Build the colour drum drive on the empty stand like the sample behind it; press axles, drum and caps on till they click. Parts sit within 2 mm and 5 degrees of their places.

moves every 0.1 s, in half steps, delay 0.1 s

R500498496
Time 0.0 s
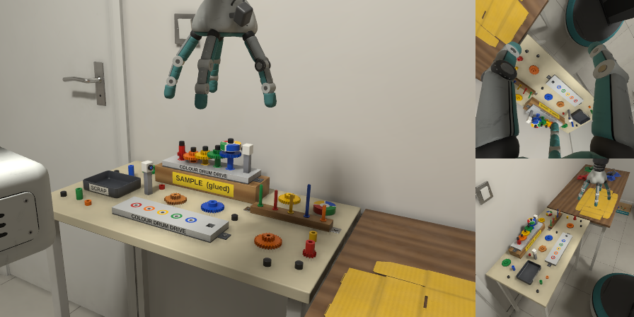C517 R494524417500600500421500561158t500410647i585472647m553573647r447573647l415472647e438415345

Ri502499499l498499499
R500498498i510497495l490497495
Ri519494489l481494489
Ri518494489l482494489
Ri516495489l484495489
Ri512496490l488496490
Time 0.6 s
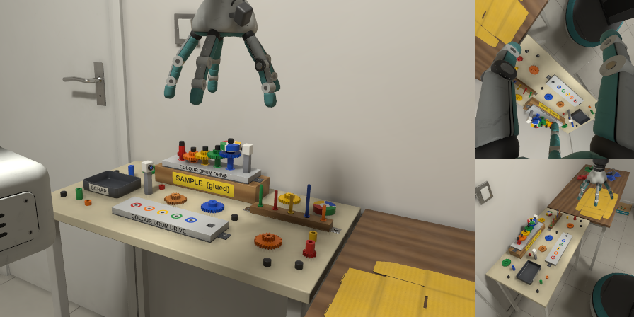C517 R494524417500600500421500561158t500410647i603467637m553573647r447573647l397467637e438415345

hold
Ri505499496l495499496
hold
Rt500504500i501500500m498497500r502497500l499500500
R500498500t500507500m496494500r504494500
Rt500510500m494492500r506492500
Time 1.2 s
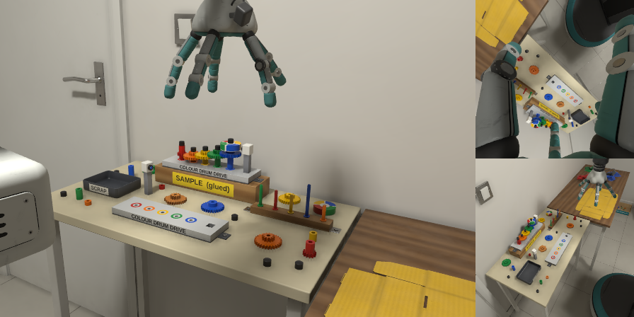C517 R494524417500600500421500561158t500411647i613464629m552572647r448572647l387464629e438415345

Rt500511500m494491500r506491500
Rt500509500m494491500r506491500
Rt500507500m494491500r506491500
Rt500505500m493491500r507491500
Rt500505500m493491500r507491500
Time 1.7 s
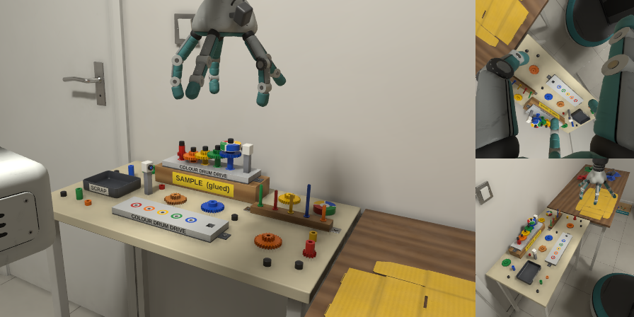C517 R494524417500600500421500561128t500427647i613464629m542558647r458558647l387464629e439416345

Rt500506500m493491500r507491500
R500496494t500507500m493491500r507491500
Rt500508500m497497500r503497500
Rt500508500m497496500r503496500
Rt500509500
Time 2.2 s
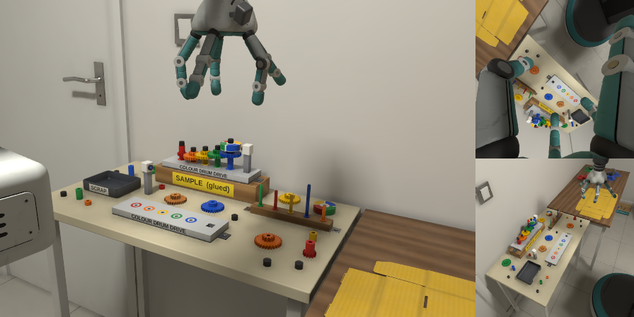C517 R494524417500600500421500561104t500435647i613464629m534547647r466547647l387464629e438415345

Rt500501499m497496499r503496499
Rt500499500m500499500r500499500
Rt500501500 B504503500
Rt500506500m498497500r502497500 B513509500
Rt500520497i497501502m490487497r510487497l503501502 B524518500
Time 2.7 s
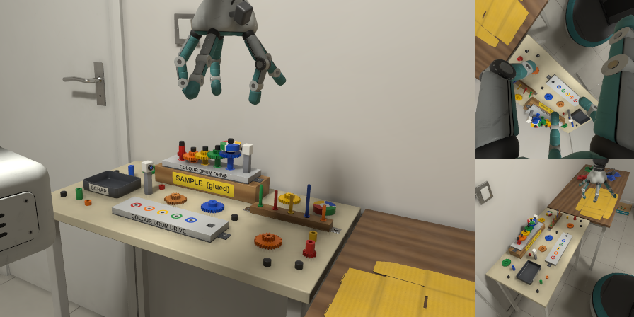C517 R494524418500600500421500561097t500441647i613464629m533544647r467544647l387464629e438415347

Rt500501500i500499500m500501500r500501500l500499500 B534525500
Rt500499500i501499499m501502500r498502500l499499499 B542530499
Rt500492501i502499498m506508501r494508501l498499498 B547533499
B548535499
Rt500498500 B546534500
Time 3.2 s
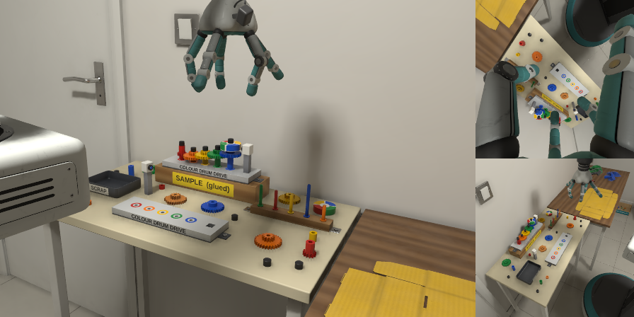C517 R495524440500600500421500561090t500447646i613463629m531543646r469543646l387463629e439415368

Rm501501500 B543531500
B537527500
B528521500
B518513500
hold
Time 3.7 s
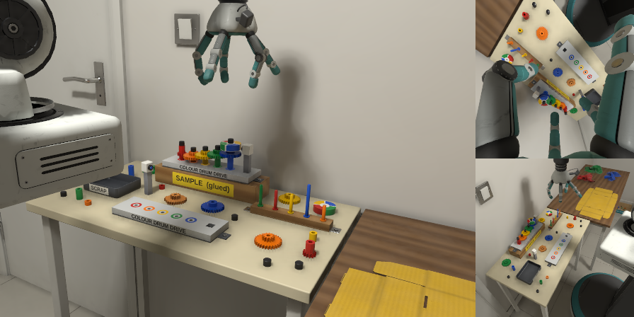C517 R496524467500600499421500561095t500445646i613463629m533545646r467545646l387463629e440415394

hold
hold
R500500500
hold
hold
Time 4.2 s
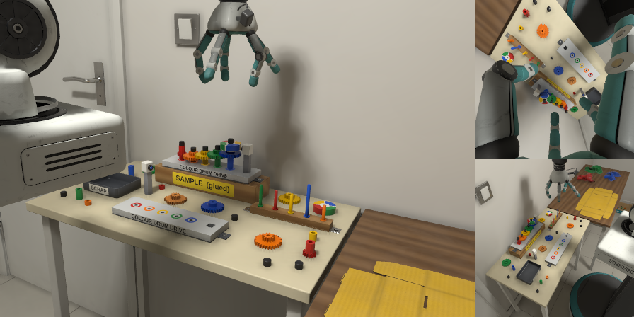C517 R496524468500600500421500561095t500445646i613463629m533545646r467545646l387463629e440415396

hold
hold
R508514498500504500500t500502500m499499500r501499500
R518532502500512500500t500505500m497496500r503496500
R526552506500528500500t500509500m495493500r505493500
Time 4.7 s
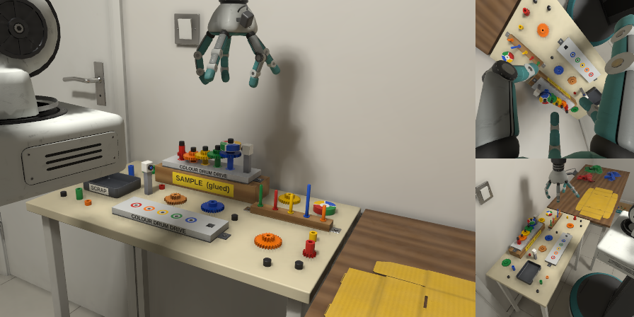C517 R496525469500600500422500562095t500445646i613463629m532545646r467545646l387463629e441416397

R532564508502542500500t500511500m494491500r507491500
R538574508500554500500t500511500m493490500r507490500
R542580509500560500500t500511500m493490500r507490500
R542584511502562500500t500511500m493490500r507490500
R540584509502562498500t500511500m493491500r507490500
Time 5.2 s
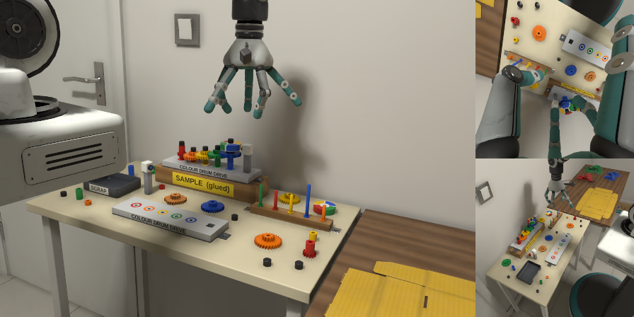C517 R505543472499600499452500588066t500459646i613463629m524534647r476534647l387463629e452422408

R542582509500560498500t500512500m493490500r507490500
R540582509500560500500t500512500m493490500r507490500
R538578510502562500500t500503499m498497499r502497499
R536572508502562498500t500514493i496501503m492489494r508489494l504501503
R530562506500556498500t500502500i500501500m499498500r501498500l500501500
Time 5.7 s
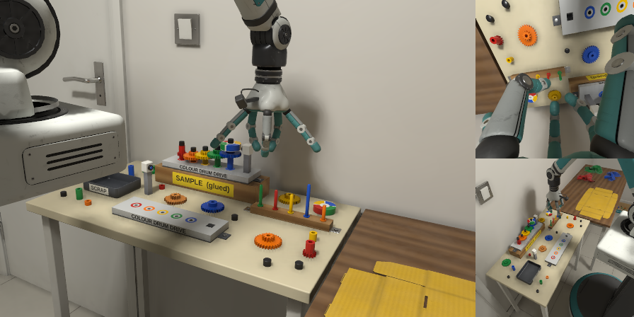C517 R516566475499600500508500600034t500476646i613463629m515521647r485521647l387463629e466434420

R524556506500546498500i501500499m499498501r502498501l499500499
R520548504502532498500t500497504m500501503r500501503
R516538502502522500500t500509495i499500501m494493496r505493496l501500501
R512528500500512500500t500500501i501500500m499500500r500499500l499500500
R506520500t500499501m500500501
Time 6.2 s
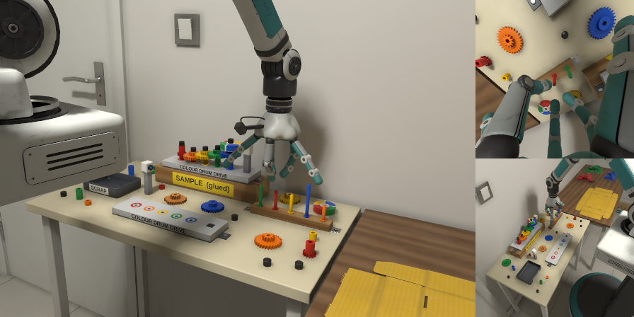C517 R523581477500600500546500589019t500483644i612464630m511515645r489515645l388464630e474445427

R502510500t500495503
R500502500502500500500r499502501
hold
hold
R500510496t500502500m499498499r501499500
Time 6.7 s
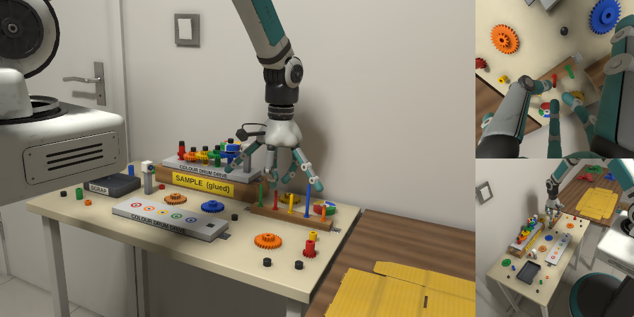C517 R524584477500600500546500589026t500479647i613464629m512517647r488517646l387464629e475446427

R500524496t500501500r501500500
R500532498t500509496i498500502m495493496r504494497l502500502
R500530500t500501500i499500500m499499500r500499500l501500500
R498524498t500503499m499498499r501498499
R500516496t500510495i498501502m495493496r506493496l502501502
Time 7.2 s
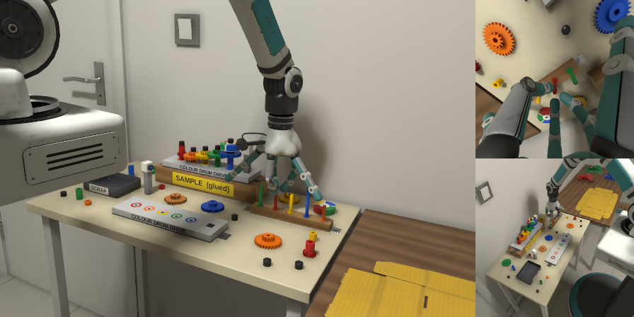C517 R524590477500600500546500589016t500485645i613464629m509513645r490514645l387464630e477450429

R500508498t500499501i502499498m501501501r500500501l498499498
R500502498t500504498i502499498m497497498r503497498l498499498
Rt500492504i504499496m503505503r497504503l496499496
hold
Rt500497503i503499497m502502503r498502503l497499497
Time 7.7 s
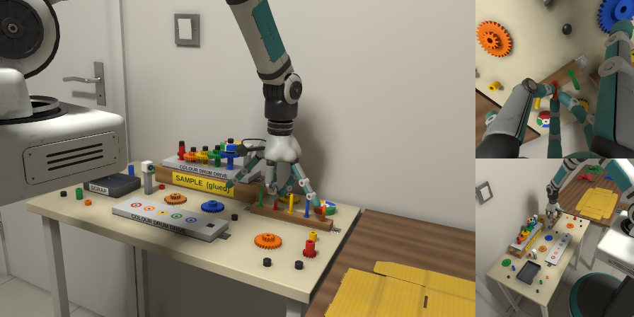C517 R524592477500600500546500589011t500487644i610464632m508511644r492512644l390464632e478451430

Rt500503501m499498501r501498501
Rt500505500r503496500
Rt500506500m497495500r503495500
Rt500505500m497496500r503496500
Rt500505500m497496500r503496500
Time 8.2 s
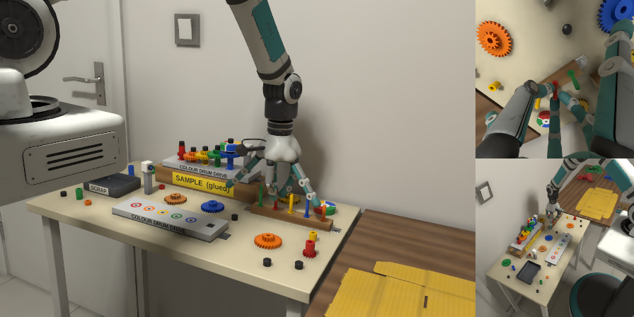C517 R524592477500600500546500589011t500487647i610464632m508511647r492511647l390464632e478451430

Rt500506500m496495500r504495500
Rt500501499m499499499r503497499
Rt500505497i502499498m497496497r503496497l498499498
Rt500509493i499500501m495493494r505493494l501500501
R500496498t500512492i495501504m493491493r506492493l505501504
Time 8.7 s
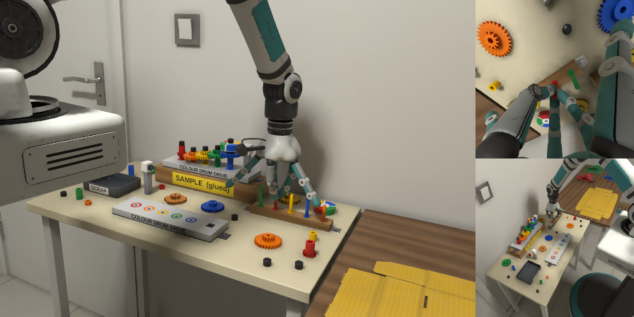C517 R524592477500600500546500589005t500490647i610464632m507509647r494508648l390464632e478451430

R500480498i493502506l507502506
R498460498i493502506m494492494l507502506
R496436498i494502505l506502505
R490422498t500510494
R462430498
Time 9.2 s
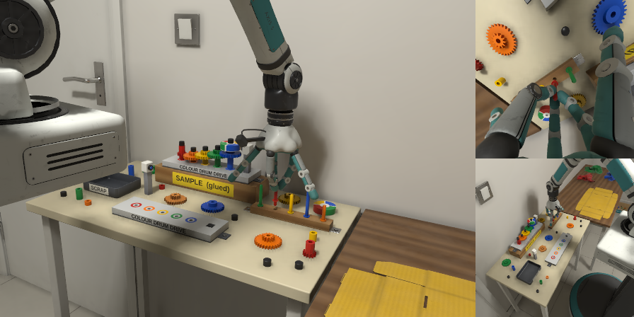C517 R524585477500600500546500589003t500491646i603466638m506508646r494508646l397466638e475447427

R432448497
R410474499
R400496499
R394508499
R396508497
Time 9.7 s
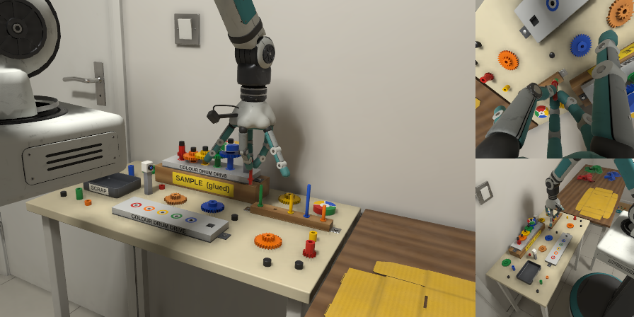C517 R505574477500600500546499589003t500491646i600467640m506508646r494508646l401467640e463435424

R396508497
R396506497
R396506497
R396506497
R398508499
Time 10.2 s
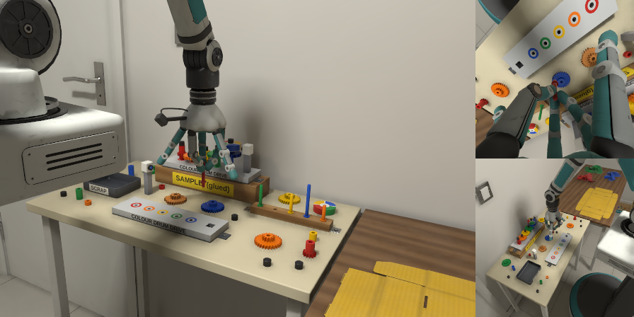C517 R477576477501600500546499589003t500491646i600467640m506508646r494508646l401467640e450430425

R398508499
R402508497
R410506497
R422508497
R434514497
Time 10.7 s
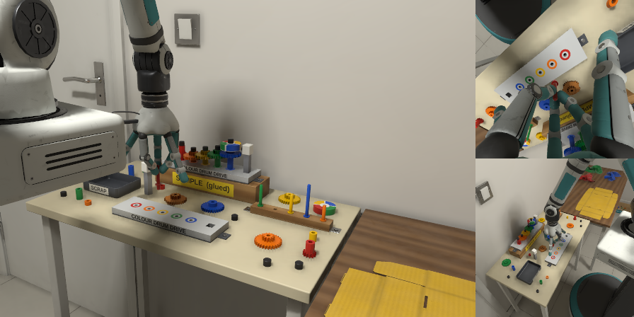C517 R448579478501600500546499589003t500491646i600467640m506508646r494508646l401467640e436428428

R454524499
R470530498
R484528498
R494520498500500500500
R500510498
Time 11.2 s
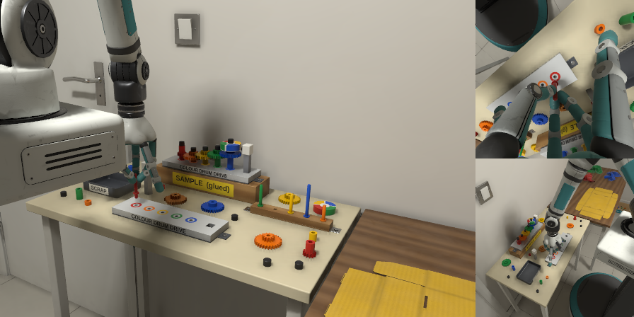C517 R439585478500600500546500589003t500491646i600467640m506508646r494508646l401467640e433431432

hold
hold
R500504496502500500500
R500510496504500500500
R502512496
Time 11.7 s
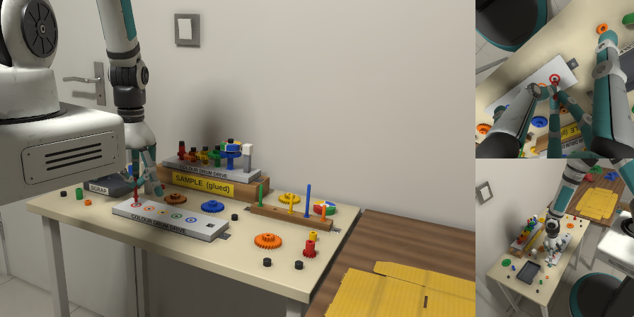C517 R439588478500600501546499589003t500491646i600467640m506508646r494508646l401467640e433433434

R502508498
R500506498
R500506498
R500504496
hold
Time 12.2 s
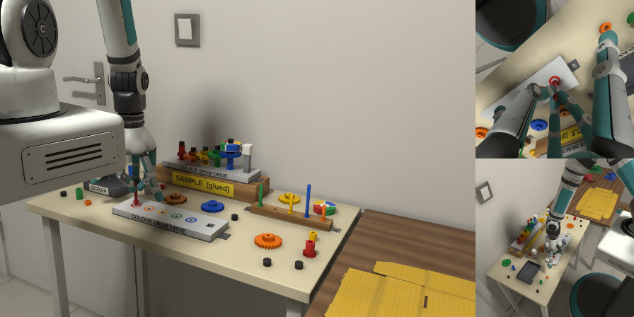C517 R439590478500600502546498589003t500491646i600467640m506508646r494508646l401467640e433434436

hold
hold
R500502498498500498500
R500508498
R500510498
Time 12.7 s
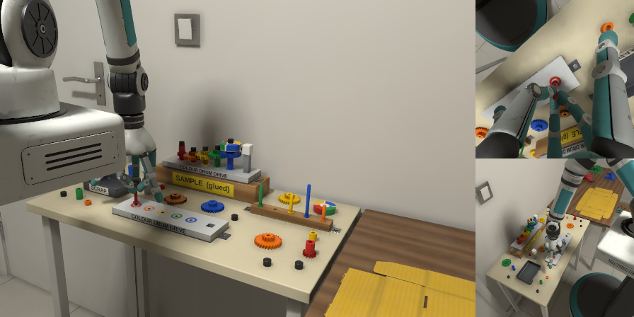C517 R439591477501600501546499589003t500491646i600467640m506508646r494508646l401467640e433435436

R500506498
hold
R500500496
hold
hold
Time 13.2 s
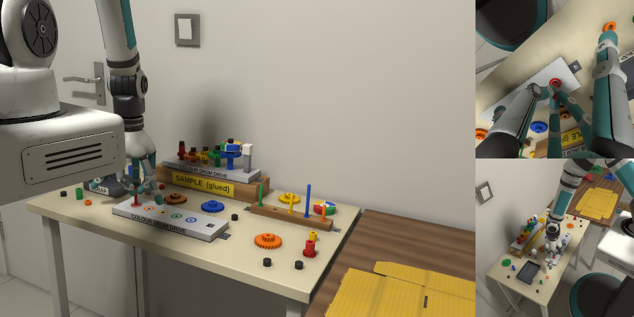C517 R439592477501600501546499589003t500491646i600467640m506508646r494508646l401467640e433436438

Rt500508496i500501500m496494496r504494496l500501500
Rt500503499i500501500m499498499r501498499l499500500
Rt500499500i501500500m500501500r500501500
Rr500501500l499499499
Rm500501500r500501500
Rt500499500i501499499m501501500r499501500
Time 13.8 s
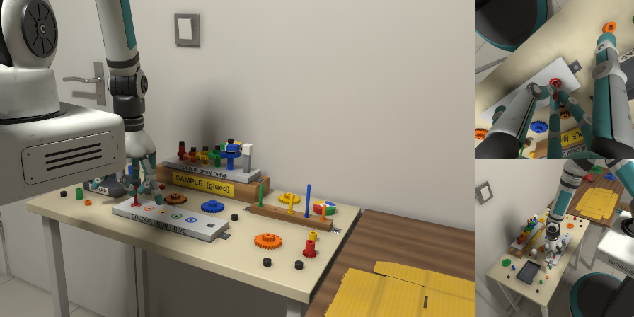C517 R439592477501600501546499589006t500490647i598468641m507509647r493509647l401468640e433436437

Rt500497500i500499500m502502500r498502500
Rt500492499i504498497m504505499r496506499l495499497
Rt500493500i509497493r497505500l491497493
Ri508498494m502504500l491497493
R500494498i507498494m501502501l492498494
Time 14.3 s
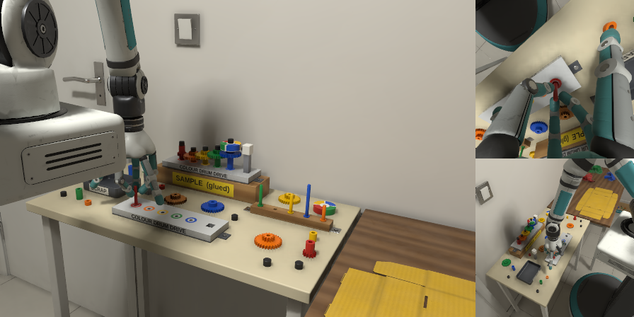C517 R439593477501600501546499589016t500484646i603466638m510513646r490513646l397466638e433436438

R500478498i506498494l494498495
R504458498i504499496l496499496
R528444494i504499496
R558444491i506498494
R588458487
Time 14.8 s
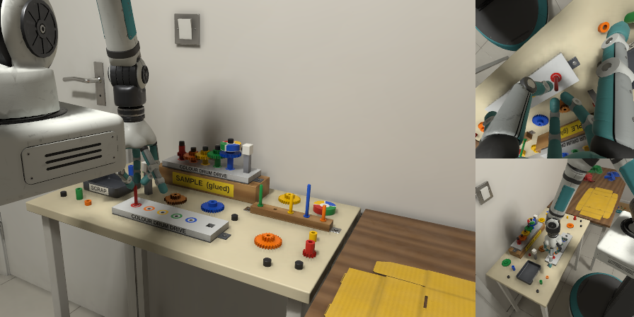C517 R441585477501600501546499589020t500482647i608465634m511515647r490514647l389464631e434431432

R604472485i506498494
R612482485i504499496
R612486485
R612490485i504499496
R612490485i504499496
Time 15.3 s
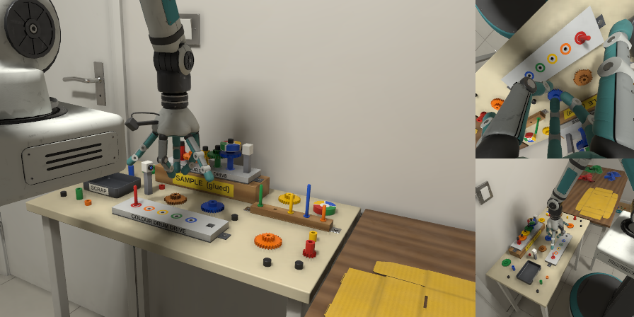C517 R468578474501600501546499589020t500482647i609465632m511515647r490514647l388464629e446428424

R614490485
R614490483
R612490483
R612488485498500500500
R612488485
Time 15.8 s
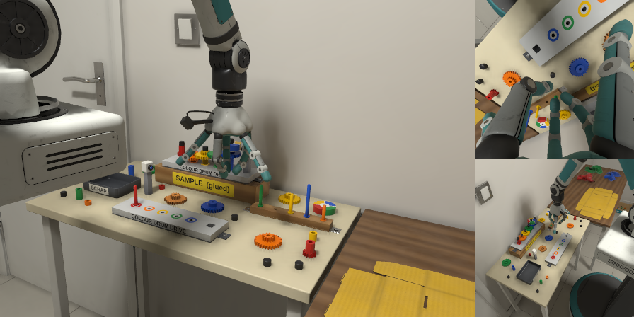C517 R501575469500600501546499589020t500482647i610465632m511515647r490514647l388464629e462432421

R612490485
R612490483
R612490483
R608496485
R600506487
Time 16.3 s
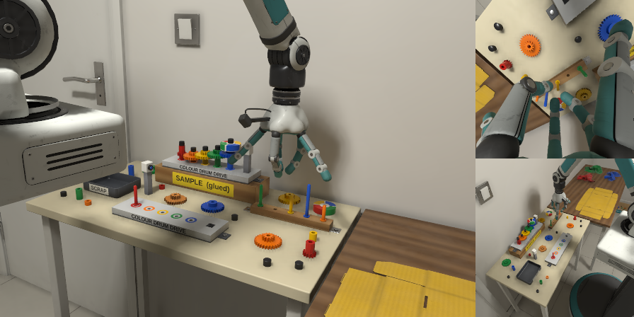C517 R528573466500600500546500589020t500482647i610465632m511515647r490514647l388464629e473438419

R586522489
R568534491
R544542491
R524542496
R512536498
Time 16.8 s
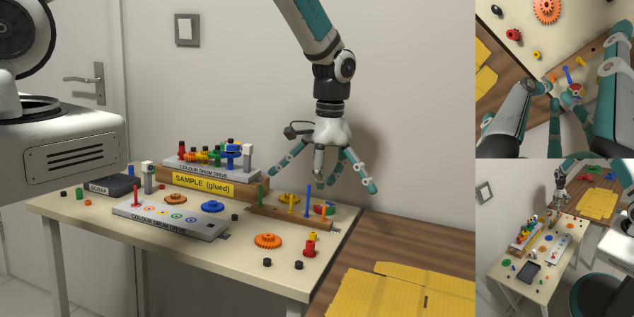C517 R549580463500600500546500589020t500482647i610465632m511515647r490514647l388464629e486450419

R504526498
R500514498
hold
hold
hold
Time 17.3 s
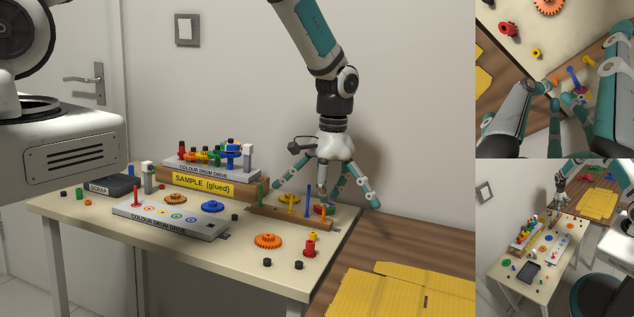C517 R551586463500600500546500589020t500482647i610465632m511515647r490514647l388464629e488455420

hold
hold
R498498500
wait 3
R498510498
R498524498
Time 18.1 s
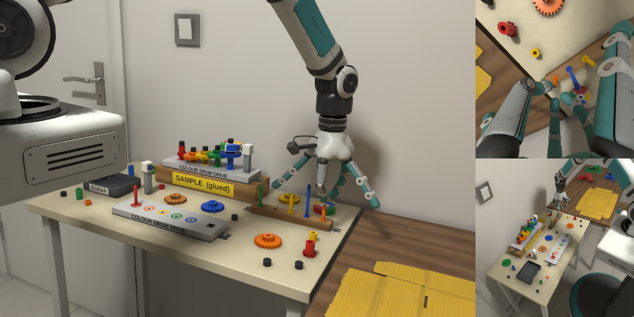C517 R551587463501600500546500589020t500482647i610465632m511515647r490514647l388464629e488455421

R498532500
R498530500
R500524498
R500518498
hold
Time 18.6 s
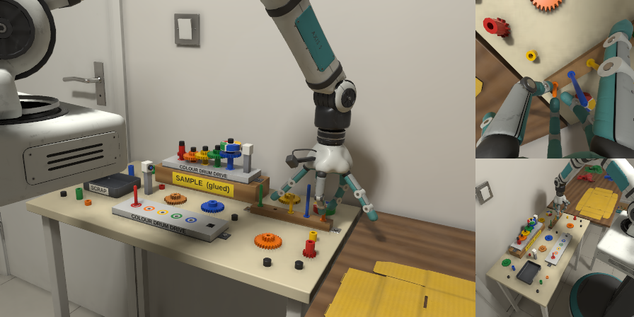C517 R551594463500600500546500589020t500482647i610465632m511515647r490514647l388464629e490459422

R498500498
hold
hold
Rt500502500i503499497m499498500r501499500
Rt500505500m497496500r503496500
Rm497496500
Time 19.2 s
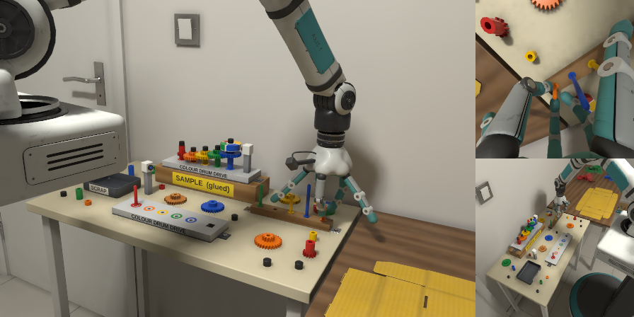C517 R550595463500600500546500589017t500484647i610465632m510514647r490514647l388464629e491460422

Rt500505500m496495500r503496500
Rt500505500m496495500r503496500
Rt500505500m496495500r503496500
Rt500505500m496494500r503495500
Rt500500499m498497500r505494501
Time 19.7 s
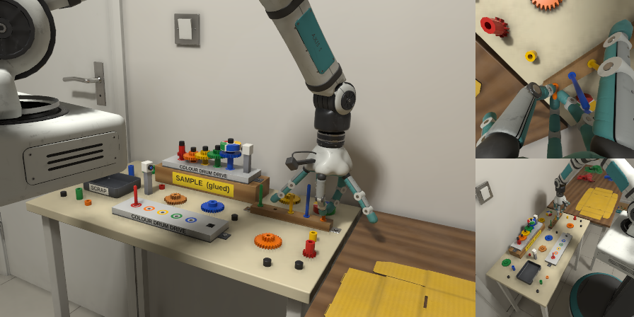C517 R550595463501600500546500589005t500490647i610465632m506509648r493509648l388464629e491460422

Rt500504497m496495496r503496497l500500501
Rt500509494i500499500m494493493r505494494l504501504
R498496498t500512493i497501503m494493493r505494492l506502505
R500478498t500510495i494502505m496495496r504495495l507502506
R500458498t500508496i493502505m496494496l508503506
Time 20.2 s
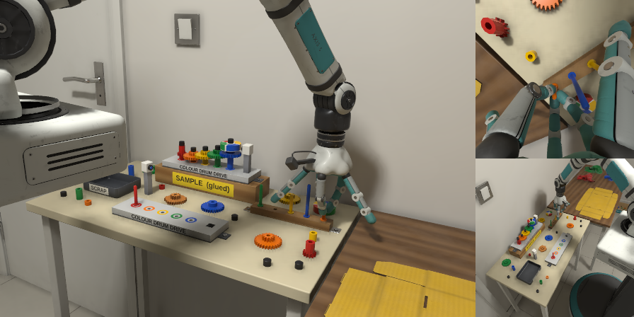C517 R550593463500600500546500589003t500490646i607465635m505508647r494508647l394466635e490459422

R498436498i494502505m496493496l505502504
R494418500i495502504
R480406502500500502500t500508495i494502504r504493495
R462408502t500509495i497501502m495492495r505493495l499500499
R436428505i499500500r505492495
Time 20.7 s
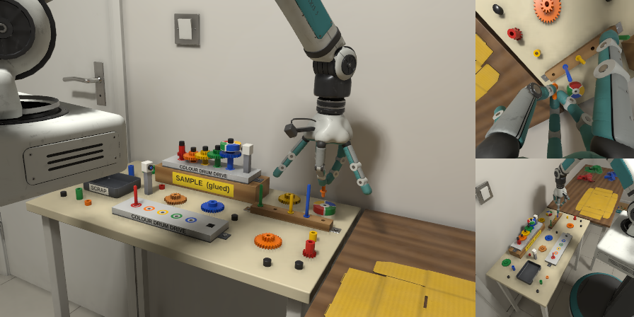C517 R546572464500600500546500589003t500491646i598468641m506508647r494508647l400468640e482445418

R412452505t500511494i499500501m494491494r506492494
R400482507i498501501l498499499
R396502509i497501502r506491494
R394514509i501500499
R394518507
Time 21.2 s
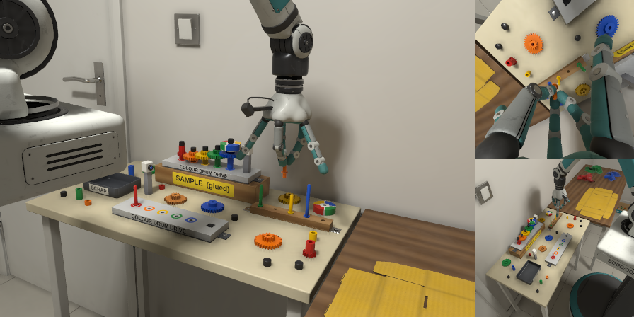C517 R523568466500600500546500589003t500491646i594470644m506508647r494508647l401468641e470435417

R396518507
R396518507
R396518507
R396518507
R396518507
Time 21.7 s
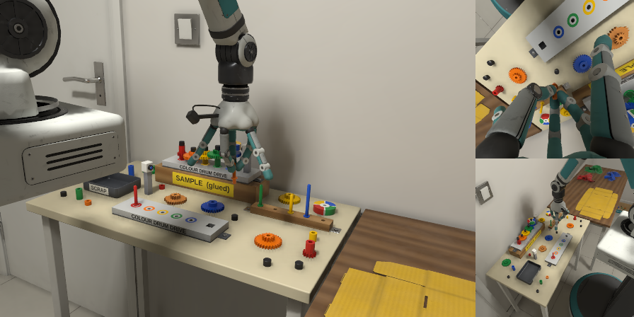C517 R495573469500600500546500589003t500491646i595469643m506508647r494508647l400468640e459430419

R396518507
R396518507
R398518507
R402520505
R410520505
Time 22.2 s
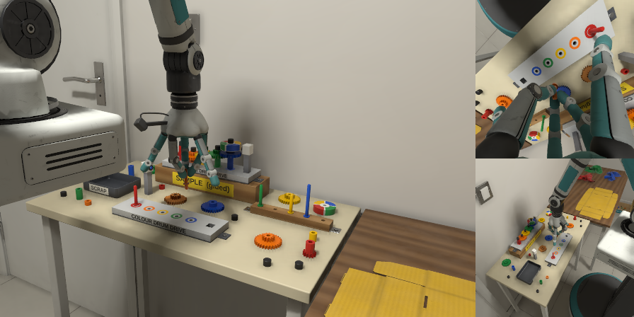C517 R467578471500600500546500589003t500491646i595469643m506508647r494508647l400468640e447428423

R422522503
R434524503
R450526503
R464528500
R480526500
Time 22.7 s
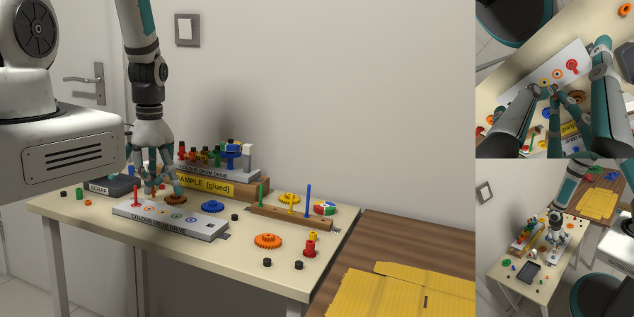C517 R449585473500600500546500589003t500491646i595469643m506508647r494508647l400468640e439430430

R492522498
hold
R500502498
hold
hold
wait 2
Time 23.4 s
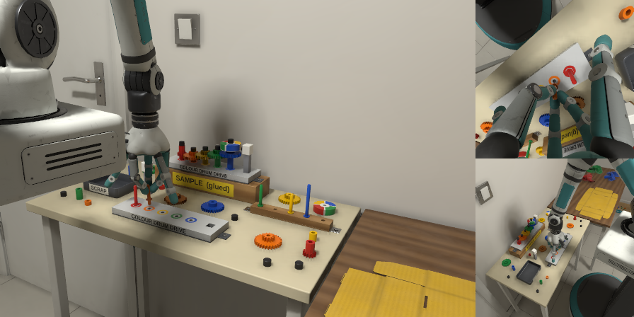C517 R447589473500600500546500589003t500491646i595469643m506508647r494508647l400468640e439433434

R502498496
Rm495490494r505491494l501500500
hold
Rl501500501
Rl504501502
hold
R500504496500500504500l502501501
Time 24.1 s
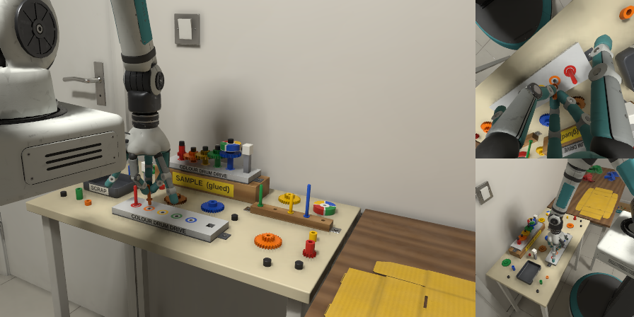C517 R448589473500600500546500589003t500491646i595469643m506508647r494508647l403468642e439433433

R500510496500500508500l503501501
R502512498t500511493l503501502
R502508498502500502500
R500506498l504501502
R500506498l501501500
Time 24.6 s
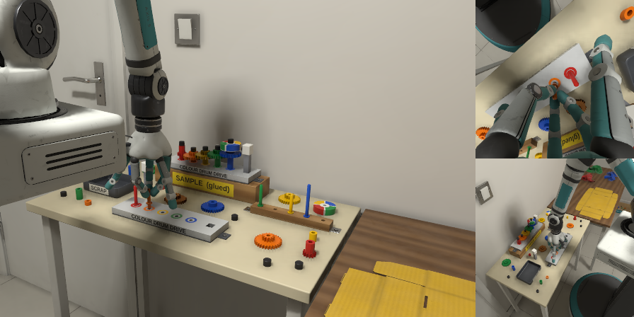C517 R448592473496600500546502589003t500491646i595469643m506508647r494508647l407470644e441435435

hold
R500500498l501500500
hold
hold
R500504498
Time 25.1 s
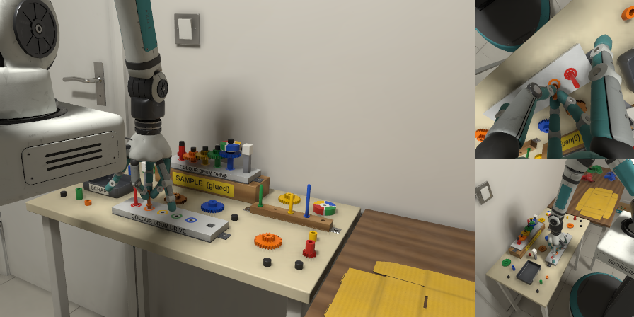C517 R448593473496600500546501589003t500491646i595469643m506508647r494508647l410471645e441436436

R500510498
R500510498
R500508498
hold
hold
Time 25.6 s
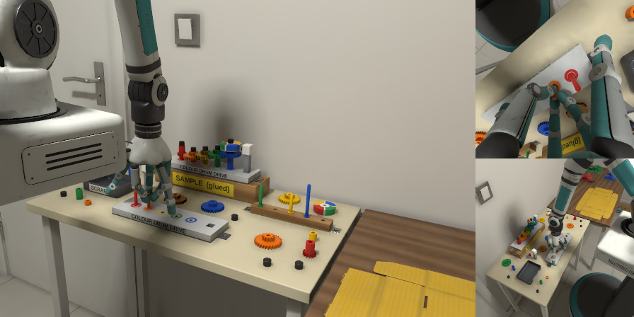C517 R448595473496600501546501589003t500491646i595469643m506507647r494508647l410470645e441437437

Rt500508496i504499498m496493496r504493496
Rt500503499i501500499m499498499r501498499
Rt500499500i499500500m500501500r500501500
Ri499500501r500501500
Rt500499499i497501502m501501499r499501499
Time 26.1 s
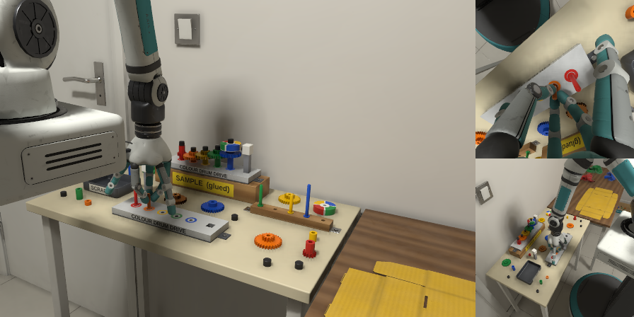C517 R448595473496600501546501589006t500489647i595469643m506509647r493509647l410470645e441437437

Rm501501500
Rt500497500i502499499m503503500r498502500l496499498
Rt500492500i509497494m505506500r496506500l490497494
Ri510497493l487496492
Rt500496500i512496491m502504500r498504500l487496492
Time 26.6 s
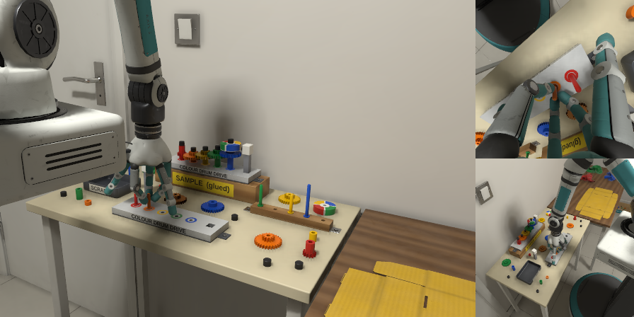C517 R448595473496600500546501589017t500483646i600468640m510513647r490513646l403468640e441437438

R502494496i507497494l489497492
R502480496i506498495l491497493
R504462498i508498493l492498494
R522450498i507498494l495498496
R548450497l497499497
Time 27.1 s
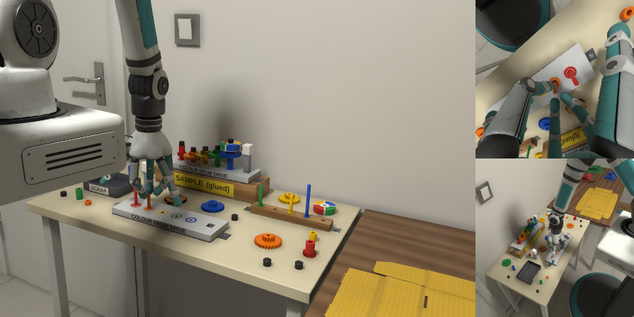C517 R448590473496600501546501589020t500482646i609465633m510515647r490515646l389464631e441434435

R576462497500500498500
R594476499
R602488499
R604492497
R604494497500500498500
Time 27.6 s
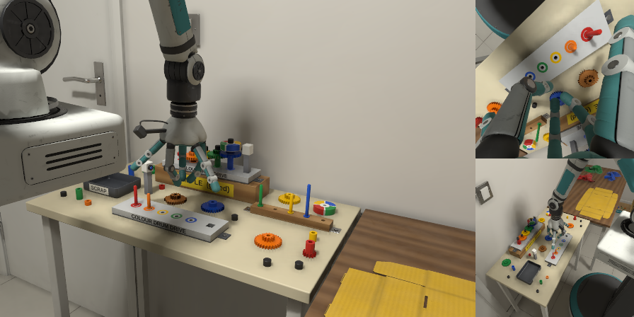C517 R471583473497600501546501589020t500482646i613464629m510515647r490515646l388463629e449431427

R604494497
R604496497500500496500
R604496499
R604496499
R604496497
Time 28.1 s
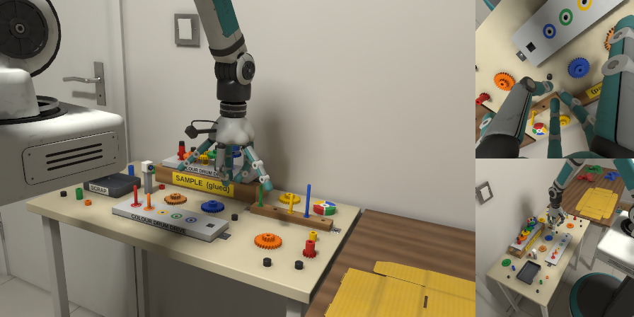C517 R499582473498600501546500589020t500482646i613464629m510515647r490515646l387463629e462436426

R598496497500500498500
R590496497
R578498497500500496500
R568502497
R556504499
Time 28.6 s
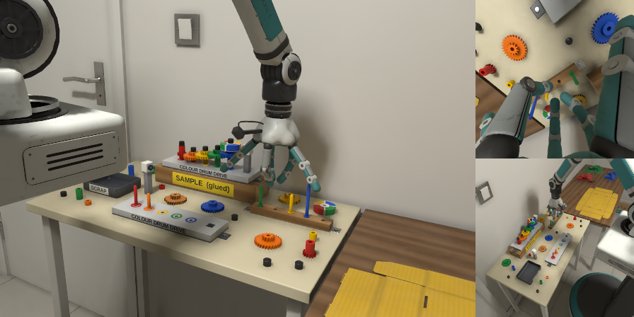C517 R523582472499600500546500589020t500482646i613464629m510515647r490515646l387463629e473443424

R546504499
R532508498
R522508498
R510506498
hold
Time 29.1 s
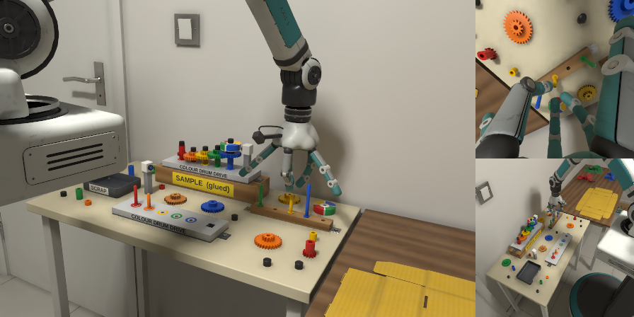C517 R533584472500600500546500589020t500482646i613464629m510515647r490515646l387463629e479448425

hold
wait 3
R498498500
hold
R498498498
hold
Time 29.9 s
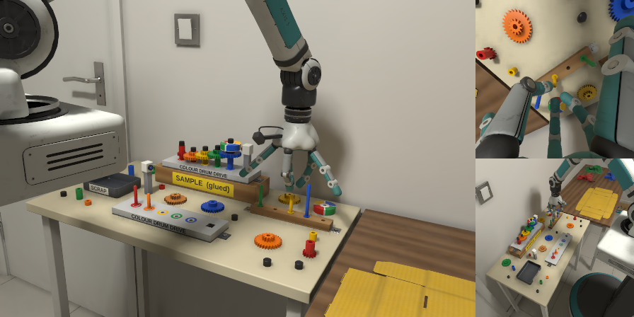C517 R533584472500600500546500589020t500482646i613464629m510515647r490515646l387463629e479448425

hold
R500512498
R500524498
R500532498
R500530500
R498524498
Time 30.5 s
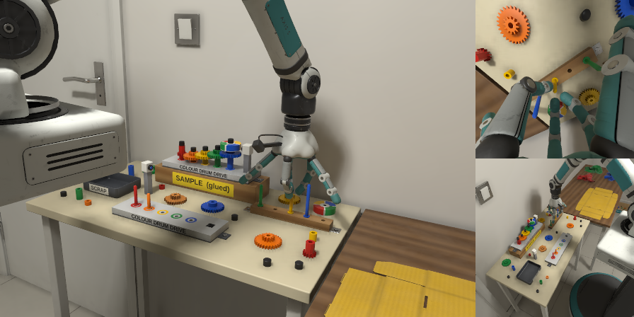C517 R533590472500600500546500589020t500482646i613464629m510515647r490515646l387463629e481452427

R500516498
R500508498
hold
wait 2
Rt500503500m498497500r501498500
Rt500504500m497495500r502496500
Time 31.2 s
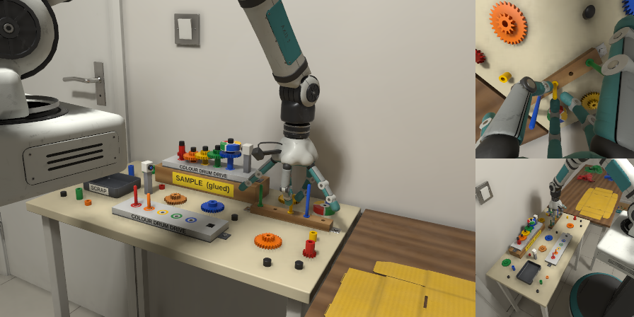C517 R533593472500600500546500589020t500482646i613464629m510515647r490515646l387463629e482454427

Rt500504500
Rt500504500m497495499r503496500
Rt500504500m497495499r503496500
Rt500504500m497495500r503496500
Rt500504500m497496500r503496500
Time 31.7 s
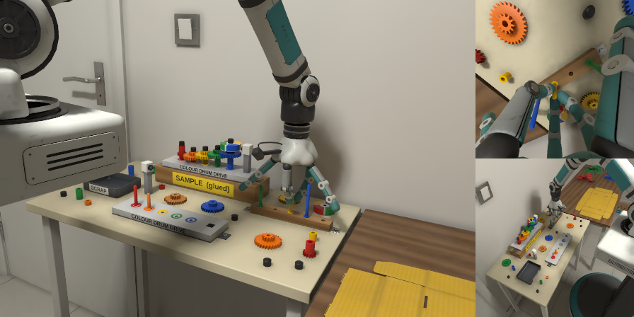C517 R533593472500600500546500589006t500489647i613464629m507508647r493509647l387463629e482454427

Rt500499500m499500500r504496500
Rt500502499m498498498r502498499
Rt500507496i498500501m495495496r504496496l502501502
Rt500510495i494502505m494493495r504495495l504501504
Ri494502505m495494496l506502505
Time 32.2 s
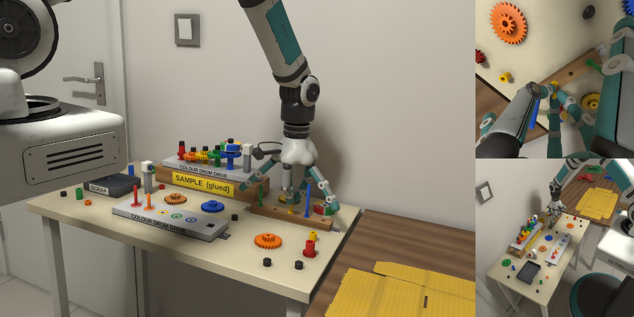C517 R533593472500600500546500589003t500490647i610464631m505507647r494508647l389464630e482454427

R500488498t500507496i494502505l506502505
R500470498i494502505l506502505
R484456498i494502505l506502505
R456452497i494502504l506502504
R428460493i494502504l506502504
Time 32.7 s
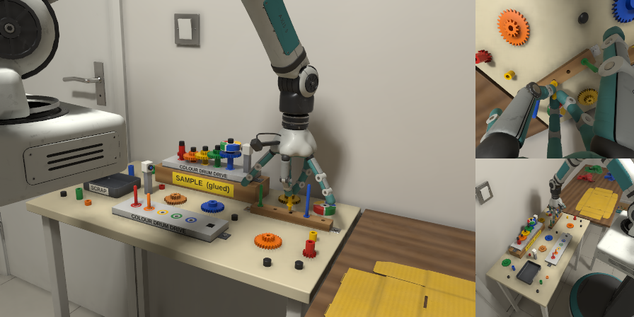C517 R530586472500600500546500589003t500490646i603467638m505507647r494508647l396466637e480450426

R408476493i494502504m496493496l506502504
R396490493i493502504l507502504
R394498493
R394500491m496494496l507502504
R394500491i497501502l506502503
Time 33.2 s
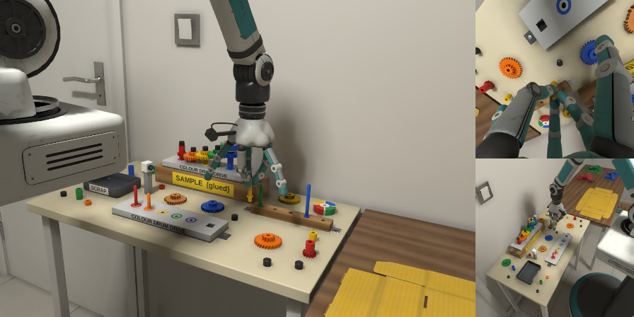C517 R502582471500600500546500589003t500490646i593470643m506507647r494508647l406469643e464436425

R394500491
R394500491
R396500491t500508495i499500500r504494496
R402502493t500509495i501500499m495493495r504493496
R412502493t500510494i501500499r505493495
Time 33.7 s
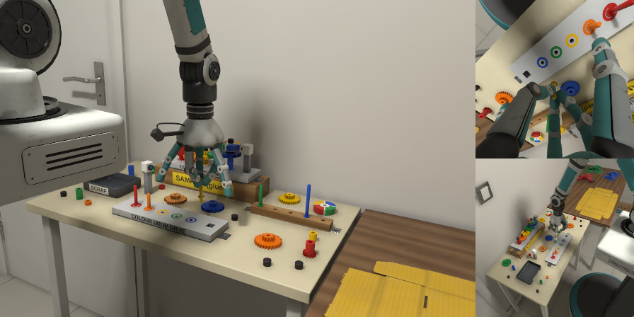C517 R476583469500600500546500589003t500490646i591470645m506507647r494508647l411471645e453431426

R424504493i499501500m495492494
R436506493i498501501r506492494
R448508495i497501501
R464512496t500509495m496493496r504494496
R480516496t500507496m496494497r503495497
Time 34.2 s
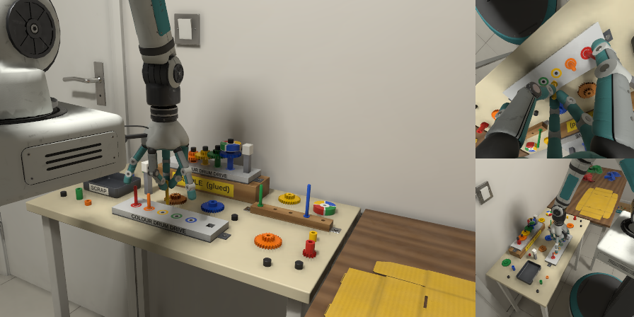C517 R458585468500600500546500589003t500490646i589471645m506507646r494507646l411471645e444430428

R492512496
hold
R500500496
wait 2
R500498498
hold
R500504498504500504500
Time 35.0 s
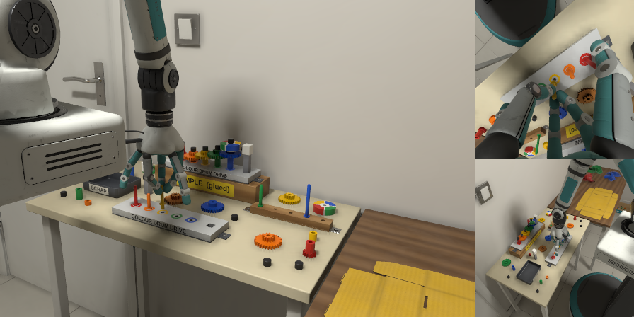C517 R457587468500600500546500589003t500490646i589471645m506507647r494508647l411471645e444431430

R502510500506500506500
R502510500
R500508500502500502500
R500508498
R500506496
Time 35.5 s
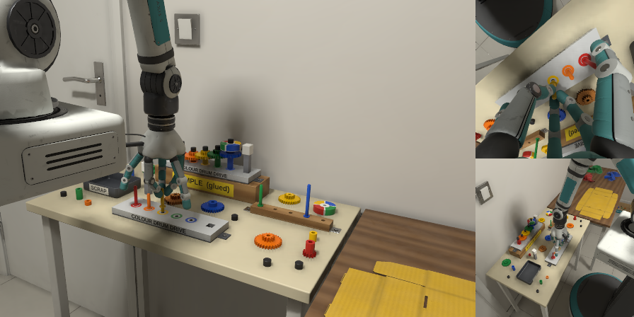C517 R456590469497600503546499589003t500490646i589471645m506507647r494508647l411471645e446433431

R500502496
hold
hold
hold
hold
R502498498
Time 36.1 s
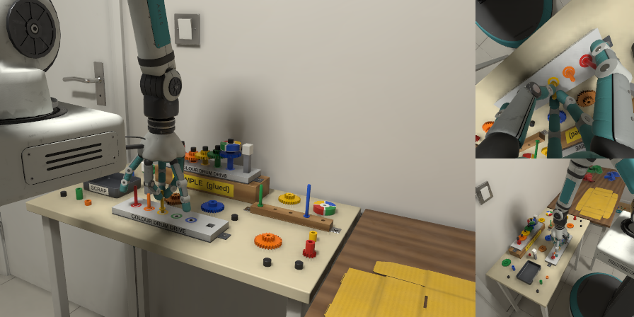C517 R456591469497600503546499589003t500490646i589471645m506507647r494508647l411471645e446433431

hold
hold
hold
R500504498
R502510498
R502510498
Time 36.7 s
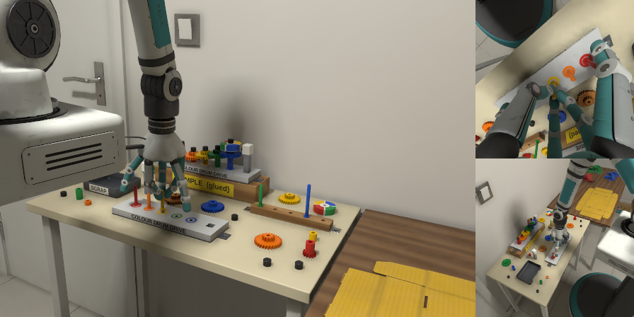C517 R457591469497600503546499589003t500490646i589471645m506507647r494508647l411471645e446433432

R500506496
R500504496
Rm496493495
R500500498t500509495m496492495r504494496
Rt500510494m495491494r505493495
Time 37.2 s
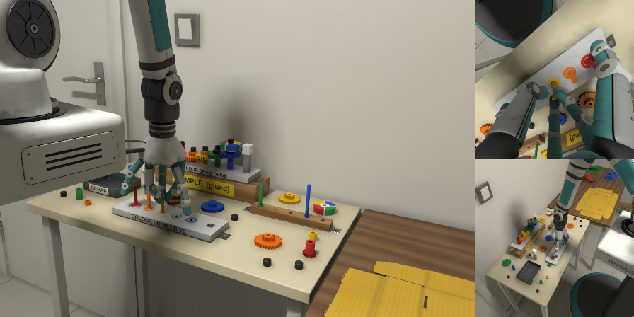C517 R457593469497600503546499589003t500490646i589471645m505506647r494508646l411471645e446435433

Rt500508495m496493495r504494496
Rt500503499m499498499r501498499
Rt500499500m500501500r500501500
Rm500501500r499501500
Rt500499500m500501500r499501500
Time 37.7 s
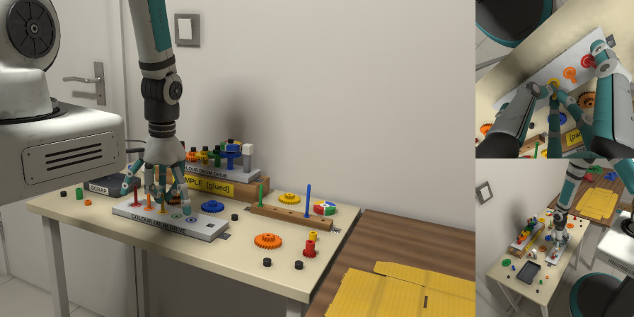C517 R457593469497600503546499589005t500489647i589471645m506507647r493508647l411471645e446435433

Rt500499500m501501500r499501500
Rt500497500m502503500r498503500
Rt500492500i508497496m505508500r496506500l492498496
Rt500494500i513496493m504507500r497505500l487496493
Rt500497500i513496492m503505500l487496492
R500496498i513496491l487496491
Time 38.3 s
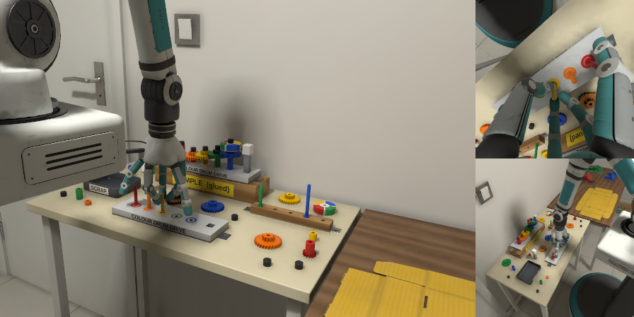C517 R457593469497600503546499589019t500482647i597469641m510514647r490513646l402468641e446435433

R500480498i511496492l489496491
R504462498l490497492
R516444500i506498495l494498495
R534438504i504499496
R562448511500500498500
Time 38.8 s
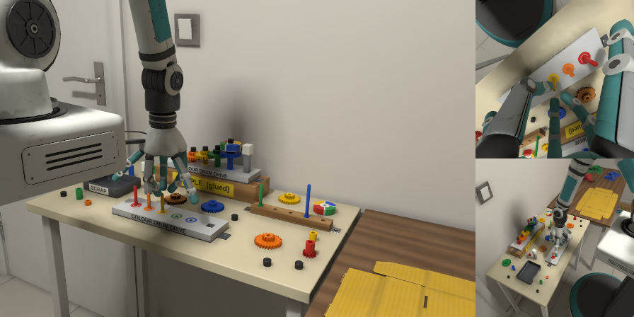C517 R458586469497600503546499589020t500482647i610464632m511515647r489514647l389464630e445430428

R586468519l499500499
R598484523498500498500
R600494521
R600500521498500498500
R600502519
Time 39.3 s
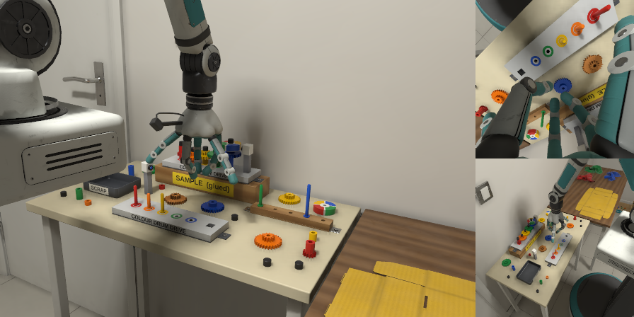C517 R483578474498600502546499589020t500482647i613464629m511515647r489514647l387464629e456432425

R594502519
R586502517498500498500
R576504515498500496500
R566506513
R554506511
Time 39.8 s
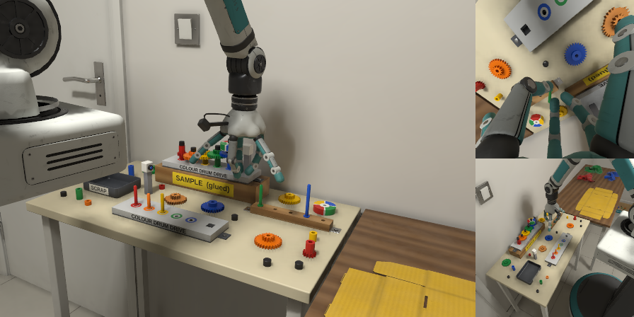C517 R504579479499600500546500589020t500482647i613464629m511515647r489514647l387464629e465438427

R544506507500500498500
R530510504
R518510502
R508506500
hold
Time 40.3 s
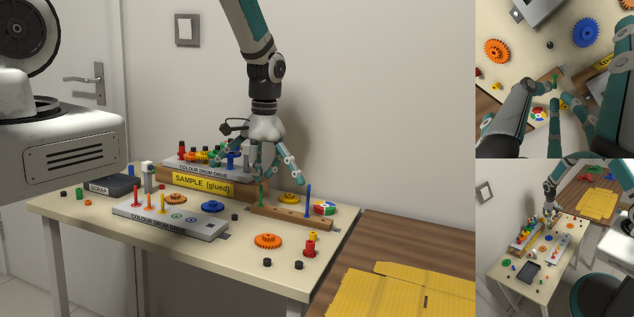C517 R515582481499600500546500589020t500482647i613464629m511515647r489514647l387464629e470444429

hold
R500498498
R500500498
R500514498
R500528498
R500536498
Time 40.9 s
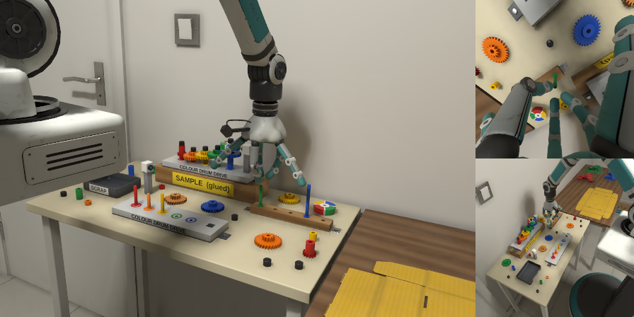C517 R515584481500600500546500589020t500482647i613464629m511515647r489514647l387464629e471446430

R500534500
R500528498
R500518498
R500510498
R500502498
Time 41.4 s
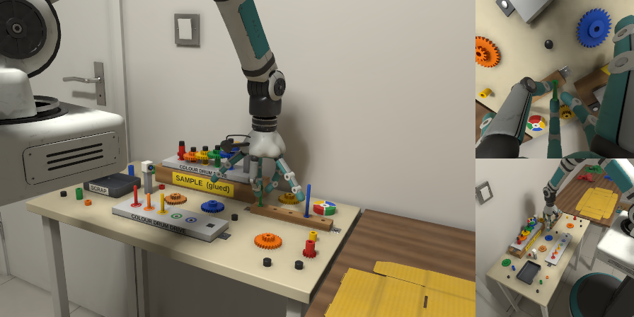C517 R515592482500600500546500589020t500482647i613464629m511515647r489514647l387464629e473450433

hold
hold
Rt500502500m499498500r501499500
Rt500505500m497496500r503496500
Rm497496500
Rt500505500m497495500r503496500
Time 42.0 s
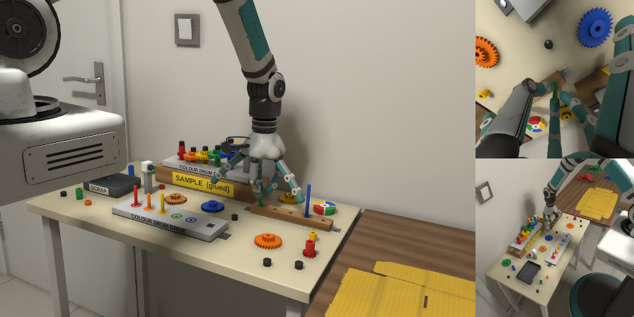C517 R515592482500600500546500589015t500485647i613464629m510513647r491513647l387464629e473450433

Rt500505500m496495500r503496500
Rt500505500m496495500r503496500
Rt500505500m496495499r504496500
Rt500500499m499499499r505494501
Rt500505497i500500501m497495497r503497497l501500501
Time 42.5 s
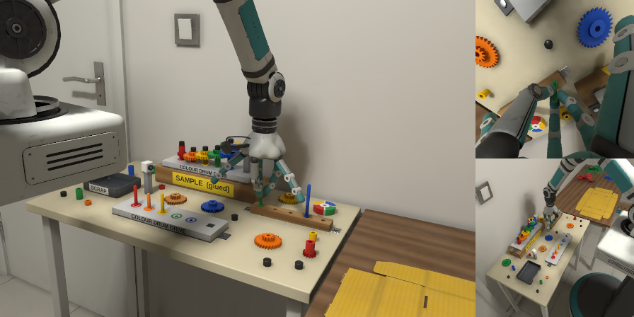C517 R515592482500600500546500589005t500490648i613464629m506509648r494508648l387464629e473450433

Rt500509494i498500502m494492494r505494494l503501503
R500496498i494502505m494493495l506502505
R500478498i494502505r504495495l506502505
R494462496i494502505m496493496l506502505
R474454488i494502505r504494496l506502505
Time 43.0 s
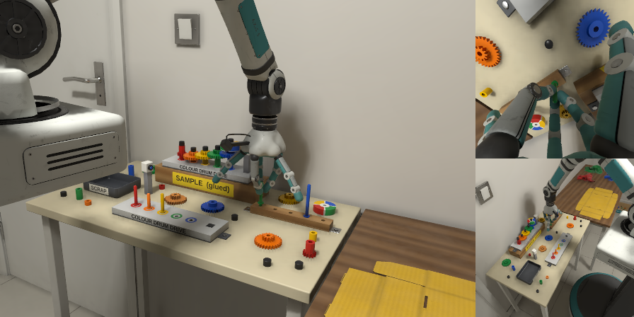C517 R515590482500600500546500589003t500490647i608465633m506508647r494508647l393465634e473449432

R448456479i494502505l506502504
R424468471i494502504l506502504
R408484465i494502504l507502504
R401496461i493502504l507502504
R401500461i493502504l507502504
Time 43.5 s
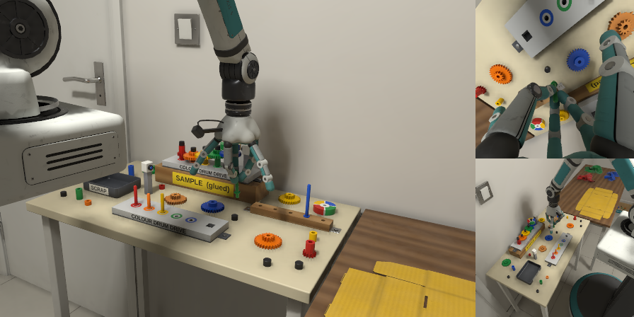C517 R497582475500600500546499589003t500490647i599468640m506508647r494508647l402468640e463437427

R406502463i493502504l505502503
R414502465i493502504l505501503
R424504469l505501503
R436506475
R448508479
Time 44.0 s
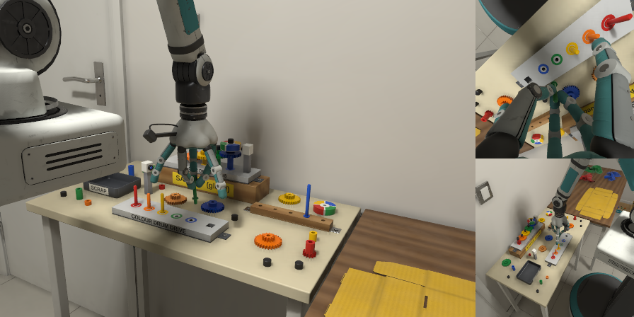C517 R474583467500600500546500589003t500490647i590471645m506508647r494508647l409470644e452430425

R458510483
R472514488
R486516492
hold
hold
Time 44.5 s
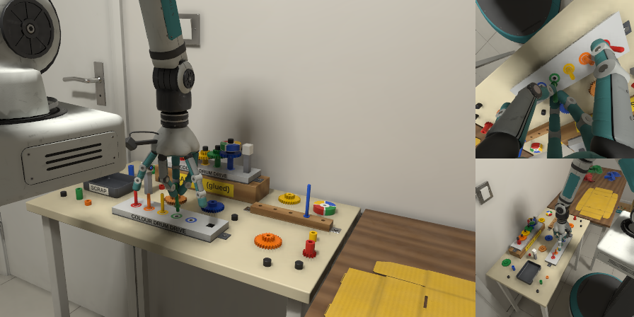C517 R466587464500600500546500589003t500490647i589471645m506508647r494508647l411471645e449430427

hold
R502502496500500504500
R502506496502500508500
R502508496504500510500
R502506496504500508500
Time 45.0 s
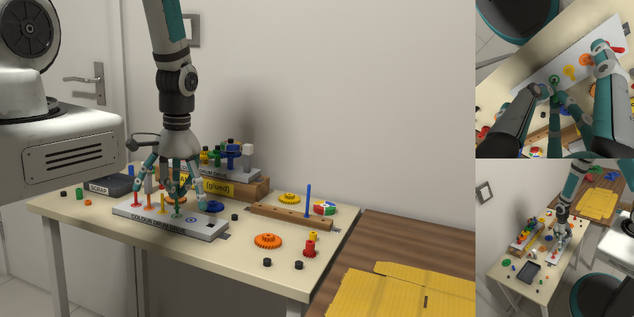C517 R466588464495600502546501589003t500490647i589471645m506508647r494508647l411471645e451432427

R502504498
R502502498502500502500
hold
R500498496
hold
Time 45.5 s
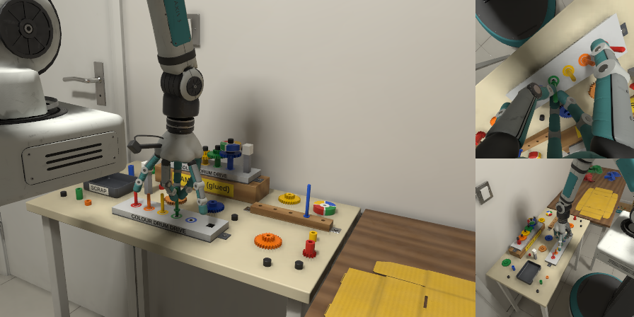C517 R466589464493600503546501589003t500490647i589471645m506508647r494508647l411471645e452432427

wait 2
R498500496
hold
R500502498
R500504498
R500506498m497492495r503494496
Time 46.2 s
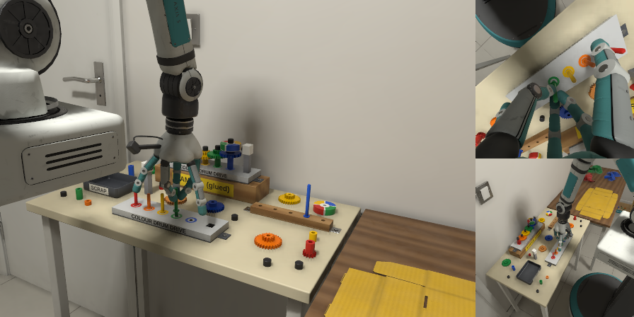C517 R466589464493600503546501589003t500490647i589471645m506508647r494508647l411471645e452432428

hold
hold
hold
R500502498
R500508498
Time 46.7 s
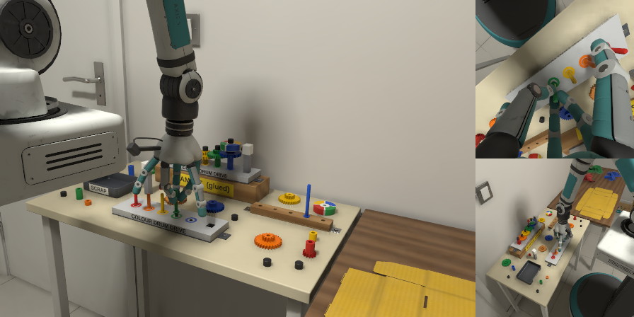C517 R466590464493600503546501589003t500490647i589471645m506508647r494507646l411471645e452433428

R500510498
R500506496
R500502496
hold
hold
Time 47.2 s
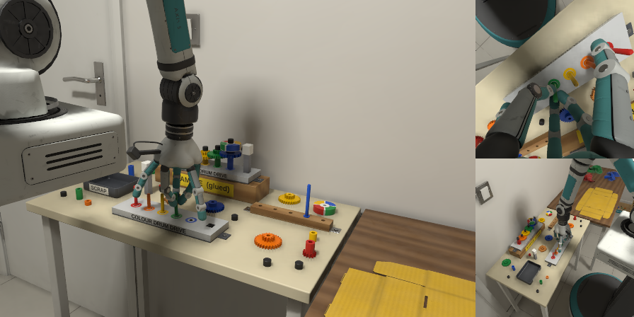C517 R466592463493600503546501589003t500490647i589471645m506508647r494507646l411471645e453434430

Rt500506497m497495497r502496497
Rt500502499m499498499r501498499
Rt500499500m501500500r500501500
Rm501500500
Rt500499500m501501500r499501500
hold
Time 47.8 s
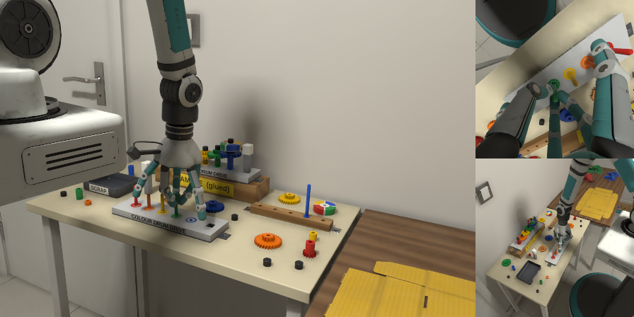C517 R466592463493600503546501589007t500489647i589471645m507509647r493509647l411471645e453434430

Rt500497500m502503500r498502500
Rt500493500i508498496m504506499r496505500l492498496
Ri513496492r497505500l487496492
Rt500496500i516495489m502504500l485495491
Ri515495489l487496491
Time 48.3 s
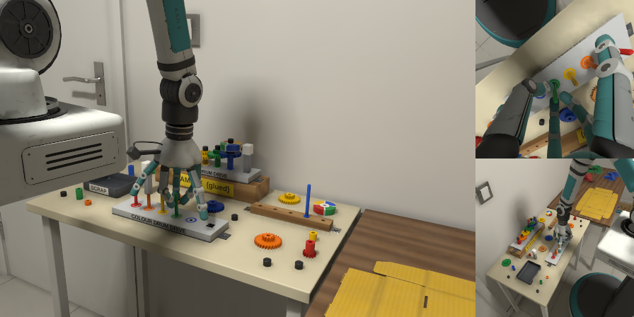C517 R466592463493600503546501589018t500482647i597468641m511514646r490513647l403468641e453434430

Ri512496491l489496491
R502496498l491497493
R502478498i504499497
R504458498
R516440498i501500499l499500499
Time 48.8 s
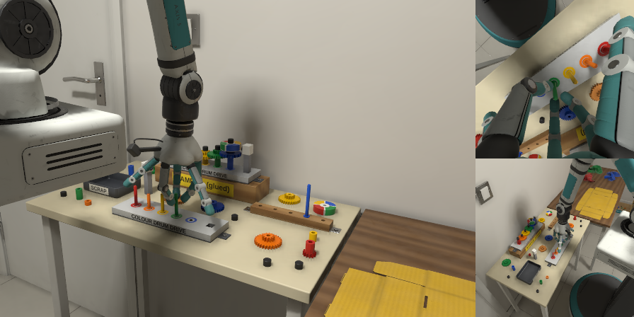C517 R466589464493600503546501589020t500482647i612464630m511515647r489514647l388463630e453433428

R536434500
R568450503498500500500
R596472505498500498500
R608488505i502499498
R610490505498500496500
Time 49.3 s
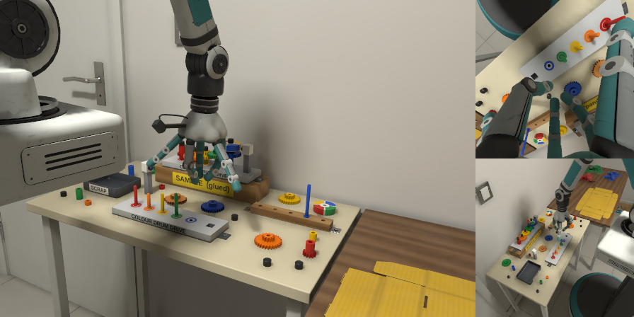C517 R482578464494600502546501589020t500482647i611464631m511515647r489514647l388463629e454428419

R608490505
R608490505500500496500
R608490505500500496500
R608490505500500496500
R602490505500500496500
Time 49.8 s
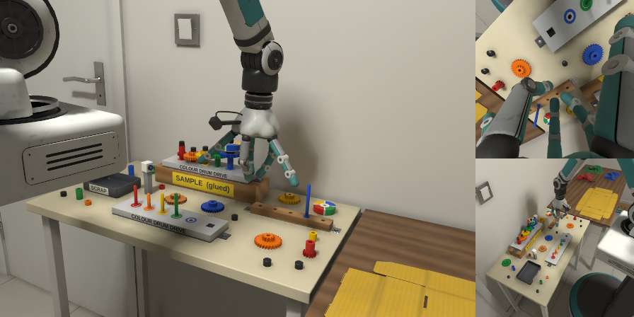C517 R512575466496600501546501589020t500482647i613463629m511515647r489514647l388463629e466434419

R596492505498500496500
R586492503498500496500
R574494503500500496500
R560498501500500496500
R548502501500500496500
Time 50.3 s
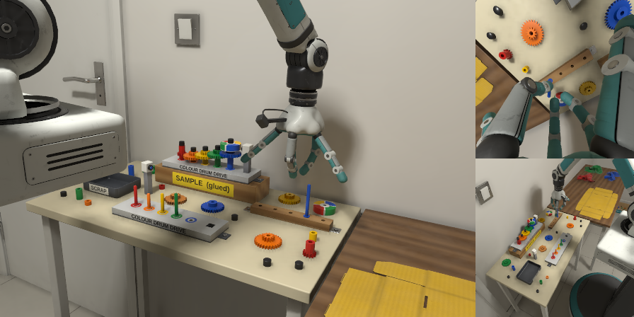C517 R537574467499600500545500589020t500482647i613463629m511515647r489514647l388463629e478443420

R534508500
R520512500
hold
R502500500
hold
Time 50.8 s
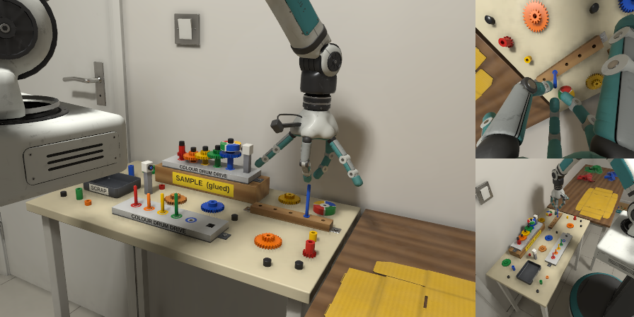C517 R542576468500600500546500589020t500482647i613463629m511515647r489514647l388463629e481446420

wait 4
R496498498
hold
hold
hold
R500514500
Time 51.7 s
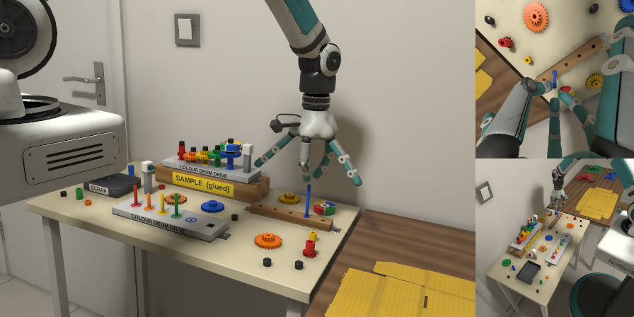C517 R541576468500600500546500589020t500482647i613463629m511515647r489514647l388463629e481446420

R500530500
R500544498
R500548498
R500548498
R500540498
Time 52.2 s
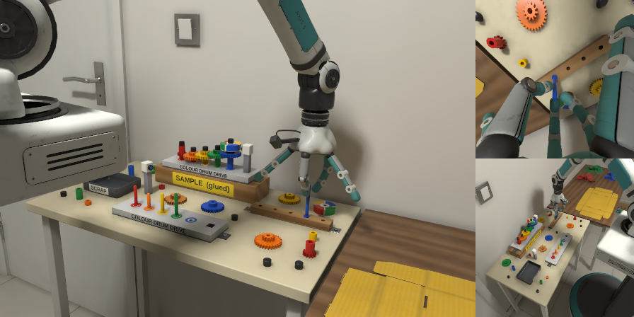C517 R542587468499600500546500589020t500482647i613463629m511515647r489514647l388463629e485453423

R500530498
R498520498
R498510498
hold
hold
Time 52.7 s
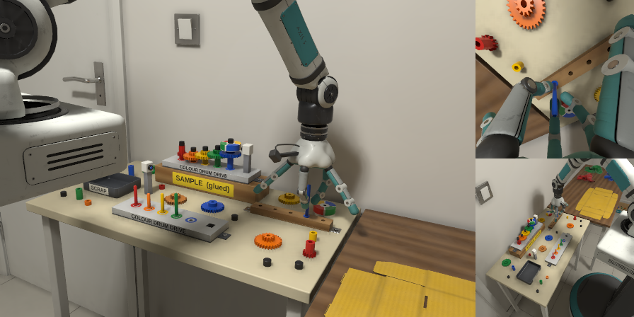C517 R541593468500600500546500589020t500482647i613463629m511515647r489514647l388463629e486456424

hold
Rt500504500m498496500r503497500
Rt500506500m497495500r503496500
Rm496495500r503496500
Rt500506499m496495499r504495499
Rt500506499m496495499r504495499
Rt500505500m496495500
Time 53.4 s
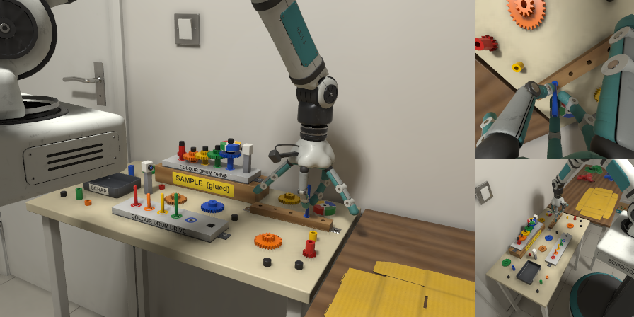C517 R541593468500600500546500589007t500489647i613463629m507510647r493510647l388463629e486456424

Rt500501499m499499499r501499499
Rt500504497i499500501m497496497r503496497l501500501
Rt500509494i496501504m495493494r505493495l505502505
Rt500511493i492502507m494492494r506492494l506502505
R500486498l506502505
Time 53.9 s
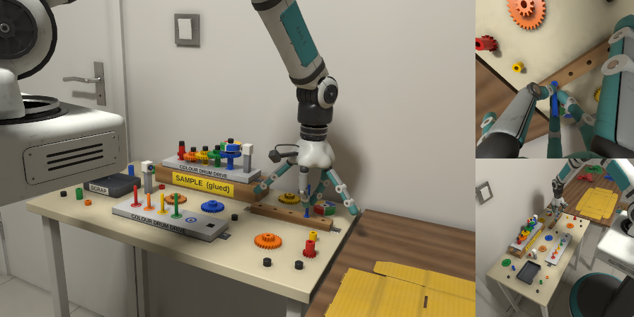C517 R541593468500600500546500589004t500490646i612463630m506508647r494508647l388464630e486456424

R500466498i493502506l506502505
R484452496i494502505l506502505
R458448495i495502504l506502504
R428460489i496502503l506502504
R406478485l505502504
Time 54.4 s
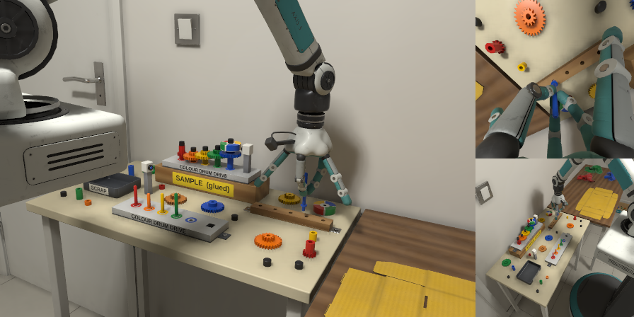C517 R536583467500600500546500589003t500491646i602467639m506508647r494508646l399467639e479445422

R392494483m494492494l507502504
R390500483i499500501l505502503
R390502483i498500501r505492495l501500500
R390502483i499500501l502500501
R392502483
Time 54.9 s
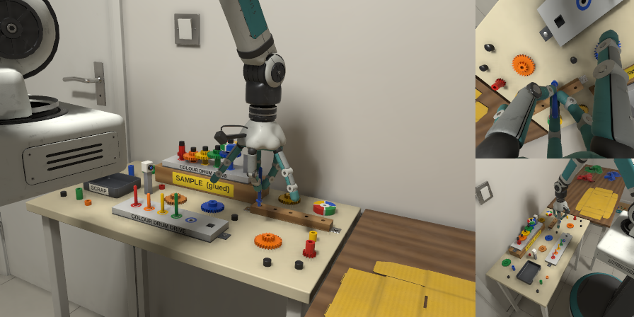C517 R510582464500600500546500589003t500491646i600468640m506508646r494508646l406469643e468436421

R398500485
R406500485
R418502485
R432506487
R444508491
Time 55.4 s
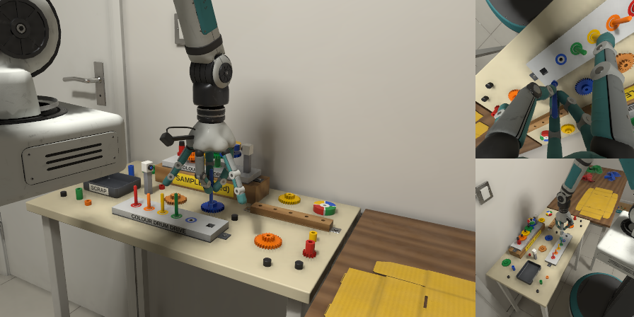C517 R482583460500600500546500589003t500491646i597468642m506508646r494508646l407469644e455429422

R460514493
R480518494
R494516496
hold
R500500498
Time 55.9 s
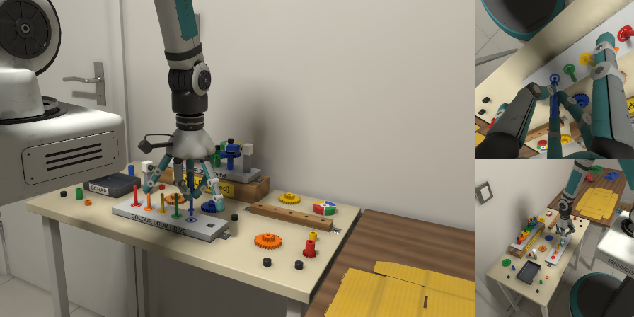C517 R475587459500600500546500589003t500491646i597468642m506508646r494508646l407469644e454431424

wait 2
R500498498
hold
R498504496502500498500
R498510496504500496500
R498510496
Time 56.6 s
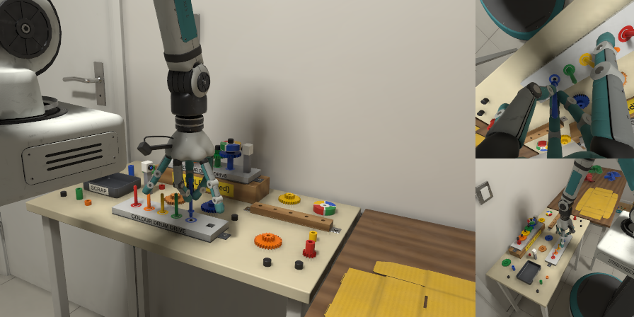C517 R474588459501600501546499589003t500491646i597468642m506508646r494508646l407469644e454431424

R500508498
R500508498
R500506498
R500504498
hold
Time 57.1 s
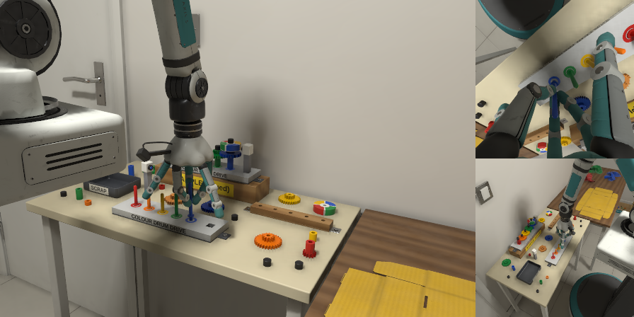C517 R474590459502600502546498589003t500491646i597468642m506508646r494508646l407469644e455433426

hold
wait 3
R502498496
hold
hold
hold
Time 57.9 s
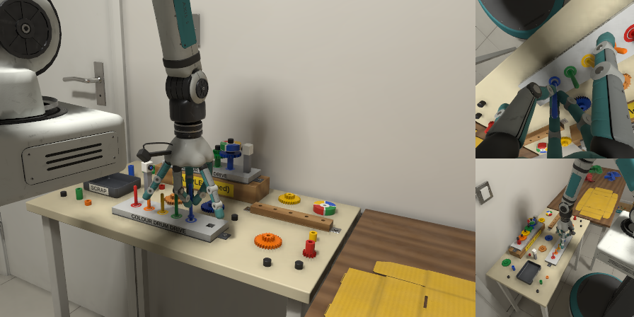C517 R474590459502600502546498589003t500491646i597468642m506508646r494508646l407469644e455433426

R500504498i502500498m495492495l501501500
R500508498
R500508498
R500506498l503501501
hold
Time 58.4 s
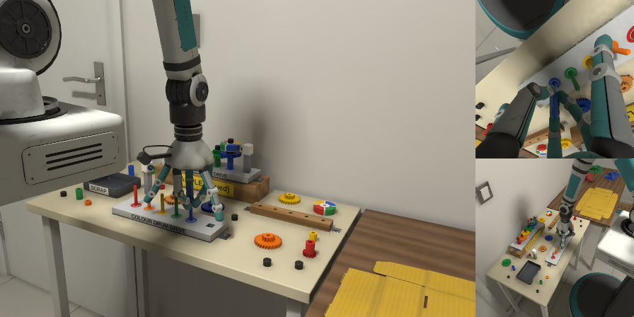C517 R474592459502600502546498589003t500491646i595469643m506508646r494508646l409471644e456434428

hold
hold
Rt500508496i504498497m496494496r504494496
Rt500503499i501499499m499498499r501498499
Rt500499500i501500500m500501500r500501500
hold
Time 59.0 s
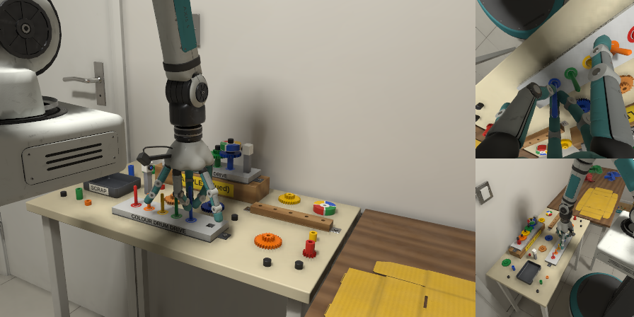C517 R474592459502600502546498589004t500490647i594469644m506508647r494508646l411471645e456434428

Ri502500499m501501500r499501500
Rt500499500
R502500498t500497500i504499498m502503500r498503500l495498498
Rt500493500i508497495m504505500r497505500l489496494
Rt500494500i506498496m503504500r497504500l485495491
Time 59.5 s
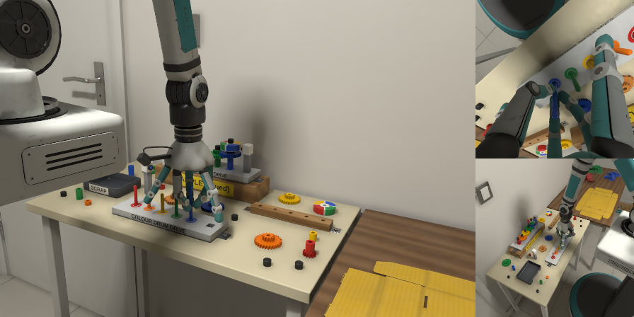C517 R474593459502600502546498589011t500486646i597469642m508511647r492511646l407470643e456434428

Rt500497500i510496492l486496491
R500496498r499501500l488496491
R500480498l491497492
R500462496i510497492l494498494
R500446496l496499496
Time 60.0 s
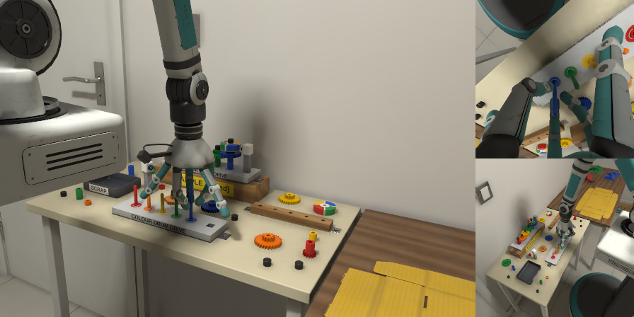C517 R474589459502600502546498589018t500483646i605466636m510514647r490514646l390464631e454431425

R500440496l498499498
R500448498i504499496l499500500
R500462498i502499498
R500478498i502499498l499500500
hold
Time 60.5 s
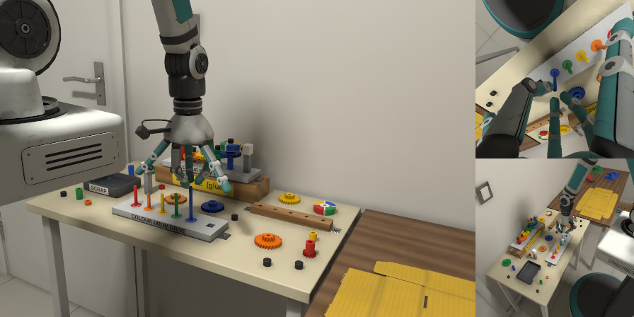C517 R474578459502600502546498589018t500483646i611464631m510514647r490514646l387464629e449425417

Ri501500499
hold
Rt500501500m498498500r501499500
R500498498t500505500m497496500r503496500
R502496498498500500500m497496500
R502494498t500505500m496495499r503496500
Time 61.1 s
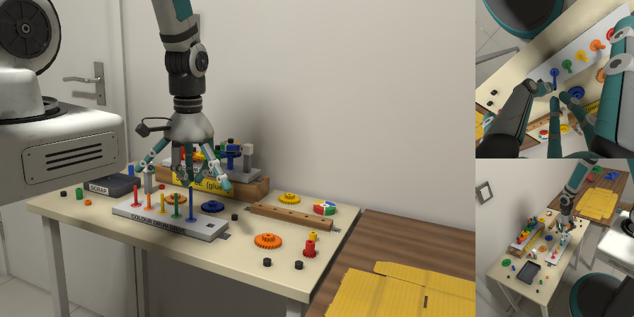C517 R474577459502600501546498589011t500487647i612464630m508511647r491511647l387463629e449425417

Rt500505500m496495500r503496500
R500496498500500502500t500505500m496495500r503496500
R502496498t500505500m496495502r504496500
R502498498t500505500m496495501r505494502
R500500498t500503498m495494498r506494499
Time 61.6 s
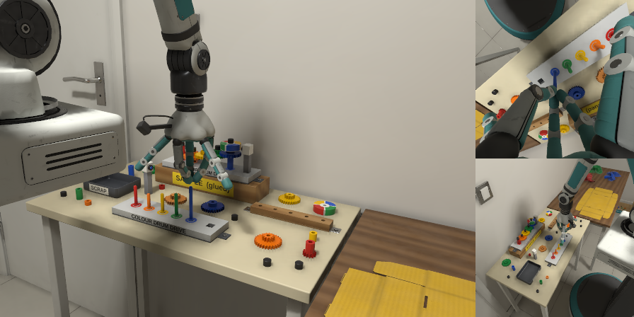C517 R475577459501600500545499589002t500493647i612464630m506507650r493508648l387463629e449425416

R500502498t500512492i497501503m488486492r510489490l502501502
R500502498500500502500t500516489i494502505m486484489r512487486l507502506
Rt500509495m490491494r508493492l508502507
Rt500503499i494502505m494496497r504498497l508502507
R500500496t500502499i494502505
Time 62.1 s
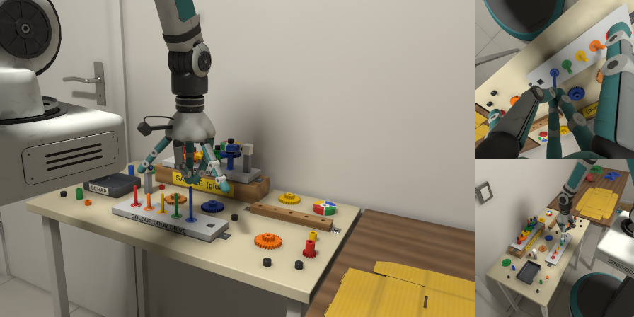C517 R475577459500600500546500589000t500495646i607465634m506504650r494505648l394466636e450425417

R500502496i494502505l501500500
R502512498i497501502m494496497l498500499
R502520498i501500499l499500499
R500520498l501501501
R500518496t500504498i501500499m493493495r506495496l501500500
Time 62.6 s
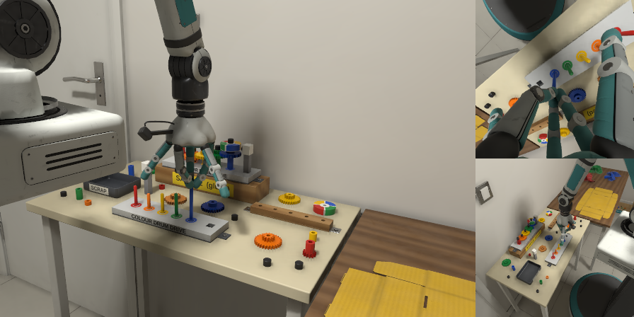C517 R475580459500600500546500589000t500496645i603467637m506506651r494506648l396466637e451427419

R500524496i501499499l500500499
R500528496i501499499l498499498
R502528496498500500500t500503499i502499498m492491494r506493495l497499498
Rt500504499m491489494r506492495
R502528498
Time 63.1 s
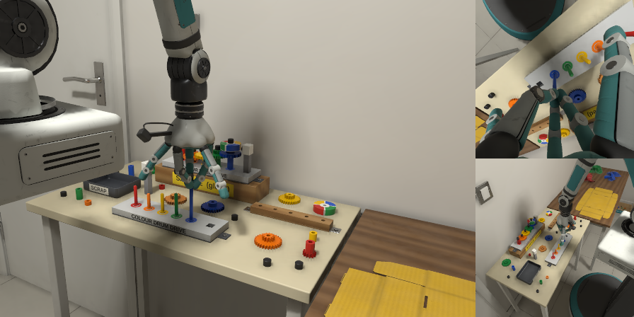C517 R474580459500600500545500589000t500498644i604466636m506507651r495507648l394466635e451427420

Rt500505498i500500501m490488493r507491494l501500501
R502526498t500506497m490487492r507490493l502501501
R502508498i498501502m489486492l502501502
R502490498t500507496i501500499m489485491r508489492l502501501
R498474498t500506497m490488493r507491494
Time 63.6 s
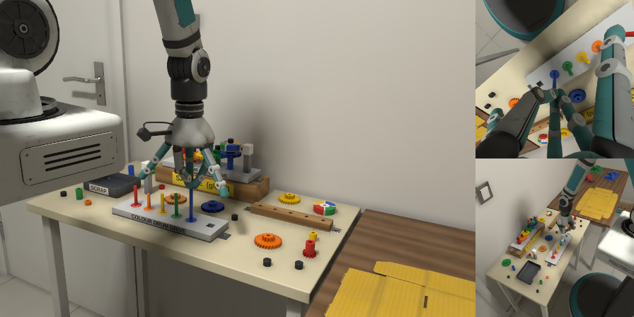C517 R475580459500600500545500589000t500497645i603467638m505505651r495506648l396466637e450427419

R490466500t500503498i505498496m493492495r505494496l500500499
R476488506t500504498m492492495
R464516514t500505497m492491494r506493495l498499499
R466530516t500506496m491490494r507492494
R474530512t500507496i501500499m490489493r508491494l500500501
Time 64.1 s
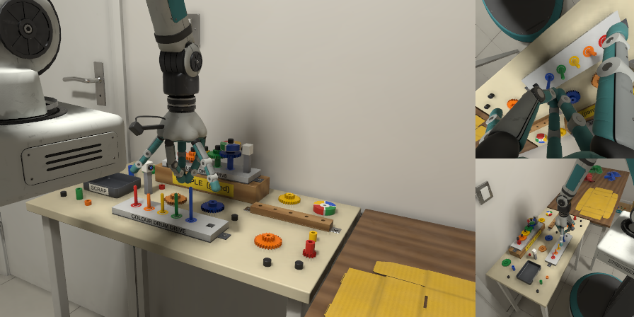C517 R469579462500600499545500589000t500497645i607465634m506505651r494507648l395466636e447425419

R484524504t500507496r508491493l502500501
R490520500t500505497i497501502m491491494r507492494l504501503
R496520500t500501500i497501502m494495497r504496497
R500524498t500500499i499500500r504497497l503501502
R500522498i503499498m494496497l501501501
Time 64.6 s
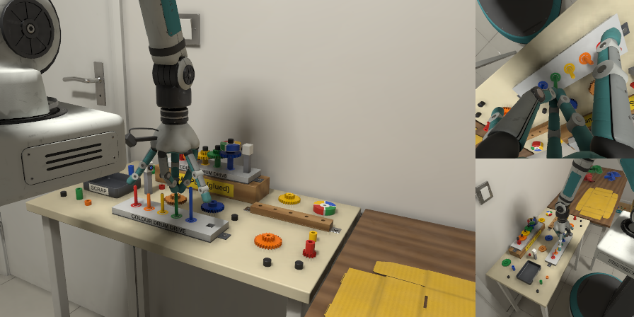C517 R466585463500600500546500589000t500496646i601467639m506505651r493506648l398467638e448429425

R500518498i505498496
R500524496t500503498i507498495m493493495r505494496l498500498
R500528494i506498495l497499497
R502528494l496498497
Ri504499496m492493495
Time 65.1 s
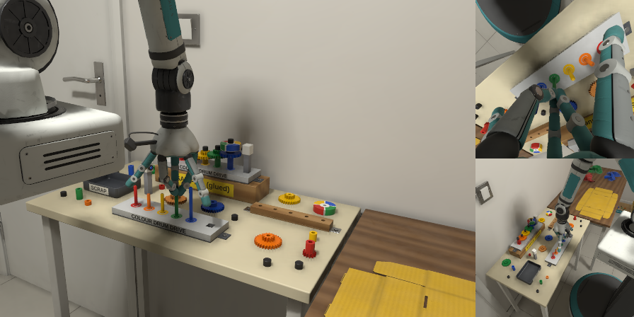C517 R465587464500600500545499589000t500496644i605466636m506505651r495506647l397467637e449431427

Rt500504500m492492495r505494496l497499498
hold
R502524494
R502508494
R502492496
R496480498
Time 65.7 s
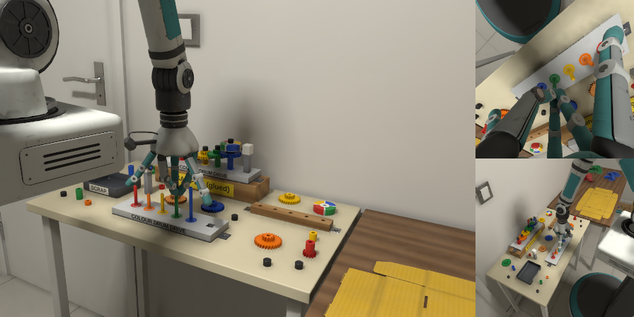C517 R465586464500600500545500589000t500497645i604466637m506505651r495507648l394465635e448430426

R488472502i505498496
R474478510t500504497
R464492516t500505497m492491495r506493495l501500500
R466506518t500506496i502499498m491491494r507492494l501500501
R474514514t500507496m490490494r507492494l502500501
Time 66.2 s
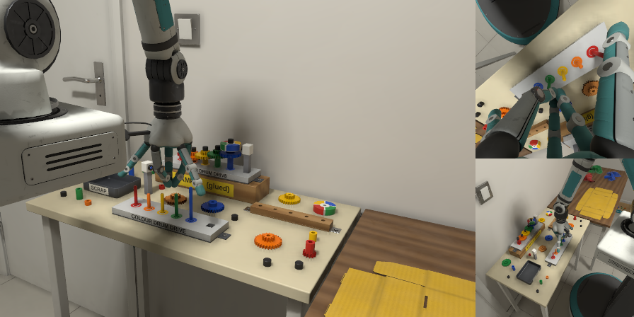C517 R460582467500600500546500589000t500496645i608465633m506505651r494507648l394466635e443428426

R486516506t500508496i499500501m489489493r508491494l502501501
R494516500t500505497i495502504m491491494r507492495l505502504
R500520498t500501499i494502505m494495497r504496497l506502504
R500524498t500500499i497501502m494496497
R500522498i499500501l502501501
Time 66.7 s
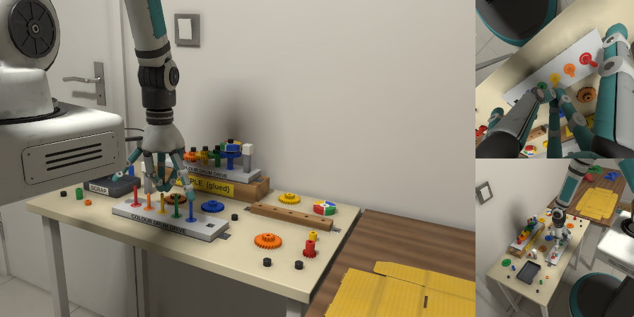C517 R457587468500600500545500589000t500496645i605466636m506505651r494507648l398467638e444431429

R500518496t500503499i502500498m492493495r506494496l498499499
R500524496i501500499m492492495l495499497
R500530496i503499497l495498497
Ri505498496r505493495l496499497
hold
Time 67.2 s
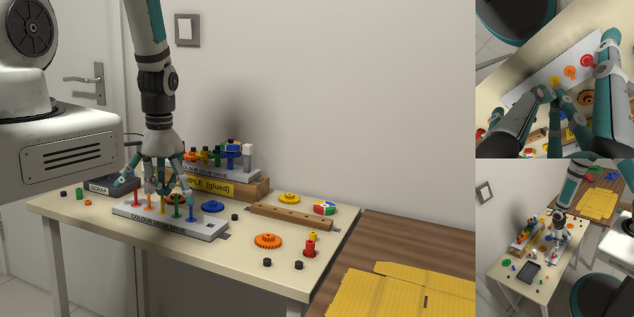C517 R456589468500600500546500589000t500498644i602467638m507507652r495508648l396466637e444432431

hold
R504508498
R502490498
R496478500t500503499i501500499l499499499
R488470502m492491495
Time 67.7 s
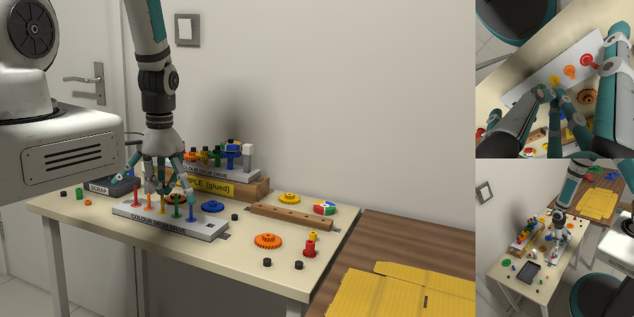C517 R457588469500600500546500589000t500497645i608465634m506506651r495507648l395466635e444432430

R474480508r506493495l499500500
R464494512t500505497m491490494r506492495l501500500
R466506514t500506496i502500499r507492494l502501501
R474514510t500507495m490490493r508491493l501500501
R484516504t500508495i501500499m489489493r508490493l501501501
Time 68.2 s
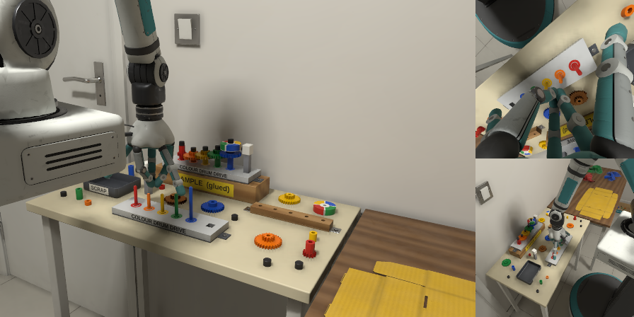C517 R449586472500600500546500589000t500497645i607465635m506505651r494507648l396466636e439431431

R494516500t500506497i497501502m491491494r507492495l506502504
R498520500t500501500i495501504m494495497r504496498l505502504
R500524498t500500499i495501504r504496497l504501503
R500522498i497501502
R500518496t500503498i502499498m492493495r506494495l499500499
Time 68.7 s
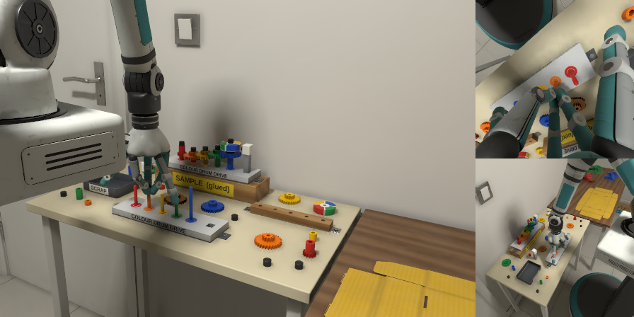C517 R448590473500600500546500589000t500496645i604466637m506505651r494507648l399467639e439434434

R500524494l497499497
R502530494i502499498m492493495l495498496
R502528494t500503499i501500499
hold
Rt500504499m491490494r505492495l498500499
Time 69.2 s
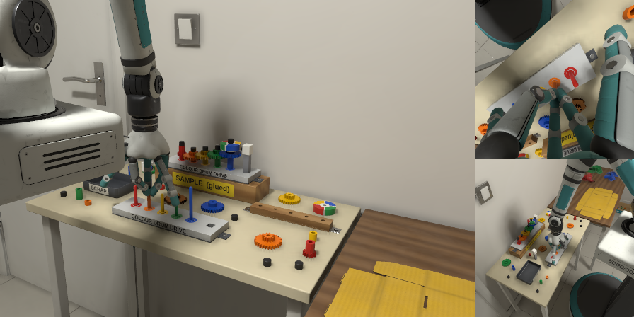C517 R447591473500600501546500589000t500498644i605466636m506506651r495507648l396466636e439435435

hold
R502524494t500505498i499500501m489489493r506491494l501500500
R502508496t500506497m489488492r507490494
R502490496i498500501l502500501
R498476496t500504498m491491494r505493495
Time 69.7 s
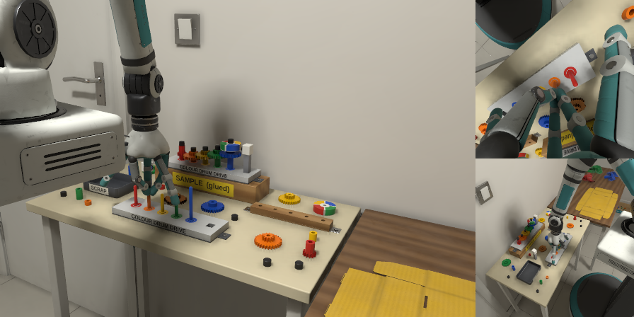C517 R447591473500600500546500589000t500497645i605466636m506505651r495507648l396466636e439434435

R492466498t500503499i500500499m492492495r505493496l499500500
R478466508t500504498i502500499r505493495l499500499
R468472516m491491494r506492494
R466484516t500506497i501500500m490490494r507491494l500501500
R470494514t500506496i499500501m490490493r508491493
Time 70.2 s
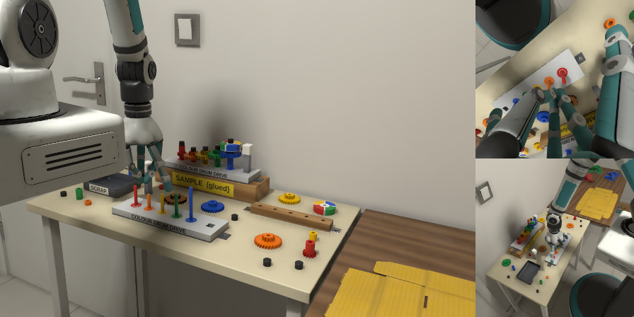C517 R442584476500600500545500589000t500497645i606466635m506505651r494507648l396466636e435430430

R482506508t500507495i498500501m489489492r508490493l501500501
R492514502t500505496i495501503m491491494r507492494l505501504
R498520498t500501499i494502504m494496497r504496497l506502504
R500522498t500501499m494497497
R500520498t500501499i498501501l502501501
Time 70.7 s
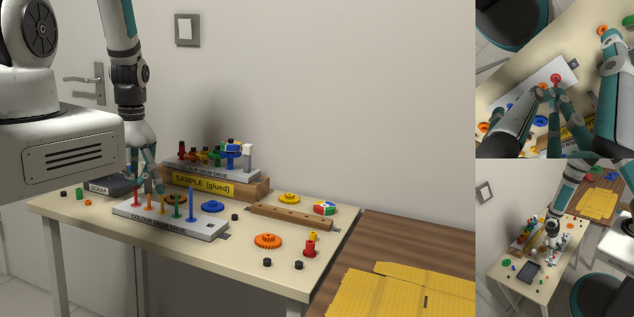C517 R439587477500600500546500589000t500495646i600467639m506504650r494506648l401468639e433433434

R500520496t500501499i501500500l499499499
R502524494t500503498i504499498m493495496r505495496l496498498
R502528494i505498497l495498497
R502528494t500504499i504499497m492494496l495499497
Ri504499497
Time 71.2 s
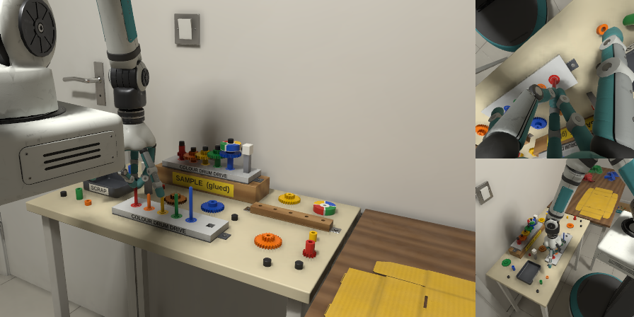C517 R439588478500600501546500589000t500496644i603466637m506504650r495506647l397466637e433433435

Rt500503499
Rt500504499m491492495r505494496l498499498
R504524494t500502499i501500499m493494496r504495497l499499499
R504508494t500501500i499500500m498498499r501498499l500499500
R502488496t500499500i499500501m501500500r499500500l501501501
R488462498m500501499r499501500l501501501
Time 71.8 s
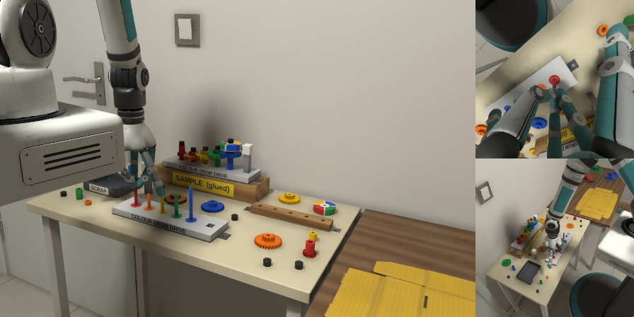C517 R439588478500600500546500589000t500497644i606466635m507505651r495507648l394465635e433433435

R468444504t500497500i501500499m501503497r499502500l499500499
R438462513t500493501i503499497m502506497r498503499l495498496
R414496521t500489502i504499496m503508496r497505499l494498495
R408522525t500486502i504498496m505511498r495508499l495498495
R416532521t500487501i503499497m506510499r495508500l497499497
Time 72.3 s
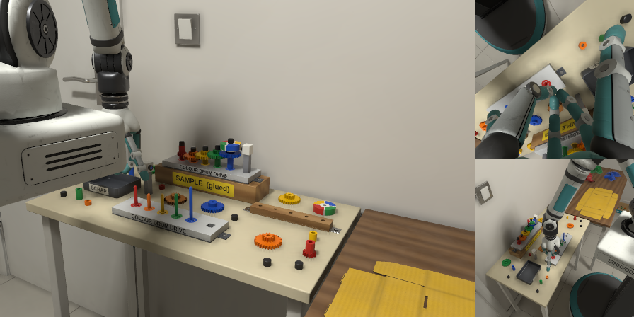C517 R424582481500600500546500589010t500487646i605466636m508510647r492511647l390464632e424431432

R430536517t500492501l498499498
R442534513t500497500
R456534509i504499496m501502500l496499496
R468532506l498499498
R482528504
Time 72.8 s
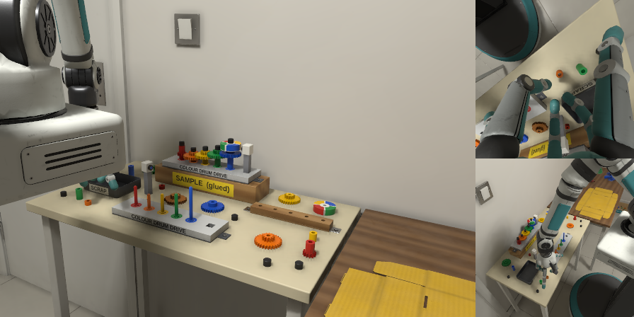C517 R409590486500600499546500589028t500478647i604466637m514518647r487517647l388464630e416437439

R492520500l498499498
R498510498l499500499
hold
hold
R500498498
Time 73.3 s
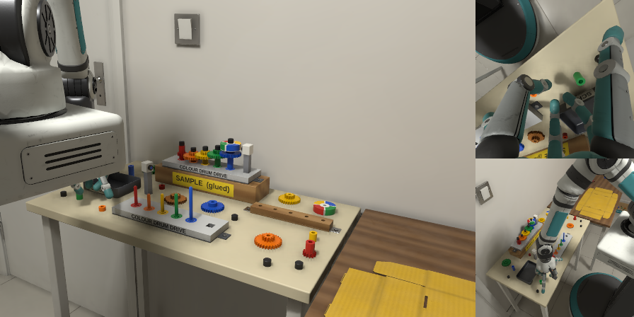C517 R406595487500600500546500589028t500478646i604466637m513518647r487518647l387463629e414441442

hold
R504498496t500497500m501502500r498502500
R514494486500504500500t500494500m503505500r496505500
R526492474500506500500
R536490466502510500500m502503500
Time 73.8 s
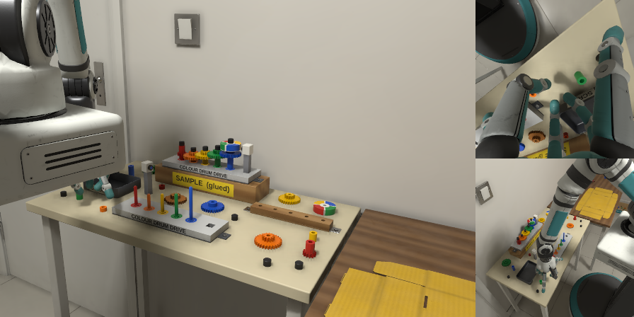C517 R407595486500600500546500589032t500476646i604466637m514520647r486519647l387463629e415440442

R538490464502512500500
R534494468500512500500
R526502474500508500500
R516508482500504500500
R510510488
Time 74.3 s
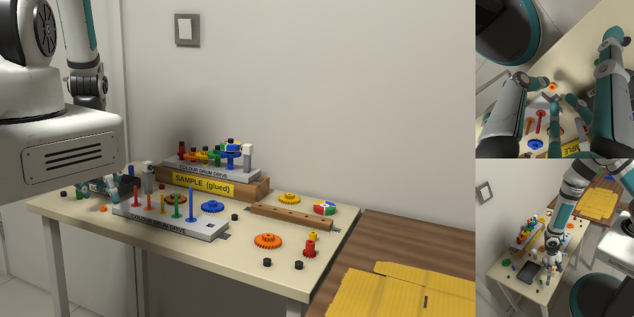C517 R416594478500600500554500584040t500472646i604466637m516522647r483523647l387463629e420437439

hold
hold
hold
R502512500t500502500i509497492m499498500r502498499
R504526502500502500500t500503499i508497493m498497499r503497498
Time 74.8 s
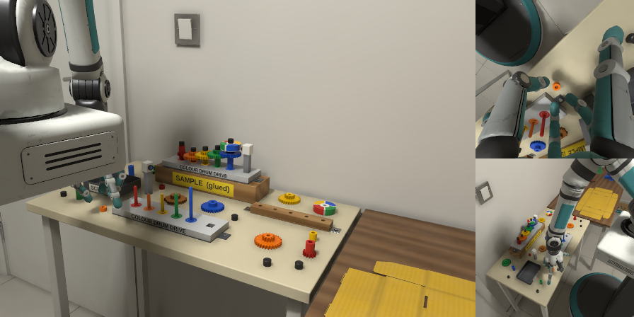C517 R417595476500600500555500584040t500472646i604466637m516522647r483523647l387463629e420437439

R506534502t500512495i505498495m493491495r507490495l504501503
R504532500t500501500i505498495m500499500r500499500l500500499
R502526498t500507497i502499498m496494497r504495498l502501502
R500518498t500495503m503504503r497504503l497499498
R500508498m502503502r498503502
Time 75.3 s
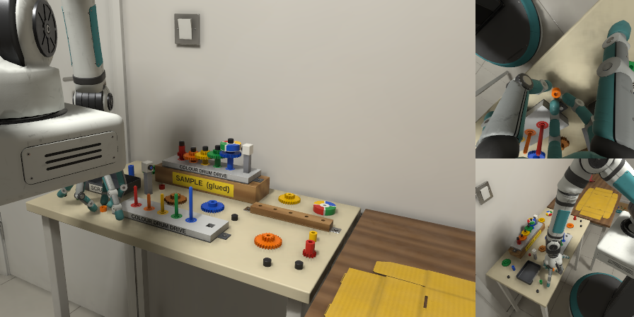C517 R418603477500600500556500583027t500478645i609464633m513518645r487518645l389464630e420443445

Ri504499496
Rr496504502
Rt500497501m502503501r496504502
Rt500499501m500500501r498501501
Rt500503501m498497501r501497501
hold
Rt500505500m497496500r502496500
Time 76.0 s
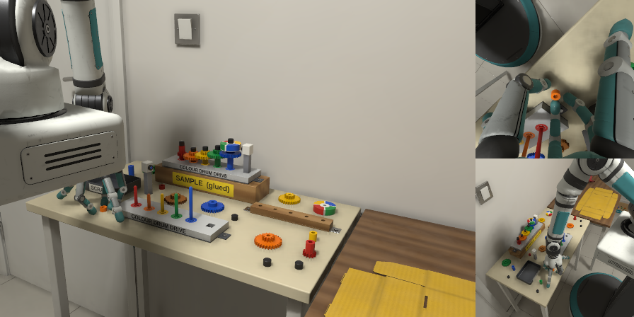C517 R417604477500600500555500583028t500477647i610464632m513518647r488518647l387463629e420444446

Rt500505500m497496500r503496500
Rt500505500m497496500r503496500
Rt500505500m497496500r502496500
Rt500505500m497496500r503496500
Rt500505500m497496500r503496500
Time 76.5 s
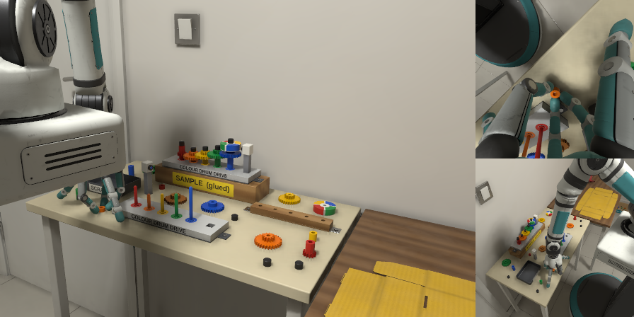C517 R418604477500600500556500583016t500484647i610464632m510513647r491513647l387463629e420444446

Rt500502499i503499497m499498499r501498499
Rt500507495i501500499m496495496r503495496l502501502
Rt500511492i498501502m494491493r506492493l506502505
Rt500513492i495502504m493491493r507491493l506502505
Rt500512493i494502505l506502505
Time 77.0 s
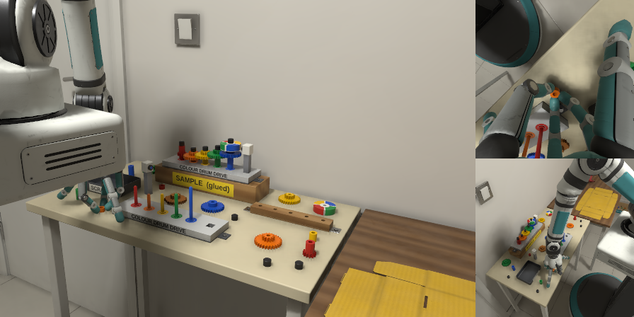C517 R417604477500600500556500583012t500486646i608465634m508511646r492511646l390464632e420444446

Ri494502505r506492495l506502505
Ri494502504l506502505
R502498496i496501503m494491495l506502504
R502484496l506502504
R504462498i497501502l507502504
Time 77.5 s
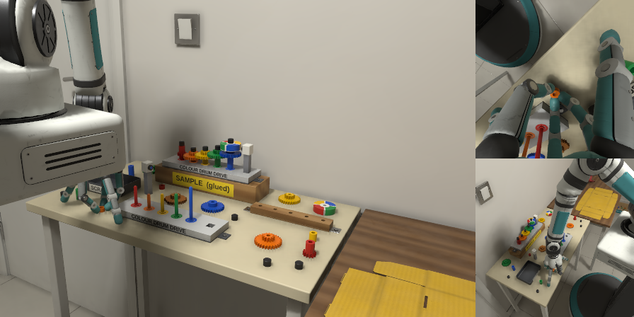C517 R418604477500600500556500583011t500486646i600468640m508511646r492511646l398467638e420444446

R510440498i499500500m494491494l507502504
R522430494l507502504
R546430491t500511494i499500501l506502503
R568436489i496502503l505502502
R580454489
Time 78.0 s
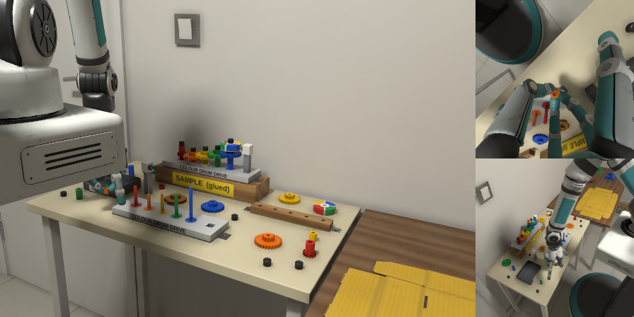C517 R423590476500600500556500583011t500486646i599468640m508511646r492511646l407470644e424433435

R580472489i501500499
R574488489
R564496489
R550508491
R536518494
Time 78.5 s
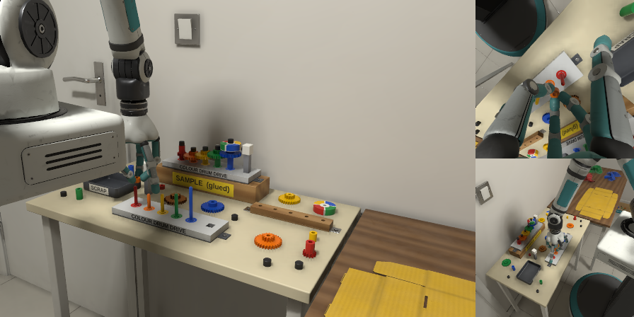C517 R443583474499600500556500583011t500486646i595470644m508511646r492511646l411471645e435429429

R520522496
R508518498
R502510496
hold
hold
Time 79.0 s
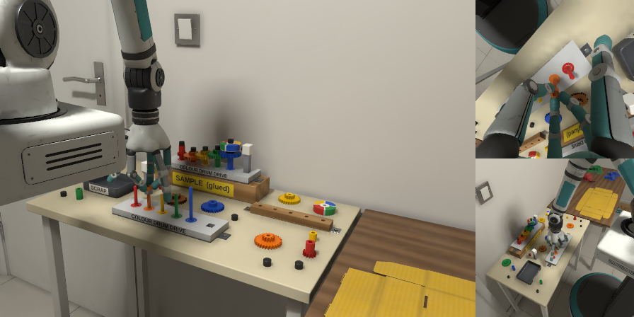C517 R448588473500600500556500583011t500486646i595470643m508511646r492511646l411471645e439432432

hold
R500504498502500500500
R500510498
R500510498502500500500
R500510498
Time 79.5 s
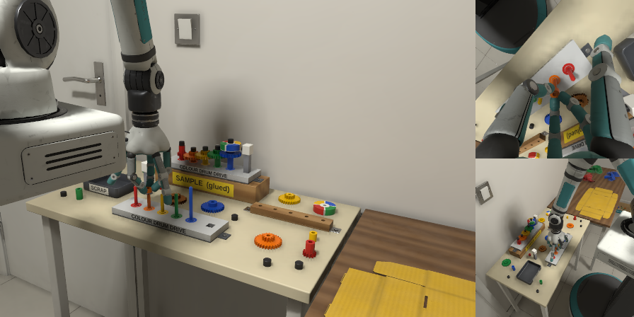C517 R448589473500600501556500583011t500486646i595469643m508511646r492511646l411471645e439433433

R500512496
R500516498m495491494
R500522498
R500524496
R500522498
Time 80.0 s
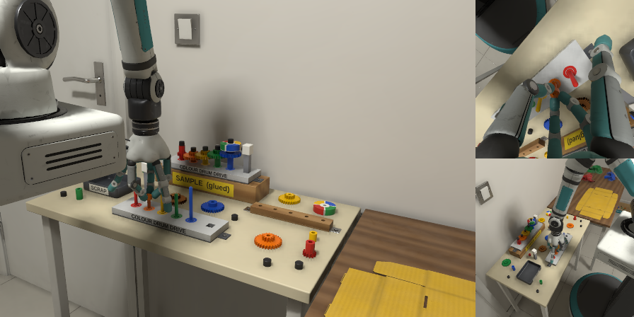C517 R448594473500600501556499583011t500486646i595469643m508511646r492511646l411471645e440436436

R500520498
R500516498
R500512498
hold
hold
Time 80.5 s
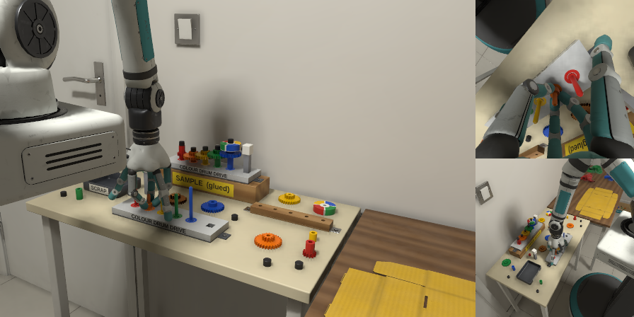C517 R448599473500600501556499583011t500486646i595469643m508511646r492511646l411471645e440440440

hold
Rt500506497i503499498m498495498r503496498
Rt500500499i501500500m500499500r500499500
Rt500499500m500501500r500501500
Rr500501500
Rt500499500m501501499r500501499
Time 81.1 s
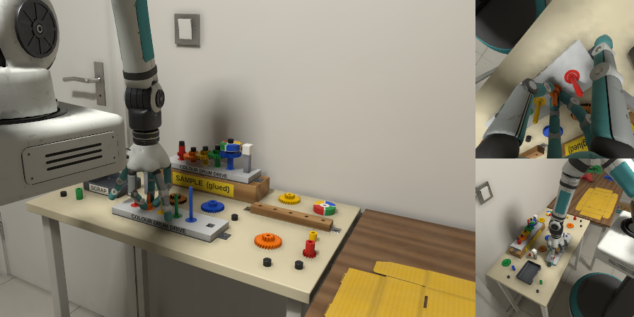C517 R448599473500600501556499583014t500484646i595470643m509512646r491512647l411471645e440440440

Rr499501500l498499499
Rt500495500i504498497m504504500r497505500l494498497
Rt500494500i510496493m504505500r496506500l486495492
Ri512496491m503505501l484495490
Ri512496491l485495490
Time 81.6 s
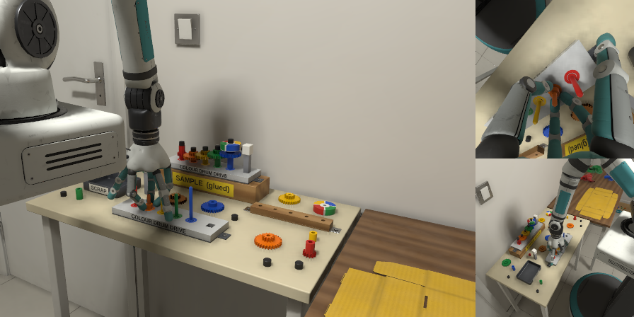C517 R448599473500600501556499583022t500480646i599468641m511515646r489515646l405469642e440440440

R500488498i508497493l489496492
R500470498i507498494l493498494
R500446496
R502424496l498499498
R516412494
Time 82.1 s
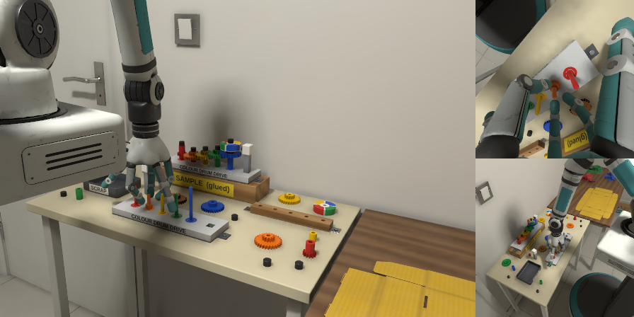C517 R448593473500600501556499583029t500478646i612464630m513518646r487518646l389464631e439435436

R536408490
R560426481
R584456475
R600486473
R604506473
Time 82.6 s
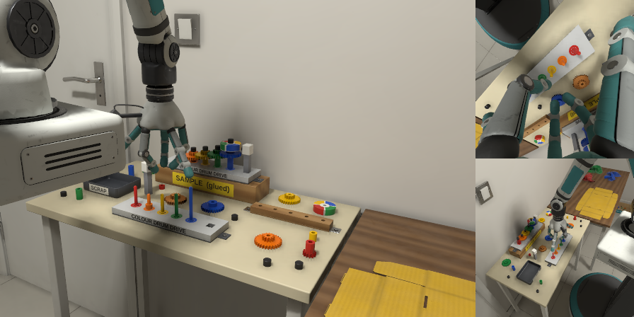C517 R462573469499600502555499583029t500478646i612464630m513518646r487518646l387463629e444424418

R602520471
R602524471
R602524471
R604524471498500498500
R602524471
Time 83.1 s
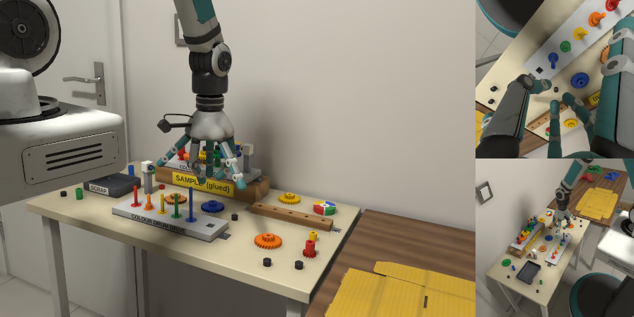C517 R487578462499600501556499583029t500478646i612464630m513518646r487518646l387463629e456428419

R602524471
R602524469
R602524471
R598524473
R594522473
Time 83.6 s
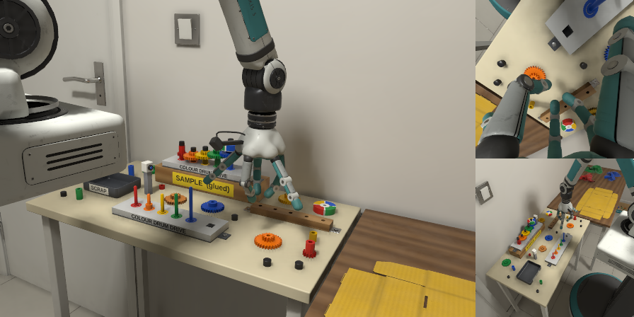C517 R514585455499600501556500583029t500478646i612464630m513518646r487518646l387463629e472437418

R586520475
R574520477
R560520481
R550518485
R538516490
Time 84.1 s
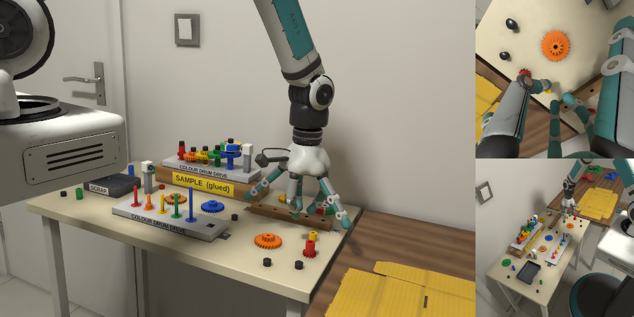C517 R536591449499600500556500583029t500478646i612464630m513518646r487518646l387463629e485446415

R524514494
R512510496
hold
R498500498
hold
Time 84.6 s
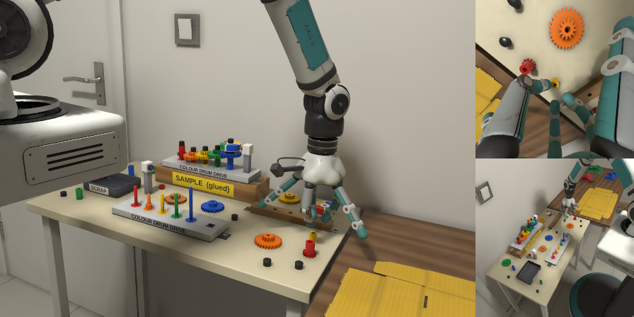C517 R542594447500600500556500583029t500478646i612464630m513518646r487518646l387463629e489451415

hold
hold
hold
R498498500
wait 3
R500512498
R500524498
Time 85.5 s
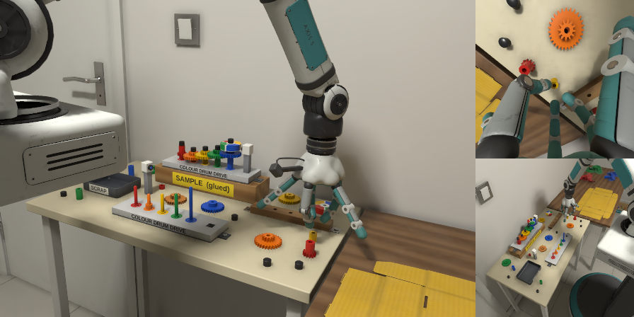C517 R542594447500600500556500583029t500478646i612464630m513518646r487518646l387463629e489451415

R500532498
R500530500
R498526498
R498516498
R498508498
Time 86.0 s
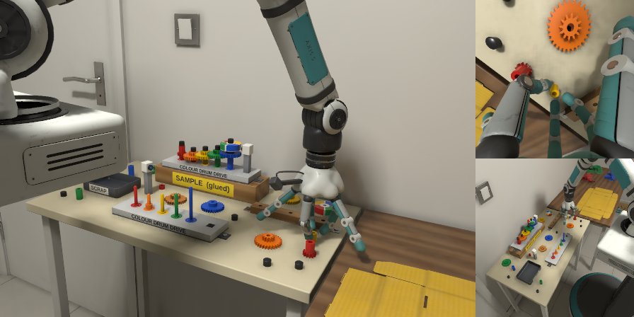C517 R542602447500600500556500583029t500478646i612464630m513518646r487518646l387463629e492457417

hold
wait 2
Rt500503500m498497500r501498500
Rt500504500m497496500r502497500
Rt500504500
Rt500504500m497496500r502497500
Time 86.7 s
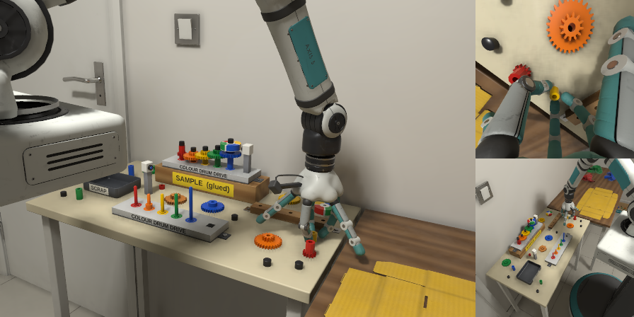C517 R542603447500600500556500583022t500481646i612464630m511515647r488516646l387463629e492457417

Rt500504500m497496500r502497500
Rt500504500m497496500r503497500
Rt500504500m497495500r503496500
Rt500499500m500499499r503496500
Rt500499500r503496500
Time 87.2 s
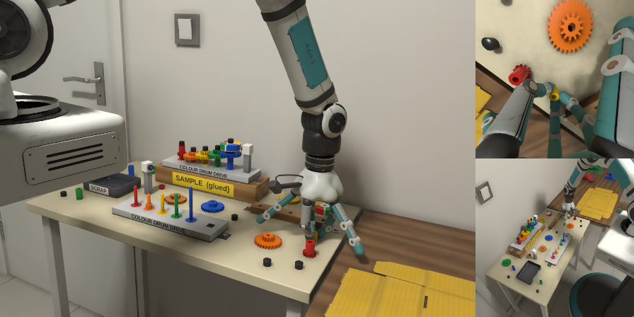C517 R542603447500600500556500583014t500485647i612464630m508512648r491513647l387463629e492457417

Rt500506497m497495497r502497498l501501501
Rt500512495i497501503m494492496r503495496l504502504
Rt500510495i493502506m495494497r502497497l506502505
R500488500t500509495i492502506m495493496r503495496l506502505
R498468500t500509495i493502506m495492495r504494496l506502505
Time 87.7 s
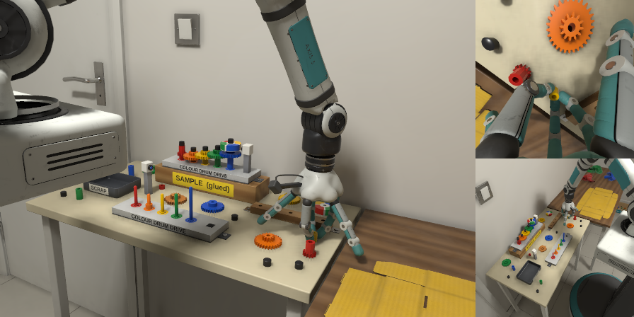C517 R542602447500600500556500583012t500486646i607465635m507511647r492512646l393465634e492456417

R490448500i494502505l506502505
R474432502i494502504l506502505
R454428509498498500500i496501503l506502504
R430434517
R412448521500496500500i497501502l503501502
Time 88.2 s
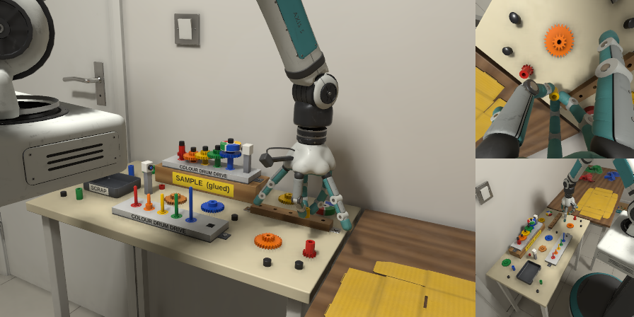C517 R533586450500600500555500584012t500486646i600467640m507511647r492512646l401468640e481443415

R402460521t500510495i499500501m495491495r504493496l504501503
R398470523500496502500t500509495m496492495r504494496l505502503
R396476523500496502500i500501500m495491495l502501501
R398480523500496502500t500511494i500501500r505493496l499499499
R398480523500496500500t500512493m494490494r505492495l501500500
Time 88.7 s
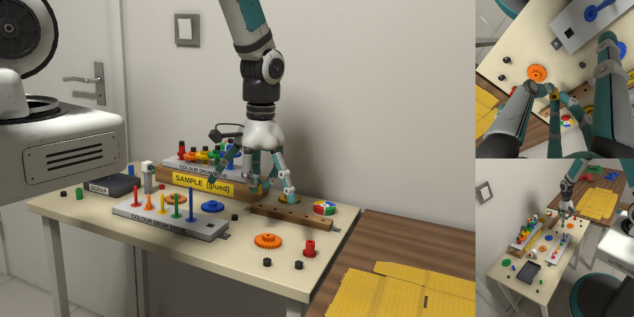C517 R506578456500600500552500586012t500486646i598468641m508511647r492512646l404469642e465431416

R396478523t500513492i499500501m493489493
R396478523500496502500i498500501
R398478521t500511494m494490494l503501501
R398480521502496502500t500512493i500500499m493489493r506491494l503501501
R400486521502496502500i499500500l503501501
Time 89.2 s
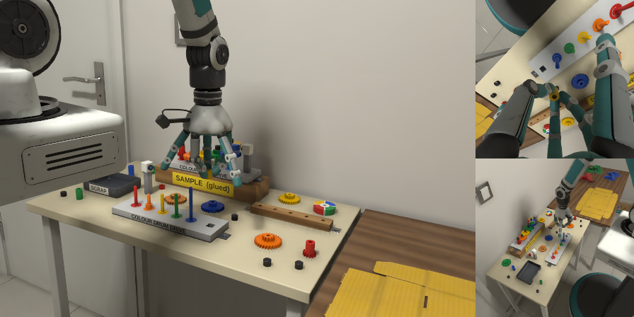C517 R481574462501600499550500587011t500486646i596469642m507511647r492512646l408470644e452426416

R404496521500496502500i498501501l503501501
R418510519i495502503
R434526515500498502500
R454538509
R474544504502498500500t500509495i498500501m496492495r503495496
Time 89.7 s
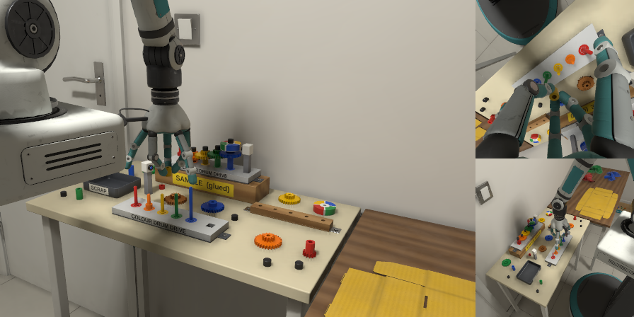C517 R458578468500600499547501588011t500486646i592470644m507511647r492512646l411471645e442426422

R490538502502498500500
R496530498i499500500
R498518498r504494497
R500506498
Ri498501501
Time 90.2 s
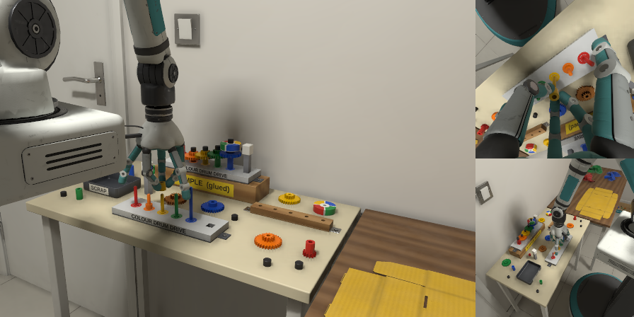C517 R456585469500600500546500589012t500486646i591470645m508511647r492512646l411471645e443430428

hold
hold
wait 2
R502498496
hold
hold
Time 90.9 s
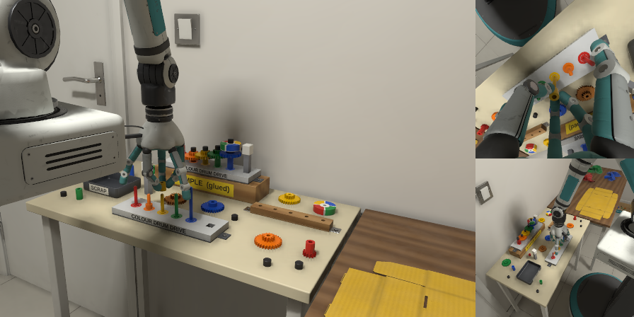C517 R457585468500600500546500589012t500486646i589471645m508511647r492512646l411471645e443430428

hold
R500504498504500506500
R500510498508500512500
R500512498
R500512498
R500516498
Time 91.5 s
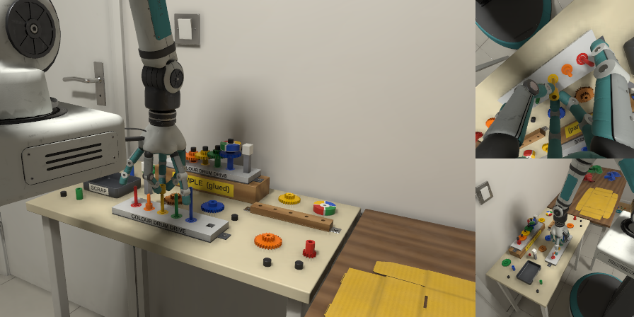C517 R457587469495600503546499589012t500486646i589471645m508511647r492512646l411471645e445431428

R500522496
R502526498
R500530498
R500528498
R500526496
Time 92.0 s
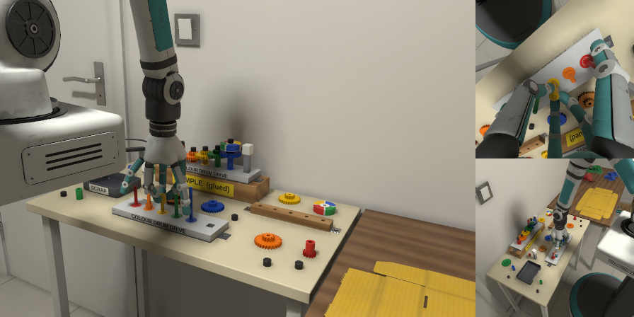C517 R456594469495600503546499589012t500486646i589471645m508511647r492512646l411471645e447436434

R502520496
R502514498
R500506498
hold
hold
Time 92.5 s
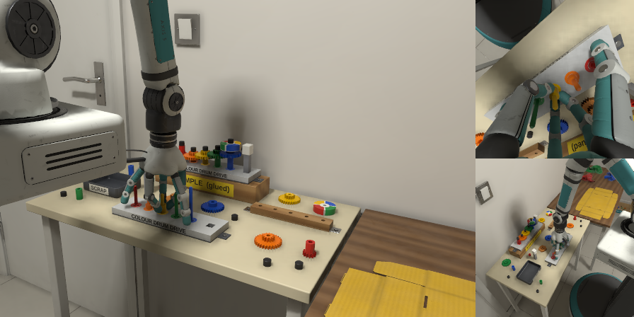C517 R457598469495600503546499589012t500486646i589471645m508511647r492512646l411471645e449439437

Rt500505498m497496498r502497499
Rt500499500m500499500r500499500
Rm500501500r500501500
Rm501501500r500501500
Rt500500499r499501499
Rt500499500i502499499m501501500r499501500l498499499
Rt500495500i503499499m504505500r496504500l497499499
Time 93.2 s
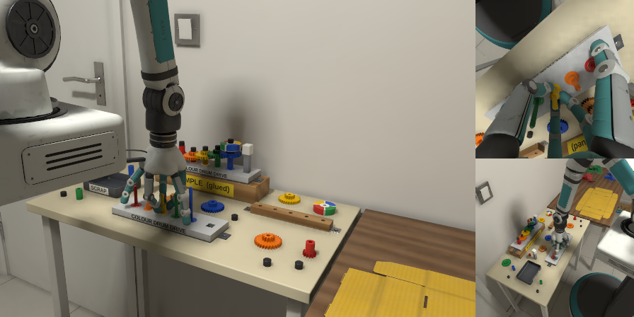C517 R457598469495600503546499589015t500484647i589471645m509512647r491513646l411471645e448439437

Rt500493500i513496492m505506499r496505500l487496493
Rt500495500i513496492l484495491
Ri513496492m502503500l485495490
Ri512496491l488496491
Ri510497492r499500501l492498493
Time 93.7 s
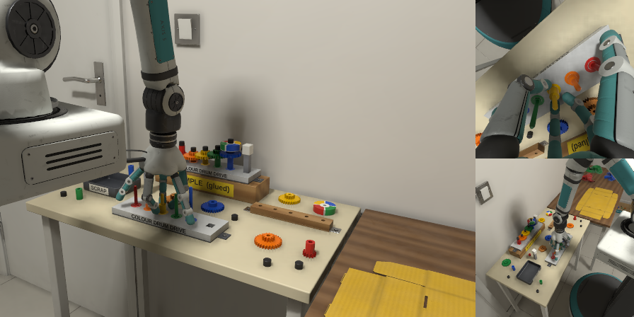C517 R457598469495600503546499589028t500478647i604466637m513518646r487518646l395466636e448439437

R500488498i505498495l494498495
R500470498
R500448498i504499496l497499497
R498428498i506498494l498499498
R482424504
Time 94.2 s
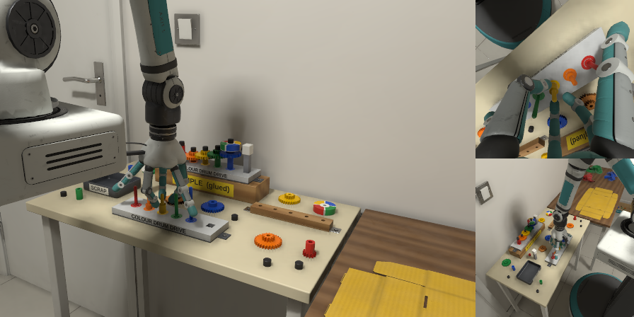C517 R457592469495600504546499589029t500478647i608465634m513518647r486518647l388464630e447434433

R452436519
R426464531498500498500i504499496
R412494539
R407512541
R406518539498500500500
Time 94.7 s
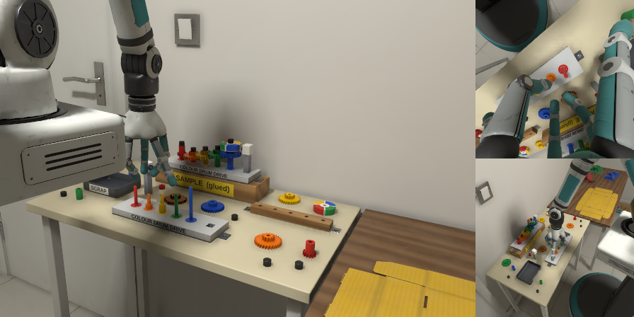C517 R443580475497600503546499589029t500478647i610465632m513518647r486518647l387463629e435427426

R406518539
R404516539500500498500
R408516539
R412516537500500500500
R422514533498500500500
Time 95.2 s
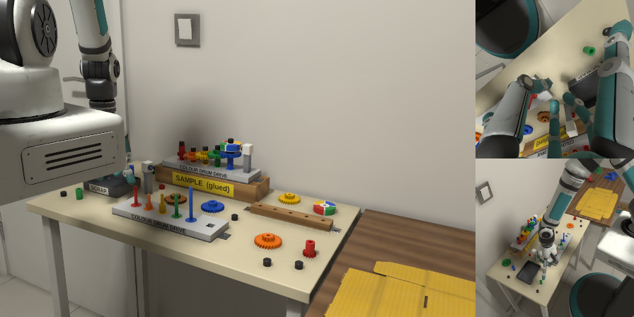C517 R415586487499600501546499589029t500478647i609465632m513518647r486518647l387463629e419435437

R432512527
R444512523500500498500
R454514519
R466516512
R480516506
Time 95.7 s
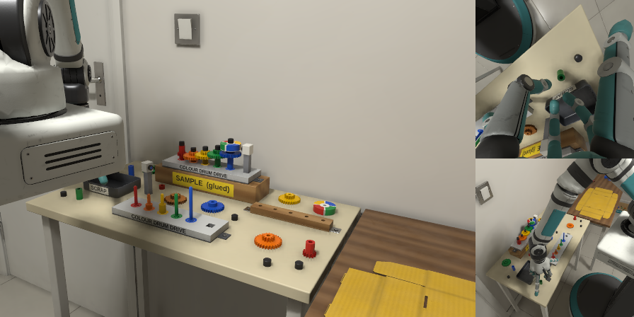C517 R400589494500600500547500589029t500478647i609465632m513518647r486518647l387463629e412440441

R490512502
hold
hold
hold
R502510498
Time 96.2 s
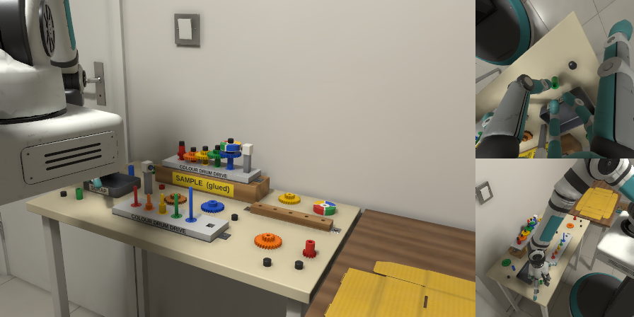C517 R397592495500600500546500589029t500478647i609465632m513518647r486518647l387463629e410443443

R502524498
R500530498
R500530498
R500524498
R502516498
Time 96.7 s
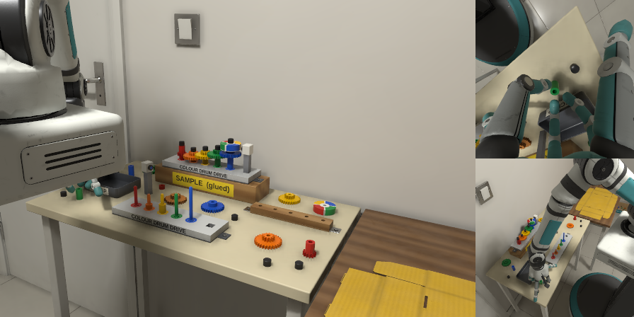C517 R397599495500600500546500589029t500478647i609465632m513518647r486518647l387463629e409448447

R500506498
hold
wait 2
Rt500503500m498497500r503497500
Rt500505500m497496500r504496500
Rt500505500m497496500r504496500
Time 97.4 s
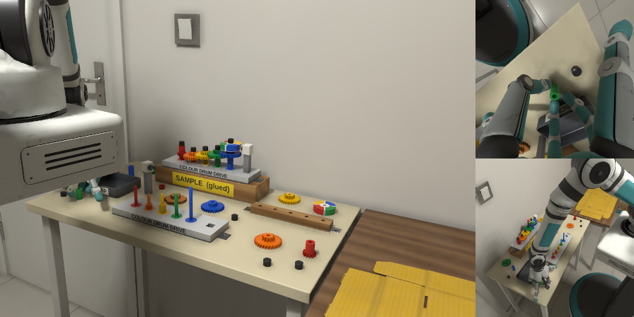C517 R397601495500600500546500589028t500478647i609465632m513518647r487518647l387463629e409449447

Rt500505500m496495500r504495500
Rt500505500m497495500r503495500
Rt500505500m496495500r503495500
Rt500501500m496495499
Rt500504497i503499497m497497497r503496497
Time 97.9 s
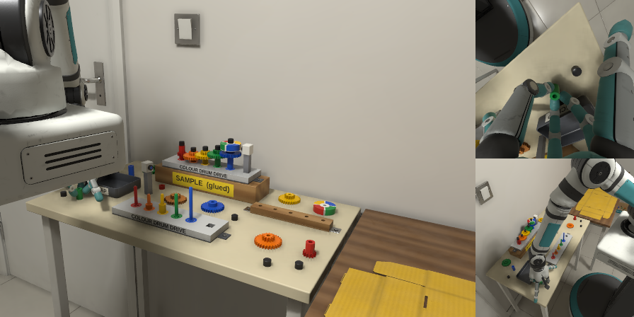C517 R397601495500600500546500589014t500485647i609465632m509512648r491512648l387463629e409449447

Rt500509495i501499499m495494495r505493495l503501503
Rt500514491i497501502m494491493r508490492l506502505
R502488498t500514492i495501504l507503507
R504468496i494502505l506502505
R516450490i496501503l506502505
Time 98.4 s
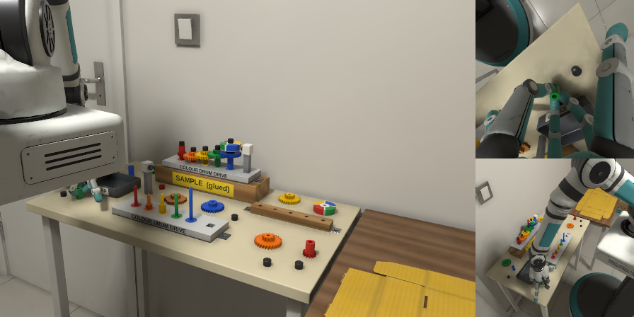C517 R397599495500600500546500589011t500486646i604466637m508511647r493511647l393465634e409446446

R536440482l506502505
R560440471i498501501l506502504
R580450463
R591462457i497501502m494490494
R595470455i495501503l504501502
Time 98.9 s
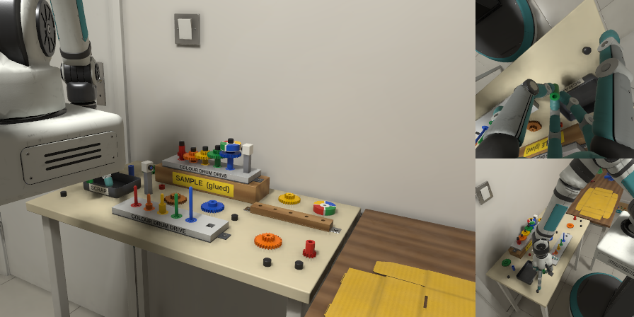C517 R409586490500600501546500589011t500486646i600468640m508511647r493511647l401468640e417436438

R597474453i495502503l505502503
R597478453i497501502r506490494l506502503
R597478453i498501501l505502503
R597476455i498501501l504501502
R595478455r506490493l504501502
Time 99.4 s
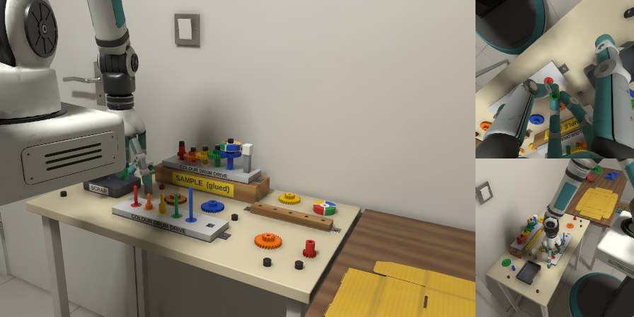C517 R435580478499600501546500589011t500486646i595469643m508511647r492511647l407470643e431428428

R591480457
R581484459i498500501
R574490465
R562500469498500498500
R550510475
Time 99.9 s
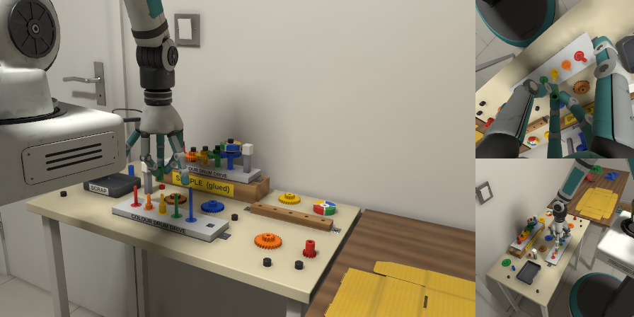C517 R460576466499600501546500589011t500486646i592470644m508511647r492511647l410471645e443424419

R532518484
R516520492
R506516496
hold
hold
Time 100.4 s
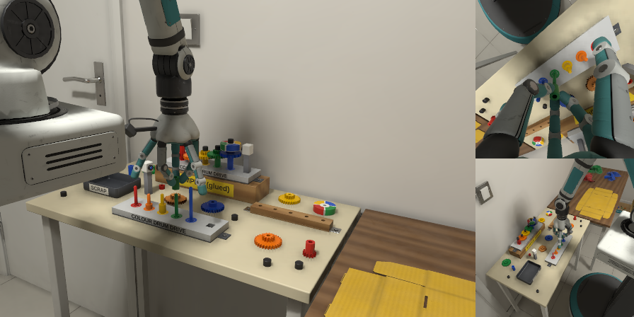C517 R466580464500600500546500589011t500486646i592470644m508511647r492511647l410471645e446427422

hold
R500504498
R500510498502500500500
R502512498
R502512496
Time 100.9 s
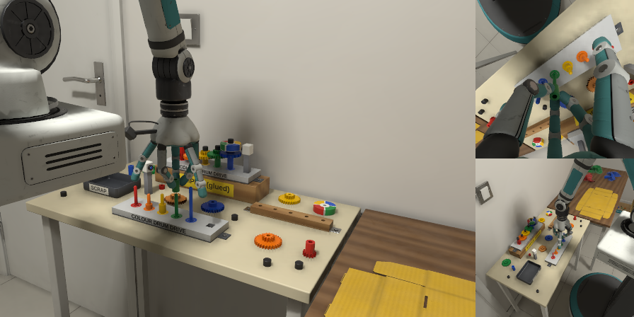C517 R466581464500600500546500589011t500486646i592470644m508511647r492511647l410471645e447427423

R500514496
R500518498
R500524498
R500528498
R500528498
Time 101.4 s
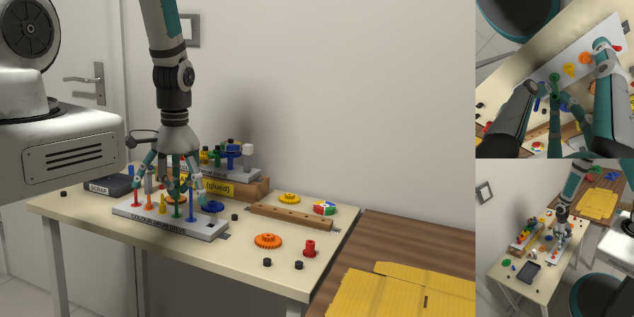C517 R466586464500600500546500589011t500486646i592470644m508511647r492511647l410471645e449430426

R500528498
R500526498
R500524498
R500518496
R500512496
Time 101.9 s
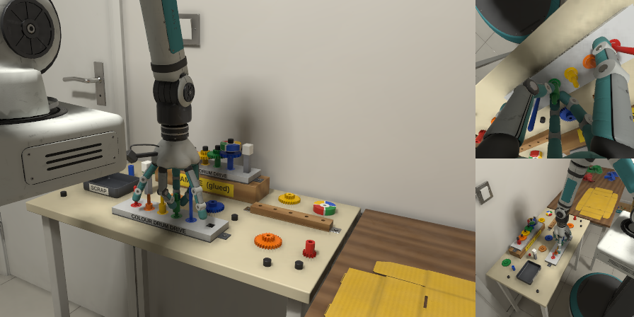C517 R466594464500600500546500589011t500486646i592470644m508511647r492511647l410471645e451436432

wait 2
R500498498
hold
Rt500510495m496492495r504493496
Rt500503499m499497499r502497499
Rt500499500m500501500r500501500
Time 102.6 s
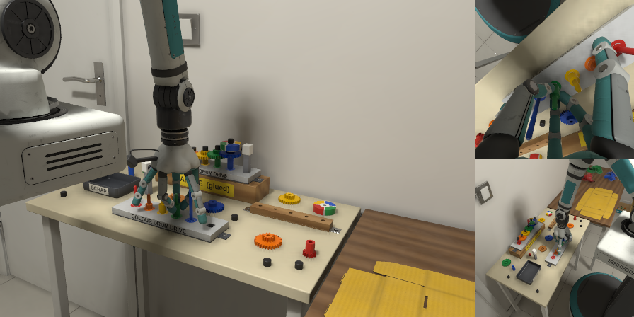C517 R466596464500600500546500589011t500486646i592470644m508511647r492511647l410471645e452437433

hold
Rt500499499m501501499r500501499
Rr499501499
Rt500497500m502502500r498502500
Rt500493500i507498496m504506500r495506500l492498496
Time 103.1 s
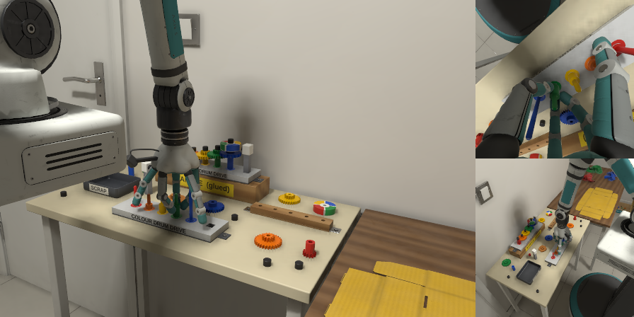C517 R466596464500600500546500589016t500484646i592470644m509513646r491513646l410471645e452437433

Ri512496492l487496492
Rt500497500i516495489r497504500l487496492
Rt500499500i514496489l487496491
Ri510497492l489496492
R502496498i506498495l491497492
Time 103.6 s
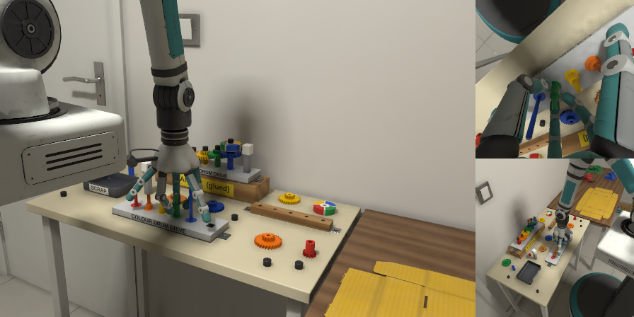C517 R466596464500600500546500589029t500478646i609465632m513518646r487518647l393466635e452437433

R502478498l494498495
R500458498
R498434498i500500499l496499497
R494420504l498499498
R480424530i501500499
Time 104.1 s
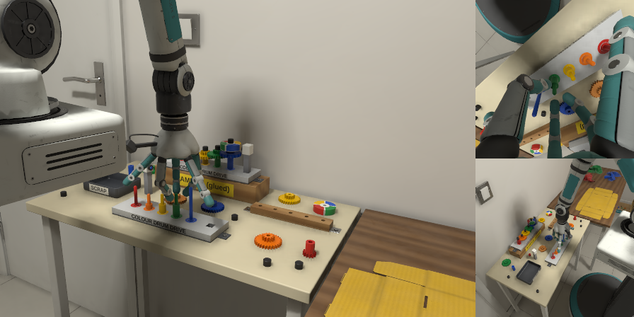C517 R465583464500600501546499589029t500477646i611464630m513518646r487518647l388464630e447428424

R463444558
R451472579
R445494587
R443504591
R443504589
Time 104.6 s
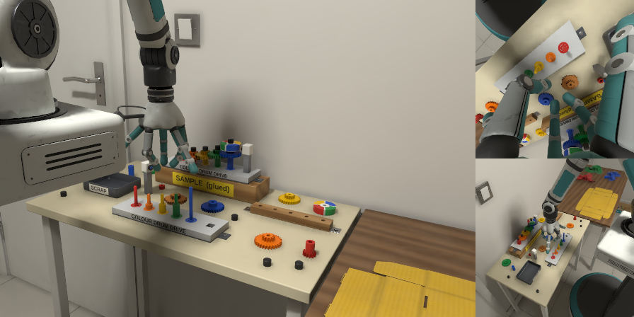C517 R453576485501600500546500589029t500477646i613463629m513518646r487518647l387463629e438430429

R443504589
R443504589
R443504589
R445504589
R445504591
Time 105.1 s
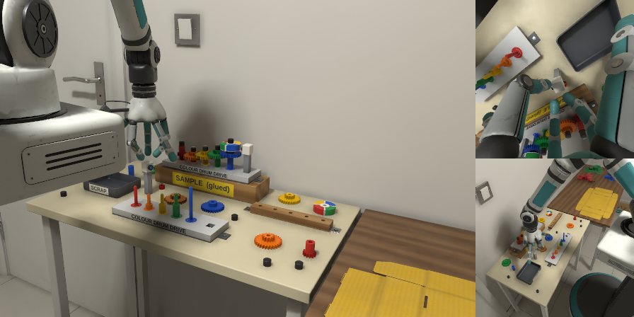C517 R439578507500600500546500589029t500477646i613463629m513518646r487518647l387463629e433437439

R443504589
R445504585
R449504579
R457512569
R465524554
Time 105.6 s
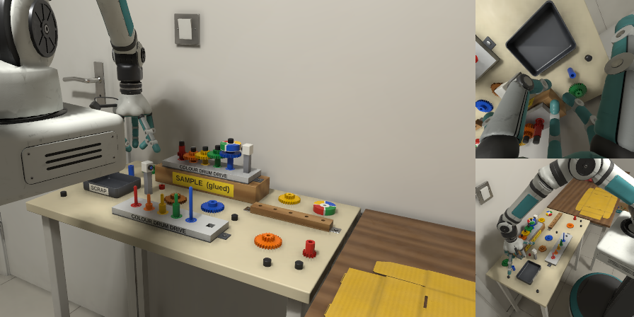C517 R425580531500600500546500589029t500477646i613463629m513518646r487518647l387463629e426450451

R478534536500500500500
R488536518
R494532506
R498524500
R500512500
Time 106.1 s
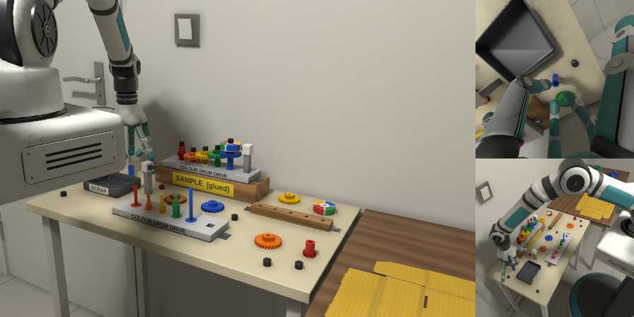C517 R420589538500600499546500589029t500477646i613463629m513518646r487518647l387463629e423462458

hold
hold
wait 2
R500510496
R500522496
R500530498
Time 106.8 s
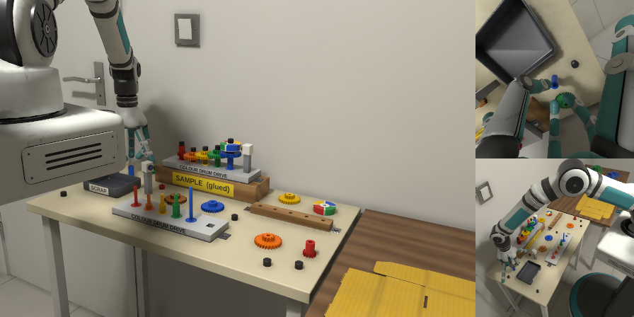C517 R420591538500600500546500589029t500477646i613463629m513518646r487518647l387463629e423464459

R500530498
R502526496
R502516498
R500506498
hold
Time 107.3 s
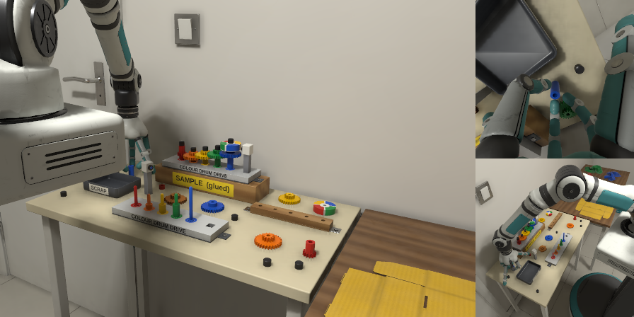C517 R420599538500600500546500589029t500477646i613463629m513518646r487518647l387463629e423469461

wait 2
Rt500501500m499499500r501499500
Rt500504500m497496500r503496500
hold
Rt500504500m497496500r503496500
Rt500504500m497496500r503496500
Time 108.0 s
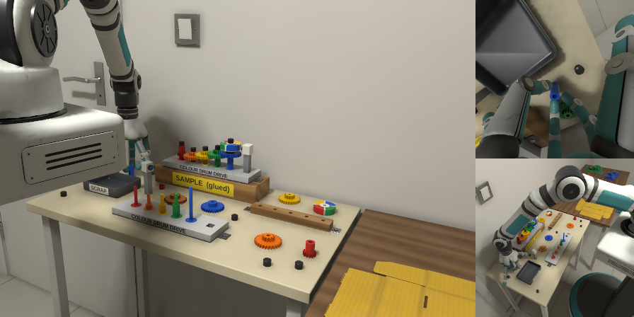C517 R420599538500600500546500589022t500481646i613463629m511515647r489515647l387463629e423469461

Rt500504500m497496500r503496500
Rt500504500m497496500r503495500
Rt500504500m497495499r504495499
Rt500502499m499498499r502498499
Rt500507496i496501503m496495496r504495496l502501502
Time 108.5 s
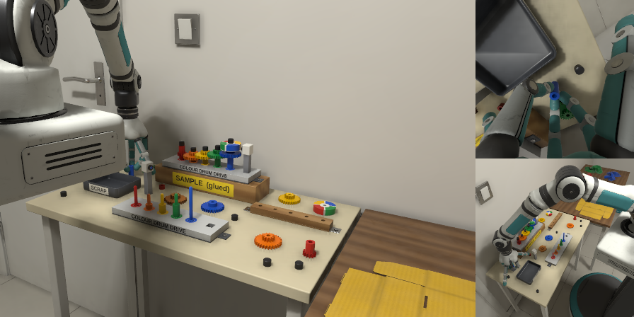C517 R420598538500600500546500589013t500484647i613463629m508511647r492511648l387463629e423469461

Rt500512492i494502505m494492493r506491493l505502505
Rt500513492i494502505m493491493r507490493l507503506
R502494498i494502505l507502506
R502476496i494502505l506502505
R502454494i494502505l506502505
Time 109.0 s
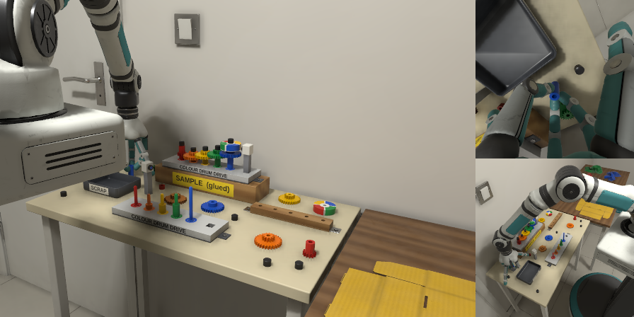C517 R420598538500600500546500589011t500486646i607465634m508511646r493511647l393466635e423469461

R506430488i494502504
R514416478i494502504
R527414458i493502504l502501501
R541422437i493502504
R553442421i493502504r506490493
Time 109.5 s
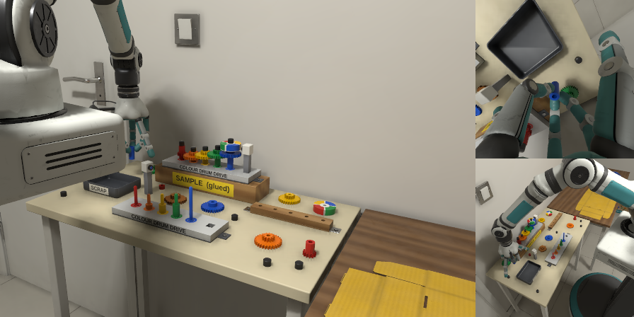C517 R423581534500600500546500589011t500486646i598468640m508511646r493511647l400468640e424454453

R561462413i494502503l503501502
R563476407i495502502l505501503
R565482405
R565486405
R565486405
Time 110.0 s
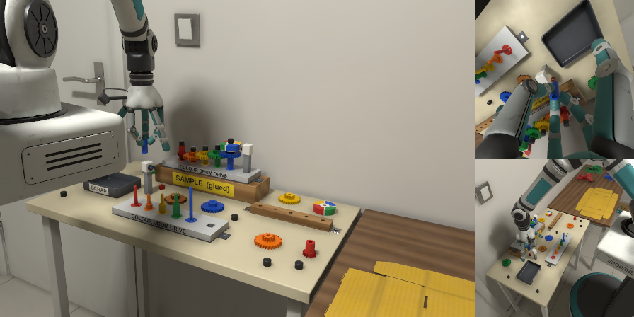C517 R441571509500600500546500589011t500486646i589471645m508511646r492510646l405469643e433434436

R563486405m495491495l502501501
R563486405
R565486407
R565486407l502501501
R563488409
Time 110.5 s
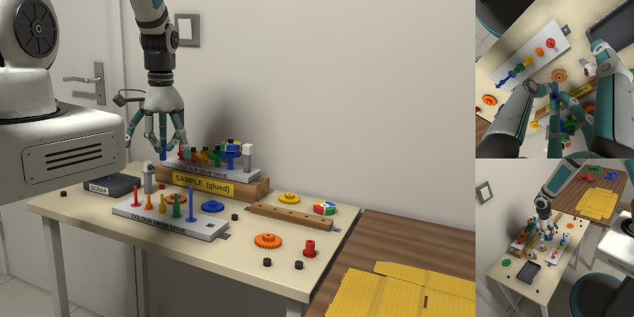C517 R458568484500600500546500589011t500486646i589471645m508511646r493510646l407470644e440425421

R559490413
R551496421
R545502433
R537510446
R527516458
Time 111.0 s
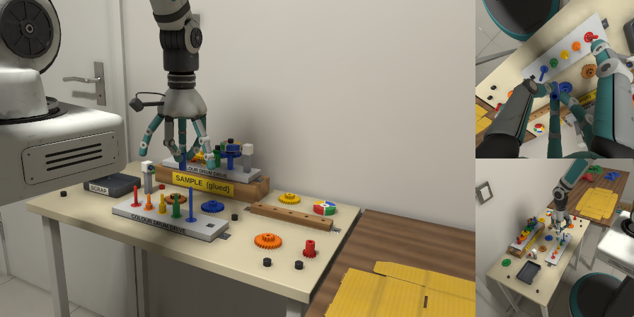C517 R471567465500600500546500589011t500486646i589471645m508511646r493510646l408470644e443421412

R516522474
R506522488
R502512496500500500500
hold
hold
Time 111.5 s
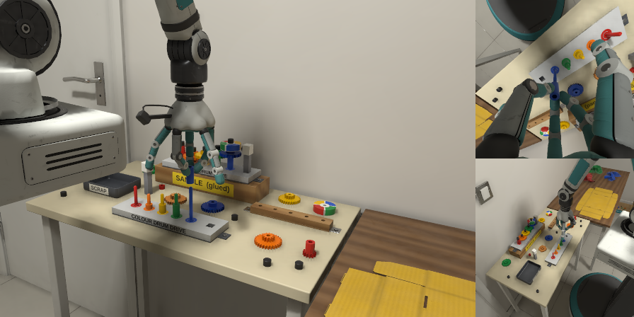C517 R475572459500600500546500589011t500486646i589471645m508511646r493510646l408470644e447422413

hold
R502504500m493492494r505491494l502500500
R502512500
R502514498
R500514498m494491495l501500501
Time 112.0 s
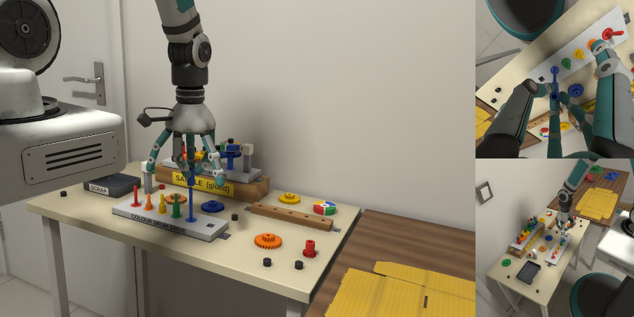C517 R475573459500600500546500589011t500486646i589471645m507511646r492511646l410471645e448423414

R500518496
R500522496
R500528498
R500532498
R500534496
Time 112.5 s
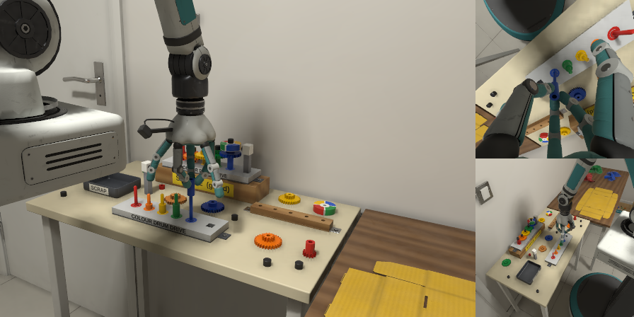C517 R475580459500600500546500589011t500486646i589471645m507511647r492511646l411471645e450426418

R500534496
R500534498
R500532498
R500530498
R500526496
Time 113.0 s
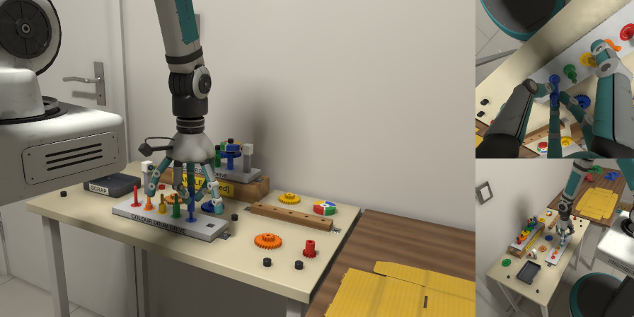C517 R475589459500600500546500589011t500486646i589471645m507511647r492511646l411471646e454432425

R500522496
R500514498
R500508498
hold
hold
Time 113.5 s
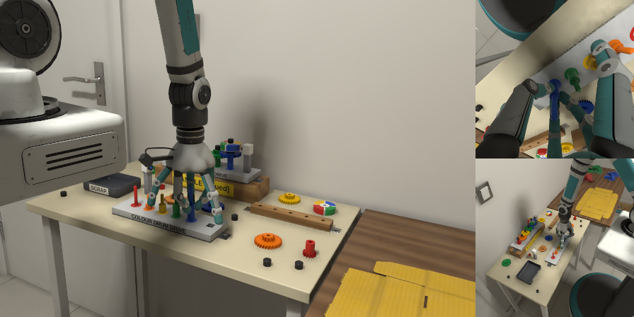C517 R475594459500600500546500589011t500486646i589471645m507511647r492510646l411471646e457435429

Rt500509495m496493496r504493496
Rt500503499m499498499r502498499
Rt500499500m500501500r500501500
Rm500501500
Rm500501500r499501500
Rt500499500m501501500
Rt500497500i503499499m503503500r497503500l497499498
Rt500492500i510497495m505507500r496506500l490497495
Rt500493500i513496492m505505500l487496492
Rt500496500i513496492l487496492
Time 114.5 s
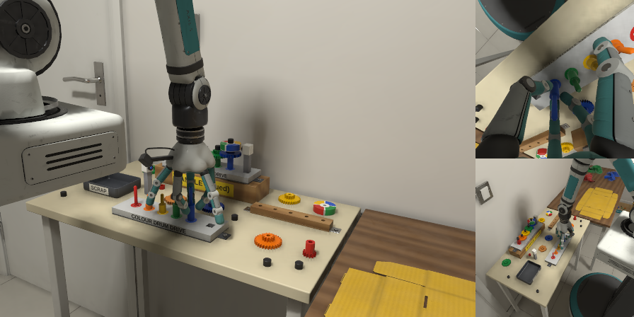C517 R475594459500600500546500589026t500478646i596469641m512517647r488516647l403468641e457435429

R502494498i512496492l490497493
R502478498t500501500i508497494l489497491
R500458498i508497494
R500434496i506498495l496499496
R496418500502498500500l494498494
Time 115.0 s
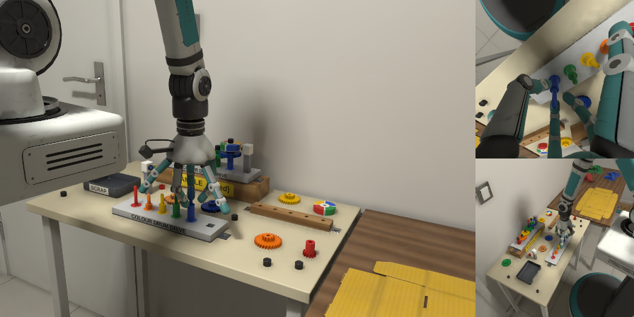C517 R475588459500600500546500589029t500477646i610464632m514518647r487518647l392465634e455432426

R476422520504490504500
R453440541506480508500i501499499
R437470559508470512500i502499498l496499496
R427492567510462514500l496499496
R423502571510458518500i501500499
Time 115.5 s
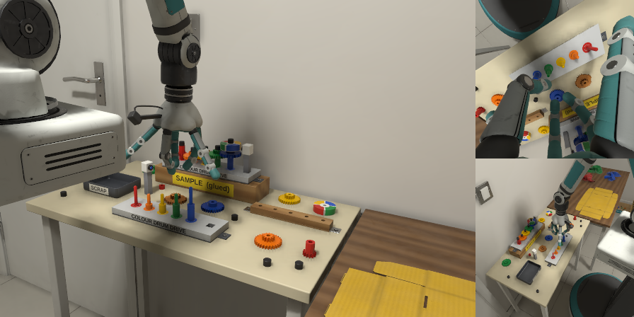C517 R462573471492600505527497596029t500478646i613463629m514518647r487518647l390465632e444424419

R423504571510456520500
R423504573510456520500
R423504573508458520500
R423504573506458520500
R423504571504456522500
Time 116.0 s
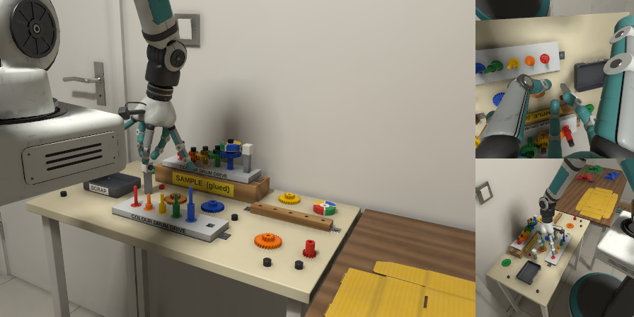C517 R440574491473596505489492599029t500478646i613463629m514518647r487518647l390465632e441431430

R427504569502456522500
R433506565500458522500
R441516557498460520500
R453526545498464518500
R468534528500476512500
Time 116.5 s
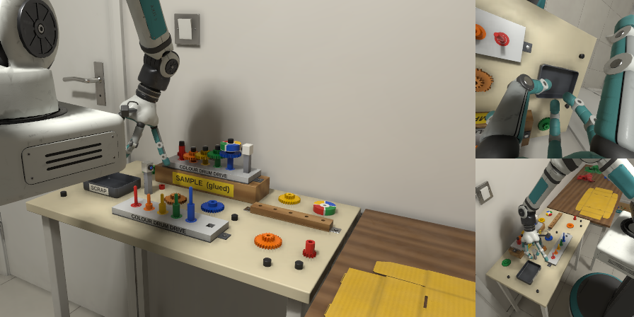C517 R424577507458590492457488589029t500478646i613463629m514518647r487518647l390465632e438442443

R482536516500488506500
R492532506
R498524500
R500512498502500502500
R500502498
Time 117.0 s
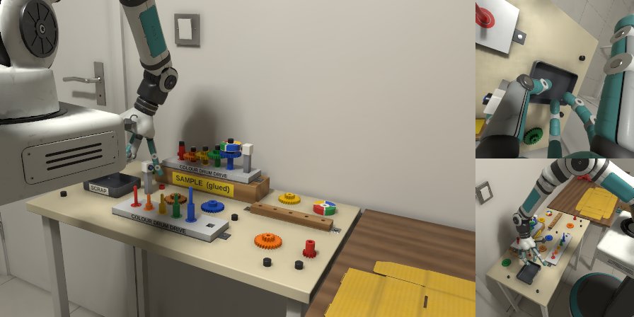C517 R420585510455588488450486585029t500478646i613463629m514518647r487518647l390465632e438452451

hold
hold
R504508496
R508520496
R506526498
R504522498
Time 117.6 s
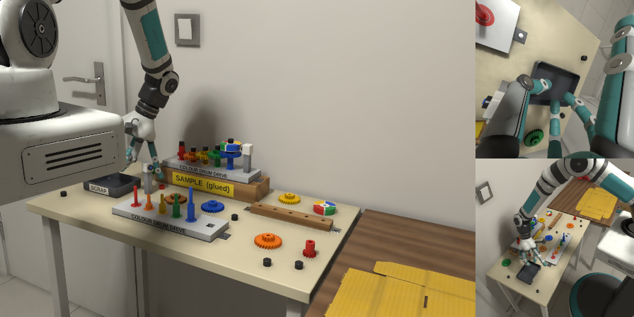C517 R421588510454588488450485585029t500478646i613463629m514518647r487518647l390465632e439454452

R502518498
R500512498
R496506502
R492500506l495498495
R488500510
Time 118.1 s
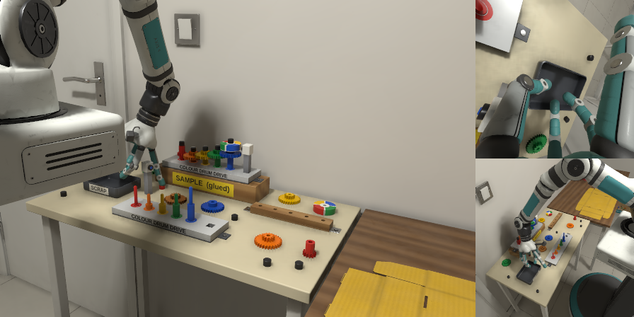C517 R421592510455588488450485585029t500478646i613463629m514518647r487518647l389464631e439457454

R484500514l495498495
R482498516l498499497
R480498518l498499497
R478498522l500500499
R478498522l501501501
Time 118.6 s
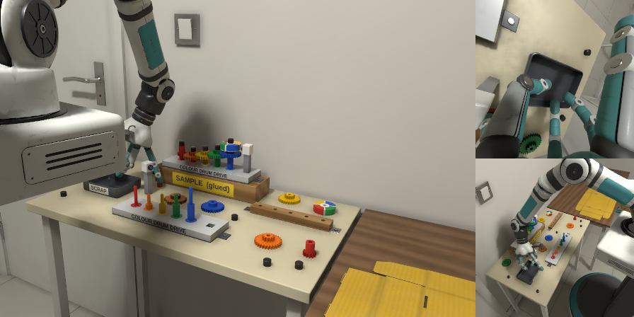C517 R416592516455588488450485585029t500478646i613463629m514518647r487518647l386462627e436461456

R476498522500500500500l501501501
R476498522l501501501
R476498522
R478498522l503501503
R478498522
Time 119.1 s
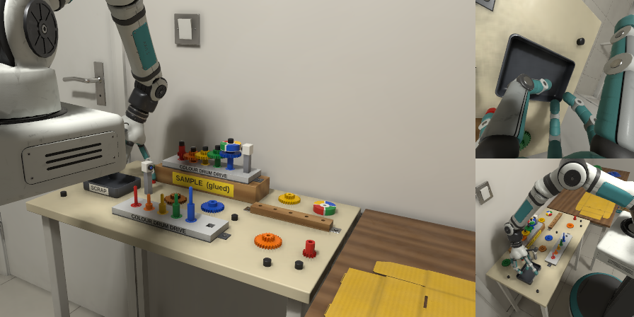C517 R411592522455588488450486585029t500478646i613463629m514518647r487518647l387463628e433464458

R476498522l503501503
R476498522l501501502
R478498522l502501502
R480498520l501501501
R482498516l500501500
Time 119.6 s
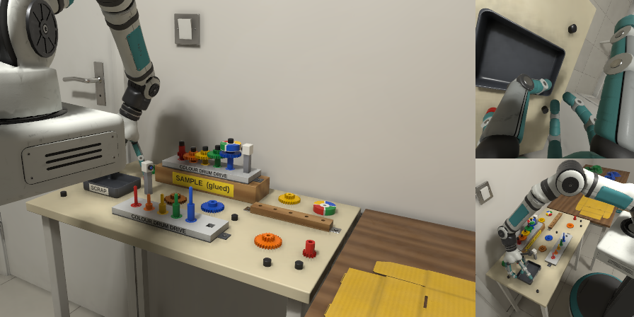C517 R405592528455589488450486585029t500478646i613463629m514518647r487518647l388463630e429468460

R486498512
R488498510
R494490504l500500501
R498480500
R506466500500496500500l500499500
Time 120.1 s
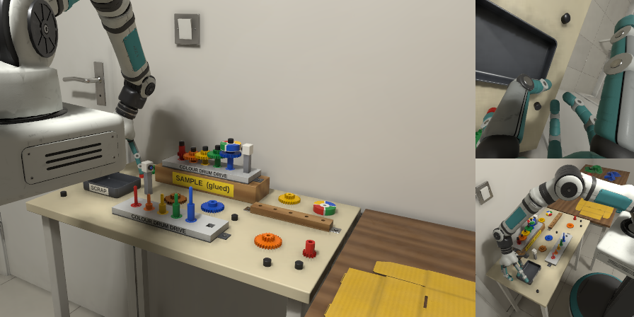C517 R401592532455588488450486585029t500478646i613463629m514518647r487518647l387464629e428470461

R512456500502488496500
R524454506506468488500
R532460508510448482500
R536470510512438480500
R538476510514434480500
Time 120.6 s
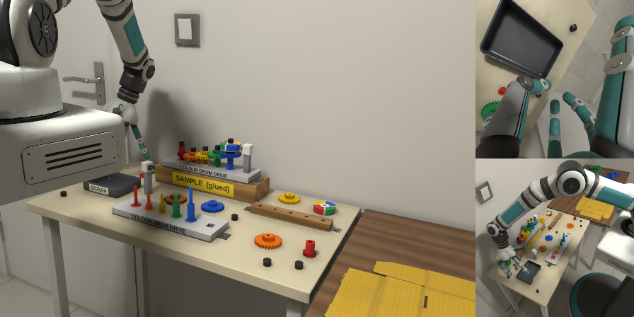C517 R407582534468593482427488567029t500478646i613463629m514518647r487518647l388463630e426467460

R538480510518434480500
R538480510520436482500
R540482507522436486500
R542486505524436488500
R546498507524436490500
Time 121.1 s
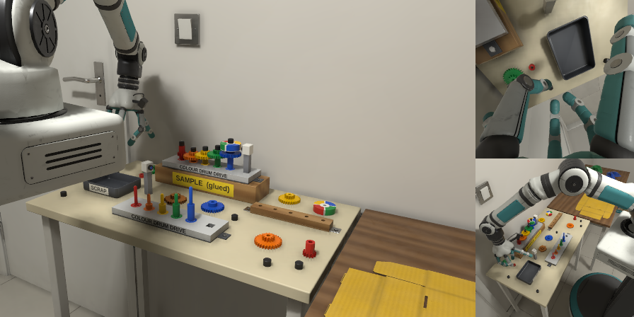C517 R418577537493599487401495511029t500478646i613463629m514518647r487518647l388463630e424461457

R544514507522442494500
R532540506514462496500
R518560502508482498500
R506564498
R502552496
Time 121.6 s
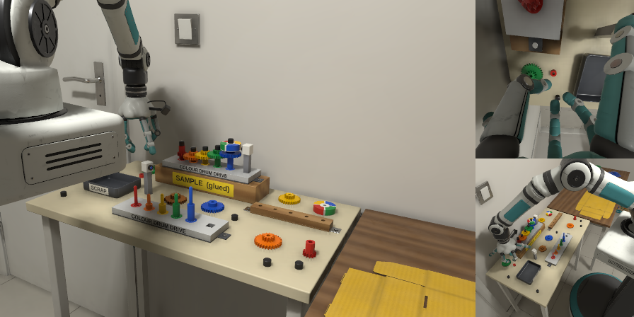C517 R427587539500600500403500475029t500478646i613463629m514518647r487518647l388463630e426463458

R500538498
R500526498
R500512496
hold
hold
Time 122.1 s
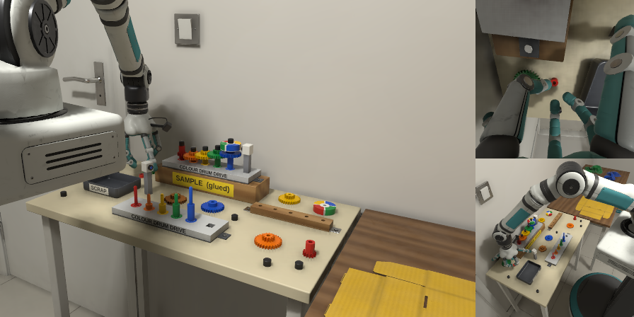C517 R427595539500600500403500475029t500478646i613463629m514518647r487518647l388463630e426467460

R500498498
R500500498
R502512498
R504524498
R504532498
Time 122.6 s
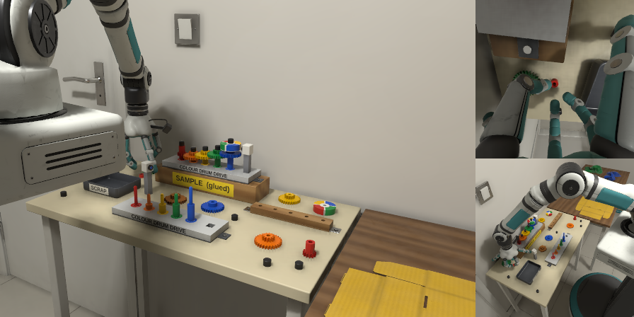C517 R427597539500600500403500475029t500478646i613463629m514518647r487518647l388463630e426468460

R504532498
R502526496
R502516498
R500506498
hold
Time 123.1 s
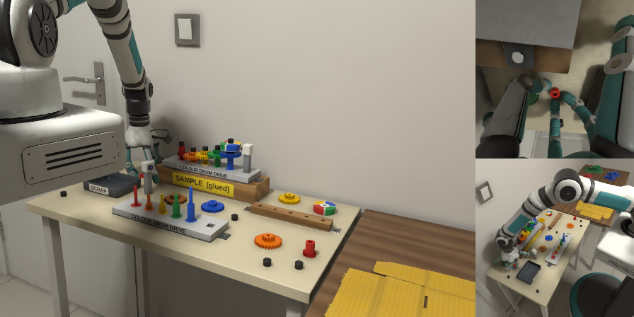C517 R428604539500600500403500475029t500478646i613463629m514518647r487518647l388463630e427474462

R500502496r499500500
Rm499501500
Rt500501500m498499500r500499500
Rt500504500m497497500r502496500
hold
Rt500504500m497497500r503496500
Rt500504500m497497500r503497500
Rt500504500m497497500r503497500
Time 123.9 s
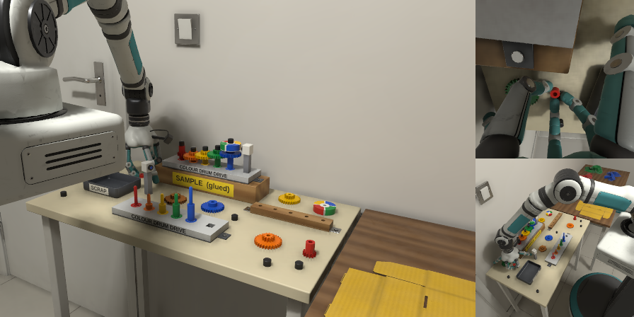C517 R428604539500600500403500475020t500481646i613463629m511515646r489514646l388463630e427474462

Rt500504500m498496500r503497500
Rt500504500m498496500r502496500
Rt500501499m499499499r501499499
Rt500506496i497501503m497496497r503496497l501501501
Rt500511493i494502505m494492494r505492494l505502504
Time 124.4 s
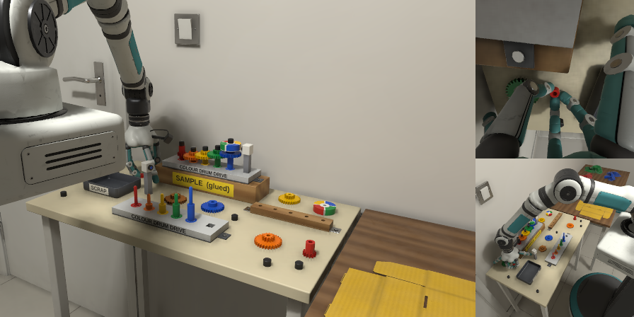C517 R428604539500600500403500475013t500485647i613463629m509512647r492512647l388463630e427474462

Rt500512493i494502505m494491494r506491494l507502506
R500498496i494502505l506502505
R500480496i494502505l506502505
R500456496i494502505r506492495l506502505
R502428498i494502504l506502504
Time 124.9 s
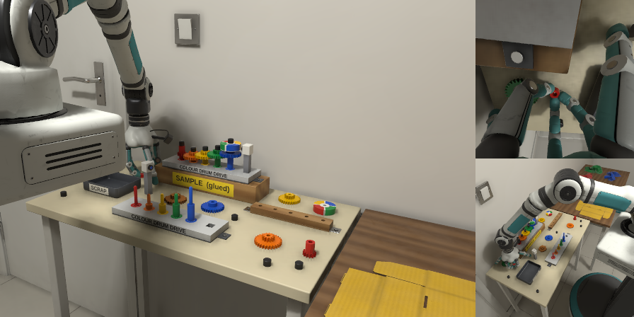C517 R428603539500600500403500475011t500486646i605466636m508511646r492511646l395466636e427473462

R502410496i494502504l506502504
R502396490500502500500
R504398476500508500500i494502504l505502503
R511428442498528500500
R517466410498550500500
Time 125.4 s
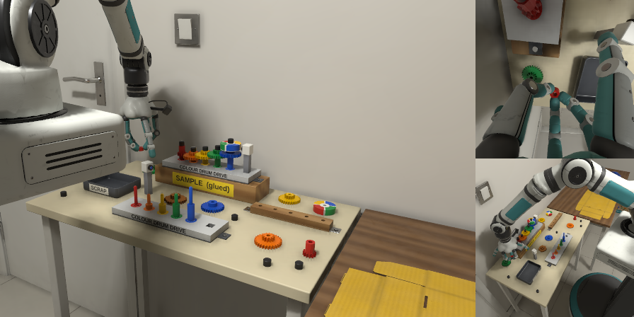C517 R428580537500600501403500478011t500486646i597468641m508511646r492511646l402468641e427456454

R521494392500562500500l504501502
R521504388500564500500
R521510388500564500500
R521510390498564500500i500500499l503501501
R519508392498564500500
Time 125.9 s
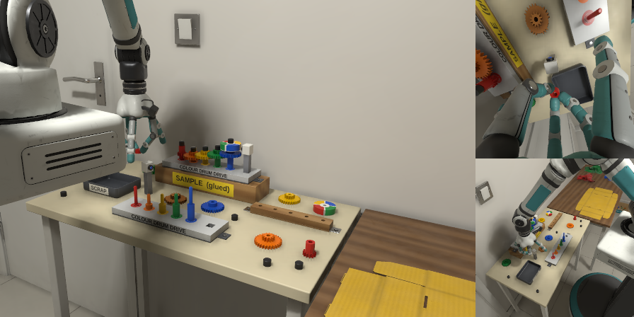C517 R433577510500600501405500530011t500486646i594470644m508511646r492511646l408470644e429439441

R519508398500566500500
R517508410500566500500i497501501l501501501
R515508422498562500500
R511510436498552500500
R509516448500540500500
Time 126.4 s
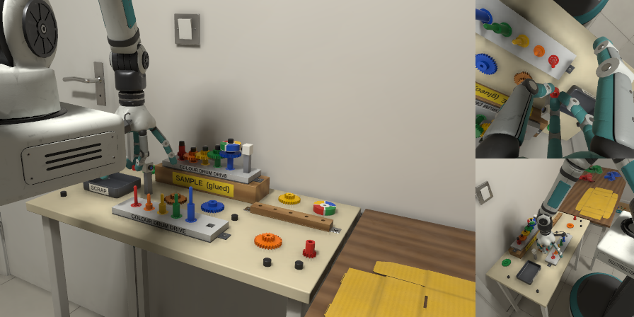C517 R437580485500600500439500579011t500486646i591470644m508511646r492511646l410471645e432431431

R506518468500524500500
R502518484
R500512494
R500504498500500500500
R500498498
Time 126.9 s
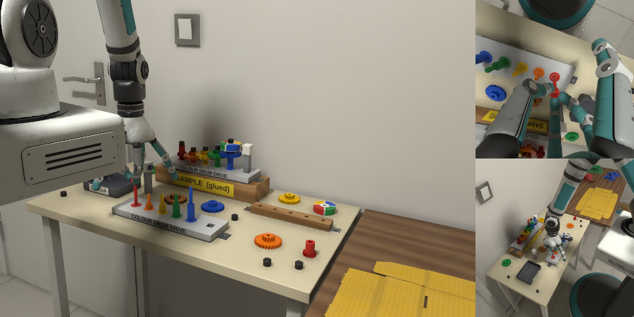C517 R439585478500600500455500590011t500486646i590471644m508511646r492511646l410471645e433431432

hold
hold
R502504498504500500500
R502510498506500500500
R502514498506500500500
R500514498
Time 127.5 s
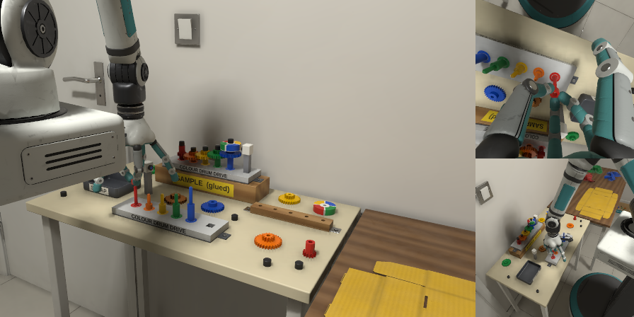C517 R439586478500600502456498590011t500486646i590471644m508511646r492511646l410471645e433432433

R500518498
R500524498
R500528498
R500530498
R500530498
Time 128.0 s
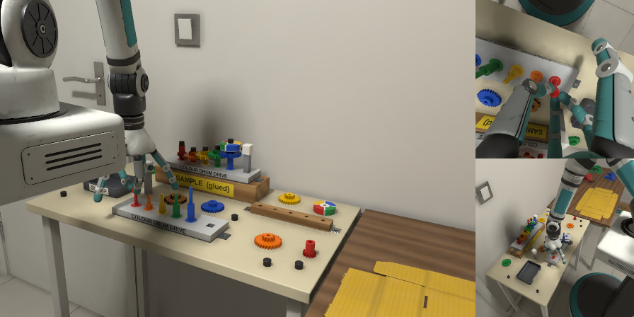C517 R439593478500600503456497590011t500486646i590471644m508511646r492511646l410471645e434436438

R500526496
R500520496
R500514498
R502508498
hold
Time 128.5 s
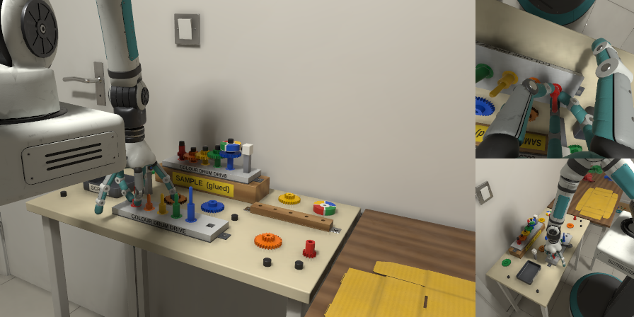C517 R439599478500600503456497590011t500486646i590471644m508511646r492511646l410471645e434440442

hold
R500498498
Rt500508496i499500501m497493496r504494496
Rt500503499i499500500m499498499r501498499
Rt500499500i500500499m500501500r500501500
Ri501500500m500501500
Ri501500500m500501500r500501500
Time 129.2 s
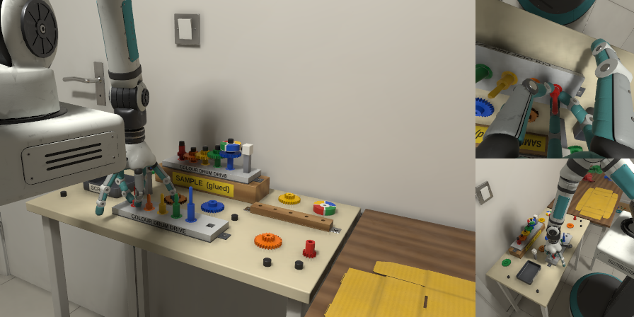C517 R439599478500600503456497590014t500484646i589471644m508512646r492512646l410471645e434440442

Rt500499500m501501500r499501500
Rt500497500m502502500r498502500
Rt500492500i507498496m505506500r495507500l492497496
Rt500489500i513496492m507508500r493509500l487495492
Ri516495490m506508500l484494489
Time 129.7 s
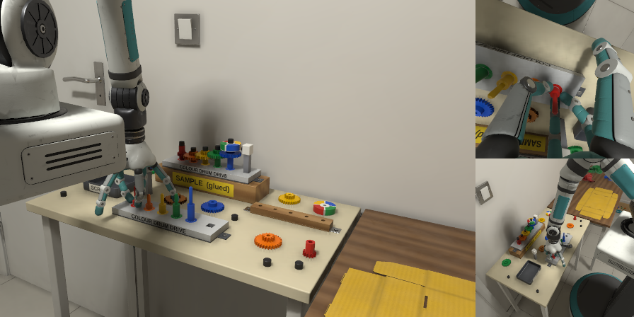C517 R439599478500600503456497590023t500479646i593470643m511516646r489516646l407470644e434440442

Ri515495489m504505501l486495490
Rt500499501i511496492l489496491
R500494498l493498494
R500476498i504499497l496499497
R500456496l497499498
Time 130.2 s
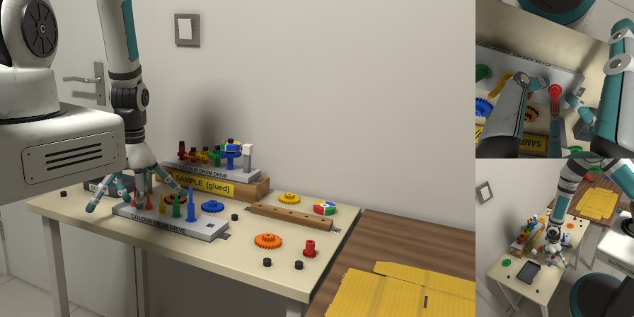C517 R439598478500600503456497590038t500473647i612464630m516522647r484522646l391464633e434439441

R502430496i501500499l496499496
R506414494
R528410488
R554420475498502502500l497499497
R580444465498504502500l498499498
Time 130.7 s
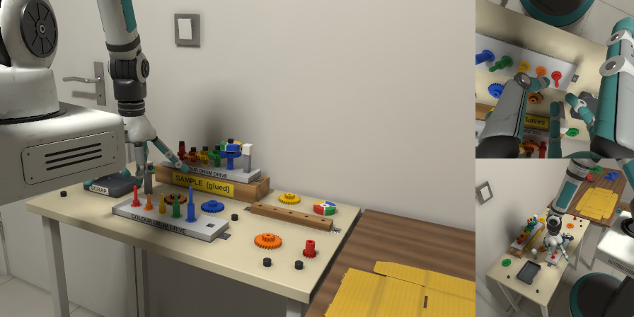C517 R441581477500600504456497590038t500473647i611464631m516522647r484522646l390464632e434428428

R595472457498504500500i503499497
R601492455l497499497
R601502455498504498500
R603508453i502499498
R603508453498504498500
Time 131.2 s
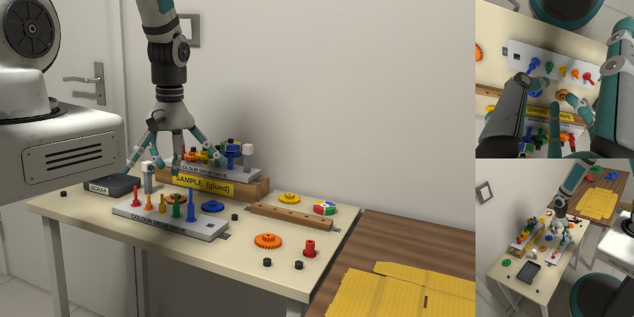C517 R465573466499600502459498591038t500473647i612464630m516522647r484522646l389464631e444423417

R603508453
R603508453498504498500i500500499
R603510453
R603510455498504498500
R597518457i503499497
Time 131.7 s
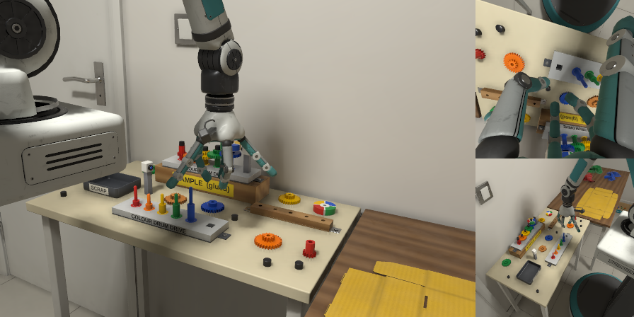C517 R496576453500600501462499592038t500473647i610464632m516522647r484522646l389464631e461427413

R590526461500504498500i504499496
R574538467498504500500i504499496
R556546473498504500500i504499496
R536548482
R522544490
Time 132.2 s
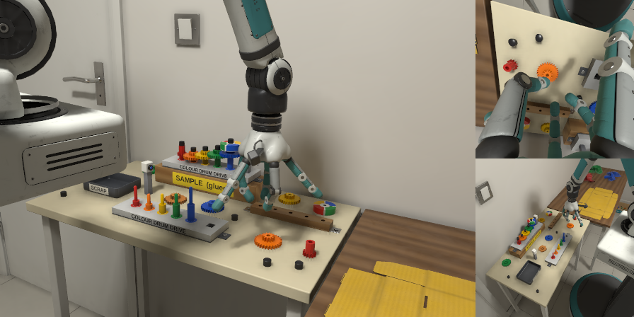C517 R515586444499600500465500594038t500473647i610464632m516522647r484522646l389464631e475436413

R510536494
R502526496
R500512498
hold
hold
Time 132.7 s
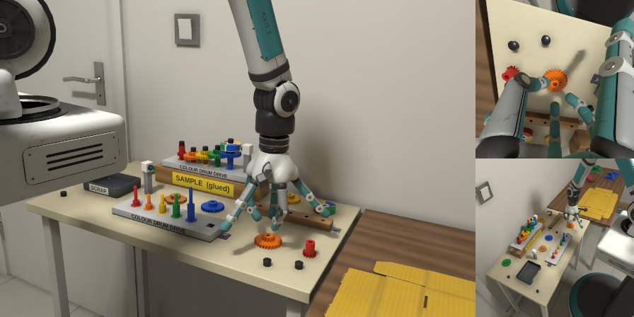C517 R518593443499600500465500594038t500473647i611464631m516522647r484522646l389464631e479440415

hold
hold
R500512500
R500526500
R500532500
R498530498
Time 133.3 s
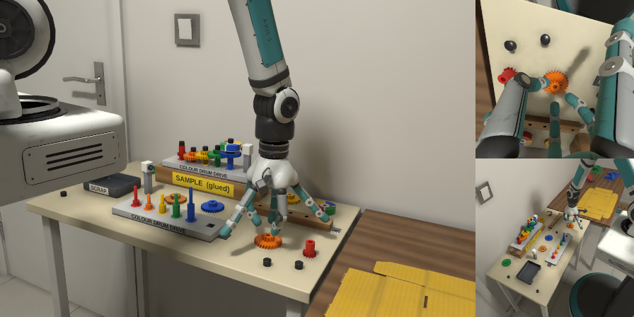C517 R518597443500600500465500594038t500473647i611464631m516522647r484522646l389464631e480442416

R498524498
R498518498
R500508498
hold
hold
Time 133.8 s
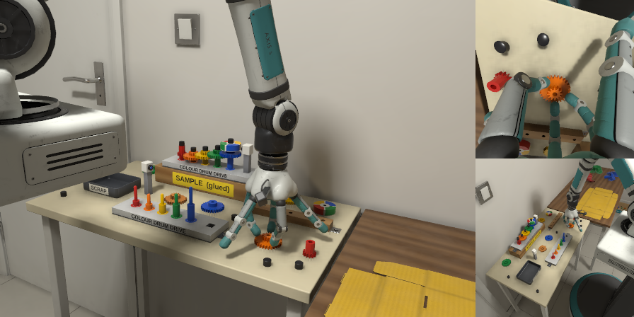C517 R518602443500600500465500594038t500473647i611464631m516522647r484522646l389464631e483447418

hold
Rt500504500i502499498m498497500r501498501l499500499
Rt500506500m497496500r502497501
Rm497496500r503496500
Rt500506500m496495500r503495500l498499498
Rt500506500m496495500r504495500
Rt500506500r503496500
Rt500502499m499498499r501499499
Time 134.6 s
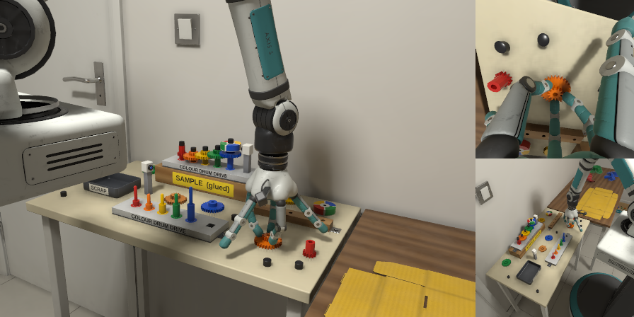C517 R518602443500600500465500594025t500481648i611464631m512517648r487517648l389464631e483446418

Rt500505497i500500499m497496497r503496497l500500499
Rt500508495i497501502m495493496r505494496l503501503
Rt500509494i494502505m495493495r506493495l506502505
R498488500t500509495i494502505l507502505
R498468500t500508496i496501503l506502505
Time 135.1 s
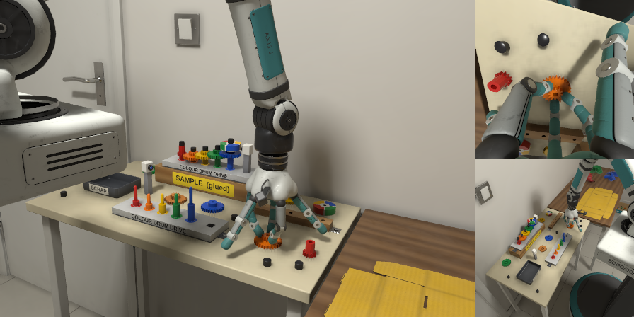C517 R518602443500600500465500594022t500482646i606466635m512516647r488516647l392465634e483447418

R494444500500502498500i498501502m495493496r504495497l506502505
R486424504500504498500i499500501l506502504
R468416512500512500500l504501503
R446418521500520502500
R426432529500528502500i499500500l503501502
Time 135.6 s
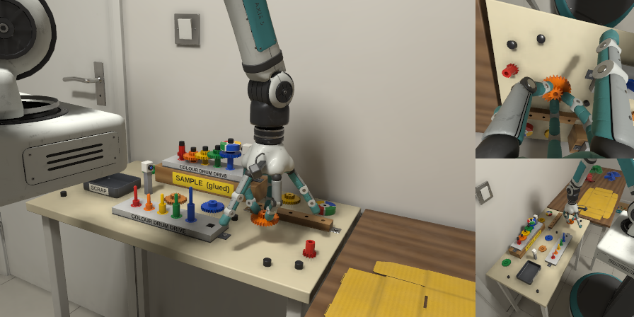C517 R514587445500600500469500595022t500482646i600467640m512516646r488515646l401468641e473436414

R412452535500532500500l500501500
R404470539500532500500
R401480541500532502500r505496498l500500499
R398484539500532502500l502500501
R398486539502532502500l503501502
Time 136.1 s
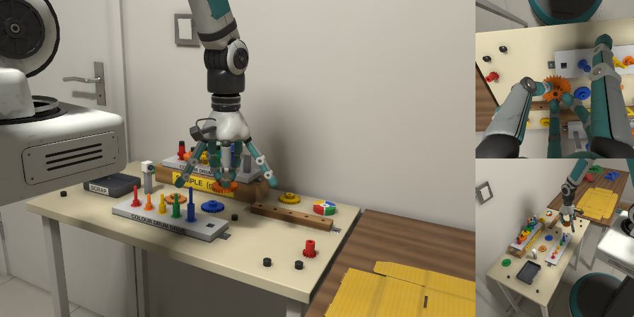C517 R491575455501600500497500600022t500482646i595469643m512516646r488515646l402468641e456426414

R399488541502532500500r505495497l505501503
R399488541500532502500l503501502
R403494541500532502500
R406502537502532502500
R418518531502530502500
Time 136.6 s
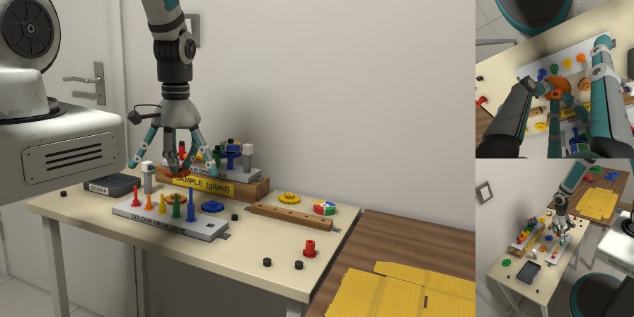C517 R464572466501600499526500597022t500482646i595469643m512516646r488516646l406469643e442423417

R434532525502526502500
R454542519500520502500
R474546510500512502500
R488542504
R496532500502502500500
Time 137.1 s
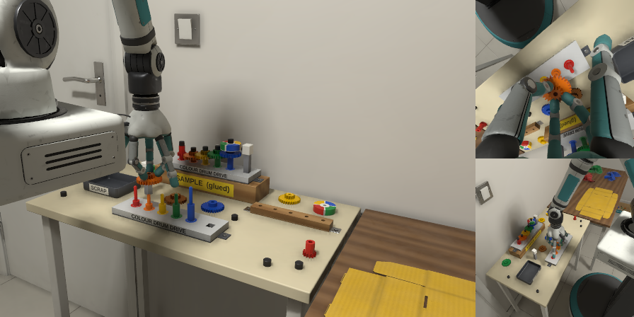C517 R448581473500600499546501589022t500482646i595469643m512516646r488516646l406469643e437428427

R498518498
hold
hold
hold
R502504496498500502500
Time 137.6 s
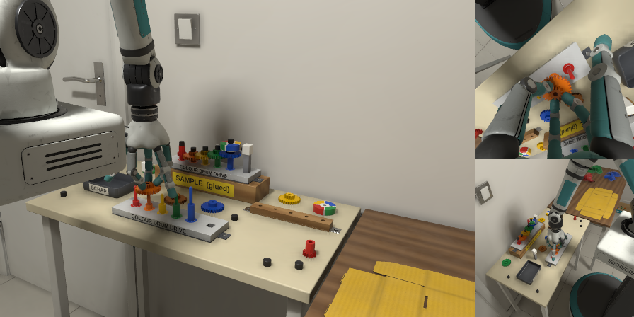C517 R448586473500600500546500589022t500482646i595469643m512516646r488516646l406469643e438431431

R504508496
R502510496498500502500
R502510496
R500514496
R500518498
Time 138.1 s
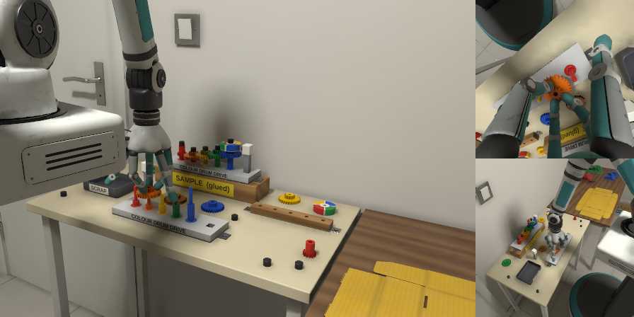C517 R448588473499600499546502589022t500482646i595469643m512516646r488516646l406469643e439432433

R500520498
R500520498r506496496
R500516498
R500510498
R502506498
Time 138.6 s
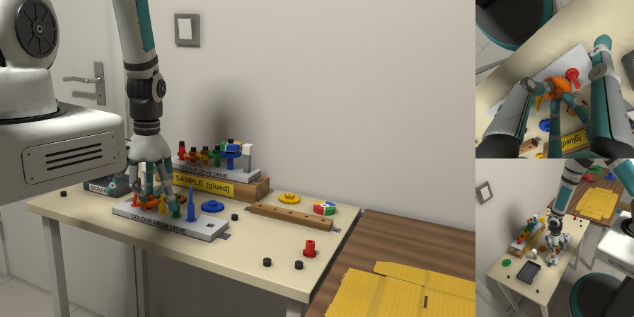C517 R448594473499600498546502589022t500482646i595469643m512516646r489516646l406469643e440436437

hold
R500498498
hold
hold
Rt500505497i503499498m496495497r503497498
Rt500501500i501500500m499499500r501499500
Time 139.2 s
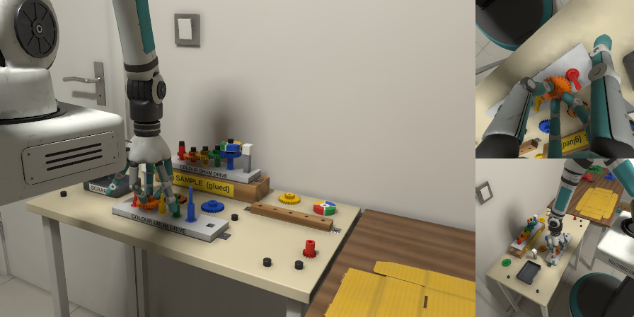C517 R448594473499600498546502589022t500482646i595469643m512516646r489516646l406469643e440437437

Rt500499500m500501500r500501500
Rm501501500r500501500
Rt500499500
Ri499500500m501501500r499501500
Rt500495500i503499498m502503500r497504500l497499498
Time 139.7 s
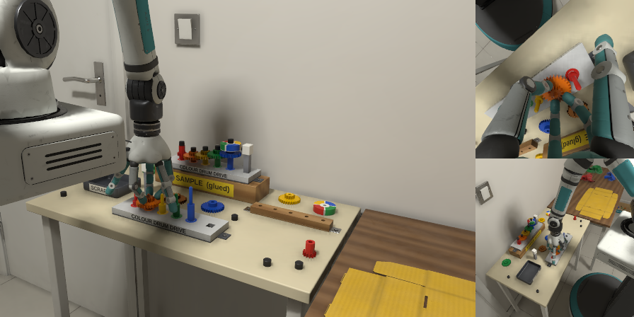C517 R448594473499600499546502589026t500480647i595469643m513517647r488517646l406469643e440437437

Rt500492500i509497494m503505500l490497493
Rt500493500i512496492r497504500l486496490
Rt500497500i509497493m502503500r499501500l486496490
R500492498i506498495l490497492
R502474498l494498495
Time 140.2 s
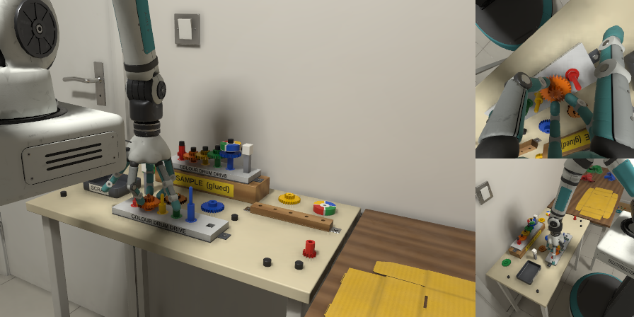C517 R448594473499600499546502589037t500473647i604466637m516522646r485521646l391465633e440436437

R506452496i505499496m499499500l497499497
R518432490l498499498
R536428480
R564442467i504499497l497499497
R587464459i504498497l497499497
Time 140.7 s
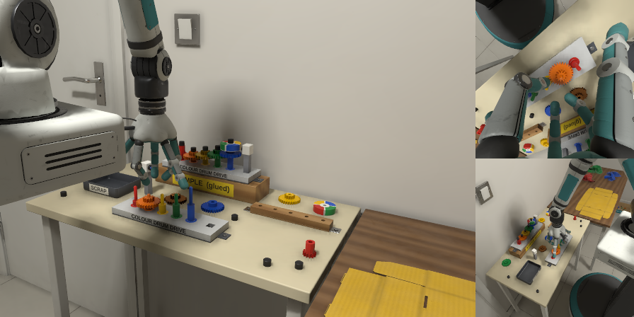C517 R453580470499600499546501589036t500474647i607465634m515521646r485521646l389464631e440428427

R599488455
R601502453500500498500i504498496r499500501
R601510453i503499497
R601512453
R601512453
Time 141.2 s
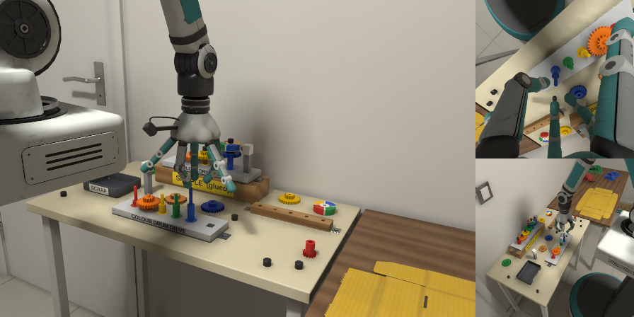C517 R480578458499600499546501589036t500474647i611464631m515521646r484521647l389464631e451426418

R601512453
R601512451
R601512453500500498500i503499497
R601512453
R601512453
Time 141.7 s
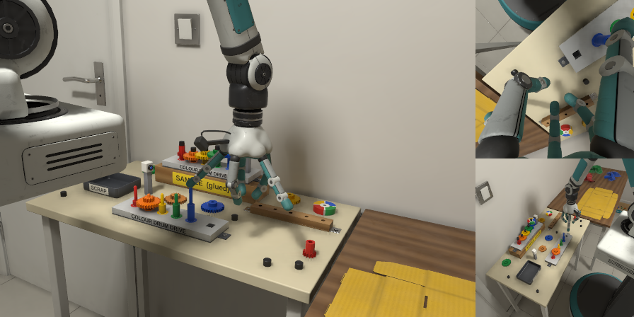C517 R509582445499600499546501589036t500474647i611464630m515521646r484521647l389464631e469432412

R595512455
R587514457500500498500
R578516463
R566518469
R552520475
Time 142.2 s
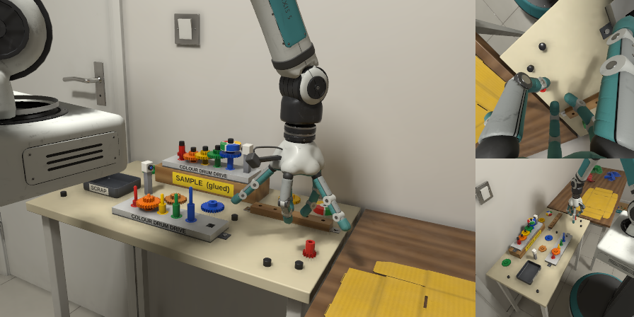C517 R530586435499600500546501589036t500474647i612463630m515521646r484521647l389464631e480438408

R538524482502500498500
R522524490
R510518494
R502508498
hold
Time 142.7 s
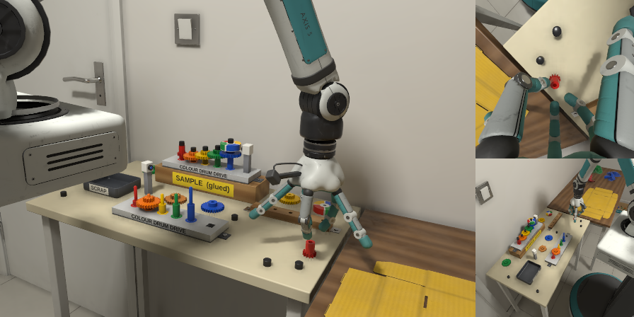C517 R538592432500600500546500589036t500474647i612463630m515521646r484521647l389464631e487444407

hold
R498498498
hold
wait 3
R496512500t500503500i501500499m499498500r502498500l499499498
R496524500t500503499m499498499r502497499l499500499
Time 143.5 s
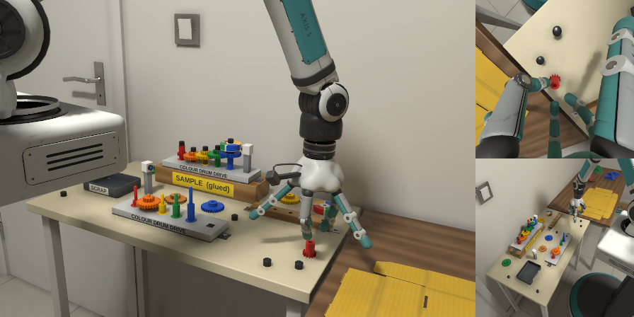C517 R538593432500600500546500589036t500474647i612463630m515521646r485521647l389464631e488445407

R498532498t500506497i498501501m497496498r504495497l501500501
R500530498t500501500i501500499m499500500r501499499l497499497
R500526498t500503499m499498499r502498499l498499498
R500516500t500504499i500500499m498497499r503497499l501500500
R498508498t500499501i504499496m501500501r499501501l497499497
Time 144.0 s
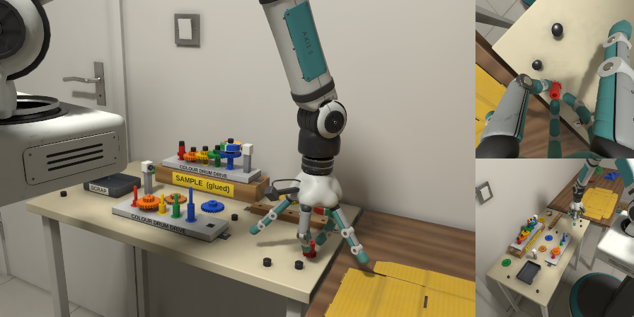C517 R538600432500600500546500589026t500479645i609465633m513518645r488517645l390464632e491450409

hold
Ri507498494l494498494
Ri506498494l496499496
Rt500501500i503499497m499499500r501499500
Rt500505500i502499498m497496500r503497500l498499498
hold
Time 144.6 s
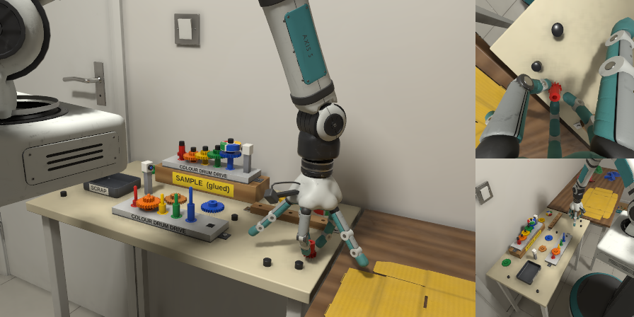C517 R538601432500600500546500589029t500478646i611464631m514518647r487518646l390464632e491450409

Rt500505500m497496500r503496500
Rt500505500m497496500r502496500
Rt500505500m497496500r502496500
Rt500505500m497496500r503496500l498500498
Rt500501499m499499499r501499499
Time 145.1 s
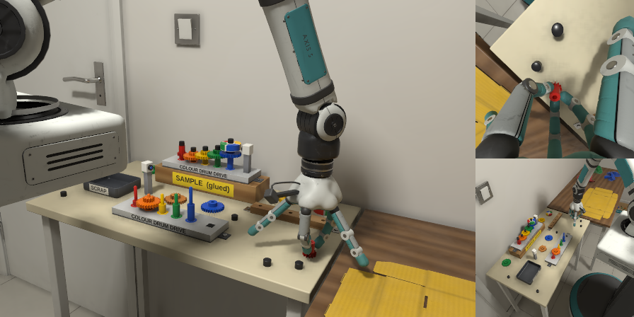C517 R538601432500600500546500589017t500484647i612464630m510513647r490514647l389464631e491450409

Rt500507495i499500500m496495496r504495496l499500499
Rt500513492i496501503m493491493r507491493l502501502
R498496500t500516490i494502505m491488492r508488492l505501504
R498478500i494502505l506502505
R496458500i496501503l506502505
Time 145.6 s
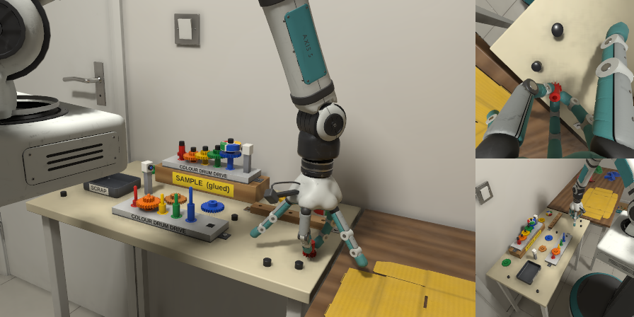C517 R538600432500600500546500589014t500486646i606466636m509512646r491513646l392465634e491450409

R484440506i498501502l506502504
R470430512i499501501m493488492
R446432523
R426442533i499500500l505502503
R412456539l506502504
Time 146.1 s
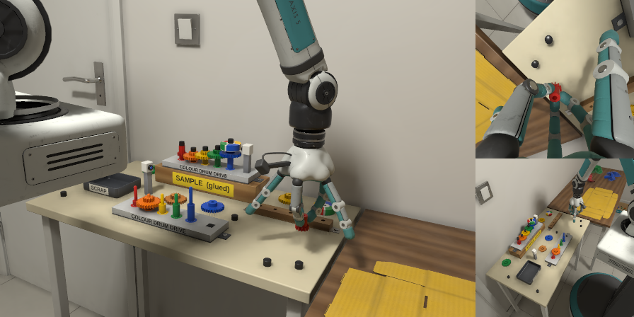C517 R531586435500600500546499589013t500486646i601468640m509512646r491512646l400468640e481438407

R407468541
R405478541i496501502l504501502
R405482541i494502503
R405482541
R405482543i495502503l502501501
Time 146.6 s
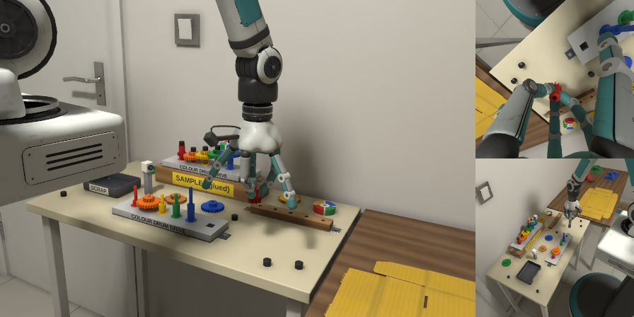C517 R507577446501600500546500589013t500486646i596469642m509512646r491512646l407470644e465429411

R405482543i495502503l503501501
R405482541
R405482541500500502500
R407482541
R407482541
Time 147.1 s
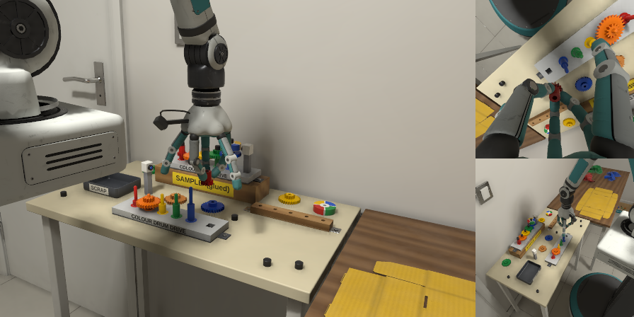C517 R481573458501600500546500589013t500486646i590471645m509512646r491512646l410471645e450424414

R407482541
R405482541
R407484541
R410494539
R418506537
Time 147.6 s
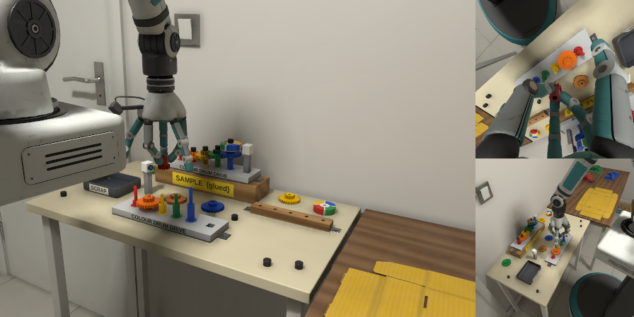C517 R453569471501600500546500589013t500486646i590471645m509512646r491512646l410471645e436422417

R432522531
R450536523
R470542512
R484540506
R494534500
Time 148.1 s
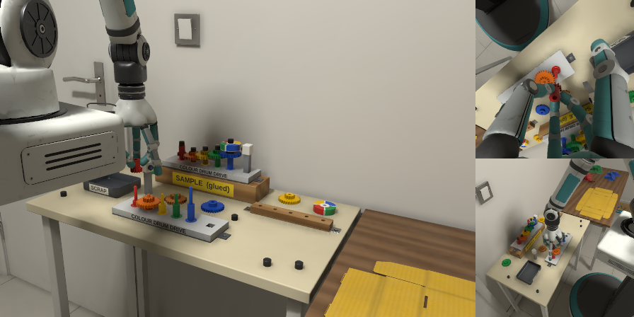C517 R439576478500600500546500589013t500486646i590471645m509512646r491512646l410471645e432426425

R498524498
R500512498
hold
hold
hold
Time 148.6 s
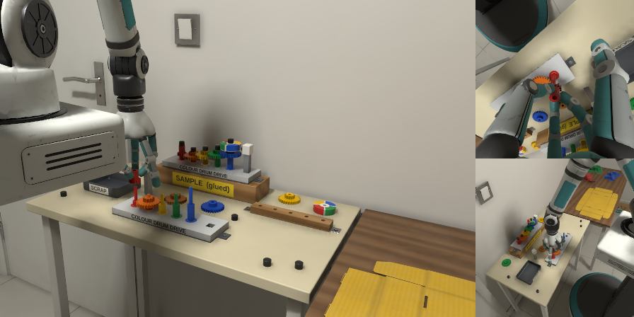C517 R438581478500600500546500589013t500486646i590471645m509512646r491512646l410471645e432429430

hold
Rt500514492m494487492r508489492l501500500
hold
R502498496
hold
hold
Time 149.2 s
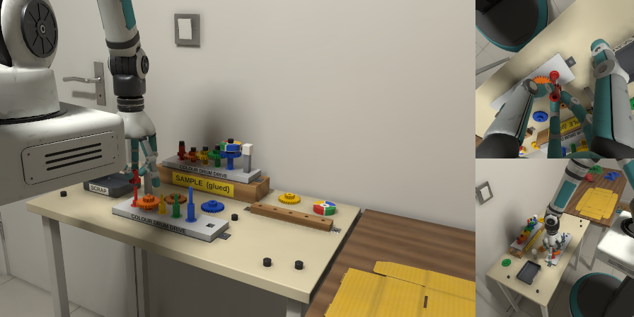C517 R439581478500600500546500589013t500486646i590471645m510511646r492512645l411471645e433429430

hold
R500504498500492504500
R502510498500484508500
R502512498500488506500
R502512498m492489492r506489493
R500514496
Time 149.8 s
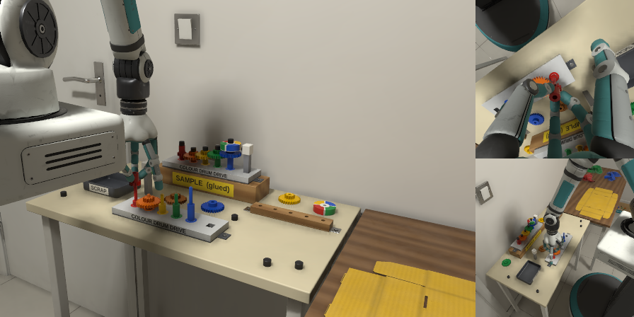C517 R439584478496600500539502592013t500486646i590471645m510511646r492512645l411471645e434431432

R500518496
R500522498
R500524498
R500524498
R500520498
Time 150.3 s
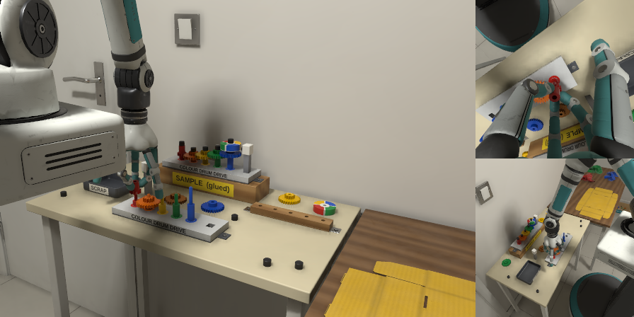C517 R439590478496600499540502592013t500486646i590471645m509511646r491512645l411471645e435435436

R500516498
R502512498
hold
hold
R500498498
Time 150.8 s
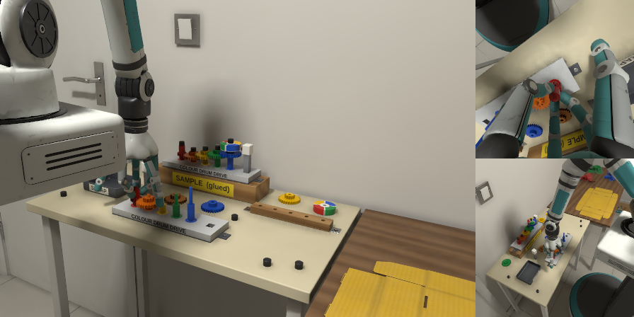C517 R439593478496600500540502592013t500485646i590471645m509511646r491512645l411471645e435437438

hold
Rt500514492m494489494r506491495
Rt500506497m497495498r503496498
Rt500499500m500501500r500500499
Rr500500499
Rm500501499r499501499
Rt500500499m501501499
Rt500498499i503499499m502502499r499502500l497499499
Rt500493500i507498496m504505500r497505501l493498497
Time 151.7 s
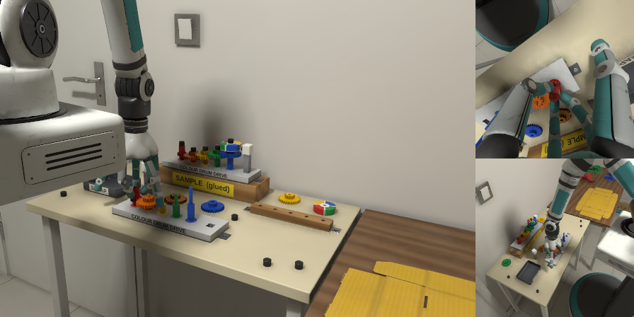C517 R439593478496600500540502592017t500483646i590471645m510513646r490514645l411471645e435437439

Rt500489500i512496492m505508501r495508501l485495492
Ri515495490m505507501r495507501l484495490
Rt500495500i514495490l486496490
Ri511496492l490497492
Ri507498494m501501500l493498494
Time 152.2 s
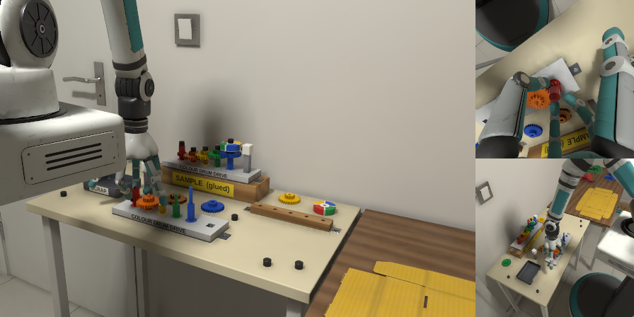C517 R439593478496600500540502592037t500473646i607465635m515521646r485521646l394465634e435437439

R500484498
R500464498i503499497l497499498
R512444498
R528432498500502498500
R556440497500508496500
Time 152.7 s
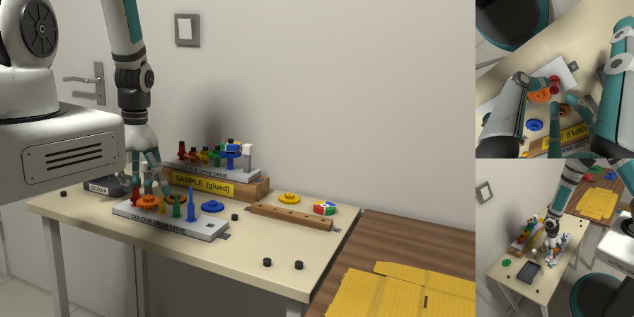C517 R440585478496600500540502592038t500472646i613463629m516522646r484522646l387463629e435430431

R584458499500514496500l499500499
R602478503498518494500
R608492503498518492500l498499498
R606500501498518492500
R608502501498518492500
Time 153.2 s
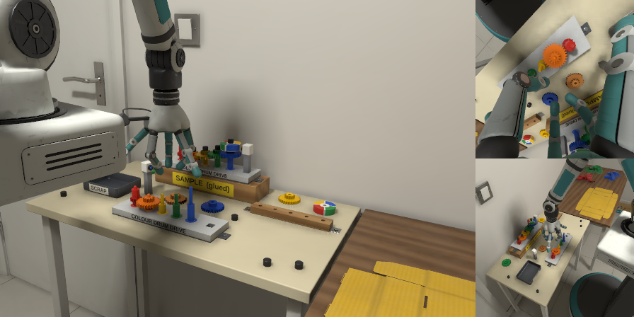C517 R462577478500600499550501586038t500472646i613463629m516522646r484522646l389464631e443429427

R608502501498518492500l499500499
R608502501498518492500
R608502501498518490500
R606502501498518490500
R606502503498518492500l498499498
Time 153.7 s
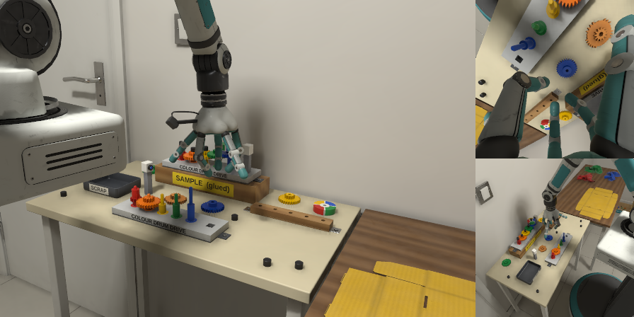C517 R491578479506600496564499577038t500472646i613463629m516522646r484522646l389464631e456434428

R608502501498518492500
R608502501498518492500
R608502501498518492500l499500499
R606502501496518492500
R606502501496518492500
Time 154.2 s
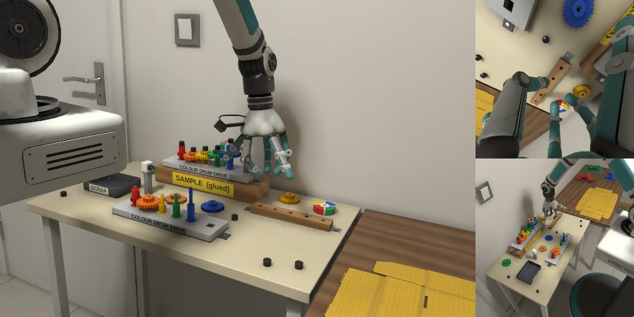C517 R520579480512599492576496565038t500472646i613463629m516522646r484522646l387463629e468443430

R604504503496516494500
R598508503496516494500
R586516501496518492500
R572522499496518492500
R554528499498514494500
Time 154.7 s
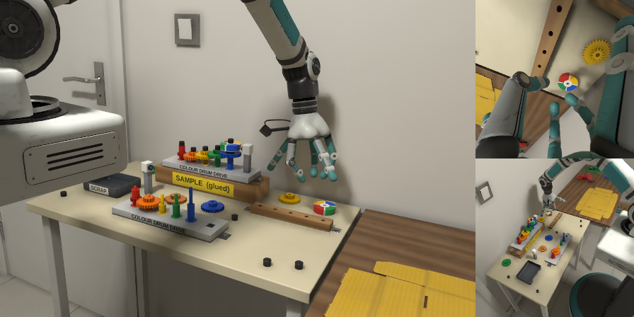C517 R547582480515598486585494552038t500472646i613463629m516522646r484522646l387463629e480457432

R538532500498508496500
R522530500500504498500
R510524500500502498500
R502514498
hold
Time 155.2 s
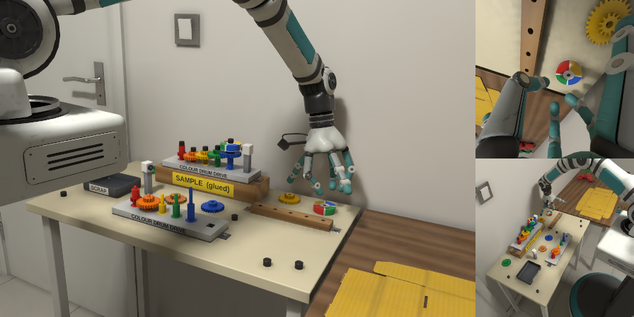C517 R556590480517597482589493545038t500472646i613463629m516522646r484522646l387463629e486469435

hold
hold
hold
R500510500
R500522500
R500528500
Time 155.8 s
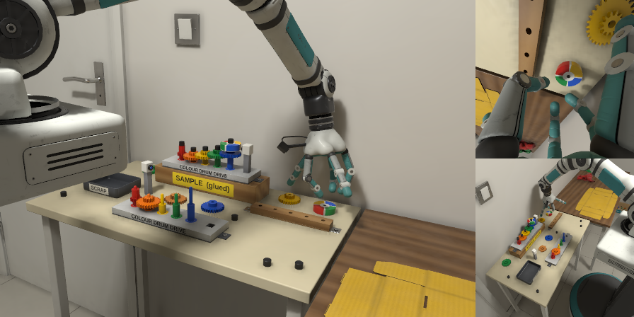C517 R556592480517597483589493545038t500472646i613463629m516522646r484522646l387463629e486471435

R500526498
R500520498
R500514498
R496508494
R492504488
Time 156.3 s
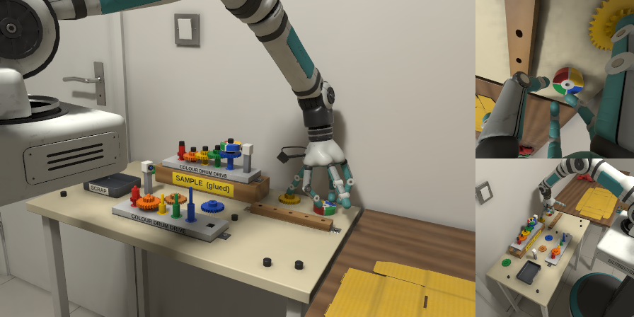C517 R557598481517597483589493545038t500472646i614463628m516522646r484522646l387463629e487474436

R488502482
R486500480i497500503
R482500476
R482500476i496501504
R482500476i495501504
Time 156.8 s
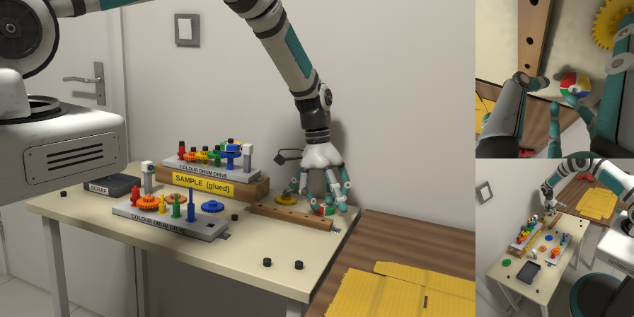C517 R554598477517597483589492545038t500472646i615463627m516522646r484522646l387463629e487470434

R484500478i495501504
R486500480
R490500482
R494492490i495500504
R496484496
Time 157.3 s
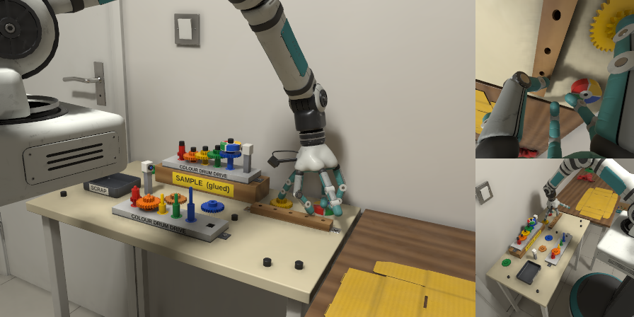C517 R550598472516597484589492545038t500472646i613464628m516522646r484522646l387463629e486466433

R494470502500496500500i495500504
R486458510502490502500i502500499
R470454526504472506500
R455460543508452510500i504500497
R447470553508438514500
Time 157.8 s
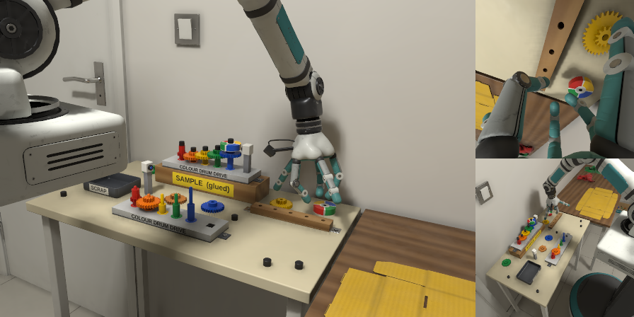C517 R545589476516598488581494558038t500472646i612463630m516522646r484522646l387463629e481457432

R445480553508434518500
R449492551506434520500
R457502545504438520500
R464518534502452516500
R474530522502468510500
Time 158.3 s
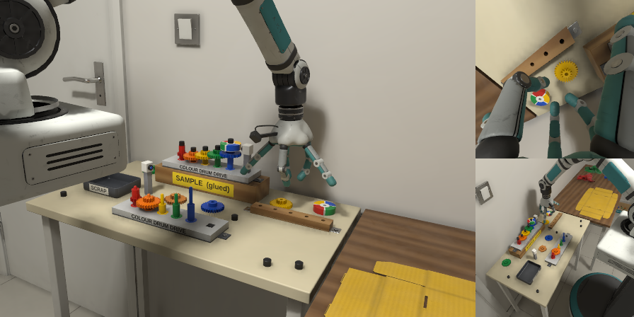C517 R533586489505600499541499591038t500472646i613463629m516522646r484522646l387463629e478456434

R486530510502484504500
R494524502500494502500
R498512500
hold
hold
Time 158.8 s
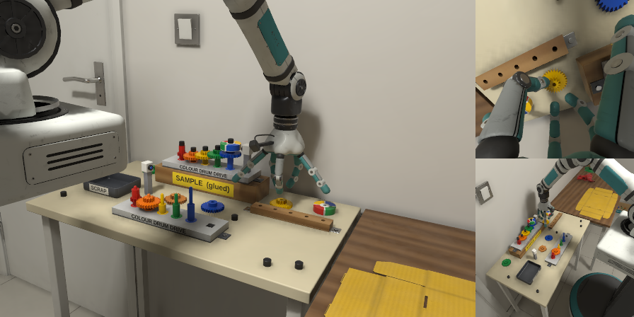C517 R529593493500600499527501596038t500472646i613463629m516522646r484522646l387463629e479461437

hold
R502510498
R504524498
R504532498
R502530498
R500524496
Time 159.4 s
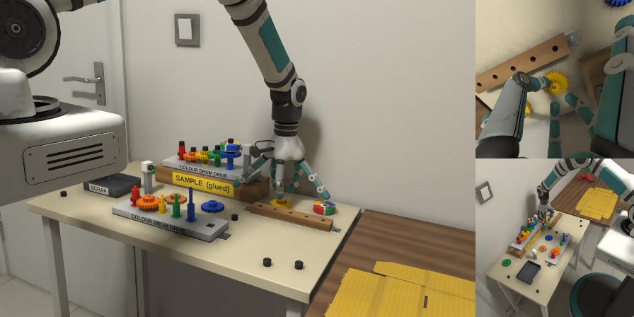C517 R529598493500600500527501596038t500472646i613463629m516522646r484522646l387463629e480465438

R498518496
R500508498
hold
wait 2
Rt500503500m498498500r502498500
Rt500504500m497497500r502497500
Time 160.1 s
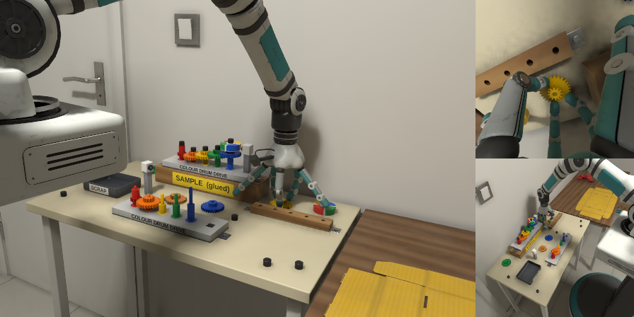C517 R529602493500600500527500596038t500472646i613463629m516522646r484522646l387463629e481467439

Rt500504500
Rt500504500m497497500r503496500
Rt500504500m498496500
Rt500504500m498496500r503497500
Rt500505500m498496500r503496500
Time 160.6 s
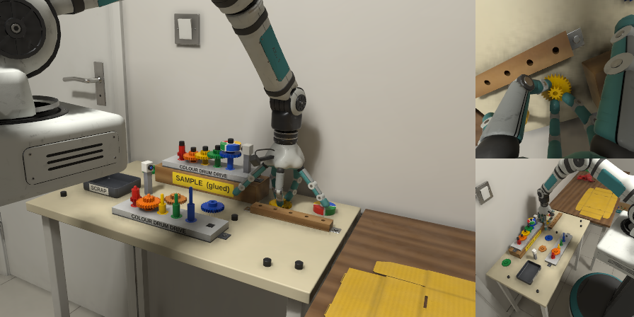C517 R529602493500600500527500596027t500478647i613463629m512517646r488517646l387463629e481467439

Rt500499500m501500500
Rr503496500
Rt500504498i499500500m498497498r501499499l501500501
Rt500509497i496501503m496495498r501498498l503501503
Ri494502505r501498498l506502505
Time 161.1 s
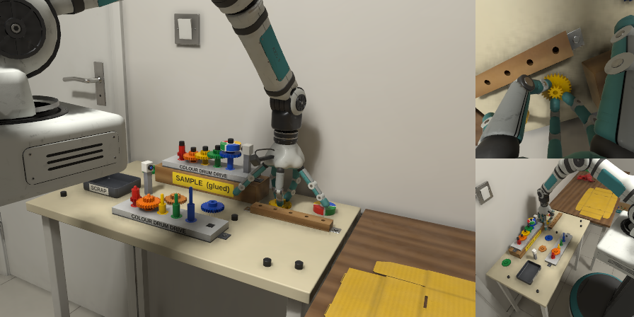C517 R529602493500600500527500596023t500479647i611464630m512517647r490515646l387464629e481467439

R500488498i494502505m496494498r502497498l506502506
R498470498i494502505m497493497l506502505
R494446496i494502505m497492496l506502505
R486426492i494502504l506502505
R470416488500502500500i494502504l506502504
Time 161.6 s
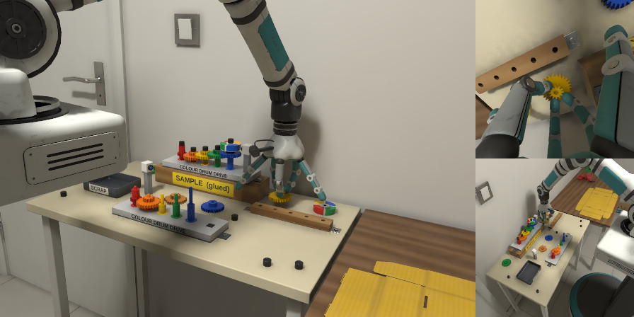C517 R528594492500600500527500596022t500481647i604466636m512517647r490514646l396466637e479463437

R448418481500506500500i494502504
R428434475500508500500i494502504
R412454469500508500500t500507496i494502504m496492496l504501502
R404472465500508502500t500506497i493502504m497493497l506502503
R400482463500508502500i494502503l506502503
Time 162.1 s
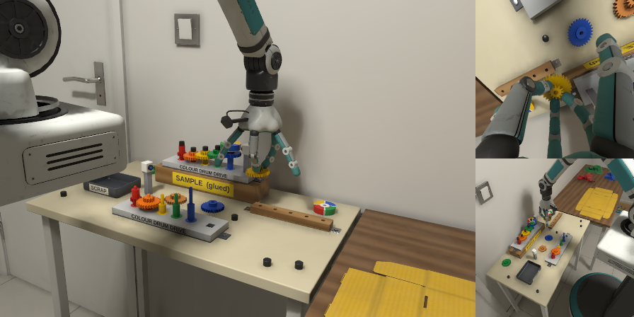C517 R508577486501600500533500594022t500481647i594469643m512517647r490514646l403469641e465440429

R400488463500508502500t500507497m496492496l506502503
R400490463500506500500i497501501m496491496l505501503
R400492463500506500500t500506497
R398492463500508502500m497492496r502498499l502500501
R402492463500508502500i501500500
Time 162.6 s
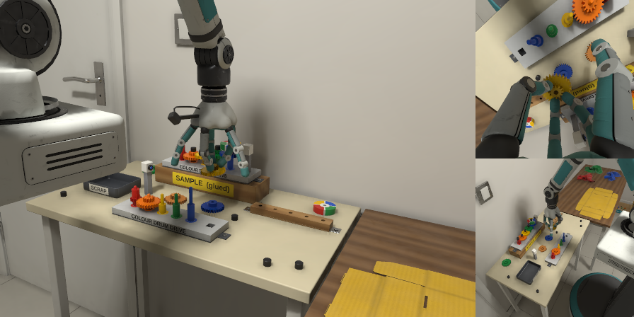C517 R481575477501600501539499592022t500481647i589471645m512516647r490514646l410470645e451429424

R408496465498508502500t500507497i501500500m496491496
R418504469500508502500t500507496m496491495
R428514475500508502500t500508496i499500500
R444524479l500501500
R462532484500502500500
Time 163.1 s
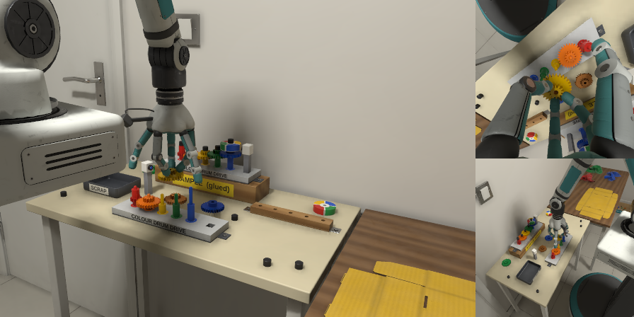C517 R460577470500600500545500589021t500481647i589471645m512516647r490514646l411471645e442426422

R480534490500502500500
R492528494
R498516496
R500506498
R500500498
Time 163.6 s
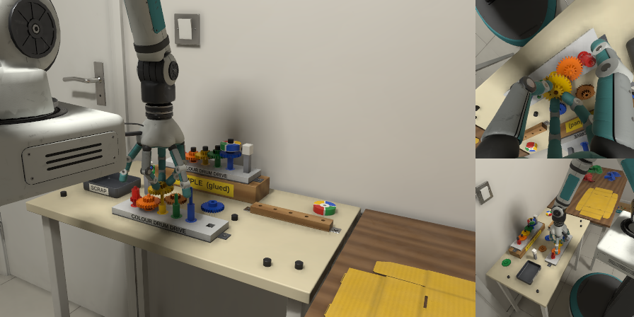C517 R457584469500600500546500589021t500481647i589471645m512516647r490514646l411471645e442429427

hold
hold
R506502498498504506500
R508506498496508512500
R508510496498508510500
R504510496
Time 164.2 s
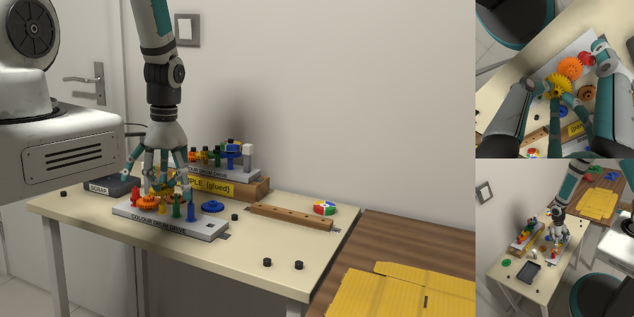C517 R458585468494600498550504587021t500481647i589471645m512516647r490514646l411471645e445431428

R500514496500500500500
R500518498m496490495
R500520498
R500520498
R500516498
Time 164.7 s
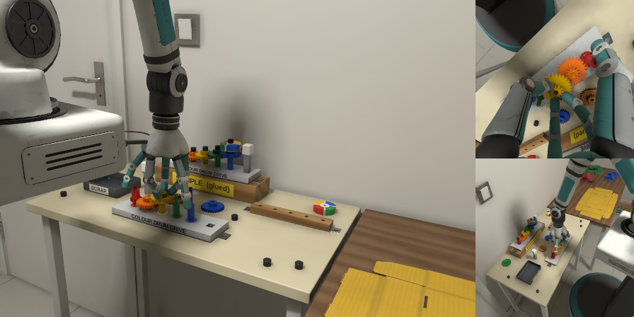C517 R458590468494600498550505587021t500481647i589471645m513516647r490514646l411471645e447434432

R500512498
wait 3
Rt500506497m496492496r501499499
Rt500502499m499497499r501500500
Rt500499500m500501500r500501500
Rm501501500
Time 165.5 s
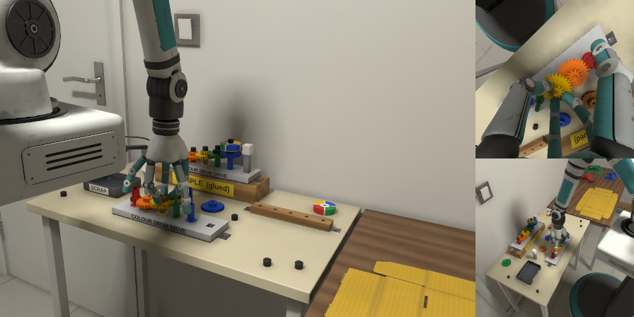C517 R458592468494600498550504587023t500480647i589471645m513516647r490514646l411471645e447435433

Rt500499500r499501500
Rm501501500r499501500
Rt500497500i502500499m502502500r497503500l498499499
Rt500493499i509497496m505506499r495507500l491497495
Ri513496493m504506500l485495491
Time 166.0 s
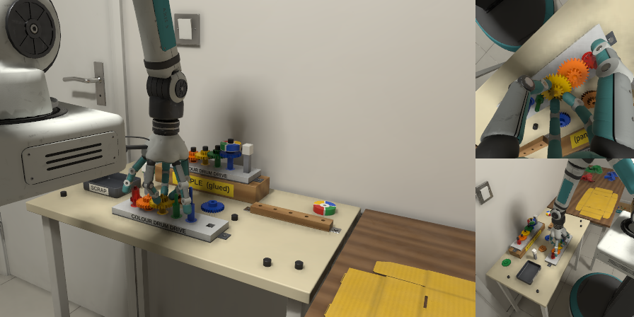C517 R458592468495600498550504587030t500476647i591470644m515519646r488517646l408471644e447435433

Rt500496500i516495490m502504500r496505501l485495490
R500496498i513496491l486495490
R500478498i511496491l491497493
R500456500l493498494
R496434510500498500500i504498496
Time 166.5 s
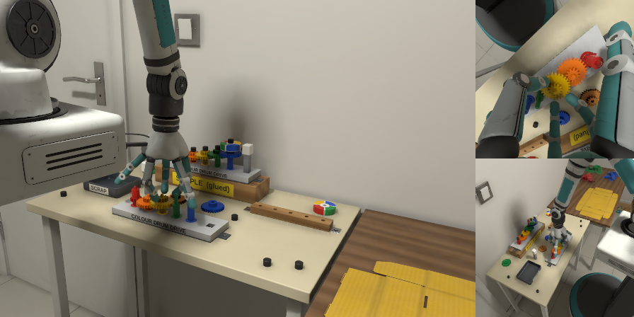C517 R458589469495600498550504587039t500472647i609465632m517523646r484522647l391465632e447434432

R490424528500492500500l497499498
R483432556500484500500i502500499
R475450582500476498500i501500499
R469472598500470498500
R467486602502470498500
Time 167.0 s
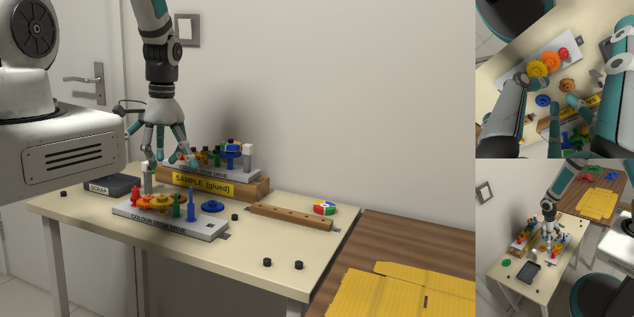C517 R453573483496600498537504593039t500472647i613463629m517523646r484522647l387464629e440428426

R469494602502470500500
R469496602502470500500
R467498604502470500500
R467498604504470498500
R467496602504470498500
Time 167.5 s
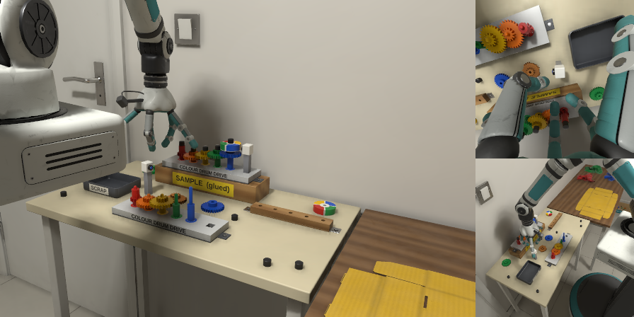C517 R445572512498600497510503599039t500472647i612463629m517523646r484522647l387464629e436438439

R469496602504470500500
R469502602502470500500
R469508600502470498500
R469522594504470498500
R475538582504472500500
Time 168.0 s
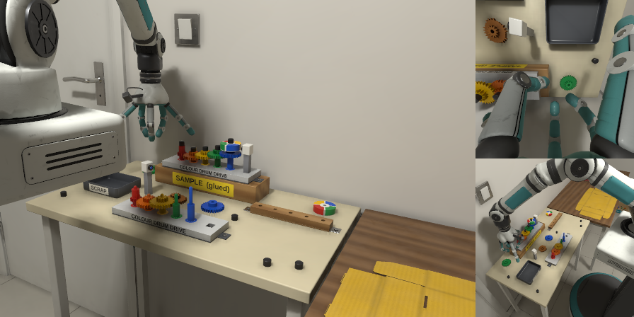C517 R436575542500600498479502598039t500472647i612463629m517523646r484522647l387464629e430459456

R481554558504476500500
R488560538504482500500
R494556522504490500500
R498548510
R498536502502498500500
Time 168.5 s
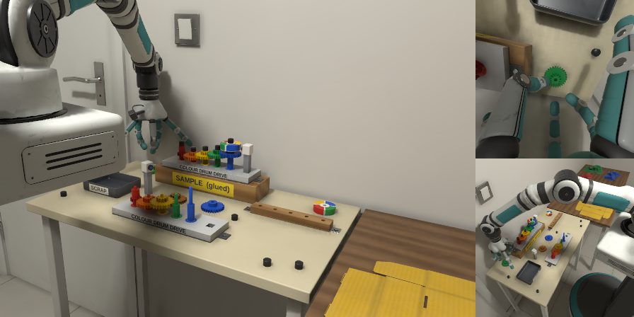C517 R433588553500600499466501594039t500472647i612463629m517523646r484522647l387464629e429475463

R500524498
R500510498
R500502498
hold
hold
R500510496
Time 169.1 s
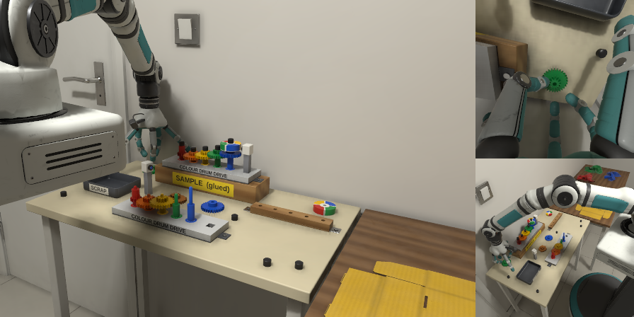C517 R432593553500600500465500594039t500472647i612463629m517523646r484522647l387464629e429480464

R500522496
R500530498
R502530498
R502524498
R500516496
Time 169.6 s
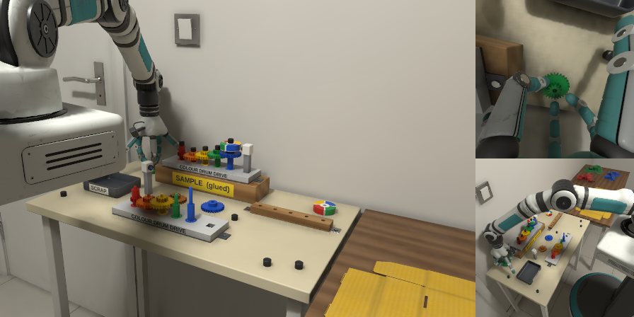C517 R433601553500600500465500594039t500472647i612463629m517523646r484522647l387464629e429486465

R500506496
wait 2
Rt500502500m499499500r501499500
Rt500505500m497497500r503496500
Rt500505500
Rt500505500m497496500r503496500
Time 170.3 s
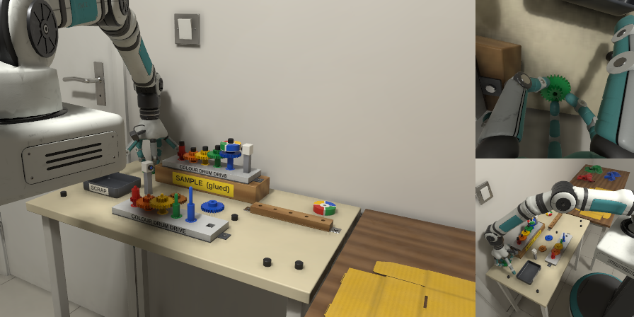C517 R433602553500600500465500594035t500475647i612463629m515521646r485520647l387464629e429486465

Rt500505500m497496500r503496500
Rt500505500m497496500r503496500
Rt500505500m497496500r503496500
Rt500500499m497496500
R500500498t500503499m499498499r502498499
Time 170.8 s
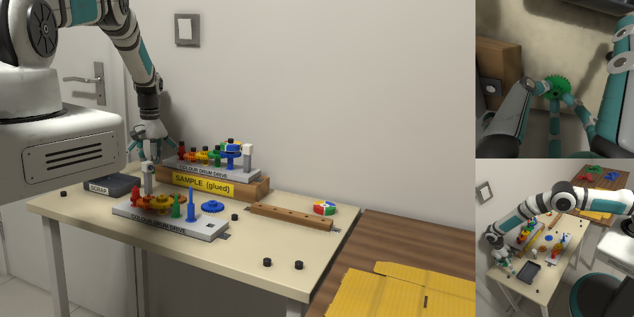C517 R433602553500600500465500594024t500480647i612463629m512517647r488516647l387464629e429486465

Rt500506497i498501502m498496497r503496497l503501503
Rt500511495i495501504m496495496r505495496l506502505
Ri494502505r505494496
R500496496i494502505m495495497r504493496l506502505
R500478496i494502505r504493496l506502505
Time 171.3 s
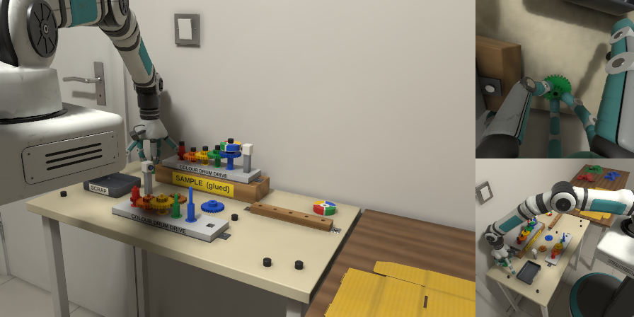C517 R433602553500600500465500594022t500482646i609464632m512516646r489515647l392465634e429486465

R500454498t500508496i494502505l506502505
R500428498i494502504l506502504
R500410496i494502504l506502504
R504398488500502500500i494502504r505494496l505501503
R508394476500504500500i493502504l506502503
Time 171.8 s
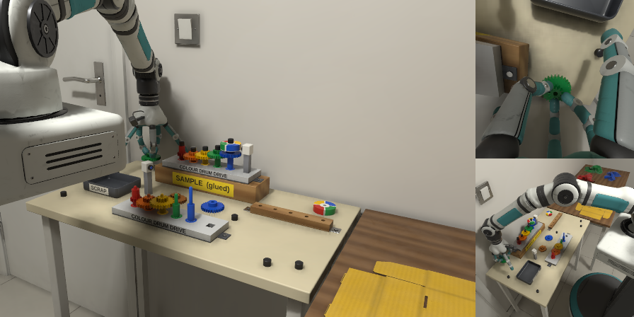C517 R432589553500600500465500594022t500482646i600467639m512516646r489515647l400468640e429476463

R517406454500510500500i493502504l505501503
R527426430498518500500i493502504l505501502
R535458410498522500500i494502503l504501502
R539484399500522500500
R539502393500522500500i498501501l503501501
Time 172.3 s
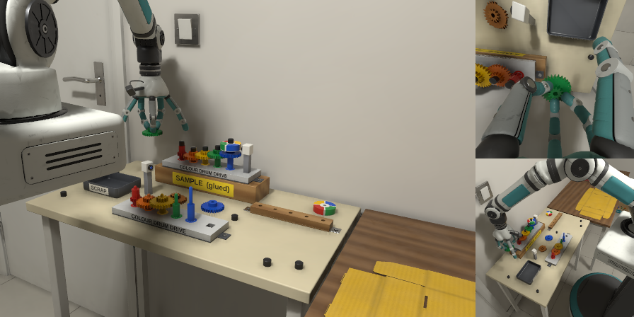C517 R438568539500600500476500597022t500482646i591470644m512516646r489515646l408470644e431452451

R539508393498522500500
R539512395498522500500
R541514395500522500500
R539514393500522500500
R539512393498522500500
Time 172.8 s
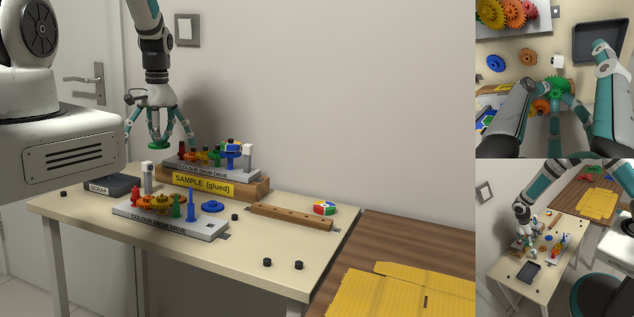C517 R448571511500600501497499600022t500482646i589471645m512516646r489515646l411471645e436437438

R539512395498522500500
R539512395500524500500
R537512400500524500500
R537512406498522500500
R533514416498522500500
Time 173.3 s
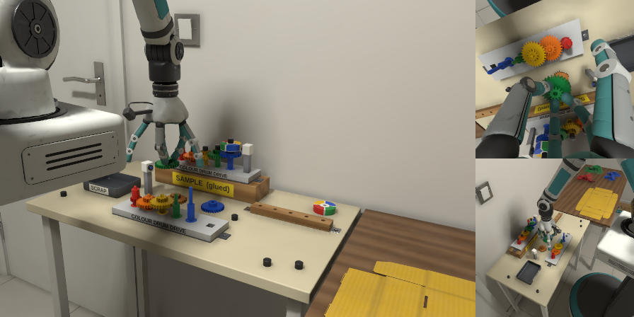C517 R458574484500600501518499598022t500482646i589471645m512516646r489515646l411471645e441428427

R527514426500522500500
R521514440500518500500
R517514452498514500500
R512518468498508500500
R506518482500504498500
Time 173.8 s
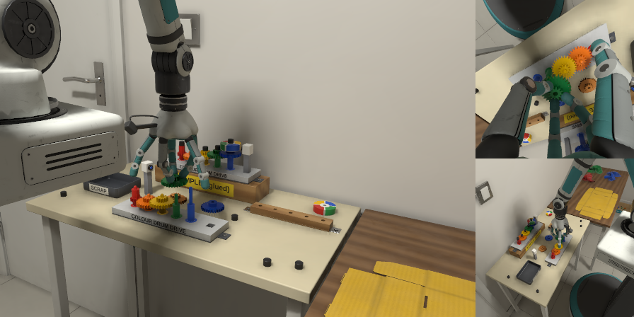C517 R465579466500600500535500594022t500482646i589471645m512516646r489515646l411471645e445426421

R502510492
R500502496500500500500
hold
hold
R502502498498502502500m494495497
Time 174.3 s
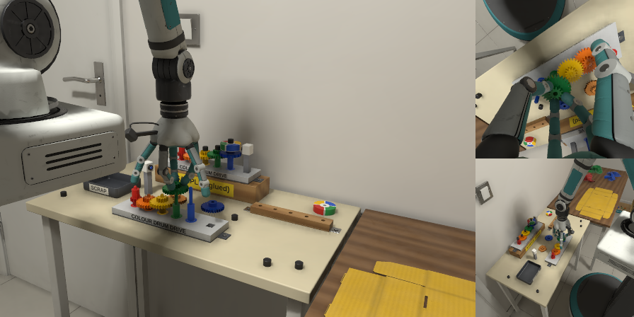C517 R466581464500600500537500593022t500482646i589471645m512516646r489515646l411471645e447427423

R502508498498504504500
R502510498
R502510498500502502500
R500514498
R500518496
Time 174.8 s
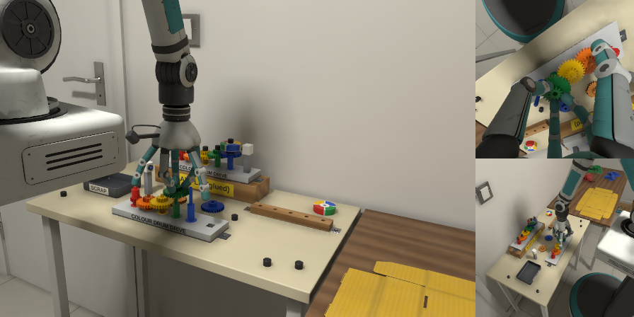C517 R466584464498600499539502592022t500482646i589471645m511516646r489515647l411471645e448429425

R500520496
R502518498
R500516498
R500512498
hold
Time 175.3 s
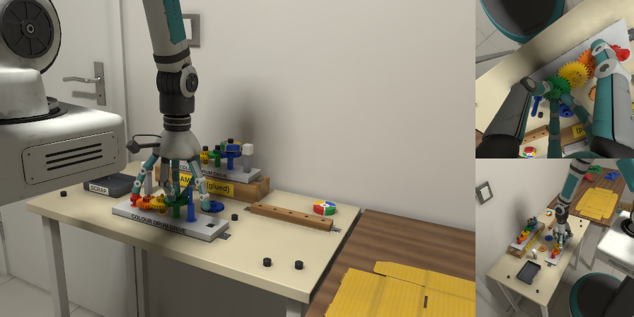C517 R466589464498600499539502592022t500482646i589471645m511516646r489515647l411471645e450432428

hold
Rm496494496r506494496
hold
Rt500506497m497496497r505495497
Rt500502499m499499499r501498499
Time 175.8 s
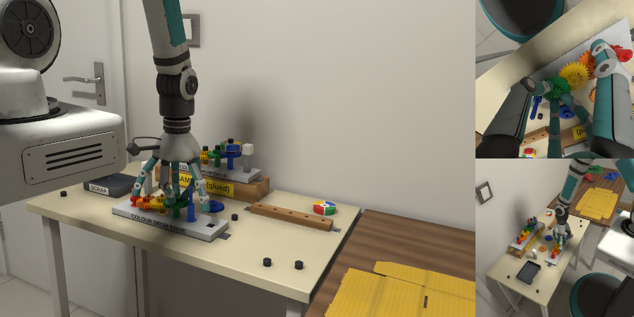C517 R466590464498600499539502592022t500482646i589471645m511516646r489515646l411471645e450433429

Rt500499500m500501500r499500500
hold
Rt500499500m500501500r499501500
hold
Rt500497500i502499499m502503500r498503500l498500499
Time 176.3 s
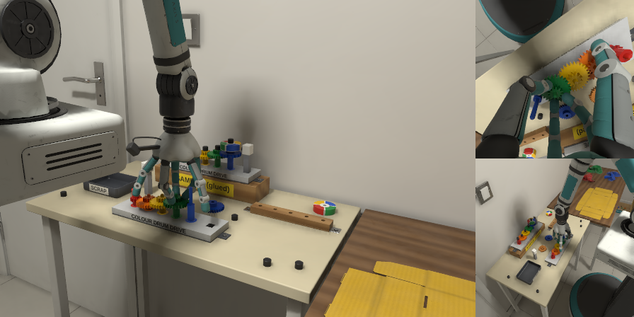C517 R466590464498600499539502592025t500480647i589471645m512518646r488516647l411471645e450433429

Rt500493499i509497495m504505500r496506499l491497495
Rt500493500i515495491r496506500l487496493
Ri516495490l483494489
R500496498i515495490l486496490
R500480498i510497492l490497492
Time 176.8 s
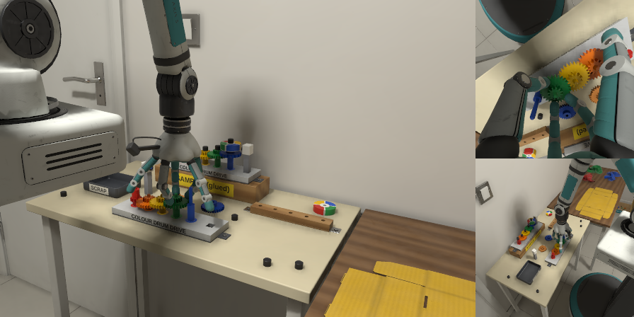C517 R466590464498600499539502592039t500472647i606466635m516522646r484522646l395466635e450433429

R504462502l493498495
R520460518i504499497
R536472538500500498500l498499498
R551498555500498498500
R555520563
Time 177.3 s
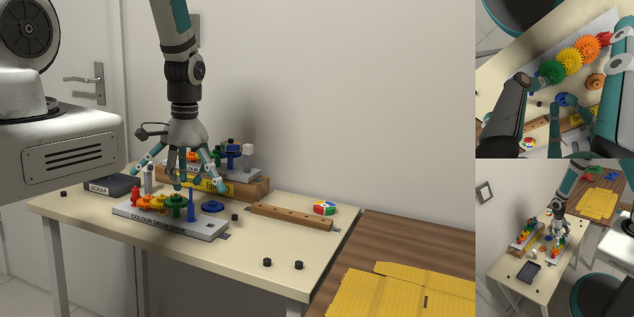C517 R471582470499600499539502592039t500472647i613464629m516523646r483522647l388464630e450430426

R551528557502498498500l499500499
R545526549
R536524538502498498500
R528524528
R518522518
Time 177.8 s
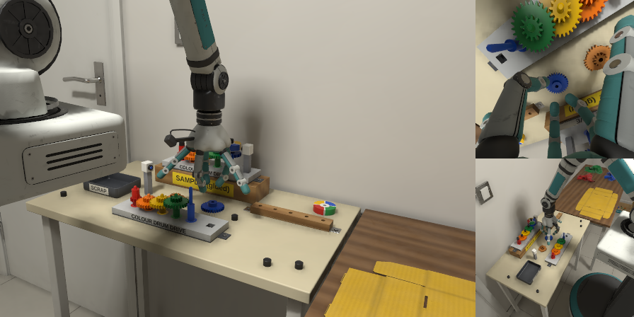C517 R483590483499600499537501593039t500472647i613464629m516523646r483522647l387464629e457440435

R510516510
R502508502
R500502500
hold
hold
R500510496
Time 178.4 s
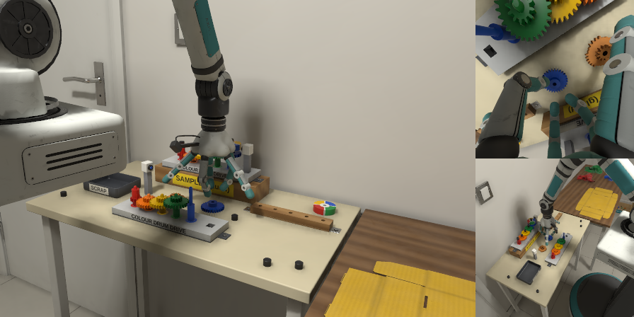C517 R485593486500600500537500593039t500472647i613464629m516523646r483522647l387464629e459445438

R500524496
R500532498
R500530498
R500524498
R500516498
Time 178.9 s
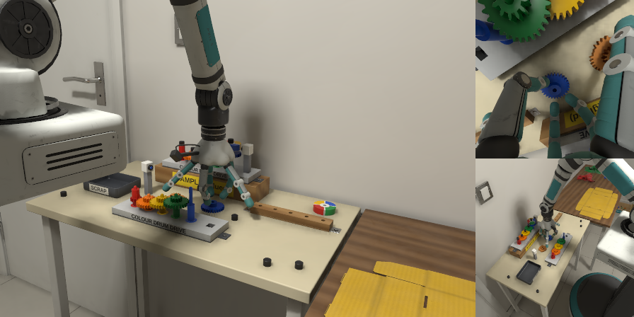C517 R485600486500600499537501593039t500472647i613464629m516523646r483522647l387464629e460449441

R500508498
hold
hold
Rt500504500m499497500r502498500
Rt500505500m498496500r503496500
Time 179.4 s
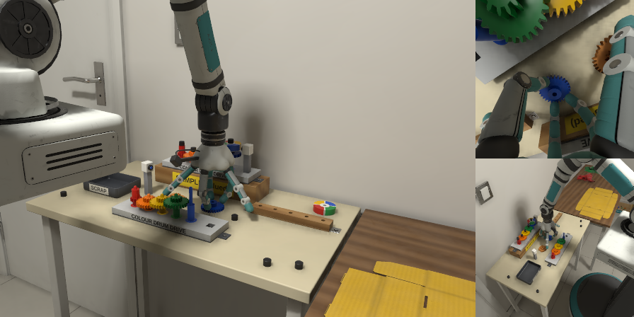C517 R485602486500600500537500593039t500473647i613464629m516522646r484522646l387464629e461450442

Rt500505500
Rt500505500m497496500r503496500
Rt500501500m497496500r499500500
hold
Rm497496500r498502500
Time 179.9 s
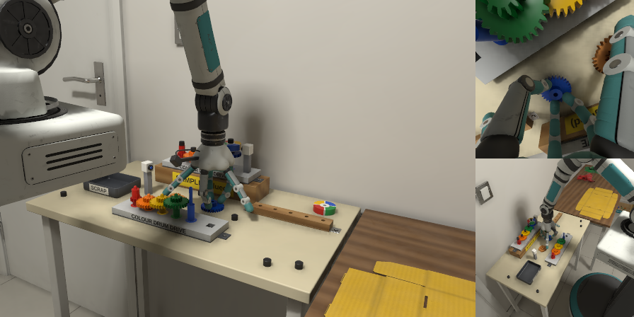C517 R485602486500600500537500593028t500478647i613464629m512517647r486519646l387464629e461450442

Rm497496500
Rm499498500
Rt500505498i499500501m499498499r502498499l501500501
Rt500508497i497501503m498497497r504496498l503501503
Ri495501504l505501504
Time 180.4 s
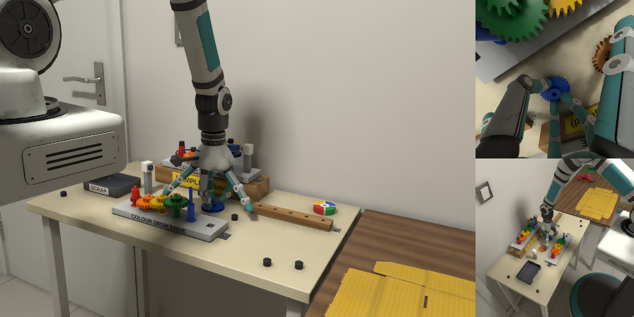C517 R485602486500600500537501593024t500480646i612464630m510514646r486519646l388464630e461451442

R502488498t500505498i494502505m498497498r503496498l506502505
R500470496t500502499i494502505m499498499r501498500l506502505
R498448492t500501500i494502505r500500501l506502504
R496428484i494502504l506502504
R490418470i496501503l505502504
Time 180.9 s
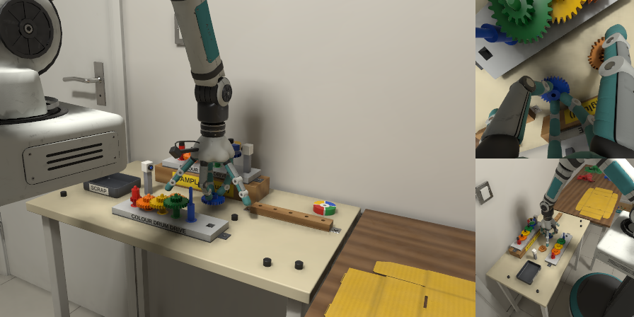C517 R485595485500600500537500593021t500481646i604466637m509514645r488517646l396466636e460446439

R483416454t500502499m500498499r500499499
R477424440i498501501l503501502
R475438432500500500500t500503498m499497499r501499499l504501503
R475454430i497501502r501498499l505502503
R477466434t500504498i495502503m498496498r502498499l506502504
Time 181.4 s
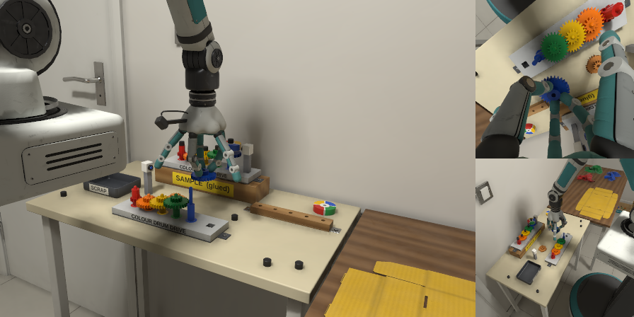C517 R479575471500600500537500593021t500482645i599468640m510514645r488517645l401468640e452429423

R479480444t500503498i493502504r501498499
R483496454i495501503l505501502
R488508468t500503499i496501502m498497499
R494516482i497501501
R498514492i498501501l501500501
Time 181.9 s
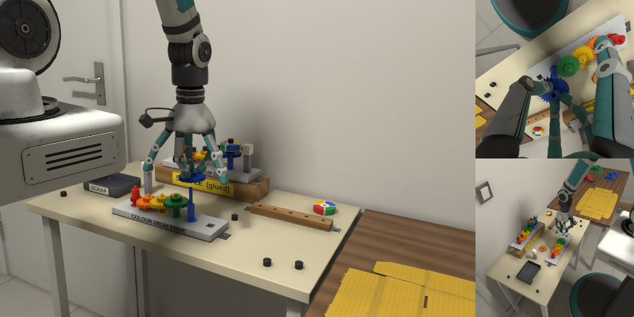C517 R475573459500600500537500593020t500482645i593470644m509514645r488516645l409470644e448423414

Rr502499499
R502500498t500504498m498496498
Ri499500500r502498499
R500498498
R498502498500496502500
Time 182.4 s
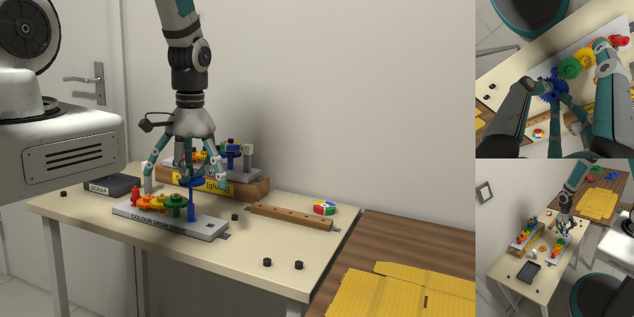C517 R475575459500600500537500593020t500482645i591470644m509514646r489516645l409470645e449424416

R498508500500486508500
R498510500500486508500
R500512498500492504500
R500514496
R500518496
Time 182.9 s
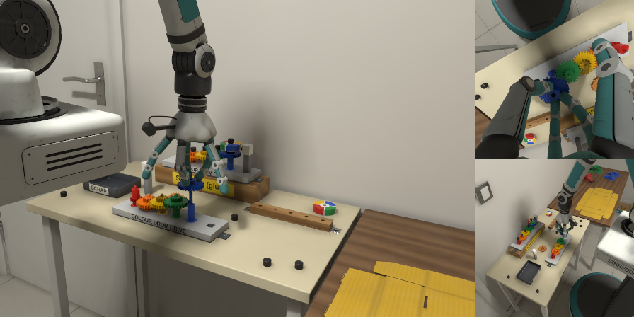C517 R474578459496600499529502596020t500482645i590470644m509514646r489516645l409470645e451426418

R500522498
R502526498
R500526496
R500524498
R500520498
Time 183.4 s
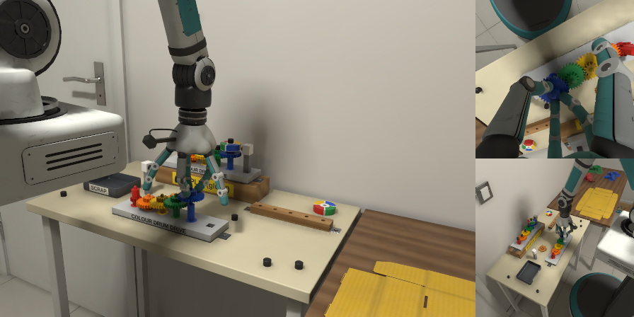C517 R474585459496600499529502596020t500482645i590470644m509513646r489516645l409470645e453429422

R500516498
R500510498
hold
hold
Rt500503499m498497499r501499500
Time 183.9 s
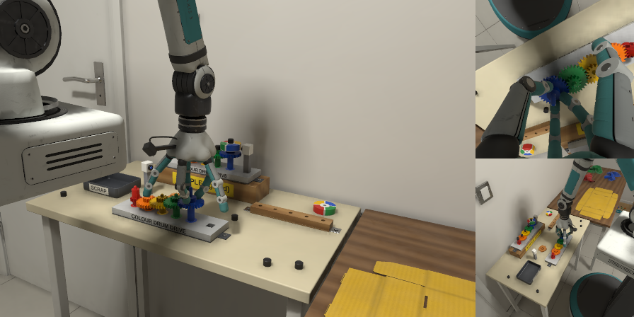C517 R474588459496600500529502596020t500482645i590470644m509513646r489516645l409470645e455432425

Rt500501500m499499500
Rt500499500m500501500r500501500
Rm501501500
Rr499501500
Rt500499500m501501500r499501500
Rt500497500m502503500r498503500
Rt500492500i507498496m507509500r495506500l493498496
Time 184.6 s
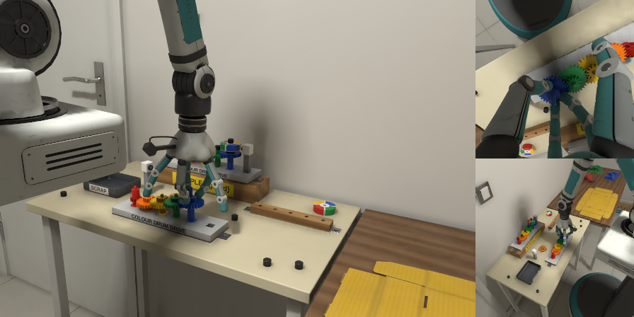C517 R474588459496600500529502596023t500480646i590470644m510514646r488517645l409470645e455432425

Rt500489500i512496493m508511500r493509501l487496492
Rt500487501i513496492m509512501r491511502l487496492
Rt500488501i514495490m508511501r490513502l487496491
Rt500488501i512496491m508510501r490514501l489497491
Rm506507500r493510500
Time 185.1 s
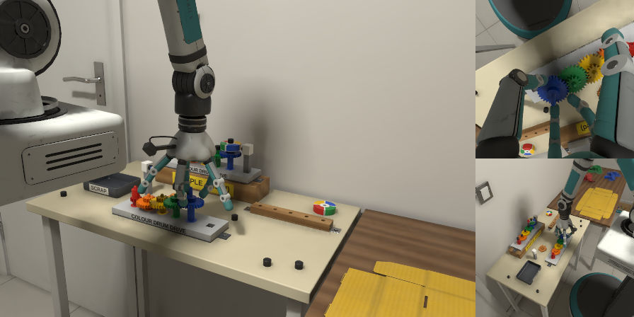C517 R474588459496600500530502596056t500464647i605465635m520529647r478530647l394466635e455432425

Rt500495500i505499496r497504500l495498495
Rm502502500r500499500
hold
R500496496r501498500l499500499
R500478496
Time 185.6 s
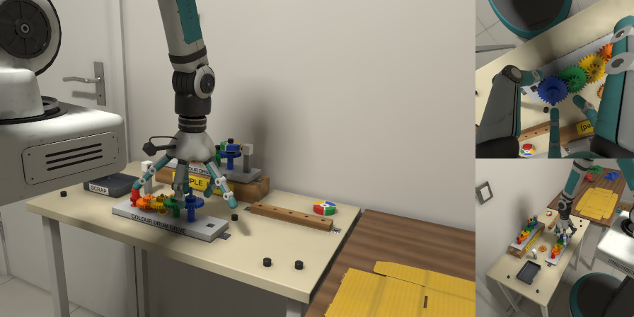C517 R474588459496600500530502596070t500457647i612464629m525534647r474535647l388463629e455432425

R502458498
R514440502
R530434508500502500500
R562460519500506500500
R590496527500508500500
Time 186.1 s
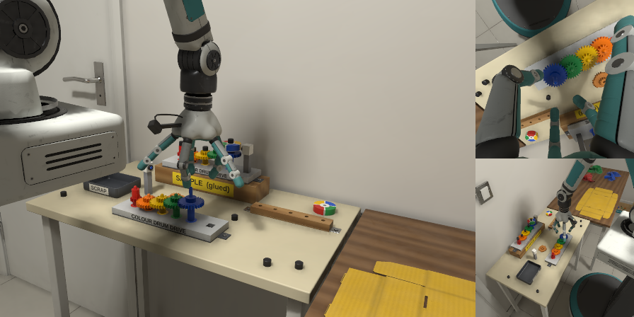C517 R479575461496600500531501595070t500457647i612464629m525534647r474535647l387463629e452426417

R604518531500508500500
R604522533500510498500
R600524531500510498500
R600522531500510496500
R602522531500510496500
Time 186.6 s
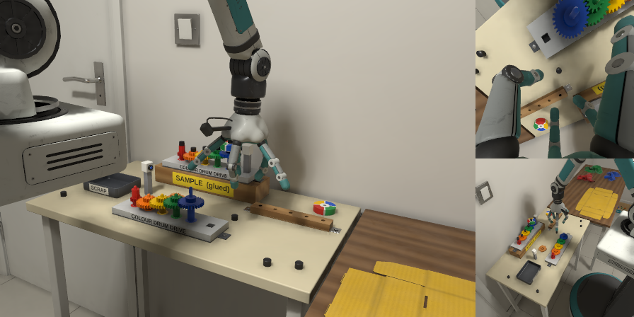C517 R506580470496600500539502592070t500457647i612464629m525534647r474535647l387463629e465435423

R602522533502510498500
R602524533502510498500
R600522531500510496500
R596522531500510496500
R592520529502510496500
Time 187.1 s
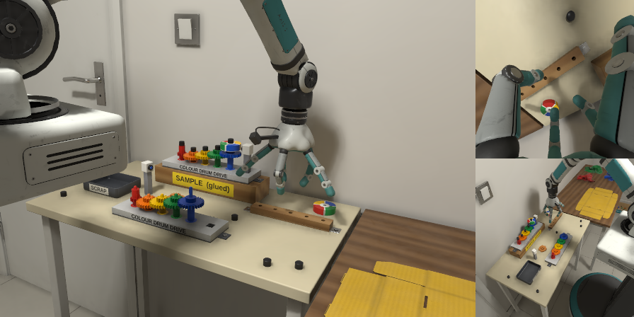C517 R536587479498600500548501588070t500457647i612464629m525534647r474535647l387463629e482455429

R582518525502508498500
R570516521500508498500
R556516517500508496500
R544516513502508496500
R528518508
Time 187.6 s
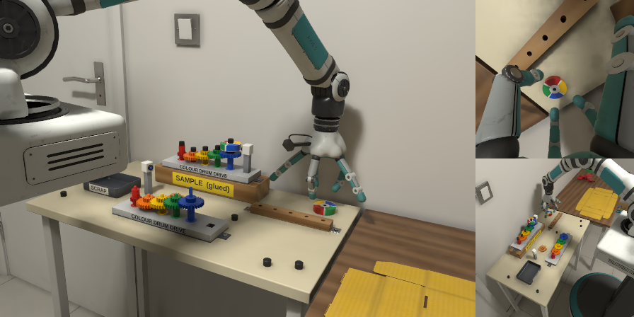C517 R554592485500600500555500584070t500457647i612464629m525534647r474535647l387463629e490471431

R516516504
R506510502500500500500
hold
hold
hold
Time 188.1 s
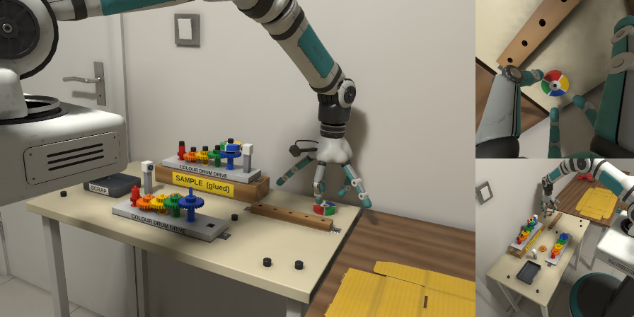C517 R556595486500600500555500583070t500457647i612464629m525534647r474535647l387463629e491475432

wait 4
R498510500
R498522500
R498532498
R500530498
R500524498
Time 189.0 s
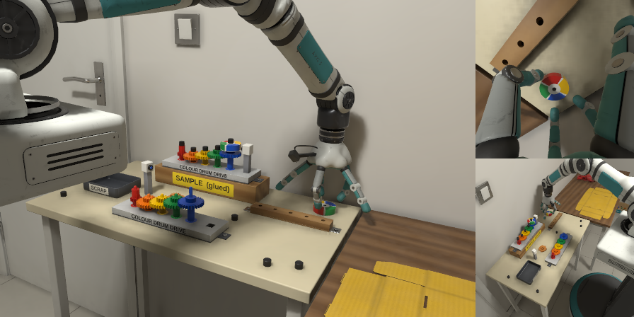C517 R556600486500600500555500583070t500457647i612464629m525534647r474535647l387463629e492479433

R500518498
hold
hold
R498498498
hold
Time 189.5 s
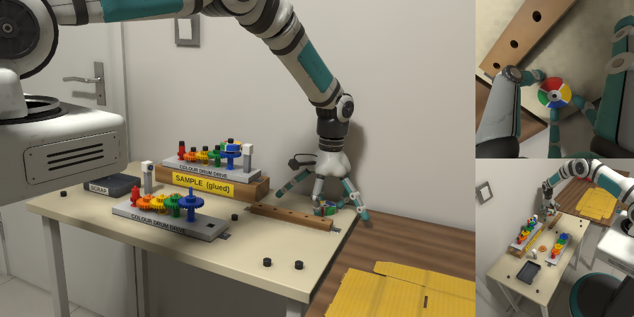C517 R556604486500600500555500583070t500457647i612464629m525534647r474535647l387463629e492481433

Rt500502500m499499500r501499500
Rt500506500m497496500r503496500
hold
Rt500506500m497496500r503496500
Rt500506500m497496500r503496500
Rt500506500m497496500r503496500
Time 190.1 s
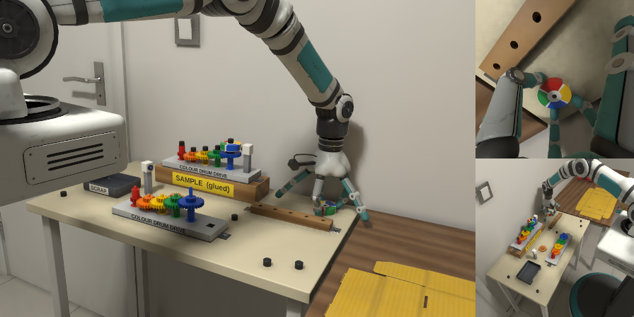C517 R556604486500600500555500583060t500463647i612464629m523531647r477531647l387463629e492481433

Rt500506500m497496500r503496500
Rt500501500m497496500r501500500
Rt500505498m497497499r503496499l501500501
Rt500513495i495501504m493492496r507491496l502501503
Rt500520491i494502505m490487493r511485493l505501504
Rt500520490i494502505m490485492r511485492l506502505
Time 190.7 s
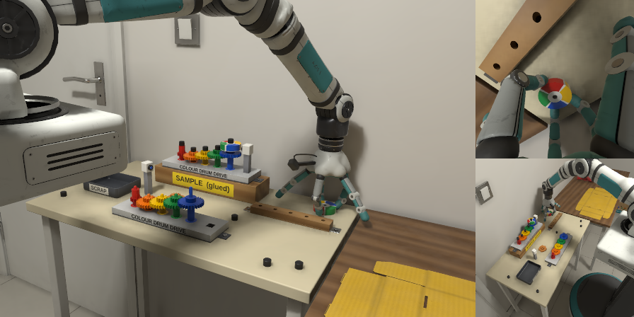C517 R556604486500600500555500583051t500469647i611464631m520527647r479528647l388464630e492481433

R498494498i494502505l506502505
R496478498i494502505l506502505
R490460496500504500500i494502504l506502505
R468450488500520500500i494502504l506502504
R442450479500536500500t500519491i494502504l506502504
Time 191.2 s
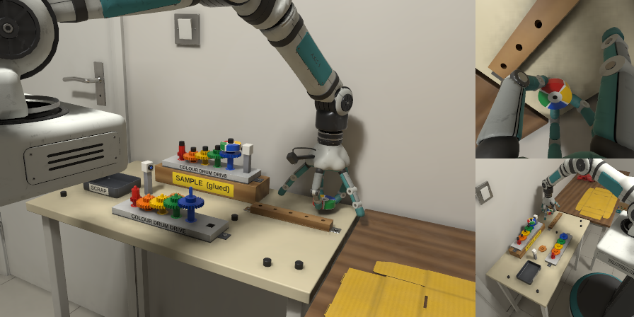C517 R554598486500600500558500582049t500469646i601467638m519527646r480528646l397467637e491477432

R422452471500548500500i493502504l506502504
R410456467500556500500i493502504l507502504
R404462467500560500500i493502504l507502504
R402466465500560502500i494502503
R402468465500560502500l505502502
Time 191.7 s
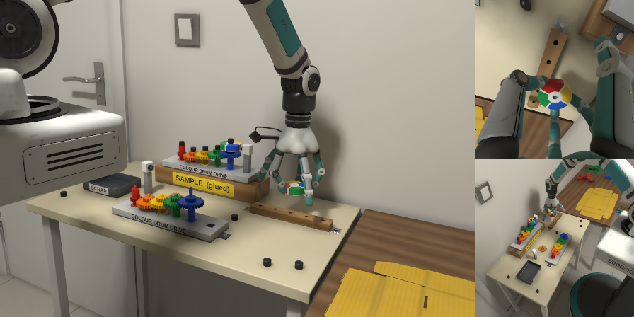C517 R529586477501600501591499541049t500469646i591470644m519527646r480528646l407470643e478450428

R402468465498560502500
R402468465498560502500
R404468465500562502500
R404468465500562500500
R404468465500560500500
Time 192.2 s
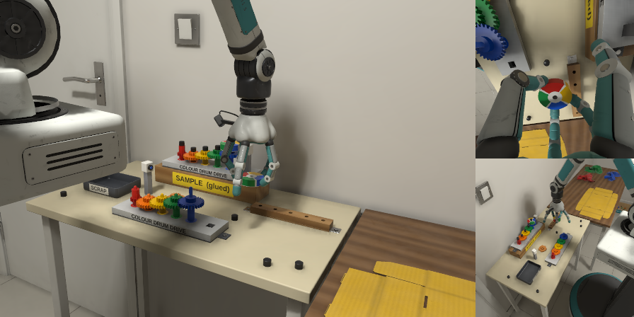C517 R505579469500600500600500491049t500469646i589471645m519527646r480528646l411471645e466437423

R408472467500560502500
R414476469500560502500
R422482473500560502500
R432488475500558502500
R446500479500548502500
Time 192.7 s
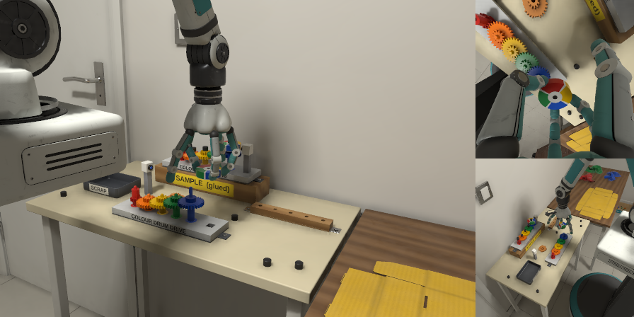C517 R482573462500600500580500440049t500469646i589471645m519527646r480528646l411471645e452425416

R458510483500534502500
R476516490500518500500
R490518494
R498512496
R500504496500500502500
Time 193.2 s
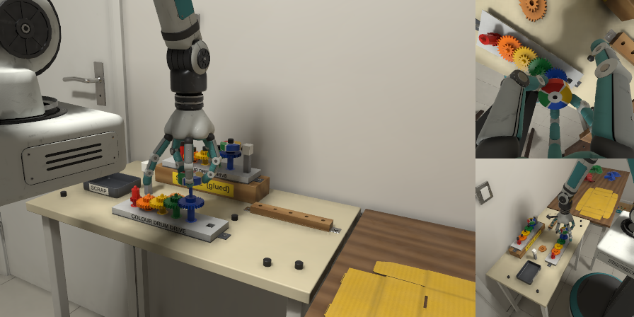C517 R474577459500600500565500424049t500469646i589471645m519527646r480528646l411471645e449425417

R502498498
Rm491485493r509485493
R500498498
R500506498500498500500
R500512498500496500500
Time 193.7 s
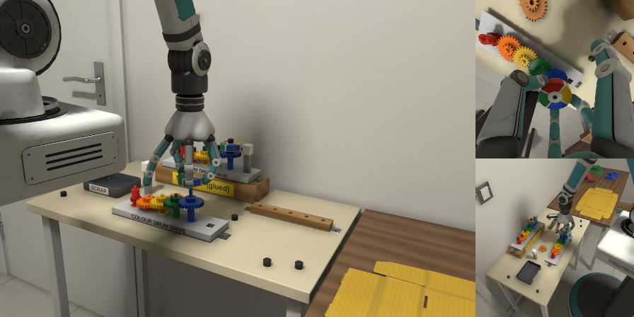C517 R474577459500600500565500424049t500469646i589471645m519527646r480528646l411471645e449425417

R500514498
R500512498
R500516498
R500520498502500500500
R500518498
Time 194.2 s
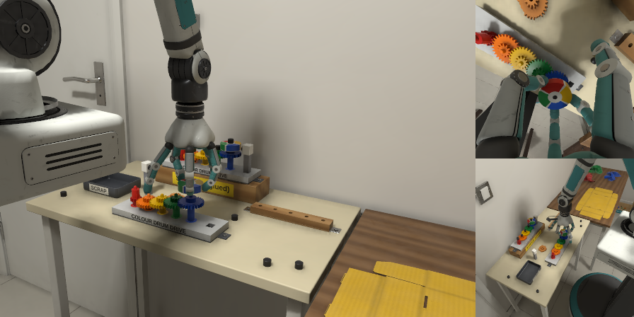C517 R474581459500600500566500425049t500469646i589471645m519527646r480528646l411471645e451427420

R500514498
hold
R500502498
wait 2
R500500498t500522489i501500500m489482491r512482491l499500500
R500502498500498500500t500532480m484474483r518474484
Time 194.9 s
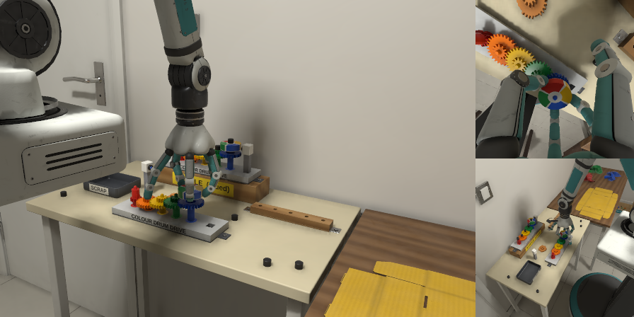C517 R474584459500600500566500425049t500469646i589471645m519527646r480528646l411471645e453429422

R500508498t500533479m483473482r518473483
R500514498t500534479i499500500l501500500
R500516498t500533479m483473483
R500520498
R500526498t500534479m482475484r519474484
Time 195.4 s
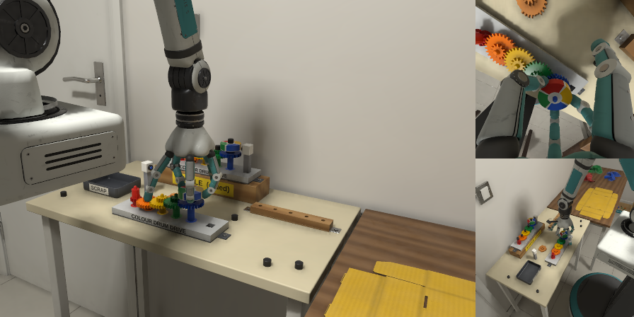C517 R474585460500600500567500426048t500470645i589471645m519526645r480527645l411471645e453430424

R500530498
R498530496
R498528496
hold
hold
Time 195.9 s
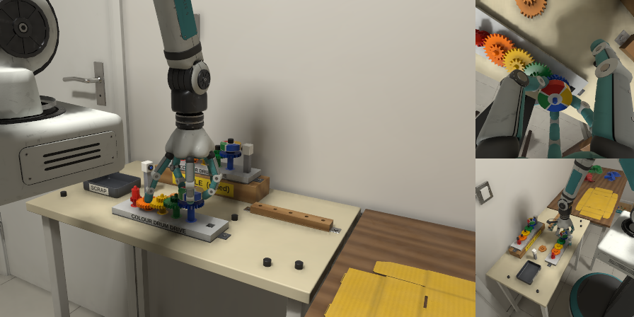C517 R474586460500600501567500426048t500471645i589471645m518528645r479528645l411471645e454431424

R498514496
R498502496
R500498496
R500498496
hold
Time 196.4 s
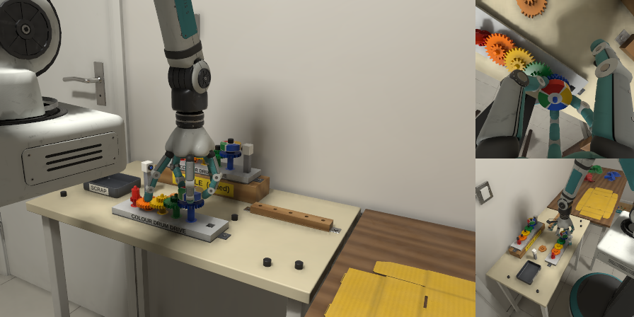C517 R474586460500600500567500426049t500471645i589471645m518528645r479528645l411471645e453430423

R500498498
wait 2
Rt500528483m485477487r517477487
Rt500513495m493490496r508490496
Rt500499500m500500501r500500501
Rm500501500r500501500
hold
Rt500500499m500500499r500500499
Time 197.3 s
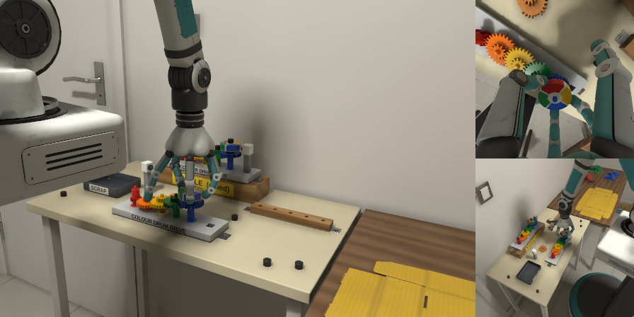C517 R474585460500600500567500426053t500468646i589471645m519529646r478530646l411471645e453430423

Rt500497500i503499499m501501500r499501500l497499499
Rt500493500i508497496m504504500r497504500l492497496
Rt500492501i513496492m505505500r496505500l488496493
Ri513496492m504503501r498504501l487496492
R500498496i513496491m502501501r500501501l488496492
R500486496i510497493l491497493
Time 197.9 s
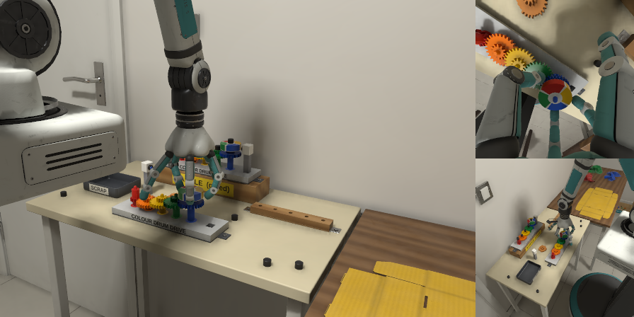C517 R474585460500600500567500426066t500460646i602467638m524534646r475534646l399467638e453430423

R500470498i508497493l492498494
R500464498i506498495l494498495
R500466498
R500478496l497499498
hold
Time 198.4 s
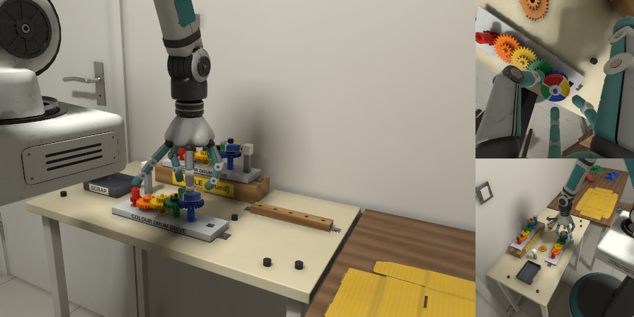C517 R474578460500600500567500426066t500460646i613463629m524534647r476534647l389464630e450426418

hold
hold
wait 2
R502500496
hold
hold
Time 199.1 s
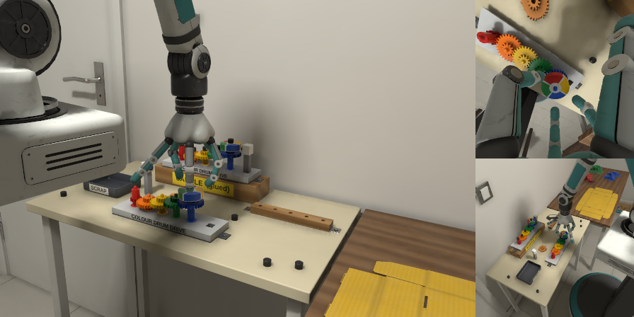C517 R474578459500600500567500426066t500460646i613463629m524534647r476534647l387463629e450426418

R500498498
hold
R498492498t500502501m499497500r502497500
R490478502t500505501m496495500r504494500
R474470508t500508500m495492500r506492499
R448476521500498500500t500510500m493491500r507490500
R426488531500496500500t500511500m493490500r507490500
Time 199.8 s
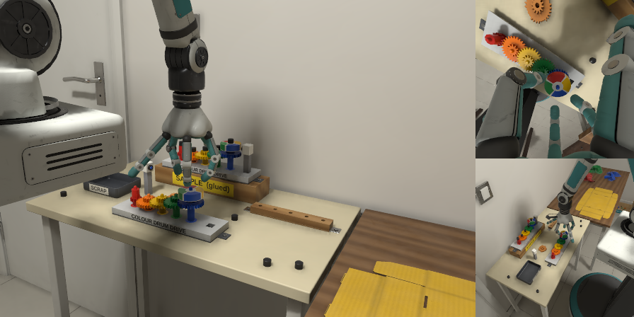C517 R472575460500600500567500426056t500464647i613463629m521529647r479529647l387463629e447424416

R412500537500496500500t500509500m495493500r505493500
R406508539500496500500t500508497i499501501m495494497r504494497l501500501
R405512541500496502500t500501500i500501500m499499500r501499500l501500500
R405512541502496502500t500502500i500500499m498498500r501498500
R404512539502496502500t500511495i498500502m494491496r506491496l501501501
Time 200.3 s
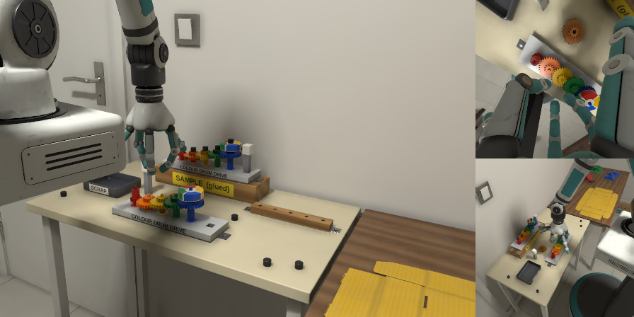C517 R449575471500600500570499428030t500477645i612464630m514519645r486519646l387463629e436424421

R404514539500494502500t500500501i501499499m500500501r500500501l498499498
R404514539t500501500m500499500r501499500
R404514539502496500500t500508496i498501501m495493496r505494496l498499498
R404514539502496500500t500499501i501500499m501501501r499501501l496499496
R405512541502496502500t500497502i503499497
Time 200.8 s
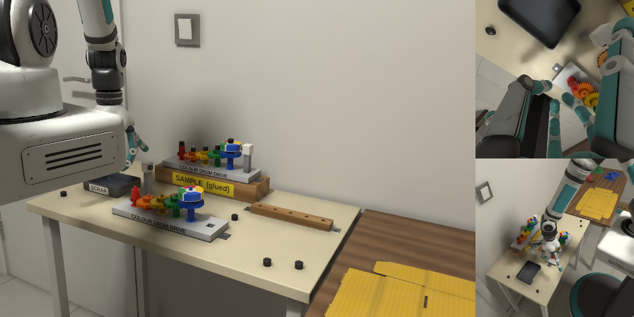C517 R423579482501600500572499431022t500481645i611464631m512516645r489516645l390464632e424429430

R405512541500496502500i502499498r496505503
R408514539500496502500i504499496
R412518537502496502500i503499497
R422522533502496502500
R434528527500496500500
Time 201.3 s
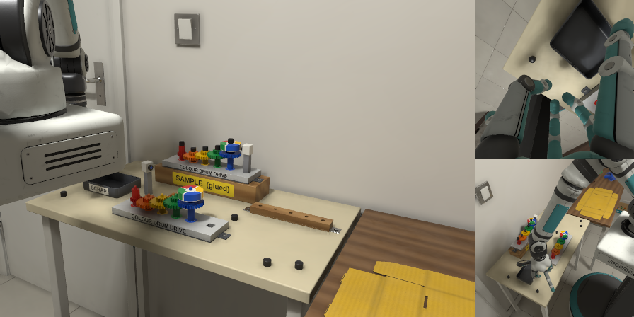C517 R398584494500600500575500434027t500478647i611464631m513518647r487518647l390464631e411437437

R448532521500496500500
R464534514
R478532508502498502500
R488526502
R496518500
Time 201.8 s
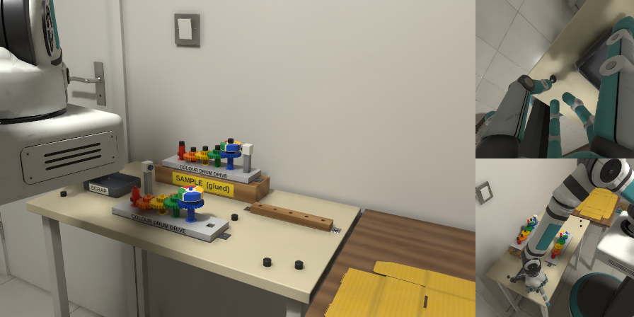C517 R385592499501600500577499436027t500478647i612464630m513518647r487518647l389464631e404446444

hold
hold
hold
R500498498
R500504498
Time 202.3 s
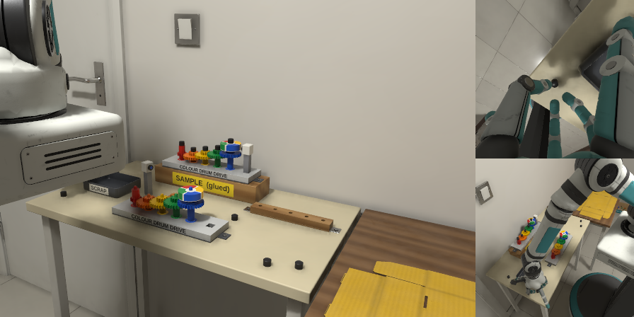C517 R385595500500600500577500436027t500478647i612464630m513518647r487518647l389464631e403448445

R500516498
R502526498
R502532498
R500530498
R500524496
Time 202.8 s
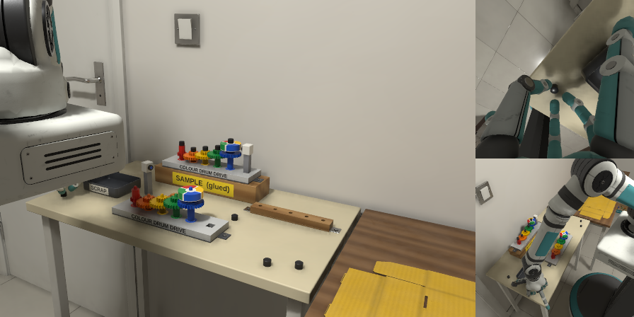C517 R385602500500600500577500436027t500478647i612464630m513518647r487518647l389464631e402453448

R500514498
R500506498
hold
Rt500499500
hold
Rt500503500i501500499m499498500r502498500l498499498
Rt500504500m497496500r503496500
Rt500505500
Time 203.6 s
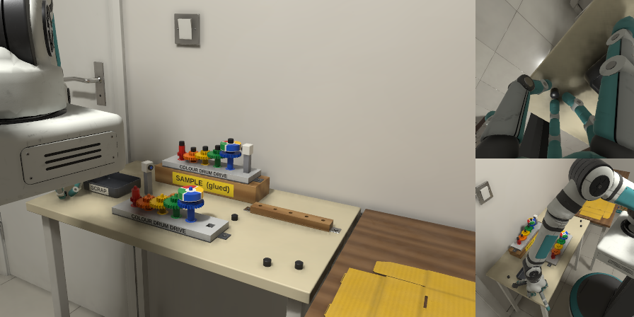C517 R385604500500600500577500436027t500479646i612464630m513517646r487517646l389464631e402454449

Rt500505500m497496500r503496500
Rt500504500m497496500r503496500
Rt500504500m497496500
Rt500504500m497496500r503496500
Rt500502499m499499499r501499499
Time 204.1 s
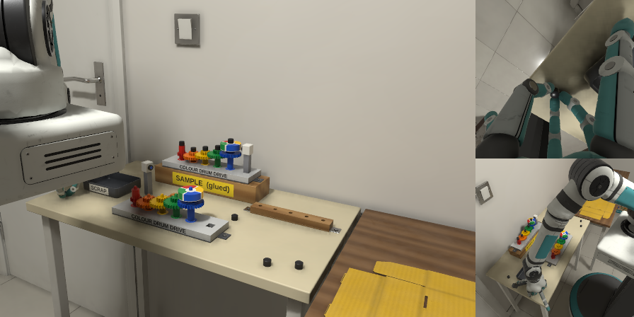C517 R385604500500600500577500436013t500486647i611464631m508512647r491512647l389464631e402454449

Rt500506496i500500499m497496497r503496497l500501500
Rt500510494i497501503m495493495r505493495l503501503
R502494496t500510494i494502505m495493495r505492495l506502505
R502474496i494502505m495493495r506492495l507502505
R506448496i494502504l506502505
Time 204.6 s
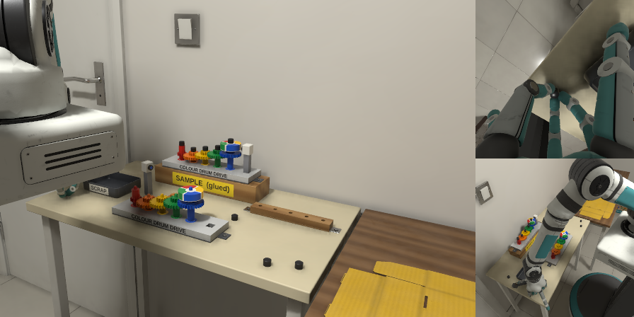C517 R385603500500600500577500436011t500487646i606466635m508511646r492511646l394465635e402454449

R514424492i495501504l506502504
R530412486i496501503l506502504
R552414477i495501503l504501503
R574428469i498501502l505502503
R592448463
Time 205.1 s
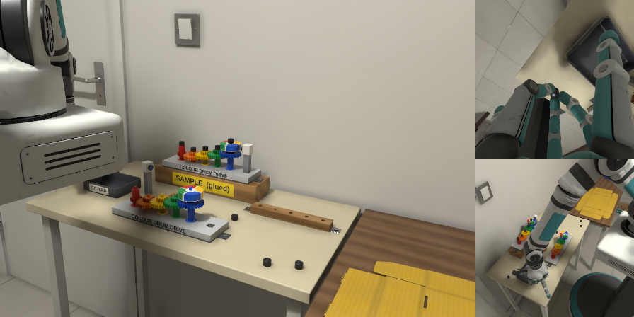C517 R393583496500600501577501436011t500487646i598468641m508511646r492511646l401468641e408439439

R599466459i498501501l501500500
R603478457i499500501l502500501
R603486457l503501501
R599492459i499500501
R592498461i501500499
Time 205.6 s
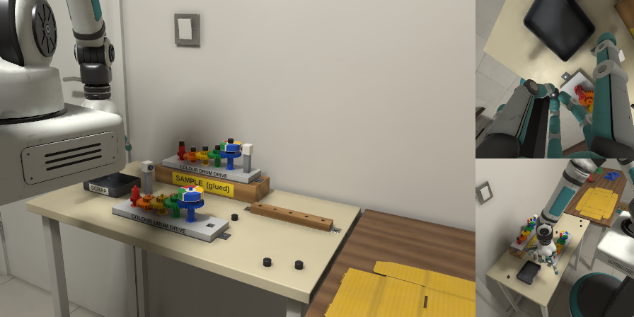C517 R420576485499600501577501436011t500487646i598468641m508511646r492511646l407470643e422429429

R582506465i502500499l504501502
R568516471
R548528479
R530534486
R514530492
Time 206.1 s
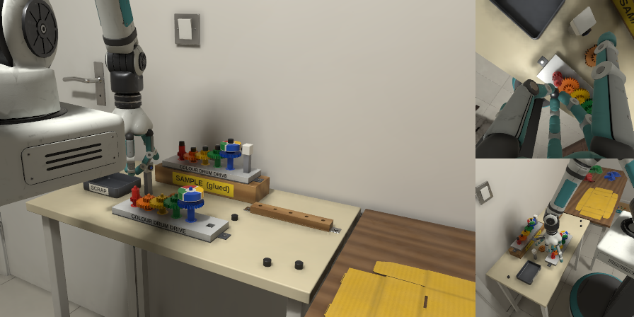C517 R438581478499600500577501436011t500487646i599468641m508511646r492511646l411471645e432428428

R504520496
R500508498
hold
R500498498
hold
R500500498500500498500
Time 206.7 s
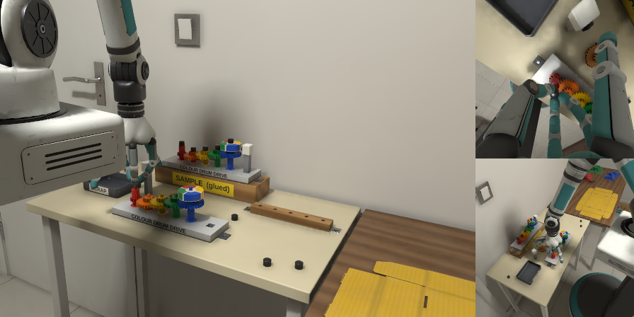C517 R439585478500600500577500436011t500487646i599468641m508511646r492511646l411471646e433431432

R500506498500500496500
R500510498500500494500
R500510498
R500510498
R500510496
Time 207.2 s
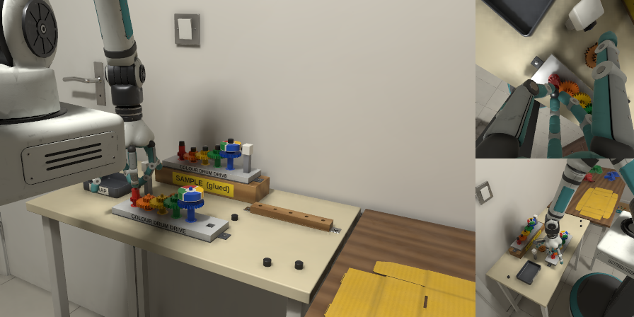C517 R439587478503600500577498436011t500487646i599468641m508511646r492511646l411471646e432432434

R500508496
hold
hold
Rt500508496m495495497r504493496
Rt500503498m498498498r502497498
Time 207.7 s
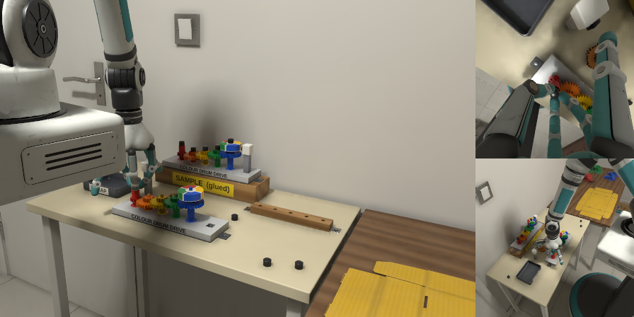C517 R439588478503600500577498436011t500487646i599468641m508511646r492511646l411471646e432433435

Rt500499500m501500500r500501500
Rm501500500
Rt500499500m501501500r500501500
Rr499501500
Rt500498500m501502500r498502500
Rt500494500i503499498m503505500r496505500l494498497
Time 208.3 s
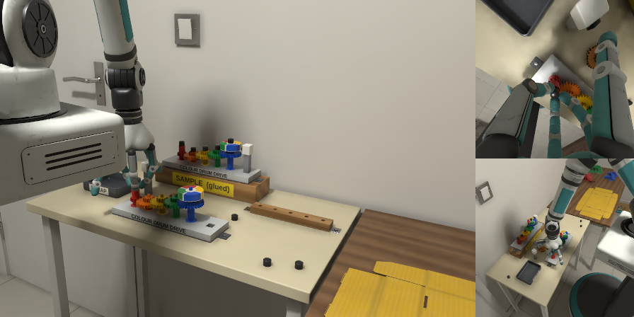C517 R439589478503600500577498436015t500485646i599468641m510513646r491513646l411471646e432433435

Rt500493500i508497494l487496492
Ri508497493l482494488
Ri505498496l483495488
R502482498i504499497l488496491
R504462498i504498496
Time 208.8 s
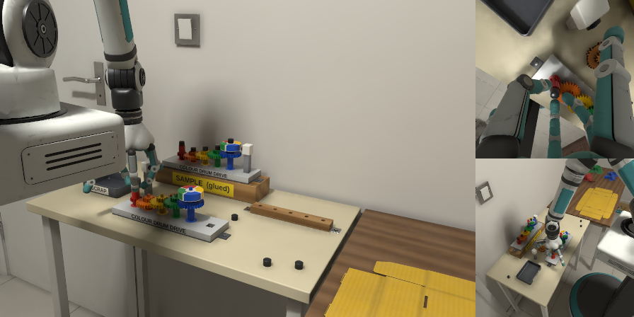C517 R439587478503600500577498436027t500478646i605466636m512517646r487518646l392465633e432433434

R526448494500490500500l496499497
R554446491500478500500i505498495l497499498
R582460489500466502500i506498495
R600480487498456502500
R608496487498450500500
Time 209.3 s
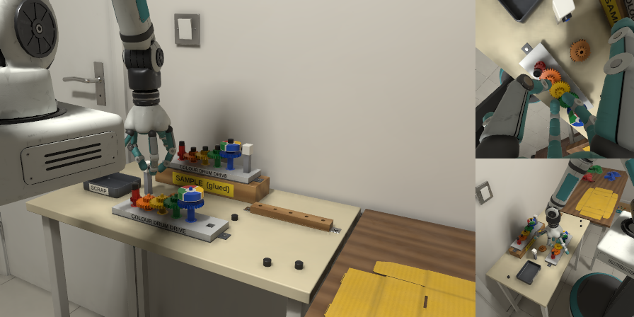C517 R455577476502600500590499456027t500478646i613463629m512517646r487518646l388464630e439427425

R610504487500448500500
R610508485500448500500
R610510485500448500500
R604516485500448500500
R596524487498450500500
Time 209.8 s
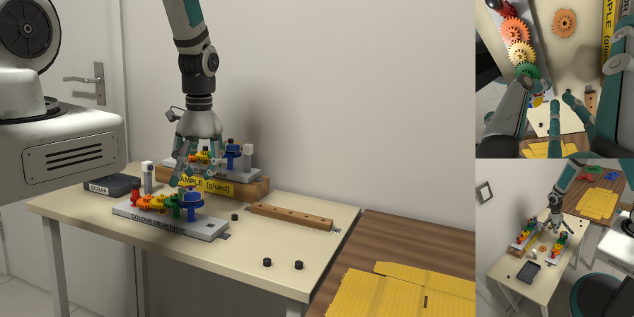C517 R481579473501600501600500497027t500478646i613463629m512517646r487518646l389464630e451430424

R580534489498452500500
R562544491500458500500
R542546493500470498500
R524544494500482498500
R510536496
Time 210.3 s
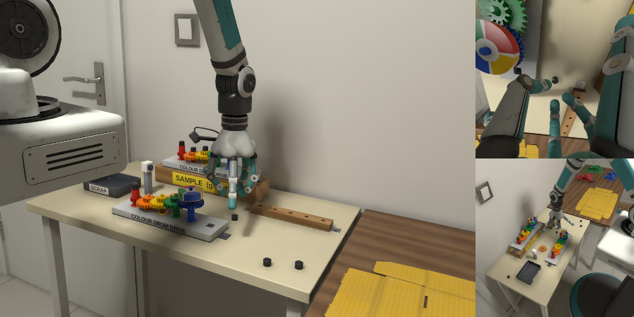C517 R498590471500600500594500533027t500478646i613463629m512517646r487518646l389464630e465439428

R504528498
R502514498
hold
hold
hold
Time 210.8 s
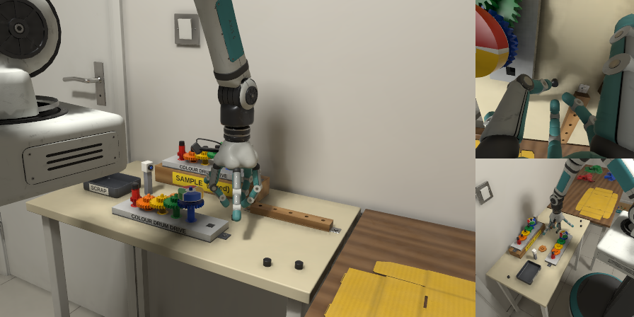C517 R499595470500600500594500534027t500478646i613463629m512517646r487518646l389464631e468444431

R500512498
R500526498
R500534498
R500532498500498500500
R500526498
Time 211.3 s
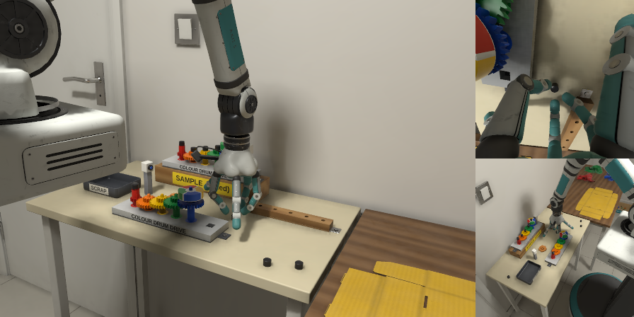C517 R499602470500600500594500535027t500478646i613463629m512517646r487518646l389464631e470448434

R500516498
R500508498
hold
Rt500500501m501501501
hold
Rm500500501r500500501
Rt500504500m498497500r502497500
Rt500505500m497496500r503496500
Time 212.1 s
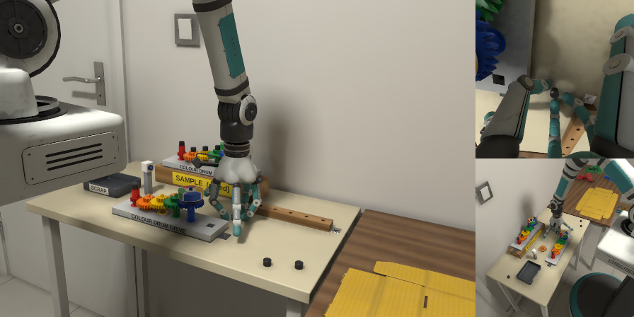C517 R499604471500600500594500535027t500478647i613463629m513517646r487518646l389464631e471450435

Rt500505500m497496500r503496500
Rt500505500m497496500r503496500
Rt500505500m497496500r503496500
Rt500505500m497496500r503496500
Rt500499500m498498500r501500500
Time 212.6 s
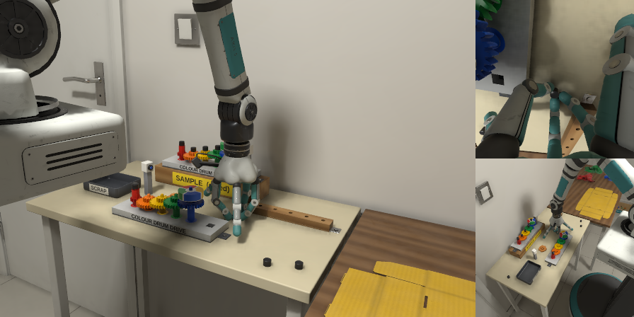C517 R500604471500600500594500535014t500485647i613463629m509512647r491513647l389464631e471450435

Rt500504498i499501501m498497498r502497498l499500499
Rt500508495i496502503m496494496r504494496l502501502
R498500496t500512493i494502505m495493494r506492494l505502505
R498482496i494502505l507502506
R496460496i494502505m495493495r506492495l508502506
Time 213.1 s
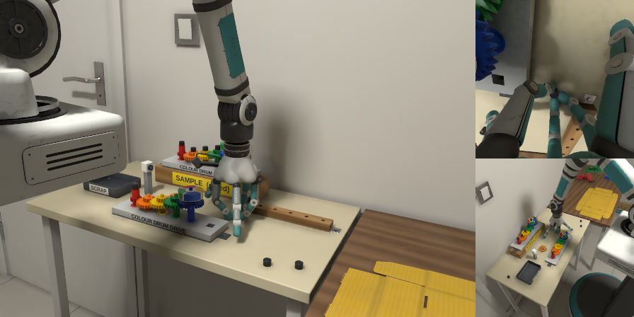C517 R499603471500600500594500535011t500487646i608465633m508511646r492511646l393465634e470449434

R490436498i494502505l506502505
R480422500500496500500t500510495i494502504l505501503
R460418501500490500500i494502504l505502503
R438424501500484500500i494502504
R418442501500480502500i493502504l505502503
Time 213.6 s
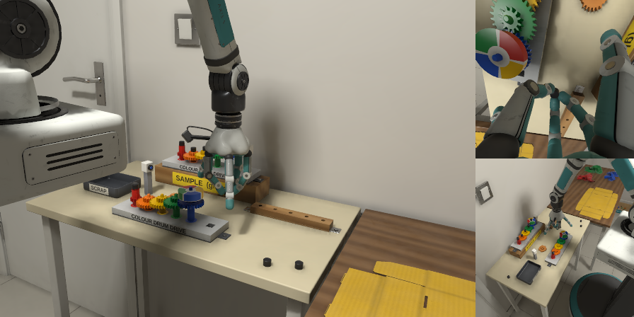C517 R493586471501600500592499540011t500487646i600468639m508511646r492511646l401468640e463438428

R404462501500478502500i493502504l506502503
R398480503500478500500i493502504
R396488503500480500500i494502503m494493496l505501502
R400496503500480502500l504501502
R408502501500478502500
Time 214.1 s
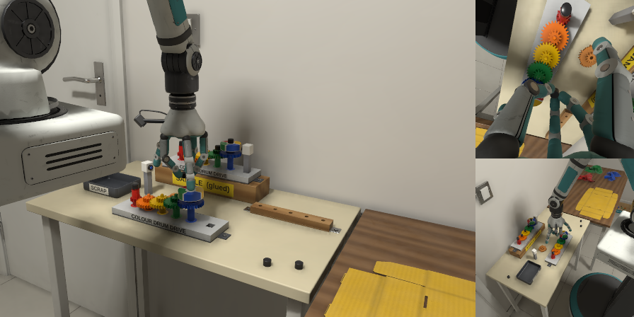C517 R467578472501600500582499557011t500487646i591471644m508511646r492511646l408470644e447428424

R422512501500478502500
R434520501500480502500
R454528499500486502500
R472532498
R486530498500498500500
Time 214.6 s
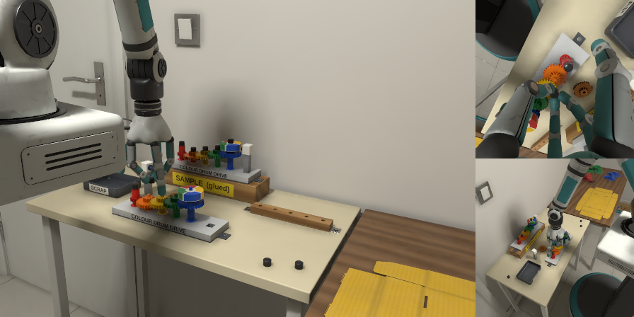C517 R449583473500600500572500570011t500487646i589471645m508511646r492511646l410471645e438429428

R496522498
R500512498
R500502498
hold
hold
R500504498502500500500
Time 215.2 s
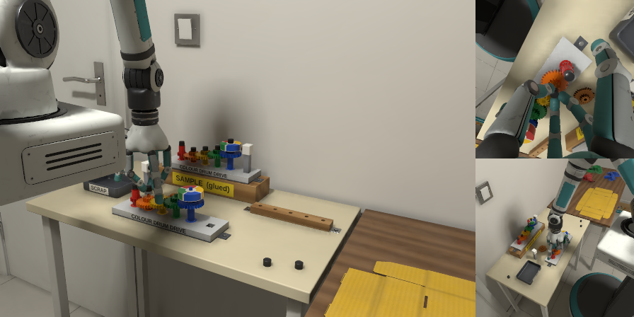C517 R448588473500600500572500570011t500487646i589471645m508511646r492511646l410471645e438432432

R498508498502500498500
R498510496502500498500
R500510496r505491495
R502510498
R502508498
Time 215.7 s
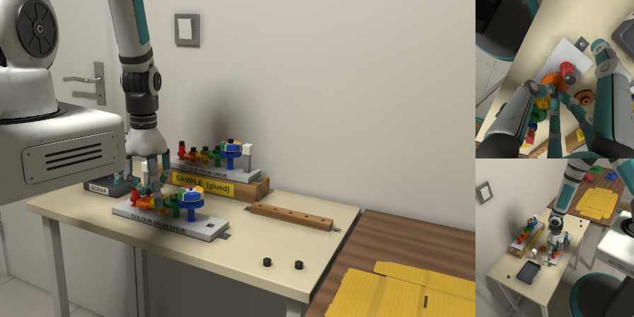C517 R447590473501600501571499570011t500487646i589471645m508511646r492511646l410471645e438434434

R500504498
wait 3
Rt500505497m497496497r503496497
Rt500499500m500499500r500499500
Rm500501500r500501500
Rm501501500r499501500
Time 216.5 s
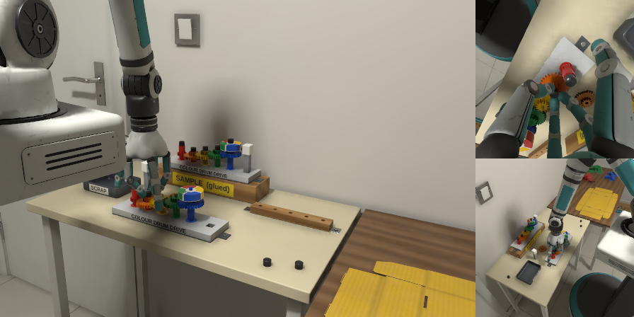C517 R448591473501600501571498570013t500485647i589471645m508511647r491512647l410471645e438434435

Rt500500499
Rt500499500m501501500r499501500
Rt500495500i502500499m503504500r497504500l498500499
Rt500492500i512496494m504505500r496505500l488496493
Rt500494500i513496492r497504500l485495491
Rt500497500i515495490l484495490
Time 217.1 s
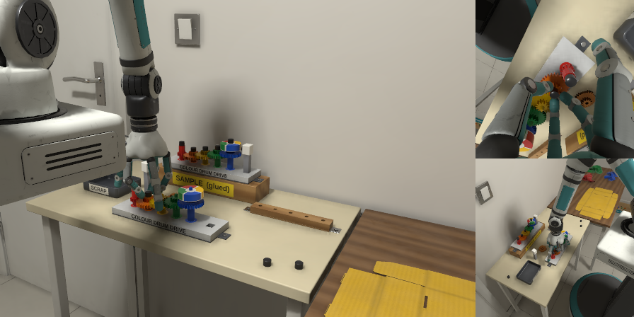C517 R447592473501600501571498570021t500481646i592470644m511515646r488515647l408470644e438434435

Ri513496490l488496491
Rr500501500l491497493
R500486496i507498494
R502466496
R512446490i502499498l496499496
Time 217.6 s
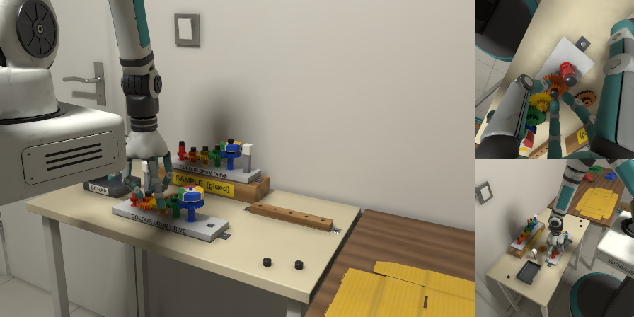C517 R447590473501600501571499570028t500478647i611464631m513517647r487518647l390464632e438432433

R526430480500498500500
R548434463500494500500
R571454447500490500500l497499497
R585478433498490500500l498499497
R591494431498488500500l496499496
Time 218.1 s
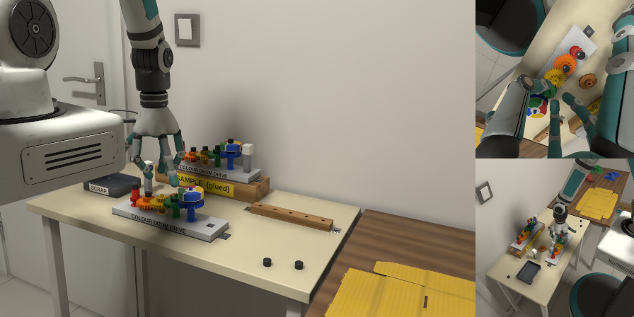C517 R460576464501600501568498573028t500478647i613463629m513517647r487518647l390464631e442423417

R593504431500488500500
R591508431500488500500l498499498
R591508429498490500500l498499498
R593508429498490498500l498499498
R593510429500488498500l497499497
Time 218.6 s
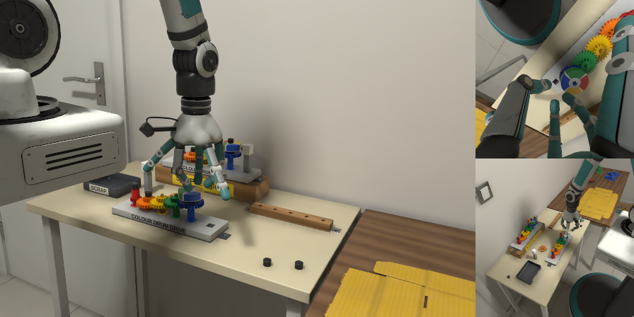C517 R484577446500600501560500580028t500478647i613463629m513517647r487518647l390464632e455423409

R591510431500488498500
R589514433498488498500
R585522435498488500500
R575532443498490500500
R561542453498490498500
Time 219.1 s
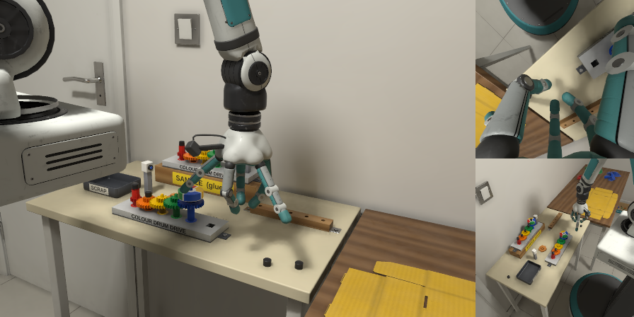C517 R505580430500600501551500586028t500478647i613463629m513517647r487518647l389464631e467427404

R544548467498492498500
R526550480
R512544488500498498500
R504532494
R502520496
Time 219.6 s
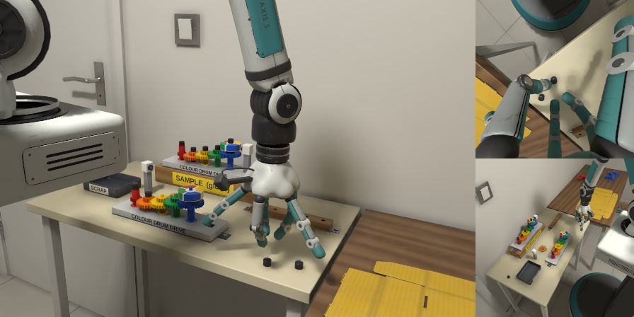C517 R516592422500600500546500589028t500478647i613463629m513517647r487518647l389464631e480436404

hold
hold
R498498500
hold
hold
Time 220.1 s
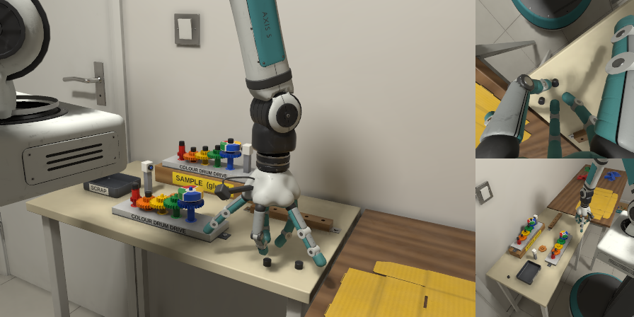C517 R516595422500600500546500589028t500478647i613463629m513517647r487518647l389464631e482438405

hold
R498498500
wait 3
R500512498
R500526498
R500534498
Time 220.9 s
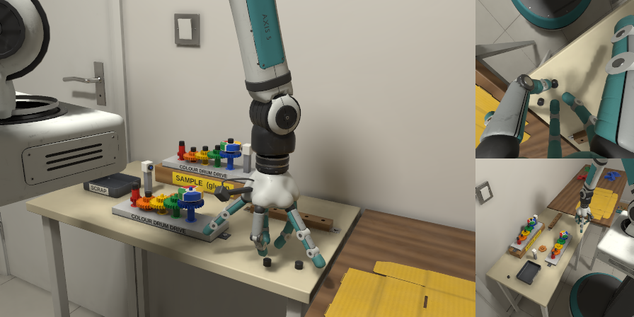C517 R516598422500600500546500589028t500478647i613463629m513517647r487518647l389464631e484440406

R498532498
R498526498
R500518500
R500508500
hold
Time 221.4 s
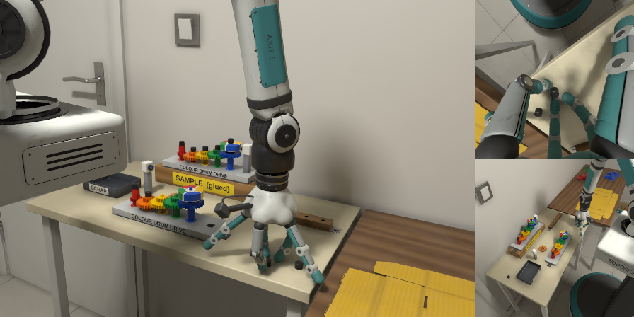C517 R516604422500600500546500589027t500478646i613463629m513517646r487517646l389464631e487444408

Rm500501500
hold
Rt500501500m499499500r501499500
Rt500504500m497497500r503496500
hold
Rt500504500m497497500
Rt500504500m498496500r503496500
Rt500504500m498496500
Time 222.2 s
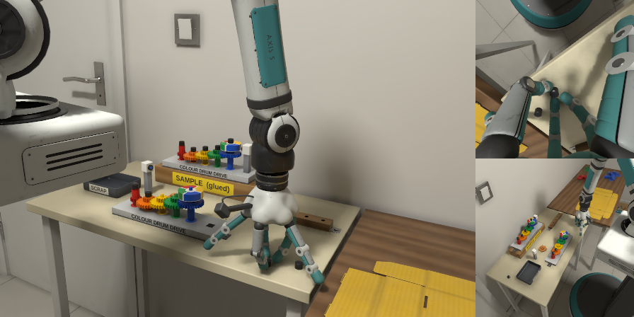C517 R516604422500600500546500589019t500482646i613463629m510515646r490514646l389464631e487445408

Rt500504500m498496500r503496500
Rm497496500r503496500
Rt500502499m499499499r501499499l498500498
Rt500506497i497501503m497496497r503496497l501500500
Rt500510494i494502505m495494495r505494495l504501503
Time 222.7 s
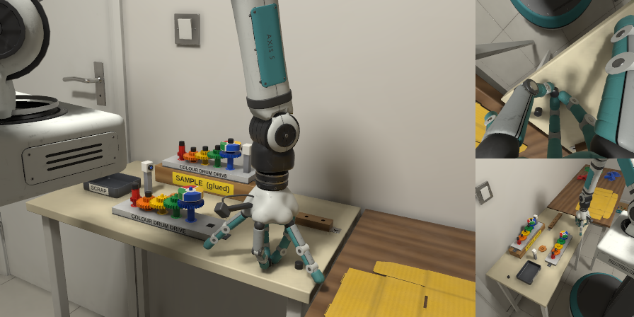C517 R516604422501600500546500589013t500485647i612463629m508511647r492511647l389464631e487444408

Rt500510494i494502505m495493495r505493495l506502505
R498498498t500510494i494502505m495492495r506493495l505502504
R498480498i494502505l503501502
R496460500i494502505l502500501
R492436504500498500500i494502504
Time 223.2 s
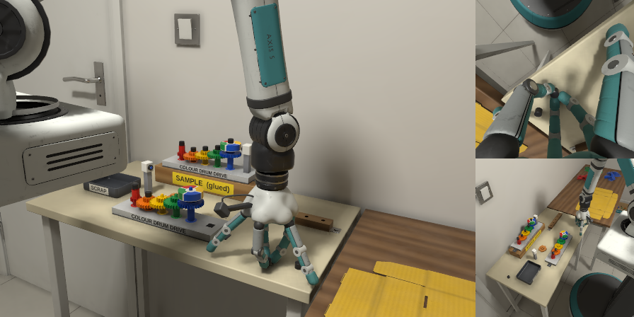C517 R516603422500600500546500589011t500486646i605466636m508511646r492511646l400468640e486443408

R482422510500494500500i494502504l498499499
R466418524500484500500i493502504
R448424539500476502500i493502504
R433442551500472502500
R423462559500470500500i495502503
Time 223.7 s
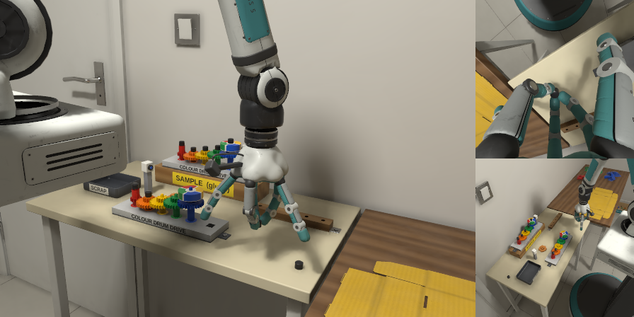C517 R509584427500600500537500593011t500486646i596469642m508511646r492511646l401467640e471429405

R417478561500468500500i496502502l501501500
R417486563500468502500
R417490563502470502500i498501501l502501501
R415492563502470502500r505492495l505502503
R415492563500468500500i499500500l506502504
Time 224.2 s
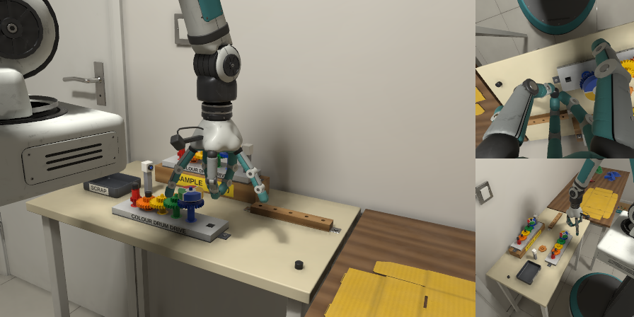C517 R487577444500600500509500600011t500486646i590471645m508511646r492511646l402468640e456424410

R417492563500468500500
R421496561502468502500
R427500557502470502500
R437510549502470502500l499500499
R446520539502472502500
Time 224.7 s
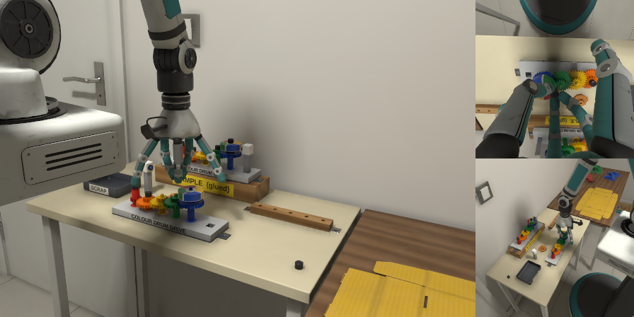C517 R466576461501600499480501598011t500486646i589471645m508511646r492510646l407470644e445424418

R462528526500482502500
R478532518500490502500m494493495r505493495l502500500
R490530508
R496524500502498500500l503501501
hold
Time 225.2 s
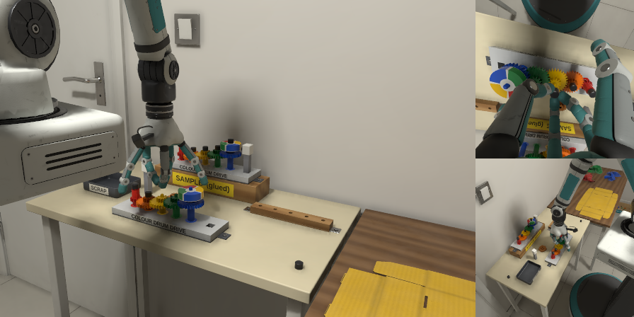C517 R457584469500600499465501594011t500486646i589471645m508511646r492510646l409470644e443429427

R500502496
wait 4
R502498498
hold
hold
Rt500509495m496492495r506493495l501500501
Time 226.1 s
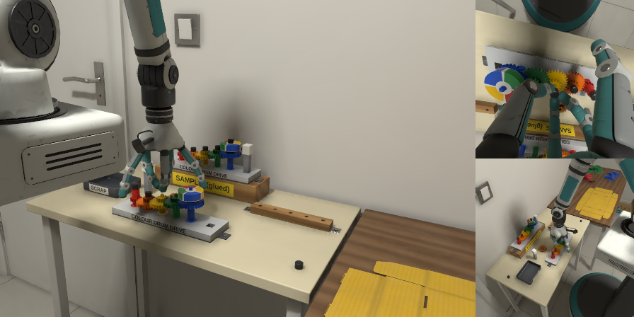C517 R457585469500600500465500594011t500486646i589471645m508511646r492510646l410471644e443430428

hold
hold
R500504496502500500500
R500510496504500502500
R500512498504500502500
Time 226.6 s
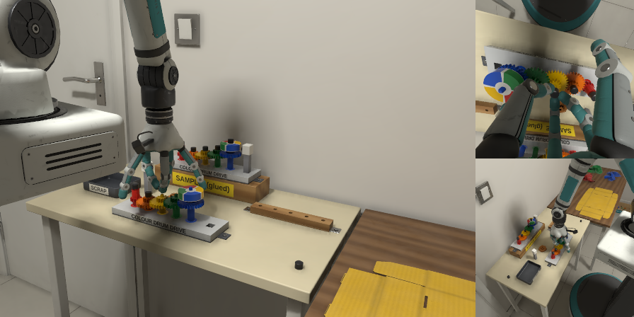C517 R457586468500600501465499594011t500486646i589471645m508511646r492511646l410471645e443430428

R502510498
R500510498
R500508498
R500504498
hold
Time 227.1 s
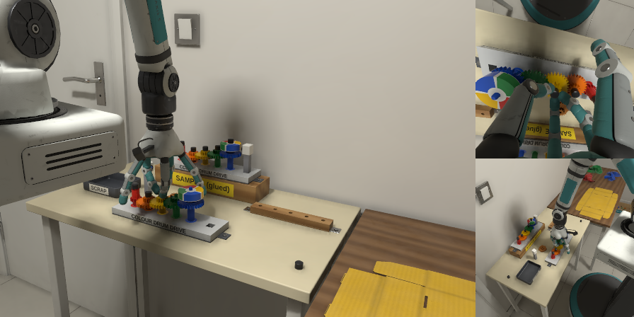C517 R457589469499600502465498594011t500486646i589471645m508511646r492511646l411471645e444432431

hold
Rt500507497m496494497r504495497
Rt500502499m499498499r501498499
Rt500499500m500501500r500501500
hold
Rm501501500r499501500
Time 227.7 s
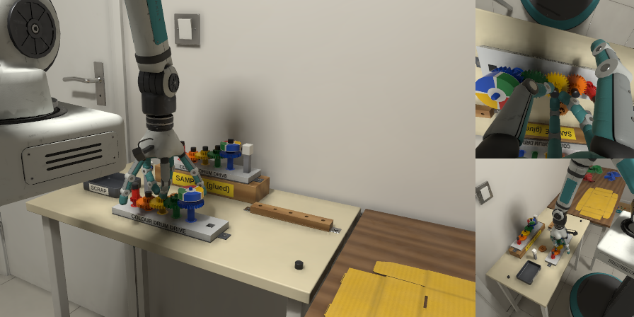C517 R457589469499600502465498594014t500484646i589471645m509512646r492512646l411471645e444432431

Rt500499500
Rt500497500m502502500r498502500
Rt500493500i508497496m503505500r497505500l492497496
Rt500494500i513496493m503505500r496505500l487496492
Rt500497500i513496492l483494489
R500496498i513496491l485495489
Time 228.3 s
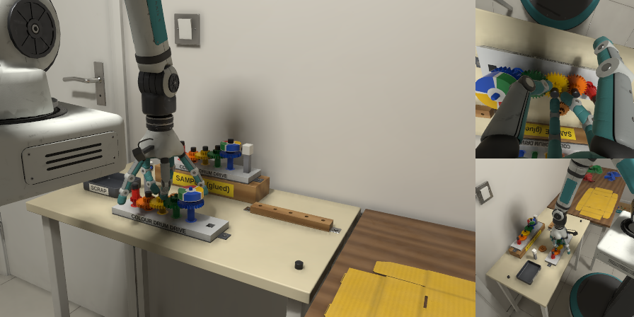C517 R457589469499600502465498594023t500479646i595469642m511516646r489515646l405469642e444432431

R502478496i511496492l489496491
R504456494i508497494l493498494
R518438486500502500500i506498495
R538432474500506500500
R563450457500512500500l499500499
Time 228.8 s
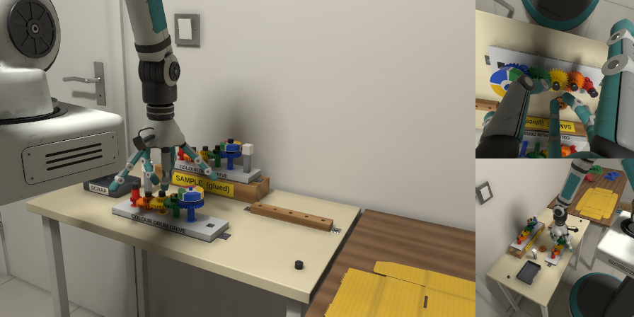C517 R459580467500600502466498594027t500478646i611464631m513517646r487517646l388463630e443425420

R583476445500516500500
R593500439498518500500
R593514439498518500500
R593522439498518498500
R593522439498518498500
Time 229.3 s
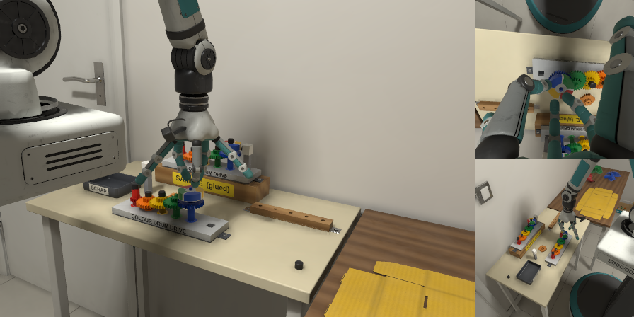C517 R479576454499600502479498598027t500478646i612464630m513517646r487517646l387463629e452424413

R593522437498518498500
R593522439500518498500
R593522439500518498500
R593522439498518498500
R589522441498516498500
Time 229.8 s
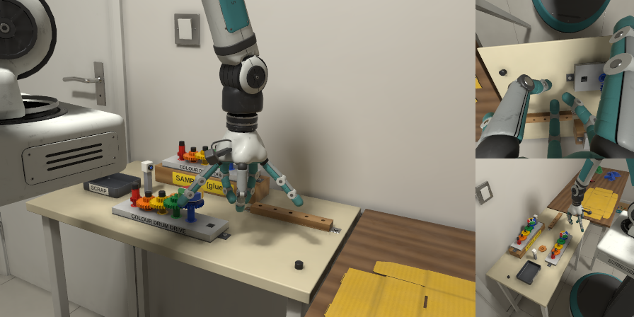C517 R507583436500600501497499600027t500478646i612464630m513517646r487517646l387463629e470430408

R583522443498516500500
R573524451498518500500
R563526457498518498500
R548528467500514498500
R536528476500510498500
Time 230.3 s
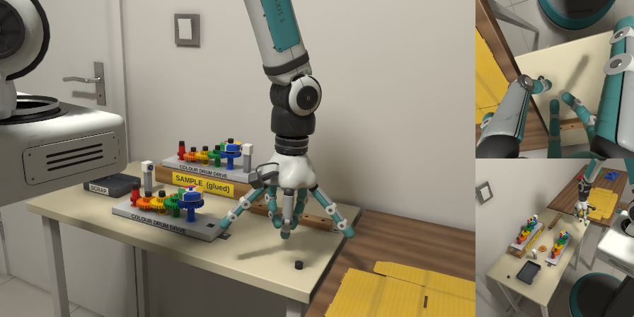C517 R527590423500600500512500599027t500478646i612464630m513517646r487517646l387463629e483438403

R522524484500506498500
R512520492
R504512496
hold
hold
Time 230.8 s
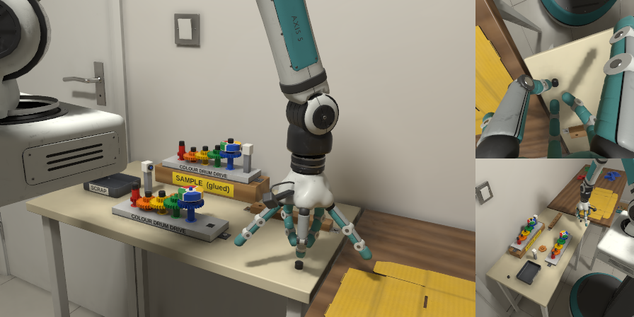C517 R531595420500600500516500599027t500478646i612464630m513517646r487517646l387463629e487442402

hold
hold
R498498500
R496498500500502500500
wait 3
R500512500
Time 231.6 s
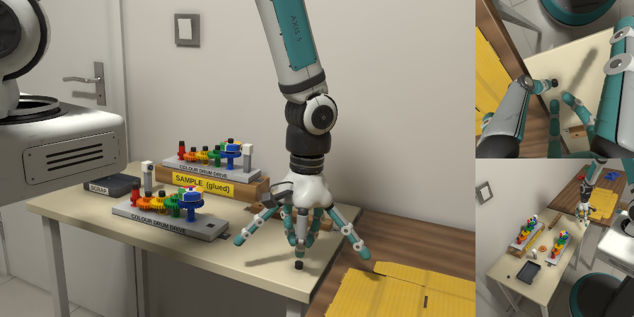C517 R531595420500600500517500599027t500478646i612464630m513517646r487517646l387463629e487442402

R500526500
R498534498
R498532498
R500526498
R500516498
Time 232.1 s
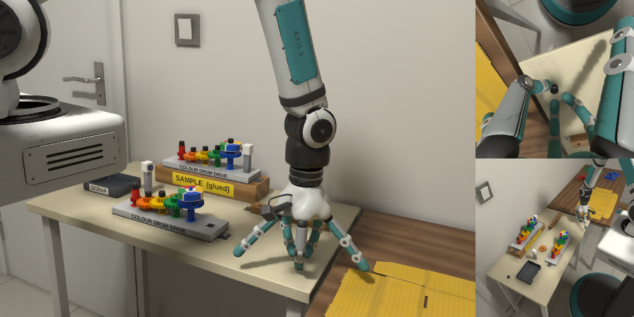C517 R531602420500600500517500599027t500478646i612464630m513517646r487517646l387463629e491447404

R500508500
R498502500
Rt500499501
hold
Rt500501501m500499501r501500501
Rt500504500m498497500r503497500
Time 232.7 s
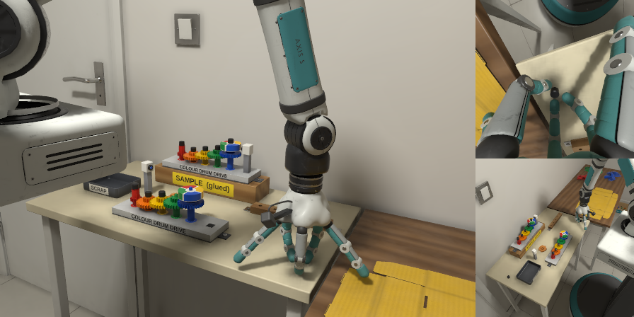C517 R531604420500600500517500599027t500479646i612464630m512517646r487517646l387463629e492448404

Rt500505500r503497500
Rt500505500m497496500r503496500
Rt500505500m497496500r503496500
Rt500504500r503496500
Rt500505500m497496500r503496500
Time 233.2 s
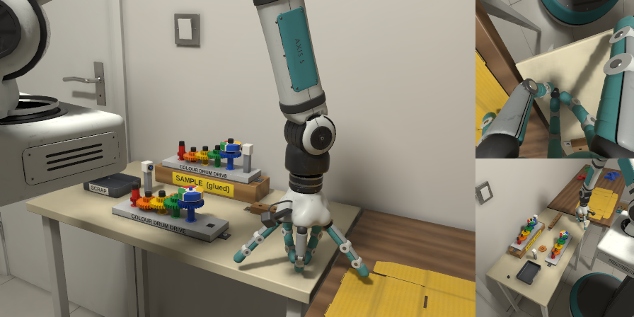C517 R531604420500600500517500599015t500485647i612464630m509513647r491513647l387463629e492448404

Rt500501500m499500500r500499500
Rt500504498i499500501m498497498r502497498l501500501
Rt500508494i495501504m495494495r504494495l506502505
R498498498t500511493i494502505m494492494r506492494
R496482498t500510494i494502505l506502505
R492462500i494502505l506502505
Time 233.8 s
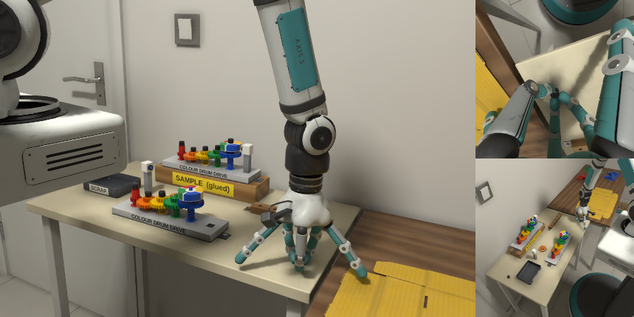C517 R531604420500600500517500599011t500487646i609465633m508512646r492511646l391465633e492448404

R480446512i494502505l506502505
R462440524i494502504l506502504
R442444537i494502504l506502504
R427452547i494502504l506502504
R417462553i493502504l507502504
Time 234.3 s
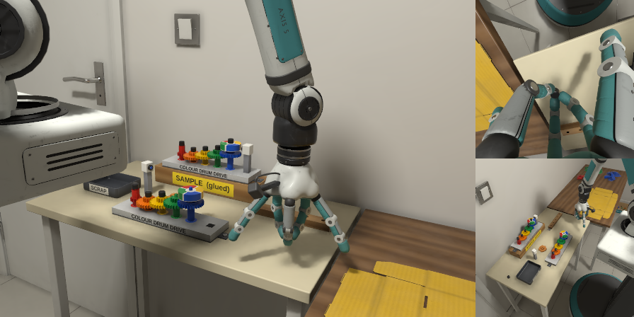C517 R523591425501600500517500599011t500487646i600467639m508511646r492511646l400467639e482438405

R415468553l507502504
R417472553
R417474553t500509495i496501502l505502503
R415474555
R415474555
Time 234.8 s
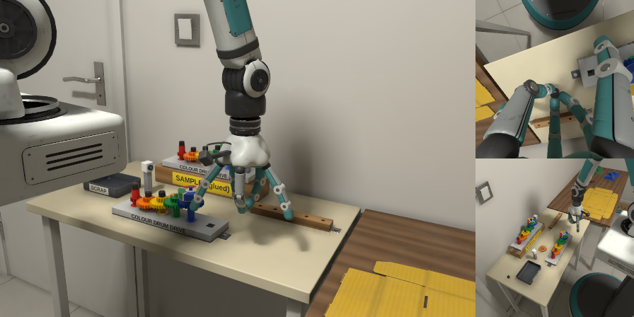C517 R499582441501600500517500599011t500487646i592470644m508511646r492511646l409470644e462428412

R417474553i498501501
R417476553
R421480551
R427486547
R437498541
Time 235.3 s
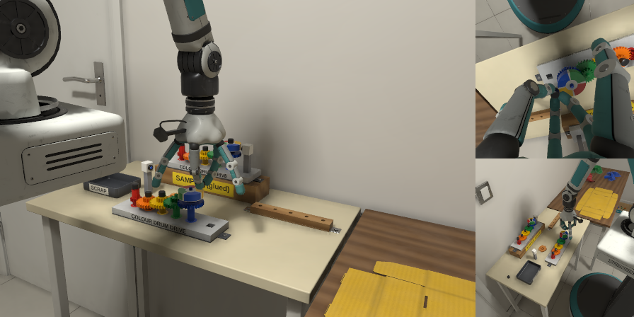C517 R479577455501600500517500599011t500487646i590471645m508511646r492511646l410471645e451424415

R446508535
R460520525
R474528514
R488528506
R496522500
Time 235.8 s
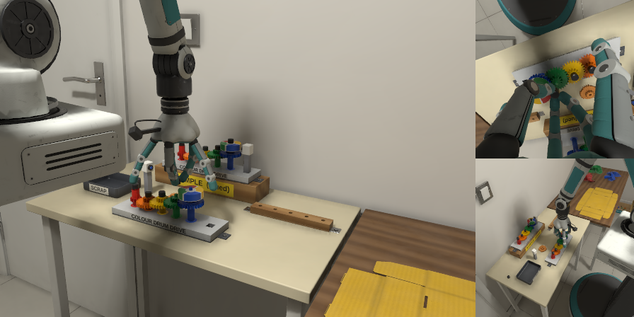C517 R466581464501600500517500599011t500487646i590471645m508511646r492511646l410471645e446427423

hold
hold
hold
hold
hold
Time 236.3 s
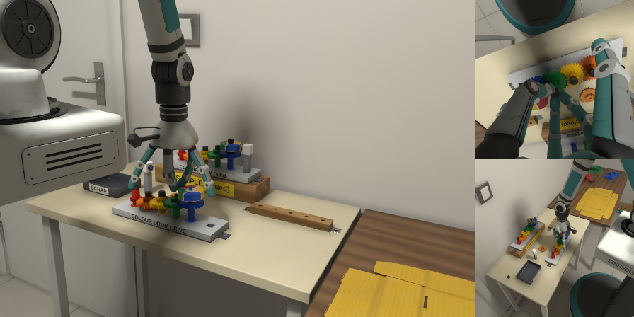C517 R465583464500600500517500599011t500487646i590471645m508511646r492511646l410471645e447428424

hold
R502500496
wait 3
R500504496502500498500
R500510496504500496500
R500510496
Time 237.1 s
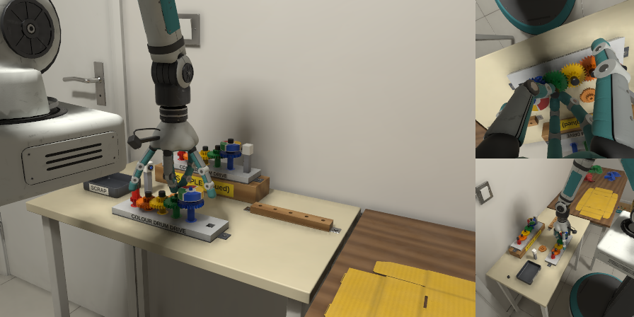C517 R466584464501600501517499599011t500487646i590471645m508511646r492511646l410471645e447428424

R500510498
R502510498i499500500m496492496r506494496
R500508498
R500504498
hold
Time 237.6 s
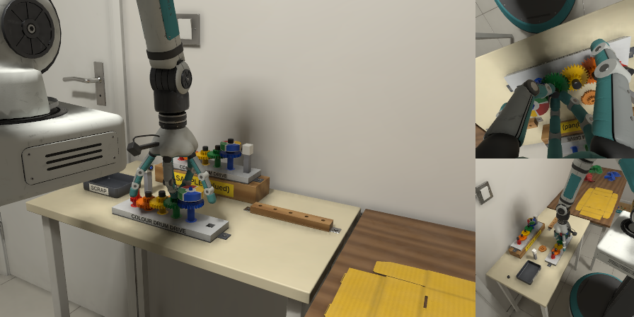C517 R466587464502600502517498599011t500487646i589471645m509511646r493512646l410471645e448430426

hold
Rt500507496m496495496r503495497
Rt500502499m498498499r501498499
Rt500499500m500501500r500501500
Rr500501500
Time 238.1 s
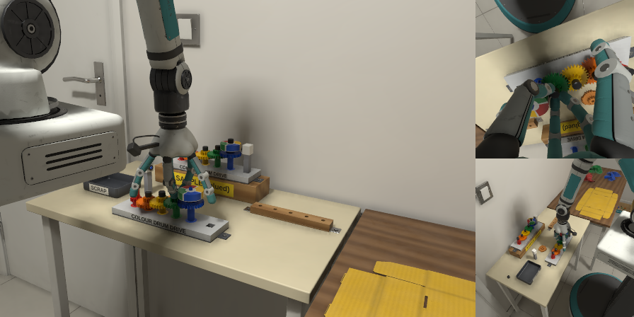C517 R466587464502600502517498599012t500486646i589471645m509511646r492512646l410471645e448430427

Rt500499500m501501500r500501500
Rr500501500
Rt500497500m502503500r498503500
Rt500493500i508498496m503505500r496505500l492497496
Rt500493500i515495491l487496492
Ri516495491l487496492
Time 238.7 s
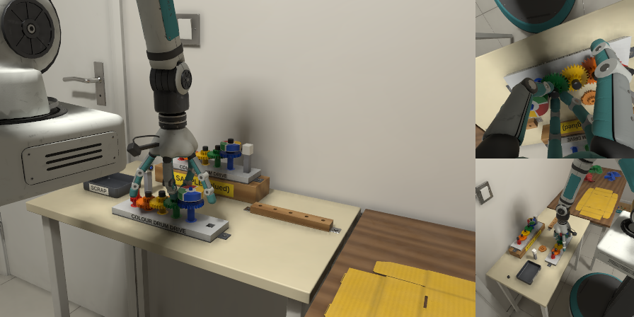C517 R466587464502600502517498599022t500481646i592470643m512515646r490516646l407470644e448430427

Ri515495490l489496492
Ri510497492l489496491
R500494498i506498494r499500500l491497492
R500478498l493498494
R496458502
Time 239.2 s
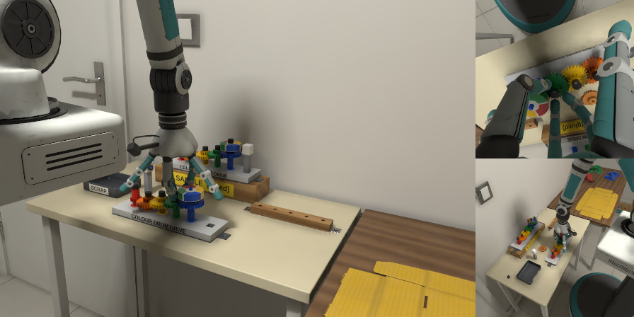C517 R466587464502600502517498599028t500478646i609465633m513517646r488518646l391465633e448430426

R482448524500496500500i506498494
R465448548500490500500
R447464571500484500500
R437484583500482502500i504499496
R435498587500480502500
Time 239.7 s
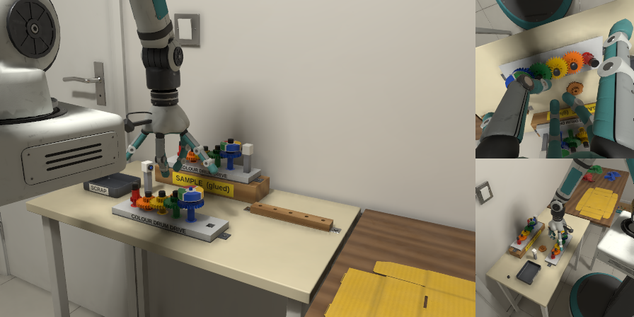C517 R459576473502600502510498599028t500478646i610464632m513517646r487518646l387464629e441426422

R435502587500480502500i504499496
R433504587500480502500
R433506589500480502500i504499496
R433506589500480500500
R435506589500480500500
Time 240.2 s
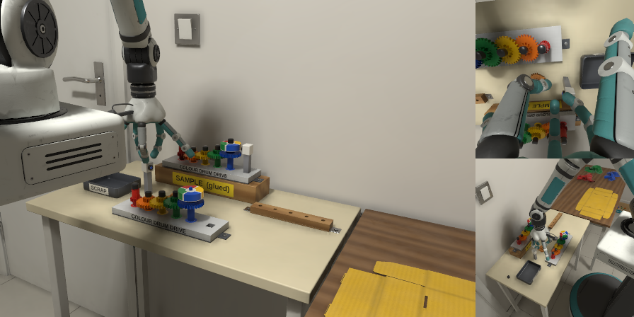C517 R441576498501600501492499600028t500478646i610464631m513517646r487518646l387464629e433433435

R435504587500480502500
R435504587502480502500
R433506587502480502500
R433508587500482500500
R437514585500482500500
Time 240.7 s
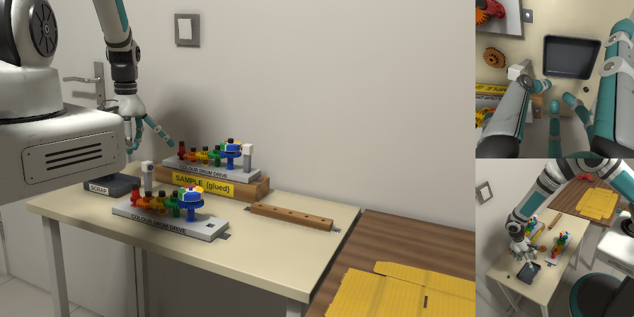C517 R421579524500600500472500596028t500478646i610464631m513517646r487518646l387464629e423449450

R443522577502480502500
R453534563502482502500
R465542548500484500500
R476546530500488500500
R486544516
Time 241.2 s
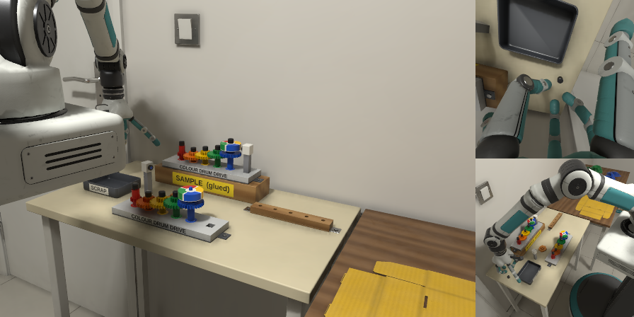C517 R409586542501600499458501591028t500478646i610464631m513517646r487518646l387464629e417465458

R494536506
R498524500
R500512498
hold
hold
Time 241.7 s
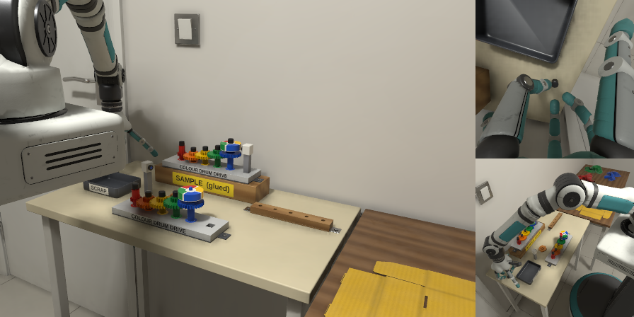C517 R407595544500600500456501590028t500478646i610464631m513517646r487518646l387464629e416473461

hold
R502510498
R502524498
R500532496
R500530498
R500524498
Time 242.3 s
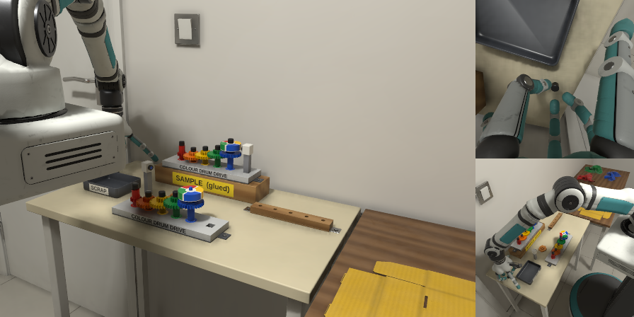C517 R407600544500600500456500590028t500478646i610464631m513517646r487518646l387464629e416476462

R502516498
R500508496
hold
R500500496
R500500496500498500500
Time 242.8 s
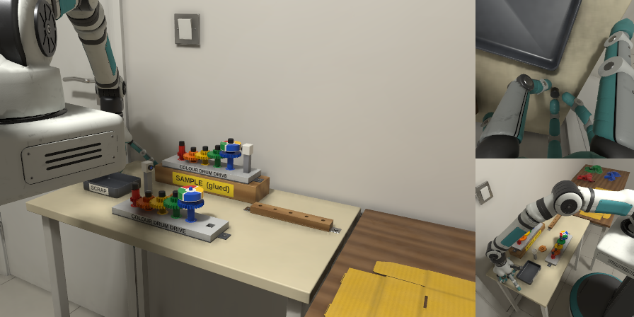C517 R407604544500600500456500590027t500478646i610464631m513517646r487517646l387464629e416479463

Rt500500501m500501501r500501501
Rm501501501
Rt500501501i502499498m500500501r501500501
Rt500504500m498496500r503497500
Rt500506500m497496500r503496500
Rt500506500m497495500r503495500
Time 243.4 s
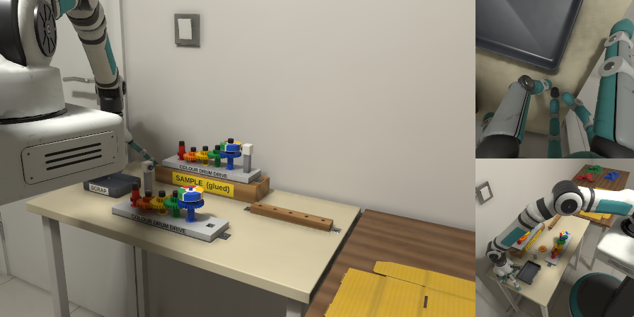C517 R407604544500600500455500589024t500480647i610464632m512516647r488516647l387464629e416479463

Rt500505500m497496500r503496500
Rt500505500m497496500r503496500
Rt500506500m497496500r503496500
Rt500502499m499499499r501499499
Rt500505497m497496497r503496497l502500501
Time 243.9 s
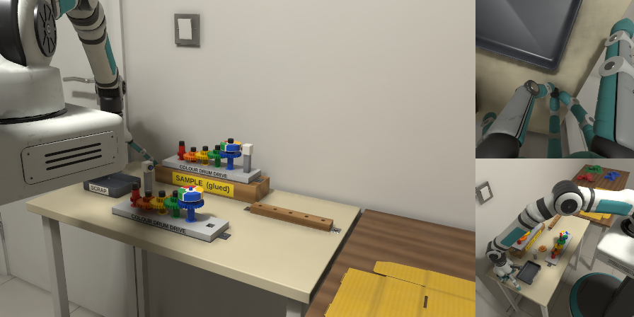C517 R407604544500600500455500589013t500486648i610464632m509512648r491512648l387464629e416479463

Rt500509494i498500501m495493495r505493495l506502505
R502498496t500511493i495502504m494491494r506491494l506502505
R502480496i493502505l506502505
R502456494i495502504l506502505
R508428488l506502505
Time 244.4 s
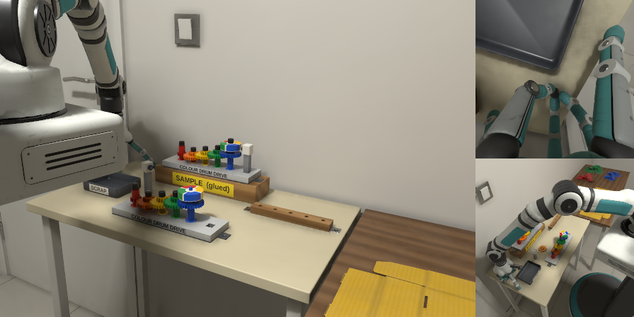C517 R407603544500600500455500589011t500487646i603467638m508511647r492511647l393465634e416478463

R516412478i500501500r506492495l506502504
R531412460i501500499l506502504
R545424441l507502504
R559444425i502499498l507502504
R565462417l507502504
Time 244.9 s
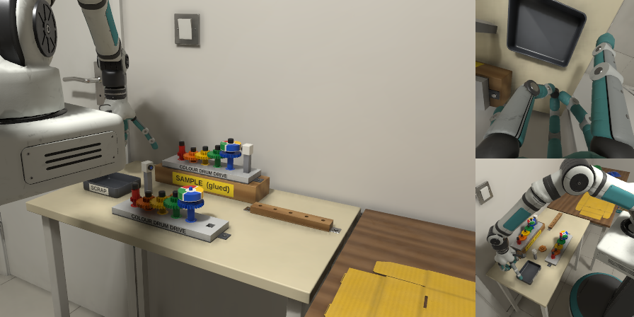C517 R413583536500600500455500589011t500487646i597469642m508511646r492511646l402468640e420458455

R569476411m494492495l507502504
R571484411
R571488411
R569488411
R569486409
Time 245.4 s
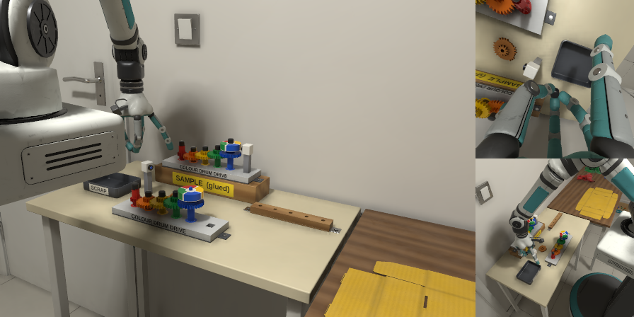C517 R432577513500600500455500589011t500487646i595469643m508511646r492511646l410471645e429440442

R571486409
R571486409
R571488411
R571488411
R569488411
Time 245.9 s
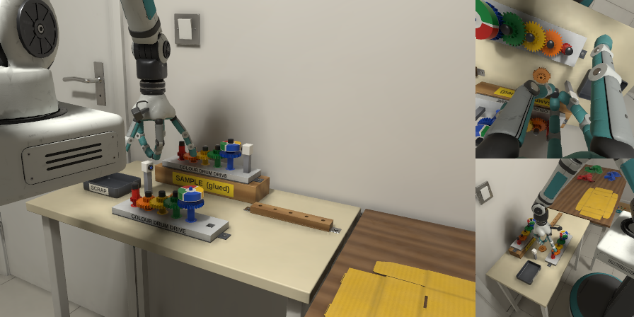C517 R450573490500600500455500589011t500487646i595469643m508511646r492511646l411471645e437429429

R567488413
R565490417
R559496425
R549502435
R539510449
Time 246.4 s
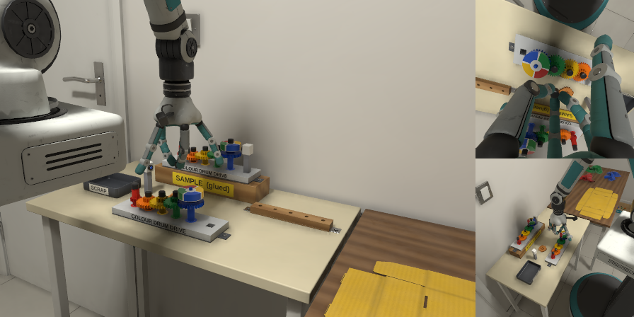C517 R468571468500600500455500589011t500487646i595469643m508511646r492511646l411471645e444423417

R529518460
R518522476
R508522488
R502512496
hold
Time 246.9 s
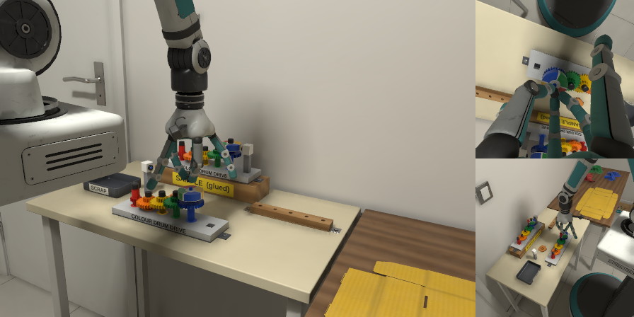C517 R475576459500600500455500589011t500487646i595469643m508511646r492511646l411471645e449425416

R500498498
hold
hold
R500504496500500502500
R500508496498500504500t500509495m494492494r507492494
R502510496
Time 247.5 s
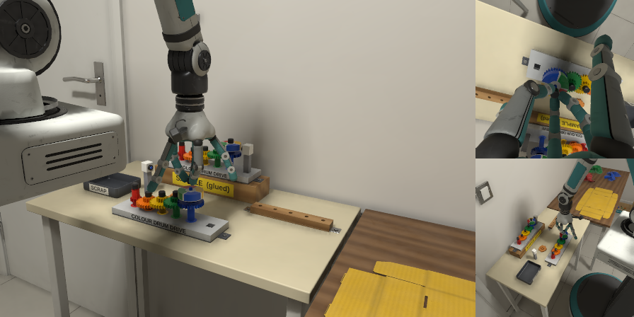C517 R474578459499600500455500589011t500487646i595469643m508511646r492511646l411471645e450426418

R502508498
R500508498
R500508498
hold
hold
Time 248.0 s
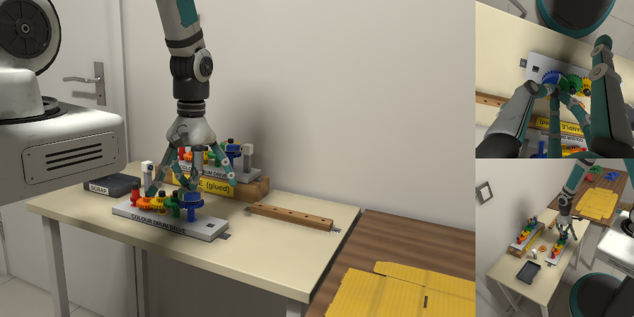C517 R475580459498600499455500589011t500487646i595469643m508511646r492511646l411471645e451427420

R500500496
R500500496
Rt500507496i504499498m495494496r505495496
Rt500503499i501499499m498498499r502498499
Rt500499500i499500500m500501500r499500500
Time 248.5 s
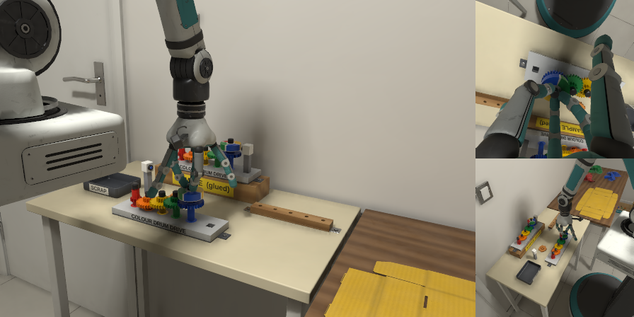C517 R475580459499600499455500589011t500487646i595469643m508511646r492511646l411471645e451427420

Ri499500501
Rt500499499m501501499r500501499
Rr500501499
Rt500496500i502500499m502502500r499503500l496499498
Rt500494500i507498495m503504500r496505500l489497494
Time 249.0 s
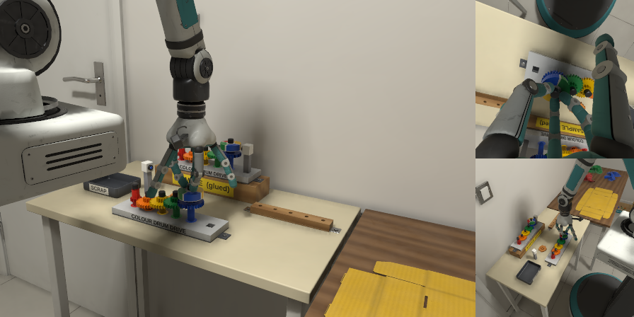C517 R475580459499600499455500589015t500485646i596469643m509513646r491513646l411471645e451427420

Ri509497494l487496492
Ri511496491r498503500l487496492
R500496498m501501501l488496491
R500488498i507498494l489496491
R500480498
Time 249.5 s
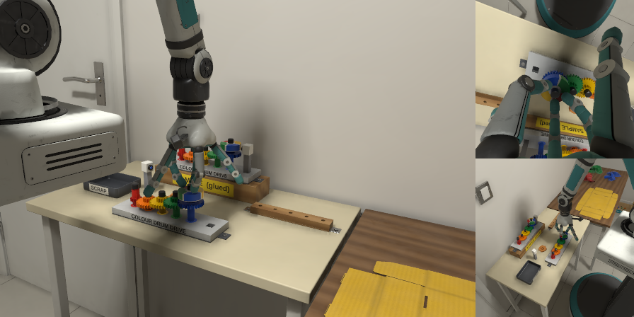C517 R475580459499600499455500589026t500479646i604466637m512516646r488517646l395466636e451427420

R500478498i503499497
R500480498i504498496
R502488498l499500499
Rl499500499
hold
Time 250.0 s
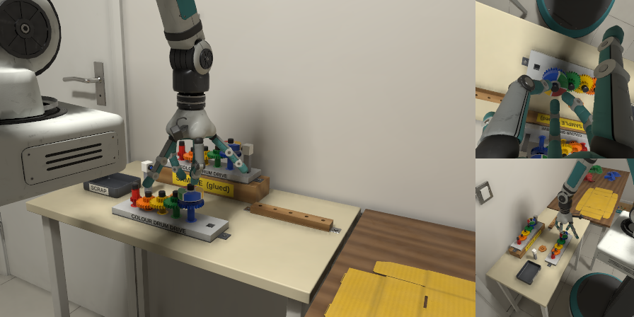C517 R475576459499600499455500589026t500479646i604466637m512517647r488517646l388463630e449425417

Ri505499496
R500498496t500501501i509498492m499498500r500499501
R500496496t500504501m497496500r502497501
Rt500505500
R500496496t500506500m496496500r503495500
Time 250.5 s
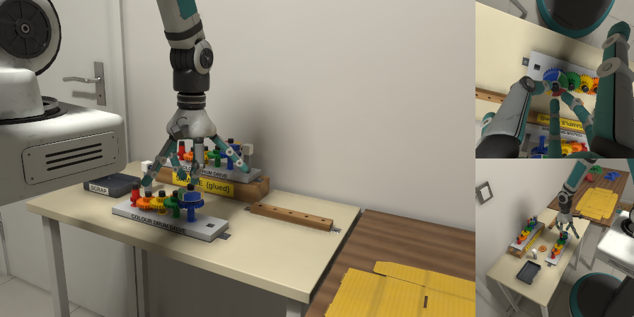C517 R475576459499600499455500589022t500481647i609465633m511515647r488516647l388463629e449425416

R500496496502500498500t500506499m496495499r504495499
R502494496t500505500r504495500
Rt500505500m497495500r504495500
Rt500505500m497496500r503495500
R500500496t500505500m497496500r504495499
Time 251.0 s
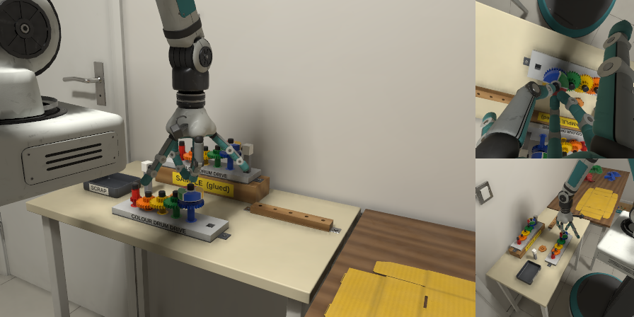C517 R475575459499600500455500589007t500489647i609465633m507509647r493510648l388463629e449424415

Rt500505500m495494502r505494501
R500502496t500503498m495495500r506494500
Rt500513492i501499499m490489491r510489491l503501503
R500500498502500498500t500522484i499500501m483479482r516480483l505502505
R500500498t500525482i494501505m482479480r518479481l506502505
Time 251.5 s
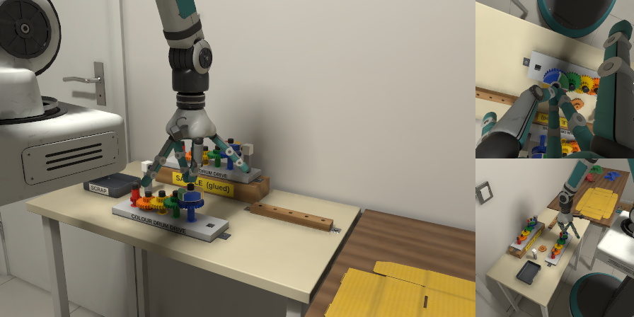C517 R475576458500600500455500589000t500495646i609465633m506504650r494504649l388464630e449424416

R500500498t500517489i492503506m486484487r514484488l506502505
Rt500509494i492503506m490490491r510489492l506502505
R500502498t500502498i493502505m494495496r506495496l506502505
R500508496t500499499i493502504m495498497r504497497l506502504
R500514496i497501502m495498497l505502504
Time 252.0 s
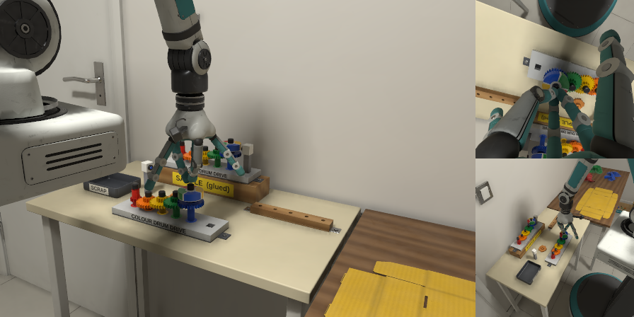C517 R475576459500600500455500589000t500496645i600468640m507505650r494505649l397467638e449424416

R500516498i501500499l501500501
R500520496i502499498r504498498l501500500
R502526494i503499498m495498498l496498497
R502528494t500504498i503499498m493496497r506496497l494498496
R500528492i505498496l496499497
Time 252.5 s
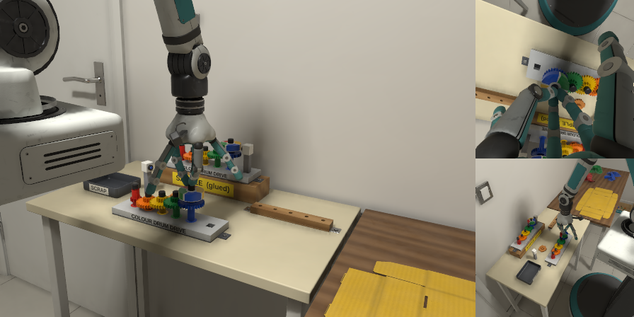C517 R475578459501600501455499589000t500494644i599468640m507505649r494505648l398467639e450426418

Ri505498496l495499496
Rt500505499i505499496r506495497
Rm493496497l494498495
R500526492i502499498r507495497
R500510494t500505498m492494496
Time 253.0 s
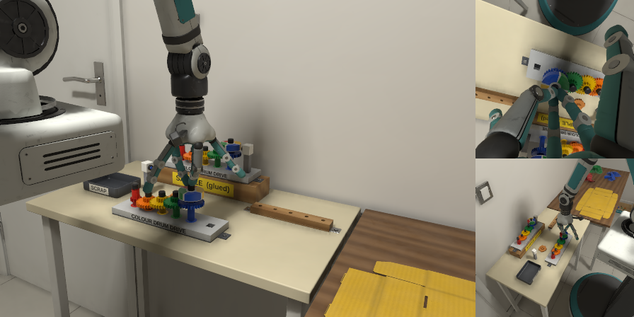C517 R475578459501600501455499589000t500495645i605466635m507505649r494505649l394466635e450426418

R500490494496498502500
R496480498498486500500i501500500r507494495
R492474502500470500500t500506497i500500501m492493495r508493495
R488482504500454500500t500507496i499501501m491492494r508492494l498499498
R488490506500442500500t500508496i498501502r509491494l499499499
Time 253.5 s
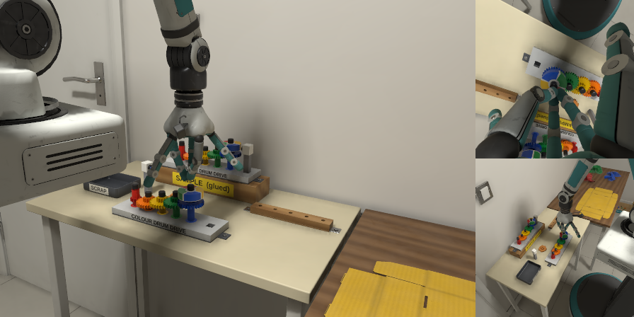C517 R473574460500600500438500579000t500496646i606465635m507505650r494505650l393465635e447423415

R488498506500438500500t500508495i498501502m490491493r509490493l499500499
R488500506500436500500t500509494i498501501m490490492r510490492l499500499
R488502504500436500500t500510494i499500501m489489492r510489492
R490502504500436500500t500503498i495502504m493495496r506495496l504501503
R490502504500436500500t500501499i495502503m495497497r505497497l502500501
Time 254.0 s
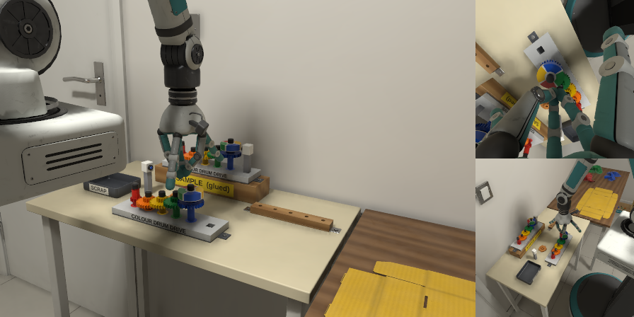C517 R470574461500600500407500536000t500496645i604466637m506505650r494505650l396466637e446424416

R490504504502436500500t500501499i499500500l499500499
R492504502502436500500t500501499i503499497l496499497
R492506502500436500500i501499499
R492506502500436500500l495498496
R492510502500436500500i498500501l496499497
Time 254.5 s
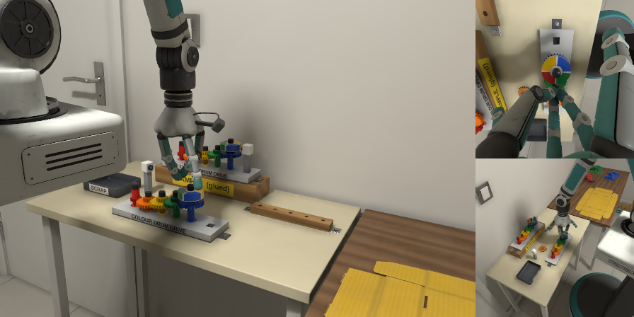C517 R468576463500600500403500477000t500495646i602467638m507505650r494506649l397467638e446424418

R492518502500440500500
R492524504500448500500
R494524502500468500500i501500500
R498522498502486500500
R500520496
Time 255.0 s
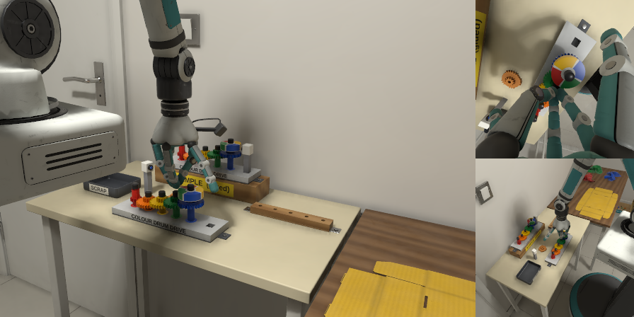C517 R466581465500600500421500438000t500495646i601467638m507505650r494506649l394466636e446427423

R500518496
R500516500i500500499
R502520500500500500500i501500499
R502524500i500500499
R502530502
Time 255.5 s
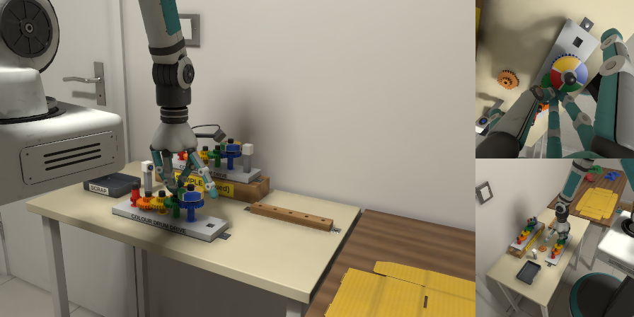C517 R466584464500600500422500437000t500495646i602467638m507504649r494505649l394466635e448429425

Rt500507496i501500500m491493495r508494495l499499499
R504530500i502500499
hold
Rt500508496r508493495l499500499
R502526502t500509495m490492494r509492494
R502508500t500510495m489491493r510491494
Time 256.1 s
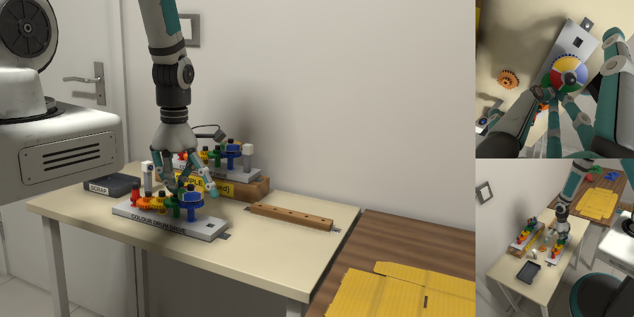C517 R466584464500600500422500437000t500495646i603467637m507504649r494505649l393465635e448430426

R502490500500502500500t500511494r510490493
R496478504500506500500t500511494i499500501m488489492r511489492l498499498
R488476506502512500500t500511493l498499498
R476488508502528500500i498500501m488488491r511488491l498499498
R470502510500544500500t500512492m488488490
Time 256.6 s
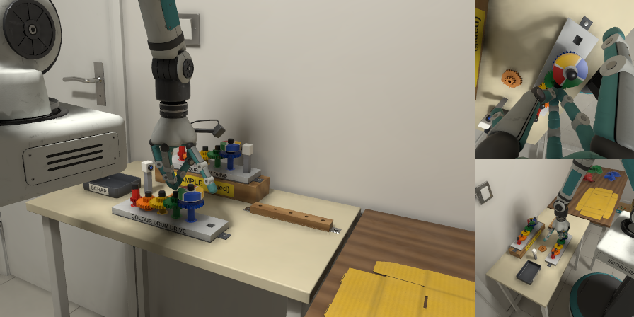C517 R465581465500600500419500441000t500496646i603467637m507505650r494505650l396466637e446427423

R470510512500548500500i498500501m488487490r512487490l497499498
R476512510500544500500t500513491m487487489r512486489l497499498
R484512504502528500500t500511493i495502503m488488491r511488491l500501500
R490512502502512500500t500504497i494502504m493494495r507494495l506502505
R496516498t500500499i494502504m495497497r505497497l504501503
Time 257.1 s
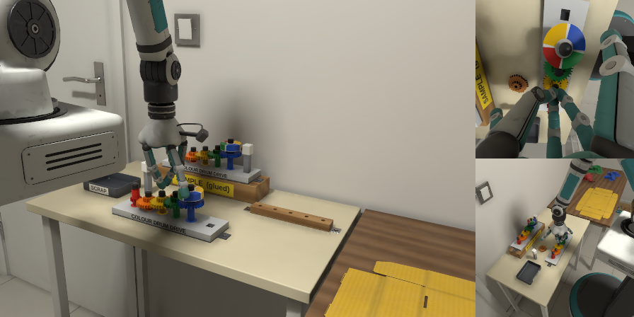C517 R458583468500600500404500473000t500497645i600467639m506505650r494505649l396466637e443429427

R500518498i498501502m495498497l499499499
R500518498i502500499r505497497l496498497
R502520498i504499497l496499497
R502524498500500500500i504499497l496499497
R504528498i504499497l497499497
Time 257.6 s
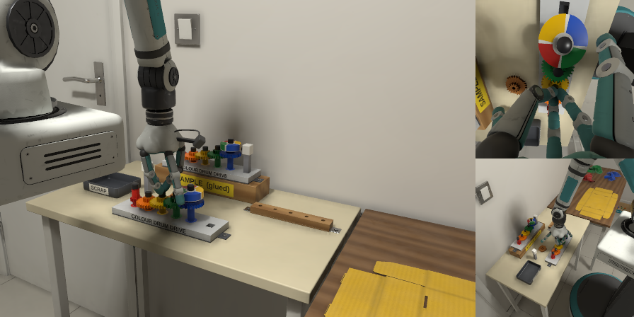C517 R457586469500600500403500475000t500495645i597469641m507505649r494505649l397466638e443431429

R504530498t500506496i504499498m491494495r507494495l497499497
Rt500509495i503499498m490492494r509492494
Rm489491494r509491494
Rt500511494m489491493r510490493
R504526498m488490492
R504508498t500513493i499500501m488489491r511489492l496499497
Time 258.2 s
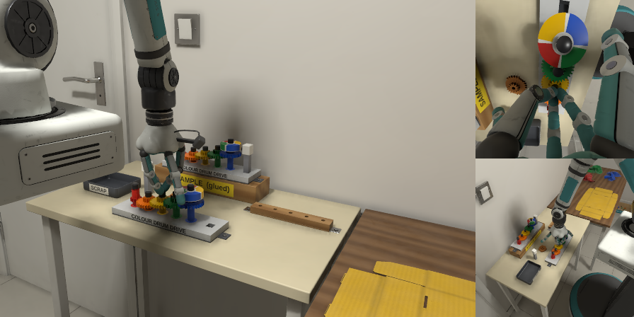C517 R457587469500600500403500475000t500495645i602467638m507504649r494504649l398467638e444431430

R502490498500502500500t500514492m487488491r512488491
R492480504500508500500t500513492m487488490r512487490
R480478510500518500500t500513492i498500501l498499498
R468492514500532500500t500514491m486486489r513486489
R462508516500544500500t500514490i498501501m486486488r513485488l499500499
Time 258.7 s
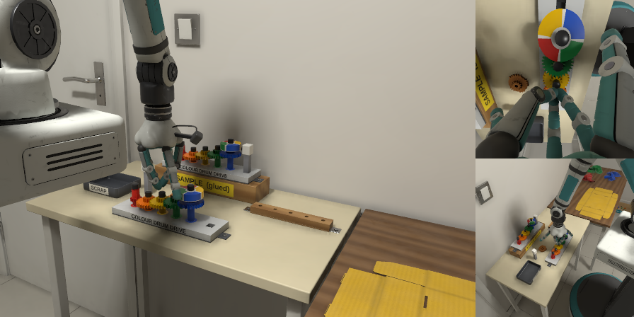C517 R455584470500600500402500482000t500497645i601467639m507504649r494505649l396466637e442429427

R470516512500536500500t500515490m486485488r514484488
R484518506502518500500t500516489i498501501m485484487r514484487l498499498
R494518502502506500500t500510493i493502504m488489491r511488491l502501502
R498518498t500503498m493495496r506494496l505502504
R500518498t500500499i494502503m495498497r504497497l501500501
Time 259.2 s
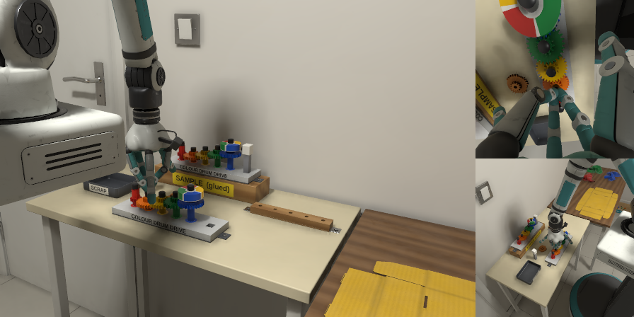C517 R449588473500600500400500506000t500497645i597469641m507504649r494505649l400467640e439432432

R500524498t500500499i500500501l497499498
R502528498i504499498r505498497l494498495
R504534498i506498497m495500499l494498495
Rt500501499i505498496l495498496
Ri505498497m496502500
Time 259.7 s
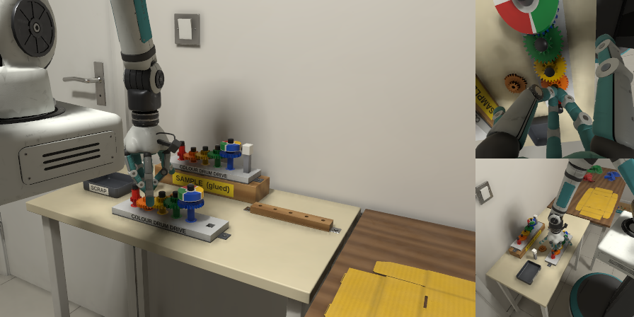C517 R448589473500600500400500506000t500494646i596469642m506502647r493505649l399467639e439433433

hold
Rt500501498m496503500
hold
R506516498m496503501
R506492498t500500499r506498498
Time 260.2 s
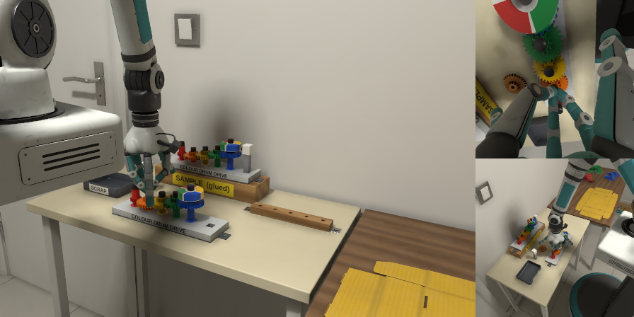C517 R448589473499600500400499506000t500493644i601467639m507502646r493504649l396466637e439433434

R500476502i500500499m496503501
R488466504
R472470508t500507496i501500499m492496495r509492494l497499498
R460482511t500511493m490492492r511489491l498500498
R464496512t500496503i506498496m499504501r503500500l495499496
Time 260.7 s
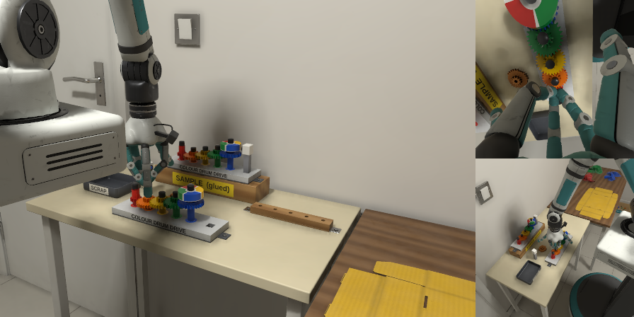C517 R445583475500600500400500506000t500493644i601467638m507504648r495505649l395466636e436430430

R476506508t500493503i511496491m498503503l493498493
R488512502t500494503i510497492r503500500
R496516498t500498501
R500518498
R502522496t500502500
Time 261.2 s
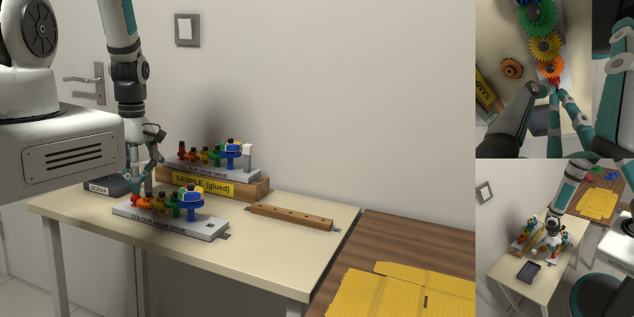C517 R439585477500600500400500506003t500489646i612464630m508508652r496504649l391465633e433431432

R504528494
R504534492t500502500
R504534490t500503500m496499498r499502502
R506532488
Rt500504499
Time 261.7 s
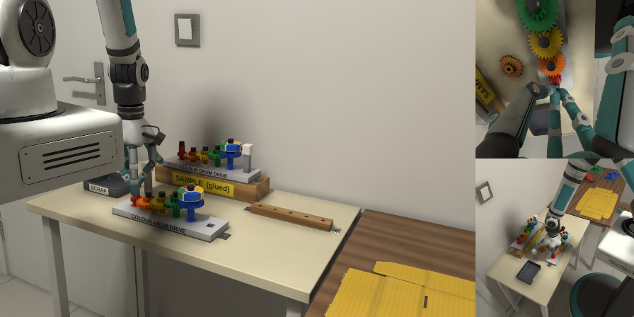C517 R438586478500600502400500506000t500489647i612464630m509508652r500501647l391465633e433432433

Rt500505499m496499498
Rt500503497i500500501m495496496r498503501l498499498
R506520486t500499498m497499497r495506502
R506500486t500489498m503508498r489515503
R506472496496498498500t500482499i499500500m510516497r485522501
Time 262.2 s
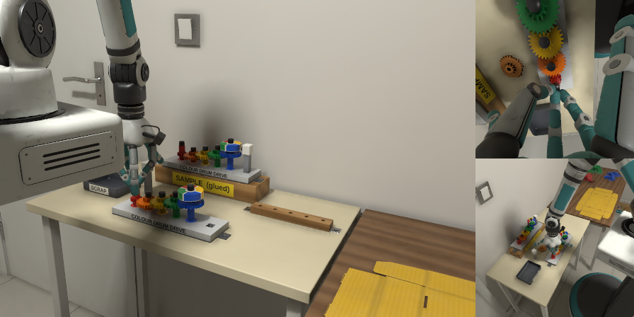C517 R439585478500600502400500506001t500489647i613463629m508510651r499501647l392465633e433431432

R504442510498494500500t500482500i501499498m514520500r486523499
R500436536500478500500t500489500i503499497m509512498r490515498
R501454560500456500500t500496500i502499498m504505499l496499496
R501478572500440500500m500499498r498502500
R501494570500436500500t500501500i503499497m499498499
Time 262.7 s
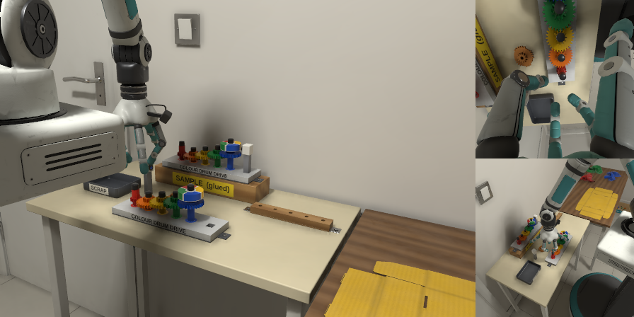C517 R440574485500600500401500489046t500469646i610464632m519527648r484524647l392465633e432428427

R501500562500436500500
R501504554500436500500
R501506546502440500500m499499500r500499500
R501510540502446500500
R500512530502462500500m499499500
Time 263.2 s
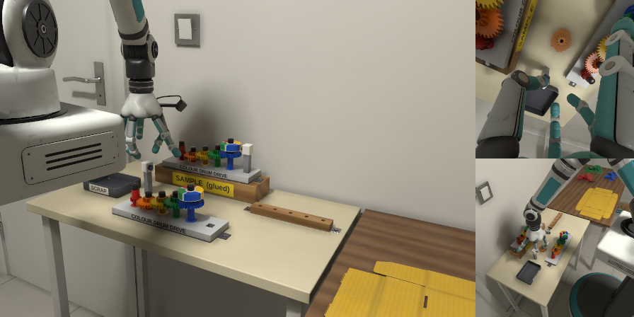C517 R440575503500600500427500432044t500470646i611464631m518525647r483524647l392465634e432435437

R500514518502480500500
R500508508502492500500m500499500
Rm500499500
R500498498500500500500
hold
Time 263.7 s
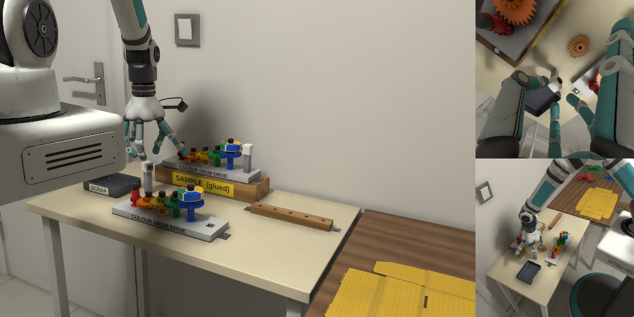C517 R440577507500600500438500422043t500470646i611464631m517524647r483524647l392465634e432438440

R500500498
R500508498500502500500
R502520498
R502530498500502500500
R502532498
R502526496
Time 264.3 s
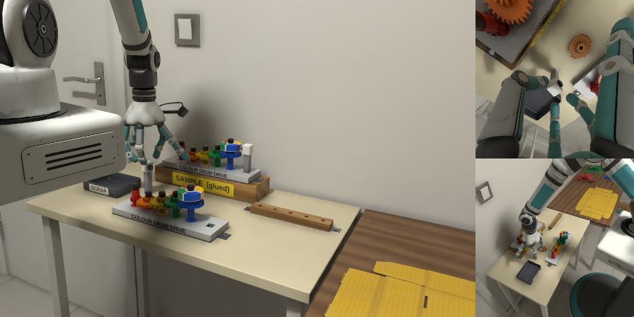C517 R440582507500600500436500423043t500470646i611464631m517524647r483524647l392465634e433441443

R500518496
R500510498
R500504498
hold
hold
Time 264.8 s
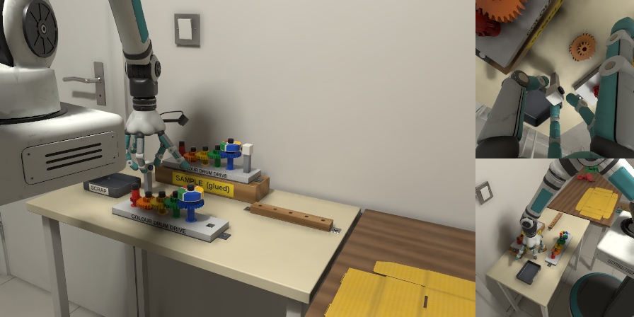C517 R440586507500600500436500423043t500470646i611464631m517524647r483524647l392465634e433443444

Rt500502501i502500498m498498500r502497500l495498496
Rt500504501m497495500r503495500
Rt500505500m497495500
Rt500506500m497495500r503495500
Rt500506500m496495500r504495500
Rt500505500m496495500r504495500
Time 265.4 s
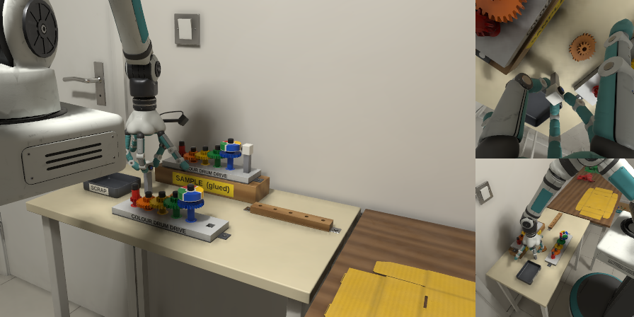C517 R440586507500600500436500423032t500475647i610465632m514519647r486519647l388463630e433443444

Rt500506500m496495500r504495500
Rt500502499m498498499r501498499
Rt500511494i501499499m494492495r506492495l503501503
Rt500519488i498500501m490486489r510486489l506502505
R500492498t500524485i495501504m488482487r513482487
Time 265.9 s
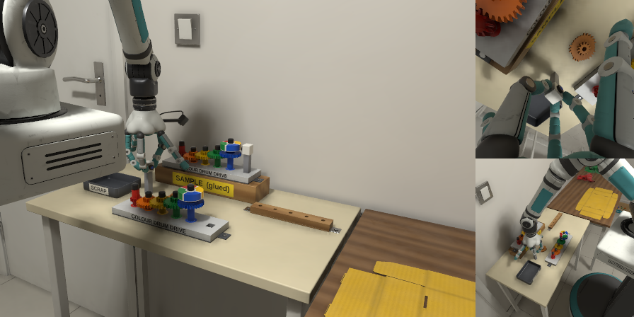C517 R440586507500600500436500423023t500479647i610465632m511516647r489516647l388463629e433443444

R502474496502502500500i493502505l506502505
R506458490502508500500i494502505r511483489l506502505
R518450478500526500500i494502505l506502505
R528452468500544500500i494502504r510482489l506502504
R534460462500558500500m490483489l506502504
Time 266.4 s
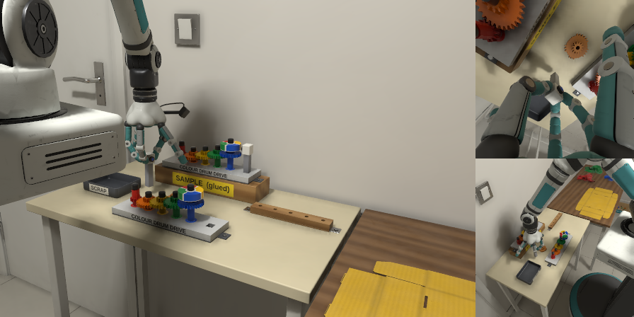C517 R442578504500600500427500432020t500481646i602466638m510515646r490515646l398467638e434436437

R533472460500564500500i498501501l506502504
R533478458498566500500i496502502r510482488l507502504
R533478458498566500500i495502503
R535478458500566500500
R535478458500566500500i495502503m491482489r509482488l503501502
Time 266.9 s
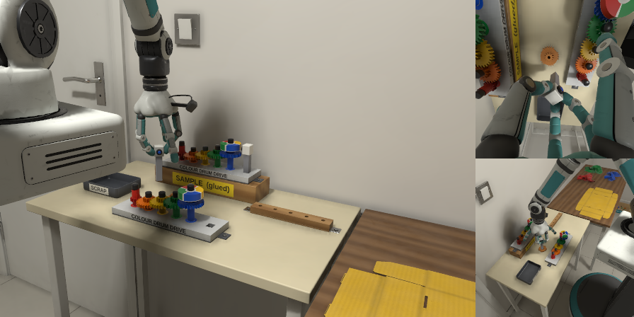C517 R451571493500600500401500485020t500481646i595469643m510515646r490515646l406469643e438429429

R535478458500564500500
R535478460500564500500
R535480460500566500500
R533480458500566500500l500500499
R533478458500566500500
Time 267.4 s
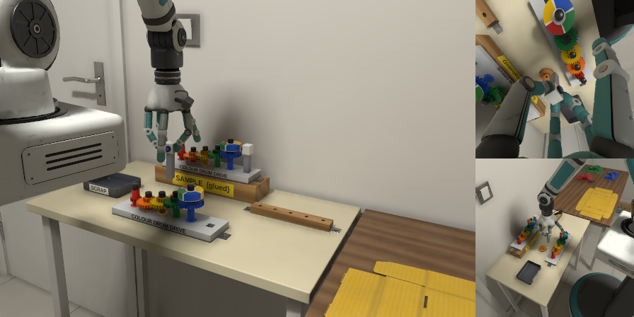C517 R461566483500600500411500545020t500481646i591471645m510514646r490515646l409470645e440424420

R535478458498566500500
R535478458498564500500m492482489l502501501
R535478458500564500500
R535478458500566500500r508481489
R535478460500566500500
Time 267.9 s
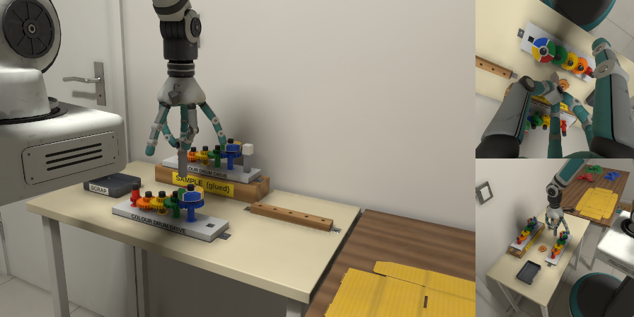C517 R470560472500600500452499588020t500481646i591471645m510514646r490515646l410471645e442420410

R533480458500566500500
R533480458500566500500
R535478458498566500500
R537482458498564500500
R539490455500564498500
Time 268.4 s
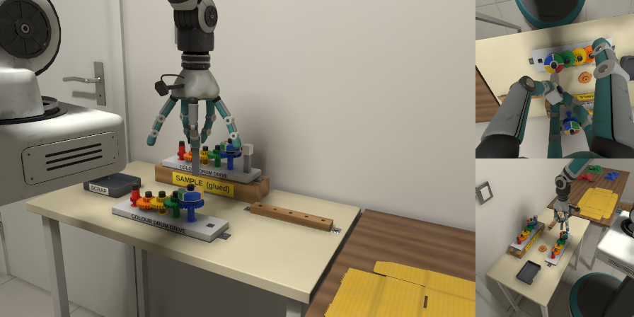C517 R479555461500600500512500599020t500481646i591471645m510514646r490515646l411471645e442417402

R535510456500558498500
R526544466500538500500
R516572480500518500500m493482489r507481488
R508580492
R502570496
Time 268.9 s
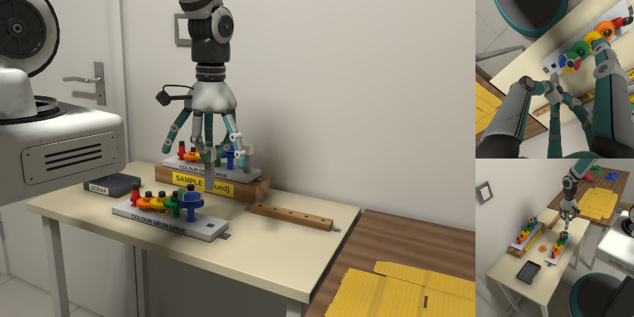C517 R486565453500600500547500588020t500481646i591471645m510514646r490514646l411471645e450421408

R500558498
R498546498
R500532498
R500520498
R500510498
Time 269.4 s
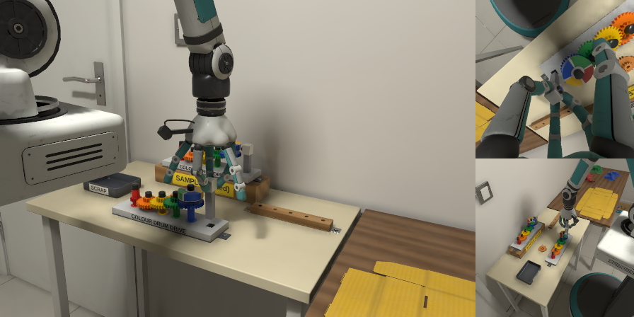C517 R486578453500600500546500589020t500481646i591471645m510514646r490514646l411471645e456426415

R500502498
hold
hold
R502504500498496502500
R504512502494494504500m494481489r506480488
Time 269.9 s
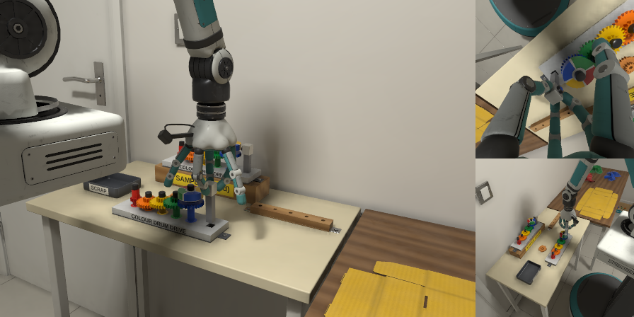C517 R486580453500600500546500589020t500481646i591471645m510514646r490514646l411471645e456427416

R502512502
R500508498
R500504496
R500504496
R500502498
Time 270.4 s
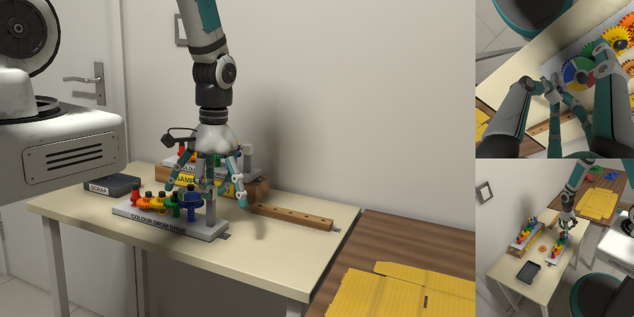C517 R487582454498600497544503590020t500480646i591471645m510514646r490514646l411471645e458429418

hold
hold
R500504498500508500500
R500508498500514500500
R500510498500510500500
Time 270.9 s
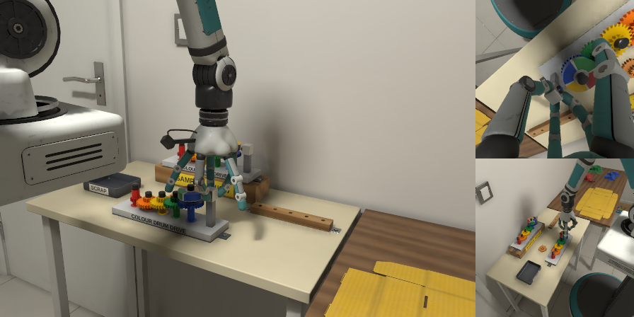C517 R487584454498600497547503588020t500480646i591471645m510514646r490514646l411471645e459430419

R500508498500504500500
R500508498
R500506498
hold
hold
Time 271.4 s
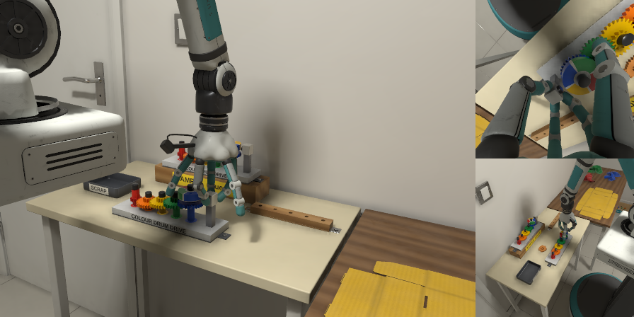C517 R487586454498600497550503587021t500480646i591471645m510514646r490514646l411471645e460431421

Rt500518490m494487493r504485492
Rt500506497m499495498r501495498
Rt500499500m501500500r500501500
Rm501500500
Rm501501500r499501500
R500500498t500500499
Rt500498499m502502499r498502499
Rt500493499i507498496m505507499r494506499l492497496
Rt500489500i513496492m508510500r492509500l485495491
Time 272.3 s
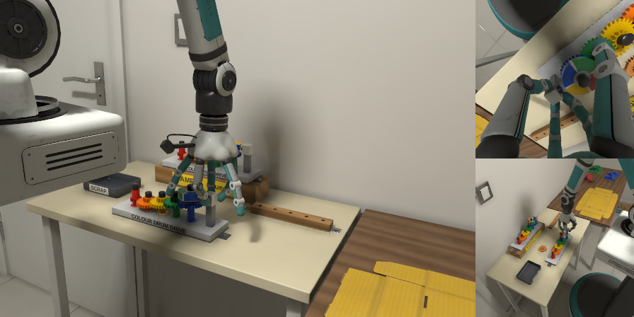C517 R487586454498600497550503587026t500477646i591471645m512516646r488517646l411471645e460431421

Rt500488501i513495492m508511501r492510501l482494488
Rt500489501i512496491m507510501r493510501l485495489
Rt500490500i509497492m507509500r493510500l490497492
Rt500490500i504498496m507509500r493510500l493498495
Rt500489500m507510500r493510500
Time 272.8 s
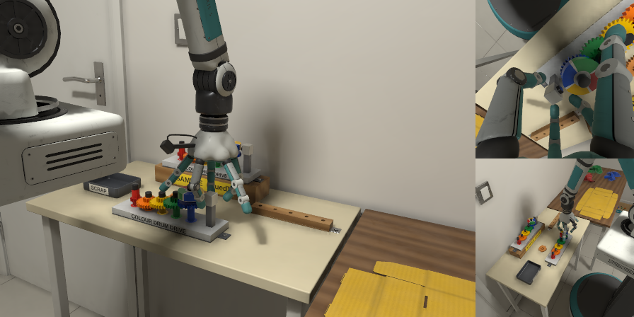C517 R487586454498600497550503587058t500462647i606466636m521529647r479529647l392465633e460431421

Rt500489500i504499496m507510500r493510500
Rt500491500m506508500r494508500l499500499
Rt500495500
hold
R500496498
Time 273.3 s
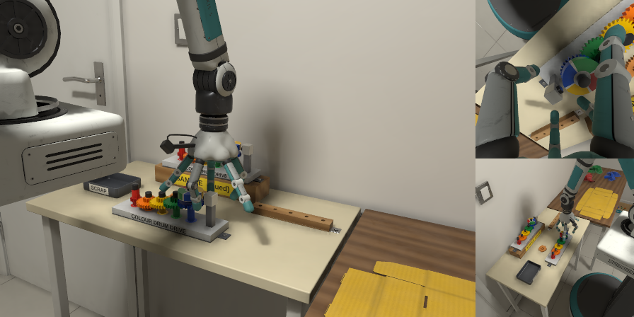C517 R487586454498600497550503587088t500447647i605466636m530542647r470542647l388464630e460431421

R500482498
R502464498
R504444494
R508432490
R514428484
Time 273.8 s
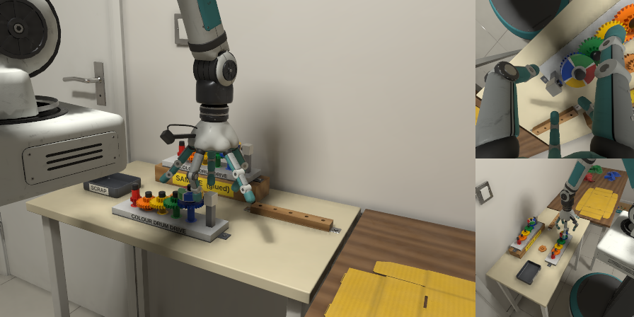C517 R487577453498600497550503587089t500447647i605466636m531542646r469543647l387464629e455425414

R522430478502500500500
R524438476502500498500
R524448476502500498500
R520458478
R518466480502500498500
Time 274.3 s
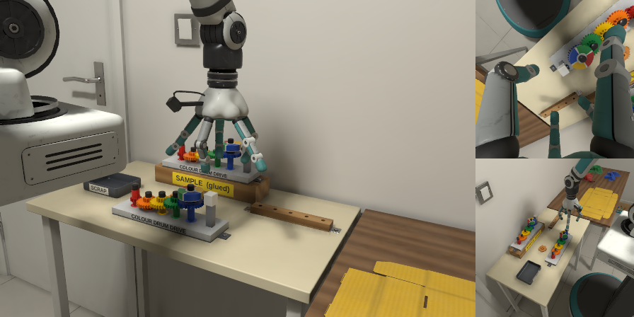C517 R493561448499600499550501587089t500447647i605466636m531542646r469543647l387464629e449419402

R514480484
R512494488
hold
hold
R500498498
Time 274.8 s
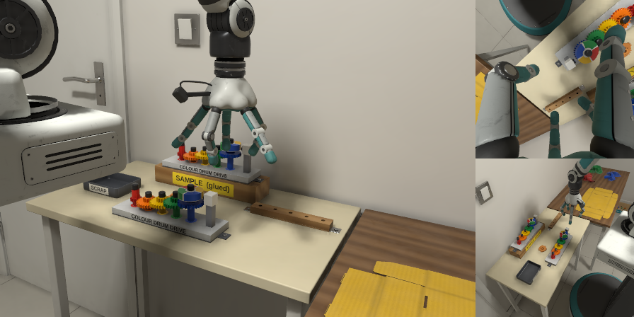C517 R495558445500600500550500587089t500447647i605466636m531542646r469543647l387464629e448418399

hold
hold
hold
hold
hold
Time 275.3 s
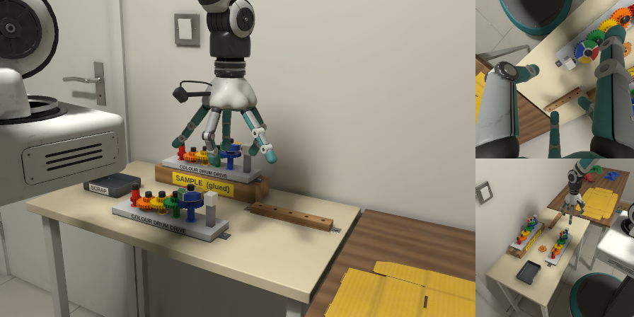C517 R495558445500600500550500587089t500447647i605466636m531542646r469543647l387464629e448418399

hold
hold
hold
hold
hold
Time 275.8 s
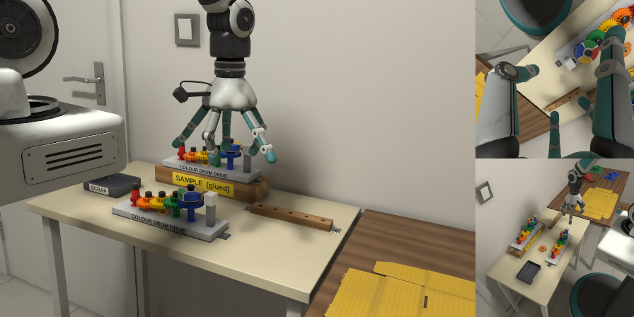C517 R495558445500600500550500587089t500447647i605466636m531542646r469543647l387464629e448418399

done
